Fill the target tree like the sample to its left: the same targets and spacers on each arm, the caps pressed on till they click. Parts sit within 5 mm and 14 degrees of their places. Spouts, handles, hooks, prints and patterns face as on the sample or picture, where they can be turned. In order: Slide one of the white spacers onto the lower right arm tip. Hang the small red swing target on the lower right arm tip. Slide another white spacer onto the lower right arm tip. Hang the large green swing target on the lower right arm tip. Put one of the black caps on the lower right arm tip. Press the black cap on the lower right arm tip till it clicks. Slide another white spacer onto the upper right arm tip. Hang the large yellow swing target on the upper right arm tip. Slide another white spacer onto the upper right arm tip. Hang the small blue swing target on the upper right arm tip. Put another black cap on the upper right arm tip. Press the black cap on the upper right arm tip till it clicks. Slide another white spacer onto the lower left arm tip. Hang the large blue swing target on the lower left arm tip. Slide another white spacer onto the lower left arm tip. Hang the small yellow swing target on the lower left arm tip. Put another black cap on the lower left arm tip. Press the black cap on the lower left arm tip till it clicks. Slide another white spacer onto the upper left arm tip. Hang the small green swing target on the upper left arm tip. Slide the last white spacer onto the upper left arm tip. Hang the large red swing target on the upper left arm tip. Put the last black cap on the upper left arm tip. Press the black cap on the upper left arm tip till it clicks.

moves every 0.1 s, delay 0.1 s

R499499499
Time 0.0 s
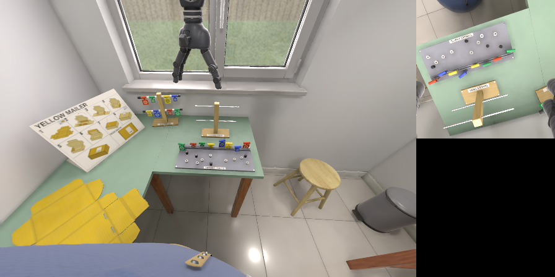C544 R491554391500600500408500540152t500408677i515590678m485590678e568456309 E524543

B498499504
B491498515
B482495530
B474493544
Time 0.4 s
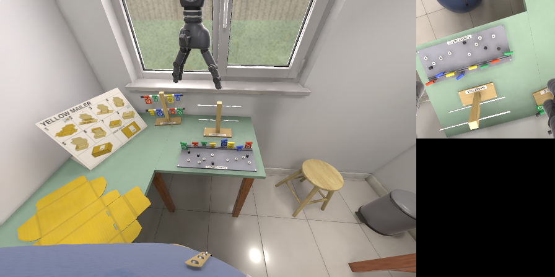C544 R491554390499600500409500540152t500408677i515590678m485590678e569456308 E524543

B467490556
B462489565
B458487572
B455486576
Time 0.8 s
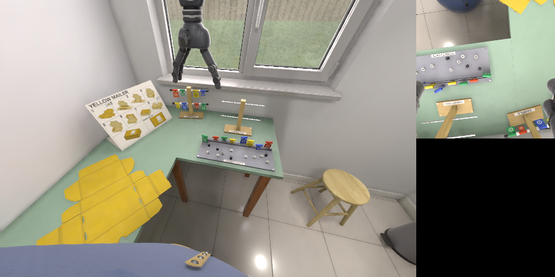C544 R491554390500600500408500540152t500408677i515590678m485590678e571455308 E524543

B455486576
B458487572
B462488565
B467490556
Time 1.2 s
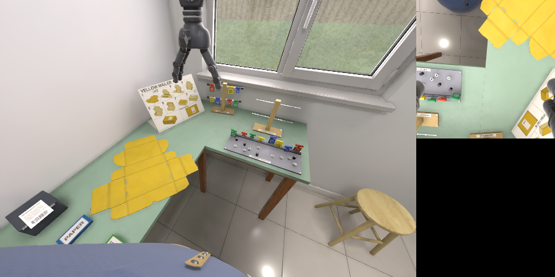C544 R491554391500600500408500540152t500408677i515590678m485590678e568456309 E524543

B474493543
B483496529
B492498515
hold
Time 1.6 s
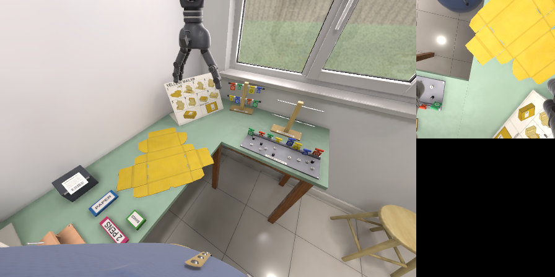C544 R491554391500600500408500540152t500408677i515590678m485590678e569456310 E524543

hold
hold
hold
hold
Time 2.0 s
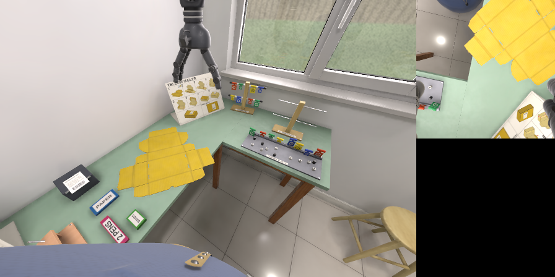C544 R491554391500600500408500540152t500408677i515590678m485590678e568456308 E524543

hold
hold
E499500
E486496
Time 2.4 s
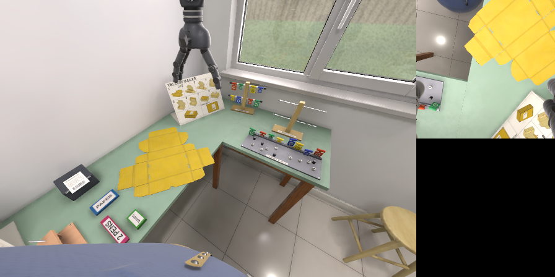C544 R491554391500600500408500540152t500408677i515590678m485590678e568456309 E524543

E459489
E425481
E397474
E384470
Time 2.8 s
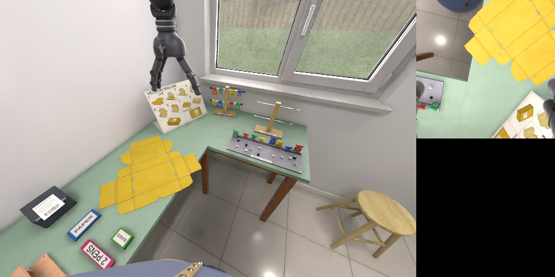C541 R461555385500600500403500523152t500408677i515590678m485590678e552457319 E514541

E392472
E419479
hold
hold
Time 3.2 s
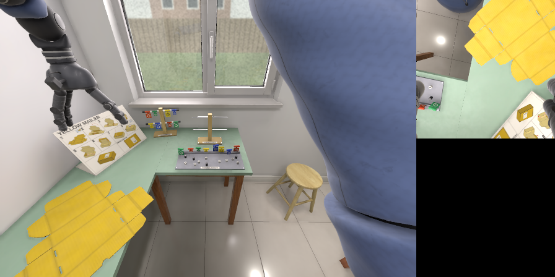C535 R401557353500600500402500481152t500408677i515590678m485590678e511459330 E489534

hold
hold
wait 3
R500500498
R500506498e499508501
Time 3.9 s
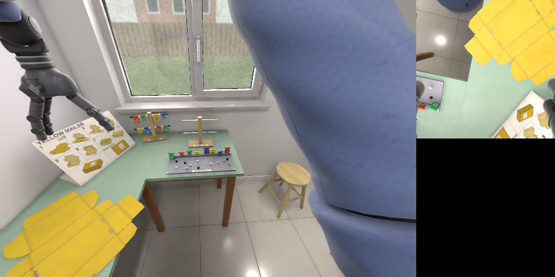C534 R395557348500600500403500476152t500408677i515590678m485590678e506459330 E487534

R500514499e499517501
R500522499e498524502
R500526499e499526504
R500524499e499525503
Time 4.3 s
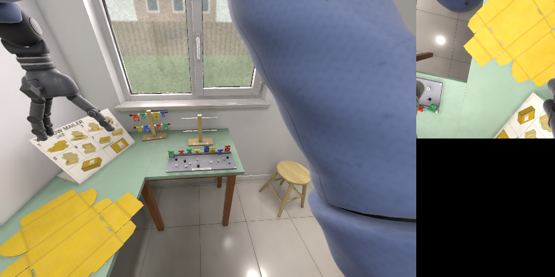C534 R395558348500600500403500476152t500408677i515590678m485590678e506460331 E487534

R500521498e499524501
R500520498e499523501
R500520498e499522501
R500519499e499522501
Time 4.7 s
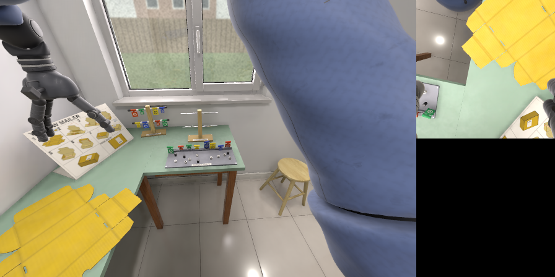C534 R395559348500600500403500476152t500408677i515590678m485590678e506460331 E487534

R500516499e499521499
R500509499e499515497
hold
hold
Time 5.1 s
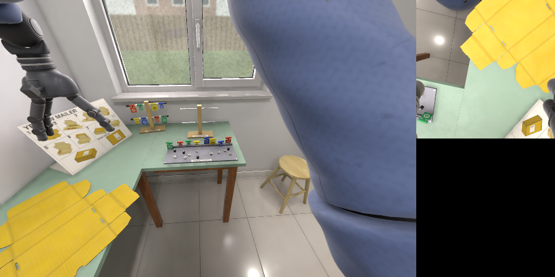C534 R395558348500600500403500476152t500408677i515590678m485590678e506459330 E487534

hold
hold
R501501500t500501500i500499500m500499500
R508503503500499500500t500509500i500491500m500491500
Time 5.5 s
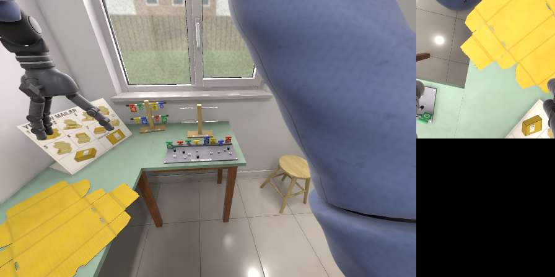C534 R395557348500600500403500476152t500408677i515590678m485590678e506459330 E487534

R518507507500498500500t500512500i500488500m500488500
R529511512500497500500t500511499i500489499m500489499
R536514516500496500500t500508499i500490499m500490499
R541516518500496500500t500507500i500489500m500489500e536504520
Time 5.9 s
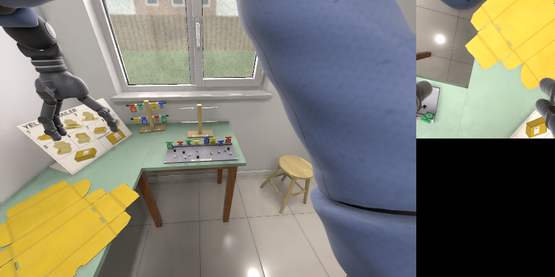C534 R402560351500600500404500474136t500420677i515578678m485578678e513460335 E487534

R542517518500496500500t500506500i500488500m500488500e536503518
R542517517500496500500t500506500i500488500m500488500e536505517
R541517518500496500500t500507500i500488500m500488500e535506516
R541518518500496499500t500508500i500488500m500488500
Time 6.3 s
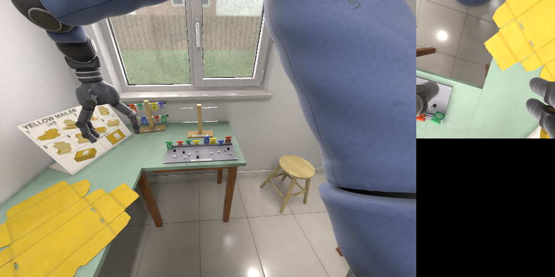C534 R419568359499600500405499468114t500428677i515564678m485564678e528461342 E487534

R540517518500495499500t500508500i500488500m500488500
R540518518500495499500t500509500i500488500m500488500
R540517518500496500500t500509500i500488500m500488500e534507511
R541517518500496500500t500510500i500488500m500488500e534506509
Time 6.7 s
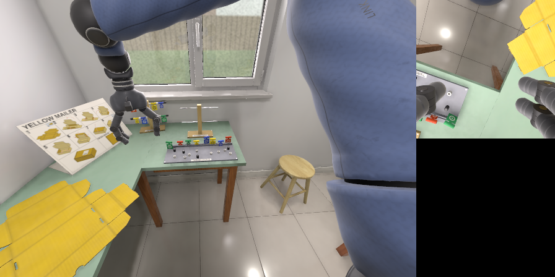C534 R438577369500600500408500461087t500439677i515548678m485548678e547464349 E487534

R541516518500496500500t500510500i500488500m500488500e533507509
R541517519500496499500t500510500i500488500m500488500e532509509
R540517518500496499500t500512500i500488500m500488500e531509507
R540518518501495499500t500512500i500488500m500488500e531510506
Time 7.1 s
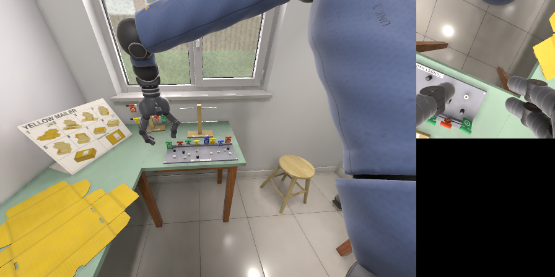C534 R453584376499600499410499456064t500450677i515536678m485536678e558467352 E487534

R540517518501495500500t500512500i500489500m500489500e532509505
R541517518500496500500t500512500i500495500m500495500e531510505
R541517518500496499500t500512500i500496500m500496500e531510505
R541517518500496499500t500513500e529511504
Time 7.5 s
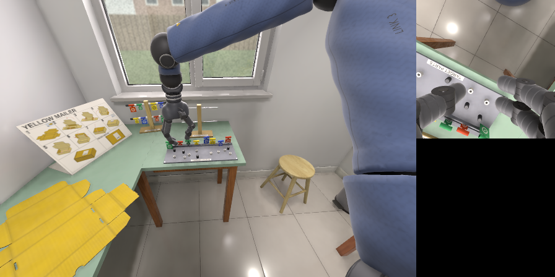C534 R471591384499600499413499450036t500465677i515523678m485523678e572470354 E487534

R540516519500496500500t500503499i500496499m500496499e529511503
R540517518501496500500t500509496i500490497m500490497e529511502
R540517518501496499500t500503499i500499499m500499499e529514503
R540516518501495499500t500509498i500496499m500496499e534526509
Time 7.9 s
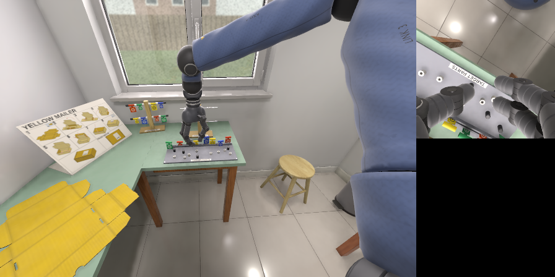C534 R488599393499600499417499445021t500475676i515519677m485519677e585474355 E487534

R540516519500495500500t500512497i500494498m500494498e535528509
R541517519500496500500t500497501i500502501m500502501e531521504
R541517518501496499500t500494503i500506502m500506502e531524504
R540517517501496499500e533530505
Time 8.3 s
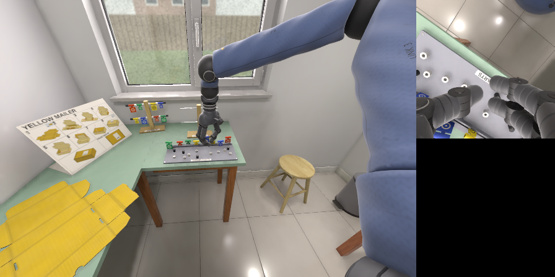C534 R505607401499600499420499440006t500485673i515514676m485514676e599483357 E487534

R540518518500496499500
R540518519500496500500
R539518518501495500500
R537520516501496499500
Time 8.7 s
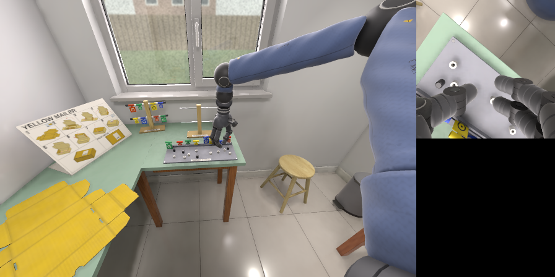C534 R522615409500600499424499435021t500477677i515521678m485521678e612493357 E487534

R531520514501496499500e521527503
R520521509e516527506
R509518503500499500500
R500509500
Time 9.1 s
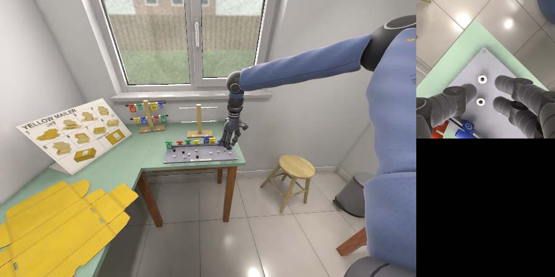C534 R535624416500600499428499431021t500477677i515521678m485521678e620502358 E487534

hold
hold
hold
R500499499
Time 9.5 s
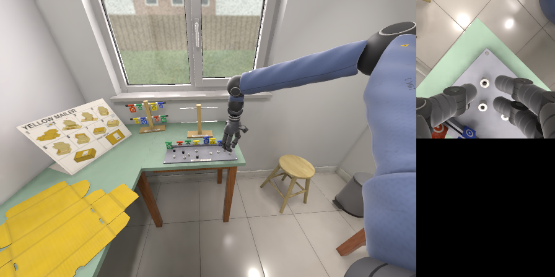C534 R536627416500600499428499430021t500477677i515521678m485521678e621504359 E487534

hold
R499498498
hold
hold
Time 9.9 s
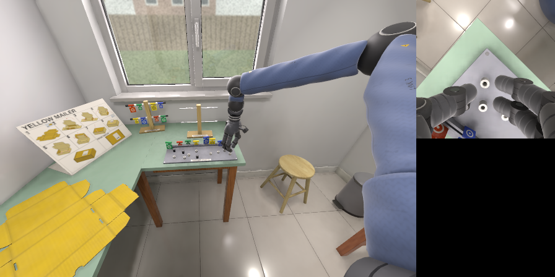C534 R536627416500600499428499431021t500477677i515521678m485521678e621504359 E487534

R499498499
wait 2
R500499499
R500501499
R501503499
R501504499
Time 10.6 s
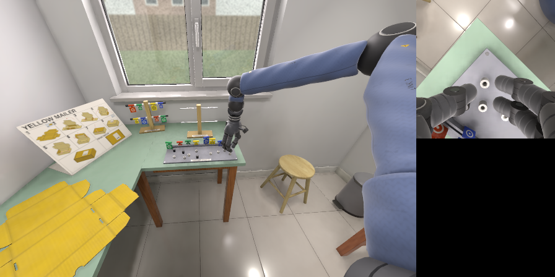C534 R536628416500600499428499431021t500477677i515521678m485521678e621504359 E487534

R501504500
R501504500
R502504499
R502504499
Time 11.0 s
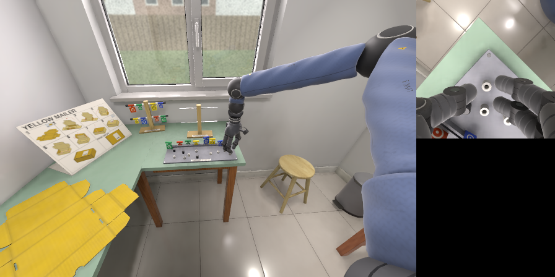C534 R537630416500600499428499430021t500477677i515521678m485521678e621506359 E487534

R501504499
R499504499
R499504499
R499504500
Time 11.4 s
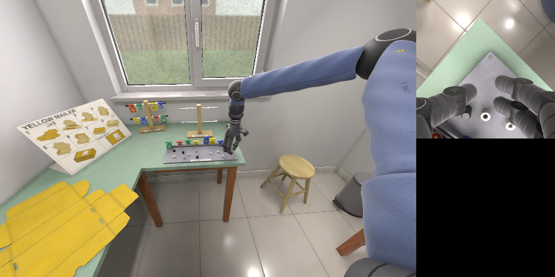C534 R537633416500600499428499431021t500477677i515521678m485521678e621507359 E487534

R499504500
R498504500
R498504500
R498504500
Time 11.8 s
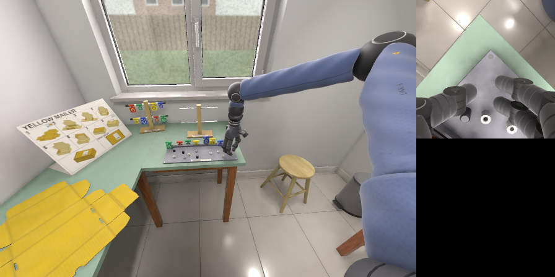C534 R537635417500600499428499430021t500477677i515521678m485521678e621508360 E487534

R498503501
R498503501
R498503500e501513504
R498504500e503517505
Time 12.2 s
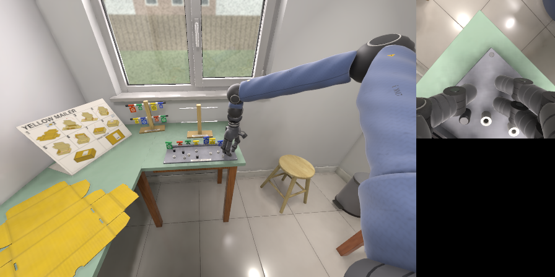C534 R536637417500600499428500431021t500477677i515521678m485521678e620510361 E487534

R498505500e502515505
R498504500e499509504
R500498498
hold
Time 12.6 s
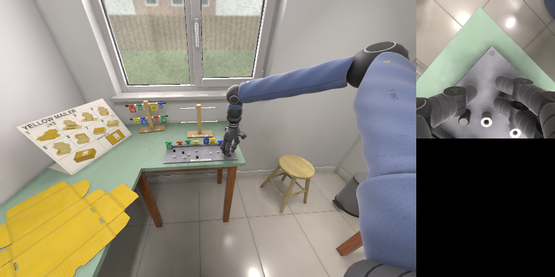C534 R536638418500600500428500431021t500478676i515521678m485521678e621514363 E487534

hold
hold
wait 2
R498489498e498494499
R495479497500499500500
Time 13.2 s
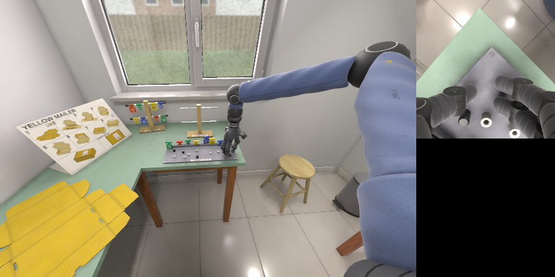C534 R536638417500600499428500431021t500477677i515521678m485521678e621513362 E487534

R482474490
R471478483
R471484484
R479491489
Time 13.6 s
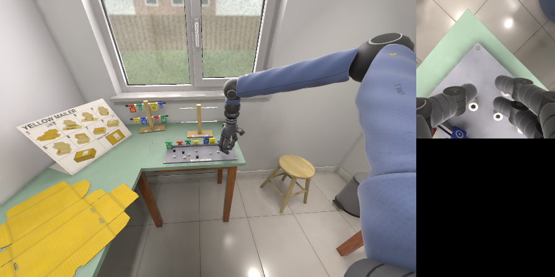C534 R530629414500600500429500430021t500477677i515521678m485521678e618509362 E487534

R489496494e492497502
Re496498501
hold
hold
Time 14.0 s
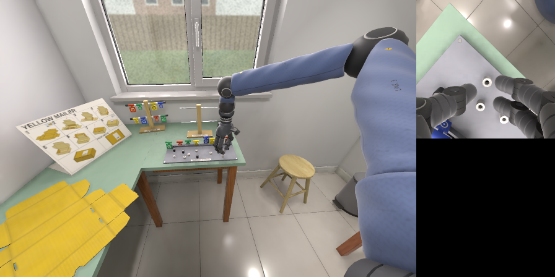C534 R524627411500600499429500430021t500477677i515521678m485521678e615506363 E487534

R499502499
R499506500
R500511500
R500514500
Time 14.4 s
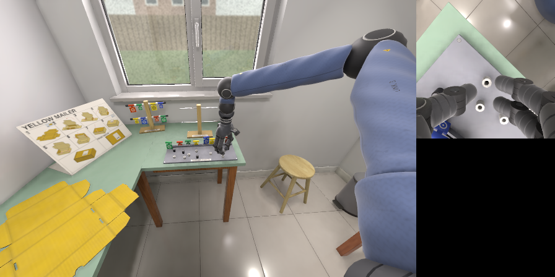C534 R524629411500600499429499430021t500477677i515521678m485521678e615507363 E487534

R500515499
R499515499
R499511499
R499507499
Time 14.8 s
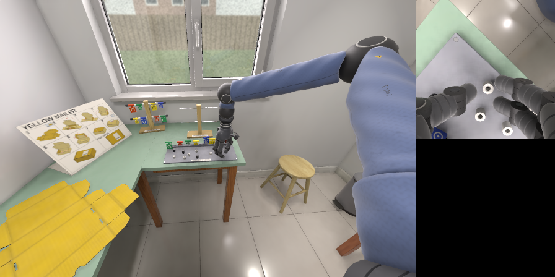C534 R524635411500600499429499430021t500477677i515521678m485521678e614511365 E487534

R500503499
hold
hold
hold
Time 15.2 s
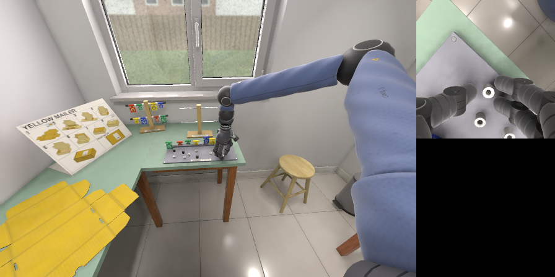C534 R524638412500600499429499430021t500478677i515521678m485521678e614512365 E487534

Rt500505500i500495500m500495500
hold
Rt500505500i500495500m500495500
Rt500505500i500495500m500495500
Rt500505500i500495500m500495500
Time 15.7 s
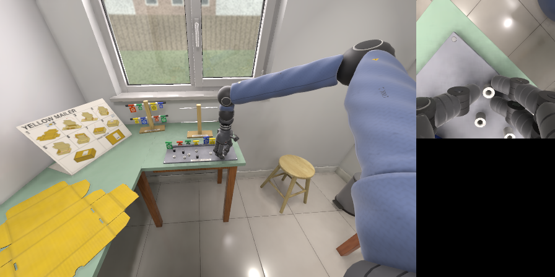C534 R524638412500600499429500430011t500482677i515516678m485516678e614512365 E487534

Rt500505500i500495500m500495500
Rt500505500i500495500m500495500
Rt500500499i500499500m500495500
Rt500502499i500499499m500499499
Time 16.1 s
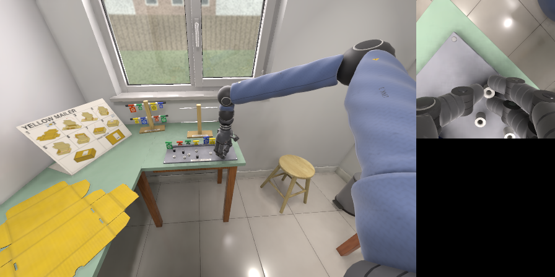C534 R524638412500600499429500430003t500487677i515512679m485511678e614512365 E487534

Rt500505498i500496498m500498499
Rt500508497i500494498m500497498
Rt500509497i500493498m500496498
Rt500507497i500493497m500496498
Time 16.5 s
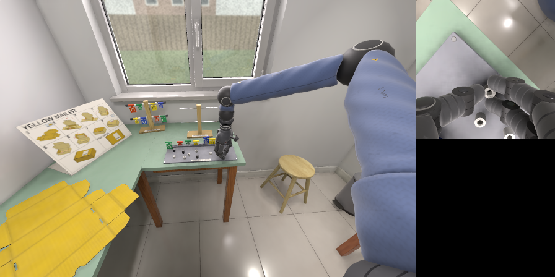C534 R524638412500600499429499430000t500488676i515512678m485510678e614512365 E487534

Rt500507497i500493497m500496498
hold
hold
R499487499
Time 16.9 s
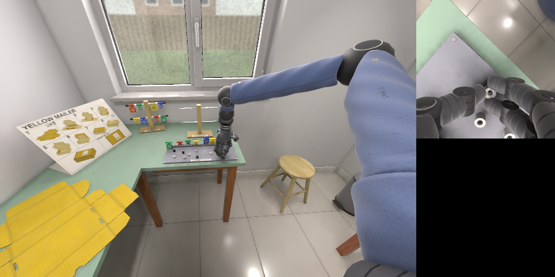C534 R524638411500600499429499430000t500489676i515512678m485508677e615512365 E487534

R499477500500500501500e503490494
R501472506497502506500
R503474512494505512500
R505479520493506516500
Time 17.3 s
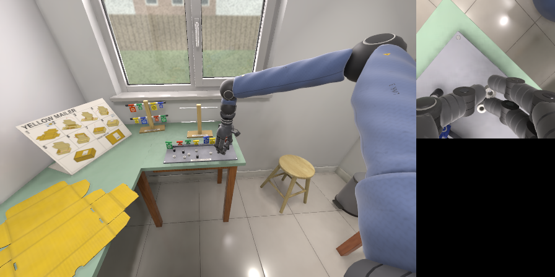C534 R525629413494600497427494431000t500489676i515512678m485508677e617509363 E487534

R505484525493506517500
R505487528492506517500
R504488528493506517500
R505490528493506517500e516521497
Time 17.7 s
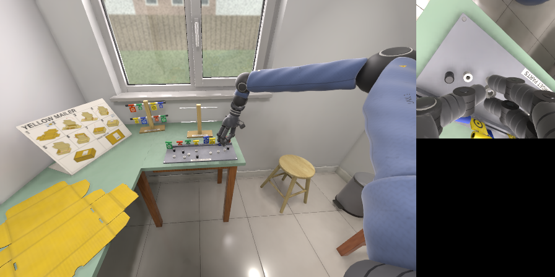C534 R526623424470595487426469440000t500489676i515512678m485508677e628517359 E487534

R505490528493507517500
R505491528493507516500
R505493528493506516500
R505493529493506517500
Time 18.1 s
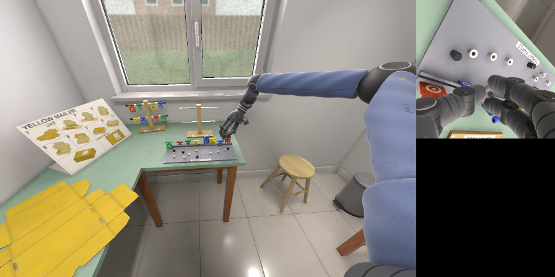C534 R527619436448583481431446452000t500489676i515512678m485508677e634525359 E487534

R505495529493507517500
R505495529493507517500
R504497528494506517500
R504498528494507517500
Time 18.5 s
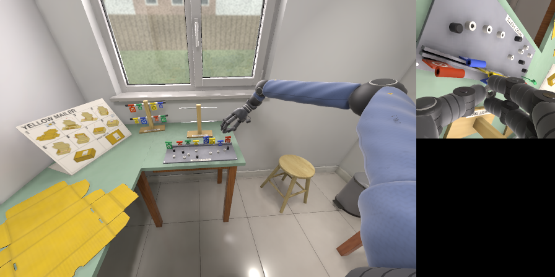C534 R529617449428566478443426464000t500489676i515512678m485508677e635536360 E487534

R504499529493507517500
R504500529493507517500
R503502529493507517500
R504502528493507517500
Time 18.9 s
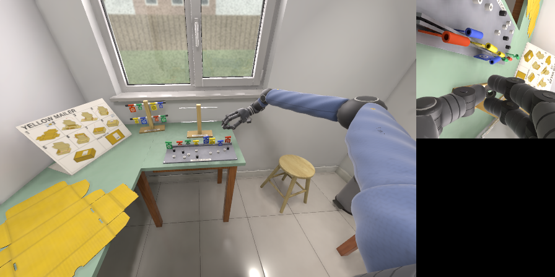C534 R531617461413545480459411477000t500489676i515512678m485508677e634551363 E487534

R503502528493507517500
R502502528493507517500
R501503528493507517500
R498502528493507517500
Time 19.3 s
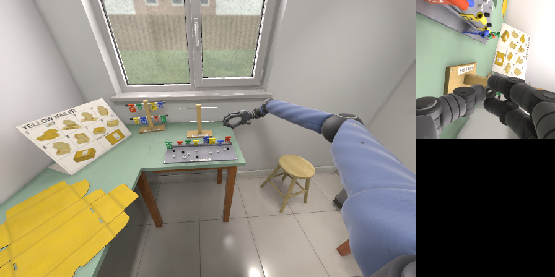C534 R532617474404521484480403490000t500489676i515512678m485508677e629568366 E487534

R495502526493506516500
R489501516495505512500
R485500504497503507500
R489498498
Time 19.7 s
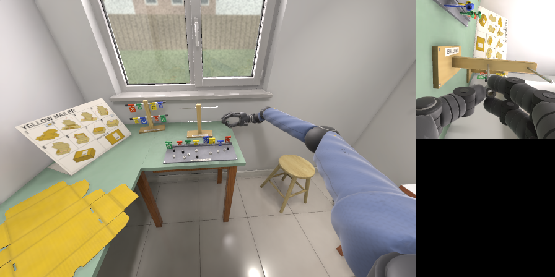C534 R530618483400501491499400500000t500489676i515512678m485508677e619585368 E487534

hold
hold
hold
hold
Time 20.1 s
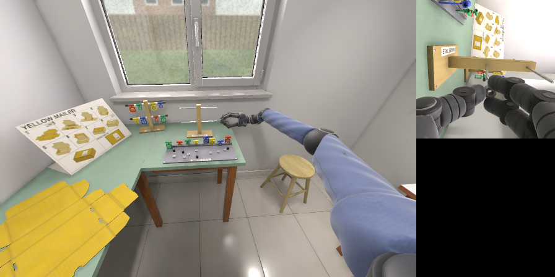C534 R529618483400500491500400500000t500489676i515512678m485508677e619586369 E487534

R498498498
R497497498
hold
hold
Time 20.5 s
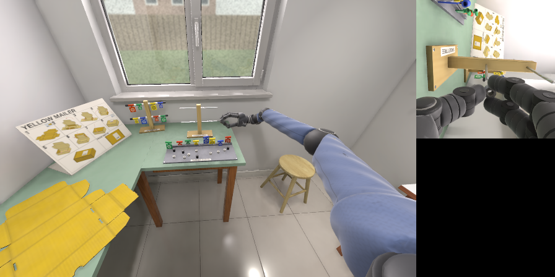C534 R528618483400500491500400500000t500489676i515512678m485508677e619586368 E487534

hold
R498499498
R496499496
R495499495
R495499496500501500500
R494500496
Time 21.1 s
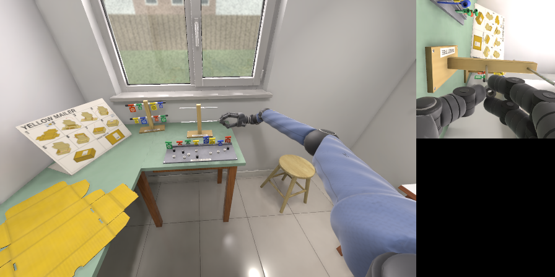C534 R527618482400500491500400500000t500489676i515512678m485508677e619586368 E487534

R494500496
R495498496
R495499495
R495499495
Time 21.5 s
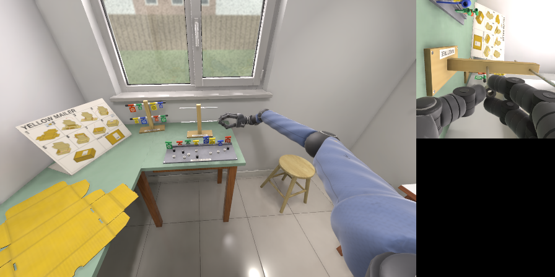C534 R525619481400500492500400500000t500489676i515512678m485508677e620588367 E487534

R494499496
R494499498
R494499498
R494498498
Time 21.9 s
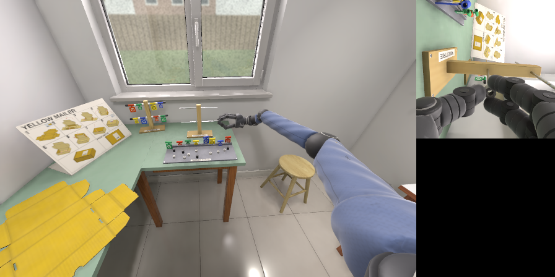C534 R523619480400500492500400500000t500489676i515512678m485508677e621589367 E487534

R494498498
R493498498
R493498498
R493498498
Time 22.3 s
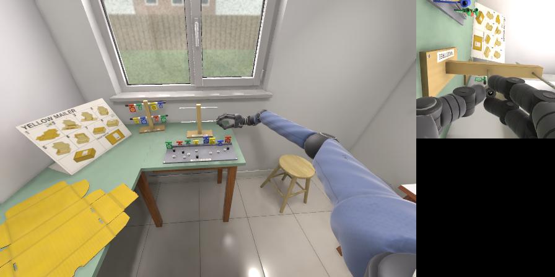C534 R521619480400500492500400500000t500489676i515512678m485508677e620590367 E487534

R494498498
R494498498
R494498498
R495498498
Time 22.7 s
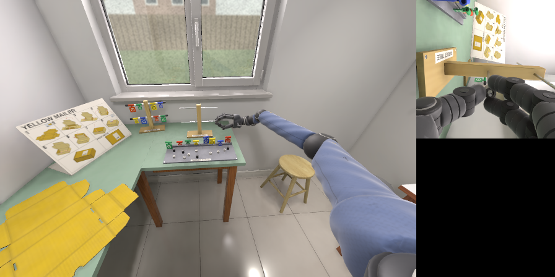C534 R518619480400500492500400500000t500489676i515512678m485508677e620591367 E487534

hold
hold
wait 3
R500498498
hold
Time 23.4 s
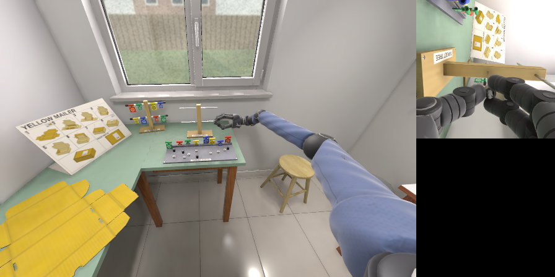C534 R517619480400500492500400500000t500489676i515512678m485508677e619591367 E487534

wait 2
Rt500503499i500496499m500499500
Rt500499500i500499500m500499500
Rt500498500i500502500m500502500
Rt500498500i500503500m500503500
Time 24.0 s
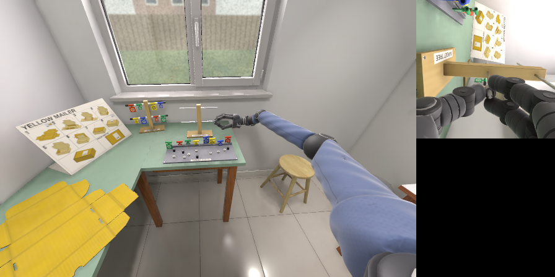C534 R518619480400500492500400500000t500488676i515512679m485509677e619591367 E487534

Rt500497500i500504500m500505500
Rt500492500i500508500m500510501
Rt500492500i500507499m500511500
Rm500508500
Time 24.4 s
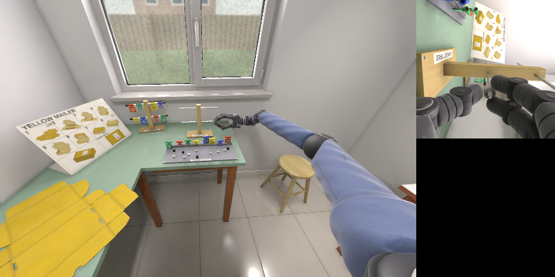C534 R518619480400500492500400500009t500484676i515517679m485514677e619591367 E487534

Ri500502500m500504501
Rm500501501
R505498499
R516498500i500499500
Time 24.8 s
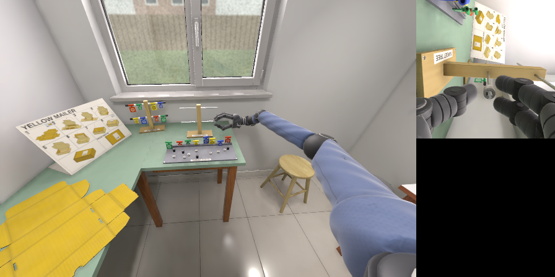C534 R518619480400500492500400500021t500478676i515522678m485522678e619591367 E487534

R519496496503499497500
R511493488508496493500
R499491481513494489500
R490491479514493488500
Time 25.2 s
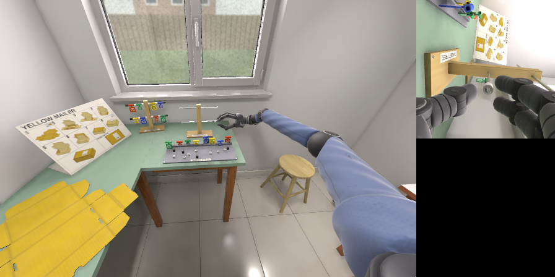C534 R523619478401505490496400495021t500478676i515521678m485521678e623586366 E487534

R485492480514493487500
R483493480514493487500
R482493480514493487500
R483493480514493487500
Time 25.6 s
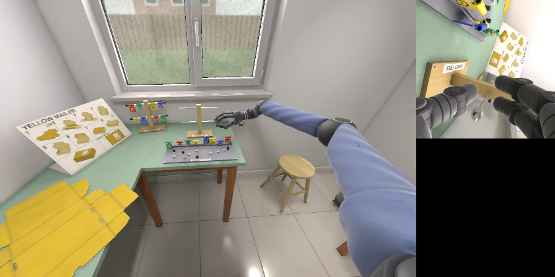C534 R519616470404524484481406474021t500478676i515521678m485521678e627571367 E487534

R482492481514493487500
R482492481514493487500
R480493481514493487500
R480494482514493487500e490463503
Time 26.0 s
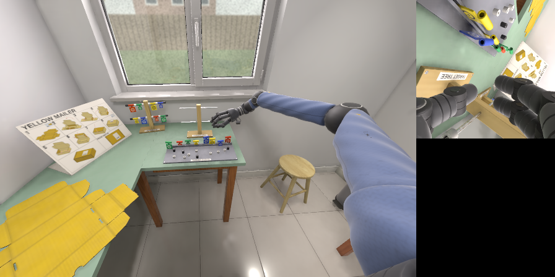C534 R512615462412544482468418453021t500478676i515521678m485521678e628556367 E487534

R479495482514493487500
R479495482514493487500
R478496482514493487500
R478497483514493487500
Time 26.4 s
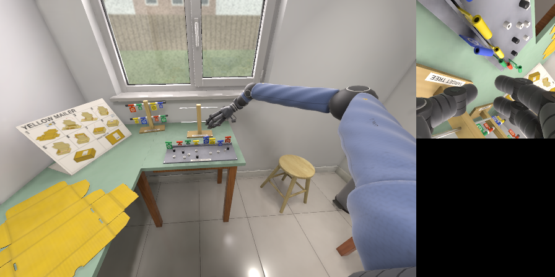C534 R504614455423562484461435434021t500478676i515521678m485521678e625542367 E487534

R477498484514493487500
R476498484514493487500
R476499484514493487500e479472504
R476499485514493487500e477472504
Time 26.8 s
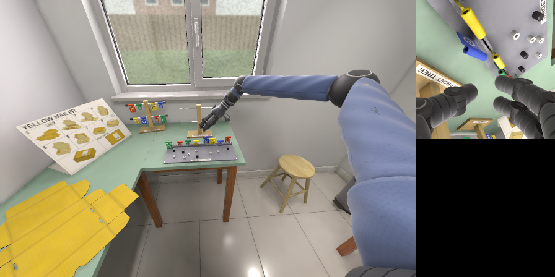C534 R495614449437577492459458419021t500478676i515521678m485521678e619530368 E487534

R477500485514493487500e475476505
R476501485514493488500e473477505
R476501486514493488500
R476501485514493487500
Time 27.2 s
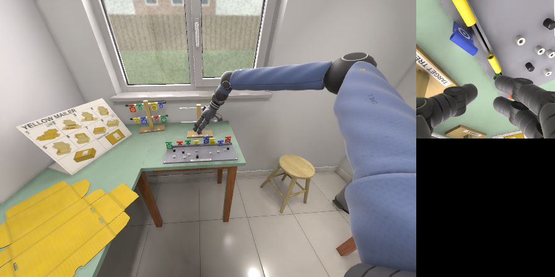C534 R486615444452588503462483409021t500478676i515521678m485521678e610519369 E487534

R476500484514493487500
R476501485514494488500
R476501485514493488500
R477502485514493487500
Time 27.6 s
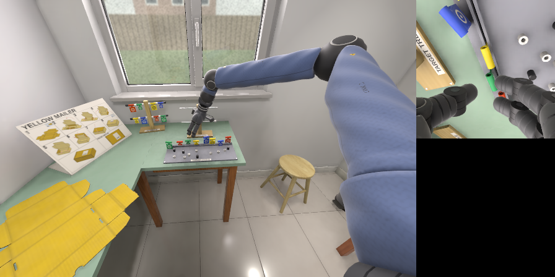C534 R477616439467593518471508405021t500478676i515521678m485521678e598509371 E487534

R477501485514494487500e457478501
R476502484515494488500e454480501
R476502484515493488500e453482500
R477504485514493487500e450485500
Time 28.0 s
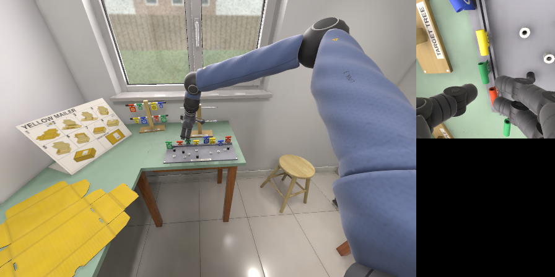C534 R468617433480592534483532407021t500478676i515521678m485521678e581499371 E487534

R476504487514493488500e447488499
R476506487514493488500
R481508491512495490500
R489511499507497493500
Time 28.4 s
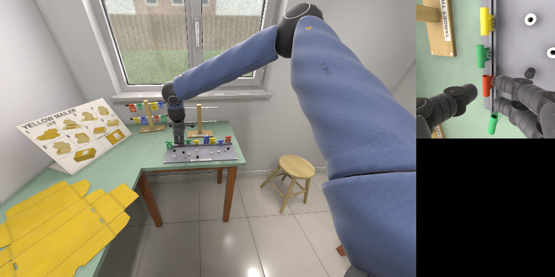C534 R458619428491585551500552414021t500478676i515521678m485521678e559493370 E487534

R496510503503499497500
hold
R499499500
hold
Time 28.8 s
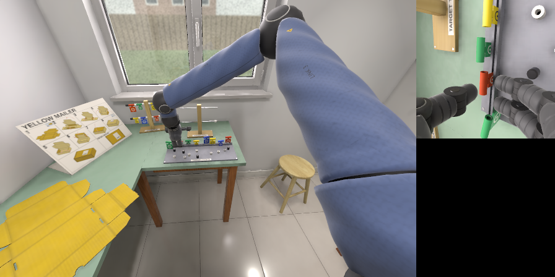C534 R456623429495582557506557418021t500478676i515521678m485521678e551494370 E487534

hold
hold
R500499499
hold
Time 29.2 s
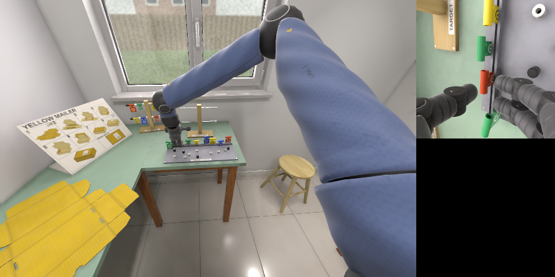C534 R456623429495582557506557418021t500478676i515521678m485521678e551494370 E487534

R500499499
hold
hold
hold
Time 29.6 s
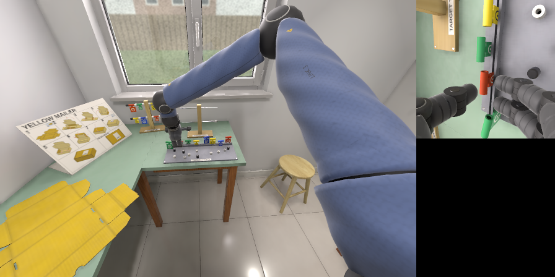C534 R456623429495582557506557418021t500478676i515521678m485521678e551494370 E487534

hold
hold
hold
R498502503
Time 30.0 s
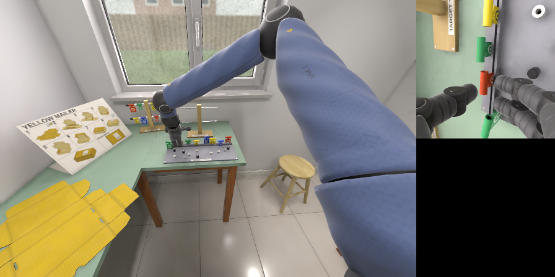C534 R456623429495582557506557418021t500478676i515521678m485521678e551494370 E487534

R498507507501500499500
R497513511
R497517512
R498514510e496513506
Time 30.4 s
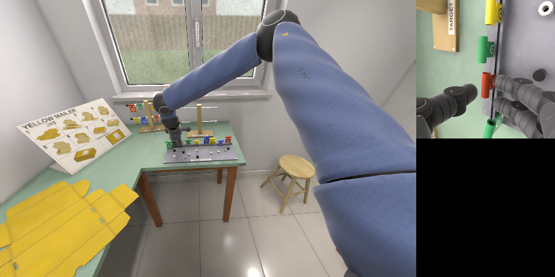C534 R455626432496582557506557418021t500478676i515521678m485521678e549497371 E487534

R499508506e497508504
R499503502e499505502
hold
hold
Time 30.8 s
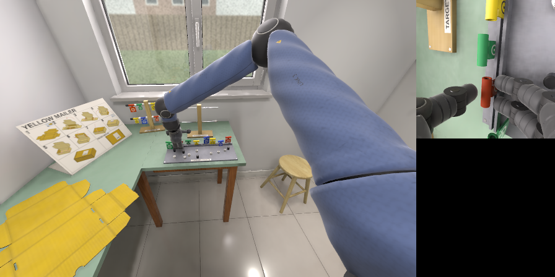C534 R455631435496582557506557418021t500478676i515521678m485521678e548500373 E487534

hold
hold
hold
hold
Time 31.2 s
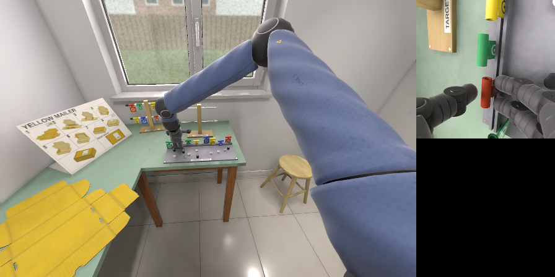C534 R455631435496582557506557418021t500478676i515521678m485521678e548500373 E487534

hold
hold
hold
Rt500502500i500497500m500498500
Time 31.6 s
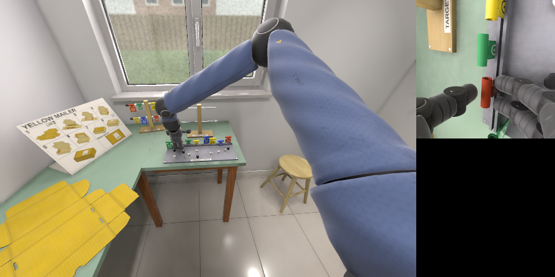C534 R455631435496582557506557418021t500478676i515521678m485521678e548500373 E487534

Rt500504500i500495500m500495500
Ri500495500
Rt500504500i500495500m500495500
Rt500504500i500495500m500495500
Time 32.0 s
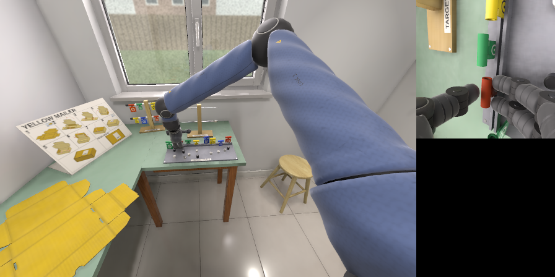C534 R455631435496582557506557418014t500481676i515517678m485518678e548500373 E487534

Rt500501500i500495500m500495500
Rt500501499i500498499m500499499
Rt500506498i500496498m500496498
Rt500511496i500493497m500494497
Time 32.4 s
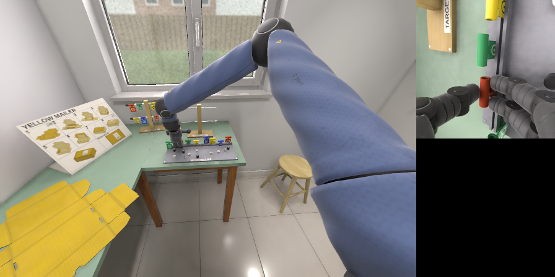C534 R455631435496582557506557418011t500481677i515514679m485515679e548500373 E487534

Rt500512495i500492497m500492497
Ri500491497
Rt500511496m500491497
hold
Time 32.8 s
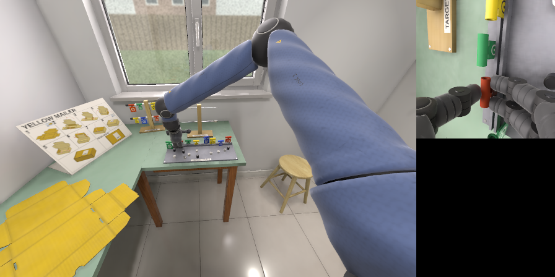C534 R455631435496582557506557418008t500484676i515514678m485515678e548500373 E487534

Ri500490496
hold
hold
hold
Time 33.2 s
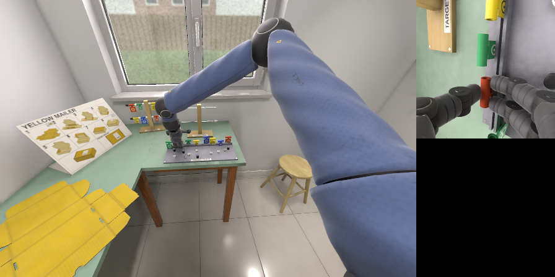C534 R455631435496582557506557418008t500484676i515514678m485514678e548500373 E487534

hold
hold
hold
hold
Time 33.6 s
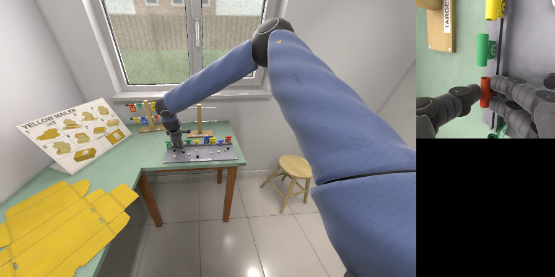C534 R455631435496582557506557418008t500484676i515514678m485514678e548500373 E487534

hold
hold
hold
hold
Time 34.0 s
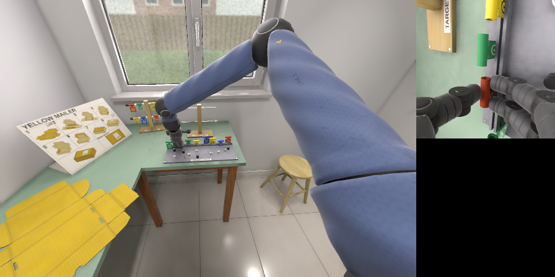C534 R455631435496582557506557418008t500484676i515514678m485514678e548500373 E487534

R500487499
R500474499
R501459499502500500500
R504453500504500500500e511475488
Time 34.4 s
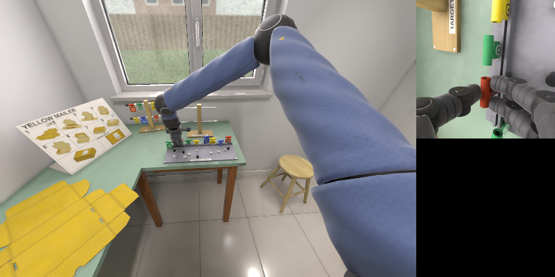C534 R455626435496582557506558418008t500484676i515514678m485514678e549497371 E487534

R520462507505500500500e523479490
R537477515504500500500e538493497
R549491521504500500500e555515506
R551498522504500501500e557521507
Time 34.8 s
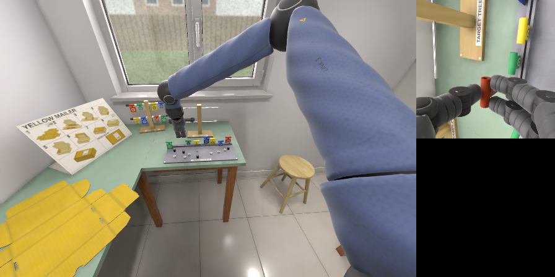C534 R463612439495578562506562422008t500484676i515514678m485515678e560489368 E487534

R550500522505500500500e553519503
R548497521505500500500e556525503
R549498520505500500500e557527501
R551499521505500500500e553520496
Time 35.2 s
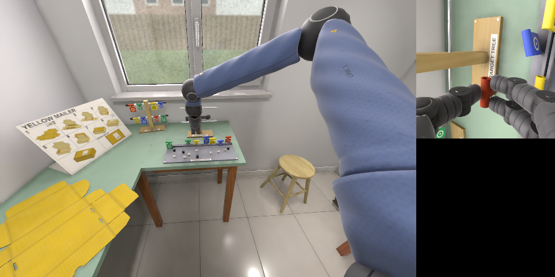C534 R484611448495574567506567426008t500484676i515514678m485515678e583497369 E487534

R550499521505500500500e550517492
R549499520505500500500e555529493
R549499520505500501500e555531491
R551500521505501501500
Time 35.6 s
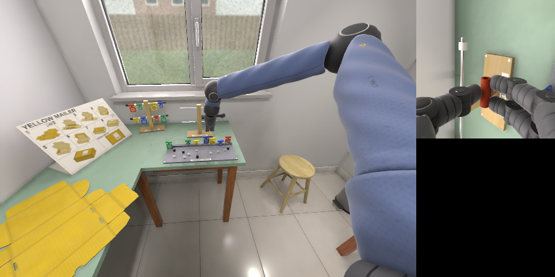C534 R505611458494570571506572430008t500484676i515514678m485515678e605506367 E487534

R549499523505500500500
R544501525505500500500e542528488
R530506532505500500500e529535496
R515512536505500500500e510532505
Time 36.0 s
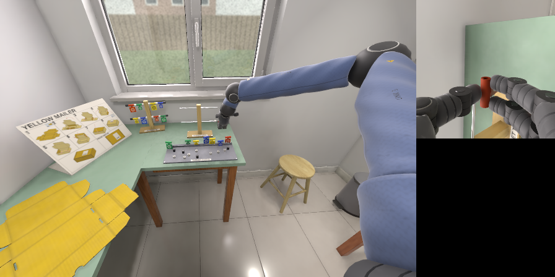C534 R525612468494565576505576435008t500484676i515514678m485515678e624515362 E487534

R497510527e494517509
R485503511e488506509
R484498500502500501500e490502506
Re496503503
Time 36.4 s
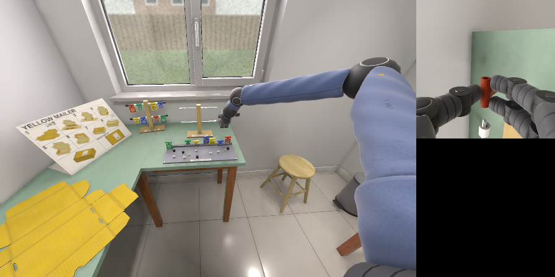C534 R527616479494562578505578438008t500484676i515514678m485515678e623523364 E487534

hold
R500498499
hold
hold
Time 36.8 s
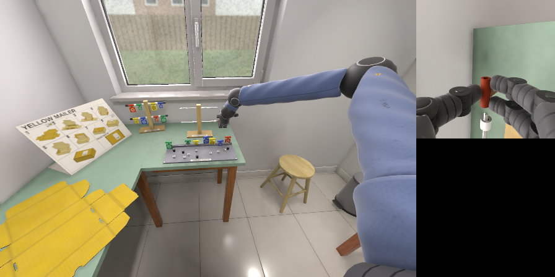C534 R525616479494561579504579439008t500484676i515514678m485515678e623523365 E487534

R498497498
R498497498
hold
hold
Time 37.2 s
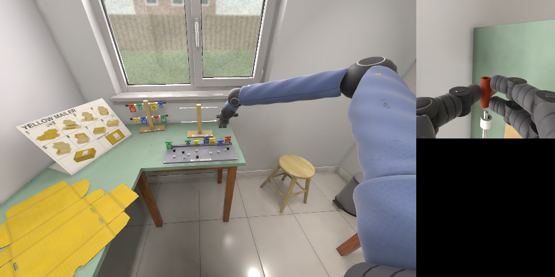C534 R525616479494561579504579439008t500484676i515514678m485515678e623522365 E487534

hold
hold
R498498499
R496499498
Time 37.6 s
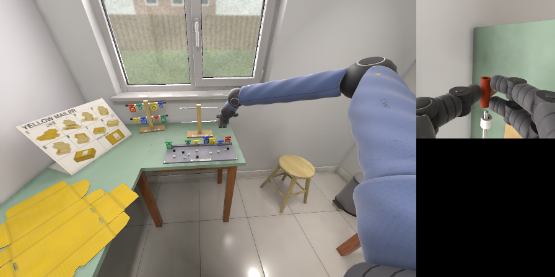C534 R525616479494561579504579439008t500484676i515514678m485515678e622522365 E487534

R494499498
R493499498
R493499498
R494499498
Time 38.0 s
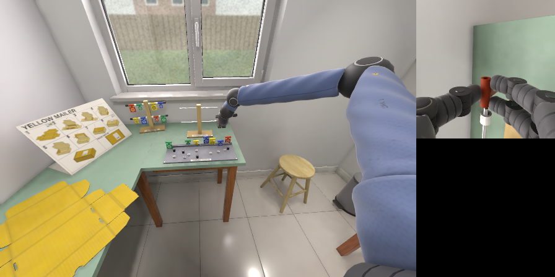C534 R523616479494561579504579439008t500484676i515514678m485515678e621522365 E487534

R494499498
R494498498
R494498499500501500500
R494499499
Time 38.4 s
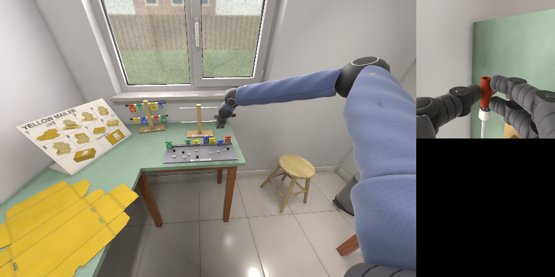C534 R521616479494561579504579439008t500484676i515514678m485515678e619522366 E487534

R494499499
R494498499
R494498498
R493498498500500501500
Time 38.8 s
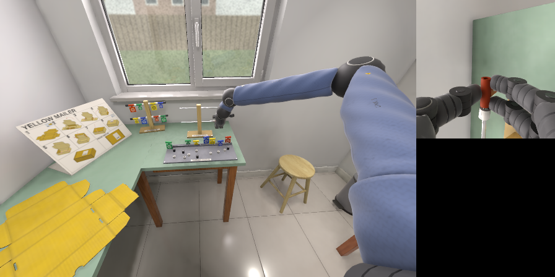C534 R519616478494561579504579439008t500484676i515514678m485515678e617522367 E487534

R493499499
R494498499
R494498499
R493498499
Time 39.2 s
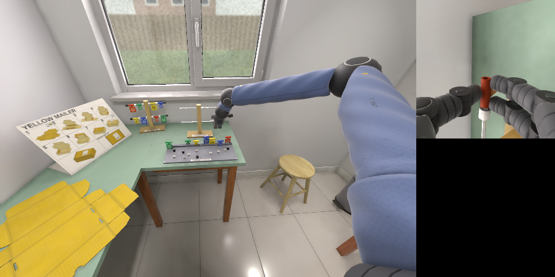C534 R516616478494561579503579439008t500484676i515514678m485515678e616523368 E487534

R493498499
R494498499
R495498499
R494498499
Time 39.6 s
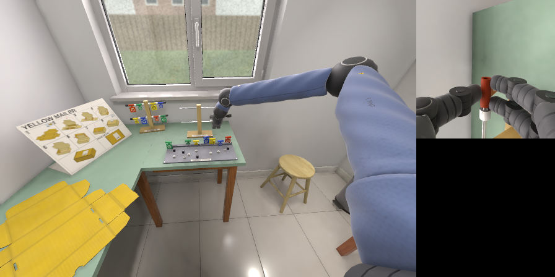C534 R514616478494561579503579439008t500484676i515514678m485515678e614523369 E487534

R493498498
R493498498e491499504
R494499499
R495498499
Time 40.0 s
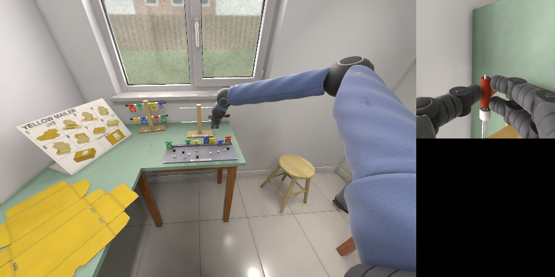C534 R512616478494561579503579439008t500484676i515514678m485515678e612522370 E487534

R497499499
R498498499
hold
R499498499
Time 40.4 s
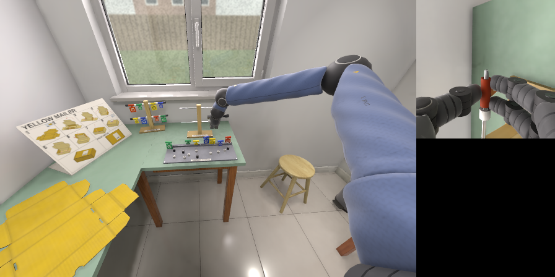C534 R510616478494561579503579439008t500484676i515514678m485515678e610522370 E487534

hold
hold
Rt500510496i500491496
Rt500505498i500496498m500496498
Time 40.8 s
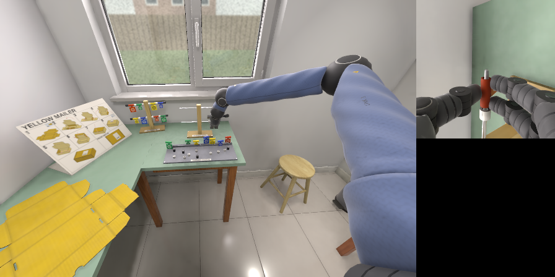C534 R510616478494561579503579439008t500484676i515514678m485515678e610522370 E487534

Rt500499500i500501500m500501500
Rt500498500i500501500m500502500
Rt500497500i500502500m500502500
Rt500496500i500503500m500503500
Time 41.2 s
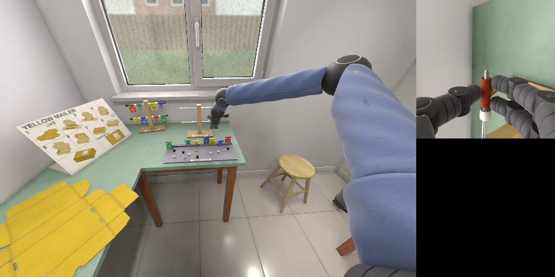C534 R510616478494561579503579439011t500483676i515516678m485517678e610522370 E487534

Rt500495500i500505500m500504500
Rt500497500
hold
hold
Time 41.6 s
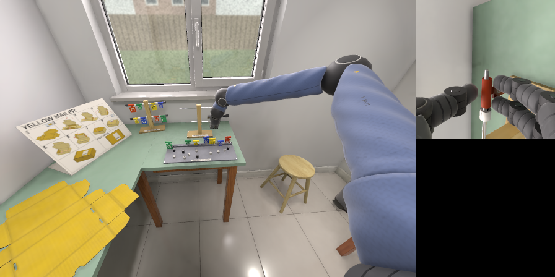C534 R510616478494561579503579439020t500478676i515520678m485520678e610522370 E487534

hold
R500494493
R500487484
R501484474495502501500
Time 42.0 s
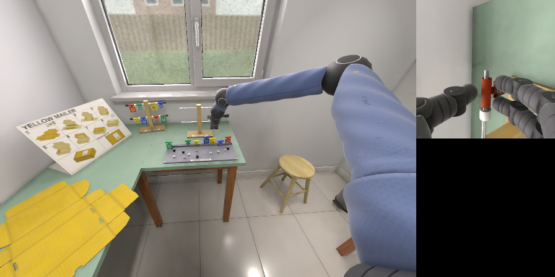C534 R510616477494561579503579439021t500478676i515521678m485521678e611521370 E487534

R502488468489506502500
R502494465484509502500e491487500
R502499464482510502500e489488501
R503503464482510502500e491492501
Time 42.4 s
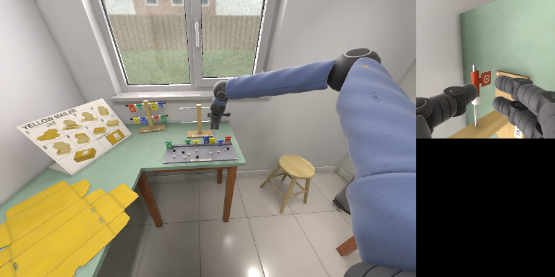C534 R512612465497571571496571429021t500478676i515521678m485521678e611517368 E487534

R504505464481510503500e494496501
R503505464481509503500e495498501
R503506464481509503500e495496501
R503507464481510503500e492488499
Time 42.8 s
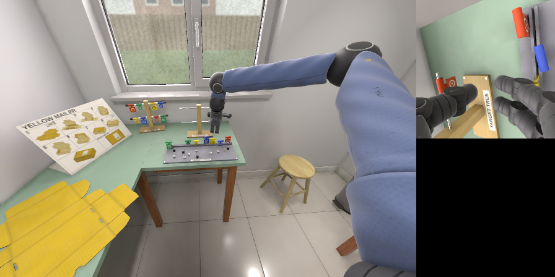C534 R514614450501586551483550415021t500478676i515521678m485521678e609513368 E487534

R503505464481510503500e492484497
R503506464481509503500e492484496
R504507464482509503500e496492498
R504509466482509503500
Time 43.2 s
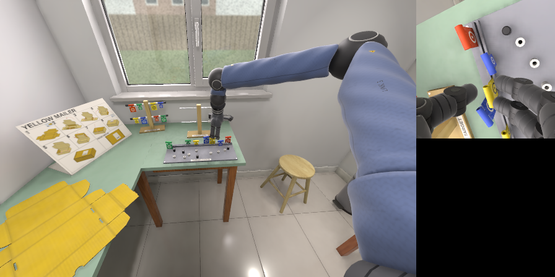C534 R515617435502596527470527408021t500478676i515521678m485521678e607507366 E487534

R504513467481509503500e501509504
R503517476485507502500e497503503
R501518487491505501500e494501503
R500513495e495504503
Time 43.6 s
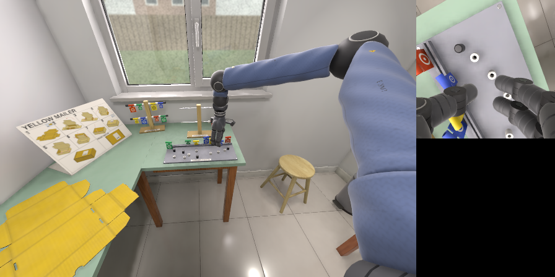C534 R517624421500600503458503409021t500478676i515521678m485521678e607507366 E487534

R499505498498501500500
R500500499499500500500
hold
hold
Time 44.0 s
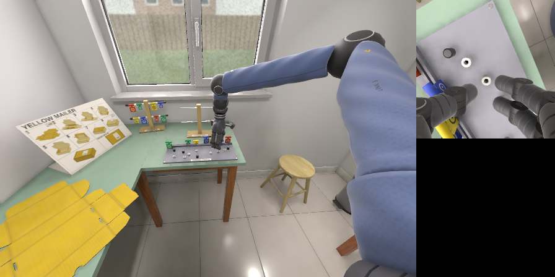C534 R517627421500600500456500410021t500478676i515521678m485521678e606507367 E487534

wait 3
R500499499
hold
hold
R499499499
R499503499
R500509500
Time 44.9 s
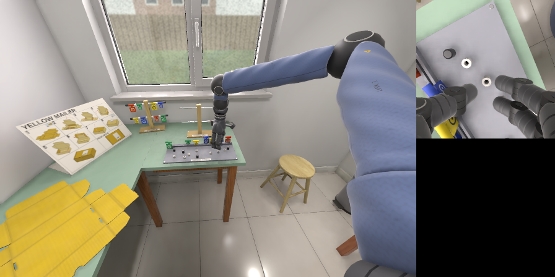C534 R518627421500600500456500410021t500478676i515521678m485521678e606507367 E487534

R500517500
R500521500
R500519499
R499511499
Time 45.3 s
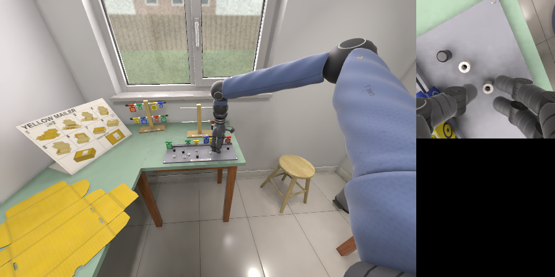C534 R518635421500600500456500410021t500478676i515521678m485521678e606511369 E487534

R499505499
hold
hold
hold
Rt500504501i500494500m500494500
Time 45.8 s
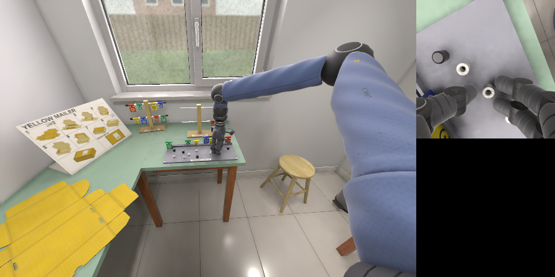C534 R518637421500600500456500410021t500478676i515521678m485521678e606514370 E487534

hold
Rt500505500i500494500m500494500
Rt500506500i500494500m500494500
Rt500506500i500494500m500494500
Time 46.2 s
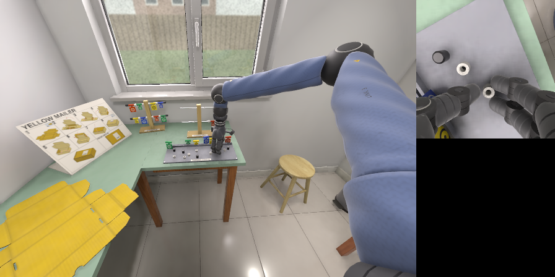C534 R518637421500600500456500410010t500482677i515515678m485515678e606514370 E487534

Rt500506500i500494500m500494500
Rt500501499i500497499m500497499
Rt500504498i500497498
Rt500507497i500495497m500497498
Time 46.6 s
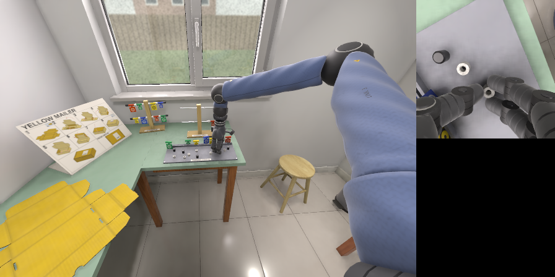C534 R518637421500600500456500410003t500486677i515511679m485510678e606514370 E487534

Rt500508496i500494497m500496498
Rt500507497m500495498
Rt500505498i500495498m500497499
hold
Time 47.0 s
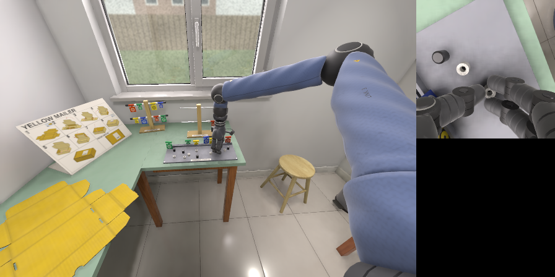C534 R518637421500600500456500410000t500488676i515511678m485509677e606514370 E487534

hold
R500487498500500501500e502494497
R500476500500500502500
R502471505498502508500
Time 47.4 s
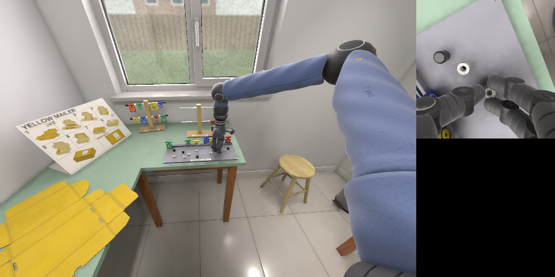C534 R518634421499600500456499410000t500488676i515511678m485509677e606513369 E487534

R504475511495504514500
R507480518493505518500m500497499
R507483523493505519500t500506498i500494498
R507486525494505519500t500507497m500496498
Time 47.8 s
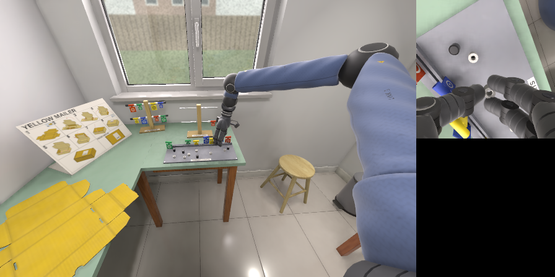C534 R519625427480598493453484413000t500488676i515511678m485509677e617514365 E487534

R507488526494505519500
R507489526494505519500e522525495
R507491526494505519500
R507491526494505518500
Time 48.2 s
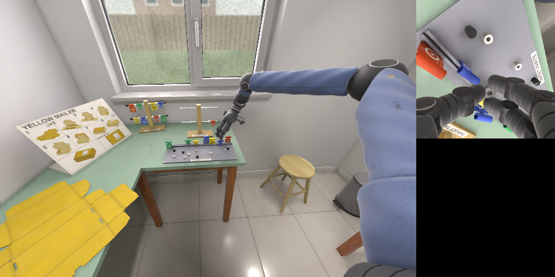C534 R521621438454588486454463419000t500489676i515512678m485508677e628524362 E487534

R507493526494506518500
R507494526495506519500
R507496526494506519500
R507497527494505519500
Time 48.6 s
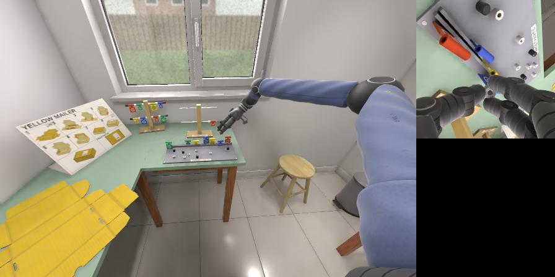C534 R524618449432571484460445426000t500489676i515512678m485508677e633535361 E487534

R505498527494505519500
R506499526495506519500
R506500526494506519500
R506501526494506519500
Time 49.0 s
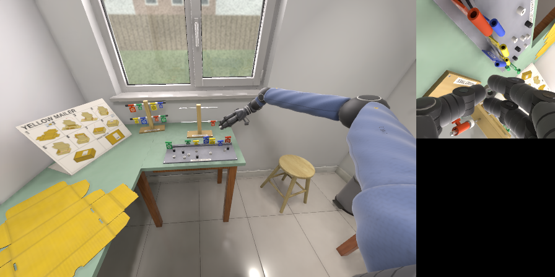C534 R527617461415550483472430435000t500489676i515512678m485508677e635550362 E487534

R505503526494506519500
R505504526494506519500
R503504526494505519500
R500504527494505519500
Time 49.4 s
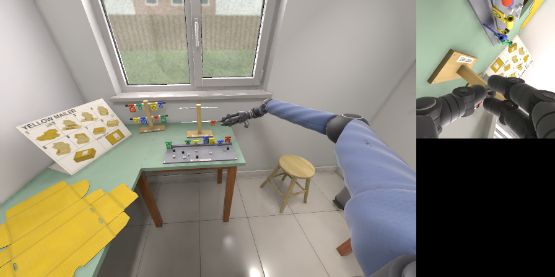C534 R529618473404524487487419443000t500489676i515512678m485508677e632567364 E487534

R496503524494506519500
R491503514495505514500
R487501504497503508500
R489497499499502504500
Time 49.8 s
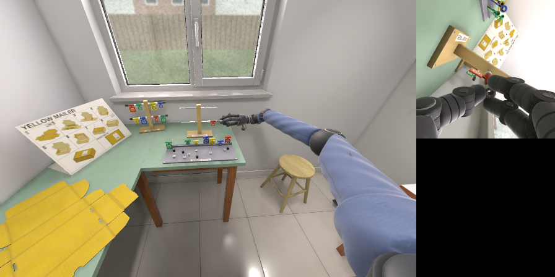C534 R527619481400502491502413450000t500489676i515512678m485508677e624585366 E487534

R493498498
hold
hold
hold
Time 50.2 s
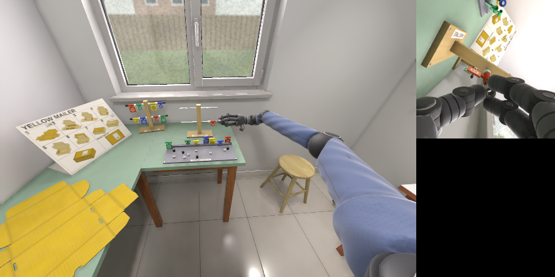C534 R525619481400500493504413451000t500489676i515512678m485508677e623588366 E487534

hold
hold
R499498498
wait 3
R497498498
R495498498
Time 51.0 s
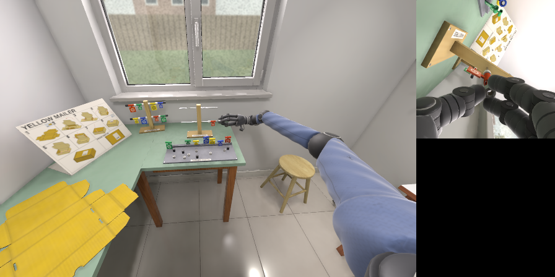C534 R525619481400500493504413451000t500489676i515512678m485508677e623589366 E487534

R494499498
R494499498
R494498498
R494498498
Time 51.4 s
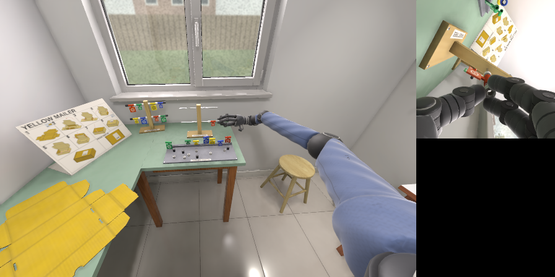C534 R523619481400500493504413451000t500489676i515512678m485508677e623589366 E487534

R494498498
R493498498
R493498498
R493498498
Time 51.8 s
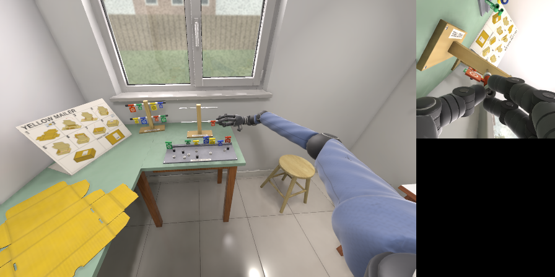C534 R520619481400500493504413451000t500489676i515512678m485508677e622590366 E487534

R494497498
R494497498
R494497498
R494498498
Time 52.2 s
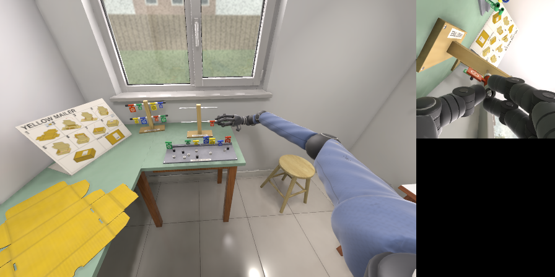C534 R518619481400500493504413451000t500489676i515512678m485508677e621590366 E487534

R495498498
hold
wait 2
Rt500505498i500494498m500499500
Rt500498500i500500499m500505501
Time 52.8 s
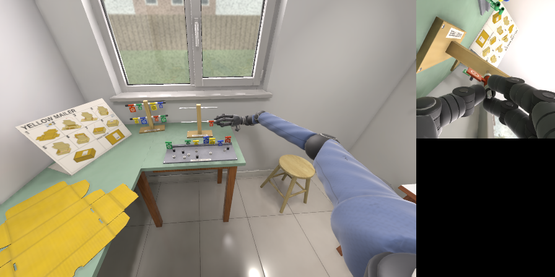C534 R517619480400500493504413451000t500489676i515512678m485508677e621591366 E487534

Rt500492500i500507499m500511501
Rt500490501i500509500m500513501
Rt500491501i500510500m500511501
Ri500505501m500505501
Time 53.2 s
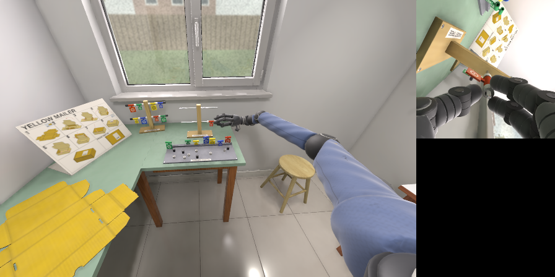C534 R517619480400500493504413451012t500482676i515517678m485516677e621591366 E487534

R499498498t500498500
hold
R506498499i500499500
R516498500
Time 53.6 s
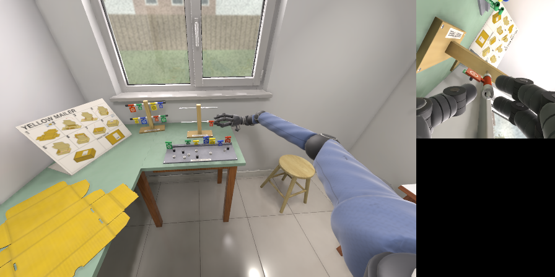C534 R517619480400500493504413451022t500477677i515522679m485521678e621591366 E487534

R524497495503499497500
R526496486507498491500
R520496476510498486500
R510496468510498484500
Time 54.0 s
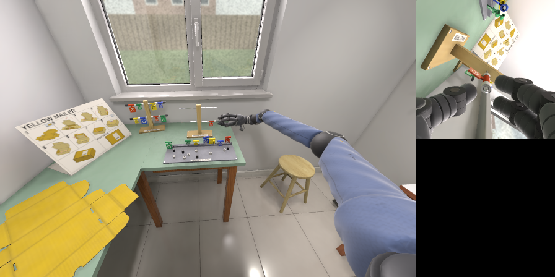C534 R526619478401505492500415447022t500477677i515521678m485521678e627585364 E487534

R497496464511497484500
R485496466511497484500
R475496471511497483500
R470496475511497483500e502465502
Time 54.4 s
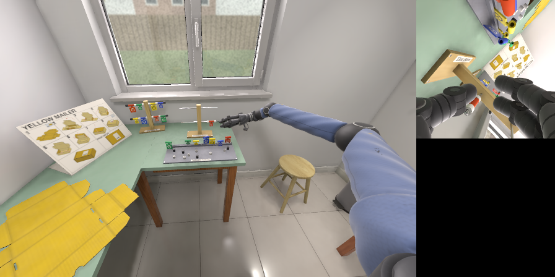C534 R526618465404528492484427434022t500477677i515521678m485521678e640572358 E487534

R467495478511497483500
R466495481511498484500
R465495483511498484500
R465496483511497484500
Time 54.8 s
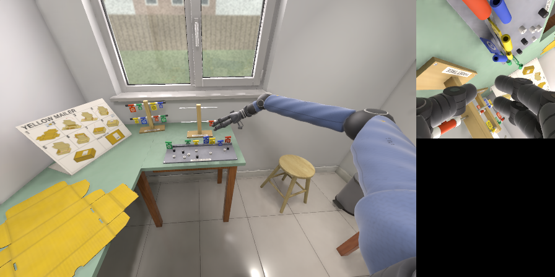C534 R513618457414551495471444423022t500477677i515521678m485521678e641559358 E487534

R463495482511497484500
R464496482510498484500
R464496482511498484500e474472514
R464496482511498484500
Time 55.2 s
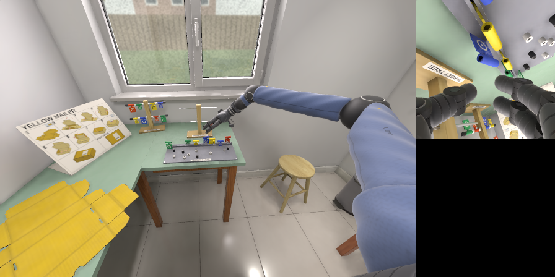C534 R499617450427569502464464414022t500477677i515521678m485521678e634549363 E487534

R464495482511498484500
R464496482511498484500
R463497482511498483500
R463497482511498483500e454470516
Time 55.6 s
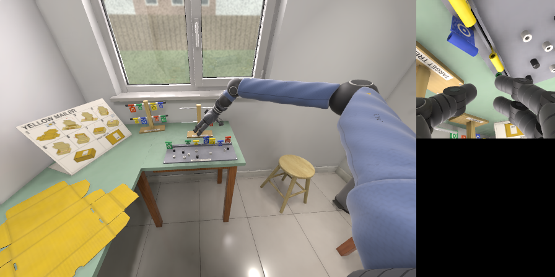C534 R485617443444582512461487409022t500477677i515521678m485521678e622537368 E487534

R463497482511498484500e450470515
R464497482511498484500e446472514
R464497482511498484500e441474513
R463497481511498484500e436474511
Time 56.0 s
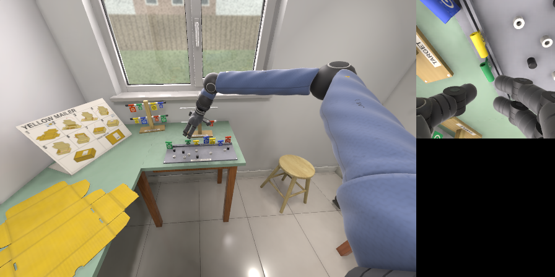C534 R471617436463590525463511408022t500477677i515521678m485521678e602525374 E487534

R463498481511498484500e431474508
R463498482511498484500e427475505
R463498482511498484500e423477501
R464498482511498484500
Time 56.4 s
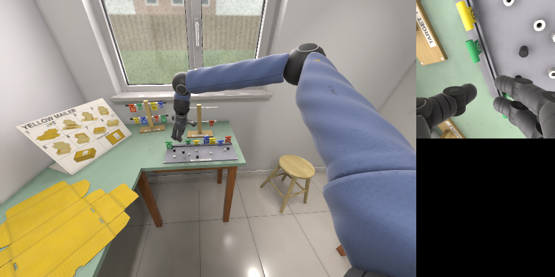C534 R457616429482591539471533410022t500477677i515521678m485521678e574513377 E487534

R463500482511498484500
R463501483511498484500
R469505488509499486500e425490487
R483510497506500491500e449489487
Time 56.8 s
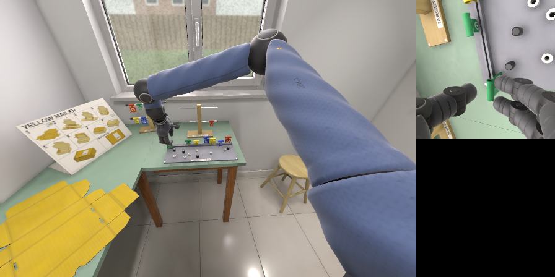C534 R442616423501585552484552416022t500477677i515521678m485521678e542505374 E487534

R494509503503500496500e473492491
Re491498497
R500501500
hold
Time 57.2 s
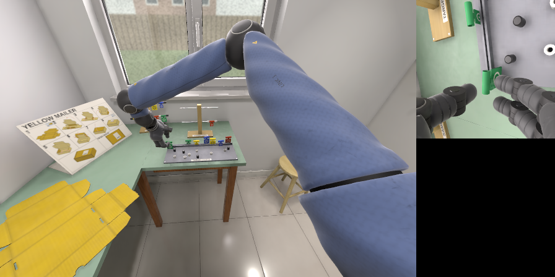C534 R438619423507582557489558419022t500477677i515521678m485521678e528501370 E487534

hold
hold
hold
R500499499
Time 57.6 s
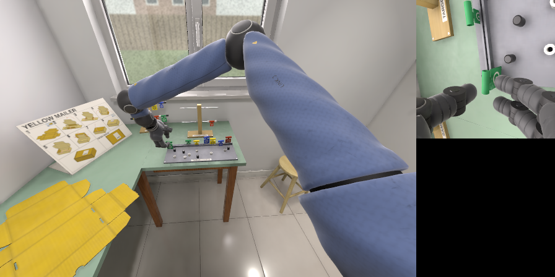C534 R438620423507582557489557419022t500477677i515521678m485521678e528501370 E487534

R501499499
hold
hold
hold
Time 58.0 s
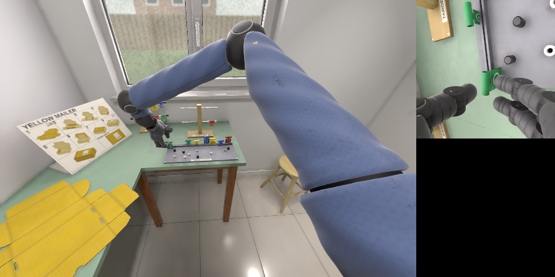C534 R439620423507582557488557419022t500477677i515521678m485521678e529501370 E487534

hold
hold
hold
hold
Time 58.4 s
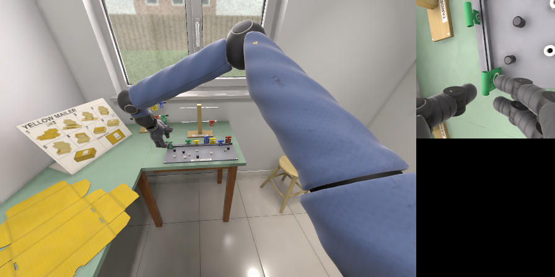C534 R439620423507582557488557419022t500477677i515521678m485521678e529501370 E487534

R499503502500499500500
R499508505500498500500
R500513509500497500500
R500516511500497500500
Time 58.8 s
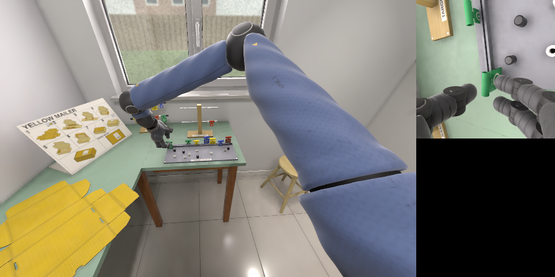C534 R439621424507582557490557419022t500477677i515521678m485521678e529503371 E487534

R500513510
R500509506
hold
hold
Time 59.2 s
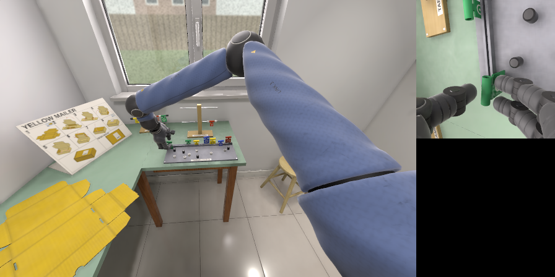C534 R439627428505582557492557418022t500477677i515521678m485521678e530507373 E487534

hold
hold
hold
hold
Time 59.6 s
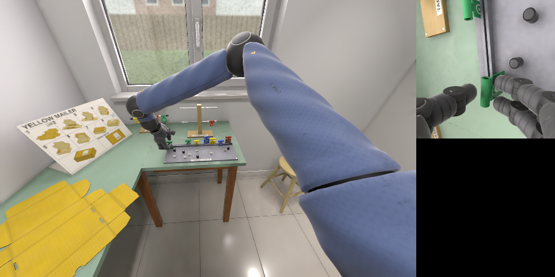C534 R439628429505582557492557418022t500477677i515521678m485521678e530507373 E487534

hold
hold
hold
Rt500503500i500497500m500497500
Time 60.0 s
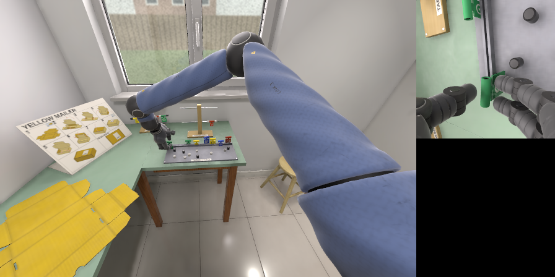C534 R439628429505582557492557418022t500477677i515521678m485521678e530507373 E487534

Rt500505500i500494500m500494500
Rt500505500
Rt500505500i500494500m500494500
Rt500505500i500494500m500494500
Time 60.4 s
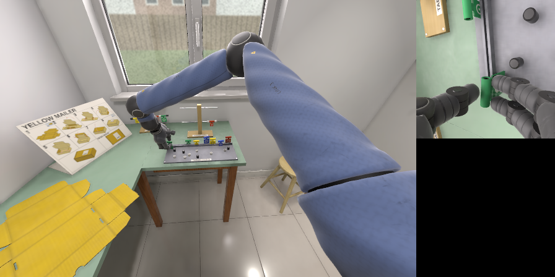C534 R439628429505582557492557418013t500481677i515516679m485517679e530507373 E487534

Rt500501500i500497500m500497500
Rt500504498i500497498m500497498
Rt500509496i500494497m500494497
Rt500513495i500491496m500491496
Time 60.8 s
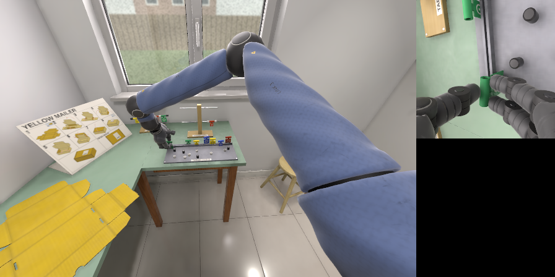C534 R439628429505582557492557418010t500482677i515514679m485514679e530507373 E487534

Rt500512495
Ri500490496m500490496
hold
hold
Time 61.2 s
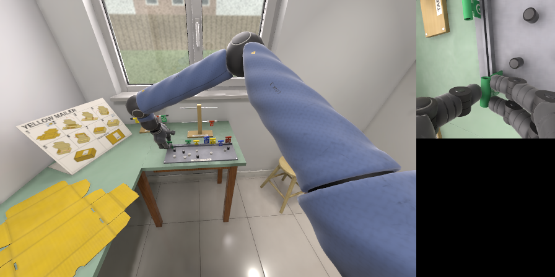C534 R439628429505582557492557418008t500484676i515514678m485514678e530507373 E487534

hold
hold
hold
hold
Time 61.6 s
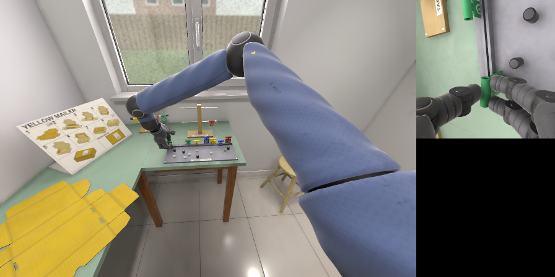C534 R439628429505582557492557418007t500484676i515514678m485514678e530507373 E487534

hold
hold
hold
hold
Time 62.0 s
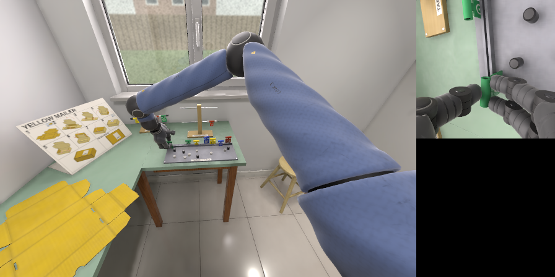C534 R439628429505582557492557418007t500484676i515514678m485514678e530507373 E487534

hold
R499488499
R499476499e502487495
R500460499502499500500e505477491
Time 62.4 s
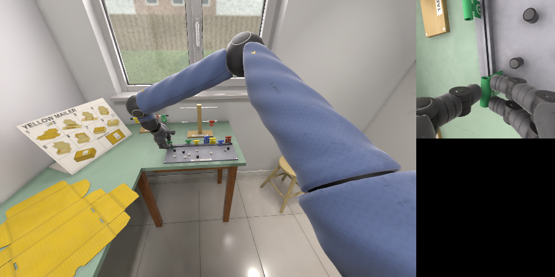C534 R439626429505582557492557418007t500484676i515514678m485514678e530507373 E487534

R504453500503498500500e510474490
R519461506504498500500
R535477514504498500500
R546490519503498499500
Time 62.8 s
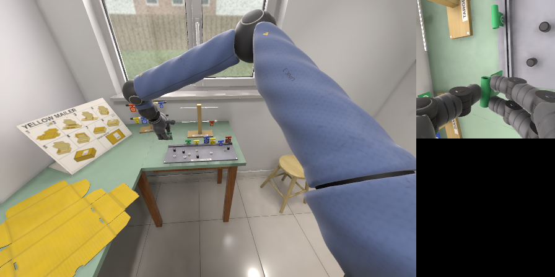C534 R442610430504580560493560421007t500484676i515514678m485514678e536496369 E487534

R548496520503498499500e547499504
R548499519504498500500e547500503
R548499519504498500500e548502502
R549498519504498500500e549504500
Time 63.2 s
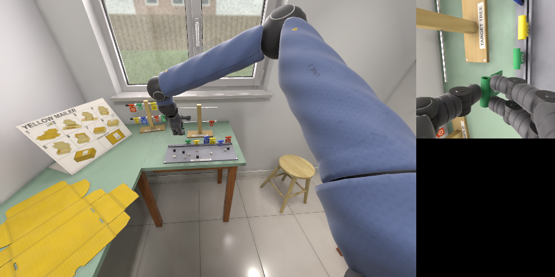C534 R461608439502577564496564423007t500484676i515514678m485514678e555494370 E487534

R549499520504498500500e550506499
R548499519504498500500e549508498
R548499520504498500500e549509496
R548499519504498500500e550510494
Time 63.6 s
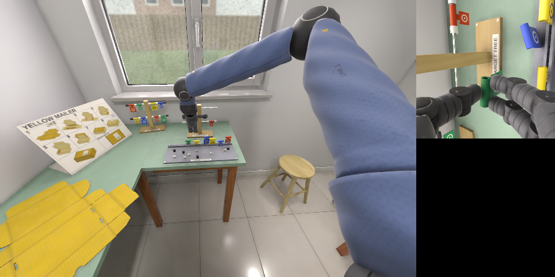C534 R484608449500573569498569427007t500484676i515514678m485514678e581496369 E487534

R549498519504498499500e550511493
R549498519504498500500e549512492
R548499520504498500500e550513490
R548499520504498500500e550514488
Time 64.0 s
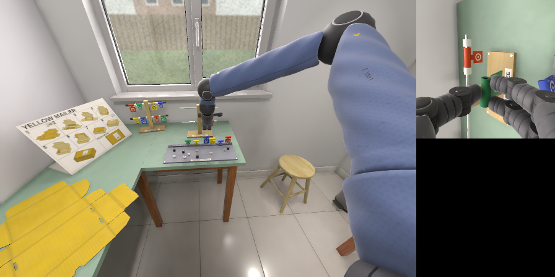C534 R502608457498569572500572431007t500484676i515514678m485514678e596498366 E487534

R548499520504498500500e550519487
R546501522504498500500e555536490
R542505525504498500500e555552493
R527514531504498500500e534547500
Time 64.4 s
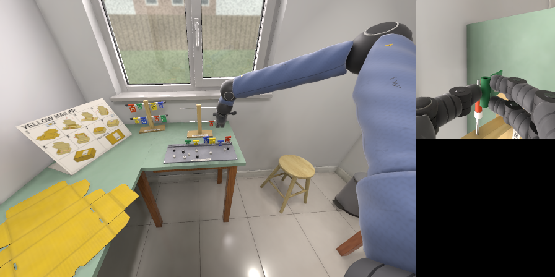C534 R522608466496565576502576435007t500484676i515514678m485514678e617506362 E487534

R510520534504498500500
R491514523503498500500
R482506508
R485498499502499500500
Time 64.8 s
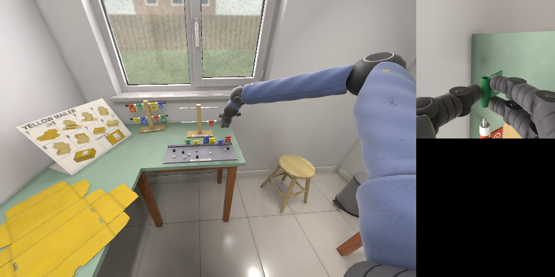C534 R528616479494563578504578438007t500484676i515514678m485514678e623520363 E487534

hold
hold
hold
hold
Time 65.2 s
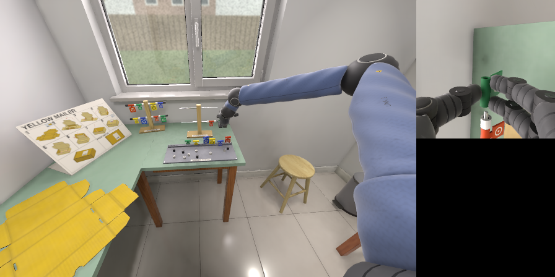C534 R525615479494561579505579439007t500484676i515514678m485514678e622520364 E487534

hold
R498498498
R498498499
R498498499
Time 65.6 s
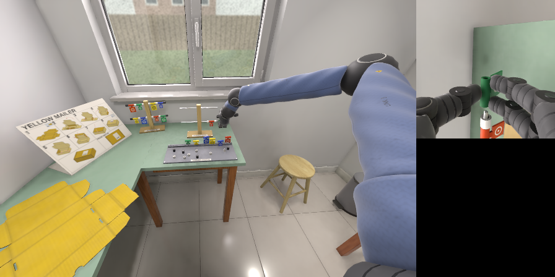C534 R525616479494561579505579439007t500484676i515514678m485514678e622520364 E487534

hold
hold
hold
hold
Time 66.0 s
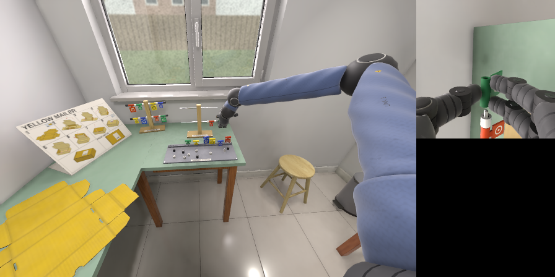C534 R525616479494561579505579439007t500484676i515514678m485514678e621520365 E487534

hold
hold
hold
R497498498
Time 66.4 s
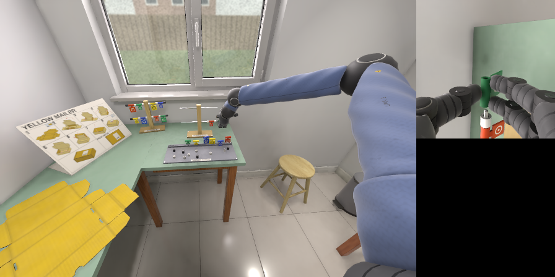C534 R525616479494561579505579439007t500484676i515514678m485514678e621520365 E487534

R494499497
R493499497
R493499498
R494498498
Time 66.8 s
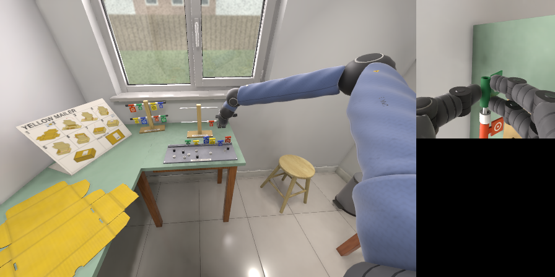C534 R523616478494561579505579439007t500484676i515514678m485514678e620520365 E487534

R494498498
R494498499500501501500
R493498499
R493498499
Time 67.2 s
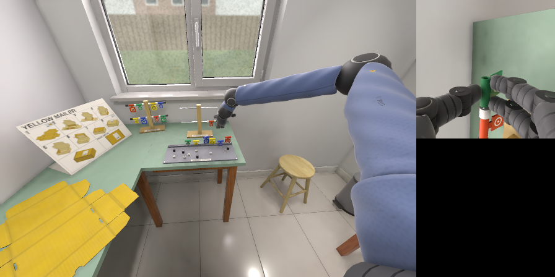C534 R521616478494561579504579439007t500484676i515514678m485514678e618520366 E487534

R493498498
R494498498e494500503
R494498498e493499503
R493498499
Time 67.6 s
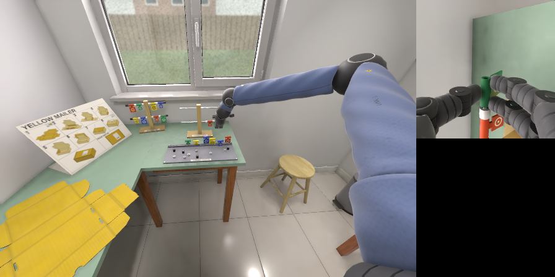C534 R518616478494561579503579439007t500484676i515514678m485514678e616520367 E487534

R493498499
R494498499
R494498498
R494498498
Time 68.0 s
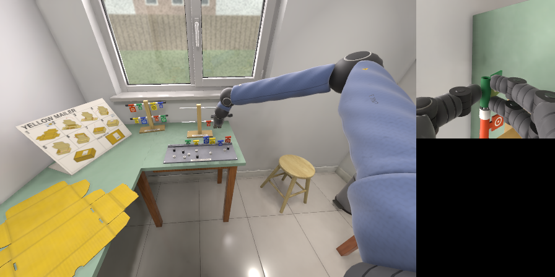C534 R516616478494561579503579439007t500484676i515514678m485514678e614519368 E487534

R493498498
R493498499
R493498499
R494498498
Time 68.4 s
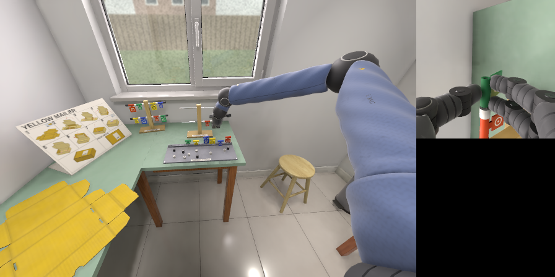C534 R513616478494561579503579439007t500484676i515514678m485514678e612519369 E487534

R494498498
R494498498
R495498499
R497498499
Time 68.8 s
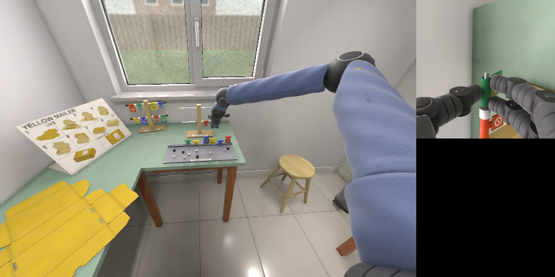C534 R511616477494561579503579439007t500484676i515514678m485514678e610519370 E487534

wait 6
Rt500507497i500493497m500493497
Rt500502499i500498499m500498499
Rt500499500i500501500m500501500
Rt500498500i500502500m500502500
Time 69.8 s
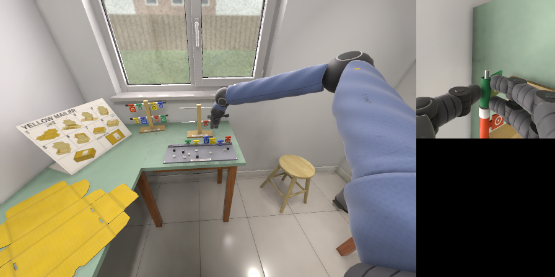C534 R511616477494561579503579439010t500483676i515515679m485515679e610519370 E487534

Rt500497500i500503500m500503500
R500499499t500495500i500506500m500506500
hold
Rm500503499
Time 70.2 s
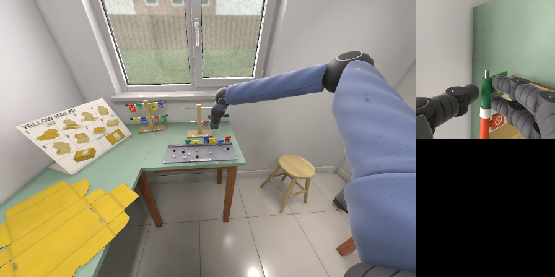C534 R511616478494561579503579439018t500479676i515519679m485519679e610519370 E487534

hold
Ri500500499
R499496496
R500490488
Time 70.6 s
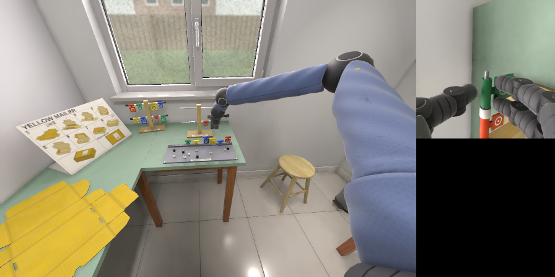C534 R511616477494561579503579439021t500478676i515521678m485521678e610519370 E487534

R499485479498502500500
R495485471494506502500e493487499
R490490466489510504500e482486503
R487496464487512504500e477488505
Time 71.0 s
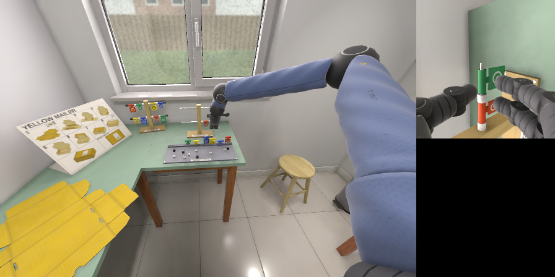C534 R510611468496565576498576435021t500478676i515521678m485521678e610516369 E487534

R485500464486512504500e475493507
R485503465486513505500e475494507
R484504466486513505500
R484505466486513504500
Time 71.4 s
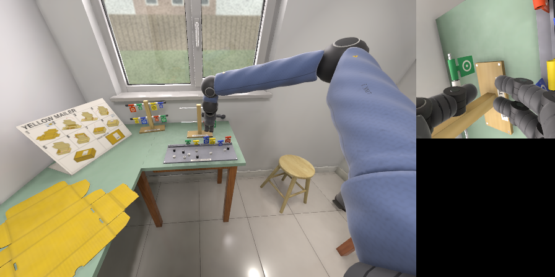C534 R505612454502578562481561423021t500478676i515521678m485521678e601511370 E487534

R483505465485513504500e474489504
R483505466486513505500e474481500
R484504466486513505500e475479498
R484504465485512505500e479486499
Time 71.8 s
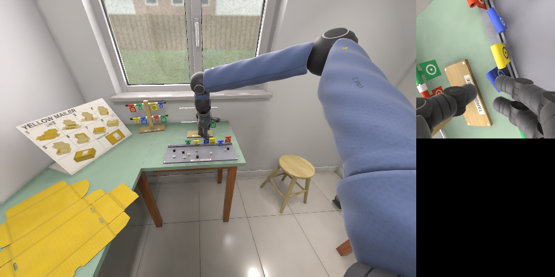C534 R498615439506589545463544418021t500478676i515521678m485521678e592506371 E487534

R485504466485512505500e484493501
R485505466486512505500e484491499
R485505466486512505500e487495500
R484505466486512505500e492505504
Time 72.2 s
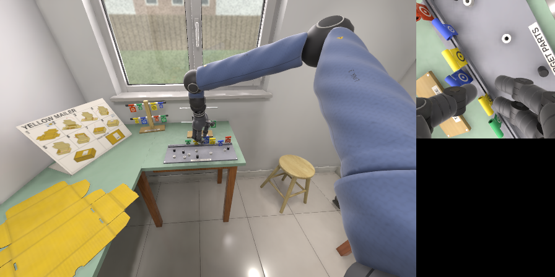C534 R492618425506596526446525419021t500478676i515521678m485521678e585499370 E487534

R485506467486513505500e497513507
R486511468485513505500
R488515472487511505500
R492516483491507503500
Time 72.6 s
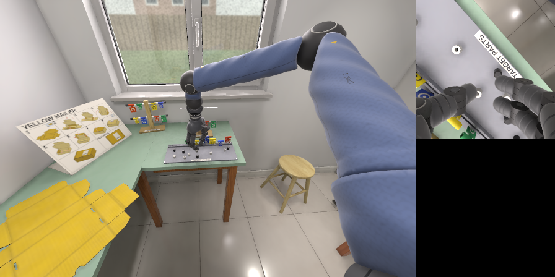C534 R486621411502600506431506427021t500478676i515521678m485521678e583502372 E487534

R496515493
R498508498
hold
hold
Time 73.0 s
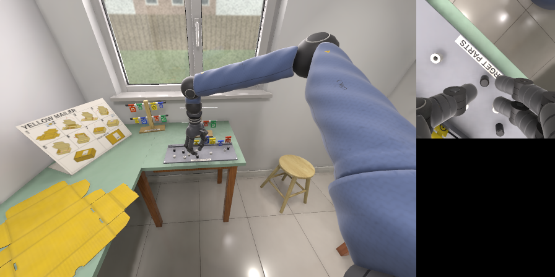C534 R485627408500600500429500430021t500478676i515521678m485521678e583508374 E487534

hold
R499499499
hold
hold
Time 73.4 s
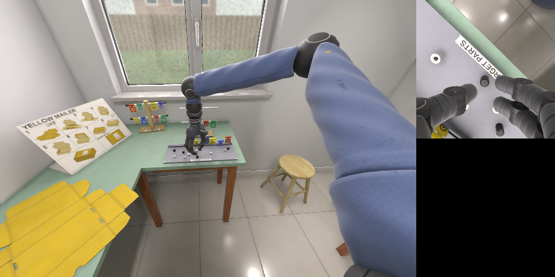C534 R485627408500600500429500430021t500478676i515521678m485521678e583508374 E487534

hold
R500502500
R501506501
R502511501
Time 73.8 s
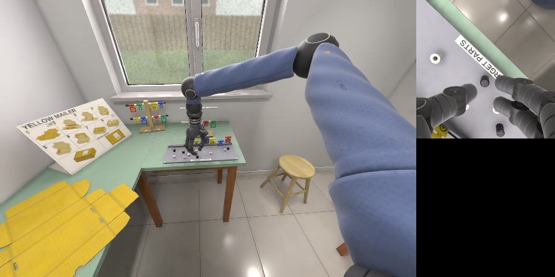C534 R485628409500600500429500430021t500478676i515521678m485521678e583509375 E487534

R502514501500501501500
R502516500
R501515499500500500500
R499511499e497506503
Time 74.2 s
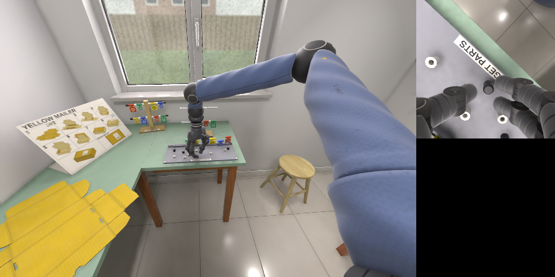C534 R486635409500600500428500431021t500478676i515521678m485521678e584513376 E487534

R499507499
R499503499
hold
hold
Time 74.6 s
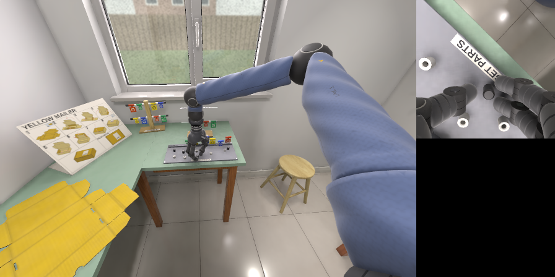C534 R486638409500600500428500430021t500478676i515521678m485521678e583514376 E487534

hold
hold
hold
hold
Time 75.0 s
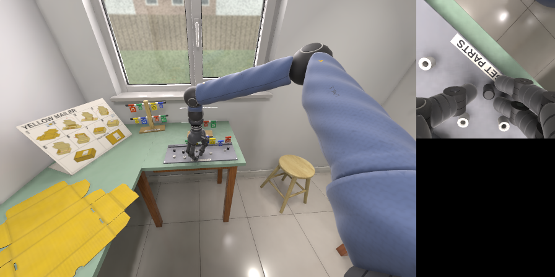C534 R486637409500600500428500430021t500478676i515521678m485521678e583514376 E487534

hold
Rt500502500i500498500m500499500
Rt500505500i500496500m500496500
hold
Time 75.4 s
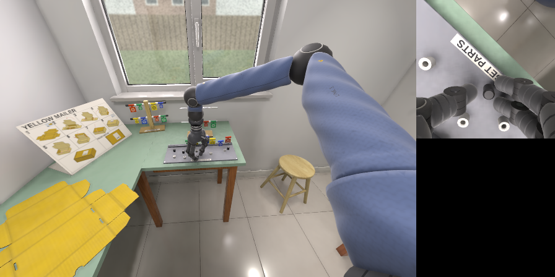C534 R486637409500600500428500430020t500479676i515520678m485521678e583514376 E487534

Rt500505500i500496500m500496500
Rt500505500i500496500m500496500
Rt500505500i500496500m500496500
Rt500505500i500496500m500496500
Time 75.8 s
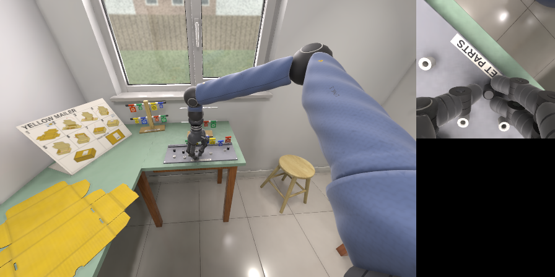C534 R486637409500600500428500430008t500485676i515515678m485516678e583514376 E487534

Rt500505500i500496500m500496500
Rt500499500i500501500m500496500
Rt500499500i500501500m500495500
Rm500495500
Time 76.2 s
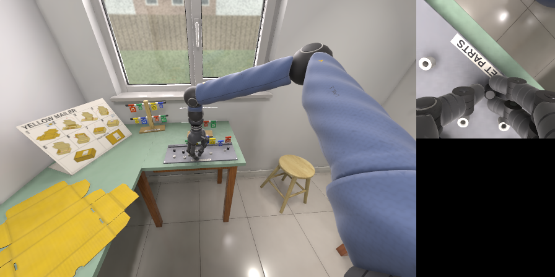C534 R486637409500600500428500430004t500487677i515514678m485513678e583514376 E487534

Rm500495500
Rt500504499i500498499m500498499
Rt500507498i500496499m500497498
Rt500509496i500494498m500495497
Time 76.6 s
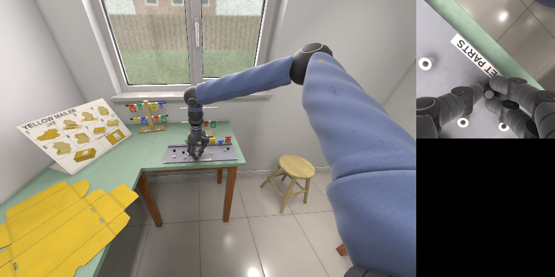C534 R486637409500600500428500430003t500487677i515514678m485510679e583514376 E487534

Rt500505498i500496499m500497498
hold
hold
Rt500504498
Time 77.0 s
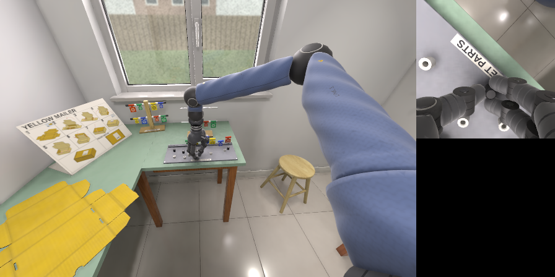C534 R486637409500600500428500430000t500489676i515514678m485509677e583514376 E487534

hold
hold
hold
hold
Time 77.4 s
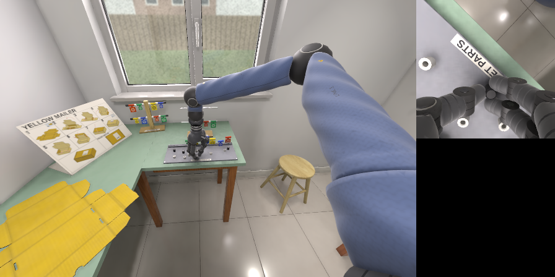C534 R486637409500600500428500430000t500489676i515514678m485509677e583514376 E487534

hold
hold
hold
R500488499
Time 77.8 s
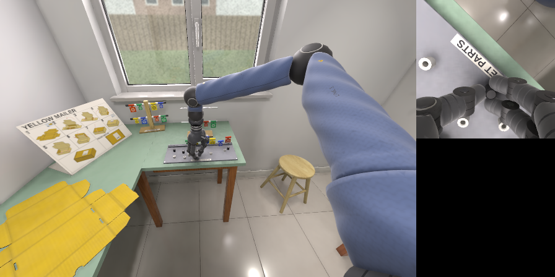C534 R486637409500600500428500430000t500489676i515514678m485509677e583514376 E487534

R501477500500500502500
R506470507499501508500
R512471515498501515500
R518477524497502518500e559515487
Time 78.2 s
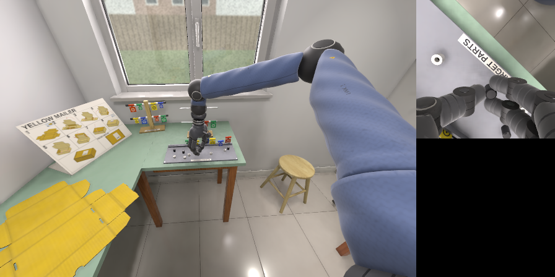C534 R488629412493600499428494431000t500489676i515514678m485509677e589512374 E487534

R520484528496502519500e557522487
R519488531497501520500t500505498i500495498m500497499e553527487
R520490531497501520500t500506498i500494498m500496499e551530486
R521490531497502520500e546531486
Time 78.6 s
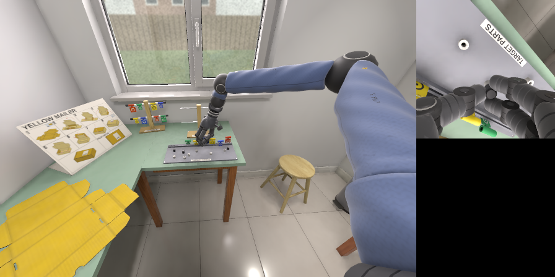C534 R495622424466594495431471433000t500489676i515514678m485509677e612519369 E487534

R521491531497502519500
R522491531498502519500
R521493531498502520500t500506497
R522494531497502520500
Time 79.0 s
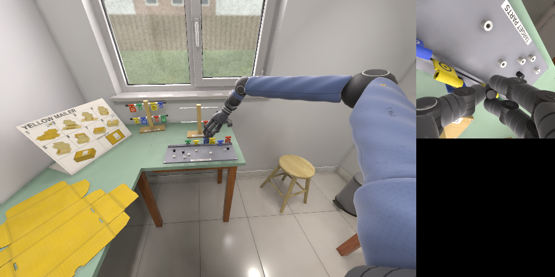C534 R503619437442581492440451437000t500489676i515514678m485508677e628530364 E487534

R521495531497502520500
R521497531497502520500
R520499531498502520500
R520501531498503519500
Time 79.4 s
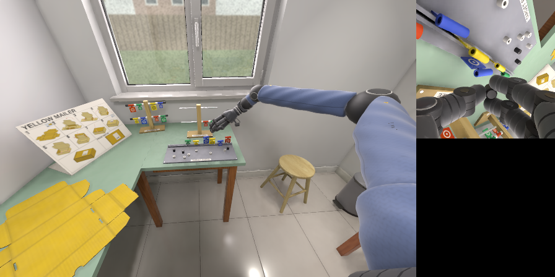C534 R511617450422561489455433441000t500490676i515514678m485508677e636544361 E487534

R520502531497503519500
R520502531497502520500
R520503531497502520500
R519504531497502520500
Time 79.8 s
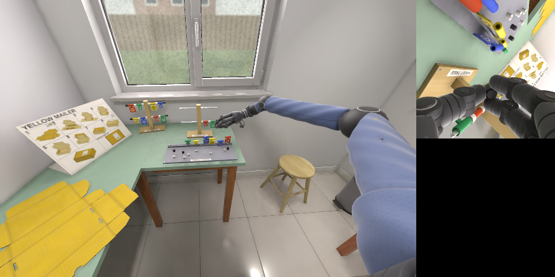C534 R521617466407534490477419446000t500490676i515514678m485508677e637563361 E487534

R518503531497502520500
R515503532497502520500
R512504530497503519500
R499504519498502514500
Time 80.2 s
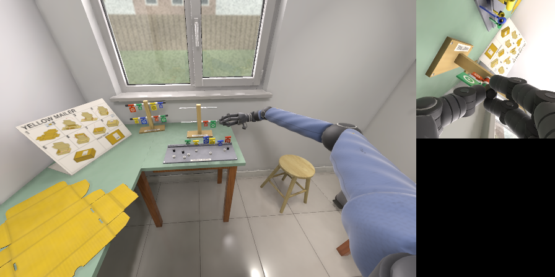C534 R528618478401511490496414449000t500490676i515514678m485508677e631577363 E487534

R489502507499502508500
R487498500500501504500
hold
Rt500505498
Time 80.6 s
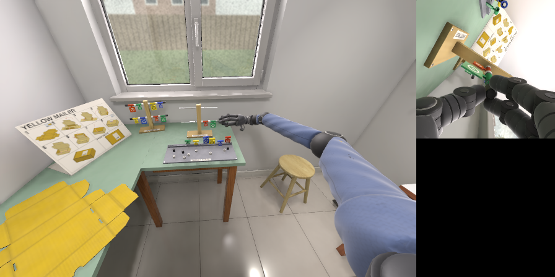C534 R526619481400500492504413450000t500490676i515514678m485508677e625587365 E487534

Rt500504499i500495498m500498499
hold
hold
hold
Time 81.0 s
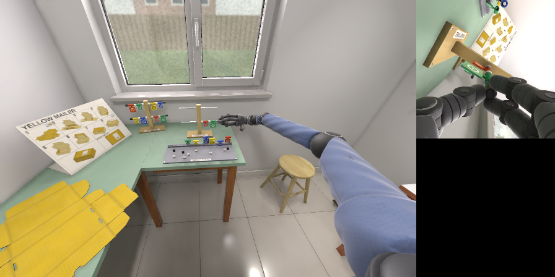C534 R526619482400500492504413450000t500489676i515514678m485508677e625588365 E487534

R498498498
R496497498
R494497498
R494498498
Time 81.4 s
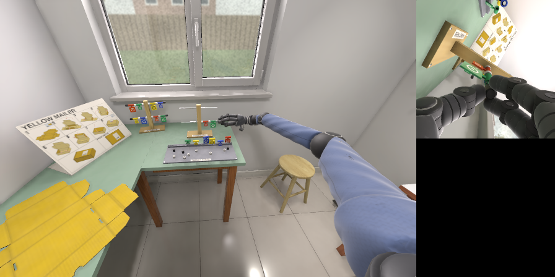C534 R525619481400500492504413450000t500489676i515514678m485508677e625588365 E487534

R494498498
R494498498
R494498499
R494498499
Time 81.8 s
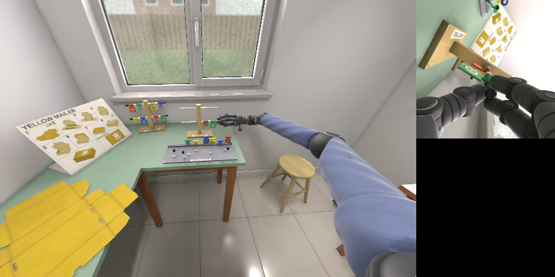C534 R522619481400500492504413450000t500489676i515514678m485508677e624588365 E487534

R494498498
R495498498
R496498498
hold
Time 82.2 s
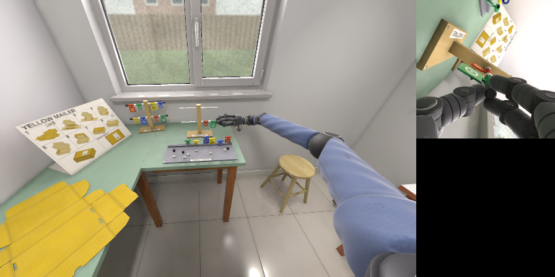C534 R521619481400500492504413450000t500489676i515513678m485508677e624588365 E487534

Rm500498499
Rt500506497i500494498m500497499
Rt500507497
hold
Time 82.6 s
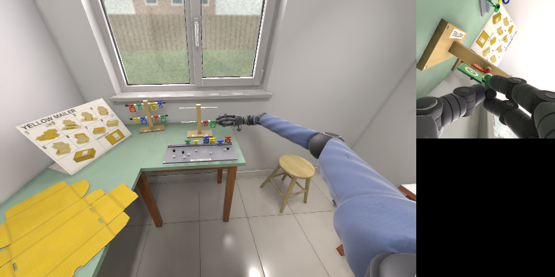C534 R521619481400500492504413450000t500489676i515513678m485508677e624588365 E487534

Rt500504498i500496499m500499500
Rt500497499i500501499m500506500
Rt500490500i500506500m500512501
Rt500489500i500508500m500513501
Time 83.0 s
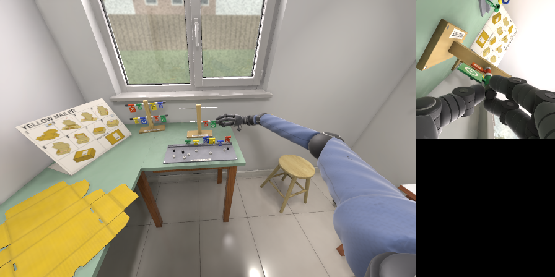C534 R521619481400500492504413450002t500487676i515514677m485509677e624588365 E487534

Rt500491501i500508501m500512502
Rt500496501i500504501m500505501
Rm500501500
hold
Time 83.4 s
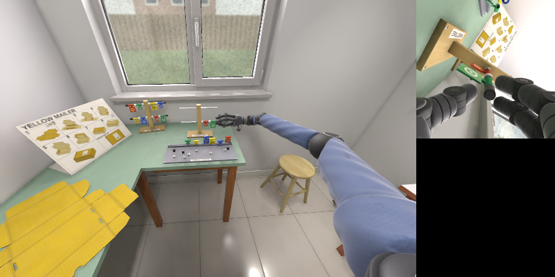C534 R520619481400500492504413450022t500477677i515522678m485522678e624588366 E487534

R502497499i500499500
R506497499
R510496498
R513496498
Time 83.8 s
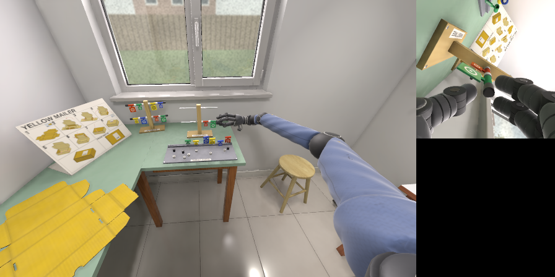C534 R522619481400500492504413450022t500477677i515521678m485521678e624588365 E487534

R512493497
R510489494
R505486492
R502485491
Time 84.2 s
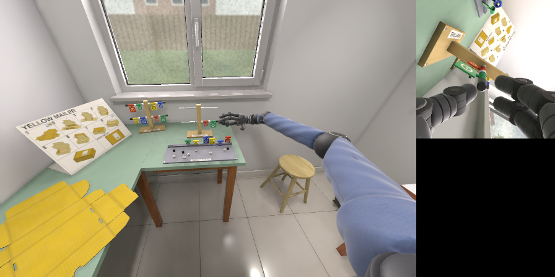C534 R527616480400500492504413450022t500477677i515521678m485521678e627587364 E487534

R498488492
R496492494
R494496496
R493498498
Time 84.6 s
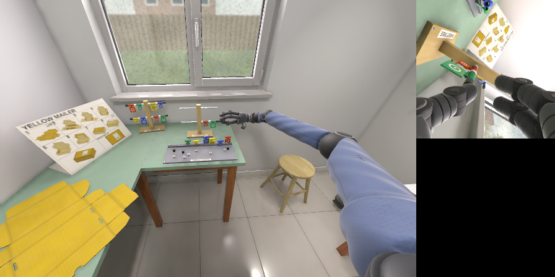C534 R526612477400500492504413450022t500477677i515521678m485521678e631586362 E487534

R493498498
R492498498
R490498498
R488498497
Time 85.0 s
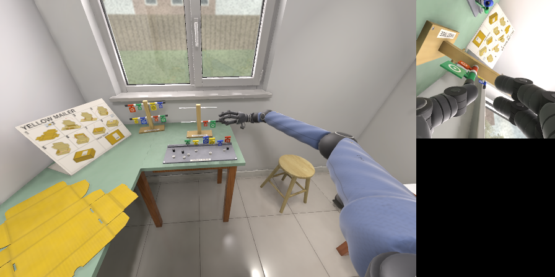C534 R525613477400500493503413450020t500479676i515521678m485521678e631586362 E487534

R487497497
R485497497t500496502
R484497496
R482496496t500495503
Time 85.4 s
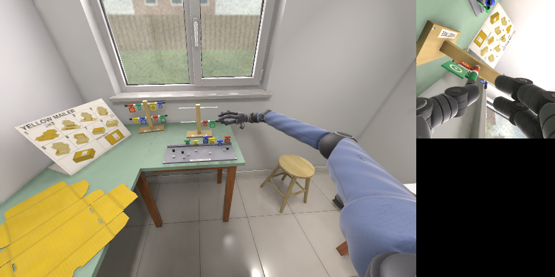C534 R524613477400501493502413450018t500481675i515521678m485521678e630586362 E487534

R482496496t500494503
Rt500493504
Rt500492504
R482495496500498502500t500491505
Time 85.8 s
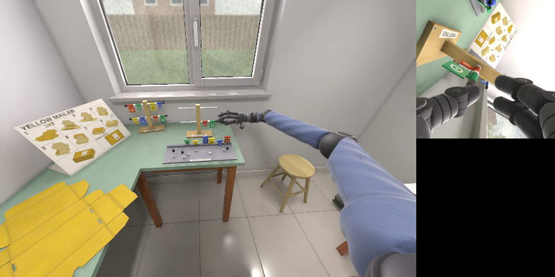C534 R523613478400502494501413450018t500481674i515521678m485521678e630586361 E487534

hold
Rt500490505
Rt500489505
Rt500488506
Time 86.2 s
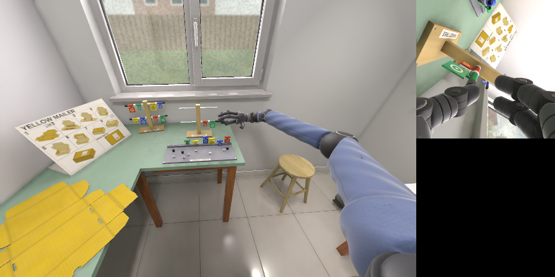C534 R524613478400503494501413451018t500481675i515521678m485521678e630585362 E487534

hold
R480496496t500487506
hold
R482497496t500486506
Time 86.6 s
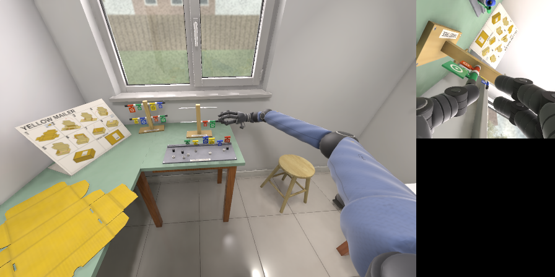C534 R524613478400503494501413451018t500480675i515521678m485521678e630585362 E487534

R491496497
R501497496500498502500t500485506
R505498490501498495500
R506501482502497487500t500489503
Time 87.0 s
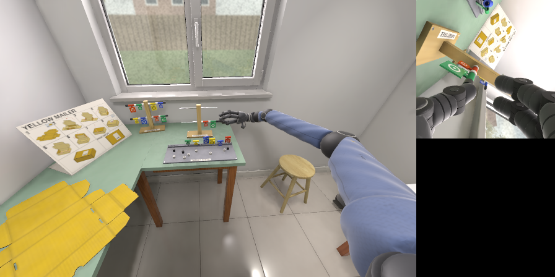C534 R526612477400503493501413451024t500474679i515521678m485521678e632584361 E487534

R502499475503497483500t500496500
R498499472503498481500t500508497e515452494
R493500471503498481500t500510496e511451496
R489500472503498480500t500509497e504454499
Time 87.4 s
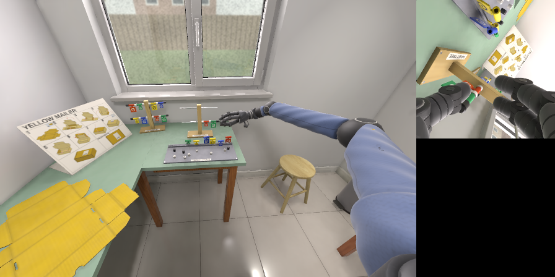C534 R527614467404527491481417447028t500471679i515521678m485521678e640569359 E487534

R487501472503497480500e497457501
R487500472503497480500t500502499e495459502
R487500472503498479500
R486499472503498479500
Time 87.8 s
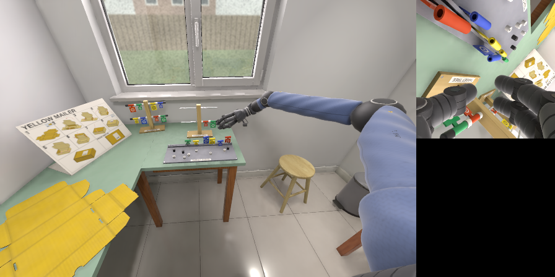C534 R522615456415552490462428443021t500477677i515521678m485521678e642551357 E487534

R486500472503497480500
R486500472503497480500
R486501472503498480500
R485501472503498480500
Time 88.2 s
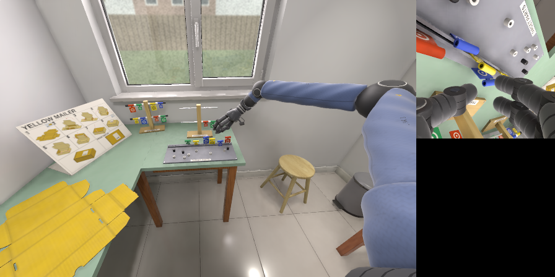C534 R517617445433574492445444438021t500477677i515521678m485521678e639537358 E487534

R485501472503498480500
R485501472502498479500e469467511
R485501472502498480500e465467512
R485501472503498480500
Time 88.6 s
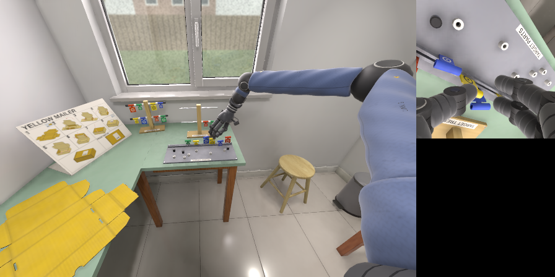C534 R512618433457590494433464435021t500477677i515521678m485521678e630524361 E487534

R485503472503498480500
R485504472503498480500
R485507473502498480500
R486509475502498481500
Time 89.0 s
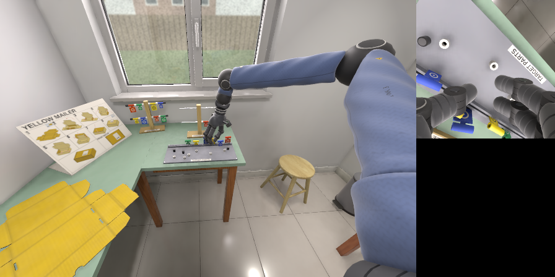C534 R508621422483599498428487432021t500477677i515521678m485521678e614512365 E487534

R490514484501499487500
R495516492501499493500e477500508
R500511497
R499502499500500499500
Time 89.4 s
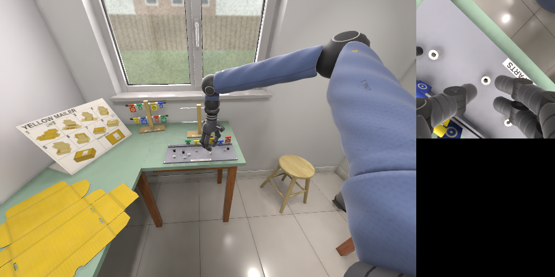C534 R506627417500600500428500430021t500477677i515521678m485521678e599507369 E487534

R499498499
hold
hold
hold
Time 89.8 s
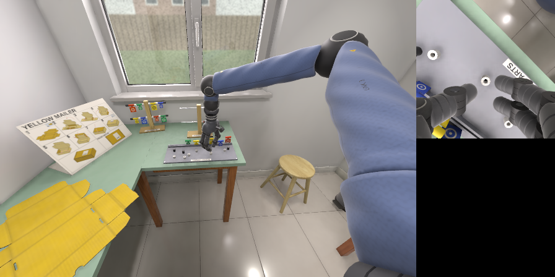C534 R506627417500600500428500430021t500477677i515521678m485521678e598507370 E487534

hold
hold
R500502499
R500506500
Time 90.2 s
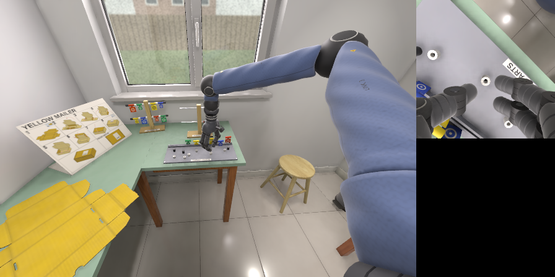C534 R506627417500600500428500430021t500477677i515521678m485521678e598507370 E487534

R500511500
R500514500
R500516499
R500515499
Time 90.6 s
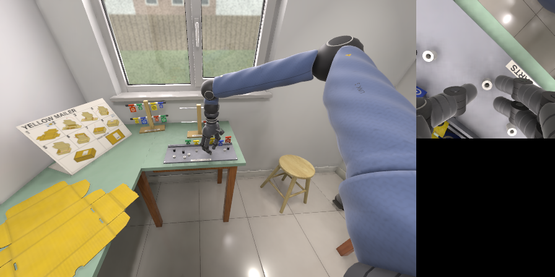C534 R506632417500600500428500430021t500477677i515521678m485521678e598510371 E487534

R500512499
R500507499
hold
hold
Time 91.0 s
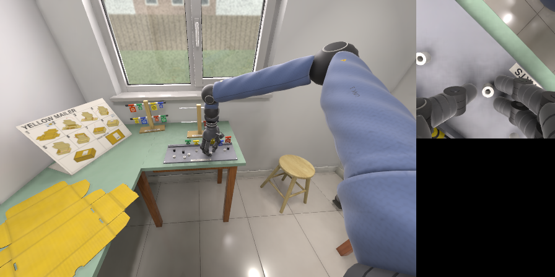C534 R506637417500600500428500430021t500477677i515521678m485521678e598513372 E487534

R499499499
hold
hold
hold
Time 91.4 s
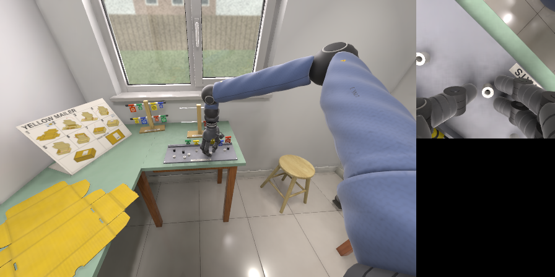C534 R506637417500600500428500430021t500477677i515521678m485521678e598514372 E487534

hold
hold
hold
Rt500502500i500498500m500498500
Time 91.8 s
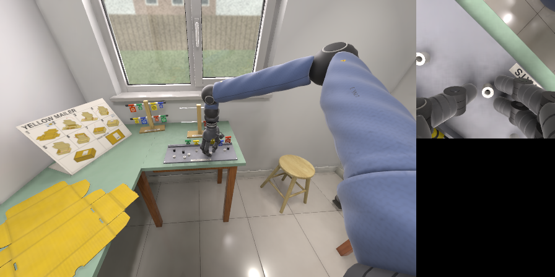C534 R506637417500600500428500430021t500477677i515521678m485521678e598514372 E487534

Rt500505500i500495500m500495500
Rt500505500i500495500
Rt500505500i500494500m500495500
Rt500505500i500494500m500495500
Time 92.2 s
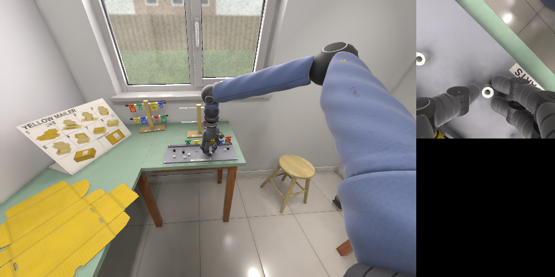C534 R506637417500600500428500430013t500482677i515517678m485517678e598514372 E487534

Rt500505500i500494500m500495500
Rt500505500i500494500m500495500
Rt500501500i500499500m500495500
Rm500494500
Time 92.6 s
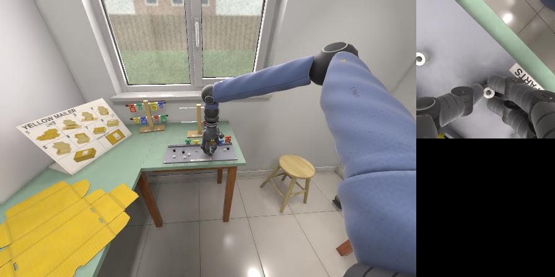C534 R506637417500600500428500430003t500486677i515512679m485512678e598514372 E487534

Rt500504498i500496498m500499499
Rt500507497i500493497m500498498
Rt500508497
Rt500506498m500498499
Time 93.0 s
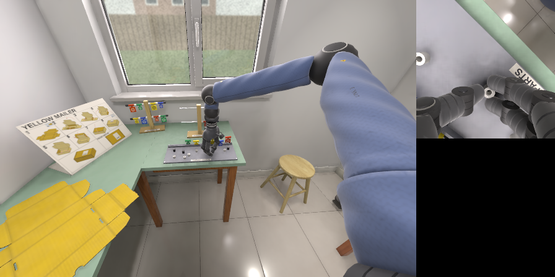C534 R506637417500600500428500430001t500487676i515511678m485510678e598514372 E487534

hold
hold
Ri500493498
hold
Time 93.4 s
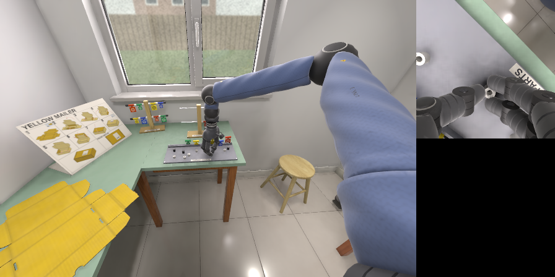C534 R506637417500600500428500430000t500488676i515511678m485510677e598514372 E487534

Rm500498499
Rt500506498i500493497
hold
hold
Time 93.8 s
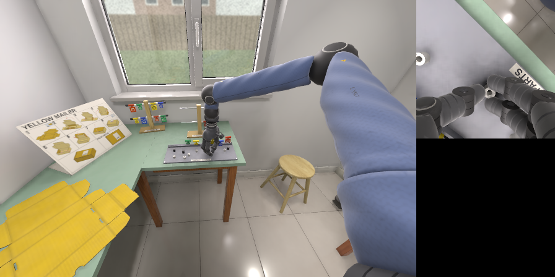C534 R506637417500600500428500430000t500488676i515511679m485510677e598514372 E487534

hold
hold
R500487499i500492497e501495498
R500476500500500502500m500498499e506489494
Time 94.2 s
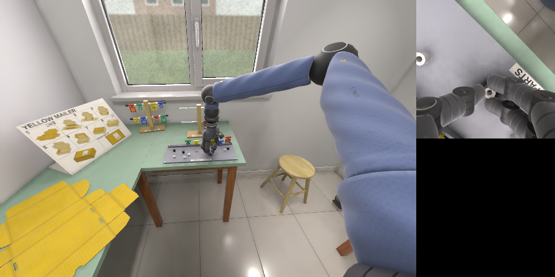C534 R506637417500600500428500430000t500488677i515511679m485510677e598514372 E487534

R503469505499501508500t500506497
R507470512498501515500
R511474520497501519500t500507497m500497499
R512478525497502519500i500491496
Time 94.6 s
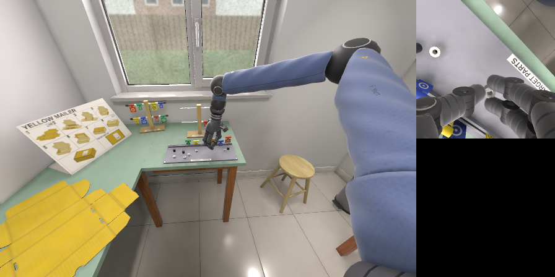C534 R508626421486599498428488431000t500488676i515511679m485510677e608511368 E487534

R511481528497502519500
R511482527497502519500
R512483528497501520500e532524489
R513484528497501520500
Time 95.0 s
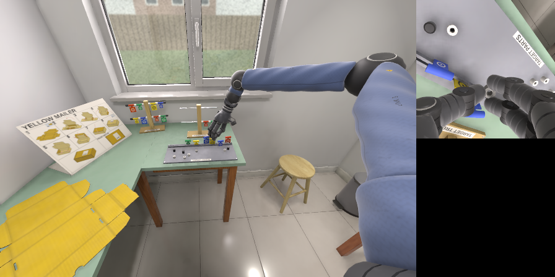C534 R512617434456590493434463435000t500488676i515511678m485509677e627522362 E487534

R513484528497502520500
R513484528498502519500
R513485528498502519500
R512484528497502520500
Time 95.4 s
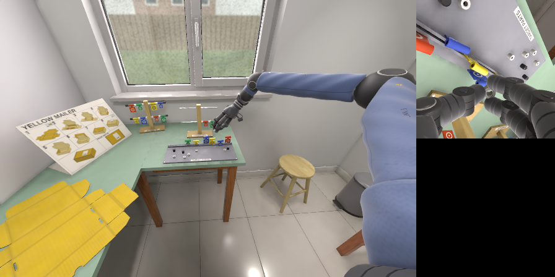C534 R517611445436577491444446437000t500488676i515511678m485509677e634529359 E487534

R511485527497502520500
R512485528497502520500
R511485527498502519500
R511485528498503520500
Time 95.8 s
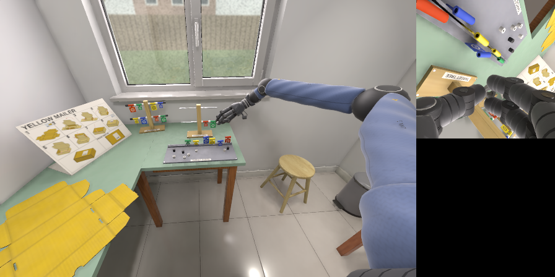C534 R521605457418556489460429442000t500488676i515511678m485509677e639541359 E487534

R511485527497503520500
R511486528497502520500
R510485528497502520500
R508486527497502520500
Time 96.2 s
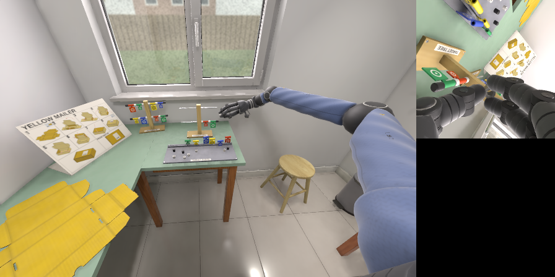C534 R526598469406531490479419446000t500488676i515511678m485509677e638554360 E487534

R506485528497502520500
R502486526497502519500
R494491516498502514500
R486496505498502508500
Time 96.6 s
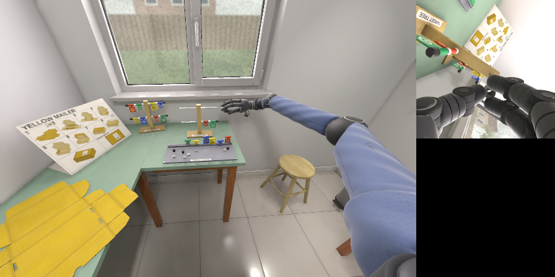C534 R529592481401505491500413450000t500488676i515511678m485509677e632570364 E487534

R488497499499501504500
hold
hold
R498499499
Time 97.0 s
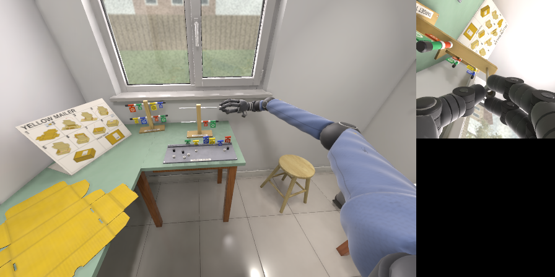C534 R526592481400500492504413451000t500488676i515511678m485509677e630576364 E487534

hold
R497498499
Rm500499499
hold
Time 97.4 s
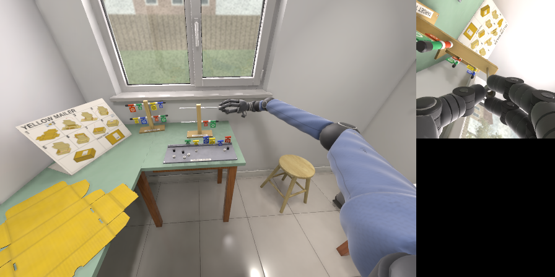C534 R525592481400500492504413451000t500488676i515511678m485509677e630576364 E487534

hold
R499499498
R497499498
R495498498t500504498i500493497m500500501
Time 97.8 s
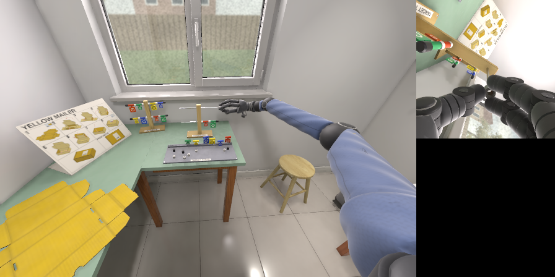C534 R525592481400500492504413451000t500488676i515511678m485510677e630577364 E487534

R493497498
R493498497
R494498497t500505498i500494498m500497499
R494498498
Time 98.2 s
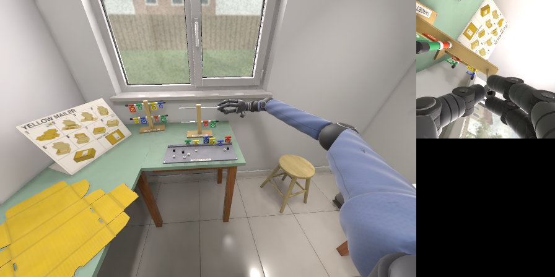C534 R522592481400500492504413451000t500488676i515511678m485510678e629577365 E487534

R494498499
R493499498
R494498498
R494498498
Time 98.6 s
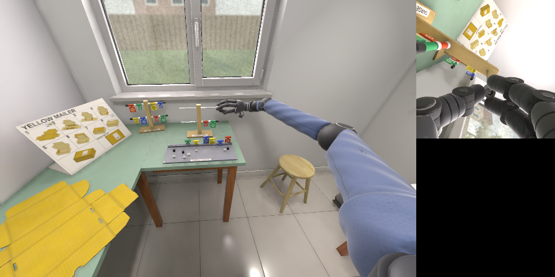C534 R520592481400500492504413451000t500488676i515511679m485509677e628577365 E487534

R494498498
R494498498
R495498498
R495499498
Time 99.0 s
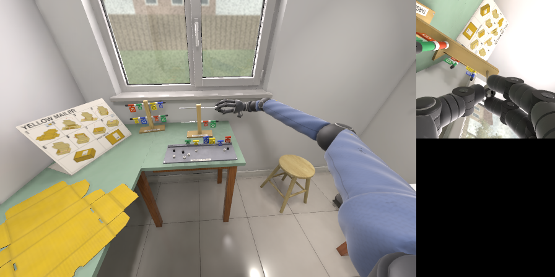C534 R518592481400500492504413451000t500488676i515511679m485509677e628578365 E487534

Rt500506498
Rm500497499
R499498499
hold
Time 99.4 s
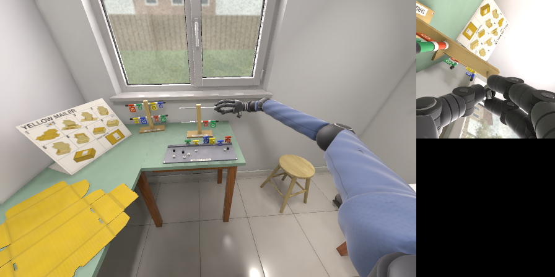C534 R517592481400500492504413451000t500488676i515511679m485509677e628578365 E487534

Ri500493497
hold
R500498498t500507497
R501498498
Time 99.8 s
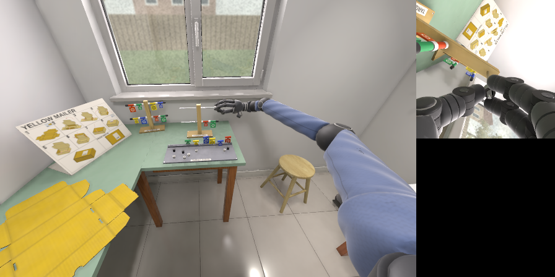C534 R517592481400500492504413451000t500488676i515511679m485509677e627578365 E487534

hold
hold
Ri500492497
Rm500497498
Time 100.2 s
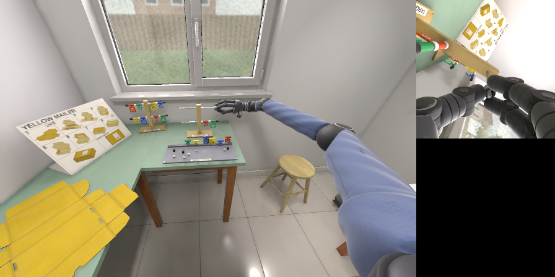C534 R518592481400500492504413451000t500488676i515511679m485509677e628578365 E487534

hold
hold
hold
hold
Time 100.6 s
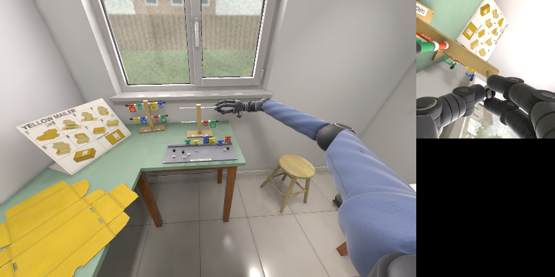C534 R517592481400500492504413451000t500488676i515511679m485509677e628578365 E487534

hold
Rt500504498i500495498m500499499
Rt500501500i500499500m500499500
Rt500499500i500501500m500501500
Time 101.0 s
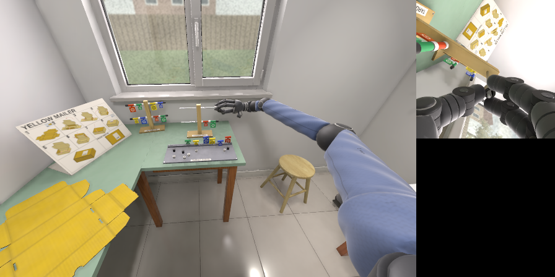C534 R517592481400500492504413451000t500488676i515511679m485509677e628578365 E487534

Rt500497500i500503500m500503500
Rt500496500i500503500m500504500
Rt500494500i500507500m500508501
Rt500493500i500510499m500512501
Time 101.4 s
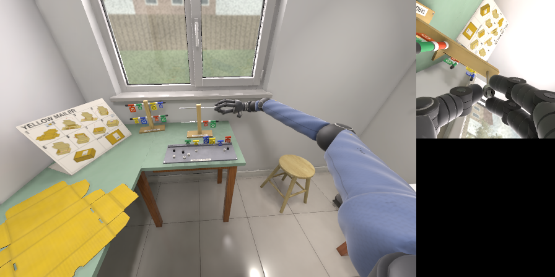C534 R517592481400500492504413451006t500484677i515514679m485512677e628578365 E487534

Ri500507499m500508501
Ri500503500
hold
R503498499t500499500i500499500
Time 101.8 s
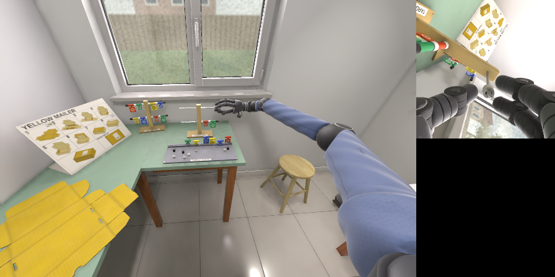C534 R518592481400500492504413451020t500478677i515522678m485521678e628578365 E487534

R514498499
R521498498502499498500
R519500493507498493500
R511501488512497489500
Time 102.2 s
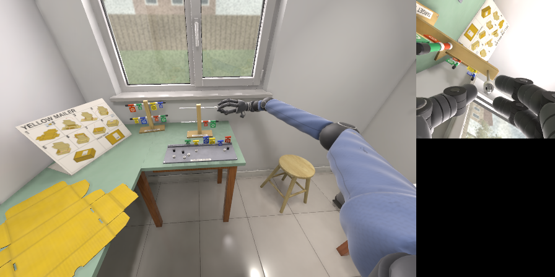C534 R524593480400502491502414449021t500478677i515521678m485521678e629576364 E487534

R504502484513496486500
R500504483513496485500
R496504483514496485500
R495505483514496485500
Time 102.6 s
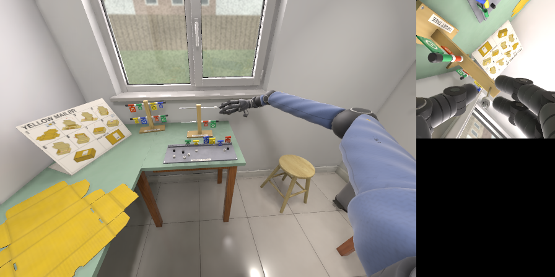C534 R526595474403523489490426434021t500478677i515521678m485521678e634561363 E487534

R494504483514496485500e500457497
R493504483513496485500
R493503482513496485500
R493504482513495485500
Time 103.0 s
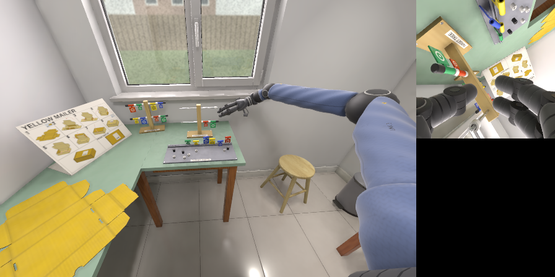C534 R523598468410543490481444420021t500478677i515521678m485521678e636544361 E487534

R493504483513495486500
R492504483513496486500
R493504482514496485500
R493504482514496485500
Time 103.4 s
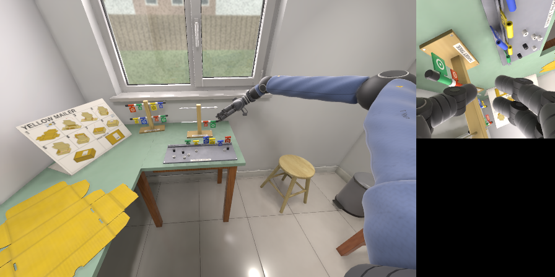C534 R521602461421561496477464409021t500478677i515521678m485521678e636530358 E487534

R492504482513496485500
R491505482513496486500
R491505482513496485500e495484498
R492505482513496485500e495486498
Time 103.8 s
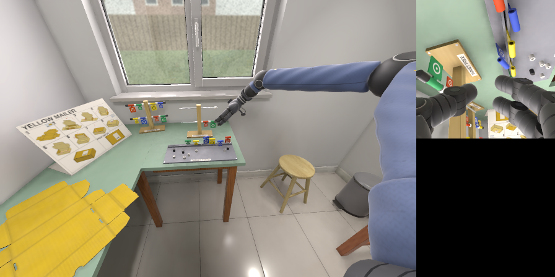C534 R519605454435576505478488403021t500478677i515521678m485521678e636519355 E487534

R492505482513496486500e494485498
R492505481513496486500e496493500
R492505482513496486500e495496502
R492506482513496486500
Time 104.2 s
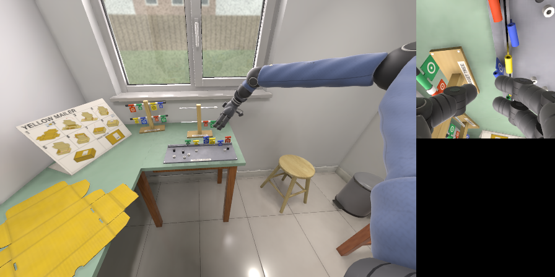C534 R516607448451585518483511402021t500478677i515521678m485521678e635513354 E487534

R491506482513496486500
R491506481513496485500
R492506481513497485500
R492507482514497486500e486497508
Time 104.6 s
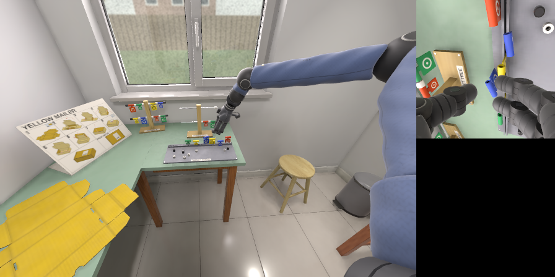C534 R514611441467589532493532406021t500478677i515521678m485521678e631508354 E487534

R492508482514496486500e486502510
R492509483513496486500
R491510484513496486500
R492511488512497488500
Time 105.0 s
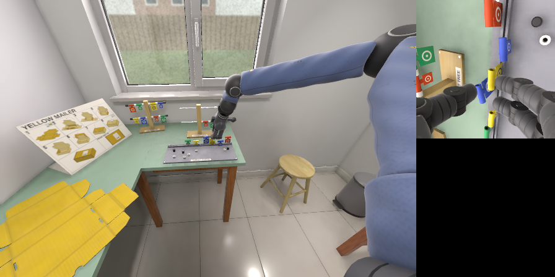C534 R511615435482586549506550414021t500478677i515521678m485521678e623505357 E487534

R494512496508498492500
R497510502503499495500e491511510
R499505503501500498500
hold
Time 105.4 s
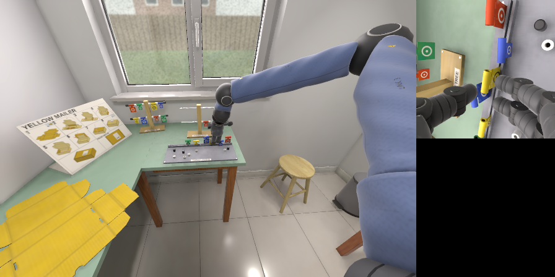C534 R510619434489582556515557419021t500478677i515521678m485521678e615504362 E487534

R499498498
hold
hold
hold
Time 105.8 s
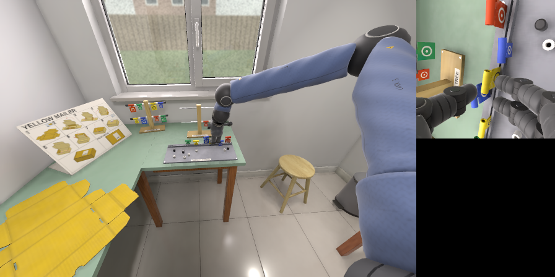C534 R509619434489582557514558420021t500478677i515521678m485521678e615505362 E487534

R500499499
R500499499
hold
hold
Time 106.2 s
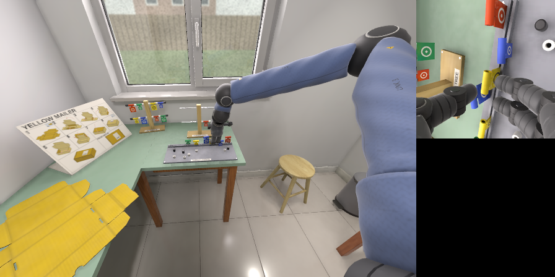C534 R510620434489582557514558419021t500478677i515521678m485521678e615505362 E487534

hold
hold
hold
hold
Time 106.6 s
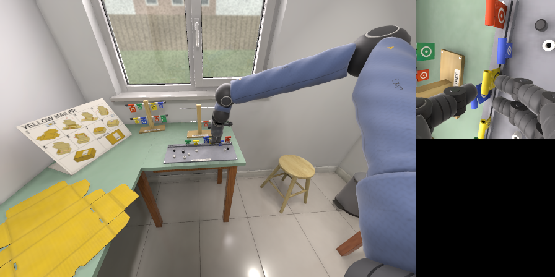C534 R510620434489582557514558419021t500478677i515521678m485521678e615505362 E487534

R499499500
R498503502500503500500
R496507504500506500500
R495513508500508500500
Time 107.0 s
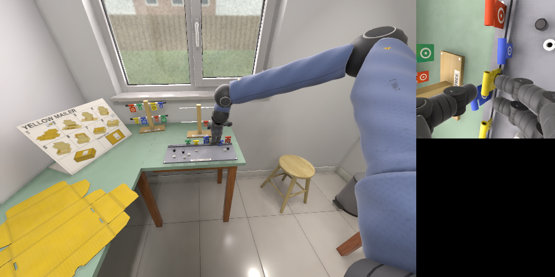C534 R509621435491582557512557419021t500478677i515521678m485521678e614506363 E487534

R495516511500508500500
R497514509500505499500
R499509506
hold
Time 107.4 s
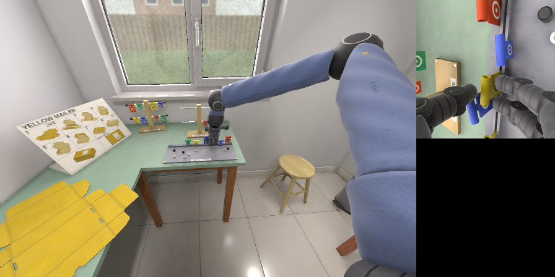C534 R508627439496582557505557418021t500478677i515521678m485521678e607508367 E487534

hold
hold
R499499499
hold
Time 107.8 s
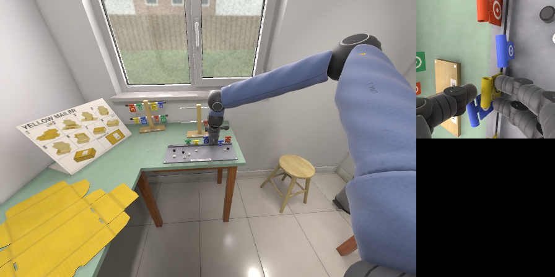C534 R508628439496582557505557418021t500478677i515521678m485521678e606509368 E487534

hold
hold
hold
hold
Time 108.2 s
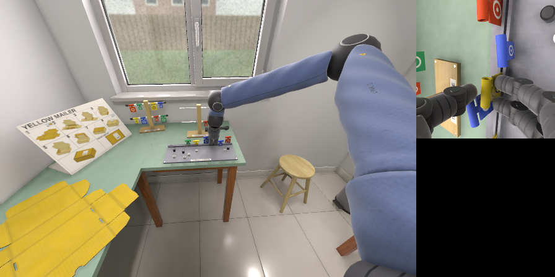C534 R508628439496582557505557418021t500478677i515521678m485521678e606509368 E487534

hold
Rt500505500i500495500m500496500
hold
Rt500505500i500495500m500496500
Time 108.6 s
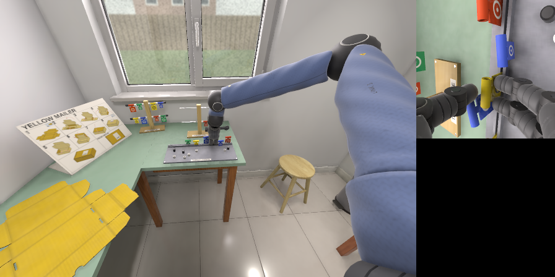C534 R508628439496582557505557418017t500480677i515519678m485519678e606509368 E487534

Rt500505500i500495500m500496500
Rt500505500i500495500m500496500
Rt500501500i500499500m500500501
Rt500505498i500496498m500497499
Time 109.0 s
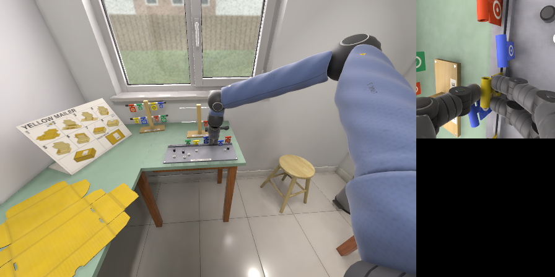C534 R508628439496582557505557418010t500483677i515515679m485516678e606509368 E487534

Rt500509496i500493497m500494497
Rt500512494i500490496m500491496
hold
Rt500512495i500490496m500491497
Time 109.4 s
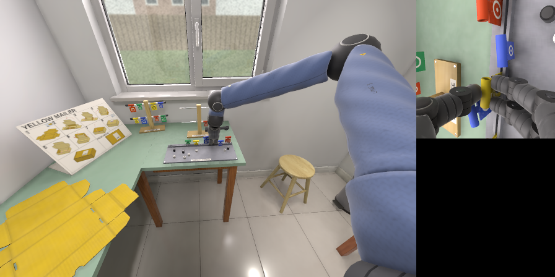C534 R508628439496582557505557418008t500485676i515515678m485515678e606509368 E487534

hold
hold
hold
hold
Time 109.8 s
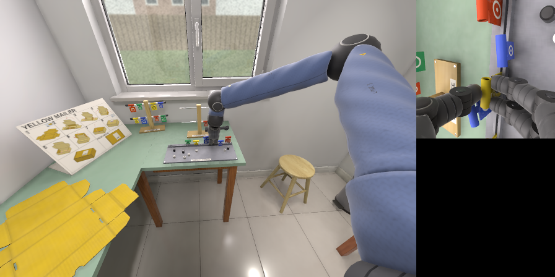C534 R508628439496582557505557418008t500485676i515515678m485515678e606509368 E487534

hold
hold
hold
R499496499
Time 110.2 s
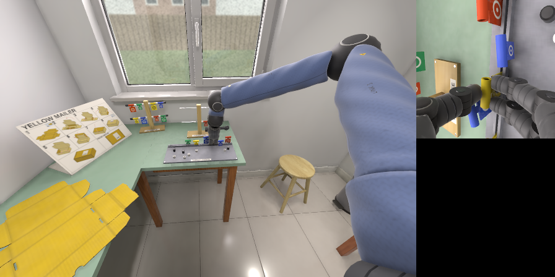C534 R508628439496582557505557418008t500485676i515515678m485515678e606509368 E487534

R499487499
R500476500e505490494
R505466509e509487491
R511460520e513487489
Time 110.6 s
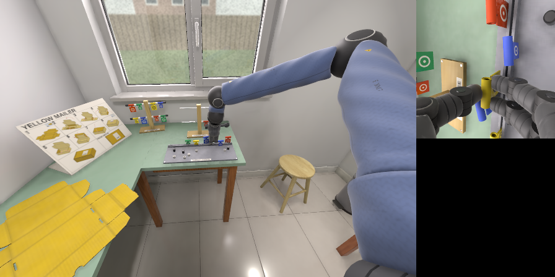C534 R508622440496582557505557418007t500485676i515515678m485515678e607507366 E487534

R518462530e514492490
R521466536e515496491
R521470539e513499493
R521470540e510499495
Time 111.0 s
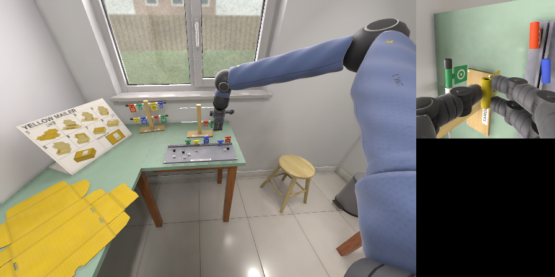C534 R516607453496582557505557418007t500485676i515515678m485515678e612502362 E487534

R521470539501499500500e508499496
R521470539e505499497
R520471538e500499499
R516471537e494498502
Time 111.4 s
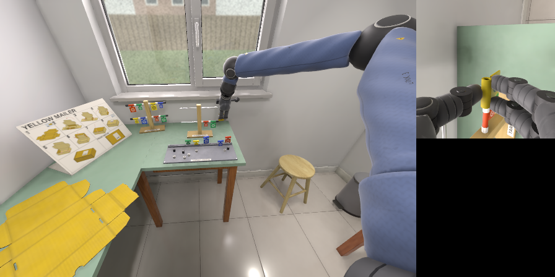C534 R525596470495582557506557418007t500485676i515515678m485515678e615500360 E487534

R503479525
R490489510
R489496501
Rt500510496m500490496
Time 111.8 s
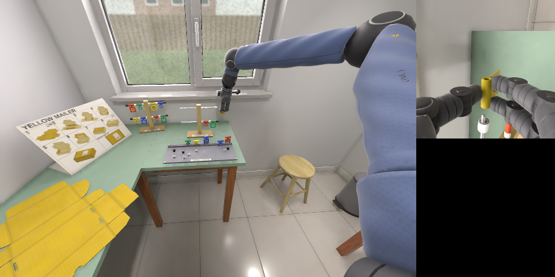C534 R525589479495582557506557418007t500485676i515515678m485515678e611499361 E487534

hold
hold
hold
R498498499
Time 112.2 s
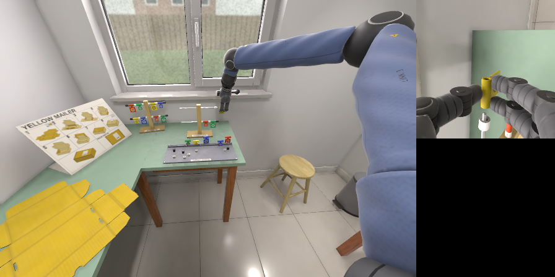C534 R525589480496582557506557418007t500485676i515515678m485515678e610499361 E487534

R497498499
R497497498
hold
hold
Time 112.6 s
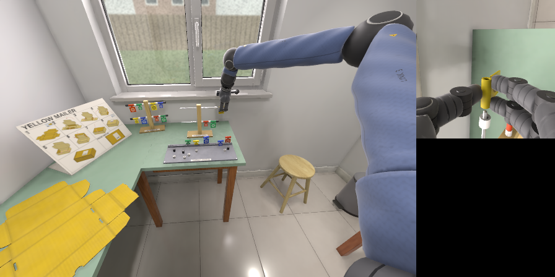C534 R525589479496582557506557418007t500485676i515515678m485515678e610499361 E487534

hold
hold
hold
R497499499
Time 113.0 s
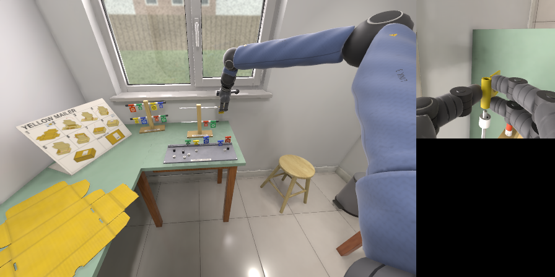C534 R525589479496582557506557418007t500485676i515515678m485515678e610499361 E487534

R495499499
R493499499
R493498498500500501500
R493498498
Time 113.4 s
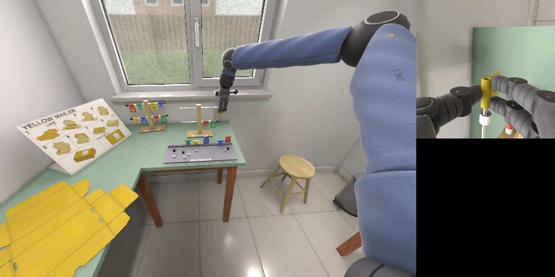C534 R523589480495582557506557418007t500485676i515515678m485515678e609499362 E487534

R494498498
R494499498500501500500
R494499498
R493498498
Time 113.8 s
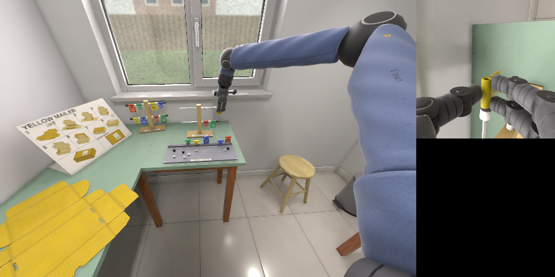C534 R520589479495582557505557418007t500485676i515515678m485515678e608499362 E487534

R493498498
R494498498
R494499498
R494499498
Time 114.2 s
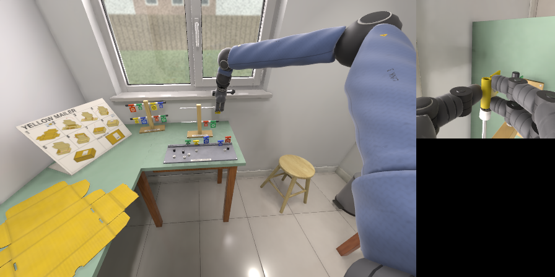C534 R518589479495582557505557418007t500485676i515515678m485515678e606499363 E487534

R493498499
R494498499
R494498498
R494498498
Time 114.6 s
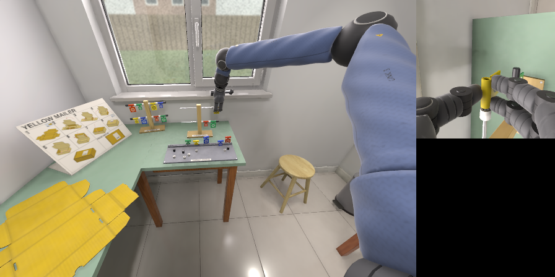C534 R516589479495582557505557418007t500485676i515515678m485515678e604499364 E487534

R493498498
R493498498
R493498498e494500502
R493498498e494500502
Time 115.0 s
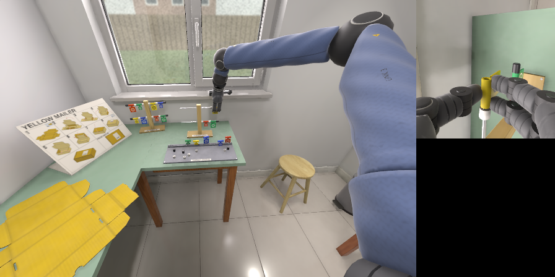C534 R513589479495582557505557418007t500485676i515515678m485515678e602498364 E487534

R493498498e495502503
R495498499e496503503
R496498499e497503503
Re498503502
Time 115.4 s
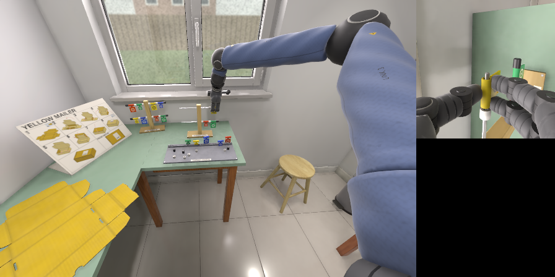C534 R511589479495582557505557418007t500485676i515515678m485515678e600497365 E487534

R498498498
hold
R499498499
hold
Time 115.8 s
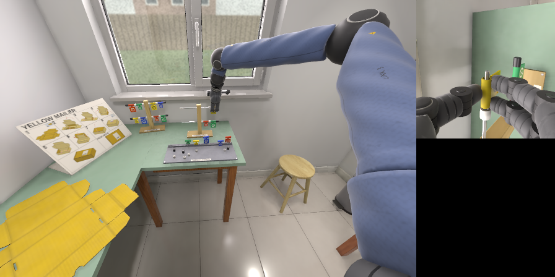C534 R511589478495582557505557418007t500485676i515515678m485515678e600497365 E487534

Rt500509497i500490496m500489496
R500499498
R501499498
hold
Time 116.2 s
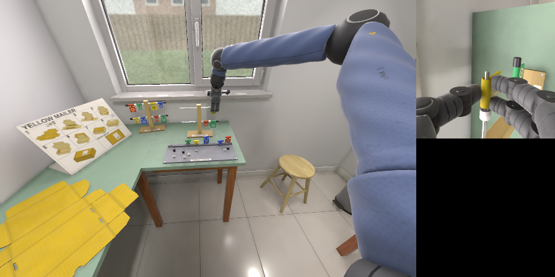C534 R511589478495582557505557418008t500485676i515515678m485515678e600497365 E487534

hold
R499498499
hold
hold
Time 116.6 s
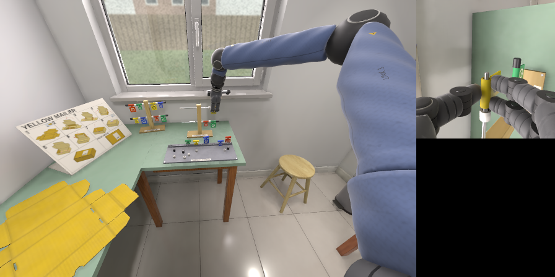C534 R511589478495582557505557418008t500485676i515515678m485515678e600497365 E487534

hold
hold
hold
hold
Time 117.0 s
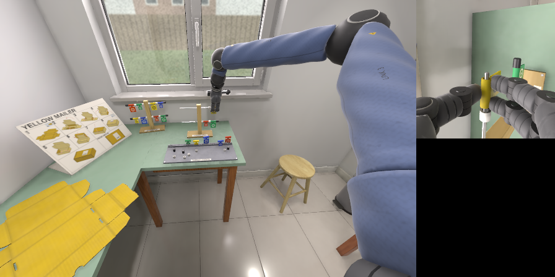C534 R511589478495582557505557418008t500485676i515515678m485515678e600498365 E487534

Rt500505498i500495498m500495498
Rt500501500i500499500m500499500
Rt500498500i500502500m500502500
Rt500497500i500503500m500503500
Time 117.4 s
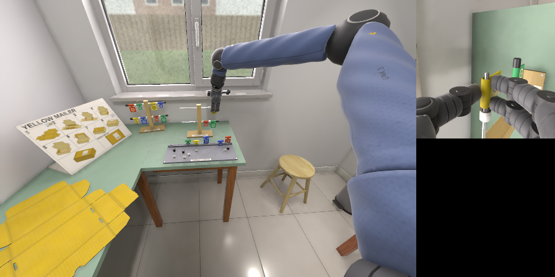C534 R511589478495582557505557418009t500484677i515515678m485516678e600498365 E487534

Rt500496500i500504500m500504500
Rt500495500i500504500m500504500
hold
hold
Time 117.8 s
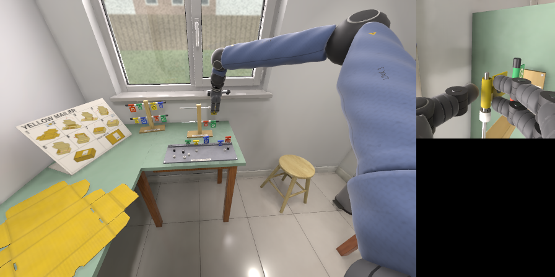C534 R511589478495582557505557418019t500479677i515520678m485520678e600498365 E487534

hold
hold
R499493495
R500485489
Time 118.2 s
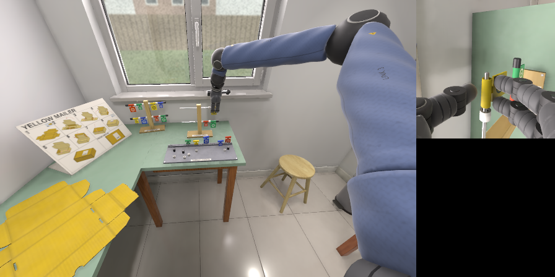C534 R511589478495582557505557418021t500477677i515520678m485521678e600498365 E487534

R501482482499504502500
R503488478498511504500
R504497478496516504500
R504506479495517504500e492500503
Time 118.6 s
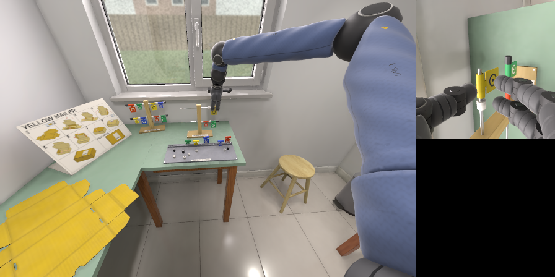C534 R512584471498583556494556417021t500477677i515520678m485521678e602495363 E487534

R503510481495518505500e493502504
R504511481495518505500e494504505
R505511481495518505500
R505511482495518505500
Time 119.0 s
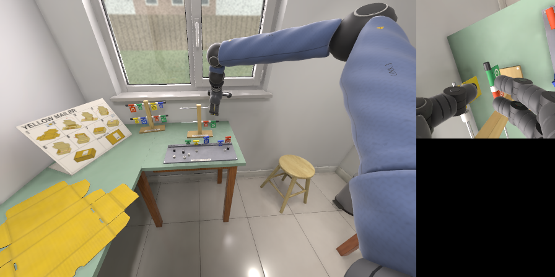C534 R515589463505587550469549418021t500477677i515521678m485521678e600495363 E487534

R504512482495518505500e493504504
R504513482495518505500e490496501
R504512483495518505500e491496501
R505511483495518505500e493497501
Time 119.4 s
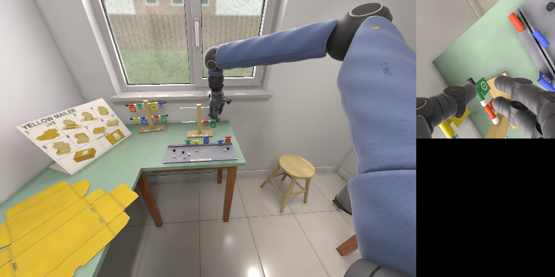C534 R517595456510590542445540427021t500477677i515521678m485521678e598495364 E487534

R505513482495518505500e494497500
R505513482495518505500e495498501
R505512482495517505500e499505503
R505512483495517505500
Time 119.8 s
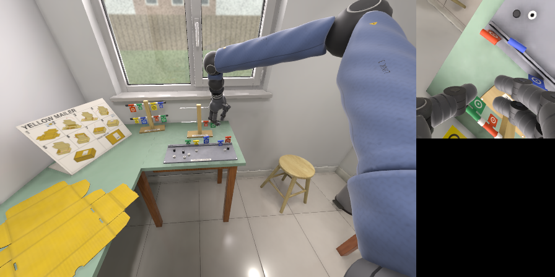C534 R520601449513594533425531441021t500477677i515521678m485521678e596493363 E487534

R505513483495518505500e503509504
R506512483495518505500e501501501
R505511482496518505500e502500499
R505512482495518505500e507507501
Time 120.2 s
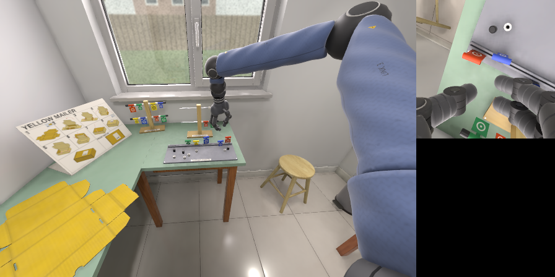C534 R522607442513597523410521461021t500477677i515521678m485521678e597494364 E487534

R505513482495518505500
R506513483495518505500
R505513483495517505500
R505512483495517506500
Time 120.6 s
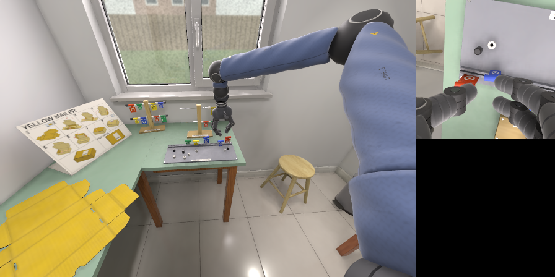C534 R525612435510599514402512485021t500477677i515521678m485521678e601497364 E487534

R505513483495518506500
R506513483496518505500e517516500
R505515484496518505500e517517500
R504516486495517505500e517519501
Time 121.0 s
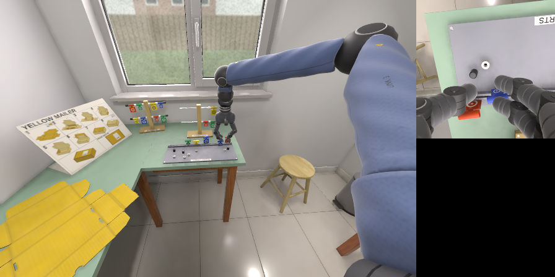C534 R527619428505600505401504510021t500477677i515521678m485521678e609504364 E487534

R503517490496514505500e514520502
R502517494497508503500
R500512497499503501500
R499504499
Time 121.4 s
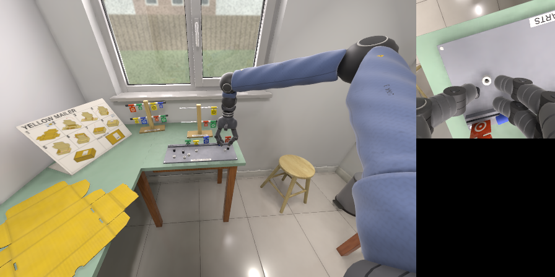C534 R528626424500600500404500527021t500477677i515521678m485521678e614510365 E487534

R499500499
R499499499500500500500
hold
hold
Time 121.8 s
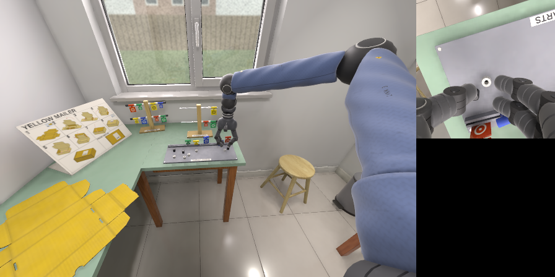C534 R528627425500600500404500527021t500477677i515521678m485521678e614511365 E487534

hold
hold
hold
R500501499
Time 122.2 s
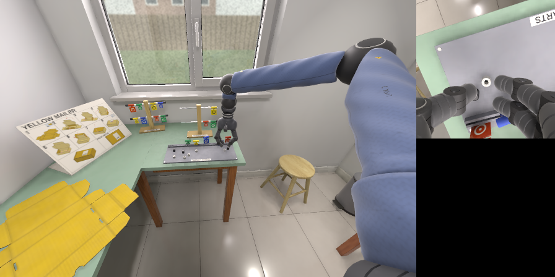C534 R528627425500600500404500527021t500477677i515521678m485521678e614511365 E487534

R501505499
R501511499
R501514499
R501515499
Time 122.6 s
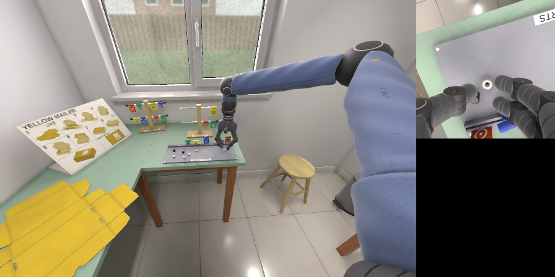C534 R528631425500600500404500527021t500477677i515521678m485521678e614513366 E487534

R500515499
R499512498
R499507499
hold
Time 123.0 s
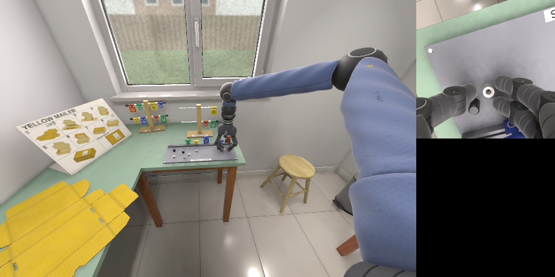C534 R529637424500600500404500527021t500477677i515521678m485521678e615517367 E487534

R500499499
hold
hold
Rt500505500i500495500m500496500
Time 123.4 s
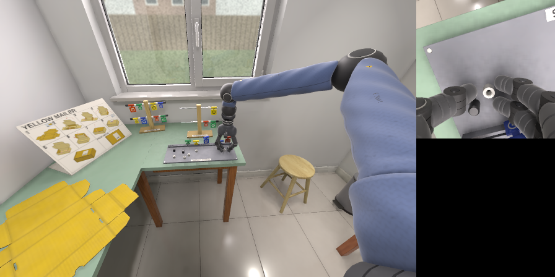C534 R529638425500600500404500527021t500477677i515521678m485521678e615517367 E487534

Ri500494500m500495500
Rt500505500i500494500m500495500
Rt500505500i500494500m500495500
Rt500505500i500494500m500495500
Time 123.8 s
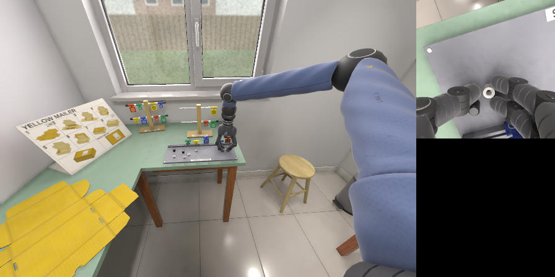C534 R529638425500600500404500527011t500483677i515515678m485516678e615517367 E487534

Rt500505500i500494500m500495500
Rt500505500i500494500m500495500
Rt500502499i500498499m500499499
Rt500504498i500496498m500497499
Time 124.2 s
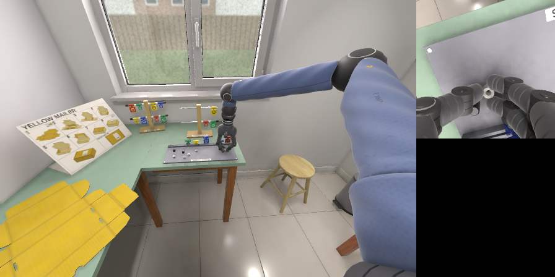C534 R529637425500600500404500527003t500486678i515510679m485512679e615517367 E487534

Rt500507497i500494497m500496498
Rt500508497i500493497m500494498
Rt500508497
Ri500492497m500495498
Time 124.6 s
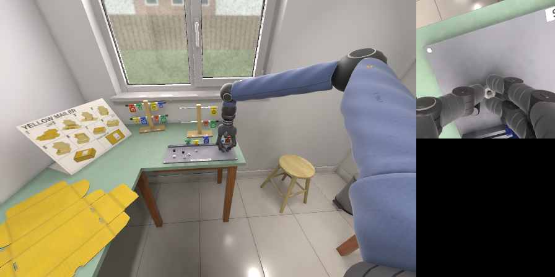C534 R529638425500600500404500527000t500488677i515510679m485510678e615517367 E487534

Rt500506497i500493497m500496498
hold
Rm500497499
hold
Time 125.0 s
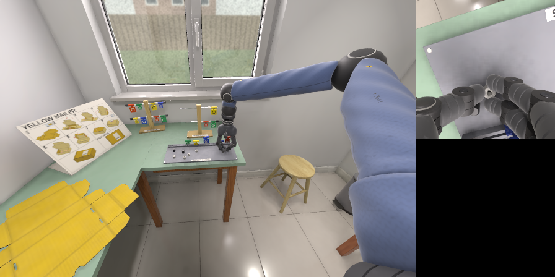C534 R529638425500600500404500527000t500488676i515510678m485509677e615517367 E487534

hold
hold
R499488499e500494498
R499477499501500502500e505489494
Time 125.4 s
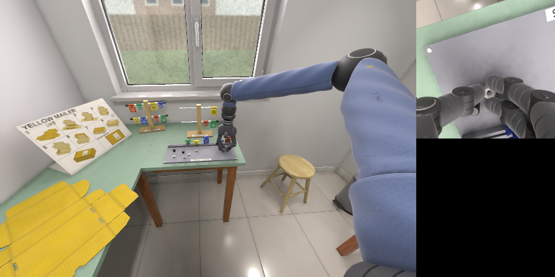C534 R529637425500600500404500527000t500488676i515510678m485509677e615517367 E487534

R500470503503497507500
R502473507505494513500
R503476514506492516500t500507497m500496498
R503479518506492517500
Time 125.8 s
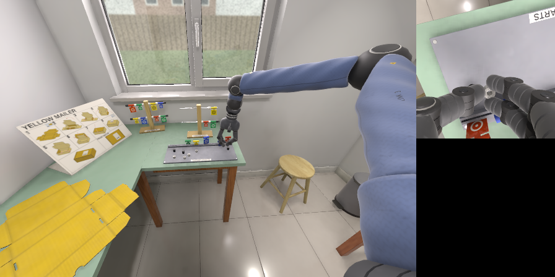C534 R529627427487599505403487521000t500488676i515510678m485509677e623515362 E487534

R502481520507493518500
R502483521507493518500
R502483522507492518500
R502484523507492517500e527521485
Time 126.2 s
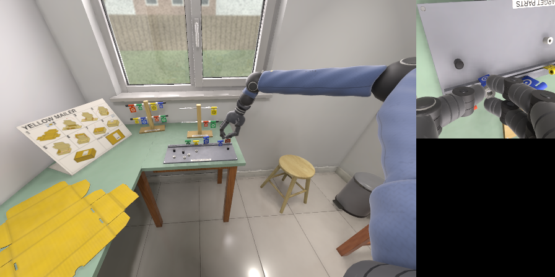C534 R529619436463592510408462509000t500488676i515510678m485509677e639522354 E487534

R503485523507493517500e524521486
R502485523507493518500e521522488
R502486523507492518500
R502486523507492518500
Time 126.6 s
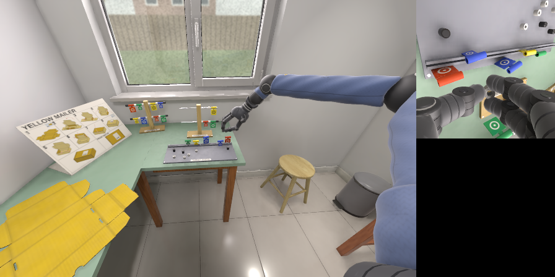C534 R530613447440579513420440494000t500488676i515510678m485509677e648529349 E487534

R502486523507493518500
R502486523507493518500
R502486523507493518500
R501486523507492518500
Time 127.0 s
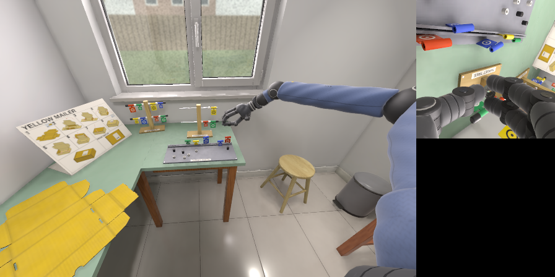C534 R530607457421561511438424480000t500488676i515510678m485509677e652538347 E487534

R501486523507492517500
R501486523507493517500
R500486523507493518500
R500487523506493518500
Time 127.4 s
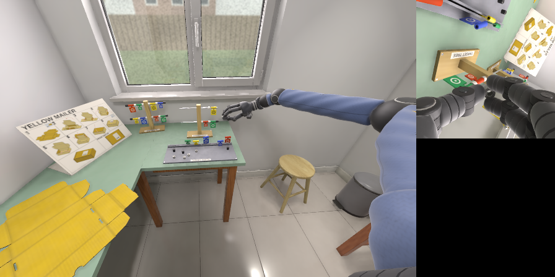C534 R531601467408540507461414467000t500488676i515510678m485509677e651548350 E487534

R499487524506493518500
R498487524507493518500
R495487523507493518500
R491488520506493517500
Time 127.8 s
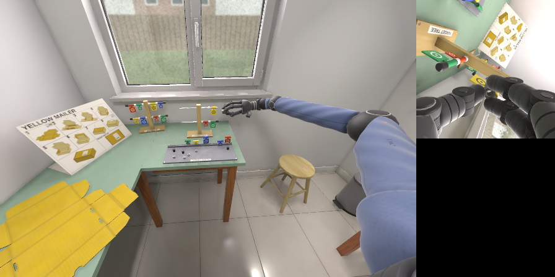C534 R530595477401516498487411456000t500488676i515510678m485509677e643560357 E487534

R487493512504495513500
R485497503502497508500
R489498498501499504500
hold
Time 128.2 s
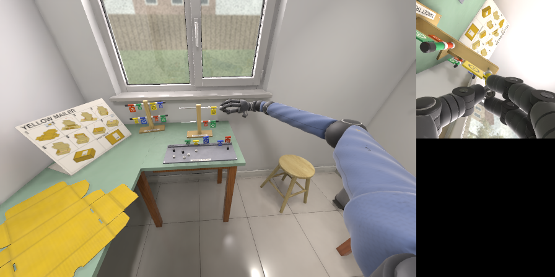C534 R526592481400501492503413451000t500488676i515510678m485509677e633572363 E487534

hold
hold
hold
R499498499
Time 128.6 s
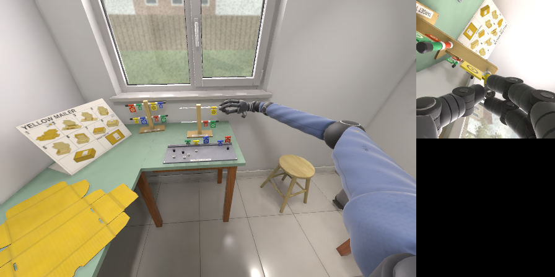C534 R525592481400500492504413451000t500488676i515510678m485509677e632574363 E487534

hold
hold
R497498499
R495498499
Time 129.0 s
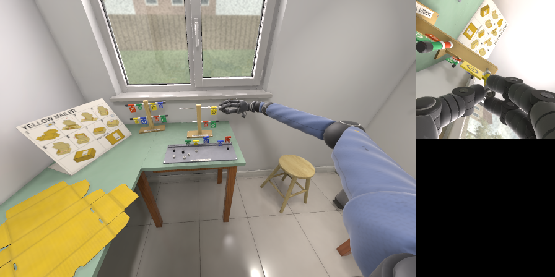C534 R525592481400500492504413451000t500488676i515510678m485509677e632574363 E487534

R494497498
R494497498
R494498498
R493498498
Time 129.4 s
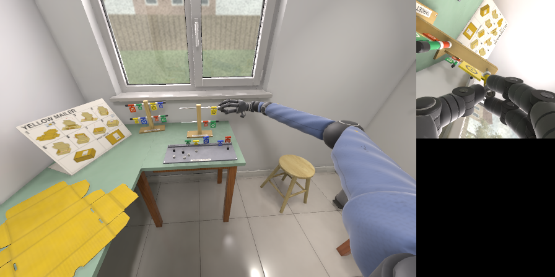C534 R523592481400500492504413451000t500488676i515510678m485509677e631574364 E487534

R493498498
R493498498
R494498498
R494498498
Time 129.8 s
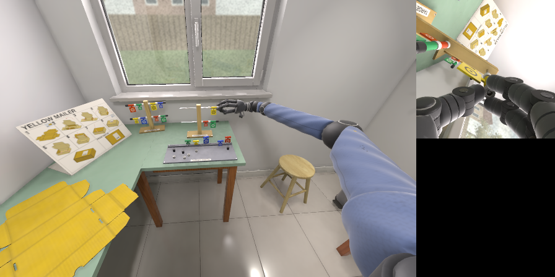C534 R521592481400500492504413451000t500488676i515510678m485509677e631574364 E487534

R493498498
R493498499
R494498499
R495498498
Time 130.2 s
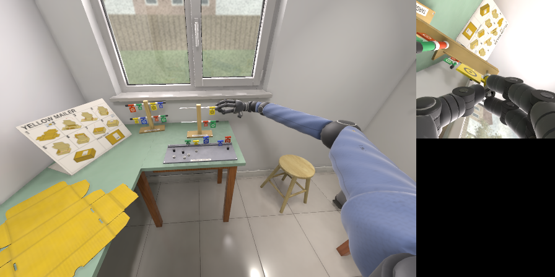C534 R518592481400500492504413451000t500488676i515510678m485509677e630574364 E487534

R496498498
hold
hold
hold
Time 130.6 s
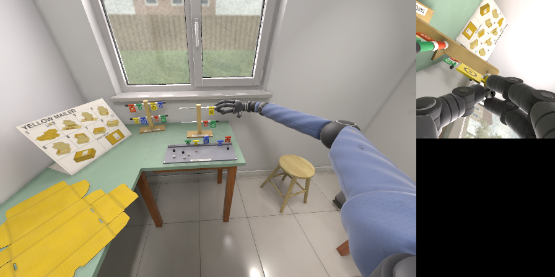C534 R517592481400500492504413451000t500488676i515510678m485509677e630574365 E487534

hold
hold
hold
hold
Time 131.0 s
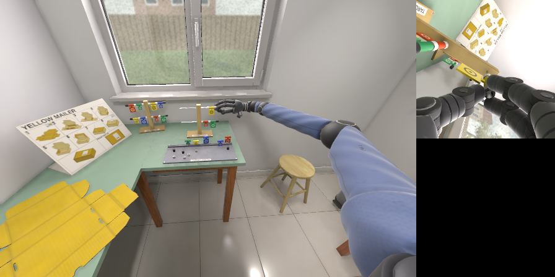C534 R517592481400500492504413451000t500488676i515510678m485509677e630574365 E487534

hold
hold
Rt500503498i500497498m500500499
Rt500495500i500505499m500507501
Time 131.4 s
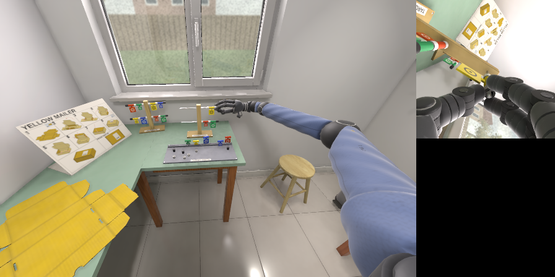C534 R517592481400500492504413451000t500488676i515510678m485509677e630574365 E487534

Rt500490500i500510499m500511501
Rt500490501i500510500m500512501
Ri500508501
Ri500503500m500503500
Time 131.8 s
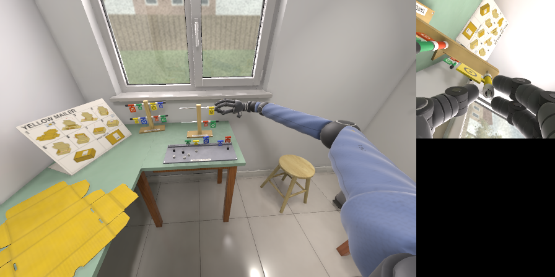C534 R517592481400500492504413451018t500479676i515519678m485520678e630574365 E487534

Ri500501500
R501498499
R510498499
R520499499501500499500
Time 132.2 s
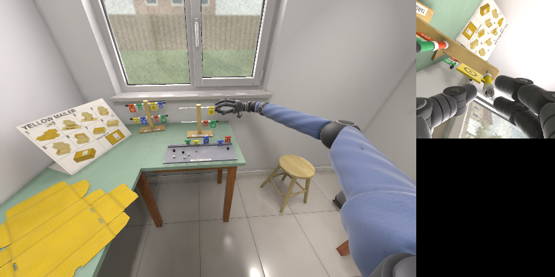C534 R518592481400500492504413451022t500477677i515521678m485521678e630574365 E487534

R522500496506499494500
R516501491510497489500
R509501487513496487500
R505504484513496486500
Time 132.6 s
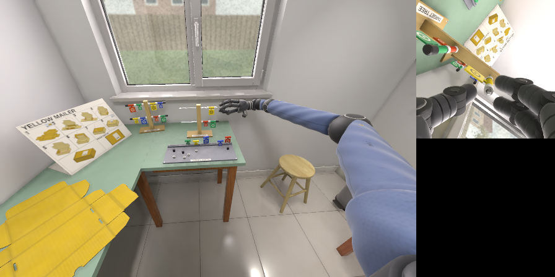C534 R526594479401510490497418443022t500477677i515521678m485521678e633567363 E487534

R502505483513496485500
R501505483514496485500
R499505482514496485500e497449497
R498505482513496485500e494449497
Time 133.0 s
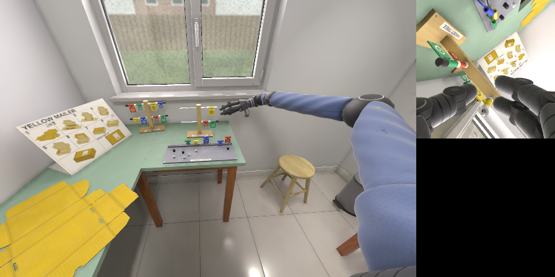C534 R527597472406531489486433427022t500477677i515521678m485521678e636548361 E487534

R497504482513495485500e493454496
R497505482513495485500e494461495
R497507482513496485500e495466494
R497506482513496485500e496471494
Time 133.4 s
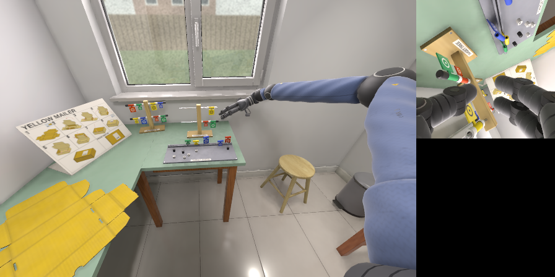C534 R527600465414551492479452415022t500477677i515521678m485521678e636529358 E487534

R496505481514496485500e498477494
R496505481514496485500e499481494
R497506481513496485500e500486495
R496506482513496485500e501491496
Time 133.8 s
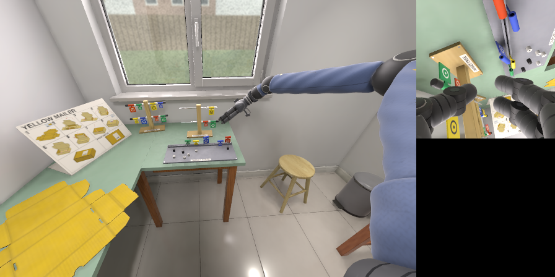C534 R526604458427568500476475406022t500477677i515521678m485521678e637518354 E487534

R495506482513496485500e502496497
R496506481513496485500e503501498
R496506480513496485500e504504498
R496506481513496486500e503504499
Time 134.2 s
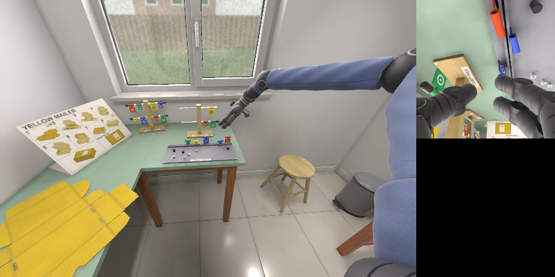C534 R525608451442581511479498402022t500477677i515521678m485521678e639515351 E487534

R496507481513496486500e500500500
R495506481513496486500e497494500
R495507481513496486500e497499502
R495507481513496485500e497501503
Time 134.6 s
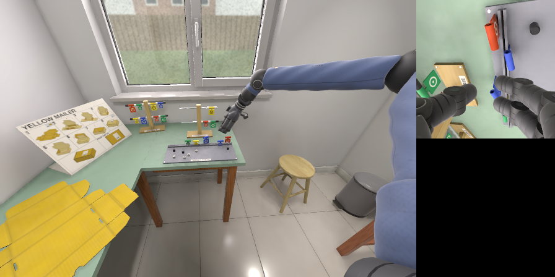C534 R524611444457587524487521403022t500477677i515521678m485521678e640515350 E487534

R496508481513496486500e493496504
R495508481513496486500
R496508481513496486500
R496509482513497486500e487499509
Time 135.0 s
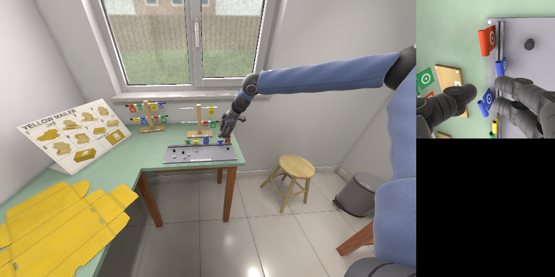C534 R523615437473588540498541409022t500477677i515521678m485521678e638513351 E487534

R496511483513497486500e486507513
R496513485513496486500e483506514
R496513493509497490500
R497512500505499494500
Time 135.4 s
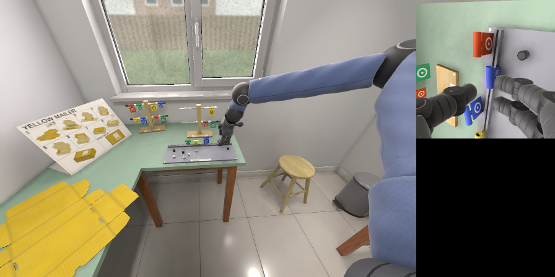C534 R522620432487583555513556418022t500477677i515521678m485521678e632512355 E487534

R498506503
hold
hold
hold
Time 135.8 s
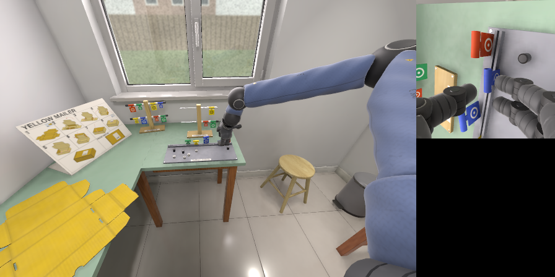C534 R522623433490582557514558420022t500477677i515521678m485521678e628513358 E487534

hold
hold
hold
hold
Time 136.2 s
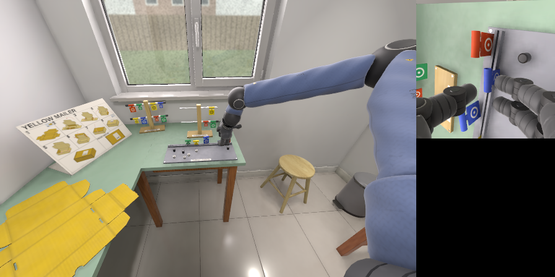C534 R522623433489582557514558419022t500477677i515521678m485521678e628512358 E487534

R500503501500499500500
R501508504500497500500
R501514508500496500500
R500516510500496500500
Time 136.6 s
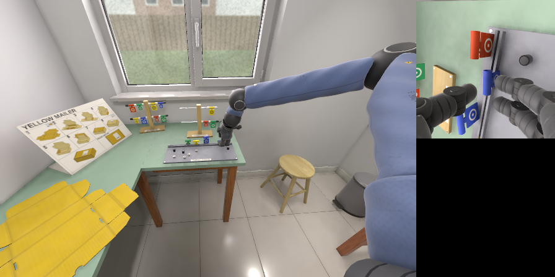C534 R522625434488582556516557420022t500477677i515521678m485521678e629514358 E487534

R498514509
R498509505
R498503501e499504502
hold
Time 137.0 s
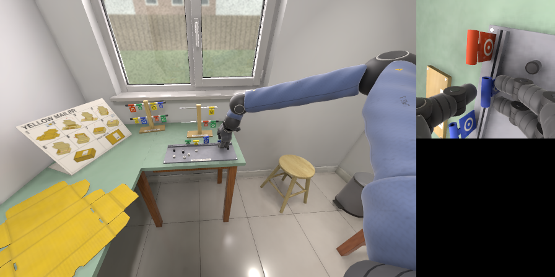C534 R522631437487582556519557420022t500477677i515521678m485521678e629519359 E487534

hold
hold
hold
hold
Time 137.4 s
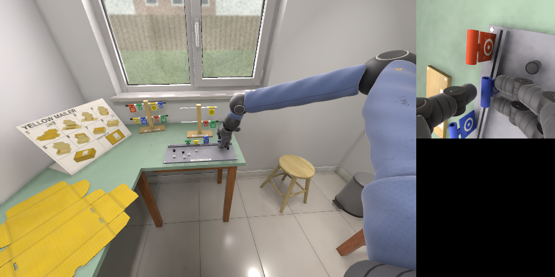C534 R522631438487582556518557420022t500477677i515521678m485521678e629518360 E487534

hold
hold
hold
hold
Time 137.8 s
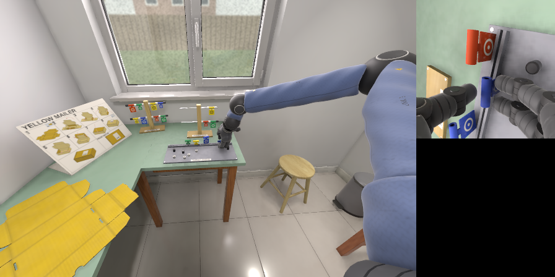C534 R522631438487582556518557420022t500477677i515521678m485521678e629518360 E487534

Rt500505500i500496500m500496500
hold
Rt500505500i500496500m500496500
Rt500505500i500495500m500496500
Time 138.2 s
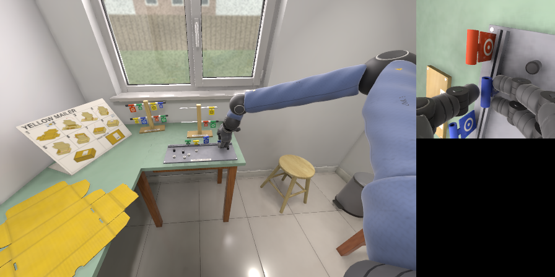C534 R522631438487582556518557420014t500481677i515518678m485518678e629518360 E487534

Rt500505500m500496500
Rt500501500i500495500m500496500
Rt500504498i500498499m500498499
Rt500508496i500495498m500495498
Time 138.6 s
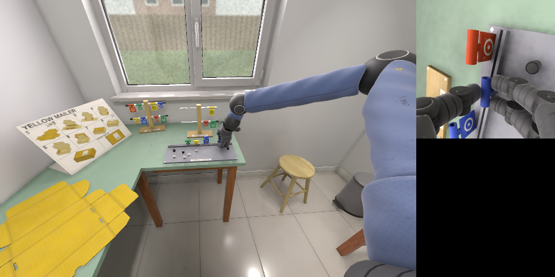C534 R522631438487582556518557420010t500483677i515515679m485516678e629518360 E487534

Rt500513494i500492496m500493496
Rm500492497
Ri500491496
Rt500511496i500491497
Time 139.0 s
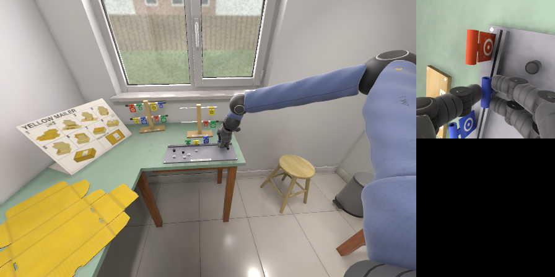C534 R522631438487582556518557420008t500485676i515515678m485515677e629518360 E487534

hold
hold
hold
hold
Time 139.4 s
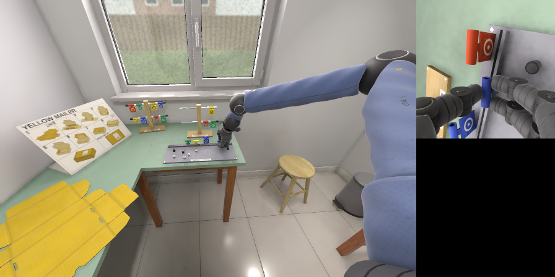C534 R522631438487582556518557420008t500485676i515515678m485516678e629518360 E487534

hold
hold
hold
R499488499
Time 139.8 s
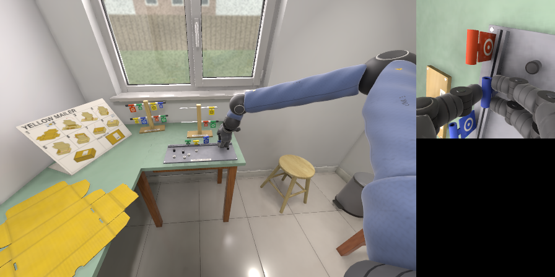C534 R522631438487582556518557420008t500485676i515515678m485516678e629518360 E487534

R499476499
R499461499500501500500e502482492
R501455501500503500500e501478491
R511460511500504500500e506485490
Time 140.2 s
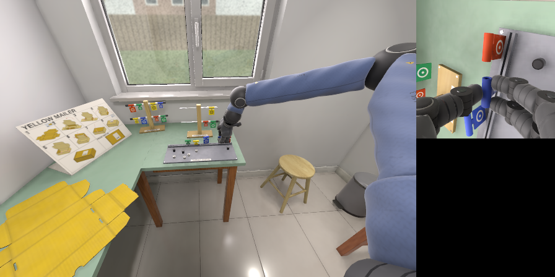C534 R522620438487582556517557420008t500486676i515515678m485516678e630514357 E487534

R522473522500504500500e510496491
R525480534500503500500e508501494
R519480540501503499500e500500500
R509476542501504499500e489496506
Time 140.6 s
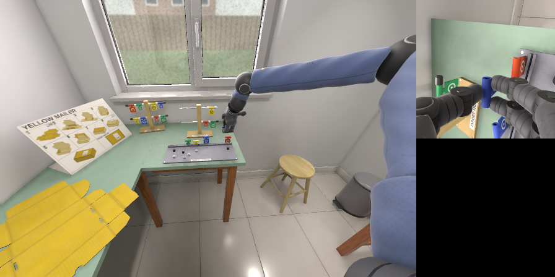C534 R530609449489582556513557419008t500486676i515515678m485516678e632509354 E487534

R502472541501504500500e482492509
R497469541500504500500
R496469540500504500500
R493470540501503500500
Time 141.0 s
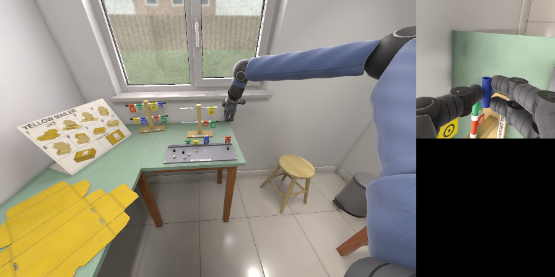C534 R531598467493582556509557418008t500486676i515515678m485516678e626506357 E487534

R490471537501503499500i500490496m500491496
R485480524501503499500e472493511
R482489509e479495508
R488496500e490500504
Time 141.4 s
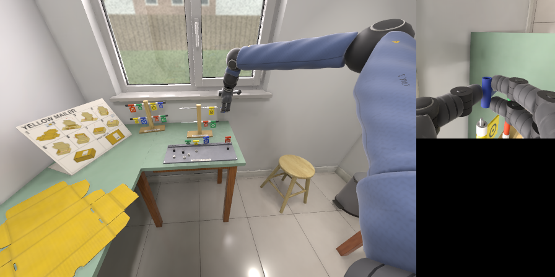C534 R527590479495582556506557418007t500486676i515515678m485516677e614502361 E487534

R496497498
R500499498501500500500
hold
hold
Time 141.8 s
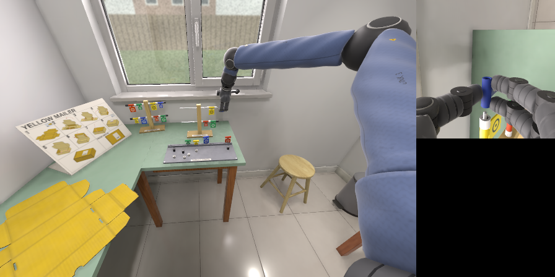C534 R525589479495582557506557418007t500486676i515515678m485516677e611501362 E487534

R498498499
hold
hold
hold
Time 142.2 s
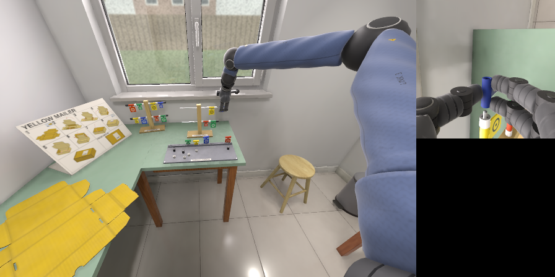C534 R525589480495582557506558418007t500486676i515515678m485516677e611501362 E487534

R497498499
R494499499
R493499498
R493498498
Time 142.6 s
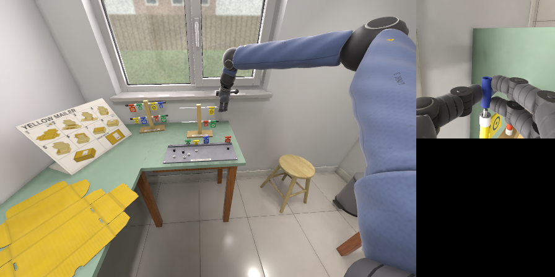C534 R524589480495582557506558418007t500486676i515515678m485516677e611501362 E487534

R494498498
R494498498
R494498498
R494498499
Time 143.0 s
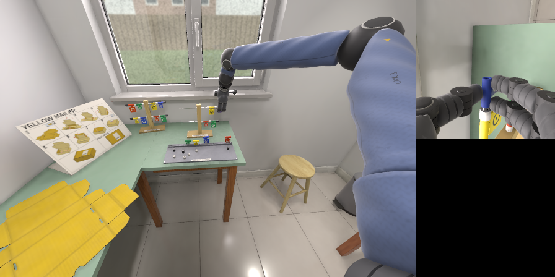C534 R521589479495582557506558418007t500486676i515515678m485516677e609501363 E487534

R494498499
R494498498
R494498498
R493498498500501500500
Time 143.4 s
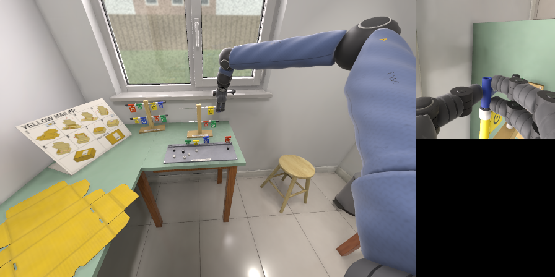C534 R519589479495582557506558418007t500486676i515515678m485516677e607501363 E487534

R493498498
R493498498
R494499498
R494498498
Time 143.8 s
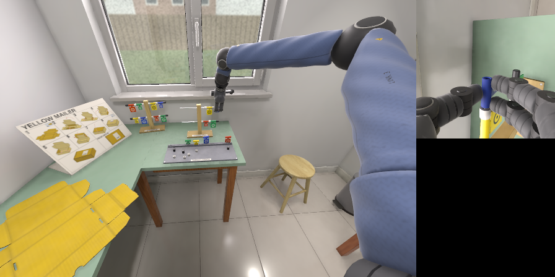C534 R517589479496582557505558418007t500486676i515515678m485516677e605501364 E487534

R494498499
R494498499t500509496i500489495m500491497
R494499498
R494498498
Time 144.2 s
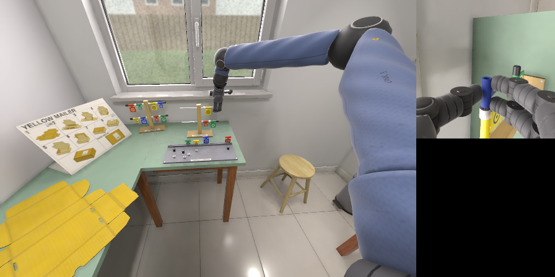C534 R515589479496582557505557418007t500485676i515515678m485516678e603501365 E487534

R494498498
R494498499
R493499499
R493499499e494500502
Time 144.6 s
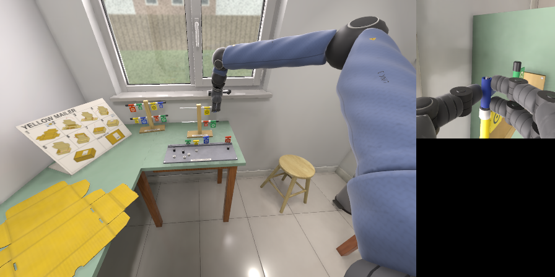C534 R512589479496582557505557418007t500485676i515515677m485515678e602501365 E487534

R494498498
R496498498
R498498499
hold
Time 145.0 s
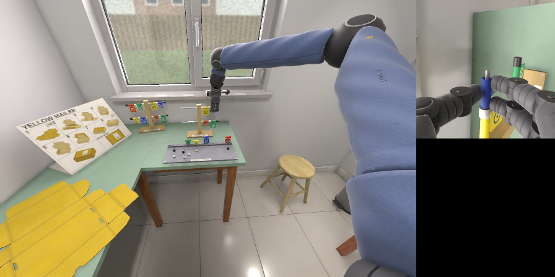C534 R510589479496582557505557418007t500485676i515515677m485515678e600500366 E487534

hold
hold
hold
hold
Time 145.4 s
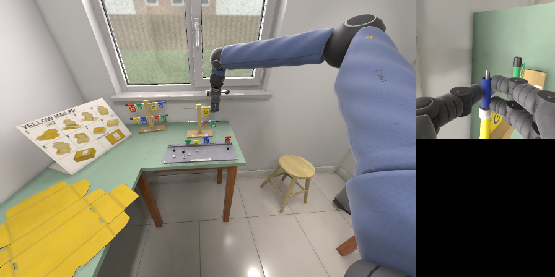C534 R510589479496582557505557418007t500485676i515515677m485515678e600500366 E487534

hold
Rt500507498i500493498m500494498
Rt500502499i500498499m500498499
Rt500499500i500501500m500501500
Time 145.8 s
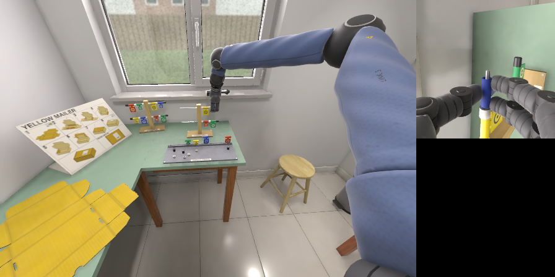C534 R510589479496582557505557418008t500485676i515515678m485516678e600500366 E487534

Rt500498500i500502500m500502500
Rt500497500i500503500m500503500
Rt500496500i500503500m500504500
Rt500496500m500503500
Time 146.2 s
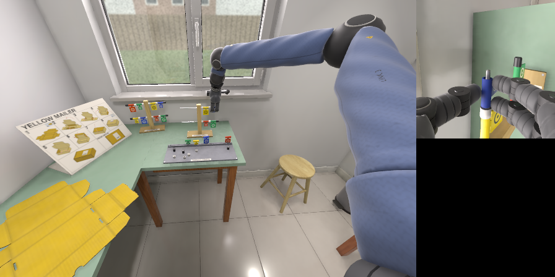C534 R510589479496582557505558418014t500482676i515518678m485518678e600500366 E487534

Rt500497500
Rt500498500i500501500
Ri500501500
R499497497t500499500i500501500
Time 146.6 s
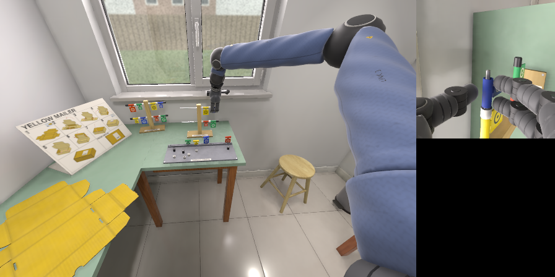C534 R510589479496582557505558418019t500479676i515520678m485521678e600500366 E487534

R500489492
R501483485499501500500
R505488475496506502500
R509500469493511503500
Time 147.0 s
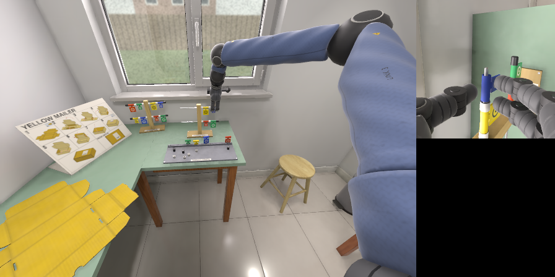C534 R512584473497583556502556417020t500478676i515521678m485521678e602497364 E487534

R512512469491513503500e503502500
R512519471489514503500
R513522472489514504500
R513524472489515504500e504510504
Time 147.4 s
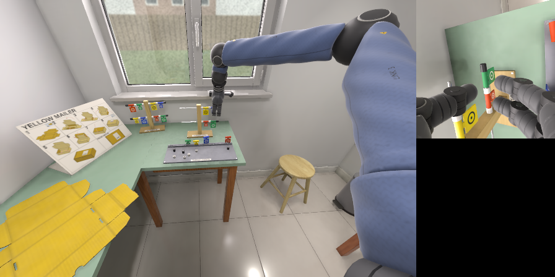C534 R516590462501589546485545412021t500478676i515521678m485521678e604498363 E487534

R514524472489515504500e500500500
R513523473489514503500e500499499
R513522472489514503500e505507501
R513523473489515504500e509515504
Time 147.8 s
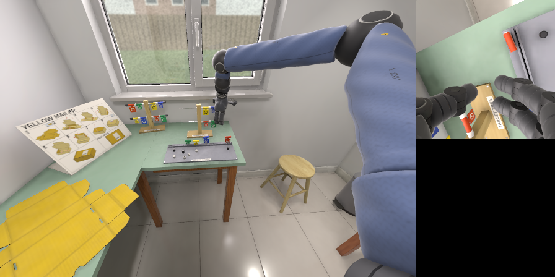C534 R522601451504595532465531412021t500478676i515521678m485521678e606498363 E487534

R514524474489515504500e511517504
R514524473489514504500e511515502
R514523473489514503500e509506499
R513524473490514503500e509506499
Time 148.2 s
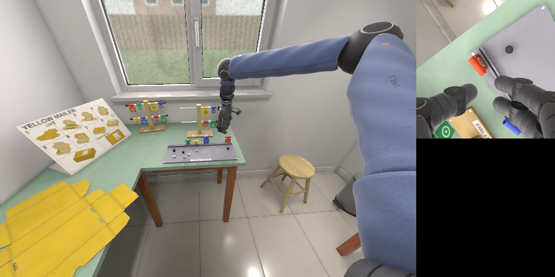C534 R529612439503599516445515418021t500478676i515521678m485521678e610503363 E487534

R511525476490514504500e511514501
R511528479490513504500
R507524488493509503500
R502517495
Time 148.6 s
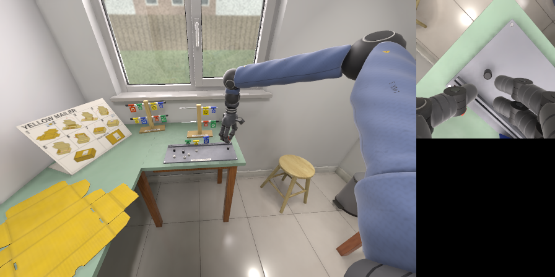C534 R534623430500600502429502429021t500478676i515521678m485521678e615508363 E487534

R499508498499501500500
hold
R499498499
hold
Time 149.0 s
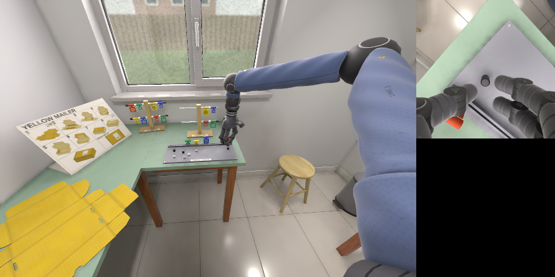C534 R534627430500600500428500430021t500478676i515521678m485521678e616511364 E487534

hold
hold
hold
hold
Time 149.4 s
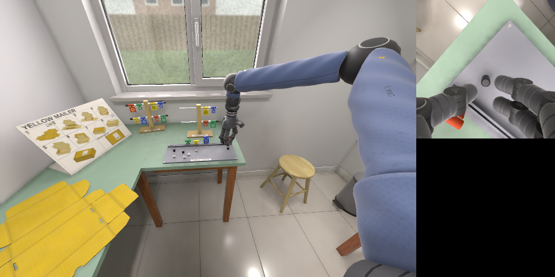C534 R534627430500600500428500430021t500478676i515521678m485521678e616511364 E487534

R500502499
R501506500
R502511500
R501514500
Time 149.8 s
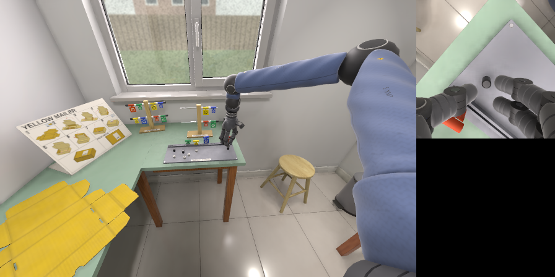C534 R534629430500600500428500430021t500478676i515521678m485521678e616512364 E487534

R501516500
R500514500e498508504
R499511500
R499507499
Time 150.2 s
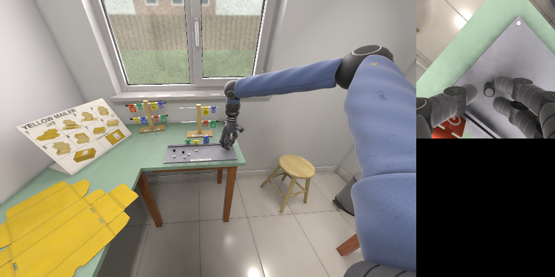C534 R535636430500600500428500430021t500478676i515521678m485521678e616515366 E487534

hold
hold
hold
hold
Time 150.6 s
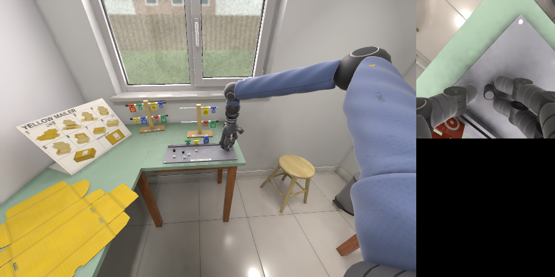C534 R535638430500600500428500430020t500478676i515521678m485521678e616516366 E487534

hold
hold
hold
Rt500502500i500498500m500498500
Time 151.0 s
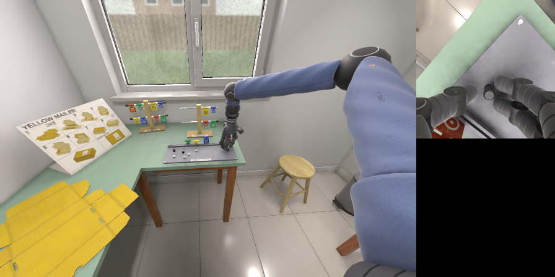C534 R535638430500600500428500430020t500478676i515521678m485521678e616516366 E487534

Rt500504500i500495500m500495500
Rt500504500
Rt500504500i500495500m500495500
Rt500504500i500495500m500495500
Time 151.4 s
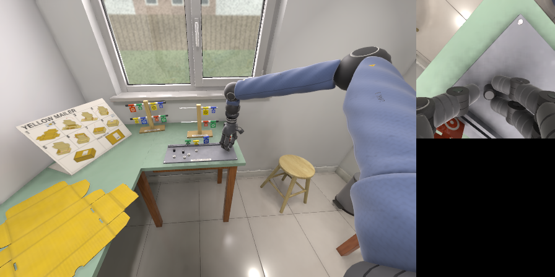C534 R535638430500600500428500430013t500482676i515516678m485517678e616516366 E487534

Rt500504500i500495500m500495500
Rt500504500i500495500m500495500
Rt500504500i500495500m500495500
Rt500501500i500499500m500499500
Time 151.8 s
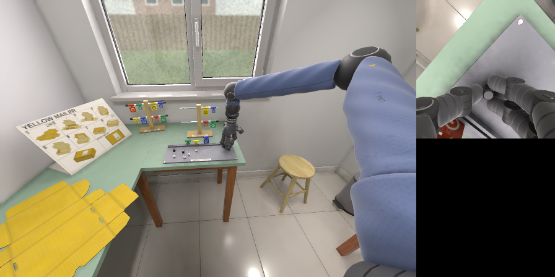C534 R535638430500600500428500430004t500485677i515512678m485512678e616516366 E487534

Rt500503499i500498499m500498499
Rt500506497i500496498m500496498
Rt500507496i500494497m500495497
Rt500507497
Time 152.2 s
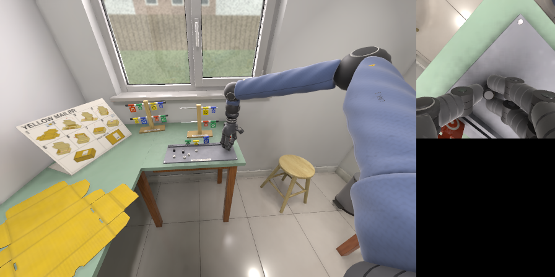C534 R535638430500600500428500430002t500487676i515511678m485511678e616516366 E487534

Rt500507498i500494498m500494498
Ri500494498m500495499
hold
hold
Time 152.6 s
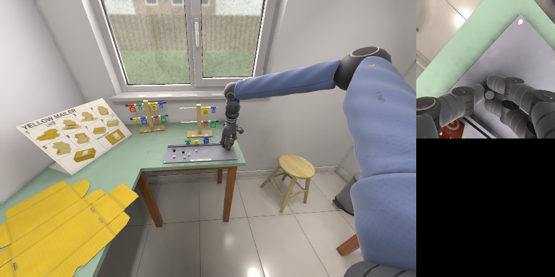C534 R535638430500600500428500430000t500488676i515511678m485509677e616516366 E487534

R499488499
R499477500500500502500
R500471504499501508500
R501472508498501514500
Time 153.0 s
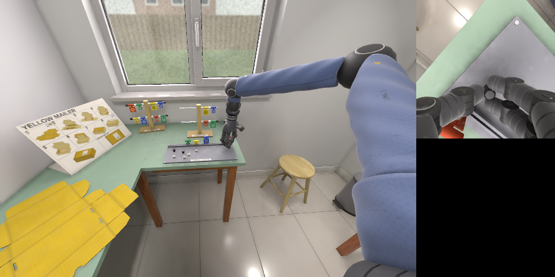C534 R534632431497600500428498430000t500488676i515511678m485509678e617515365 E487534

R502475514497501518500e530511487
R500477518497501520500
R500480521497502520500
R500481522497502519500
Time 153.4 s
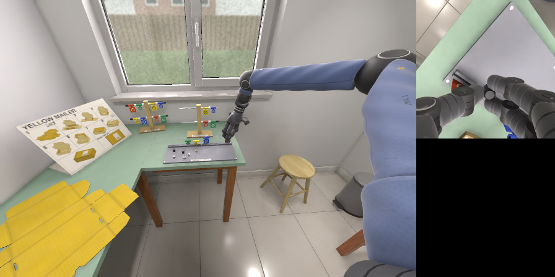C534 R534622437472596496430477432000t500488676i515511678m485509678e628518360 E487534

R500483523497502519500
R499483523497501520500
R500484523497502520500
R499483523498502519500
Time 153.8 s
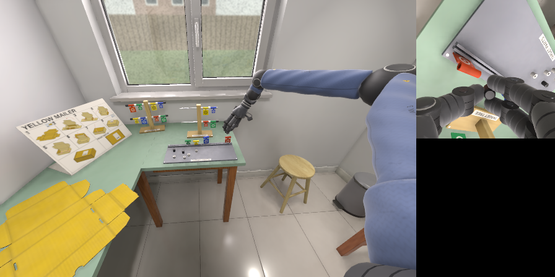C534 R534615447447585492438455436000t500488676i515511678m485509678e636526358 E487534

R499484523498502519500
R499484522497502520500
R499484522497502520500
R498484523498502520500
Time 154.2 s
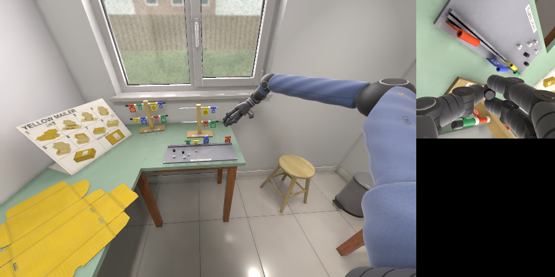C534 R533608457426567490451437440000t500488676i515511678m485509678e638536358 E487534

R498485523498502520500
R498485523497502520500
R498485522497502520500
R497485522497502520500
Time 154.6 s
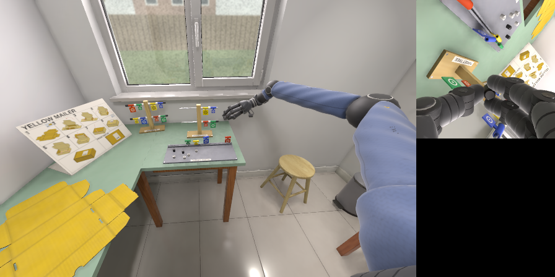C534 R532601467411544489469423444000t500488676i515511678m485509678e638548360 E487534

R497485522497503519500
R495485522497503520500
R492485521497502520500
R489488519497502519500
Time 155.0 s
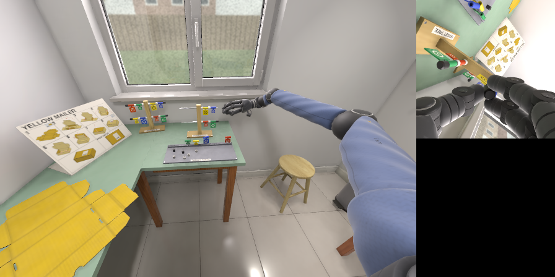C534 R531595477402518491490415448000t500488676i515511678m485509678e634562363 E487534

R485492511498502514500
R485497503499502509500
R488497498
hold
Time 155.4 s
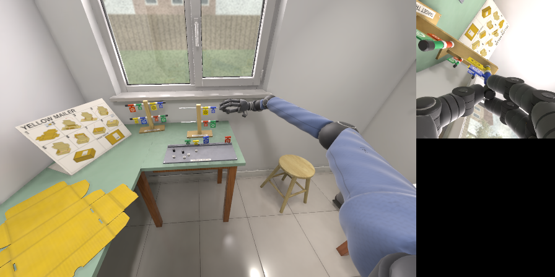C534 R526592481400501492503413450000t500488676i515511678m485509678e629576365 E487534

hold
hold
hold
hold
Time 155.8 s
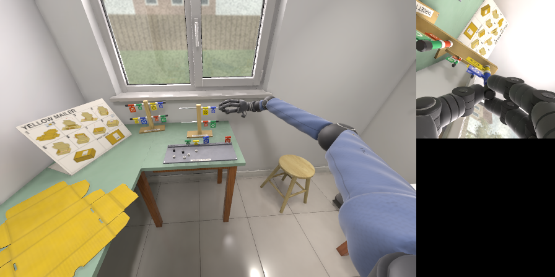C534 R525592481400500493504413450000t500488676i515511678m485509678e629578365 E487534

hold
hold
R498499498
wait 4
R496497498
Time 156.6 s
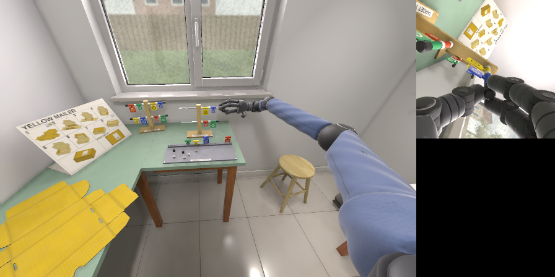C534 R525592481400500493504413450000t500488676i515511678m485509678e629578365 E487534

R494497498
R493498498
R493498498
R493498498
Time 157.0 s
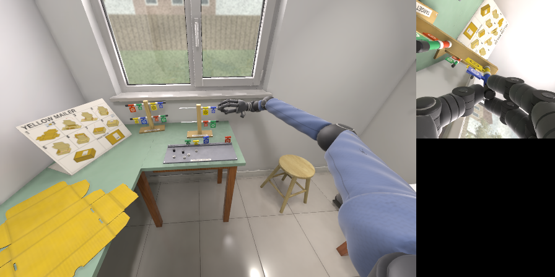C534 R523592481400500492504413450000t500488676i515511678m485509678e628578365 E487534

R493498498
R494498498
R495498498
hold
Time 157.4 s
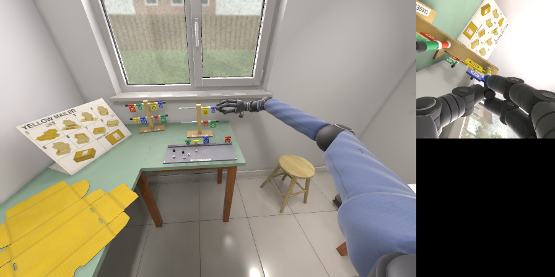C534 R521592481400500493503413450000t500488676i515511678m485509678e628579365 E487534

hold
R498498498500499500500t500505498i500495498m500497499
Rt500499499i500501499m500503500
Rt500492500i500508500m500510500
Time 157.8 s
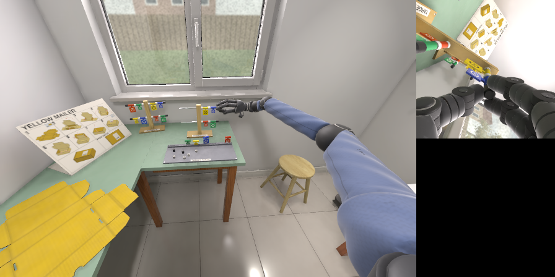C534 R521592481400500492504413450000t500487676i515511678m485509678e627579365 E487534

Rt500491500i500510500m500512500
Rt500491501i500510501m500512501
R499498499t500496500i500505500m500506500
Rm500502500
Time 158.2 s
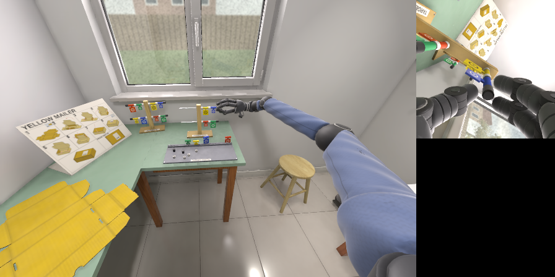C534 R520592481400500492504413450021t500478677i515521678m485521678e627579366 E487534

Rm500499500
R501498499
R505497498
R509497498
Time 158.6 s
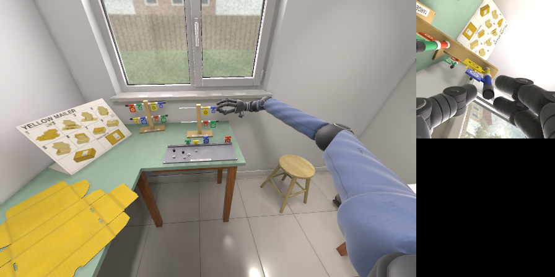C534 R521592481400500492504413450021t500478676i515521678m485521678e627578366 E487534

R513496498
R513494497
R511491495
R506489493
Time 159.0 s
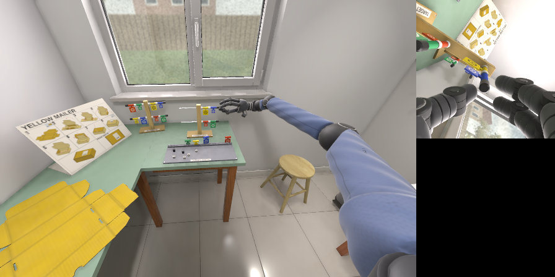C534 R526591480400500492504413450021t500478676i515521678m485521678e629577364 E487534

R502486491
R498487491500500500500
R497491494
R495496496
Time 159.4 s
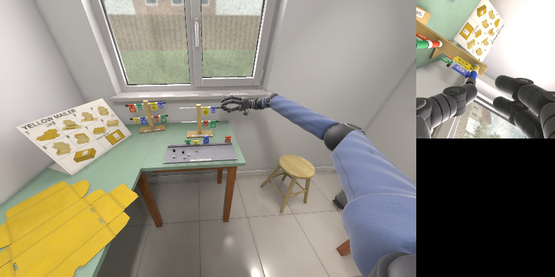C534 R527586478400500492504413450021t500478676i515521678m485521678e633576362 E487534

R493497497
R493498498
R493498498
R491498498t500499501
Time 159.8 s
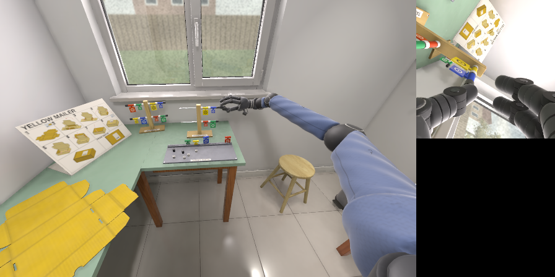C534 R525586477400500492504413451020t500478676i515521678m485521678e633577362 E487534

R489497497
R488497497
R486497497t500497502
R485497497t500496502
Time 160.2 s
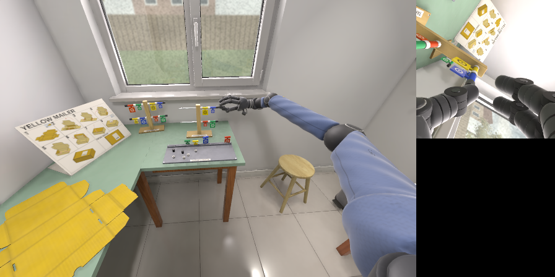C534 R524586477400501493503413451019t500480675i515521678m485521678e632577362 E487534

R483496496t500495503
R482496496t500494504
Rt500493504
hold
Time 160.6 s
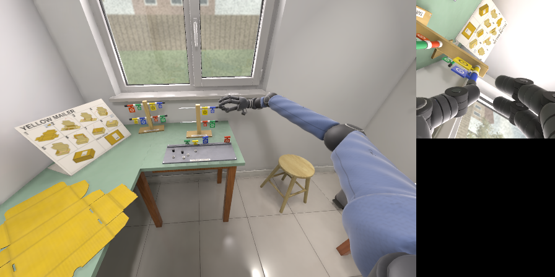C534 R523587477400502494502413451017t500481674i515521678m485521678e632577362 E487534

Rt500491505
hold
R488496496t500490505
R498496497t500489505
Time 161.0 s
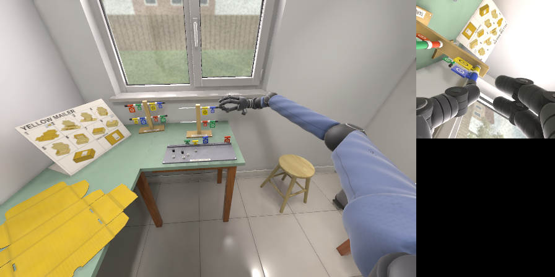C534 R524586477400502494501413451018t500481675i515521678m485521678e632576362 E487534

R509486496501499504500t500489505
R517469494502501507500
R520454491503503509500t500497501e519511484
R519447488504505510500t500505497
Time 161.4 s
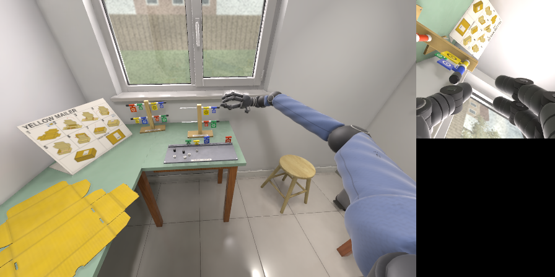C534 R530578476400497494506414449029t500470680i515521678m485521678e636577360 E487534

R514444486505505510500t500507496
R510443486505505510500t500506497
R508444486504505510500
R509444486504505511500
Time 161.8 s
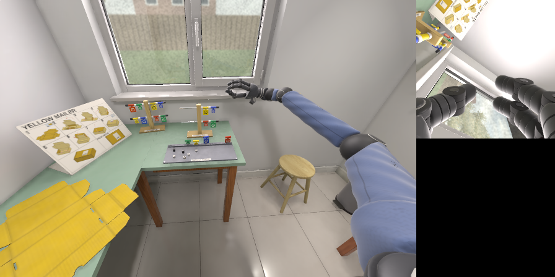C534 R535555472401484501513419443022t500477677i515521678m485521678e645582353 E487534

R510444485504504511500
R511445484503504511500
R512445483503504511500
R513446483502503511500e503514492
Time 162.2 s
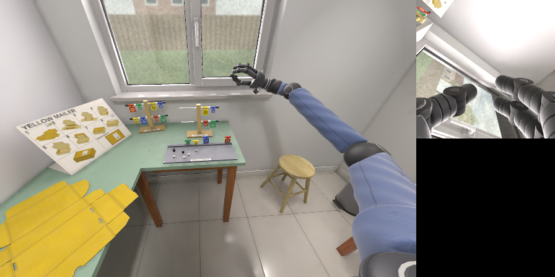C534 R540532466405470506520424439021t500477676i515521678m485521678e648589348 E487534

R514446482502503512500
R516446482502503512500
R517448482501503512500
R518448481500502513500
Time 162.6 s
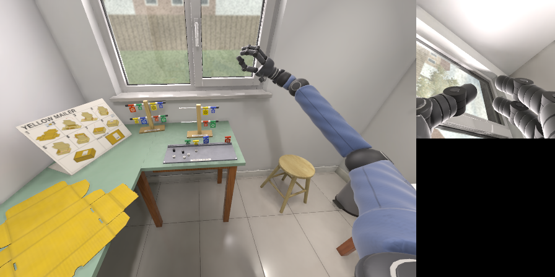C534 R547510460411455510528429435021t500477676i515521678m485521678e650594345 E487534

R519449480500501513500
R520450480500501513500
R522450480500502513500
R523451480500501514500e493513501
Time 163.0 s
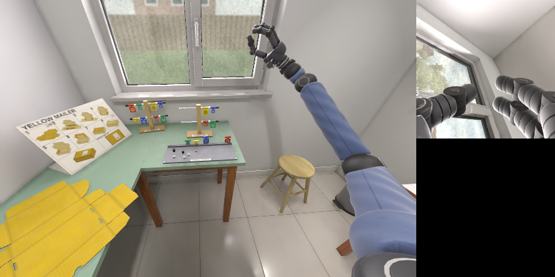C534 R556489452420441512539434435021t500477676i515521678m485521678e649599344 E487534

R525452480500501514500e492512502
R526454480499501514500
R527455480499500514500
R529455479499500515500
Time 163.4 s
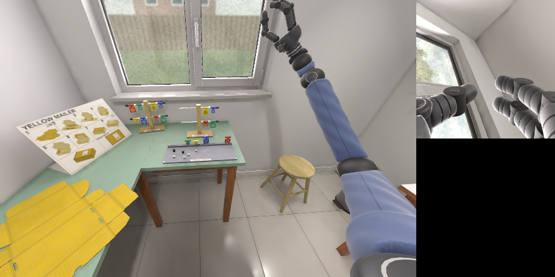C534 R567470445433427515549442435021t500477676i515521678m485521678e646603345 E487534

R531457480499500515500
R533459479499501515500
R534461479499501516500
R536463478499500517500e486510507
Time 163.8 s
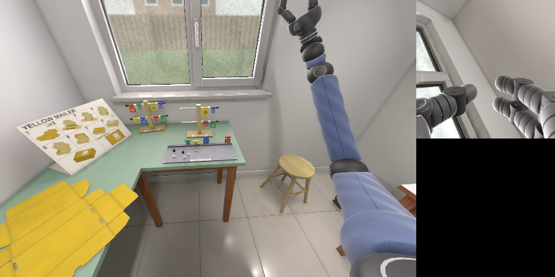C534 R582452437450415517560452436021t500477676i515521678m485521678e641607347 E487534

R538466479499500517500
R541468478500500517500
R542471478500500518500
R543475478499500519500
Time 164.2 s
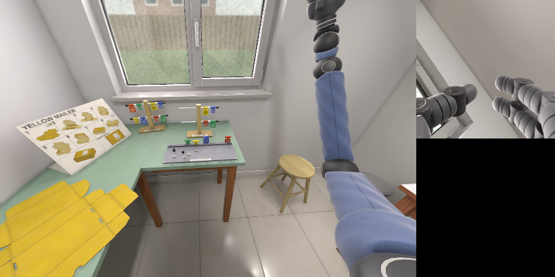C534 R599438429471406518570467437021t500477676i515521678m485521678e636609350 E487534

R545478478499501519500
R547482478499501520500
R549487477500500520500e478508510
R549493478500500521500e477508510
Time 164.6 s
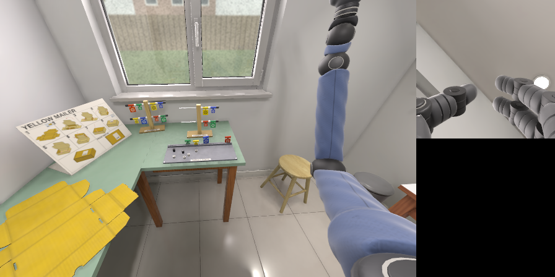C534 R620430421497402520576485437021t500477676i515521678m485521678e628612355 E487534

R550497478500500521500
R548500479499500521500
R548503479499501521500
R547506478500501521500
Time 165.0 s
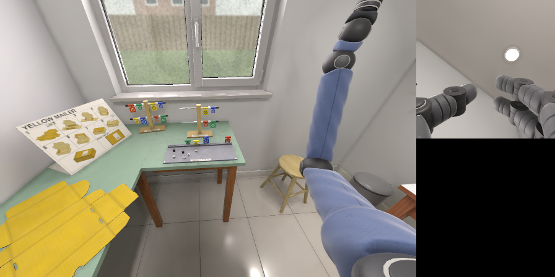C534 R642431413525406521578506437021t500477676i515521678m485521678e619614359 E487534

R540507481500501518500e477499512
R528505486500500514500e485499508
R516502490500500509500e490497506
R505500495e493500503
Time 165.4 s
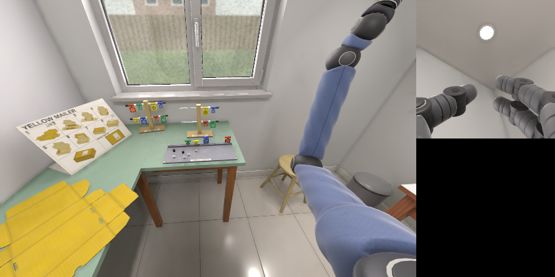C534 R659434406546414522574523437021t500477676i515521678m485521678e611614363 E487534

hold
hold
hold
R499497498
hold
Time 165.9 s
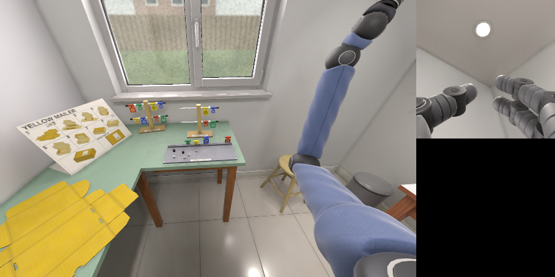C534 R659434406548415522573525437021t500477676i515521678m485521678e609613364 E487534

R499497497
R499497497
hold
hold
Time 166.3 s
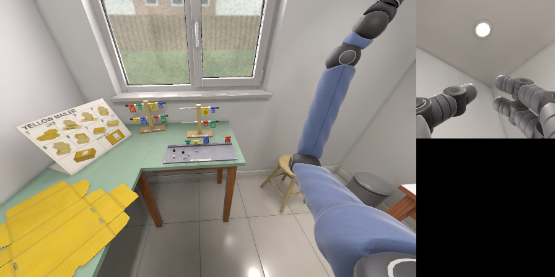C534 R660434406548415522573525437021t500477676i515521678m485521678e609613364 E487534

hold
B500500502
B500501509
B499502520
B498503531
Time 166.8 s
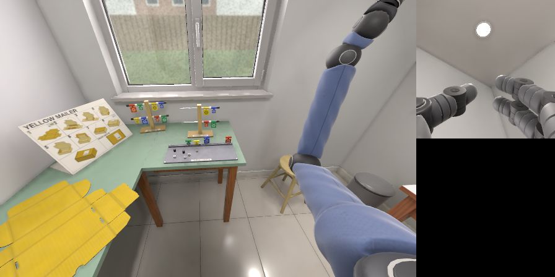C534 R660434406548415522573525437021t500477676i515521678m485521678e609613364 E487534

B498504542
B498505551
B498505559
B497506566
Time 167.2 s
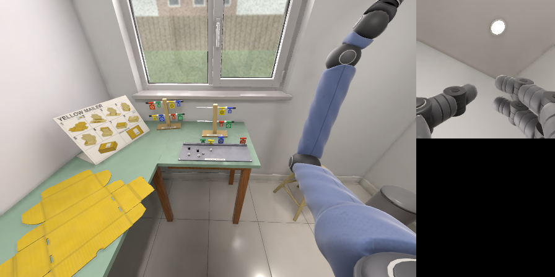C534 R659434406547415522573525437021t500477676i515521678m485521678e609613364 E487534

B497507573
B497507578
B497507581
B496508583
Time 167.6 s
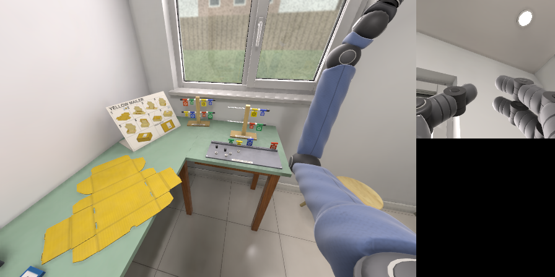C534 R659434406547415522573525437021t500477676i515521678m485521678e609613364 E487534

R499498498 B496508583
B496508581
B497507579
B497507575
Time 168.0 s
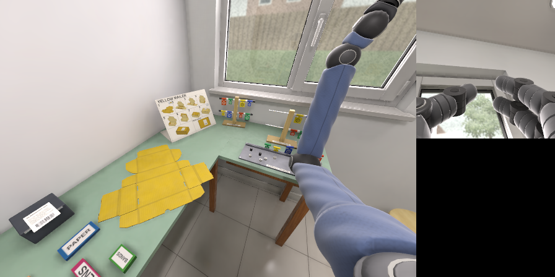C534 R659434406548415522573525437021t500477676i515521678m485521678e609613364 E487534

B497506569
B497506562
B498505553
B498504544
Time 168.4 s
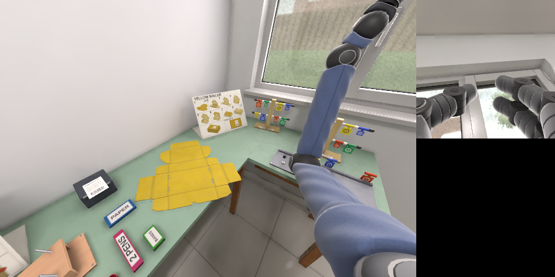C534 R660434406548415522573525437021t500477676i515521678m485521678e609613364 E487534

B499503534
B499502523
B499501512
hold
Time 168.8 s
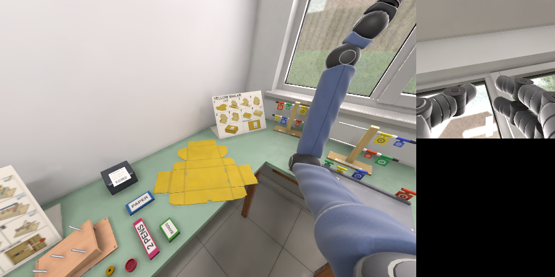C534 R660434406548415522573525437021t500477676i515521678m485521678e610613364 E487534

hold
hold
hold
R498498498 E497499
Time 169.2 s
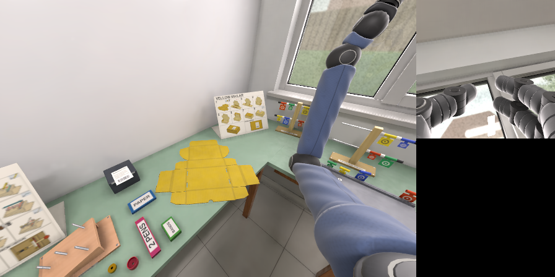C534 R660434406548415522573525437021t500477676i515521678m485521678e609613364 E487534

E480498
E451495
E416492
E385489
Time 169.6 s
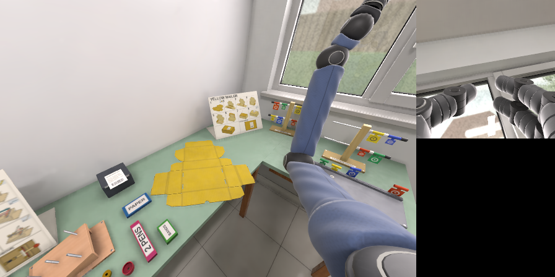C534 R647434416546415525577525442021t500477676i515521678m485521678e600613371 E483533

E365487
E360486
E370487
E394489
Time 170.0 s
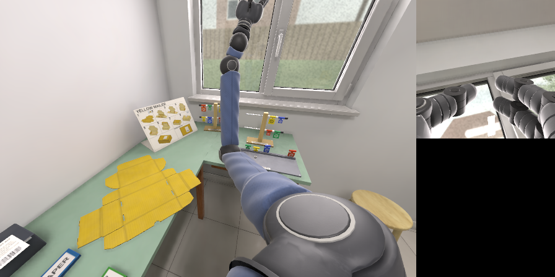C531 R536435462528415544596525487021t500477676i515521678m485521678e517614400 E453530

E429493
hold
hold
hold
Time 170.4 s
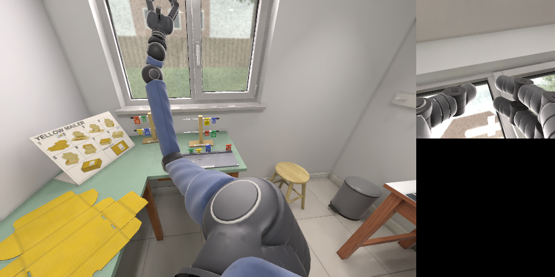C529 R449436458510415551594525523021t500477676i515521678m485521678e454615393 E432528

hold
hold
hold
R510501501499503502500
R521505503497507504500
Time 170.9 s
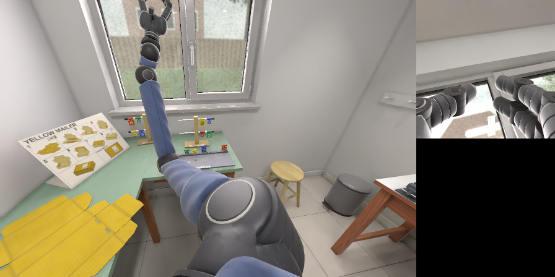C529 R445436457509415552594525525021t500477676i515521678m485521678e451615392 E431528

R534510505495511507500
R543514506494515509500
R546516505494516510500
R547518503493517511500e490498494
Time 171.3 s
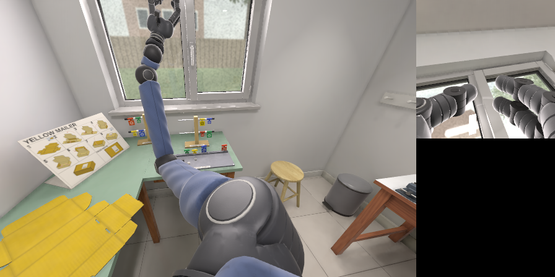C529 R458441460523419554594533509021t500477676i515521678m485521678e448615390 E431528

R547519501493517511500
R546520498493517511500
R545522496493516511500
R543524494493516512500
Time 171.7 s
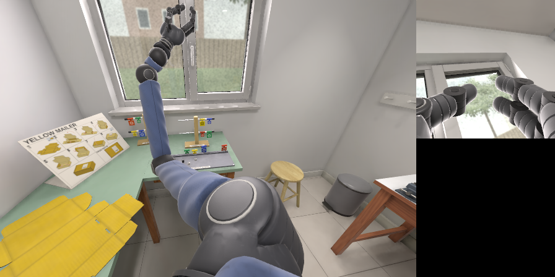C529 R477450461547429553587546484021t500477676i515521678m485521678e444615388 E431528

R542527492493516512500
R541531491493516513500e489496494
R540534490493514514500e489496494
R538537489493513515500
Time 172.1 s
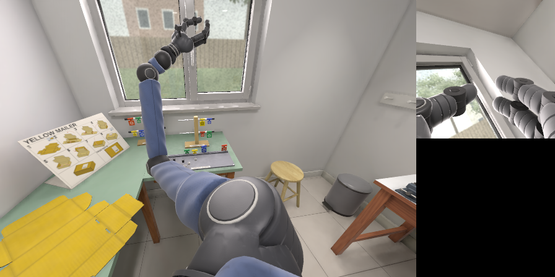C529 R495462459568443547573556461021t500477676i515521678m485521678e440613385 E431528

R535540488493512516500
R531543487493512516500
R527545487494511517500
R525547488494509518500e480490488
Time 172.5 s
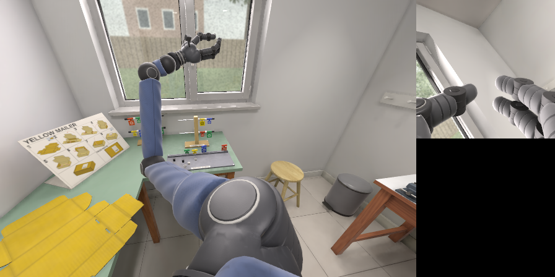C529 R510479455585463539553563444021t500477676i515521678m485521678e434612381 E431528

R521548488495508518500
R518550489495507518500
R513551489495506518500
R510552490496505518500e468480476
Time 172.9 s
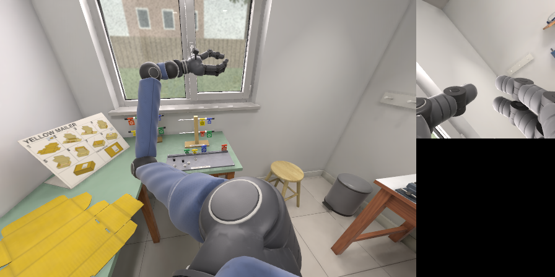C529 R519500451594487530531569434021t500477676i515521678m485521678e426608376 E431528

R506552491496504518500e463474471
R503552491497504519500e459465467
R499552491497504519500e461461467
R496552491497503519500e468462472
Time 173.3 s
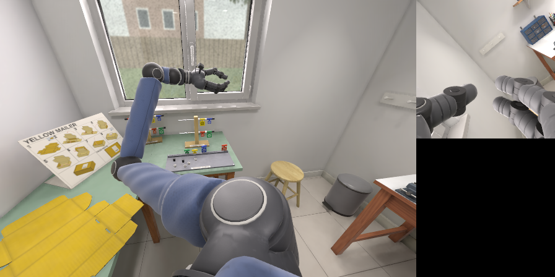C529 R522524448596513525509570429021t500477676i515521678m485521678e412599364 E431528

R493552490497503519500e468455469
R491552490497503519500e473456472
R486550489497503519500e476451473
R484549489497502519500e480450476
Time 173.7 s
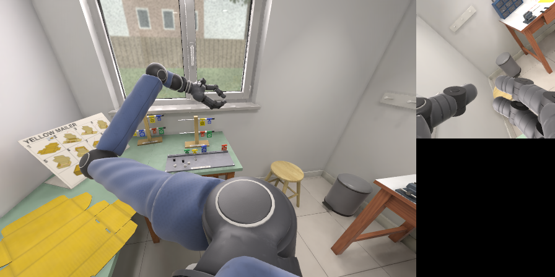C529 R519547444590538519488566426021t500477676i515521678m485521678e399583351 E431528

R479547489497502519500e485453478
R477546488497502518500e489461485
R475543489497502518500e492463489
R473541489497502518500e492451484
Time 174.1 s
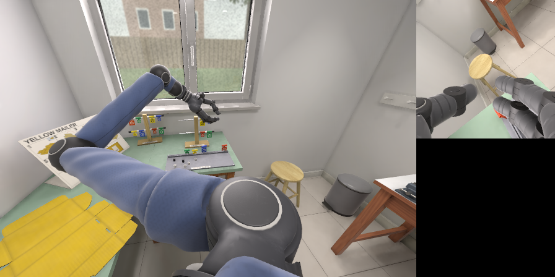C529 R511569440578561514470557424021t500477676i515521678m485521678e393566342 E431528

R470540488498502519500e495447484
R466538486498502519500
R465536487498502518500
R463534488498501518500e503455490
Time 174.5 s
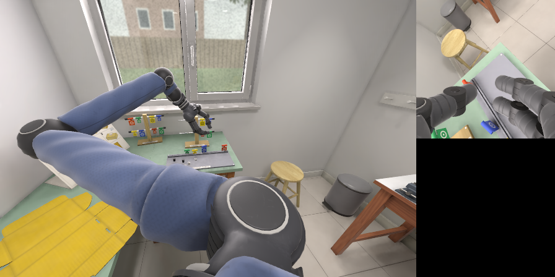C529 R498587435561579510454545423021t500477676i515521678m485521678e390547335 E431528

R462531488498501518500e505449490
R461528487498501518500e507453493
R460527487498501518500e510453495
R458527488498501518500e512453496
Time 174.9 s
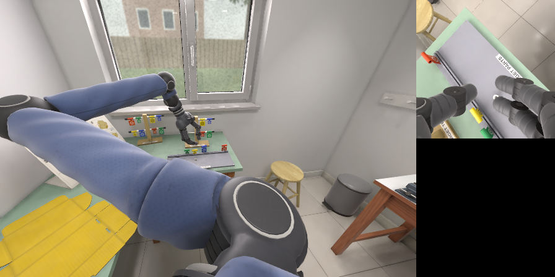C529 R479604430537593505443527423021t500477676i515521678m485521678e392525329 E431528

R458525487498502518500e516450498
R457524488498502518500e520449501
R458525489499501517500e520457505
R461530489499501516500e514478510
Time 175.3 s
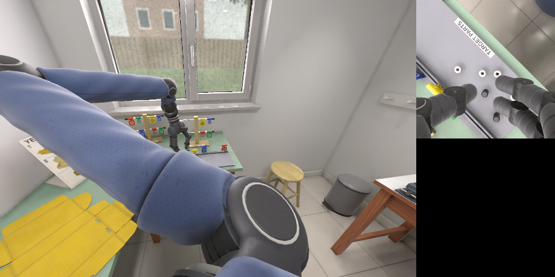C529 R462614425516599502437512424021t500477676i515521678m485521678e397509327 E431528

R471531491499501512500e506498513
R487527495
R498517499
R502507499
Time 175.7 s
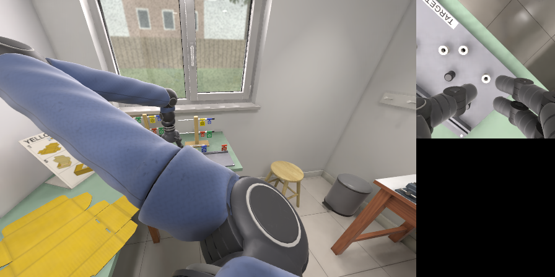C529 R449627422501600500435500424021t500477676i515521678m485521678e400505330 E431528

hold
hold
hold
hold
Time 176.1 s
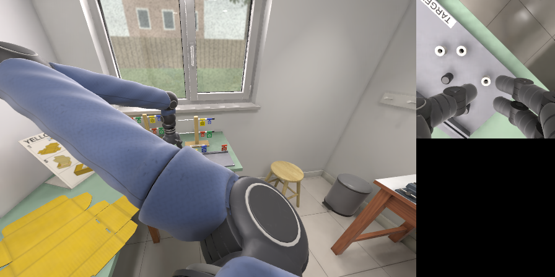C529 R450629422500600500435500424021t500477676i515521678m485521678e400506331 E431528

hold
R500500500
hold
R500499499
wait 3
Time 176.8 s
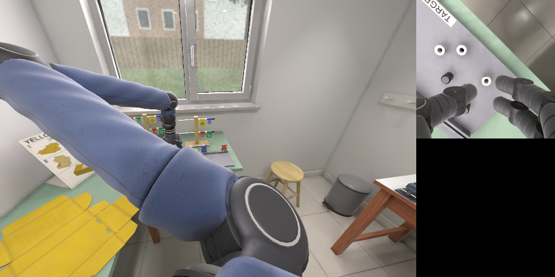C529 R449629422500600500435500424021t500477676i515521678m485521678e400506331 E431528

R501500499500506500500
R501502499500514500500
R501503499500518501500
R501503498500519501500
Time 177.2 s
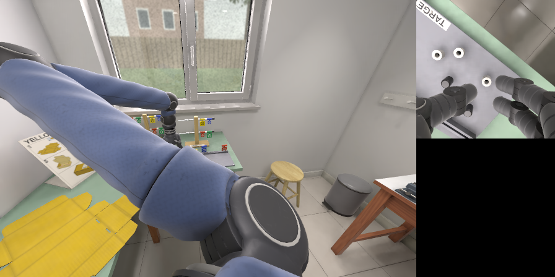C529 R450630422500600500426500433021t500477676i515521678m485521678e400506331 E431528

R501502498500519500500
R501502498500519500500
R501502499500519500500
R502503499500519500500
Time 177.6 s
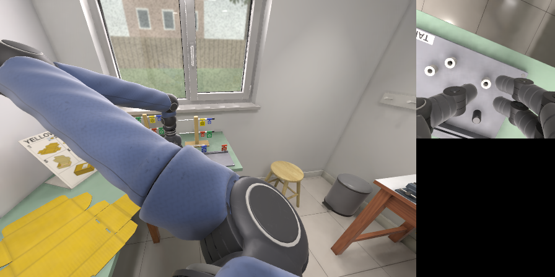C529 R450632422500600500410500456021t500477676i515521678m485521678e401505332 E431528

R502503499500519500500
R501503498500519500500e503497504
R501502498501513500500
R501502499
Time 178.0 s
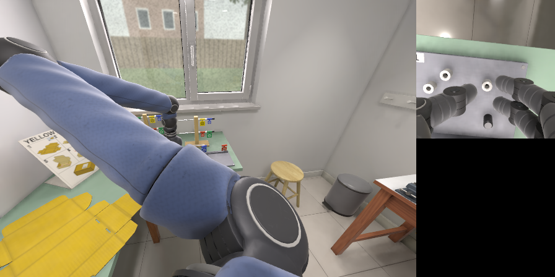C529 R450634422500600500402500482021t500477676i515521678m485521678e402504333 E431528

R501504499
R500505499
R500504499
R500503499
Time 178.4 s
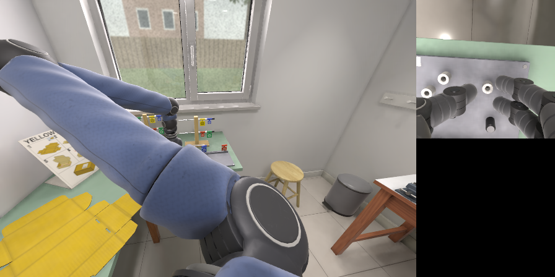C529 R450636422500600500401500483021t500477676i515521678m485521678e401505333 E431528

R501503499
R501504499
R501504499
R501504499
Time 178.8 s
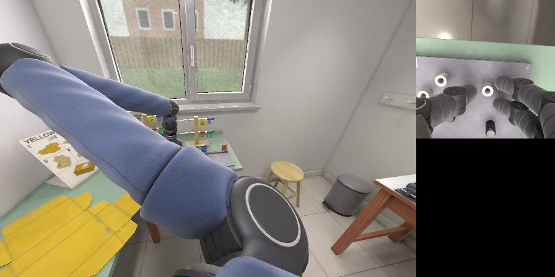C529 R450639422500600500401500483021t500477676i515521678m485521678e401506334 E431528

R501504499
R500504499
R500498499
Ri500499500
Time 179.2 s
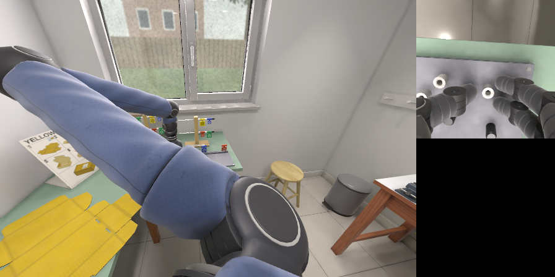C529 R450640422500600501401500483021t500478676i515521678m485521678e401508335 E431528

hold
hold
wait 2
R500498498t500504500i500496500m500496500
hold
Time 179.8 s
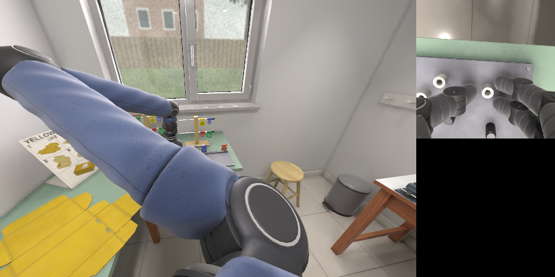C529 R450640422500600500401500483020t500478676i515520678m485521678e401507335 E431528

Rt500504500i500496500m500495500
Rt500504500i500496500m500495500
Rt500504500i500496500m500495500
Rt500504500i500496500m500495500
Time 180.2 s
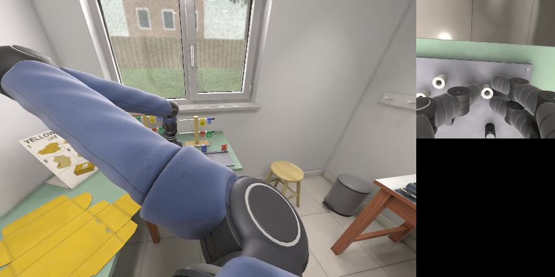C529 R450640422500600500401500483010t500483676i515515678m485515678e401507334 E431528

R500499499t500504500i500496500m500495500
Rt500504500i500496500m500495500
Rt500499500i500495500m500495500
Ri500495500
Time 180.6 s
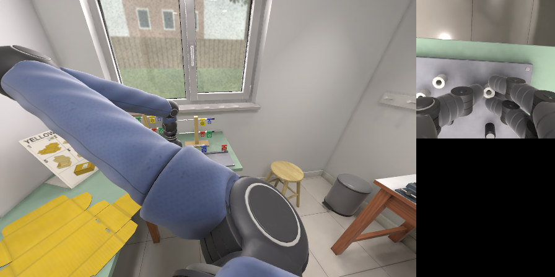C529 R450640422500600501401500483003t500486677i515512678m485510678e401507334 E431528

Rt500502499i500499499m500499499
R501499499t500506498i500498498m500498498
Rt500509497i500496498m500496498
Rt500509497i500494498m500495498
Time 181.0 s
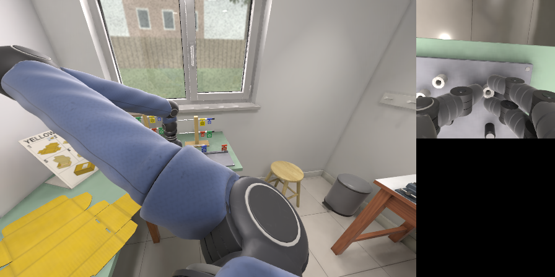C529 R450640422500600500401500483001t500486676i515511678m485508678e401507334 E431528

hold
hold
R500487499
R500477500500500499500
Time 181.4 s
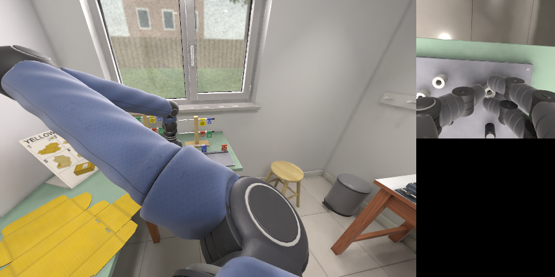C529 R450639422500600500401500483000t500488676i515511678m485507677e401507334 E431528

R498472505501500492500
R494476512503499485500
R490481519504499481500
R489486524504499481500
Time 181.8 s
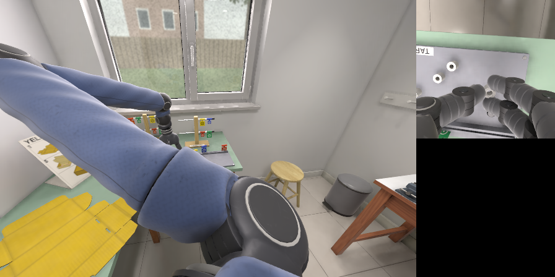C529 R448629426514599503402514483000t500488676i515512678m485507677e398506327 E431528

R490491527504499481500
R490493527505499481500
R490494526505499481500
R489494526505498481500
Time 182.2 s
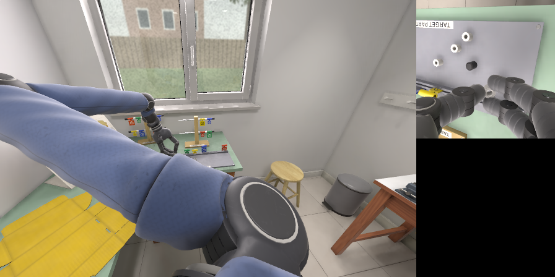C529 R445626437540591509410541483000t500488676i515512678m485507677e392518321 E431528

R490495526505498481500
R490496526505499481500
R490496527504499481500t500506498i500493497
R490495527504499482500
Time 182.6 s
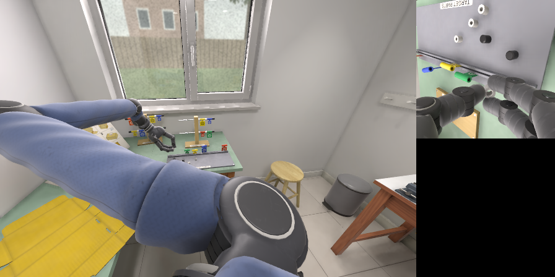C529 R441624449563576515425565485000t500488676i515512678m485507677e388533322 E431528

R491495527505498482500
R491495527505498481500
R491496526505499481500
R491496527504499481500
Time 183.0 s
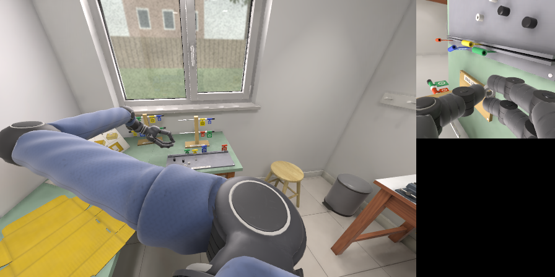C529 R437622461581556520445583489000t500488676i515511678m485507677e388548327 E431528

R491496527504498481500
R492496527504498481500
R493496527505498481500
R494496528505499481500
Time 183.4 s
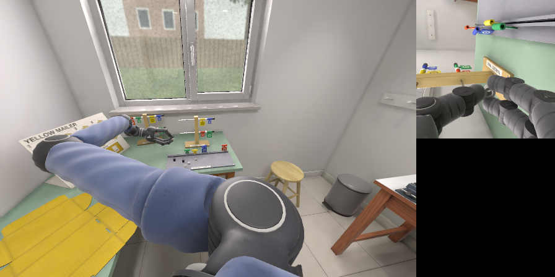C529 R433620473592531524470595493000t500488676i515511678m485507677e391563336 E431528

R497496528504499481500
R501496526504498482500
R508497517503498487500
R512498507502499492500
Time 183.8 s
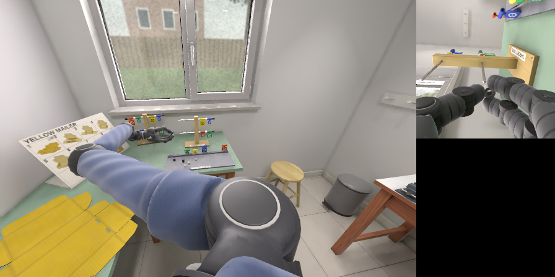C529 R431619484596505527495600499000t500488676i515511678m485507677e397577348 E431528

R510496501
R505498499
hold
hold
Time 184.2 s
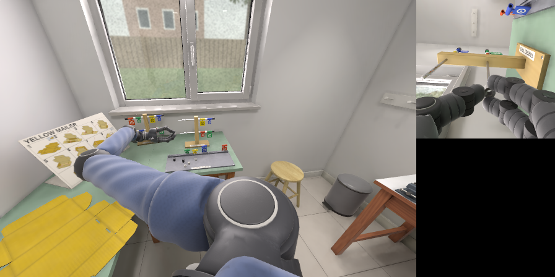C529 R434618485596500527500600500000t500488676i515511678m485507677e399584349 E431528

hold
hold
R502497499
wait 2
R501498498
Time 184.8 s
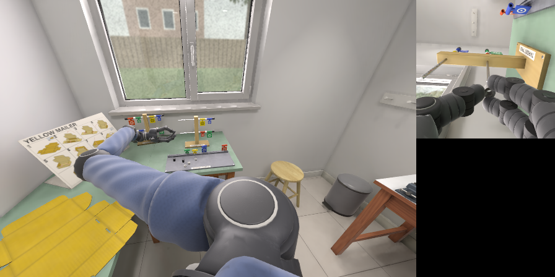C529 R435618485596500527500600500000t500488676i515511678m485507677e399584349 E431528

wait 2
R502498499
R505498500
R506498500
R507498500
R506497499
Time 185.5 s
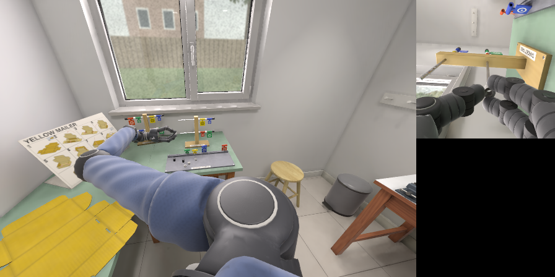C529 R436618486596500527500600500000t500488676i515511678m485507677e399584349 E431528

R506497499
R506498500
R507498500
R507498500
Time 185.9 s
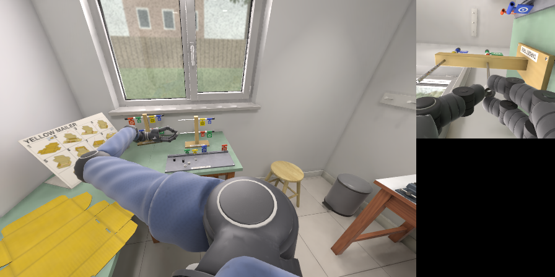C529 R438618486596501527499600500000t500488676i515511678m485507677e399585349 E431528

R506497499
R506498500
R506498500501500500500
R507498500
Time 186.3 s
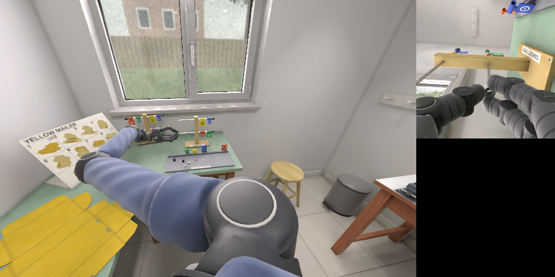C529 R440618487596500527500600500000t500488676i515511678m485507677e399586349 E431528

R507498500
R506498500
R506498500
R506498499
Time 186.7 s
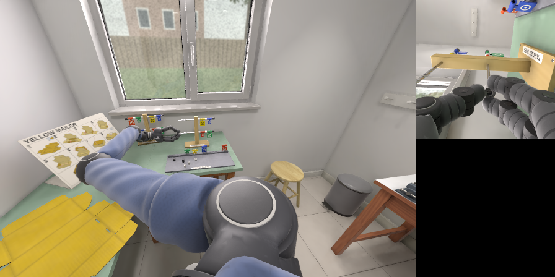C529 R443618487596500527500600501000t500488676i515511678m485507677e399588349 E431528

R506498499
R506497500
R506497500
R505498499
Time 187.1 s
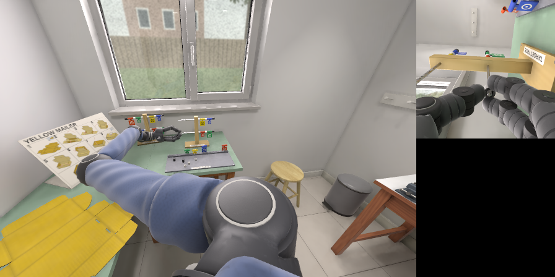C529 R445618488596500527500600501000t500488676i515511678m485507677e399589348 E431528

hold
hold
hold
Rt500505498i500496498m500498499
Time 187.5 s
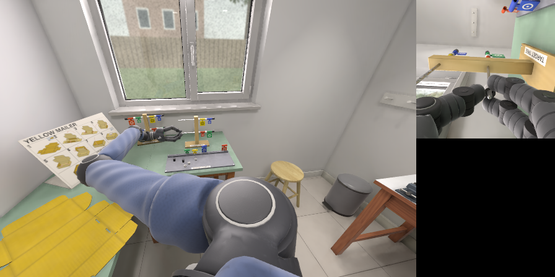C529 R446618488596500527500600501000t500488676i515511678m485507677e399589348 E431528

Rt500499499i500501499m500505500
Rt500492500i500507500m500512501
Rt500490500i500509500m500514501
Rt500490501i500509501m500512501
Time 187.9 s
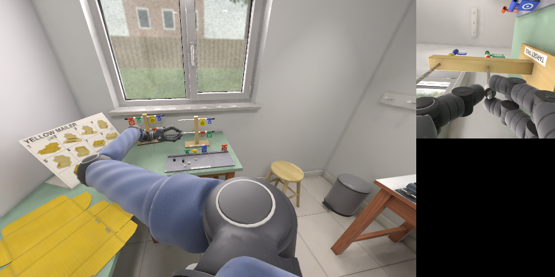C529 R446618488596500527500600501004t500486676i515514678m485511677e399589348 E431528

Rt500495500i500505500m500506500
Rm500502500
hold
R495498498m500499500
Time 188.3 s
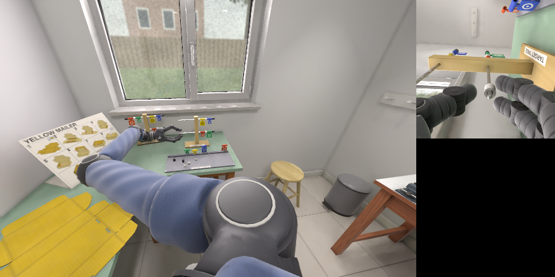C529 R446618488596500527500600501022t500477676i515521678m485522678e399589348 E431528

R484498496i500499500
R482497492498496501500e498501495
R492497486494490502500
R505498482491486503500
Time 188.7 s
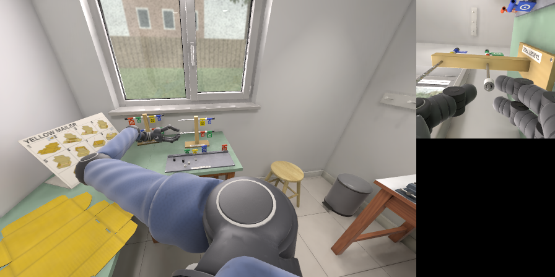C529 R441618487596501529499600500022t500477676i515521678m485521678e398588347 E431528

R514497482490484504500
R520496485490483504500
R522497486490483504500
R522498487491483504500
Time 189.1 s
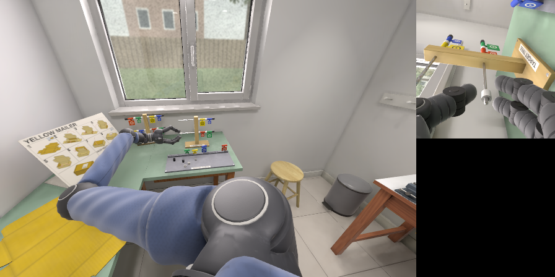C529 R445618481587511548496599485021t500477676i515521678m485521678e395607325 E431528

R522497487491483503500
R523497487490483503500
R523496487490483503500
R523496487491483504500
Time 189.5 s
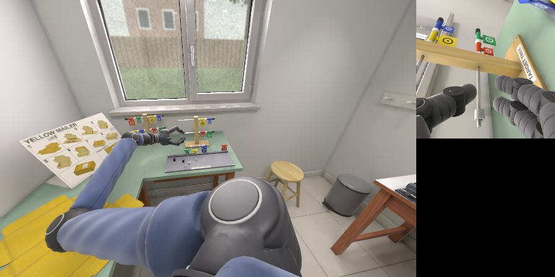C529 R454618477572524566496595470021t500477676i515521678m485521678e395619311 E431528

R522497487491483504500
R523497488490484504500
R523498488490484504500
R523498489490484504500
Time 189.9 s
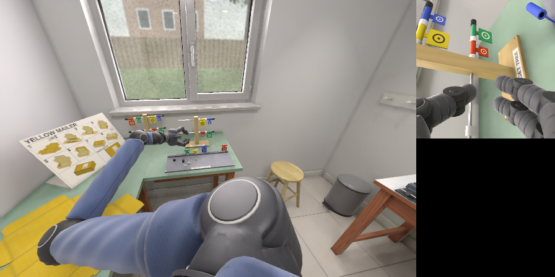C529 R462618473553537576500590456021t500477676i515521678m485521678e395620305 E431528

R523497489490483504500
R523497489490483504500
R524497488490484504500
R523497489489484504500
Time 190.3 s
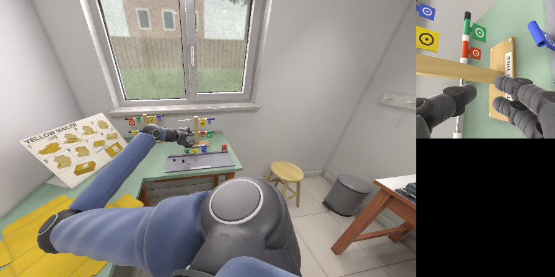C529 R471618468531551580508583445021t500477676i515521678m485521678e393614311 E431528

R524497489489483504500
R524497489489483505500
R523498489489484505500
R521497491490485504500
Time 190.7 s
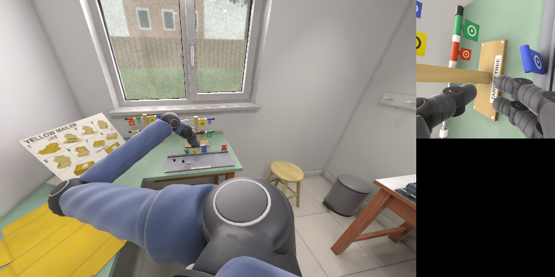C529 R480618464510563577519575437021t500477676i515521678m485521678e392595330 E431528

R516497493492487504500
R514497494492490503500
R512498494493491503500e519441540
R513498494493491502500e523428537
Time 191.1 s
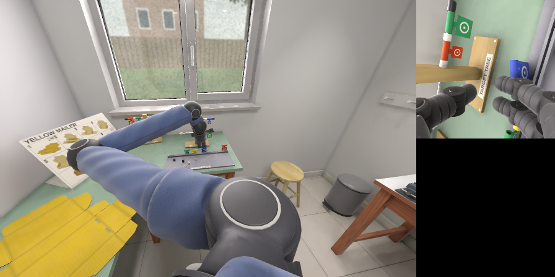C529 R487618461493571570527569433021t500477676i515521678m485521678e398571352 E431528

R513498493493490503500e528421535
R513498493493490502500e532429532
R514499494494490502500e536436530
R515499494493490503500e544436532
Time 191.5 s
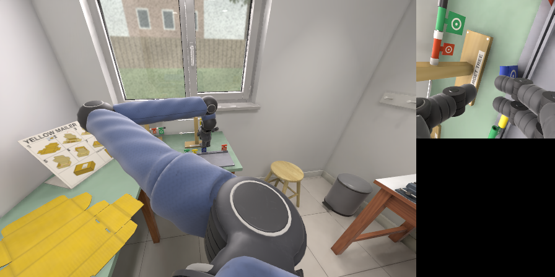C529 R492618459482576562535564431021t500477676i515521678m485521678e408540366 E431528

R516501494492489503500e552439533
R513503496493489502500e549450527
R507507500495492502500e537464518
R500507503e522479509
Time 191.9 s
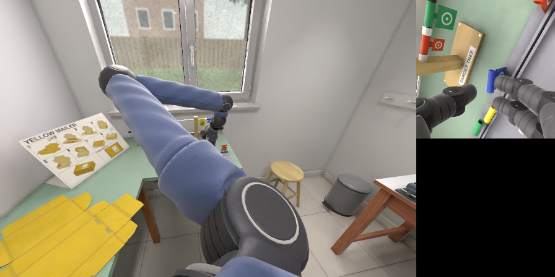C529 R497620456470581551543559431021t500477676i515521678m485521678e427514378 E431528

R498503502499499500500e510492504
hold
hold
R500503499500502500500e498502500
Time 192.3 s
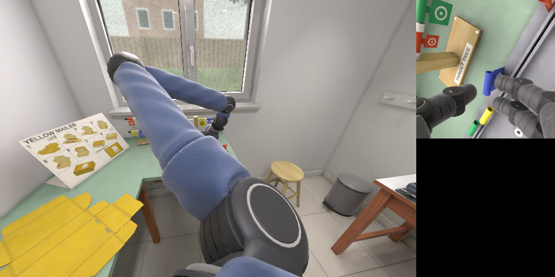C529 R497622457468582548545557432021t500477676i515521678m485521678e433507379 E431528

R497508501500504500500e497499497
R494513504500506500500e497495495
R494514506500506500500e498492495
R495512506500504500500e503493499
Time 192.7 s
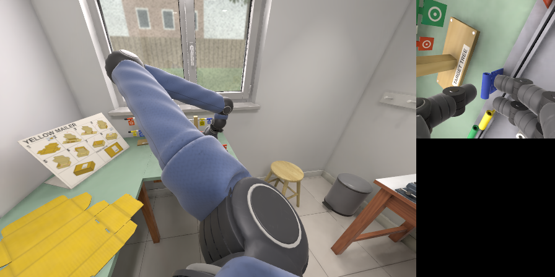C529 R496626459470582549541557429021t500477676i515521678m485521678e433505378 E431528

R497508504e505496502
Re503498502
R500499500
hold
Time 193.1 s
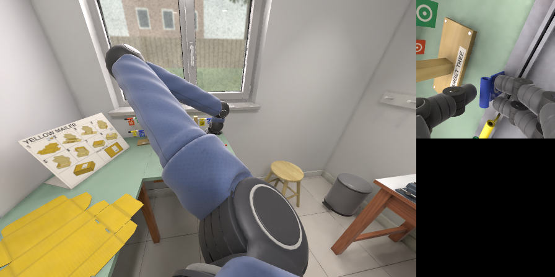C529 R494630461472582550539557428021t500477676i515521678m485521678e435502378 E431528

hold
Rt500503500i500496500m500496500
Rt500504500
Ri500496500m500495500
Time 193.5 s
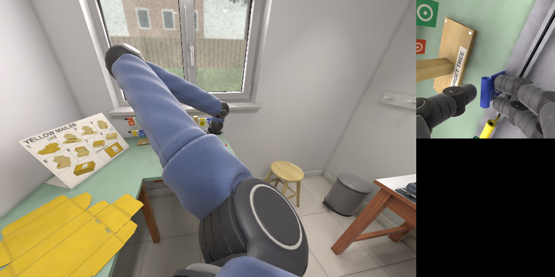C529 R494630461472582550539557428020t500477676i515520678m485520678e435502378 E431528

Rt500504500i500495500m500495500
Rt500504500m500495500
Ri500495500m500495500
Rt500501500i500499500m500499500
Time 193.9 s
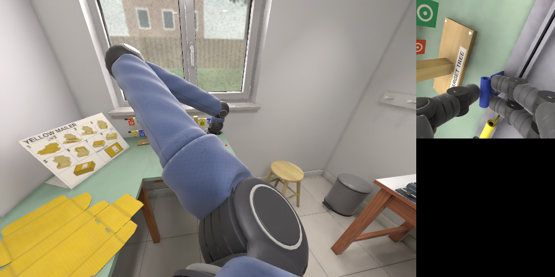C529 R494630461472582550539557428011t500482676i515515678m485515678e435502378 E431528

Rt500505498i500496498m500496498
Rt500510496i500493497m500493497
Rt500511495i500492496m500492496
Rt500511496i500491497m500491497
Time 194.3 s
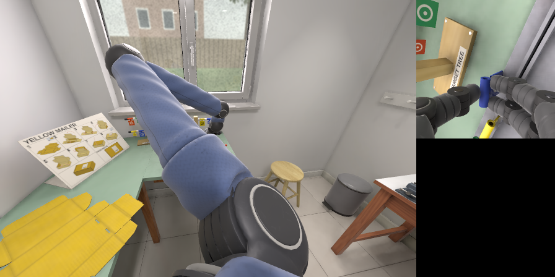C529 R494630461472582550539557428009t500483676i515514678m485514678e435502378 E431528

hold
hold
R501487498m500491496
R498476499501501500500
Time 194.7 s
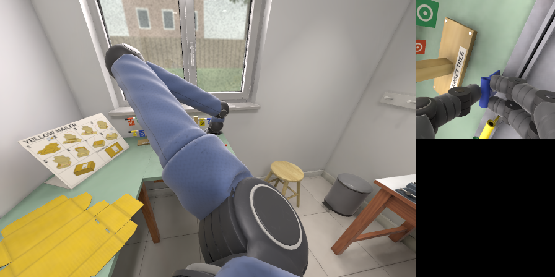C529 R494630461472582550539557428008t500484676i515514678m485513678e435502378 E431528

R484469502503503500500
R468470505505506501500
R456476508507507502500e460502459
R450484510507508502500e457511457
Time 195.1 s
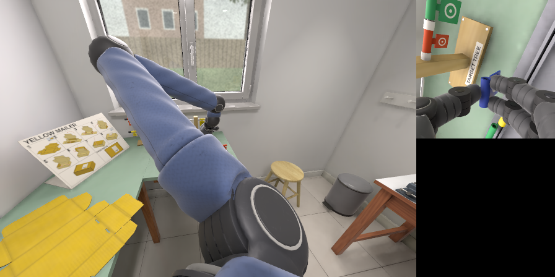C529 R485618463474579555534561429007t500484676i515514678m485513678e423497363 E431528

R448490510507508502500
R448491511507507502500
R449493512507507502500
R450495514507508502500e463530458
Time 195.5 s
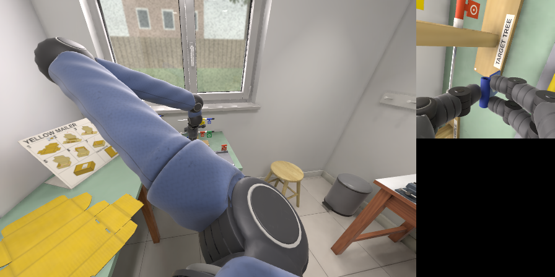C529 R466615467477574564526568431007t500484676i515514678m485513678e410503348 E431528

R450499517507508502500
R452502522507508502500
R456508527507507502500e476540478
R462511529507507502500e483538488
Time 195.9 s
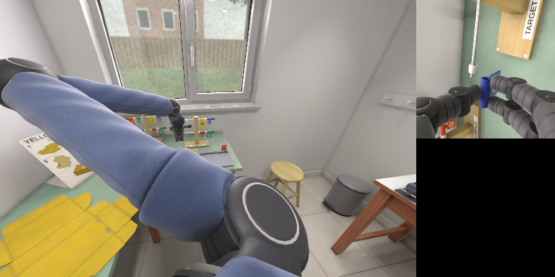C529 R446614475483567572516574435007t500484676i515514678m485513678e397515332 E431528

R484507522505505501500
R503503512503503501500
R511498505502502500500
hold
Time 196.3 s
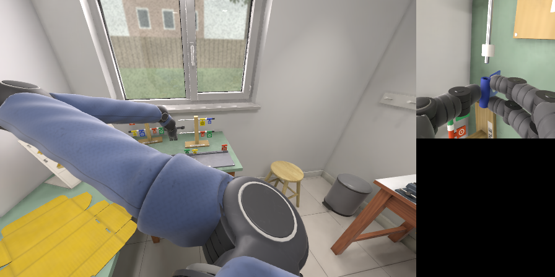C529 R437618484486562577510578439007t500484676i515514678m485513678e393524329 E431528

R500498499501500500500
hold
R501498499
hold
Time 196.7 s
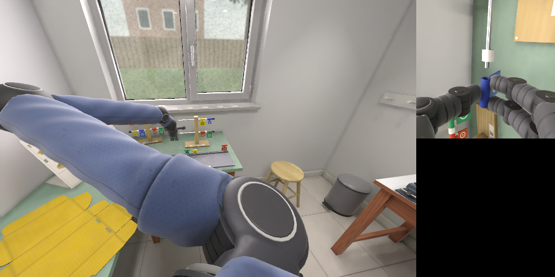C529 R438618485487561578510579439007t500484676i515514678m485513678e393525330 E431528

hold
hold
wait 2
R502498499
R504498499
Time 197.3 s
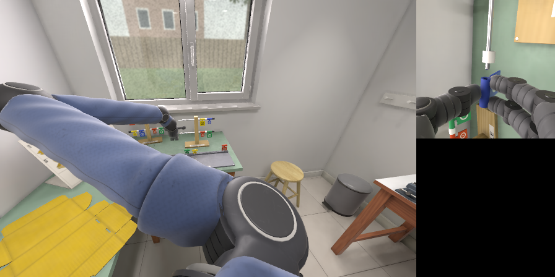C529 R438618485487561578510579439007t500484676i515514678m485513678e393525330 E431528

R506498499
R507498499
R507498499
R507498500500499499500
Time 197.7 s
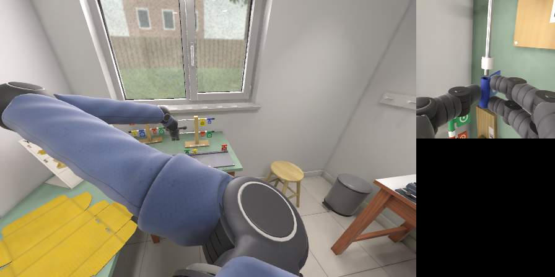C529 R440618485487561578510579439007t500484676i515514678m485513678e393525331 E431528

R507499500
R507499500
R506498499
R506498499
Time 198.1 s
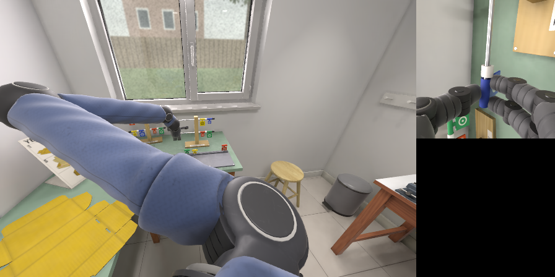C529 R443618486487561578511579440007t500484676i515514678m485513678e394525333 E431528

R506498499
R507498500
R507498500
R506498500
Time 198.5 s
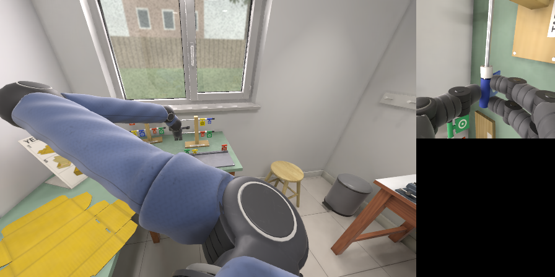C529 R445618486487562578511579439007t500484676i515514678m485513678e394525334 E431528

R506498500501499499500
R506497500
R507498499500500500500
R507498499
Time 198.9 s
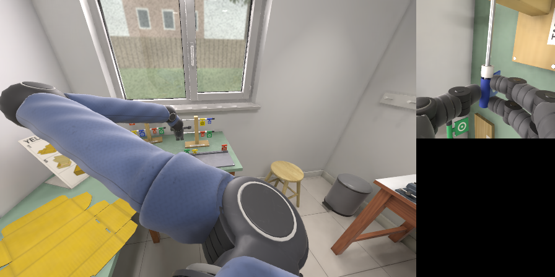C529 R447618486487561578512579440007t500484676i515514678m485513678e395525336 E431528

R507498500
R506498500
R506498500i500490496m500492497
R506498500
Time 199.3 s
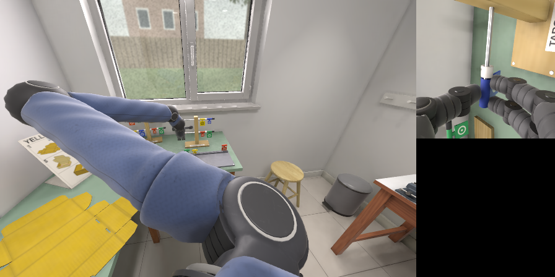C529 R450618487487561578512579440008t500484676i515514678m485513678e396525338 E431528

R506497500
R506497499e503499506
R504498499
hold
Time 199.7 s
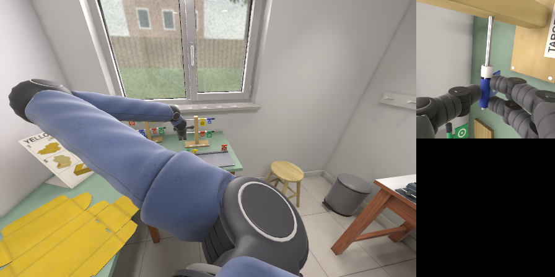C529 R452618487487561578512579440008t500484676i515514678m485513678e397524339 E431528

R501498499
R501498499
hold
hold
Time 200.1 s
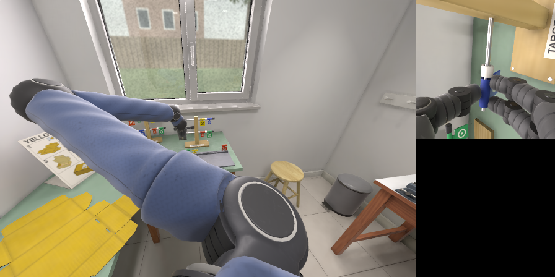C529 R452618487487561578512579440008t500484676i515514678m485513678e397524340 E431528

hold
R500498499
hold
hold
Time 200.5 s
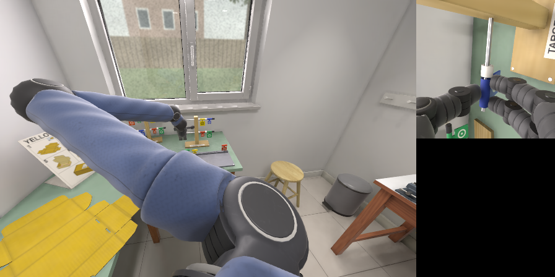C529 R452618487487561578512579440008t500484676i515514678m485513678e397524340 E431528

hold
hold
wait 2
Rt500505498i500495498m500496498
Rt500500499i500499500m500499500
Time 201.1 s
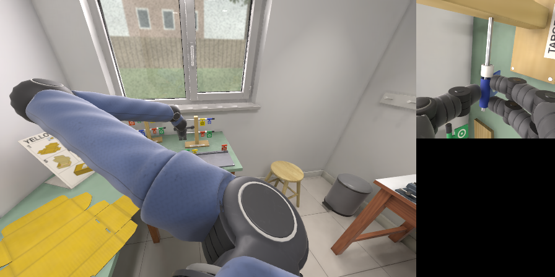C529 R452618487487561578512579440008t500484676i515514678m485513678e397524340 E431528

Rt500498500i500502500m500501500
Rt500497500i500503500m500503500
Rt500497500i500504500m500504500
Rt500496500i500506500m500506500
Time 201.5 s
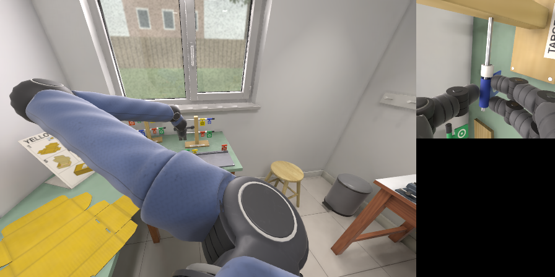C529 R452618487487561578512579440013t500481676i515516678m485516678e397524340 E431528

Rt500498500
Ri500503500
R501495494
R503488486
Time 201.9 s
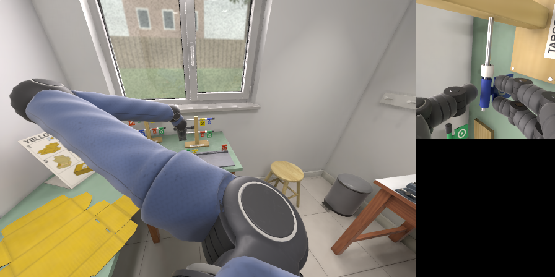C529 R452618487487561578512579440020t500478676i515521678m485521678e397524340 E431528

R505485478497503501500
R509487474492507502500t500499501
R511492474488511503500
R513498475487512504500
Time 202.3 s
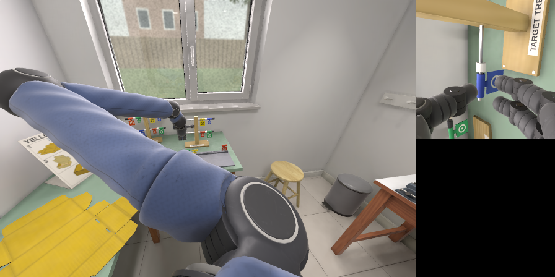C529 R455614479490566574506575434021t500477677i515521678m485521678e397518335 E431528

R513500475486513504500
R514502475486513504500e511477503
R515502476486513504500e513478507
R516503476485513504500
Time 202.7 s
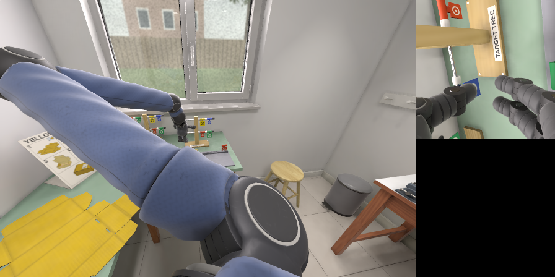C529 R461615468499579561489561421022t500477677i515521678m485521678e400508333 E431528

R516503477485513504500
R515503477486512504500
R516504477486512504500
R516504477486513504500
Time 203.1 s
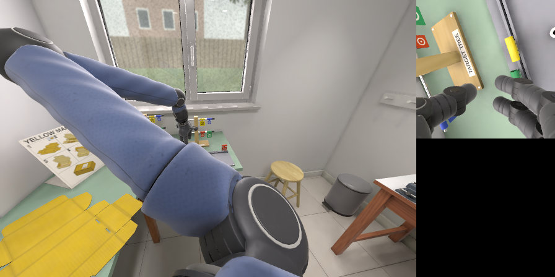C529 R467617458503590544471543415022t500477677i515521678m485521678e405500336 E431528

R516504477485513504500
R515504478486512504500
R516505478486512504500
R516506477486513504500
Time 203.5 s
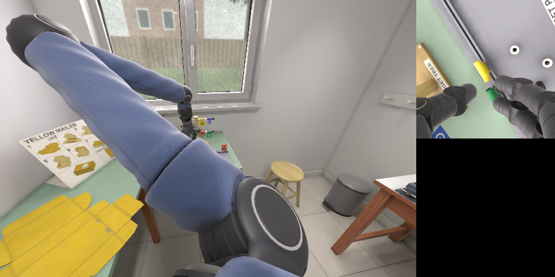C529 R474620449504597525454524415022t500477677i515521678m485521678e412493343 E431528

R516507478485513504500
R515510479486512504500e529490531
R511513485489510504500e525496529
R506515492493506502500e515505524
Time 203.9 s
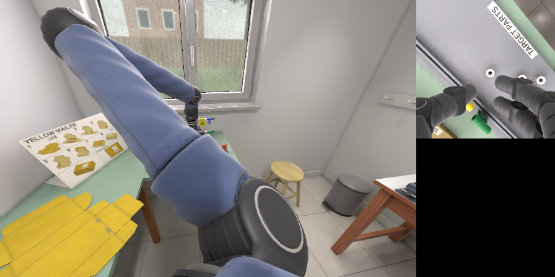C529 R480625440501600505438505422022t500477677i515521678m485521678e422488352 E431528

R502512497
R500505499499501500500
hold
hold
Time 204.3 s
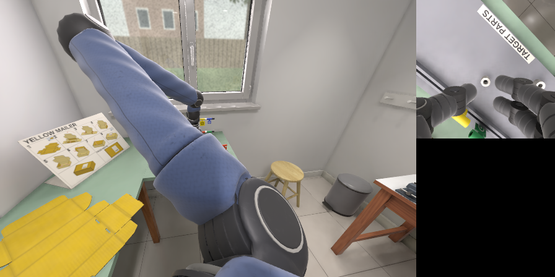C529 R481629439501600500435500424022t500477677i515521678m485521678e425489357 E431528

R501502499
R501506500
R501511501
R502514501
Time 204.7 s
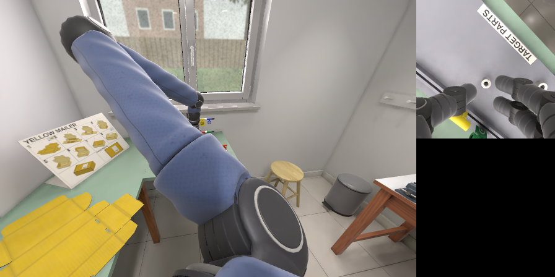C529 R481631439500600500435500424022t500477677i515521678m485521678e425490359 E431528

R502515500
R501514499
R500511499
R500507499
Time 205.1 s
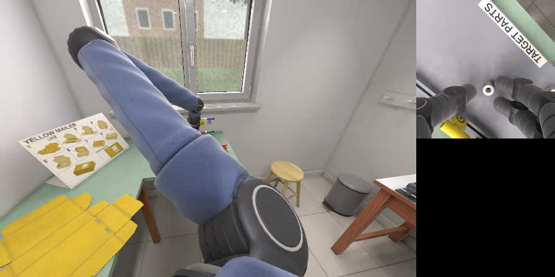C529 R481638439500600500435500424022t500477677i515521678m485521678e425494362 E431528

R501502499
hold
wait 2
Rt500506500i500494500m500494500
hold
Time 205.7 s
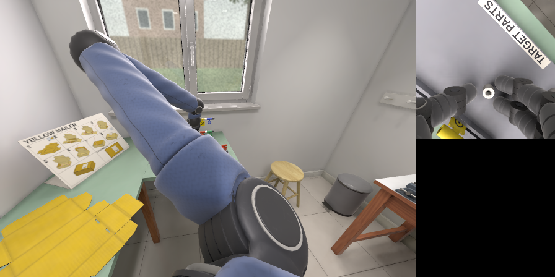C529 R481640440500600500435500424022t500477677i515521678m485521678e424496362 E431528

Rt500506500i500494500m500494500
Rt500506500i500494500m500494500
Rt500506500i500494500m500494500
Rt500506500i500494500m500494500
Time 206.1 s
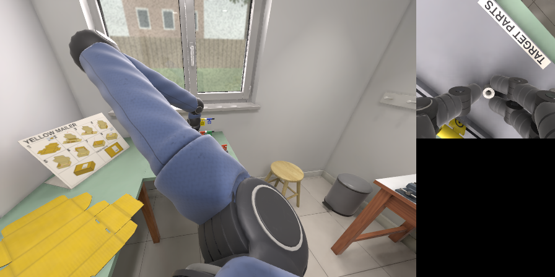C529 R481639440500600500435500424008t500484677i515514679m485514678e424496362 E431528

Rt500502499i500497499m500497499
Rt500504498i500497498m500497498
Rt500506496i500495497m500496497
Rt500508496i500494497m500494497
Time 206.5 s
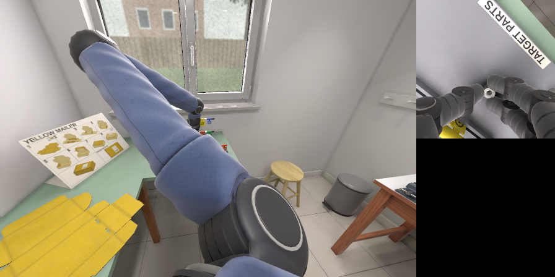C529 R481639440500600500435500424002t500487677i515511678m485511678e424496362 E431528

Rm500495498
hold
hold
R500488498
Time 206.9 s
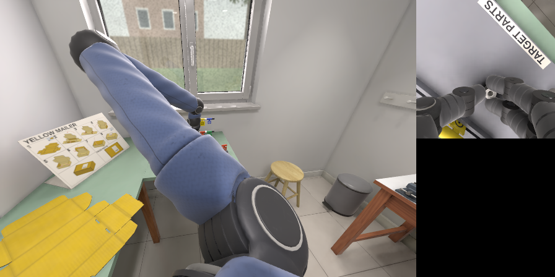C529 R481640440500600500435500424000t500489676i515510677m485510677e424496362 E431528

R500477499501500499500
R495471503503500493500
R489473507504500486500
R482477512505500482500
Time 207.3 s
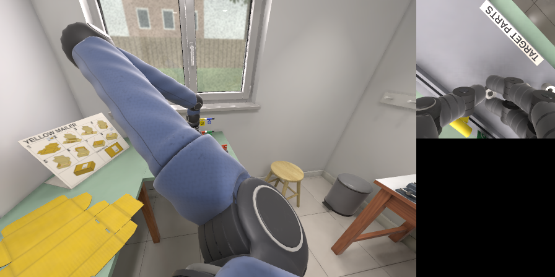C529 R480632440504600502435504424000t500489676i515510677m485510677e422493357 E431528

R479483516506501481500
R479487518506501481500
R479488518506501481500
R478488518506500481500
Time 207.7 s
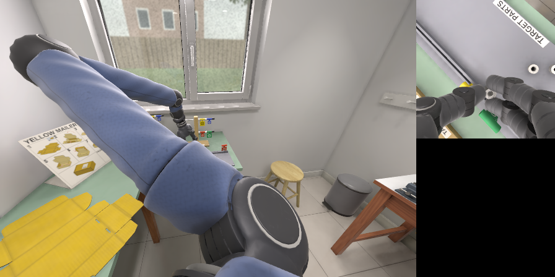C529 R473625447530595509438527426000t500489676i515510677m485510677e406503342 E431528

R477489518506500481500
R477490519506501482500
R478491519506501482500
R478492520506500481500
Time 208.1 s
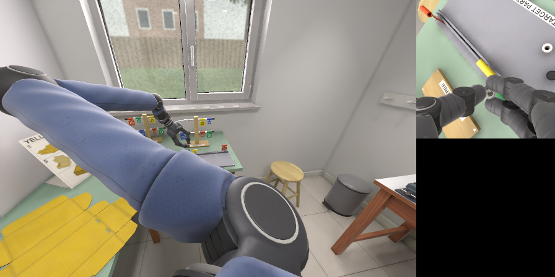C529 R464621455554583516447548430000t500489675i515510677m485510677e396518332 E431528

R478494519506500481500
R477496519506500482500
R478497519506501482500
R479498520506501481500
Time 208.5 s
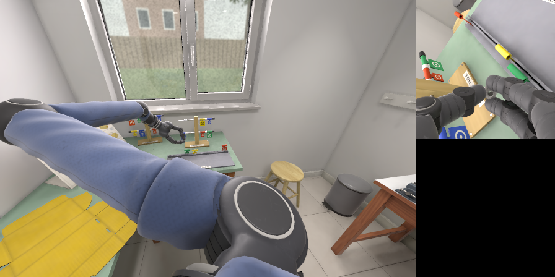C529 R455618464573564522462566435000t500489675i515510677m485510677e390536329 E431528

R479499520506500481500
R479500521506500481500
R479500520506500481500
R480501521506500482500
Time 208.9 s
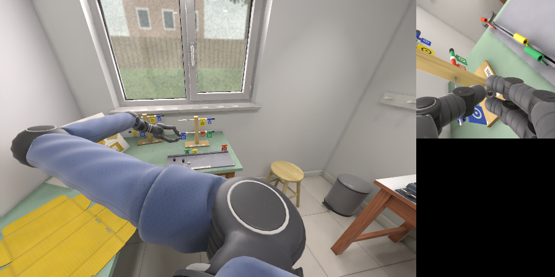C529 R446617473588540525481579441000t500489675i515510677m485510677e389555332 E431528

R480501522506500481500
R482501523506500481500
R486502522506500482500
R499500515504500487500
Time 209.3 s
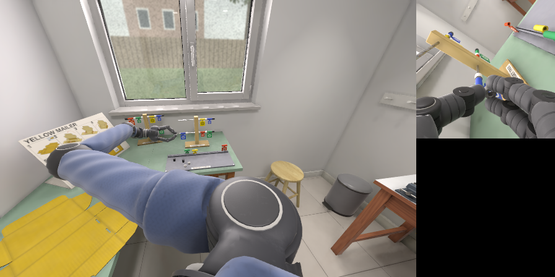C529 R437618482595514527502586448000t500489675i515510677m485510677e393574341 E431528

R510499507502500492500
R511496502
hold
hold
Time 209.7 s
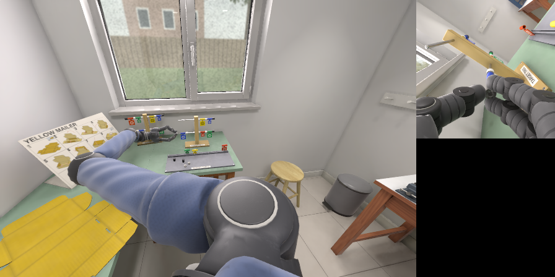C529 R437618486596500527513587452000t500489675i515510677m485510677e397585345 E431528

hold
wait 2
R502498499
R504498499501500500500
R506498500
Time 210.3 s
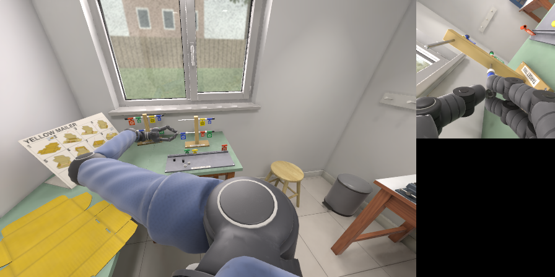C529 R438618487596500527513587452000t500489675i515510677m485510677e397585345 E431528

R507498500
R507498500
R506498500
R505498500
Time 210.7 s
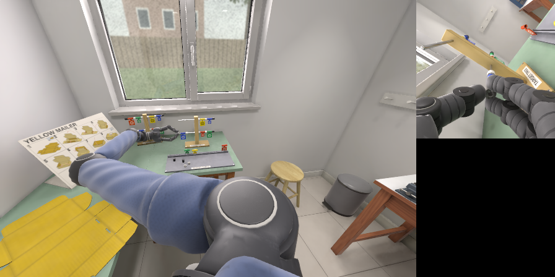C529 R440618487596500527513587453000t500489675i515510677m485510677e397586345 E431528

R506498500
R507498500
R507498500
R506498499
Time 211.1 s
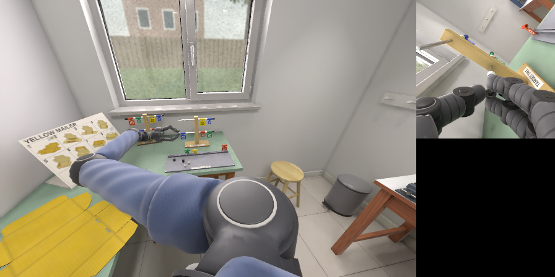C529 R442618488596500527513587452000t500489675i515510677m485510677e397586345 E431528

R506498499
R506498500
R507497500
R505497499
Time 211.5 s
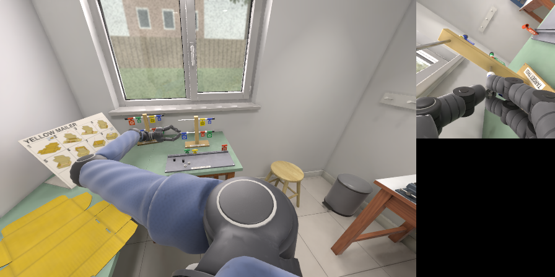C529 R445618488596500527513587452000t500489676i515509677m485510677e398587345 E431528

hold
hold
Rt500504498i500497499m500497499
Rt500498500i500503500m500502500
Rt500491501i500509501m500509501
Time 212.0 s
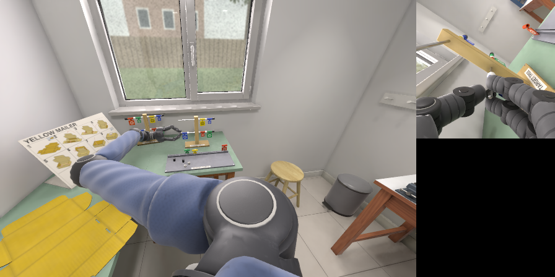C529 R445618488596500527513587452000t500489676i515510677m485510677e397587345 E431528

Rt500489501i500511501m500510501
Ri500511501m500510500
Ri500506500m500505500
Ri500502500m500502500
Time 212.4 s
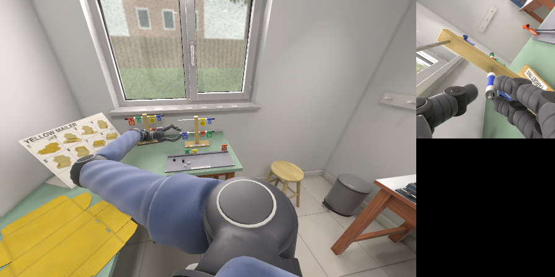C529 R446618488596500527513587453020t500478677i515521678m485521678e397587345 E431528

hold
Ri500499500
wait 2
R490498497
R481498494500499501500
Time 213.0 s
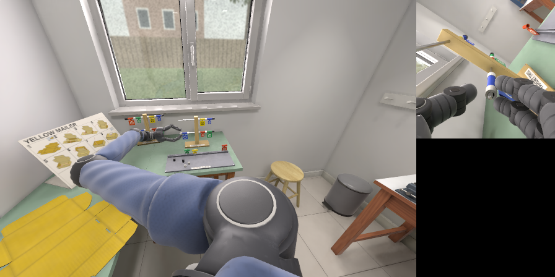C529 R445618488596500527513587452022t500477677i515521678m485522678e397587345 E431528

R483498487497495505500
R494498480495490509500
R505497476494487511500
R513497476493487512500
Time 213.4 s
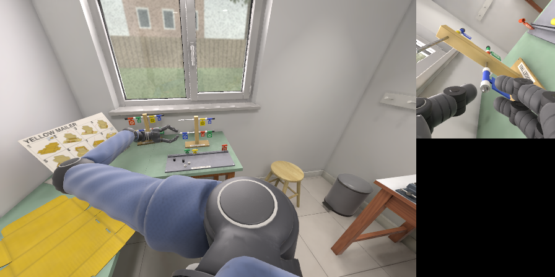C529 R440618483593509536511586450022t500477677i515521678m485522678e393584336 E431528

R518498478493487512500
R519498480493487512500
R520499480493487512500
R520498480493487513500
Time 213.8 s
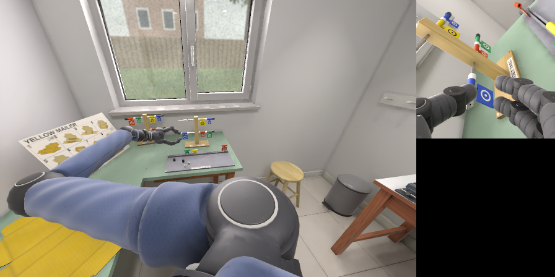C529 R447619475581529551507581442022t500477677i515521678m485522678e386582316 E431528

R520498479493487513500
R520498480493487512500
R521498480494487512500
R520498481493487512500
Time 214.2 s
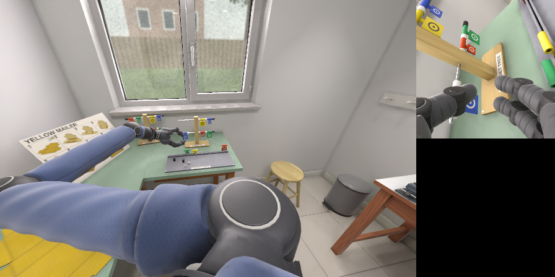C529 R456620467561549562505576435022t500477677i515521678m485522678e382574303 E431528

R521498481493487512500
R521499481493487512500
R521499481493487512500
R521498481493487512500
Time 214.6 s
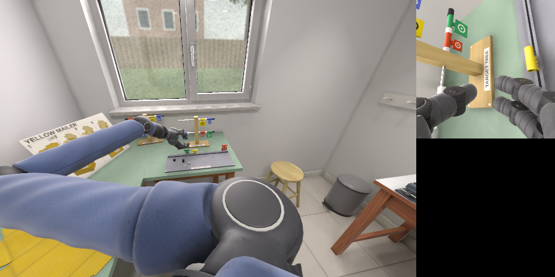C529 R463620460542562566506571429022t500477677i515521678m485522678e381566303 E431528

R521499481493487512500
R521499481493487513500
R522499482492487513500
R522500483492487512500
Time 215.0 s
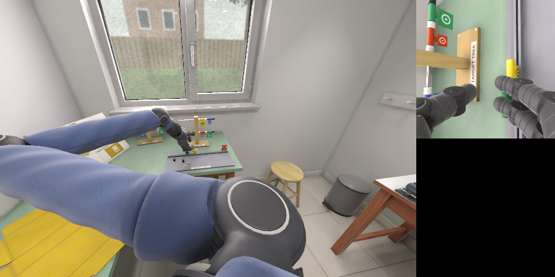C529 R470621453518574565508565424022t500477677i515521678m485522678e383550312 E431528

R522502483492487512500
R521504485493487512500
R514508493495491509500
R506510501496495505500
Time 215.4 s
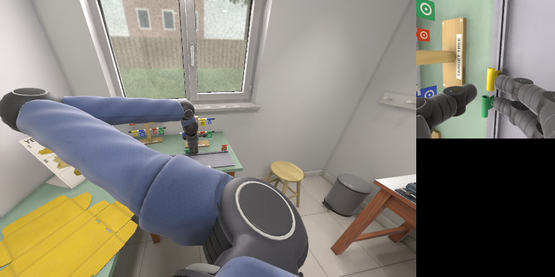C529 R478622447494580559512559420022t500477677i515521678m485522678e393529335 E431528

R501507502
R500501500499499501500
hold
R501498499
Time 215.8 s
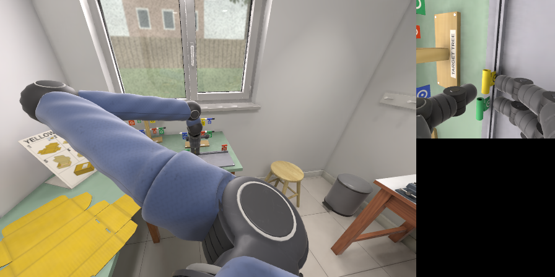C529 R479625447490582557513558419022t500477677i515521678m485522678e398525343 E431528

hold
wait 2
R501499499
hold
hold
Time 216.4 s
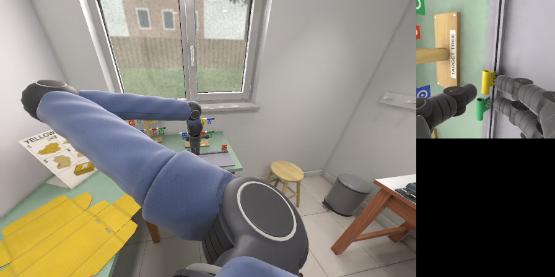C529 R479626448490582557513557419022t500477677i515521678m485522678e398525344 E431528

R500498499
hold
R500500500
R500504503
R500510507
R499514510
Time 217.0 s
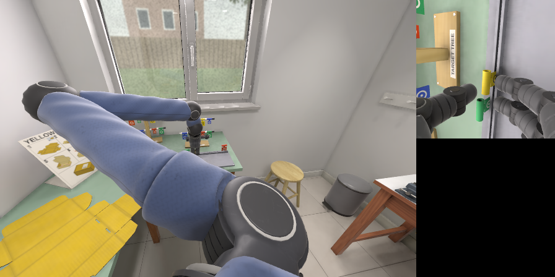C529 R478626449490582557513558419022t500477677i515521678m485522678e398526344 E431528

R499514509
R499510507
R500505503
R500501501
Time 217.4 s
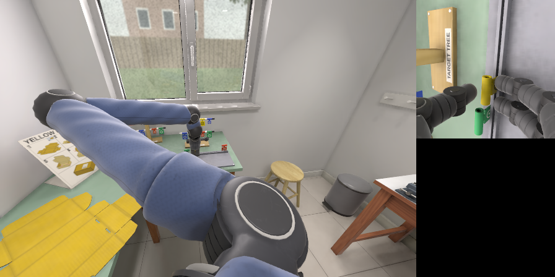C529 R478633452490582556513557419022t500477677i515521678m485522678e398532347 E431528

hold
hold
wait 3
R501497498
hold
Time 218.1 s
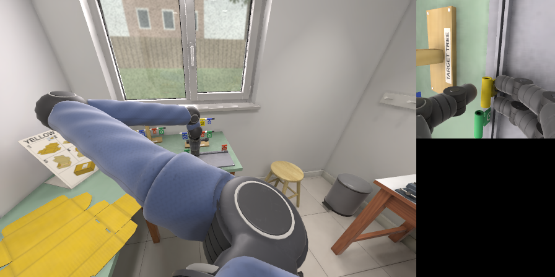C529 R478633453490582557513557419022t500477677i515521678m485522678e398532347 E431528

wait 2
Rt500505500i500495500m500495500
hold
Rt500505500i500495500m500495500
Rt500505500i500495500m500495500
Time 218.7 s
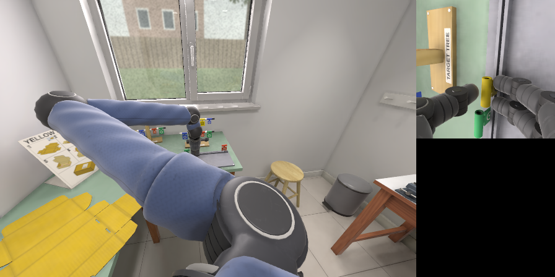C529 R478633453490582557513557419015t500481677i515518678m485518678e398532347 E431528

Rt500505500i500495500m500495500
Rt500501500i500499500m500499500
Rt500505497i500497498m500497498
Rt500509496i500494497m500494497
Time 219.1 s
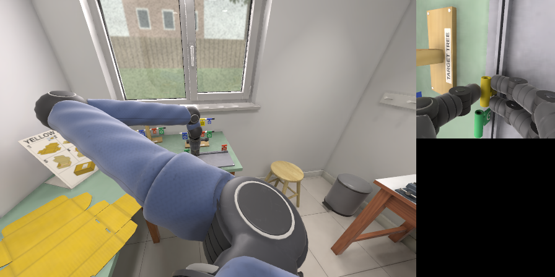C529 R478633453490582557513558419010t500483677i515515679m485515679e398532347 E431528

Rt500512494i500491496m500491496
Rt500511496
Rm500491497
Ri500491497
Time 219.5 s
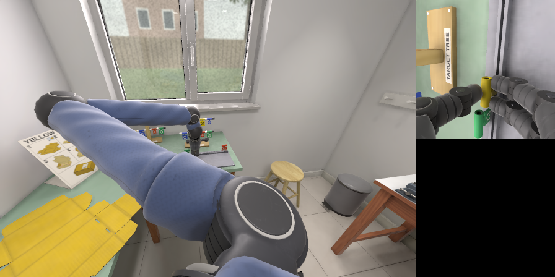C529 R478633453490582557513557419008t500485676i515515678m485515678e398532347 E431528

hold
hold
R500487499
R500474499501500500500e501484495
R500459499503500500500e501476490
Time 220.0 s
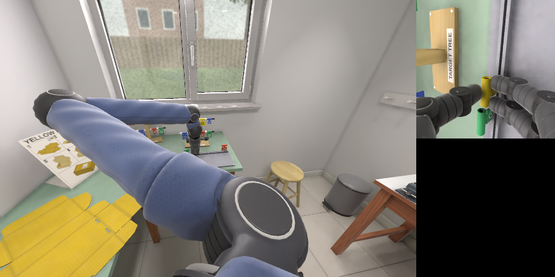C529 R478630453490582557513558419008t500485676i515515678m485515678e398531346 E431528

R496453500505500501500e499476485
R480462508506500501500e491492477
R463477517507500501500e483511471
R453491522507500501500e479527470
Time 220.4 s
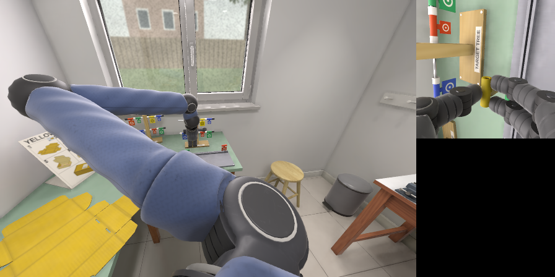C529 R472614456489578562513563423008t500485676i515515678m485515678e397521340 E431528

R451497524507500501500e480530471
R451499523507500501500e482530472
R451499523507500501500e484530474
R453500524507500501500e486533478
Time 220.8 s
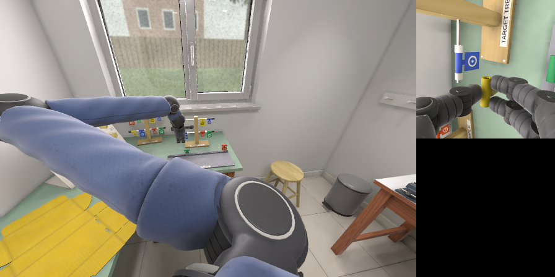C529 R452613466488572569512570429008t500485676i515515678m485515678e390531327 E431528

R456502527508500501500e489533484
R466508534508500501500
R480512538507500502500
R500510529505500501500
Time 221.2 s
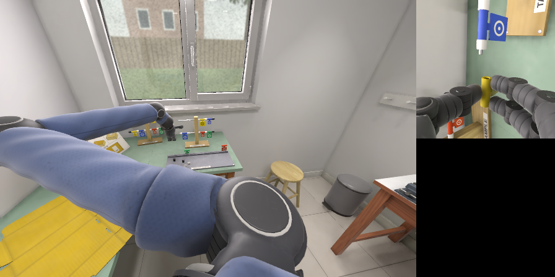C529 R435615479487565575511576436008t500485676i515515678m485515678e386542321 E431528

R513504514504500501500
R514499503
hold
hold
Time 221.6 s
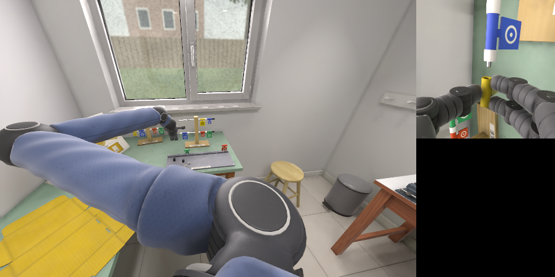C529 R437618485487561578510579439008t500485676i515515678m485515678e387548326 E431528

hold
hold
hold
hold
R502498498
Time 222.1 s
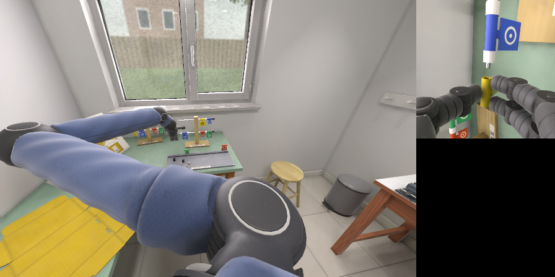C529 R438618485487561578510579439008t500485676i515515678m485515678e387548326 E431528

hold
R501498499
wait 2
R502498499
R504498500
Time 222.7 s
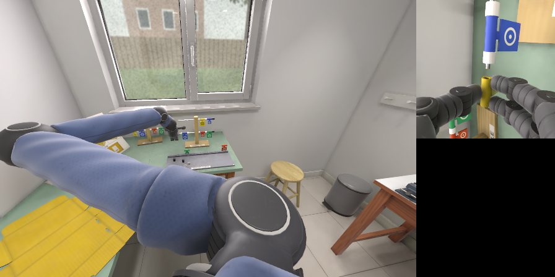C529 R438618485487561578510579439008t500485676i515515678m485515678e387548327 E431528

R506498500
R506498500
R506498500
R506498500
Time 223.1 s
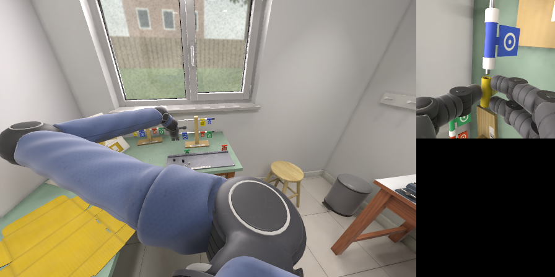C529 R440618485487561578510579439008t500485676i515515678m485515678e388548328 E431528

R506498500
R507498500
R507498500
R507498500
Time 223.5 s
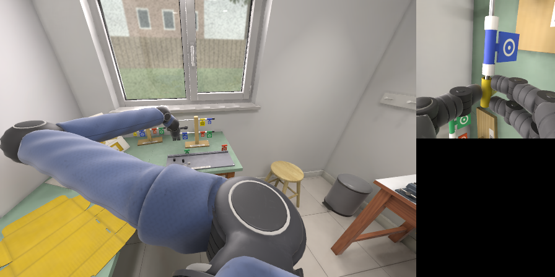C529 R442618486487561578510579439008t500485676i515515678m485515678e388548330 E431528

R507498500
R507498500500501500500
R506498500
R506498500
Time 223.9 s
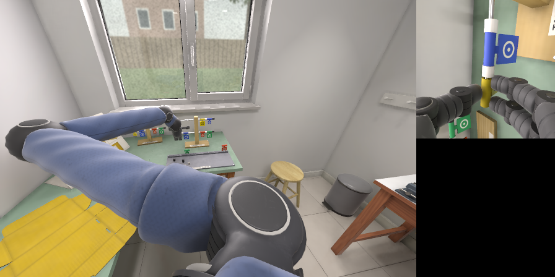C529 R445618486487561578509579439008t500485676i515515678m485515678e389548331 E431528

R506498500
R506498500
R506498500
R507499501
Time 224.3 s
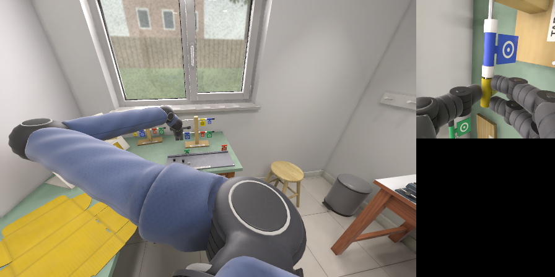C529 R447618487487561578509579439008t500485676i515515678m485515678e389548333 E431528

R507499501
R507498500
R507498500
R507498500
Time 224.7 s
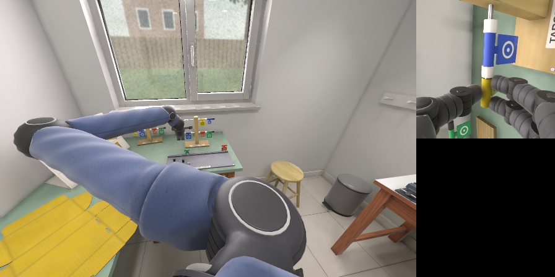C529 R449618487487561578509579439008t500485676i515515678m485515678e390548335 E431528

R506498500
R505498500
R504498500
hold
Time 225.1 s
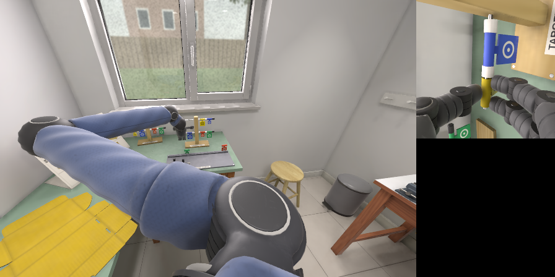C529 R452618487487561578509579439008t500485676i515515678m485515678e391548336 E431528

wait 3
Rt500505498i500495498m500495498
Rt500499500i500499500m500499500
Rt500498500i500502500m500501500
Rt500497500i500503500m500503500
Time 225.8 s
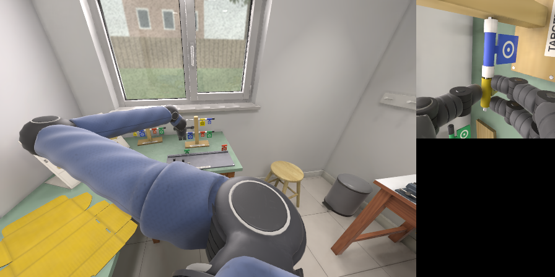C529 R452618487487561578509579439009t500484676i515515678m485516678e391547337 E431528

Rt500497500i500504500m500504500
Rt500495500i500504500m500505500
Rm500503500
hold
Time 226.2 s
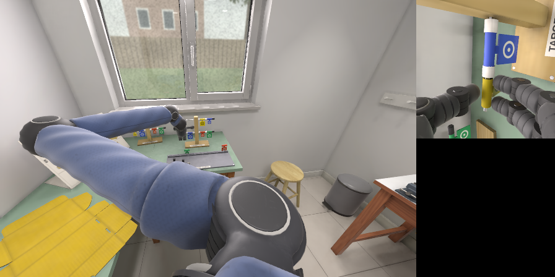C529 R452618488487561578509579439017t500480676i515519678m485520678e391548337 E431528

hold
hold
R502495494
R503488486
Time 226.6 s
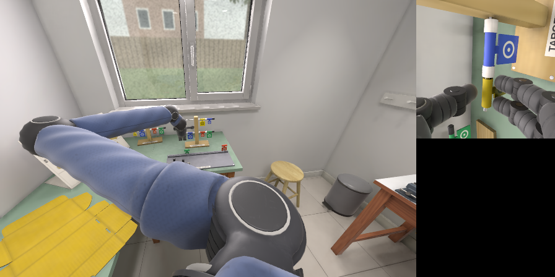C529 R452618487487561578509579439021t500478676i515521678m485521678e391548337 E431528

R502485479498502501500e498483490
R500487475493507502500e498476487
R498492474488510503500e499475488
R496496474486512504500e500480491
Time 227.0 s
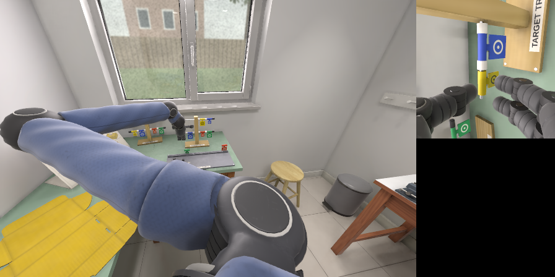C529 R453614479491566575504575434021t500478676i515521678m485521678e390540332 E431528

R496500474486512504500e501482493
R496501475486512504500e502481495
R496502475485512504500e503482498
R495503475485513504500e505480500
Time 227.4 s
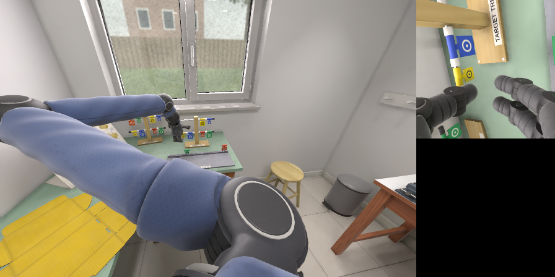C529 R451615468498579561487561422021t500478676i515521678m485521678e390532327 E431528

R495504475486513504500e506482502
R494503475486512504500
R495504475485512504500
R495504476485512504500
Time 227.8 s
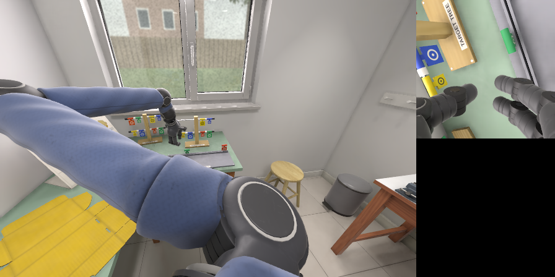C529 R449617458503590544470543415021t500478676i515521678m485521678e392523326 E431528

R496504476486512504500
R496504476486512504500
R496505476486512504500
R495506477485512504500
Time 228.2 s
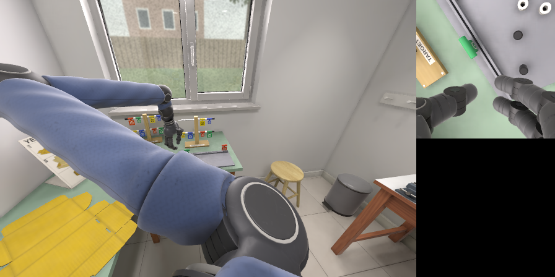C529 R447620447504597525453524415021t500478676i515521678m485521678e395516329 E431528

R496508478485512504500
R497511479486512504500e519481525
R498513483489510504500e522477525
R499514491493506503500e518484522
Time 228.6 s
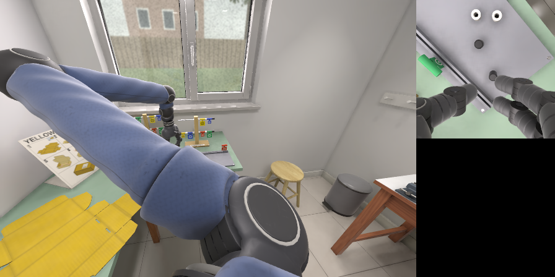C529 R446625438502600505438505422021t500478676i515521678m485521678e401509335 E431528

R500512497e509497515
R500506499499501500500e503503509
Re501504505
hold
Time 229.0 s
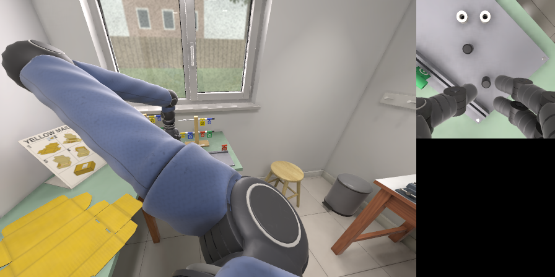C529 R445629437500600500435500424021t500478676i515521678m485521678e405504340 E431528

hold
R501501500
R501506500
R501511501
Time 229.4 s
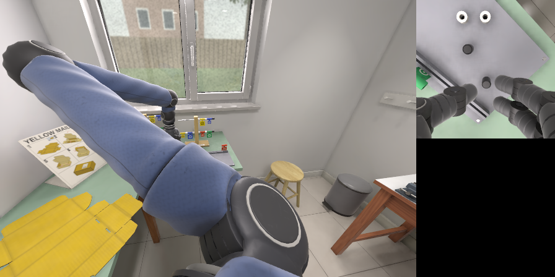C529 R445630437500600500435500424021t500478676i515521678m485521678e405504341 E431528

R501513501
R501515500
R501515499
R501511499
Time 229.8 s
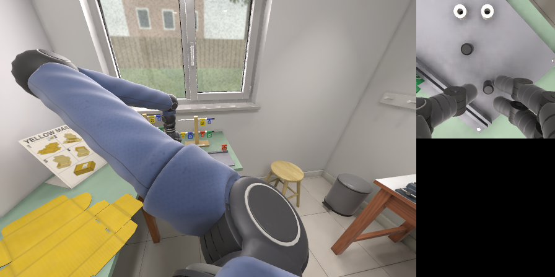C529 R446636437500600500435500424021t500478676i515521678m485521678e404508343 E431528

R501506499
R501502498
hold
hold
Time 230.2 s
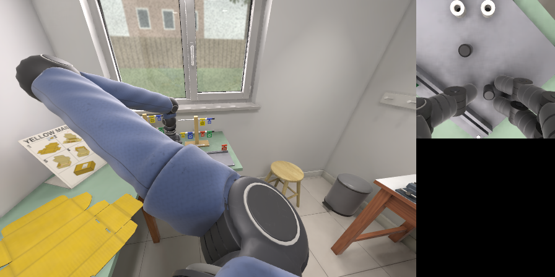C529 R446639437500600500435500424021t500478676i515521678m485521678e404511344 E431528

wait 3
R500499499
hold
hold
R500498499
hold
Rt500504500i500495500m500495500
Rt500505500m500494500
Ri500494500
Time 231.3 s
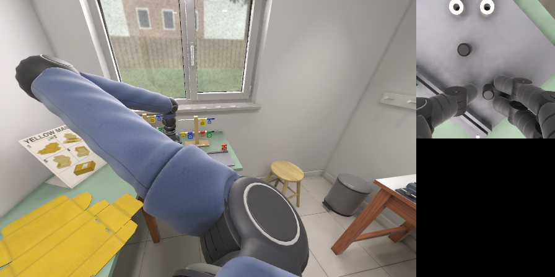C529 R445639437500600500435500424017t500480676i515519678m485519678e404511344 E431528

Rt500505500i500494500m500494500
Rt500505500i500494500m500494500
Rt500505500i500494500m500494500
Rt500502500i500494499m500494499
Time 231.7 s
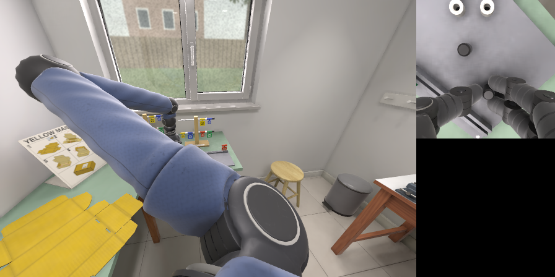C529 R445639437500600500435500424005t500485677i515512679m485512679e404511344 E431528

Rt500502499i500497499m500498499
Rt500505497i500496497m500497498
Rt500508496i500495497m500496498
hold
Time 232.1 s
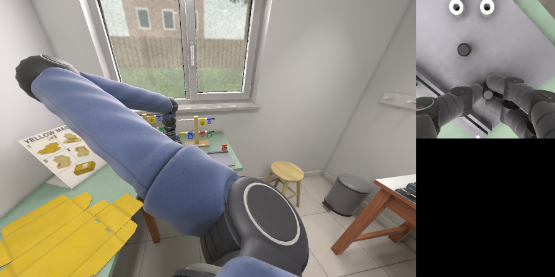C529 R445639437500600500435500424002t500486676i515511678m485510678e404511344 E431528

Ri500494498
Rt500506498m500496498
hold
hold
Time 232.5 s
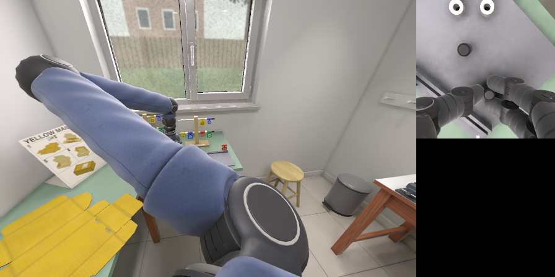C529 R445639437500600500435500424000t500487676i515511678m485508677e404511344 E431528

R501487499
R500477499501500499500
R498473503502500493500
R496477507504500486500
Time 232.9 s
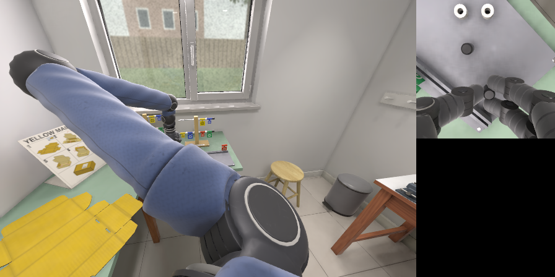C529 R445634437501600501435502424000t500487676i515511678m485508677e404509342 E431528

R494483513505500481500
R493487517506501481500
R493490520506501481500
R493491520506501481500
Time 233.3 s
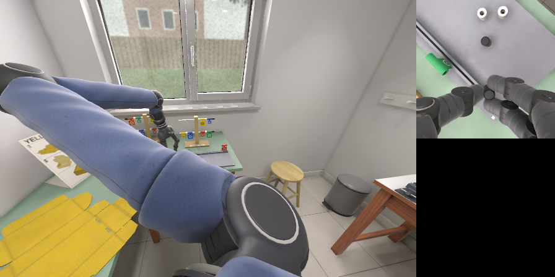C529 R444627444526596508437523426000t500487676i515511678m485508677e397515332 E431528

R493492521506500481500
R493493521507500482500
R493495520507500482500
R494495521506501481500
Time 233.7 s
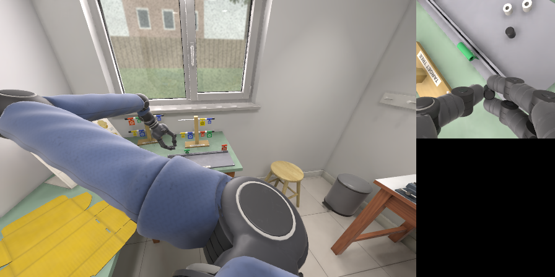C529 R441625453551585516446545429000t500487676i515511678m485508677e391529328 E431528

R493495521506501481500
R494496521506501481500
R494496520506500482500
R494495521506500482500
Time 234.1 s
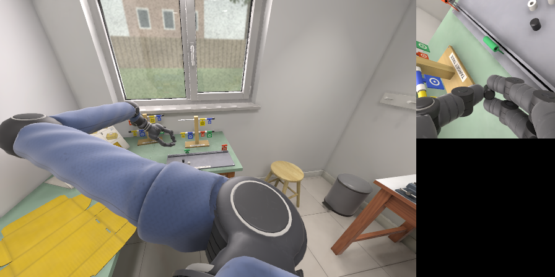C529 R438623463572567521460564434000t500487676i515511678m485508677e389543329 E431528

R494495521506500481500
R494496521506500481500
R494497521506500482500
R496496521507500482500
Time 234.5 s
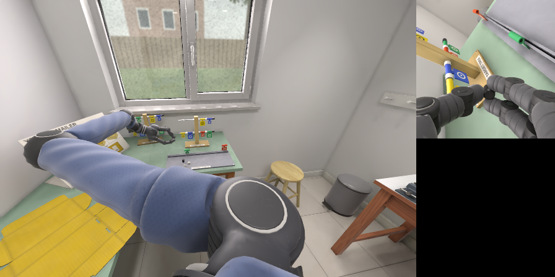C529 R436621472586544525478577440000t500487676i515511678m485508677e390558335 E431528

R496495521506500481500
R497495521506500481500
R500496522506500481500
R504497520506500482500
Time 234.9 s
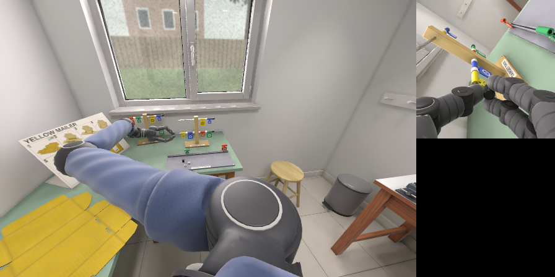C529 R434619481595517527499585448000t500487676i515511678m485508677e394572343 E431528

R510497513504500487500
R513498505503500493500
R510497500
R505498499500500499500
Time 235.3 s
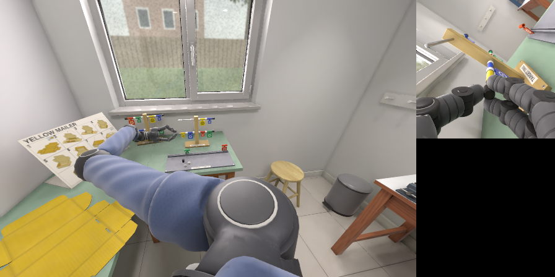C529 R437618486596501527513587452000t500487676i515511678m485508677e399584349 E431528

hold
R501498499
hold
R503498499
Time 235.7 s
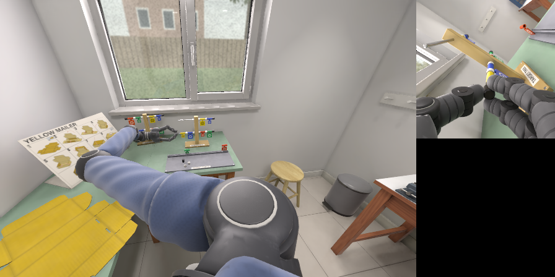C529 R438618487596500527513587452000t500487676i515511678m485508677e399585349 E431528

R505498500
R506499500
R506498499
R506498499
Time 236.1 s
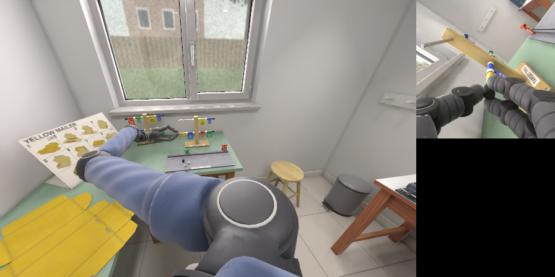C529 R439619487596500527513587452000t500487676i515511678m485508677e399586349 E431528

R506498499
R506499500
R506499500
R506498500
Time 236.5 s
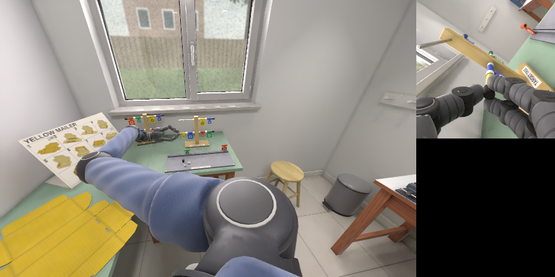C529 R441619487596500527513587452000t500487676i515511678m485508677e399587349 E431528

R505498500
hold
hold
hold
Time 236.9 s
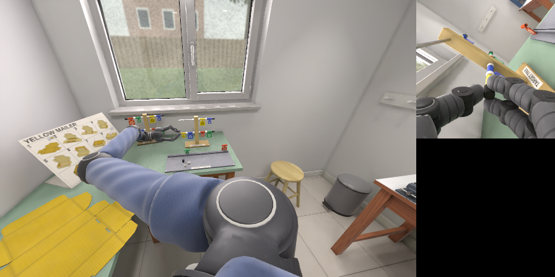C529 R443619488596500527513587452000t500487676i515511678m485508677e400587349 E431528

Rt500505498i500496498m500498499
Rt500499499i500501499m500504500
Rt500493500i500508500m500511501
Rt500491501i500510500m500512501
Rt500492501i500510501m500512501
Ri500505501m500506501
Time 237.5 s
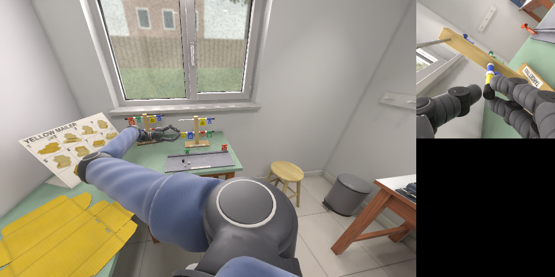C529 R443619488596500527513587452012t500482676i515517678m485516678e400587349 E431528

Rm500502500
hold
R499498498i500499500m500499500
R496498497
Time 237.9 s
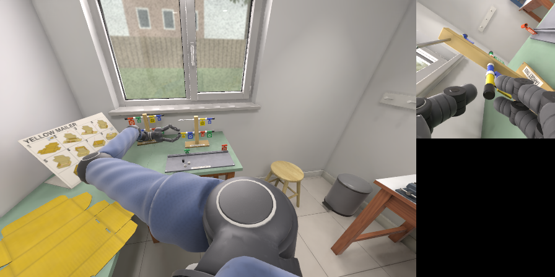C529 R443619488596500527513587452022t500477676i515522679m485522678e400587349 E431528

R492499496
R489500495
R489503494
R491506492
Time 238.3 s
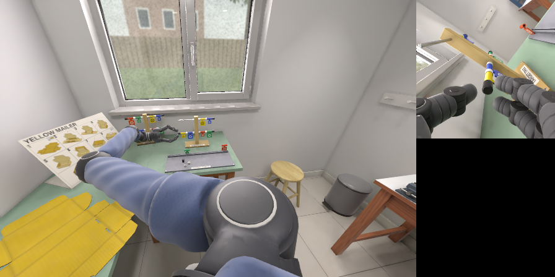C529 R439619487596500527513587452021t500477676i515521678m485521678e399586349 E431528

R495508491
R500509491
R503508492
R505505495
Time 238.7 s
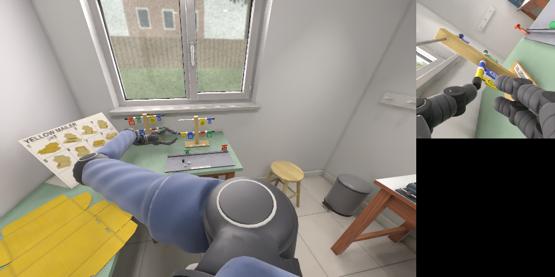C529 R437623484596500527513587452021t500477676i515521678m485521678e398587347 E431528

R506501497
R507499499
R506498499
R506498500
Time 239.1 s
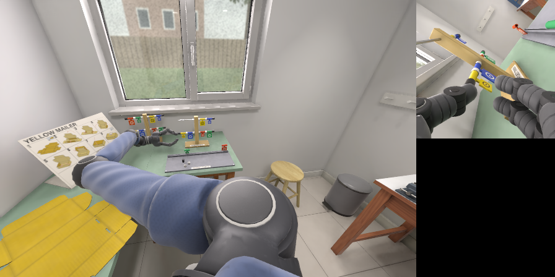C529 R439625483596500527513587452021t500478676i515521678m485521678e398589346 E431528

R508498500
R510498501500500500500
R511499501t500499501
R513499501
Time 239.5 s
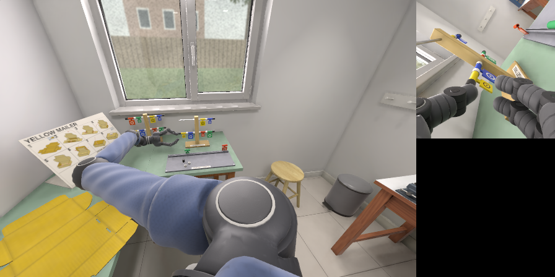C529 R440625483596499528514587452020t500479675i515521678m485521678e398590345 E431528

R515499501t500498502
R516499502
R517499502
Rt500498503
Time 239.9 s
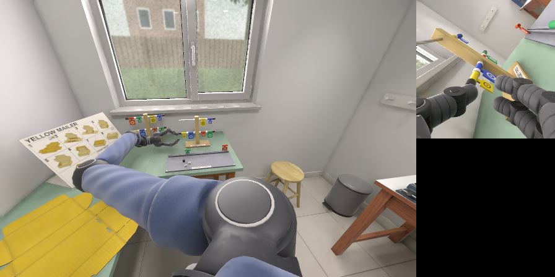C529 R441625484596498529516587453020t500479675i515521678m485521678e399592345 E431528

hold
hold
R506499500t500497503
R497498497500502504500
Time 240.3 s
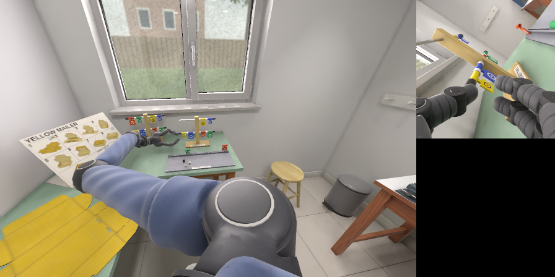C529 R441625483596498529516587453020t500479676i515521678m485521678e399593344 E431528

R492497490501504510500t500497502
R492495482502506515500
R497493475502508519500t500500499
R503494472502508519500t500501499
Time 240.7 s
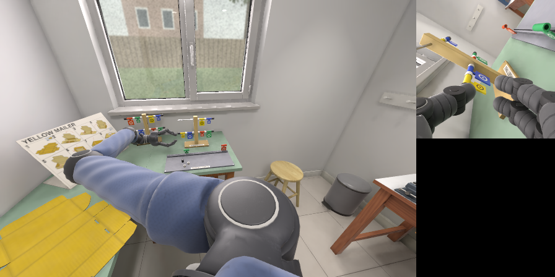C529 R437625477597514522497589454023t500476678i515521678m485521678e394576343 E431528

R509495473502508519500t500502499e497447501
R512497475502508519500t500501499
R515496476502508519500t500501499
R515496475503508519500
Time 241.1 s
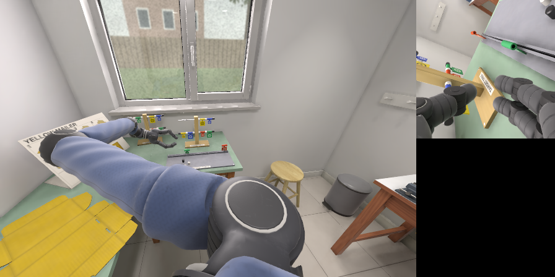C529 R441625468592536514473586458021t500477677i515521678m485521678e392560341 E431528

R514495474503507519500
R514495474502507519500
R514495474502507519500
R515495475502508518500
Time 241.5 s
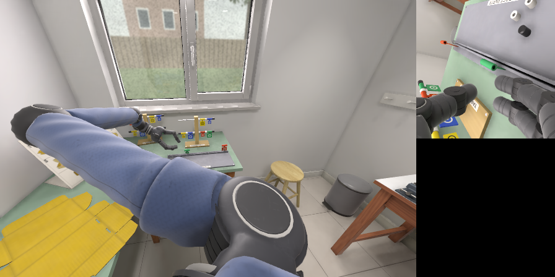C529 R446624457580559507447577465021t500478677i515521678m485521678e392539336 E431528

R515496475502508518500
R515496475502508518500
R515496474502507518500e514460501
R515496474502507519500e515462501
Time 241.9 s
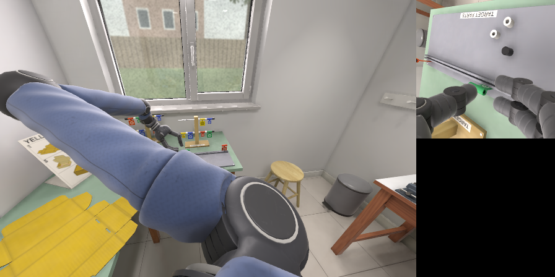C529 R452624447563578501425561474021t500477677i515521678m485521678e396519334 E431528

R515496475502507519500e517462503
R516496475503508518500e520461505
R516497474502508518500
R515497474502507518500
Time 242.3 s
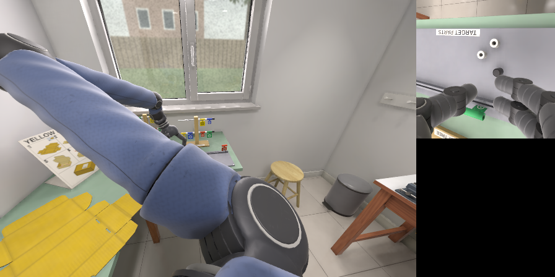C529 R457624437540592499409539485021t500477677i515521678m485521678e402502332 E431528

R516498475502507518500
R516499474502507518500
R515502475502507518500
R514506477502507517500
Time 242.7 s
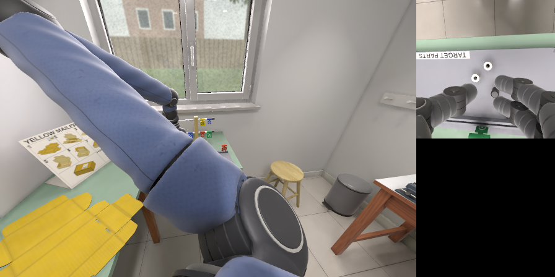C529 R463624426515599499401514495021t500477677i515521678m485521678e412487334 E431528

R509511485501505512500
R504513493501503506500
R500509498
hold
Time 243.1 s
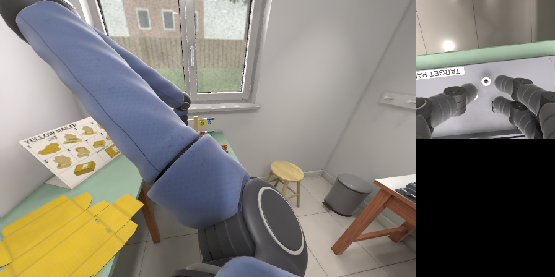C529 R465629422500600501400500501021t500477677i515521678m485521678e419481340 E431528

hold
hold
hold
R501499499
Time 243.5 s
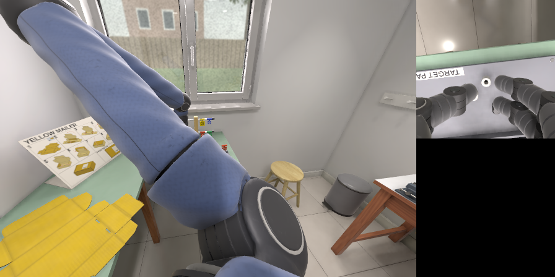C529 R466629422500600501400500501021t500477677i515521678m485521678e419481340 E431528

R501500499
hold
hold
hold
R501503499
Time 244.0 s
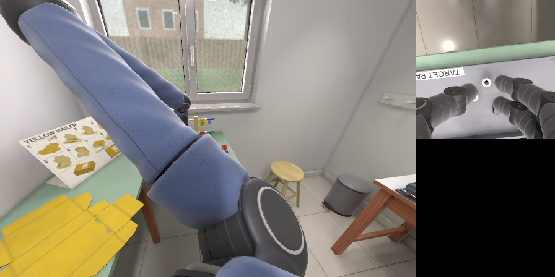C529 R466630422500600500400500501021t500477677i515521678m485521678e419482341 E431528

R502509499
R502517499
R502520499
R501517499
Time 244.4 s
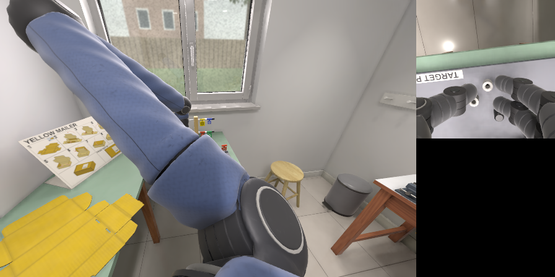C529 R466636422500600500400500501021t500477677i515521678m485521678e418486344 E431528

R501511499
hold
R501500498
hold
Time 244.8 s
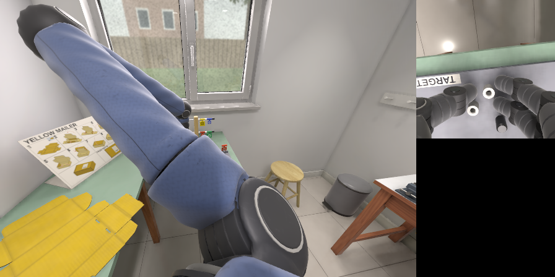C529 R466640422500600500400500501021t500477677i515521678m485521678e417488346 E431528

hold
Rt500504500i500495500m500496500
Rt500505500i500494500m500495500
Rt500505500m500495500
Rt500505500i500494500m500495500
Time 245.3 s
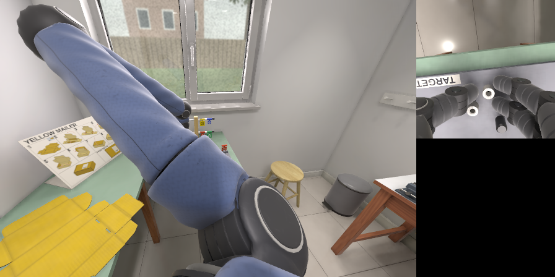C529 R466640422500600500400500501015t500480677i515518678m485518678e417488346 E431528

Rt500505500i500494500m500495500
Rt500505500i500494500m500495500
Rt500505500i500494500m500494500
Rt500501499i500498499m500499499
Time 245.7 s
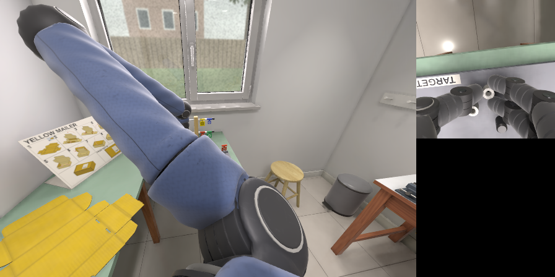C529 R466640422500600500400500501004t500486677i515511679m485513678e417488346 E431528

Rt500504498i500498498m500497498
Rt500507497i500497498m500495497
Rt500507497i500496498m500494497
R500498499i500497499m500494498
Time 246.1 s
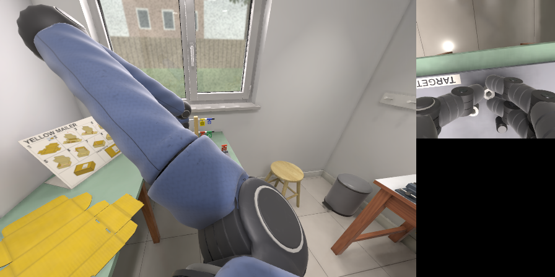C529 R466640422500600500400500501000t500488676i515509677m485512678e417488346 E431528

Rt500504499i500499500
Rt500503499
Rm500494498
hold
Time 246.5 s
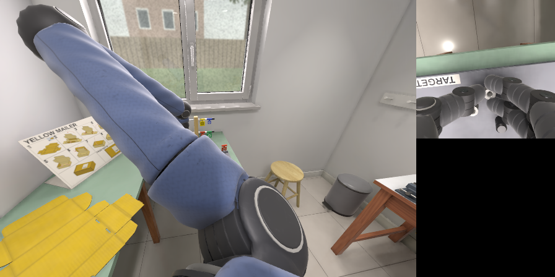C529 R466640422500600500400500501000t500488676i515508677m485512678e417488345 E431528

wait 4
R501487499
R500475500500499499500e505488492
R496469505499497493500e495493482
R492470511498494486500
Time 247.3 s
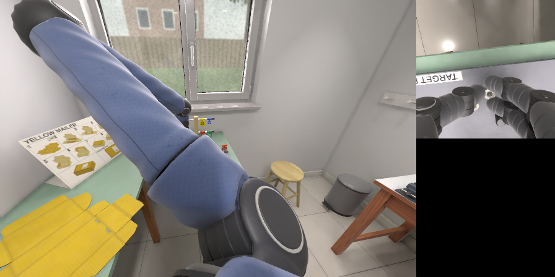C529 R466633422501600500400501500000t500488676i515508677m485512678e417484340 E431528

R487474518497493482500
R486478522497493481500t500505498m500493498
R486481525498493482500t500506497m500493497
R486483525498493482500i500499499m500492497
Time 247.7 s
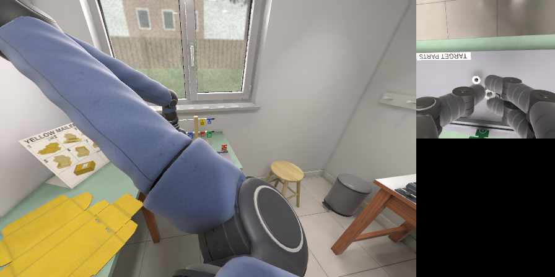C529 R462624429523597498403523492000t500488676i515508677m485512678e410490334 E431528

R485484525498493482500i500498500
R484484525498493482500t500506498
R485484525498493482500
R485484525498493482500
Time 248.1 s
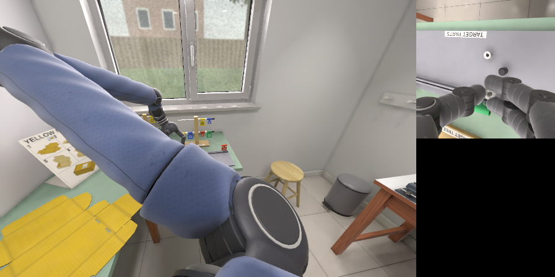C529 R456617440547588499413546481000t500489676i515508678m485512678e402501332 E431528

R486485525498493482500
R486485525498492482500
R486485525498492482500
R486485525498493482500
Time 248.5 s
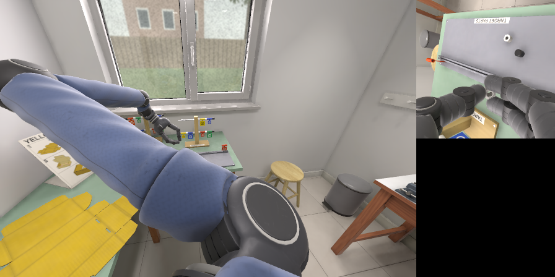C529 R451611451568573502430566471000t500489676i515507678m485512678e397515333 E431528

R486485525498493482500
R487485525498493482500
R487485525498493482500
R488485525498492482500
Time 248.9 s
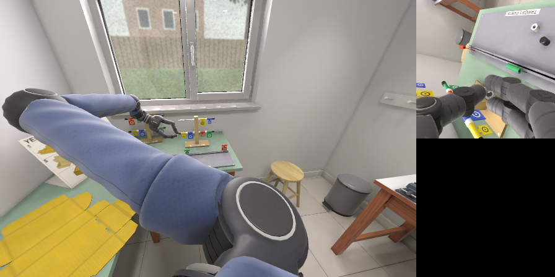C529 R444605462584553508453580463000t500489676i515507678m485512678e394531336 E431528

R488485525498492482500
R487485525498493482500
R488485525498493482500
R490485525498492481500
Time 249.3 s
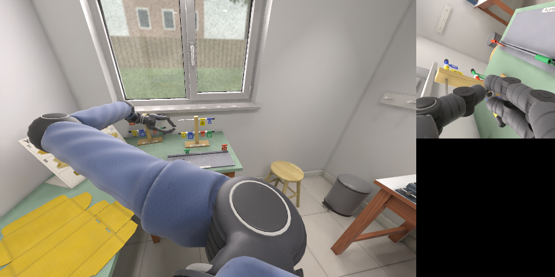C529 R439598473594531515478587456000t500489676i515507678m485512678e393548341 E431528

R493485526498492481500
R496485525498493482500
R505489517498495487500
R512495508499496493500
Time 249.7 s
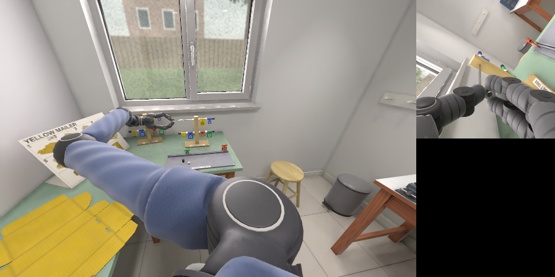C529 R434592484597507524506588453000t500489676i515507678m485512678e395568346 E431528

R511497502500498497500
hold
R502497499t500505498i500499499
Rt500503499i500500499m500493497
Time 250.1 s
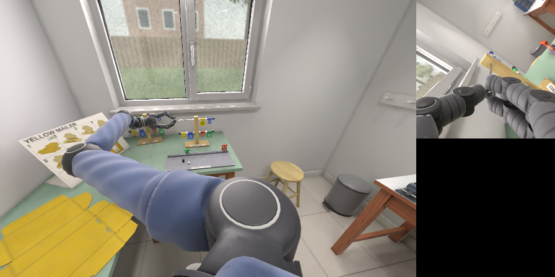C529 R437591486596500527513587452000t500489676i515507678m485512678e396575346 E431528

hold
hold
Rt500504498
R502498498
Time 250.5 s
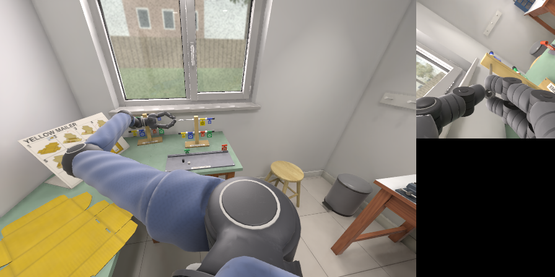C529 R437591486596500527513587452000t500488676i515508677m485512678e396576346 E431528

hold
hold
hold
R503498499i500501501
R505498500
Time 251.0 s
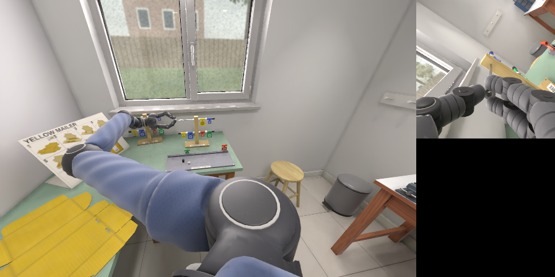C529 R438591486596500527513587452000t500488676i515508677m485512678e396576345 E431528

R506499500
R506499499
R506498499
R507498499
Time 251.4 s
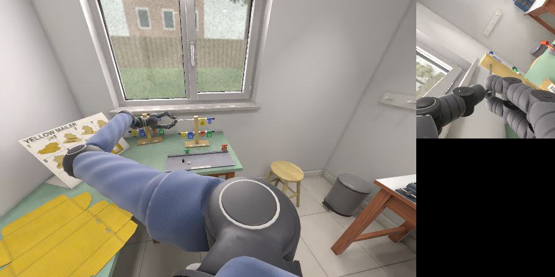C529 R439591487596500527513587452000t500488676i515508678m485512678e396577346 E431528

R507498500
R506498500
R506497500
R506498500
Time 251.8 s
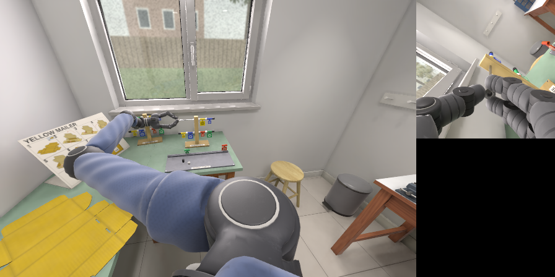C529 R442591487596500527513587452000t500488676i515508678m485512678e396578346 E431528

R506498499
R507498499
R506498499
R506498499
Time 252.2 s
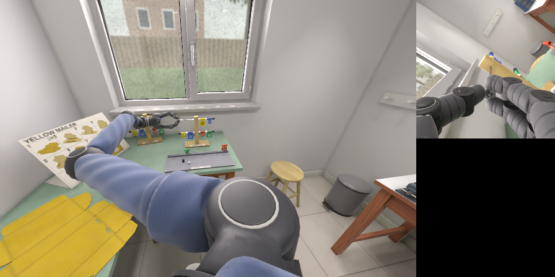C529 R444591488596500527513587452000t500488676i515508678m485512678e396579346 E431528

R504498499
R503498499
hold
hold
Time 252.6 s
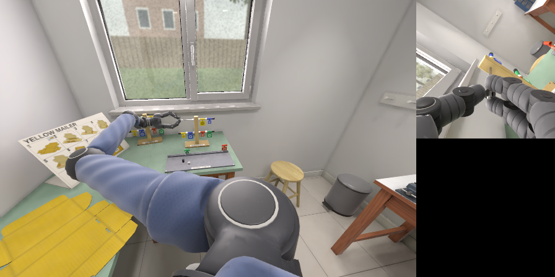C529 R446591488596500527513587452000t500488676i515508678m485512678e396580346 E431528

hold
Rt500502499m500497499
Rt500499500m500499500
Rt500498500i500502500m500501500
Rt500497500i500503500m500503500
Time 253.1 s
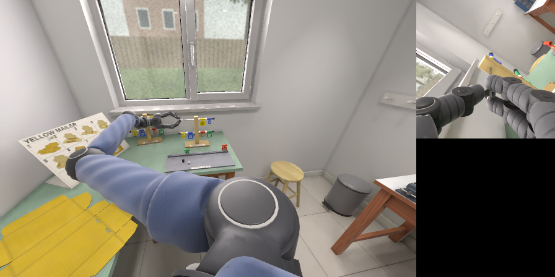C529 R446591488596500527513587452001t500487676i515508678m485512678e396580346 E431528

Rt500496500i500505500m500504500
Rt500492500i500512500m500508500
Ri500512500m500509499
Ri500508500m500505499
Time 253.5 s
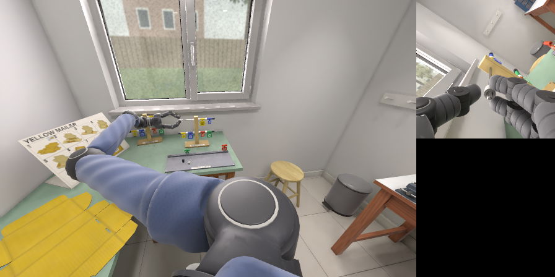C529 R446591488596500527513587452014t500481676i515516678m485518678e396580346 E431528

Rm500501500
hold
R495498498
R484498496
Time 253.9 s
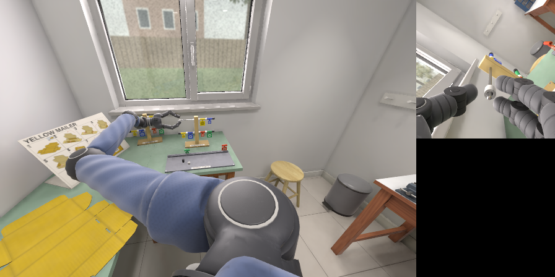C529 R446592488596500527513587452021t500478676i515521678m485521678e396580346 E431528

R480499491499497502500
R485503484496492507500e489504478
R494506479494489510500
R503508477494488512500
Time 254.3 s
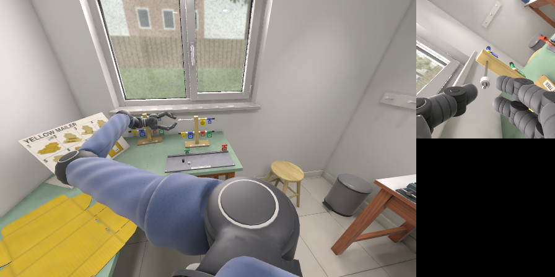C529 R439593484594507534512586450021t500478676i515521678m485521678e394579340 E431528

R510510478494487512500
R513510479493487512500
R514510480493487512500
R515509480493487512500
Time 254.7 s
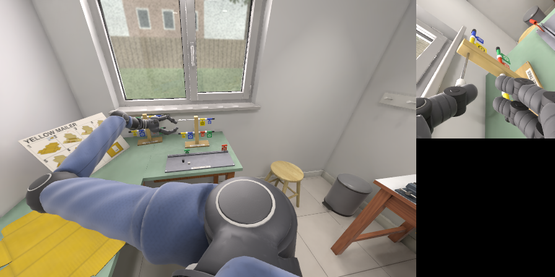C529 R442599476583526549507582443021t500478676i515521678m485521678e388587322 E431528

R515509479494487512500
R515510479493487512500
R515510480493487512500
R515510481493487512500
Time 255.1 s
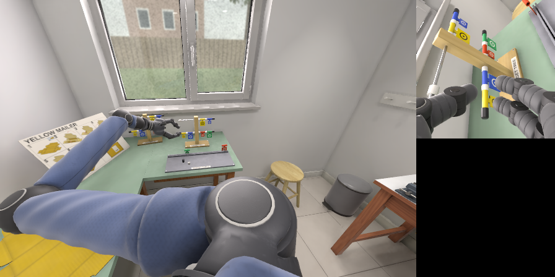C529 R448604469566545560506577436021t500478676i515521678m485521678e385588309 E431528

R516510481493487512500
R516510480493487512500
R516509480493487513500
R516509481493487512500
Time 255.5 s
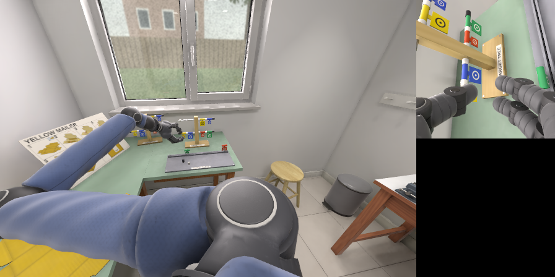C529 R454610460542563566506570429021t500478676i515521678m485521678e383581303 E431528

R516510481493487512500
R516511481493487512500
R516511481493487513500
R516511482492487512500
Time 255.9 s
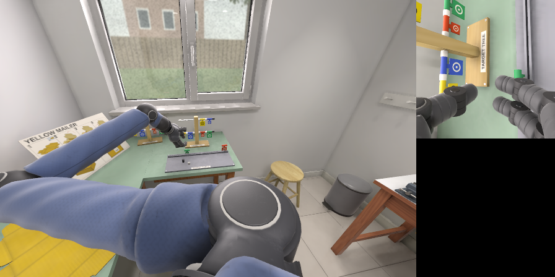C529 R459615454521573565508565425021t500478676i515521678m485521678e382573307 E431528

R516512483492487512500
R516514485492487512500e515450550
R512515490494489511500e518447548
R506513498496493507500e517453536
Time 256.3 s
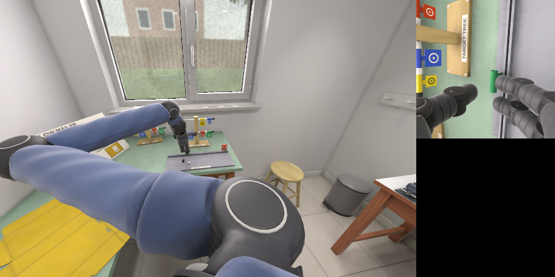C529 R465621447497580560512559421021t500478676i515521678m485521678e385556323 E431528

R502509502497497503500e511469520
Re505486508
hold
R500498499500500500500
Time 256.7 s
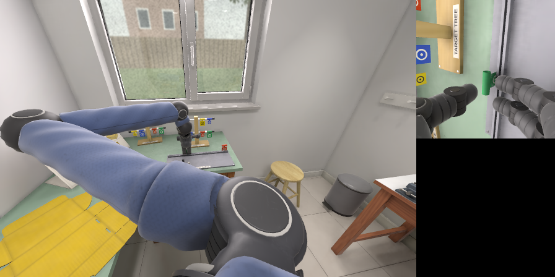C529 R465625448490582557513557419021t500478676i515521678m485521678e390541332 E431528

hold
R501500501
R500504503
R499510506
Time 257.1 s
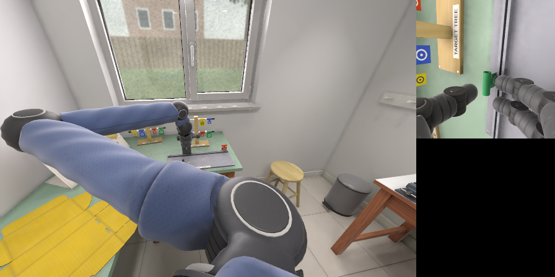C529 R465625448490582557513557419021t500478676i515521678m485521678e390541332 E431528

R498515509
R498515509
R499511507
R500505504
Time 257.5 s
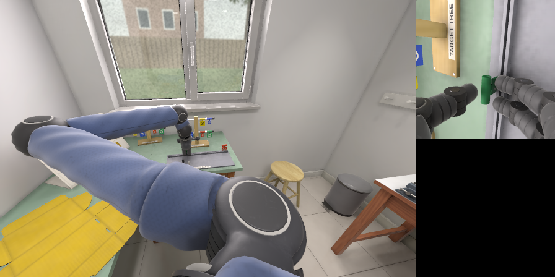C529 R464632452490582556513557419021t500478676i515521678m485521678e390546334 E431528

hold
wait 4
R500498499
hold
R500498499
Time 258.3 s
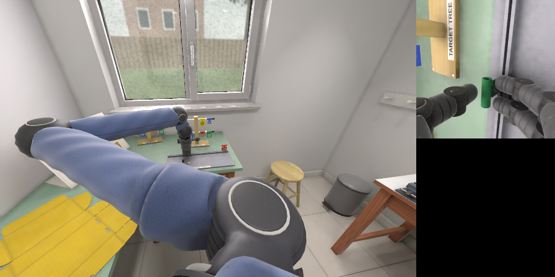C529 R464633453490582556513557419021t500478676i515521678m485521678e390548335 E431528

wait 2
Rt500504500i500496500m500495500
hold
Rt500504500i500496500m500495500
Rt500504500i500496500m500495500
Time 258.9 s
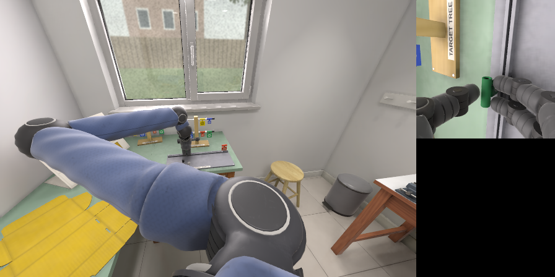C529 R464633453490582557513557419014t500481676i515518678m485517678e390548335 E431528

Rt500504500i500496500m500495500
Rt500499500i500496500m500495500
Rt500502499i500499499m500498499
Rt500507497i500496498m500496498
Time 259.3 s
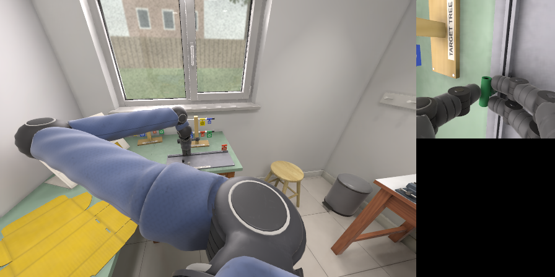C529 R464633453490582557513557419010t500482677i515515678m485513679e390548335 E431528

Rt500512495i500494497m500494496
Rt500512495i500493497m500492496
Ri500492497
Rt500510496
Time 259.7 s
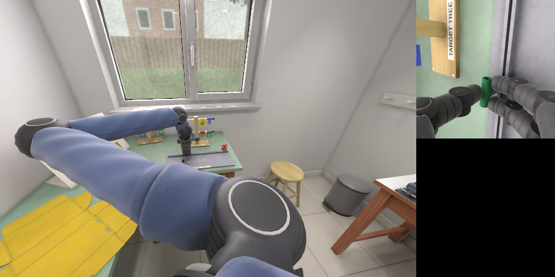C529 R464633453490582557513557419008t500485676i515515677m485514678e390548335 E431528

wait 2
R500487499
R499475500
R492463507
R484458515
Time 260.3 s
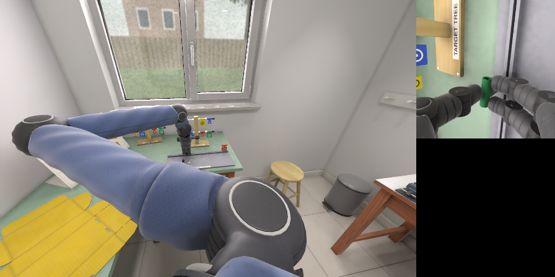C529 R464628453490582557513557419008t500485676i515515677m485514678e390545334 E431528

R477458523
R472463528
R470467530
R470467531
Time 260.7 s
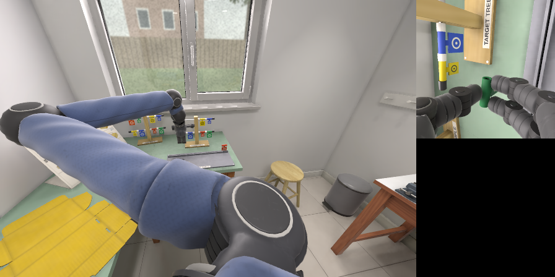C529 R455612462490582556513557419008t500485676i515515677m485514678e391536333 E431528

R470467530
R470466530e506486507
R471466531
R475467530
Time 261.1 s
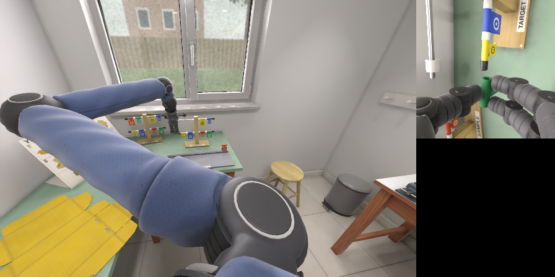C529 R442600475491582556513557419008t500485676i515515677m485514678e393530334 E431528

R491478522
R506488511
R510495503
hold
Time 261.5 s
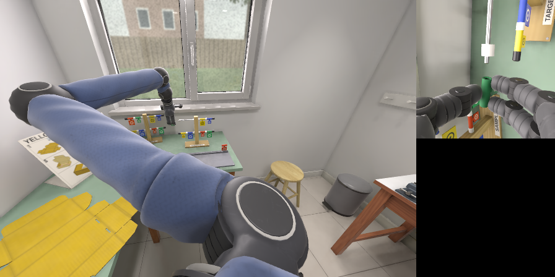C529 R437591485491582556513557419008t500485676i515515677m485514678e397525339 E431528

hold
R500498498501500500500
R501499499
R503499499
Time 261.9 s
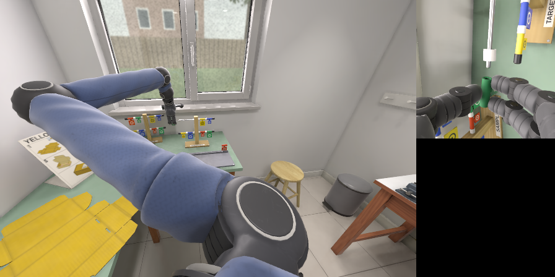C529 R437590485490582557513557419008t500485676i515515677m485514678e397525340 E431528

R505499499500499500500
R506498499
R507498499500499500500
R507499499500499499500
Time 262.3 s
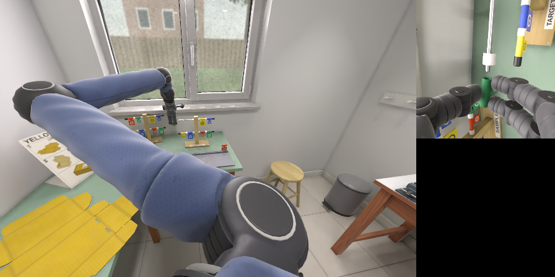C529 R439591486490582557514558419008t500485676i515515677m485514678e397525340 E431528

R506499499
R506498499500499499500
R506498499
R506498500501499500500
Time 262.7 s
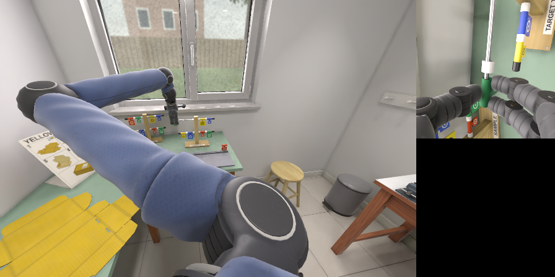C529 R441591486490582556516557420008t500484676i515515677m485514678e398525342 E431528

R506498500
R506498500500499499500
R506498500
R506498500500499499500
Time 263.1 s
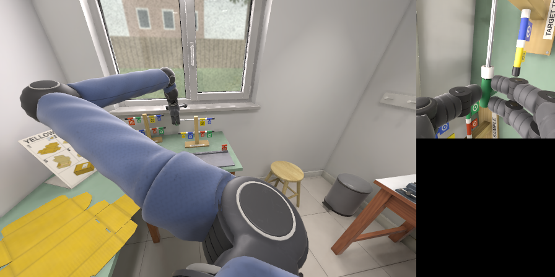C529 R444591486490582557517558420008t500484676i515515677m485514678e398525343 E431528

R507498499
R507498499
R506498500500499500500
R506498500
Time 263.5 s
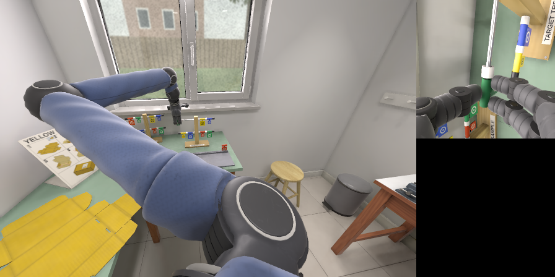C529 R446591487490582557518557420008t500484676i515515677m485514678e399525344 E431528

R506498500
R506499499
R506499499
R506498500
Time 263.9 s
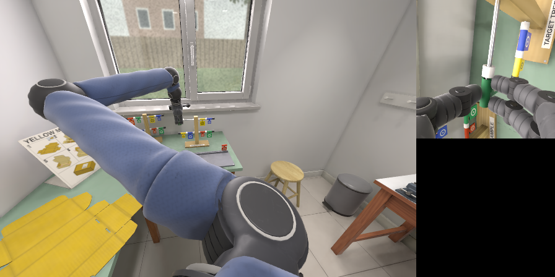C529 R448591487490582556519557420008t500484676i515515677m485514677e400524346 E431528

R506498500
R506499500
R507499499
R506499499
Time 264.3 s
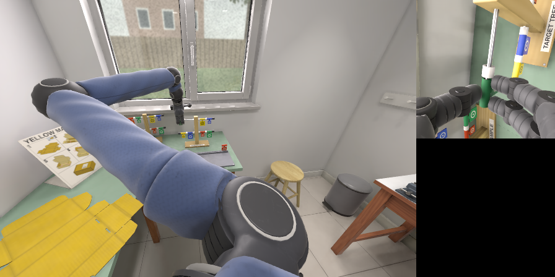C529 R450591487490582556519557420008t500484676i515515677m485513677e401524347 E431528

R506498500
hold
hold
hold
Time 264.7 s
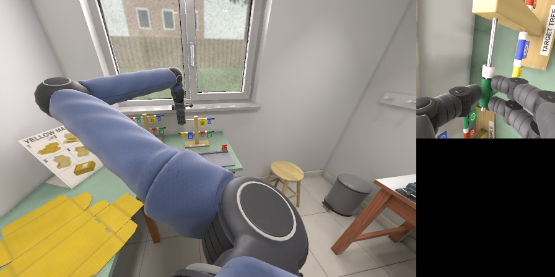C529 R452591488490582556519557420008t500484676i515515677m485513677e402524349 E431528

hold
hold
hold
Rt500507498i500494498m500494498
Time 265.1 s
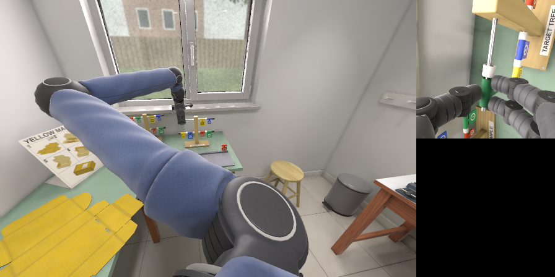C529 R452591488490582556519557420008t500484676i515515677m485513677e401524348 E431528

Rt500502499i500498499m500498499
Rt500499500i500501500m500501500
Rt500498500i500502500m500502500
Rt500497500i500503500m500503500
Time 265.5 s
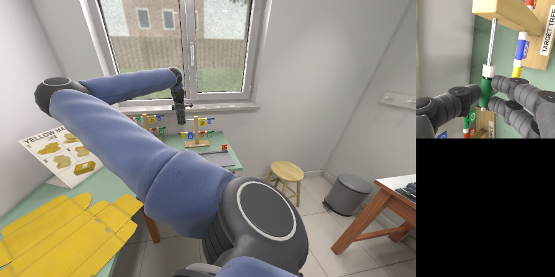C529 R452591488490582556519557420010t500483676i515516678m485514678e401524348 E431528

Rt500497500i500503500m500503500
hold
Rt500498500m500504500
R501497497t500498500i500501500
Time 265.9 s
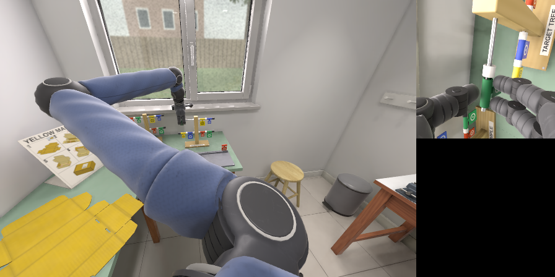C529 R452591488490582556519557420016t500480676i515519678m485517678e401524348 E431528

R502490492i500501500
R503483485500501500500
R506486474497506501500e498484487
R509497465493511503500e500472482
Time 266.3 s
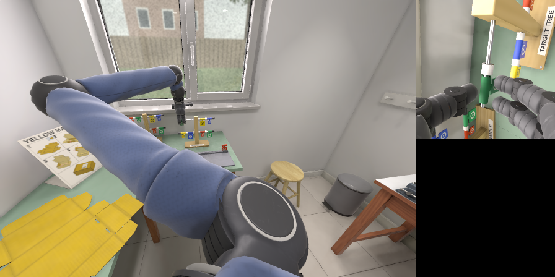C529 R453588485490582556519557420020t500478676i515520678m485520678e401522346 E431528

R510509463490515503500e500478485
R511518464489516503500i500501500
R510523466489516503500e499496495
R510523467489515503500e505484496
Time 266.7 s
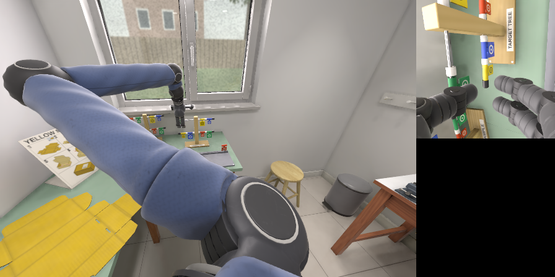C529 R457591471496588548501548412020t500478676i515520678m485521678e400514339 E431528

R511522466489515503500e506483497
R511521466489515503500e504492501
R511522466489516502500
R510523467489516503500
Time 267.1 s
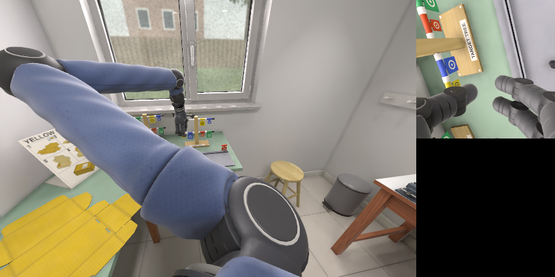C529 R462601457501594534479534408020t500478676i515521678m485521678e401508336 E431528

R510524467489515503500
R511523467489515503500
R512523467489515503500e513484511
R511523468489515503500e518477514
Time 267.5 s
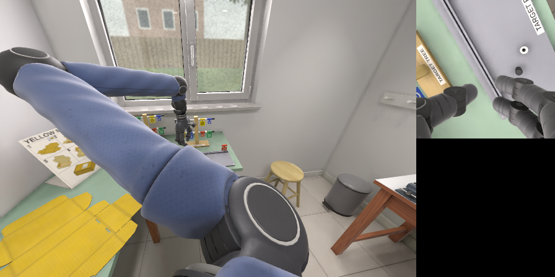C529 R466612443503598519457519412020t500478676i515521678m485521678e402508338 E431528

R510524469489515503500
R509527472490514503500
R506525483493510502500
R503520492496505501500
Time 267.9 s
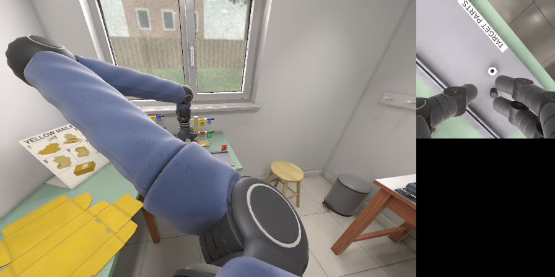C529 R470624430501600504439504421020t500478676i515521678m485521678e407502343 E431528

R501510498
hold
hold
hold
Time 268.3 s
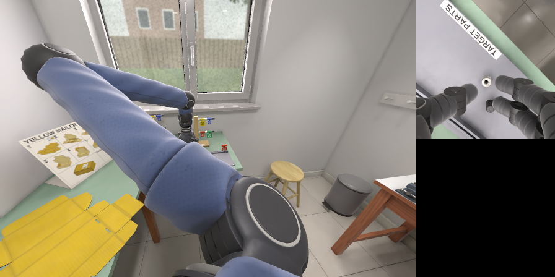C529 R471630428500600501435501424020t500478676i515521678m485521678e408505346 E431528

R501503499
R501510500
R501517500
R501520500500501500500
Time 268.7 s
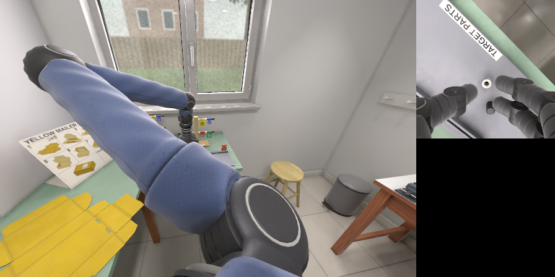C529 R471632429500600501435500424020t500478676i515521678m485521678e407506347 E431528

R501517500
R501511500
R501504499
hold
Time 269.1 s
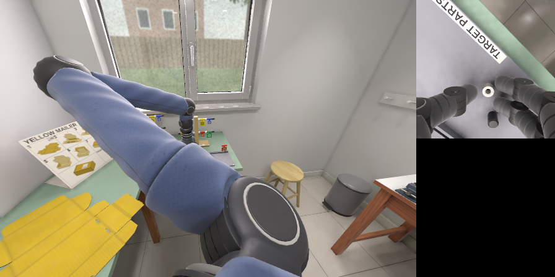C529 R471639429500600500434500424020t500478676i515521678m485521678e407511350 E431528

hold
hold
Rt500504500i500496500m500496500
hold
Ri500496500
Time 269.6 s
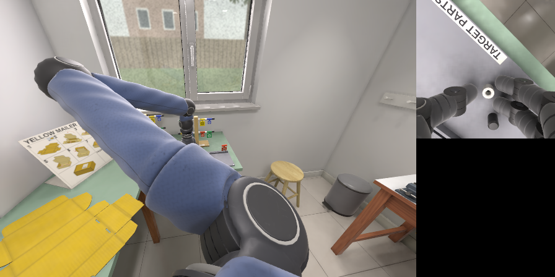C529 R471640429500600500435500424019t500479676i515521678m485520678e407512350 E431528

Rt500504500i500496500m500496500
Ri500496500m500496500
Rt500504500i500496500m500496500
Rt500504500i500496500m500496500
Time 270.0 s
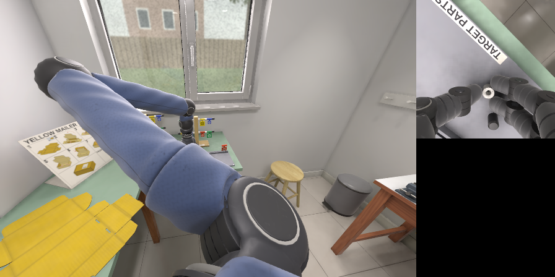C529 R471640429500600500435500424008t500484676i515515678m485514678e407512350 E431528

Ri500496500m500496500
Rt500499500i500495500m500496500
Rt500501500i500499500m500499500
Rt500504499i500498499m500499499
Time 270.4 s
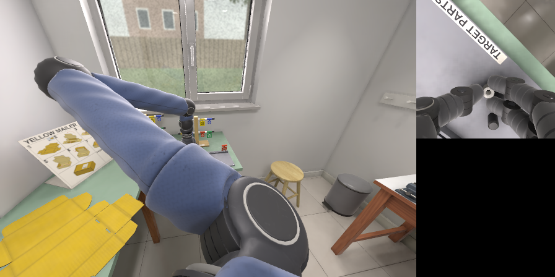C529 R471640429500600500435500424004t500485676i515511678m485511678e407512350 E431528

Rt500508497i500497498m500497498
Ri500496498m500496498
Rt500507497i500494497m500496498
Rt500503499i500495498m500498500
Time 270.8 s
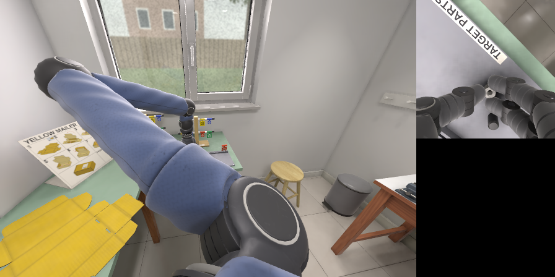C529 R471640429500600500435500424000t500488676i515512678m485510677e407512350 E431528

Rt500503499m500499500
hold
R501493499
R501482499
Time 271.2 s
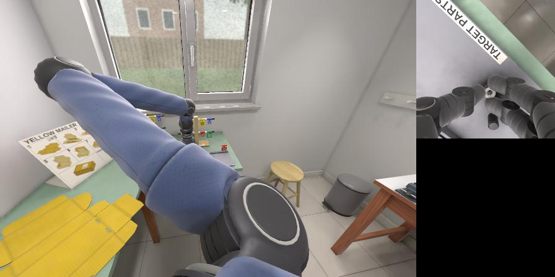C529 R471640429500600500435500424000t500488676i515512678m485510677e407512350 E431528

R498473502501500496500
R493469507503500489500
R487470513505500483500e475512462
R483474518506500481500t500505498i500494498e474521464
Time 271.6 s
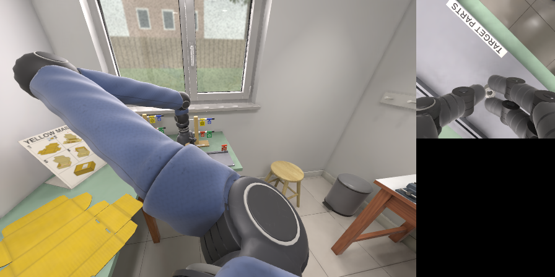C529 R469629431510599503435509425000t500488676i515512678m485510677e404509343 E431528

R482479522506501481500t500506498m500498499
R482482524506501482500
R482483524506501481500i500493498
R482482524506500481500i500493497m500497499
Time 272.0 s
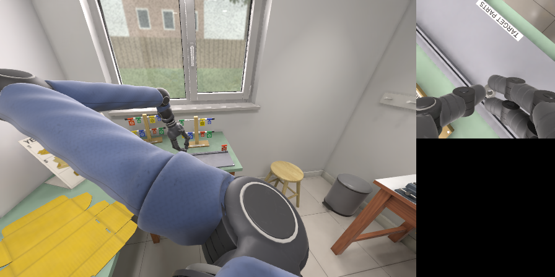C529 R463621441536593511439532427000t500489676i515512678m485509677e395518330 E431528

R481482524506500481500
R481483524506500482500
R482484524506501482500
R483484524507501481500
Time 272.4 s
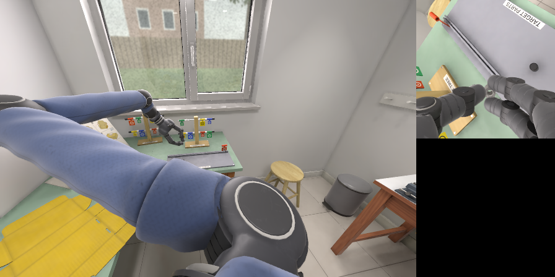C529 R455613452559579518450552431000t500489676i515512678m485509677e389531324 E431528

R483484524507500481500
R482484524506500482500
R483483524506500482500
R484483525506501481500
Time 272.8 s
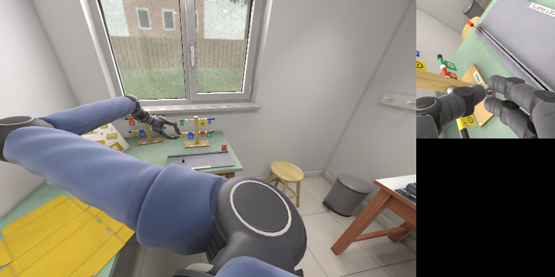C529 R448607463577559523466569437000t500489676i515512678m485509677e387544325 E431528

R483484525506500481500
R483485525506500481500
R484484524506500481500
R485483525506501481500
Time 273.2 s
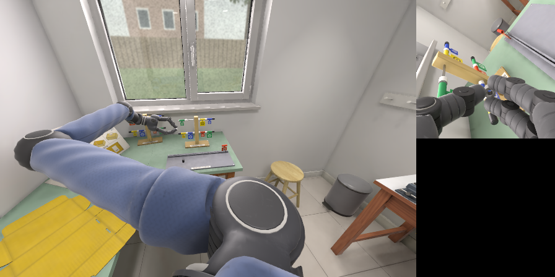C529 R440600473590534526486581443000t500489676i515512678m485509677e389556331 E431528

R487484525506500482500
R490484527506500481500
R497486522505500484500m500499500
R508491513503500489500
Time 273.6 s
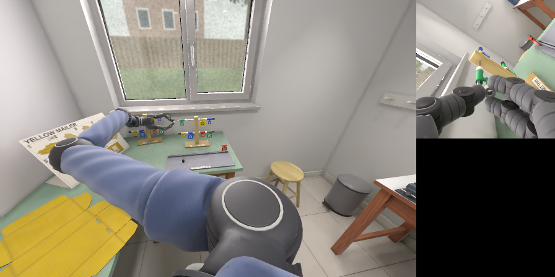C529 R435593484596508527507587450000t500489676i515512678m485509677e393568342 E431528

R512495504
R509497500501500498500t500505498i500494498
Rt500504498i500495498m500499500
hold
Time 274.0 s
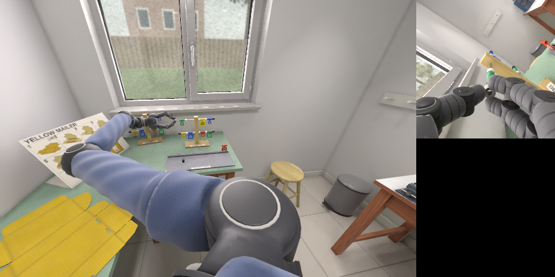C529 R438592487596500527513587452000t500489676i515512678m485510677e395575345 E431528

hold
Ri500494498
hold
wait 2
R503498499
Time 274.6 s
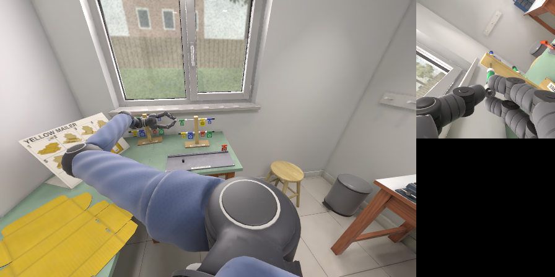C529 R438592487596500527513587452000t500489676i515512678m485510678e396576346 E431528

R505498499
R506498499
R506498499
R507498499
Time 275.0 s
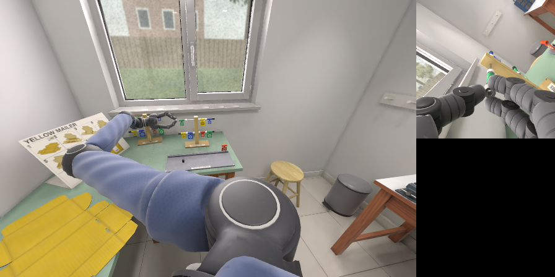C529 R439592487596500527513587452000t500489676i515512678m485510678e396576345 E431528

R507498500
R506498500
R506498500
R506498500
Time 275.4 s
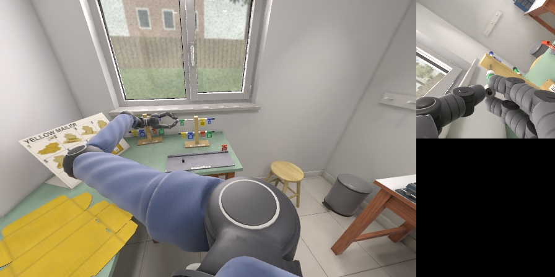C529 R441592487596500527513587452000t500489676i515512678m485510678e396577346 E431528

R507498499
R507498499
R506498499
R506498499
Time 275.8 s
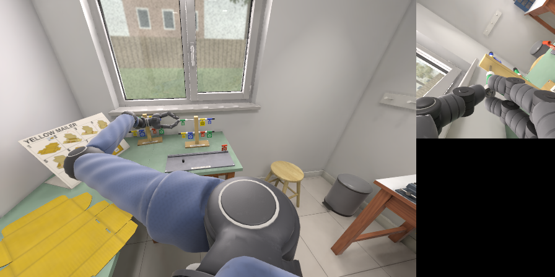C529 R444592488596500527513587452000t500488676i515512678m485510678e396579345 E431528

R506498499
R505498499
hold
hold
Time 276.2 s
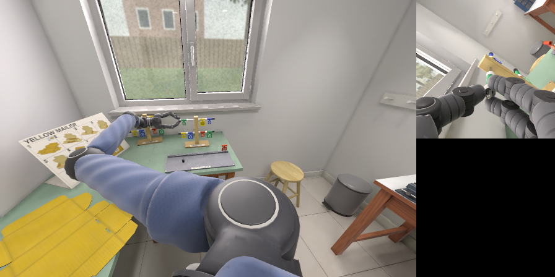C529 R446592488596500527513587452000t500488676i515512678m485509678e396580345 E431528

hold
Rt500502499i500497499
Rt500501500i500499500m500499500
Rt500499500i500502500m500502500
Rt500497500i500503500m500503500
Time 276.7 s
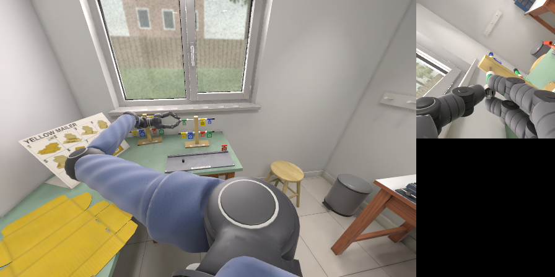C529 R446592488596500527513587452000t500488676i515512678m485509678e396580345 E431528

Rt500496500i500504500m500505500
Rt500491500i500508500m500511500
Rt500493500m500511500
Rm500507500
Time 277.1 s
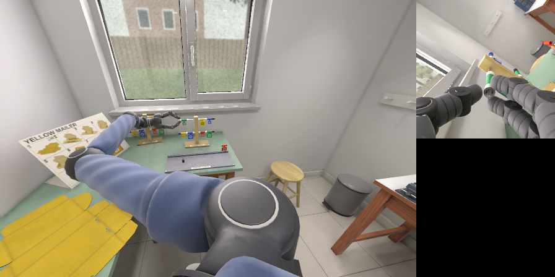C529 R446592488596500527513587452010t500483676i515517678m485515678e396580346 E431528

hold
hold
R495498498
R484497496
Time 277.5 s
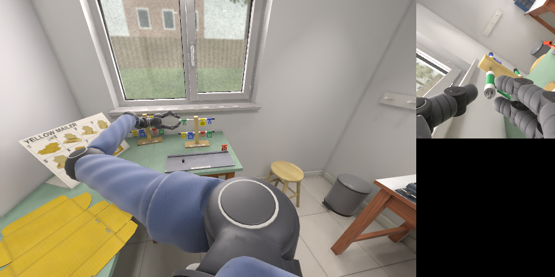C529 R446592488596500527513587452021t500478676i515521678m485521678e396580346 E431528

R486500492499497502500
R502504485496492506500
R520508481493487509500e486532461
R532507482493485510500e489537459
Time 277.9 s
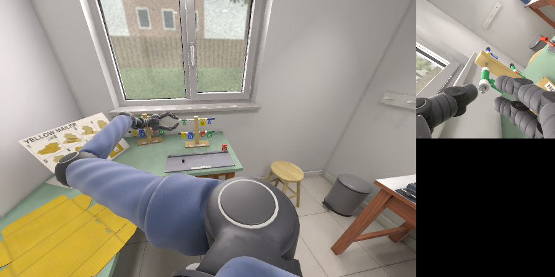C529 R443594485594506534512586450021t500478676i515521678m485521678e394580340 E431528

R538508484493486511500e494532467
R540508486492486511500e496522473
R540510487492486510500
R540507486493486510500t500501500
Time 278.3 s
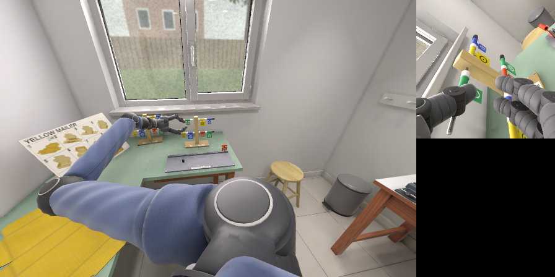C529 R458598480582525551511581443022t500477676i515521678m485521678e390593324 E431528

R540506485492486511500
R540505485492486511500
R540507486493486510500
R540507487493486510500
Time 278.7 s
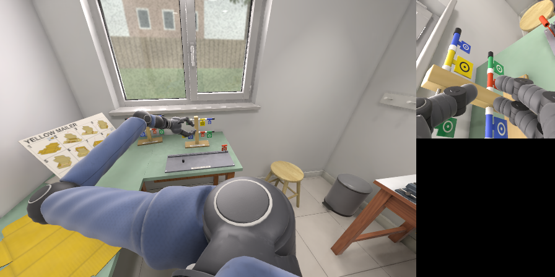C529 R475602475566542562512576436021t500478676i515521678m485521678e388594319 E431528

R540507487492486511500
R541507487492486511500
R541507487493486511500
R541507487493486511500
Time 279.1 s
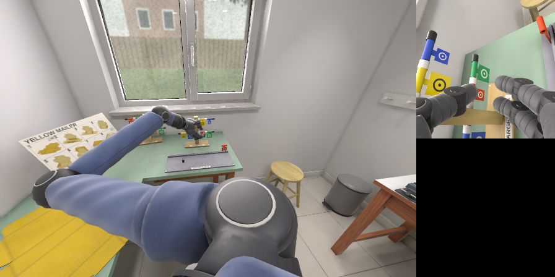C529 R491607470545558569515571431021t500478676i515521678m485521678e389587325 E431528

R541507488492486511500
R541507488492486511500
R540507488492486511500
R538507488492486510500
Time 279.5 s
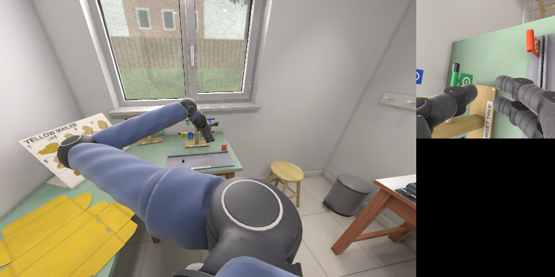C529 R507611466521570569519566427021t500478676i515521678m485521678e395568347 E431528

R536507489493487510500
R535506490493487510500
R534506490493488509500
R532507491493489508500e569449552
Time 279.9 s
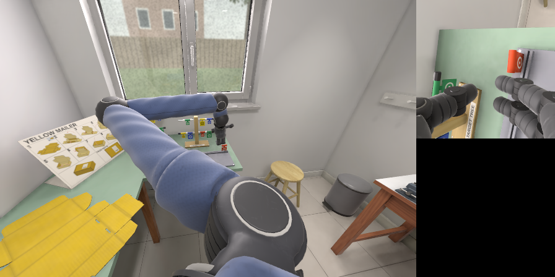C529 R521615461499577564524562425021t500478676i515521678m485521678e415542374 E431528

R528507492494489508500e569448543
R525507494494490508500e570447535
R519509497495492506500e559456524
R510512502497495504500e543467513
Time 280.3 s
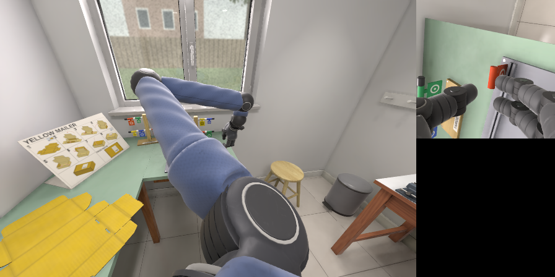C529 R531619459482581556528558424021t500478676i515521678m485521678e442519392 E431528

R503509503e524481505
R500503502
hold
hold
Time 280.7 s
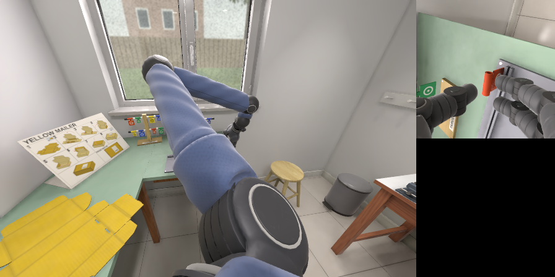C529 R532622460479582554529558424021t500478676i515521678m485521678e454508395 E431528

R501498498500499500500
hold
R501499499500500500500
hold
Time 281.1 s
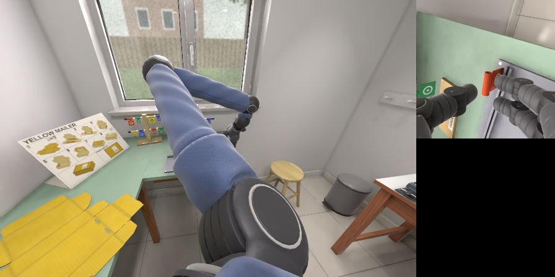C529 R533622460478582553530558424021t500478676i515521678m485521678e454508395 E431528

hold
R499502500500502500500e498500499
R497507502500505500500e496497496
R495512505500507500500e497494495
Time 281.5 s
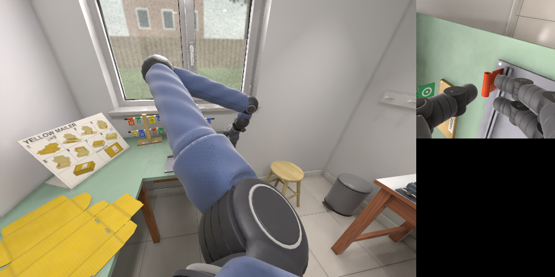C529 R532623460480582554528558423021t500478676i515521678m485521678e454508395 E431528

R495515508500507500500e498491495
R496513507500505500500e503490497
R498508505e505493500
R500502502e503498501
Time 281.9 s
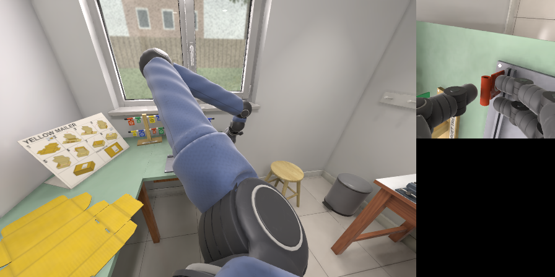C529 R531629464483582555522558421021t500478676i515521678m485521678e454503392 E431528

Re500502501
hold
hold
hold
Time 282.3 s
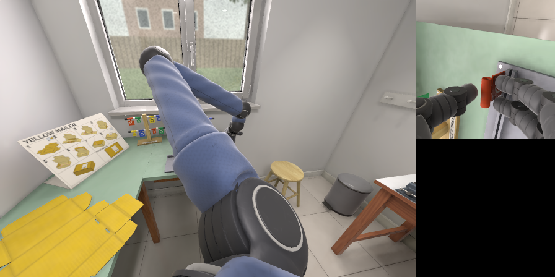C529 R530630464484582555522557421021t500478676i515521678m485521678e455502392 E431528

hold
hold
hold
hold
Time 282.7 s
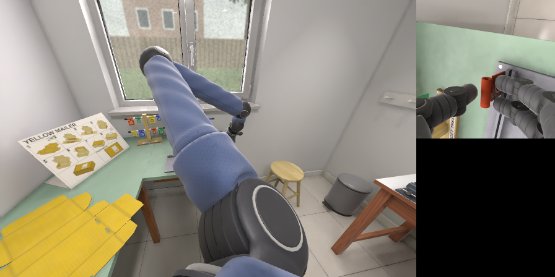C529 R530630464484582555522557421021t500478676i515521678m485521678e455502392 E431528

hold
Rt500505500i500495500m500496500
hold
Ri500494500
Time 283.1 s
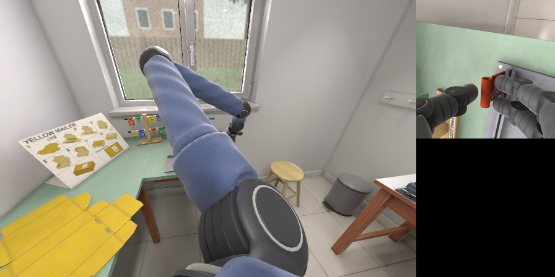C529 R530630464484582555522557421017t500480676i515519678m485520678e455502392 E431528

Rt500505500i500494499m500496500
Ri500494499m500496500
Rt500499500i500499500m500496500
Rt500504498i500497499m500498499
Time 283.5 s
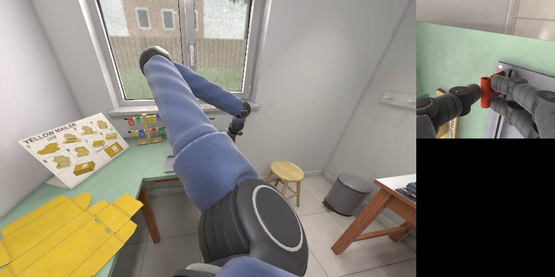C529 R530630464484582555522557421010t500483677i515515678m485517678e455502392 E431528

Rt500509496i500494497m500496498
Rt500513495i500491496m500494497
Rm500493497
Rt500510496i500491497m500492497
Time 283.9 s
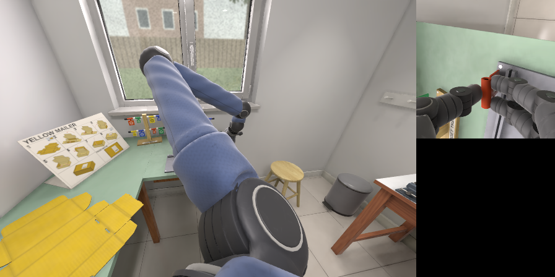C529 R530630464484582555522557421008t500485676i515514678m485516678e455502392 E431528

hold
hold
hold
hold
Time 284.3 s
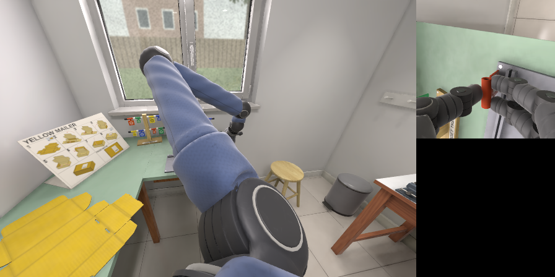C529 R530630464484582555522557421007t500486676i515515678m485516678e455502392 E431528

R501487498
R498475498
R484467499
R469465500500501500500
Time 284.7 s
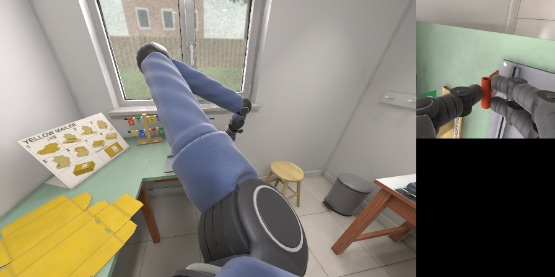C529 R529624464484582555522558421007t500486676i515515678m485516678e454499390 E431528

R456470501500502499500
R451477501
R448482502500501500500
R448483502e460502464
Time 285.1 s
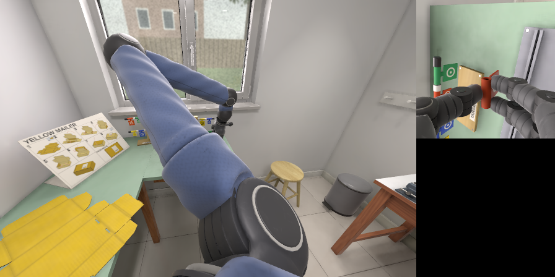C529 R511613465486582555521557421007t500486676i515515678m485516678e437496376 E431528

R448484501500502500500e462502462
R448483500e463504461
R448482500501502500500
R447483501
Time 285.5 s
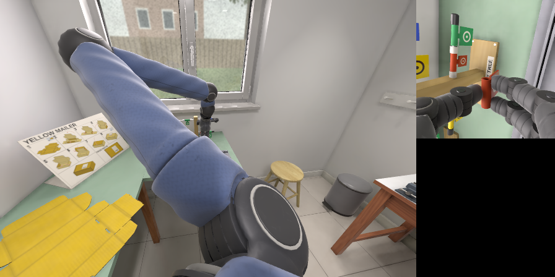C529 R489607466487582556519557420007t500486676i515515678m485516678e421496359 E431528

R447483501500501500500
R448483501500501500500
R448483500500502501500e478506466
R448483501e481505468
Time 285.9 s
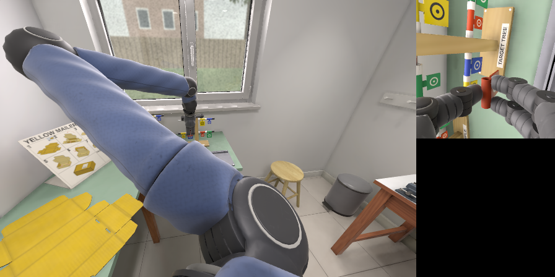C529 R467600466488582556517557420007t500486676i515515678m485516678e408499341 E431528

R448482502501501500500e483506470
R448483503501501500500
R450484511
R456486521500501500500
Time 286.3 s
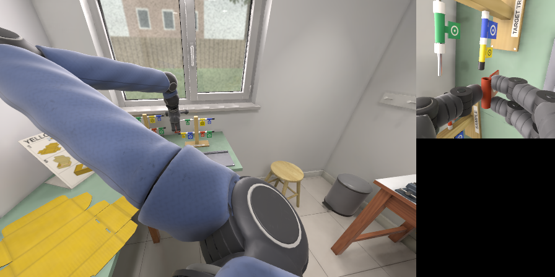C529 R442593469489582557515558420007t500486676i515515678m485516678e400501326 E431528

R472491535500502500500
R489495543e511506534
R506497534
R515497517501500501500
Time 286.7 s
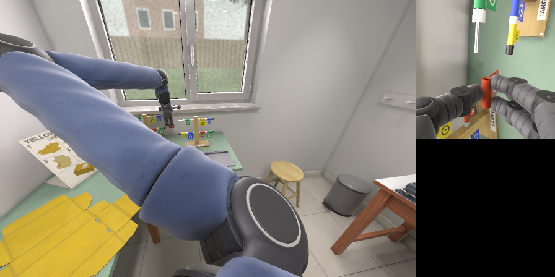C529 R434591483491582556514557419007t500486676i515515678m485516678e402503331 E431528

R513497503
hold
hold
hold
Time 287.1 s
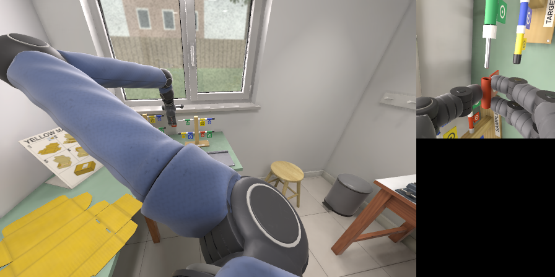C529 R438591485490582557514558419007t500486676i515515678m485516678e404502336 E431528

hold
Rt500509497i500490496m500491497
hold
hold
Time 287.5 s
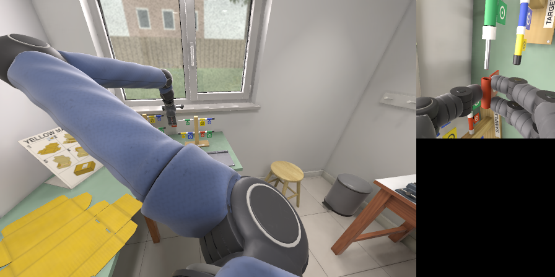C529 R438591485490582557514558419007t500485676i515514678m485516678e404502336 E431528

hold
hold
R503498500500501500500
R505498500
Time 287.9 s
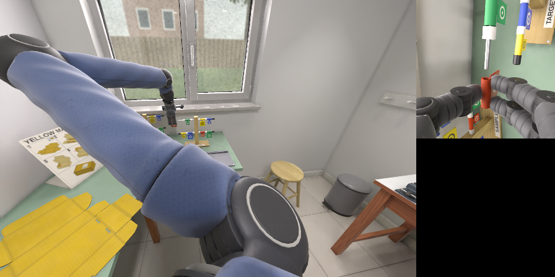C529 R438591485490582557514558419007t500485676i515514678m485516678e404502336 E431528

R506498500
R506497500500501501500
R506497500
R506498500
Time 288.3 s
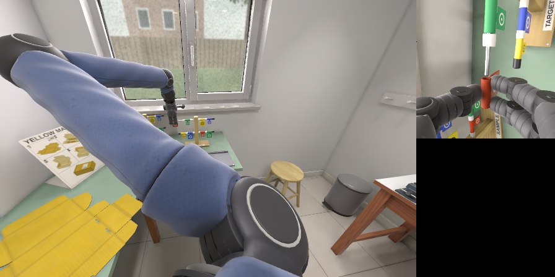C529 R440591486490582557512558419007t500485676i515514678m485516678e405502337 E431528

R506499500
R506498500500501501500
R506498500
R506498499
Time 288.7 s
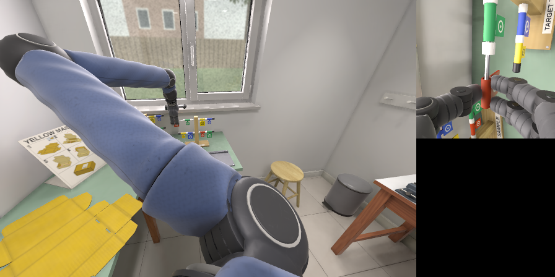C529 R442591487490582557511558419007t500485676i515514678m485516678e406502339 E431528

R506498499500501500500
R506497500
R506497500
R507498499500500501500
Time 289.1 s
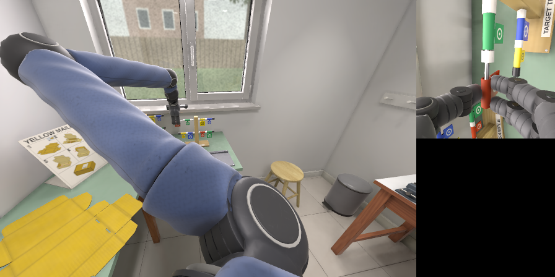C529 R445591487491582557510557419007t500485676i515514678m485516678e406501340 E431528

R507498499500501501500
R506498500
R505498500
R506498500
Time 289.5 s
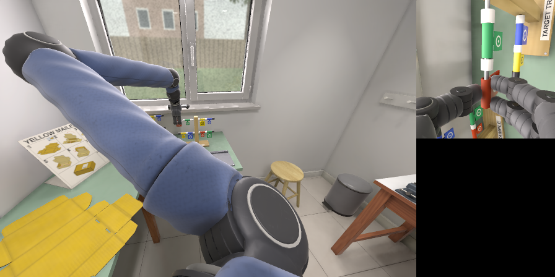C529 R447591487490582557509557419007t500485676i515514678m485516678e407501341 E431528

R507498499
R506498499
R506498499
R506498500
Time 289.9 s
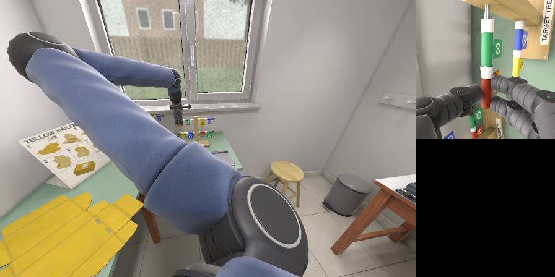C529 R449591488490582557509557419007t500485676i515514678m485516678e408500342 E431528

R506498500
R505498499
R505498499
R505498499
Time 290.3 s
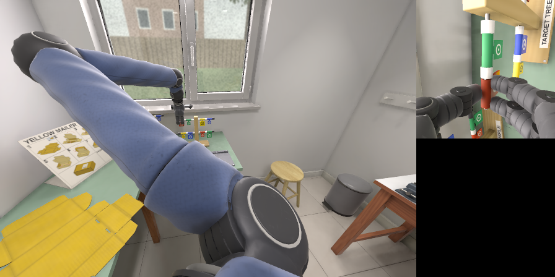C529 R451591488490582557509557419007t500485676i515514678m485516678e409500344 E431528

hold
hold
hold
hold
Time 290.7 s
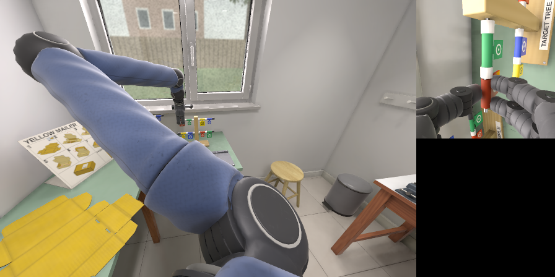C529 R452591488490582557509557419007t500485676i515514678m485516678e409500344 E431528

Rt500507497i500493497m500493497
R501498499t500502499i500498499m500498499
Rt500499500i500501500m500501500
Rt500498500i500502500m500502500
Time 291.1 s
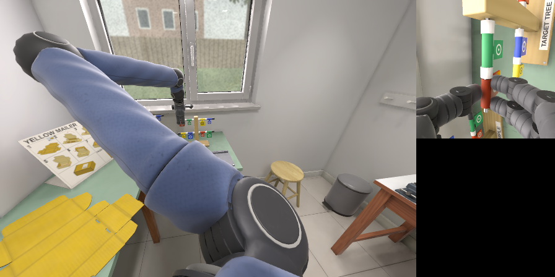C529 R452591488490582557509557419009t500484676i515515678m485516678e409500344 E431528

Rt500497500i500503500m500503500
Rt500496500i500504500m500504500
Rt500495500i500504500m500504500
Rm500502500
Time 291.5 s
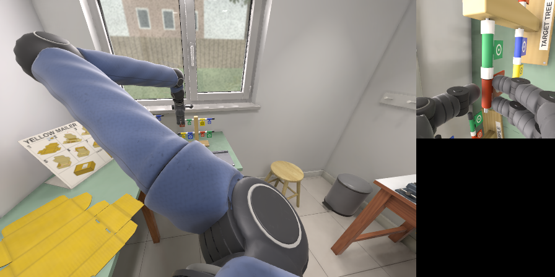C529 R452591488490582557509557419016t500481676i515519678m485520678e409500344 E431528

hold
hold
R501496497
R502489492
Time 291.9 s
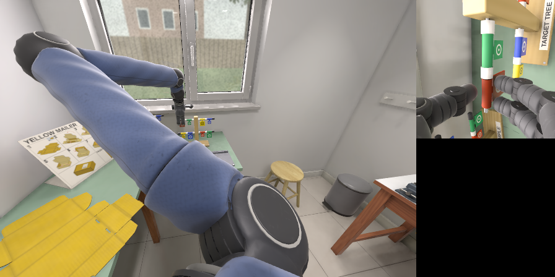C529 R452591488490582557509557419021t500478676i515521678m485521678e409500344 E431528

R503482484499501500500
R504488472495506501500e500488487
R505501464491511502500
R505514462489515503500
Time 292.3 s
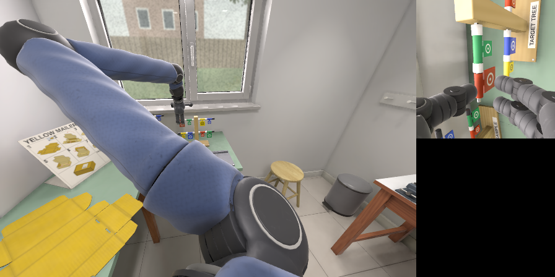C529 R454587480492584553503554416021t500478677i515521678m485521678e409496340 E431528

R504521464488516503500
R505526465488516503500
R505527466488516503500
R505526466487516503500
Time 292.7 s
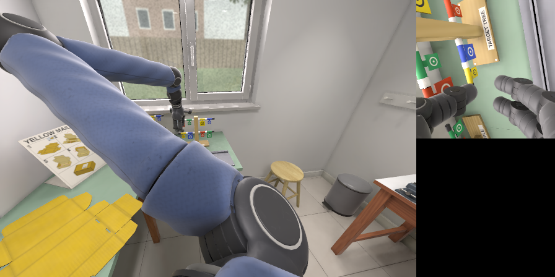C529 R456597465499592540482539410021t500478676i515521678m485521678e407495335 E431528

R505525466487515503500
R506526466488515503500
R506526465488515503500e506499511
R505526465487515503500e508498513
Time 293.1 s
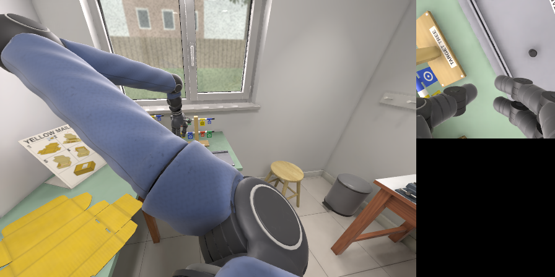C529 R458609451502597524460523411021t500478676i515521678m485521678e408495335 E431528

R505526467487516503500e509499516
R505529469488516503500e510502520
R504530472489514503500
R503526482492510502500
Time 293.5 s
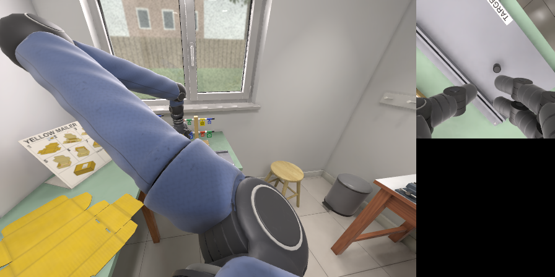C529 R460623436501600505438504422021t500478676i515521678m485521678e411494342 E431528

R502520492495505501500
R501510497
hold
hold
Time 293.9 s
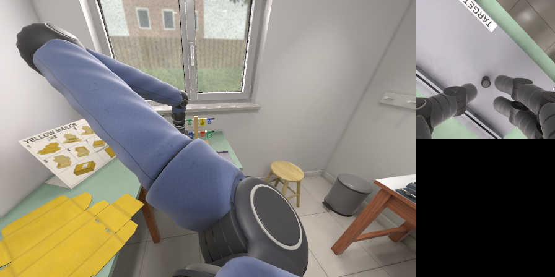C529 R461629434500600500435500424021t500478676i515521678m485521678e412496345 E431528

R501498499
hold
hold
R500499500
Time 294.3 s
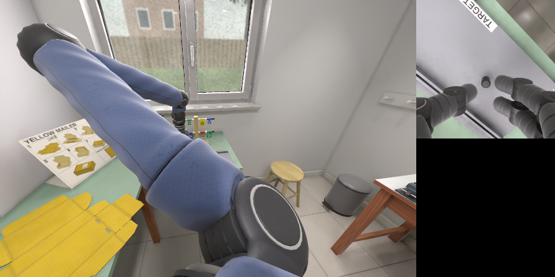C529 R461629434500600500435500424021t500478676i515521678m485521678e412496345 E431528

hold
hold
R500498499
hold
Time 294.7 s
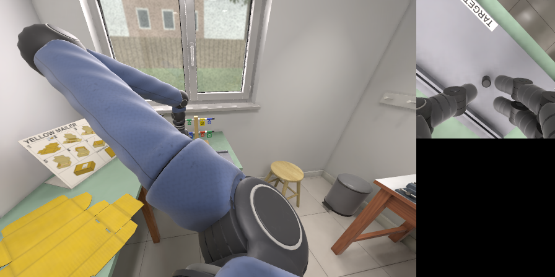C529 R460629434500600500435500424021t500478676i515521678m485521678e412496346 E431528

hold
hold
hold
hold
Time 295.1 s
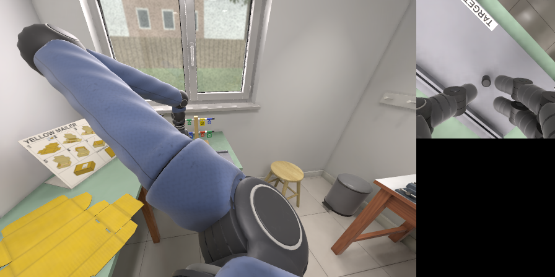C529 R460629434500600500435500424021t500478676i515521678m485521678e412496346 E431528

hold
R501504499
R502510500
R502517500
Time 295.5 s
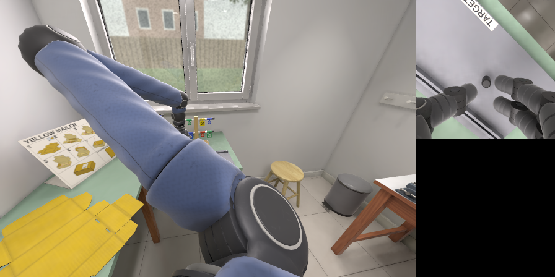C529 R460631434500600500435500424021t500478676i515521678m485521678e412497346 E431528

R501520500
R501518499
R501512499
hold
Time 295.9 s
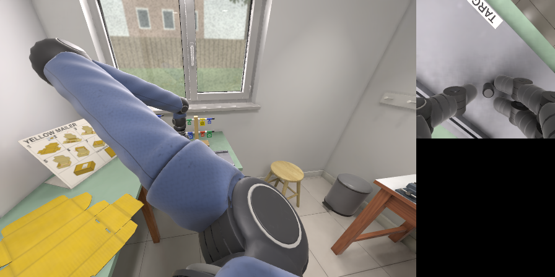C529 R461639435500600500435500424021t500478676i515521678m485521678e411502349 E431528

R501500498
hold
hold
hold
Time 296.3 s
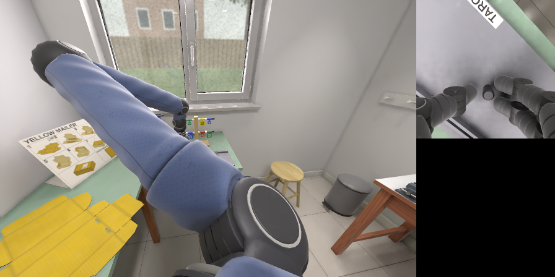C529 R461640435500600500435500424021t500478676i515521678m485521678e411503349 E431528

hold
hold
Ri500501500
Rt500505500i500495500m500496500
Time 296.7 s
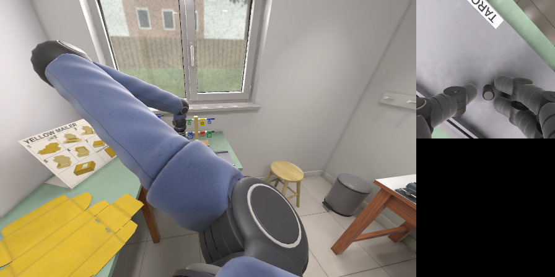C529 R461640435500600500435500424021t500478676i515521678m485521678e411503349 E431528

hold
Ri500495500m500496500
Rt500505500i500495500m500495500
Ri500495500
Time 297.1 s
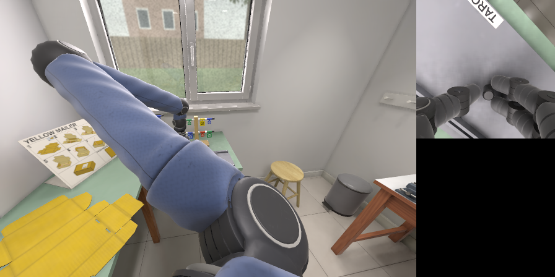C529 R461640435500600500435500424012t500482676i515516678m485517678e411503349 E431528

Rt500505500i500495500m500495500
Rt500505500i500495500m500495500
Rt500499500i500494500m500495500
Rt500502499i500498499m500499499
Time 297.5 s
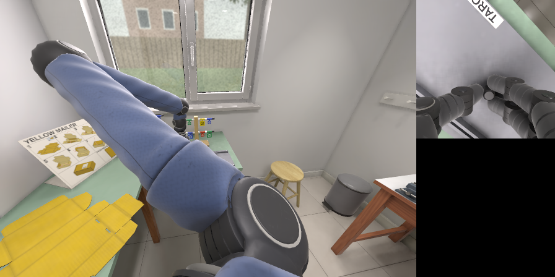C529 R461639435500600500435500424003t500486677i515511679m485513678e410503349 E431528

Rt500505497i500497498m500497498
Rt500509496i500497497m500496497
Rt500508497
Rm500495498
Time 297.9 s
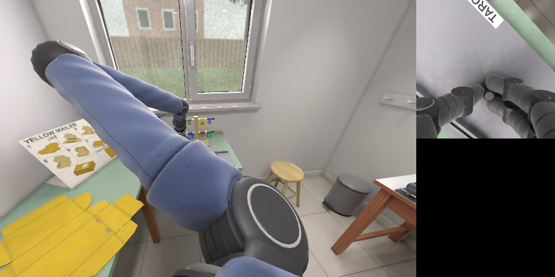C529 R461640435500600500435500424001t500487676i515509677m485512677e411503349 E431528

hold
Ri500496499
Rm500494498
hold
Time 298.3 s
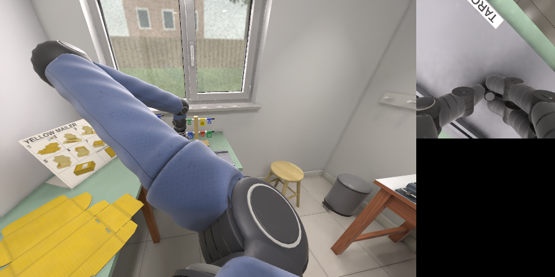C529 R461640435500600500435500424001t500488676i515510677m485513677e411503349 E431528

hold
hold
R500497499
hold
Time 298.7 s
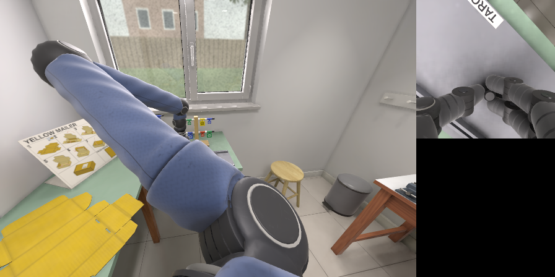C529 R461640435500600500435500424001t500488676i515509677m485513677e411503349 E431528

hold
hold
hold
hold
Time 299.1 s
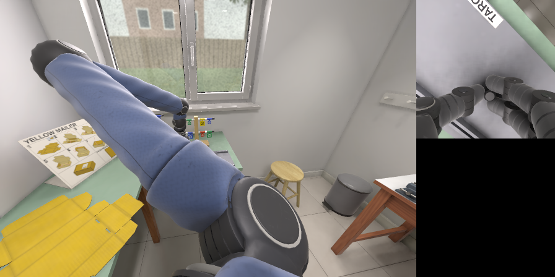C529 R461639435500600500435500424001t500488676i515509677m485513677e411503349 E431528

hold
hold
hold
hold
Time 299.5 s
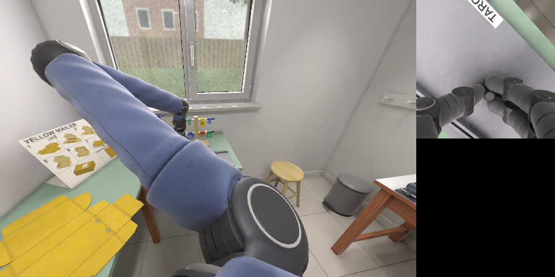C529 R461639435500600500435500424001t500488676i515509677m485513677e411503349 E431528

R501487498
R500476499501500499500
R497470503503500492500
R493471508504501485500
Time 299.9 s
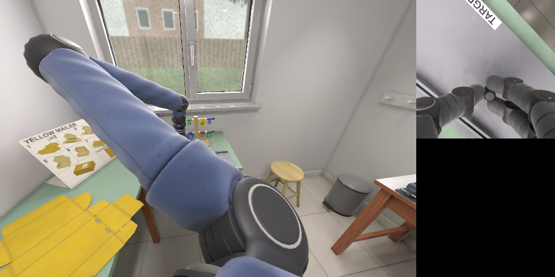C529 R461633435502600501435502424001t500488676i515509677m485513677e411500347 E431528

R488474513505501482500
R487477518506501482500
R487480521506500481500
R487481521506500481500
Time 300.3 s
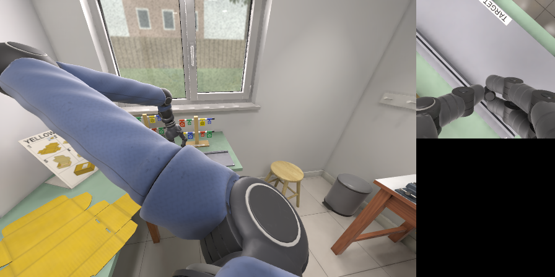C529 R457623442526596508437523426001t500488676i515509677m485513677e401506334 E431528

R486482521506501481500
R486482521506501481500
R486482522506500481500
R486483522506500482500
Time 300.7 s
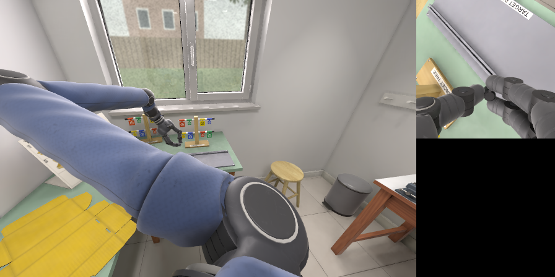C529 R451616451551585515446545429001t500488676i515509677m485513677e394518327 E431528

R486484522506501482500
R487483522506501481500
R487483522506500481500
R487484521506500481500
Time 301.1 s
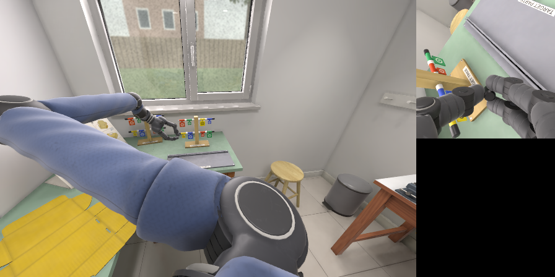C529 R446609461572567521459564434001t500488676i515509677m485513677e390531326 E431528

R487483522507500481500
R488484522506500481500
R488484522506500482500
R489484522506501481500
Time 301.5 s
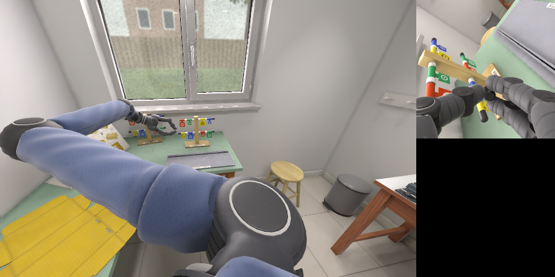C529 R440602471586544525478577441001t500488676i515509677m485513677e389546329 E431528

R490483523506500481500
R491484523506500481500
R493484523506500481500
R497485522506500482500
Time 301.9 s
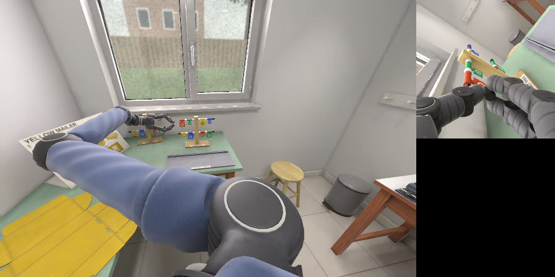C529 R435595480595518527499585448001t500488676i515509677m485513677e391561337 E431528

R506489516504500487500
R513494508502500492500
R511496502501500496500
R505498499
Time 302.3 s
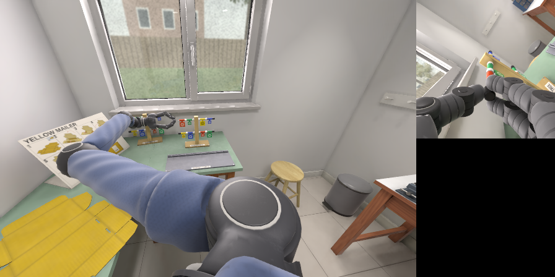C529 R437592486596501527513587452000t500488676i515509677m485513677e394574343 E431528

hold
hold
hold
hold
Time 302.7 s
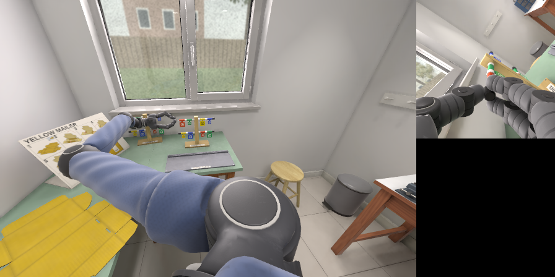C529 R438592486596500527513587452000t500488676i515509677m485513677e395576344 E431528

hold
hold
hold
hold
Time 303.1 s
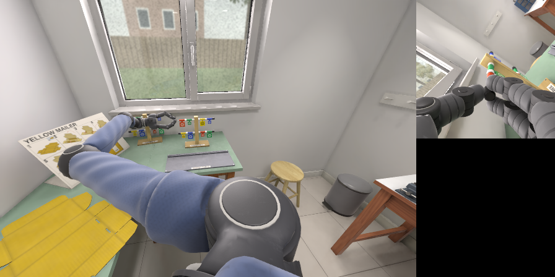C529 R438592486596500527513587452000t500488676i515509677m485513677e395576344 E431528

R503498499
R505498499
R507498500i500497499m500493497
R506498500
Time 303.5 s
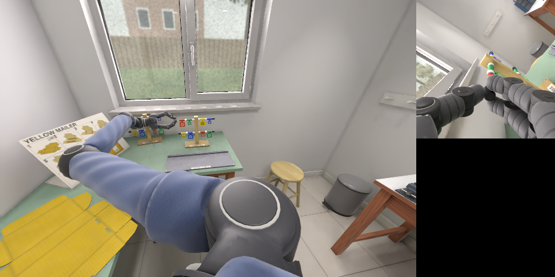C529 R439591487596500527513587452000t500488676i515509677m485513677e395576344 E431528

R506498500
R506498499
R506498499
R506498499t500503499i500499500m500496499
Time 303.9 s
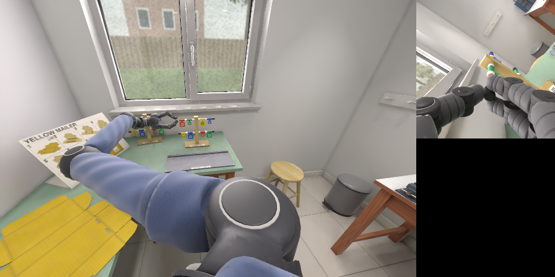C529 R441592487596500527513587452000t500488676i515509678m485512677e395577344 E431528

R506498500
R505498500
hold
hold
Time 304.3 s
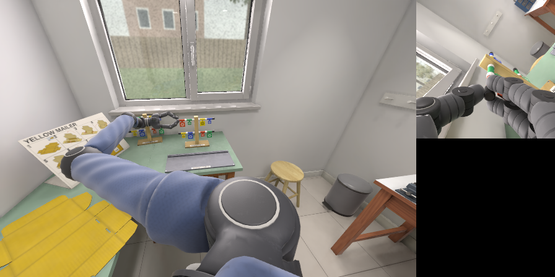C529 R443592488596500527513587452001t500488676i515510678m485513678e395578344 E431528

hold
hold
hold
Rt500503499m500497499
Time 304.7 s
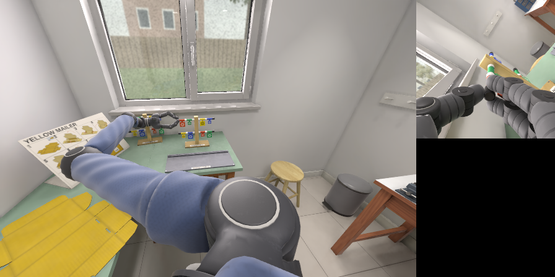C529 R443592488596500527513587452001t500488676i515510678m485513678e395578344 E431528

Rt500501500i500499500m500499500
Rt500499500i500501500m500501500
Rt500497500i500503500m500503500
Rt500496500i500504500m500504500
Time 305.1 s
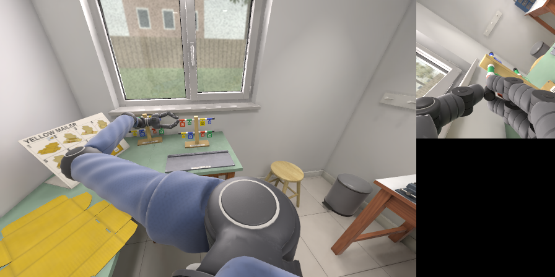C529 R443592488596500527513587452003t500486676i515510678m485514678e395578344 E431528

Rt500495500i500508500m500506500
Rt500493500i500511500m500508500
Ri500508500m500506500
Ri500504500m500502500
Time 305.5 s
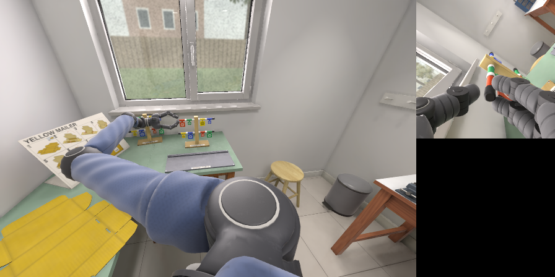C529 R443592488596500527513587452018t500480676i515519678m485521678e395578344 E431528

hold
R500498498
R497498497
R493499496
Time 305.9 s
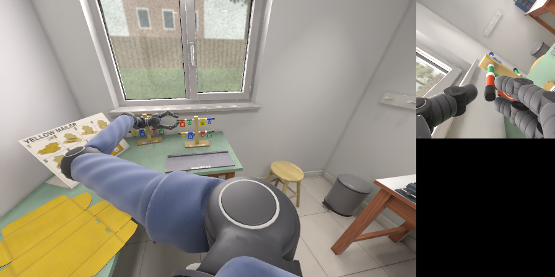C529 R442592487596500527513587452021t500478676i515521678m485522678e395578344 E431528

R489500496
R488502495
R491505493
R495508491
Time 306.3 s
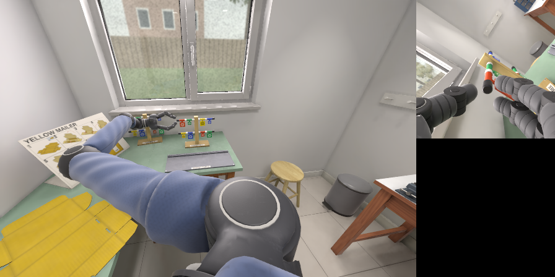C529 R438593486596500527513587452021t500478676i515521678m485521678e395576343 E431528

R498510491
R502510492
R505506495
R506502497
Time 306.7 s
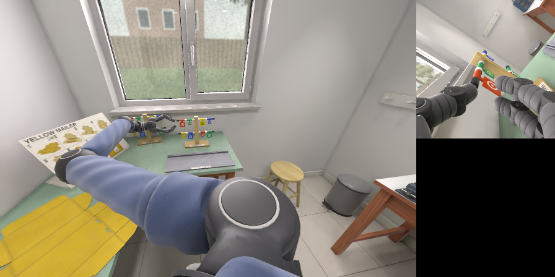C529 R437598483596500527514587452021t500478676i515521678m485521678e394578341 E431528

R506500498
R506499499
R506498500
R508498500
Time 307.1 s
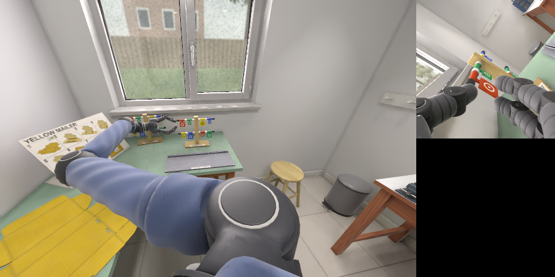C529 R439598483596500527514587452021t500478676i515521678m485521678e394580340 E431528

R510498500
R511498500t500499501
R513498501
R514499501t500498502
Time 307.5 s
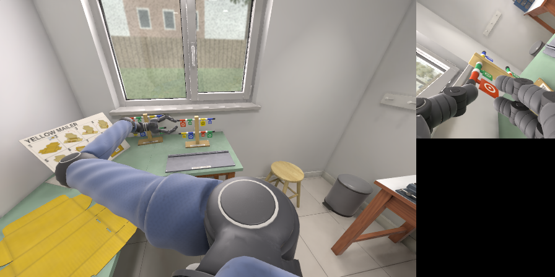C529 R440598483596499528514587452020t500479675i515521678m485521678e394581340 E431528

R516499501
R517499502
Rt500497502
Rt500496503
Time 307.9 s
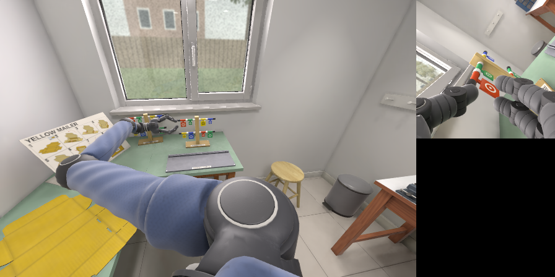C529 R441598484596498528516587453020t500479675i515521678m485521678e395583339 E431528

R517499501
hold
R515499501t500495504
R508499500
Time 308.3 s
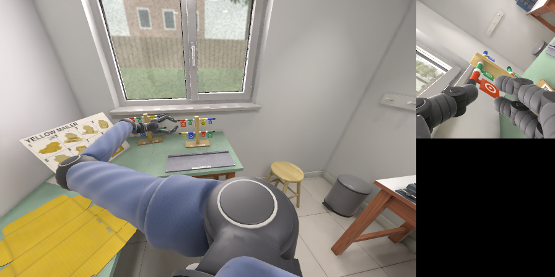C529 R441598483596498529516587453020t500479675i515521678m485521678e395583339 E431528

R499497496
R492492487
R489485475500501502500t500496502
R494480465t500499500
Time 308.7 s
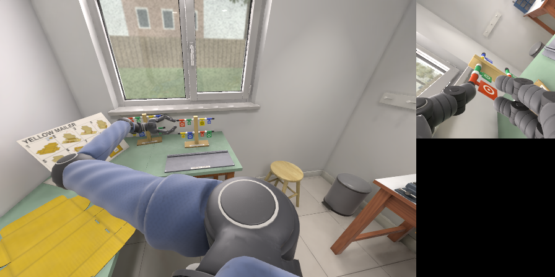C529 R438597480596499527514587452024t500475679i515521678m485521678e392581337 E431528

R503479462t500502498
R511479462t500503498
R512480465e492510473
R510485474t500501499
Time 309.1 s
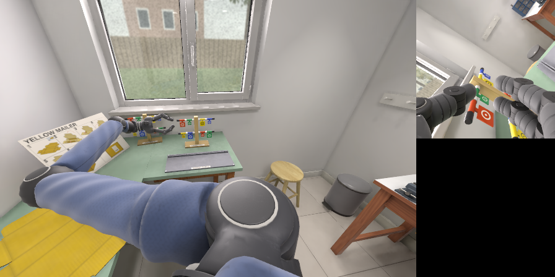C529 R439589465596500528514587452022t500477677i515521678m485521678e387581322 E431528

R507490483
hold
R501497497
hold
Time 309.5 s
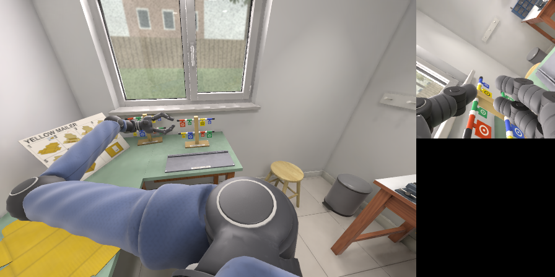C529 R441586459596500527514587452022t500477676i515521678m485521678e386585315 E431528

hold
hold
hold
hold
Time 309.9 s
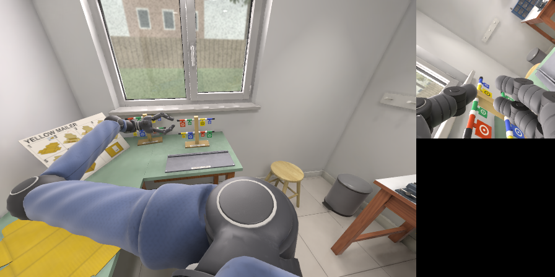C529 R441586459596500527514587452022t500477676i515521678m485521678e386584315 E431528

hold
hold
hold
hold
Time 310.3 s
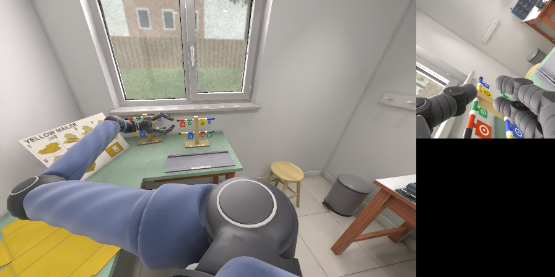C529 R441586459596500527514587452022t500477676i515521678m485521678e386584315 E431528

done
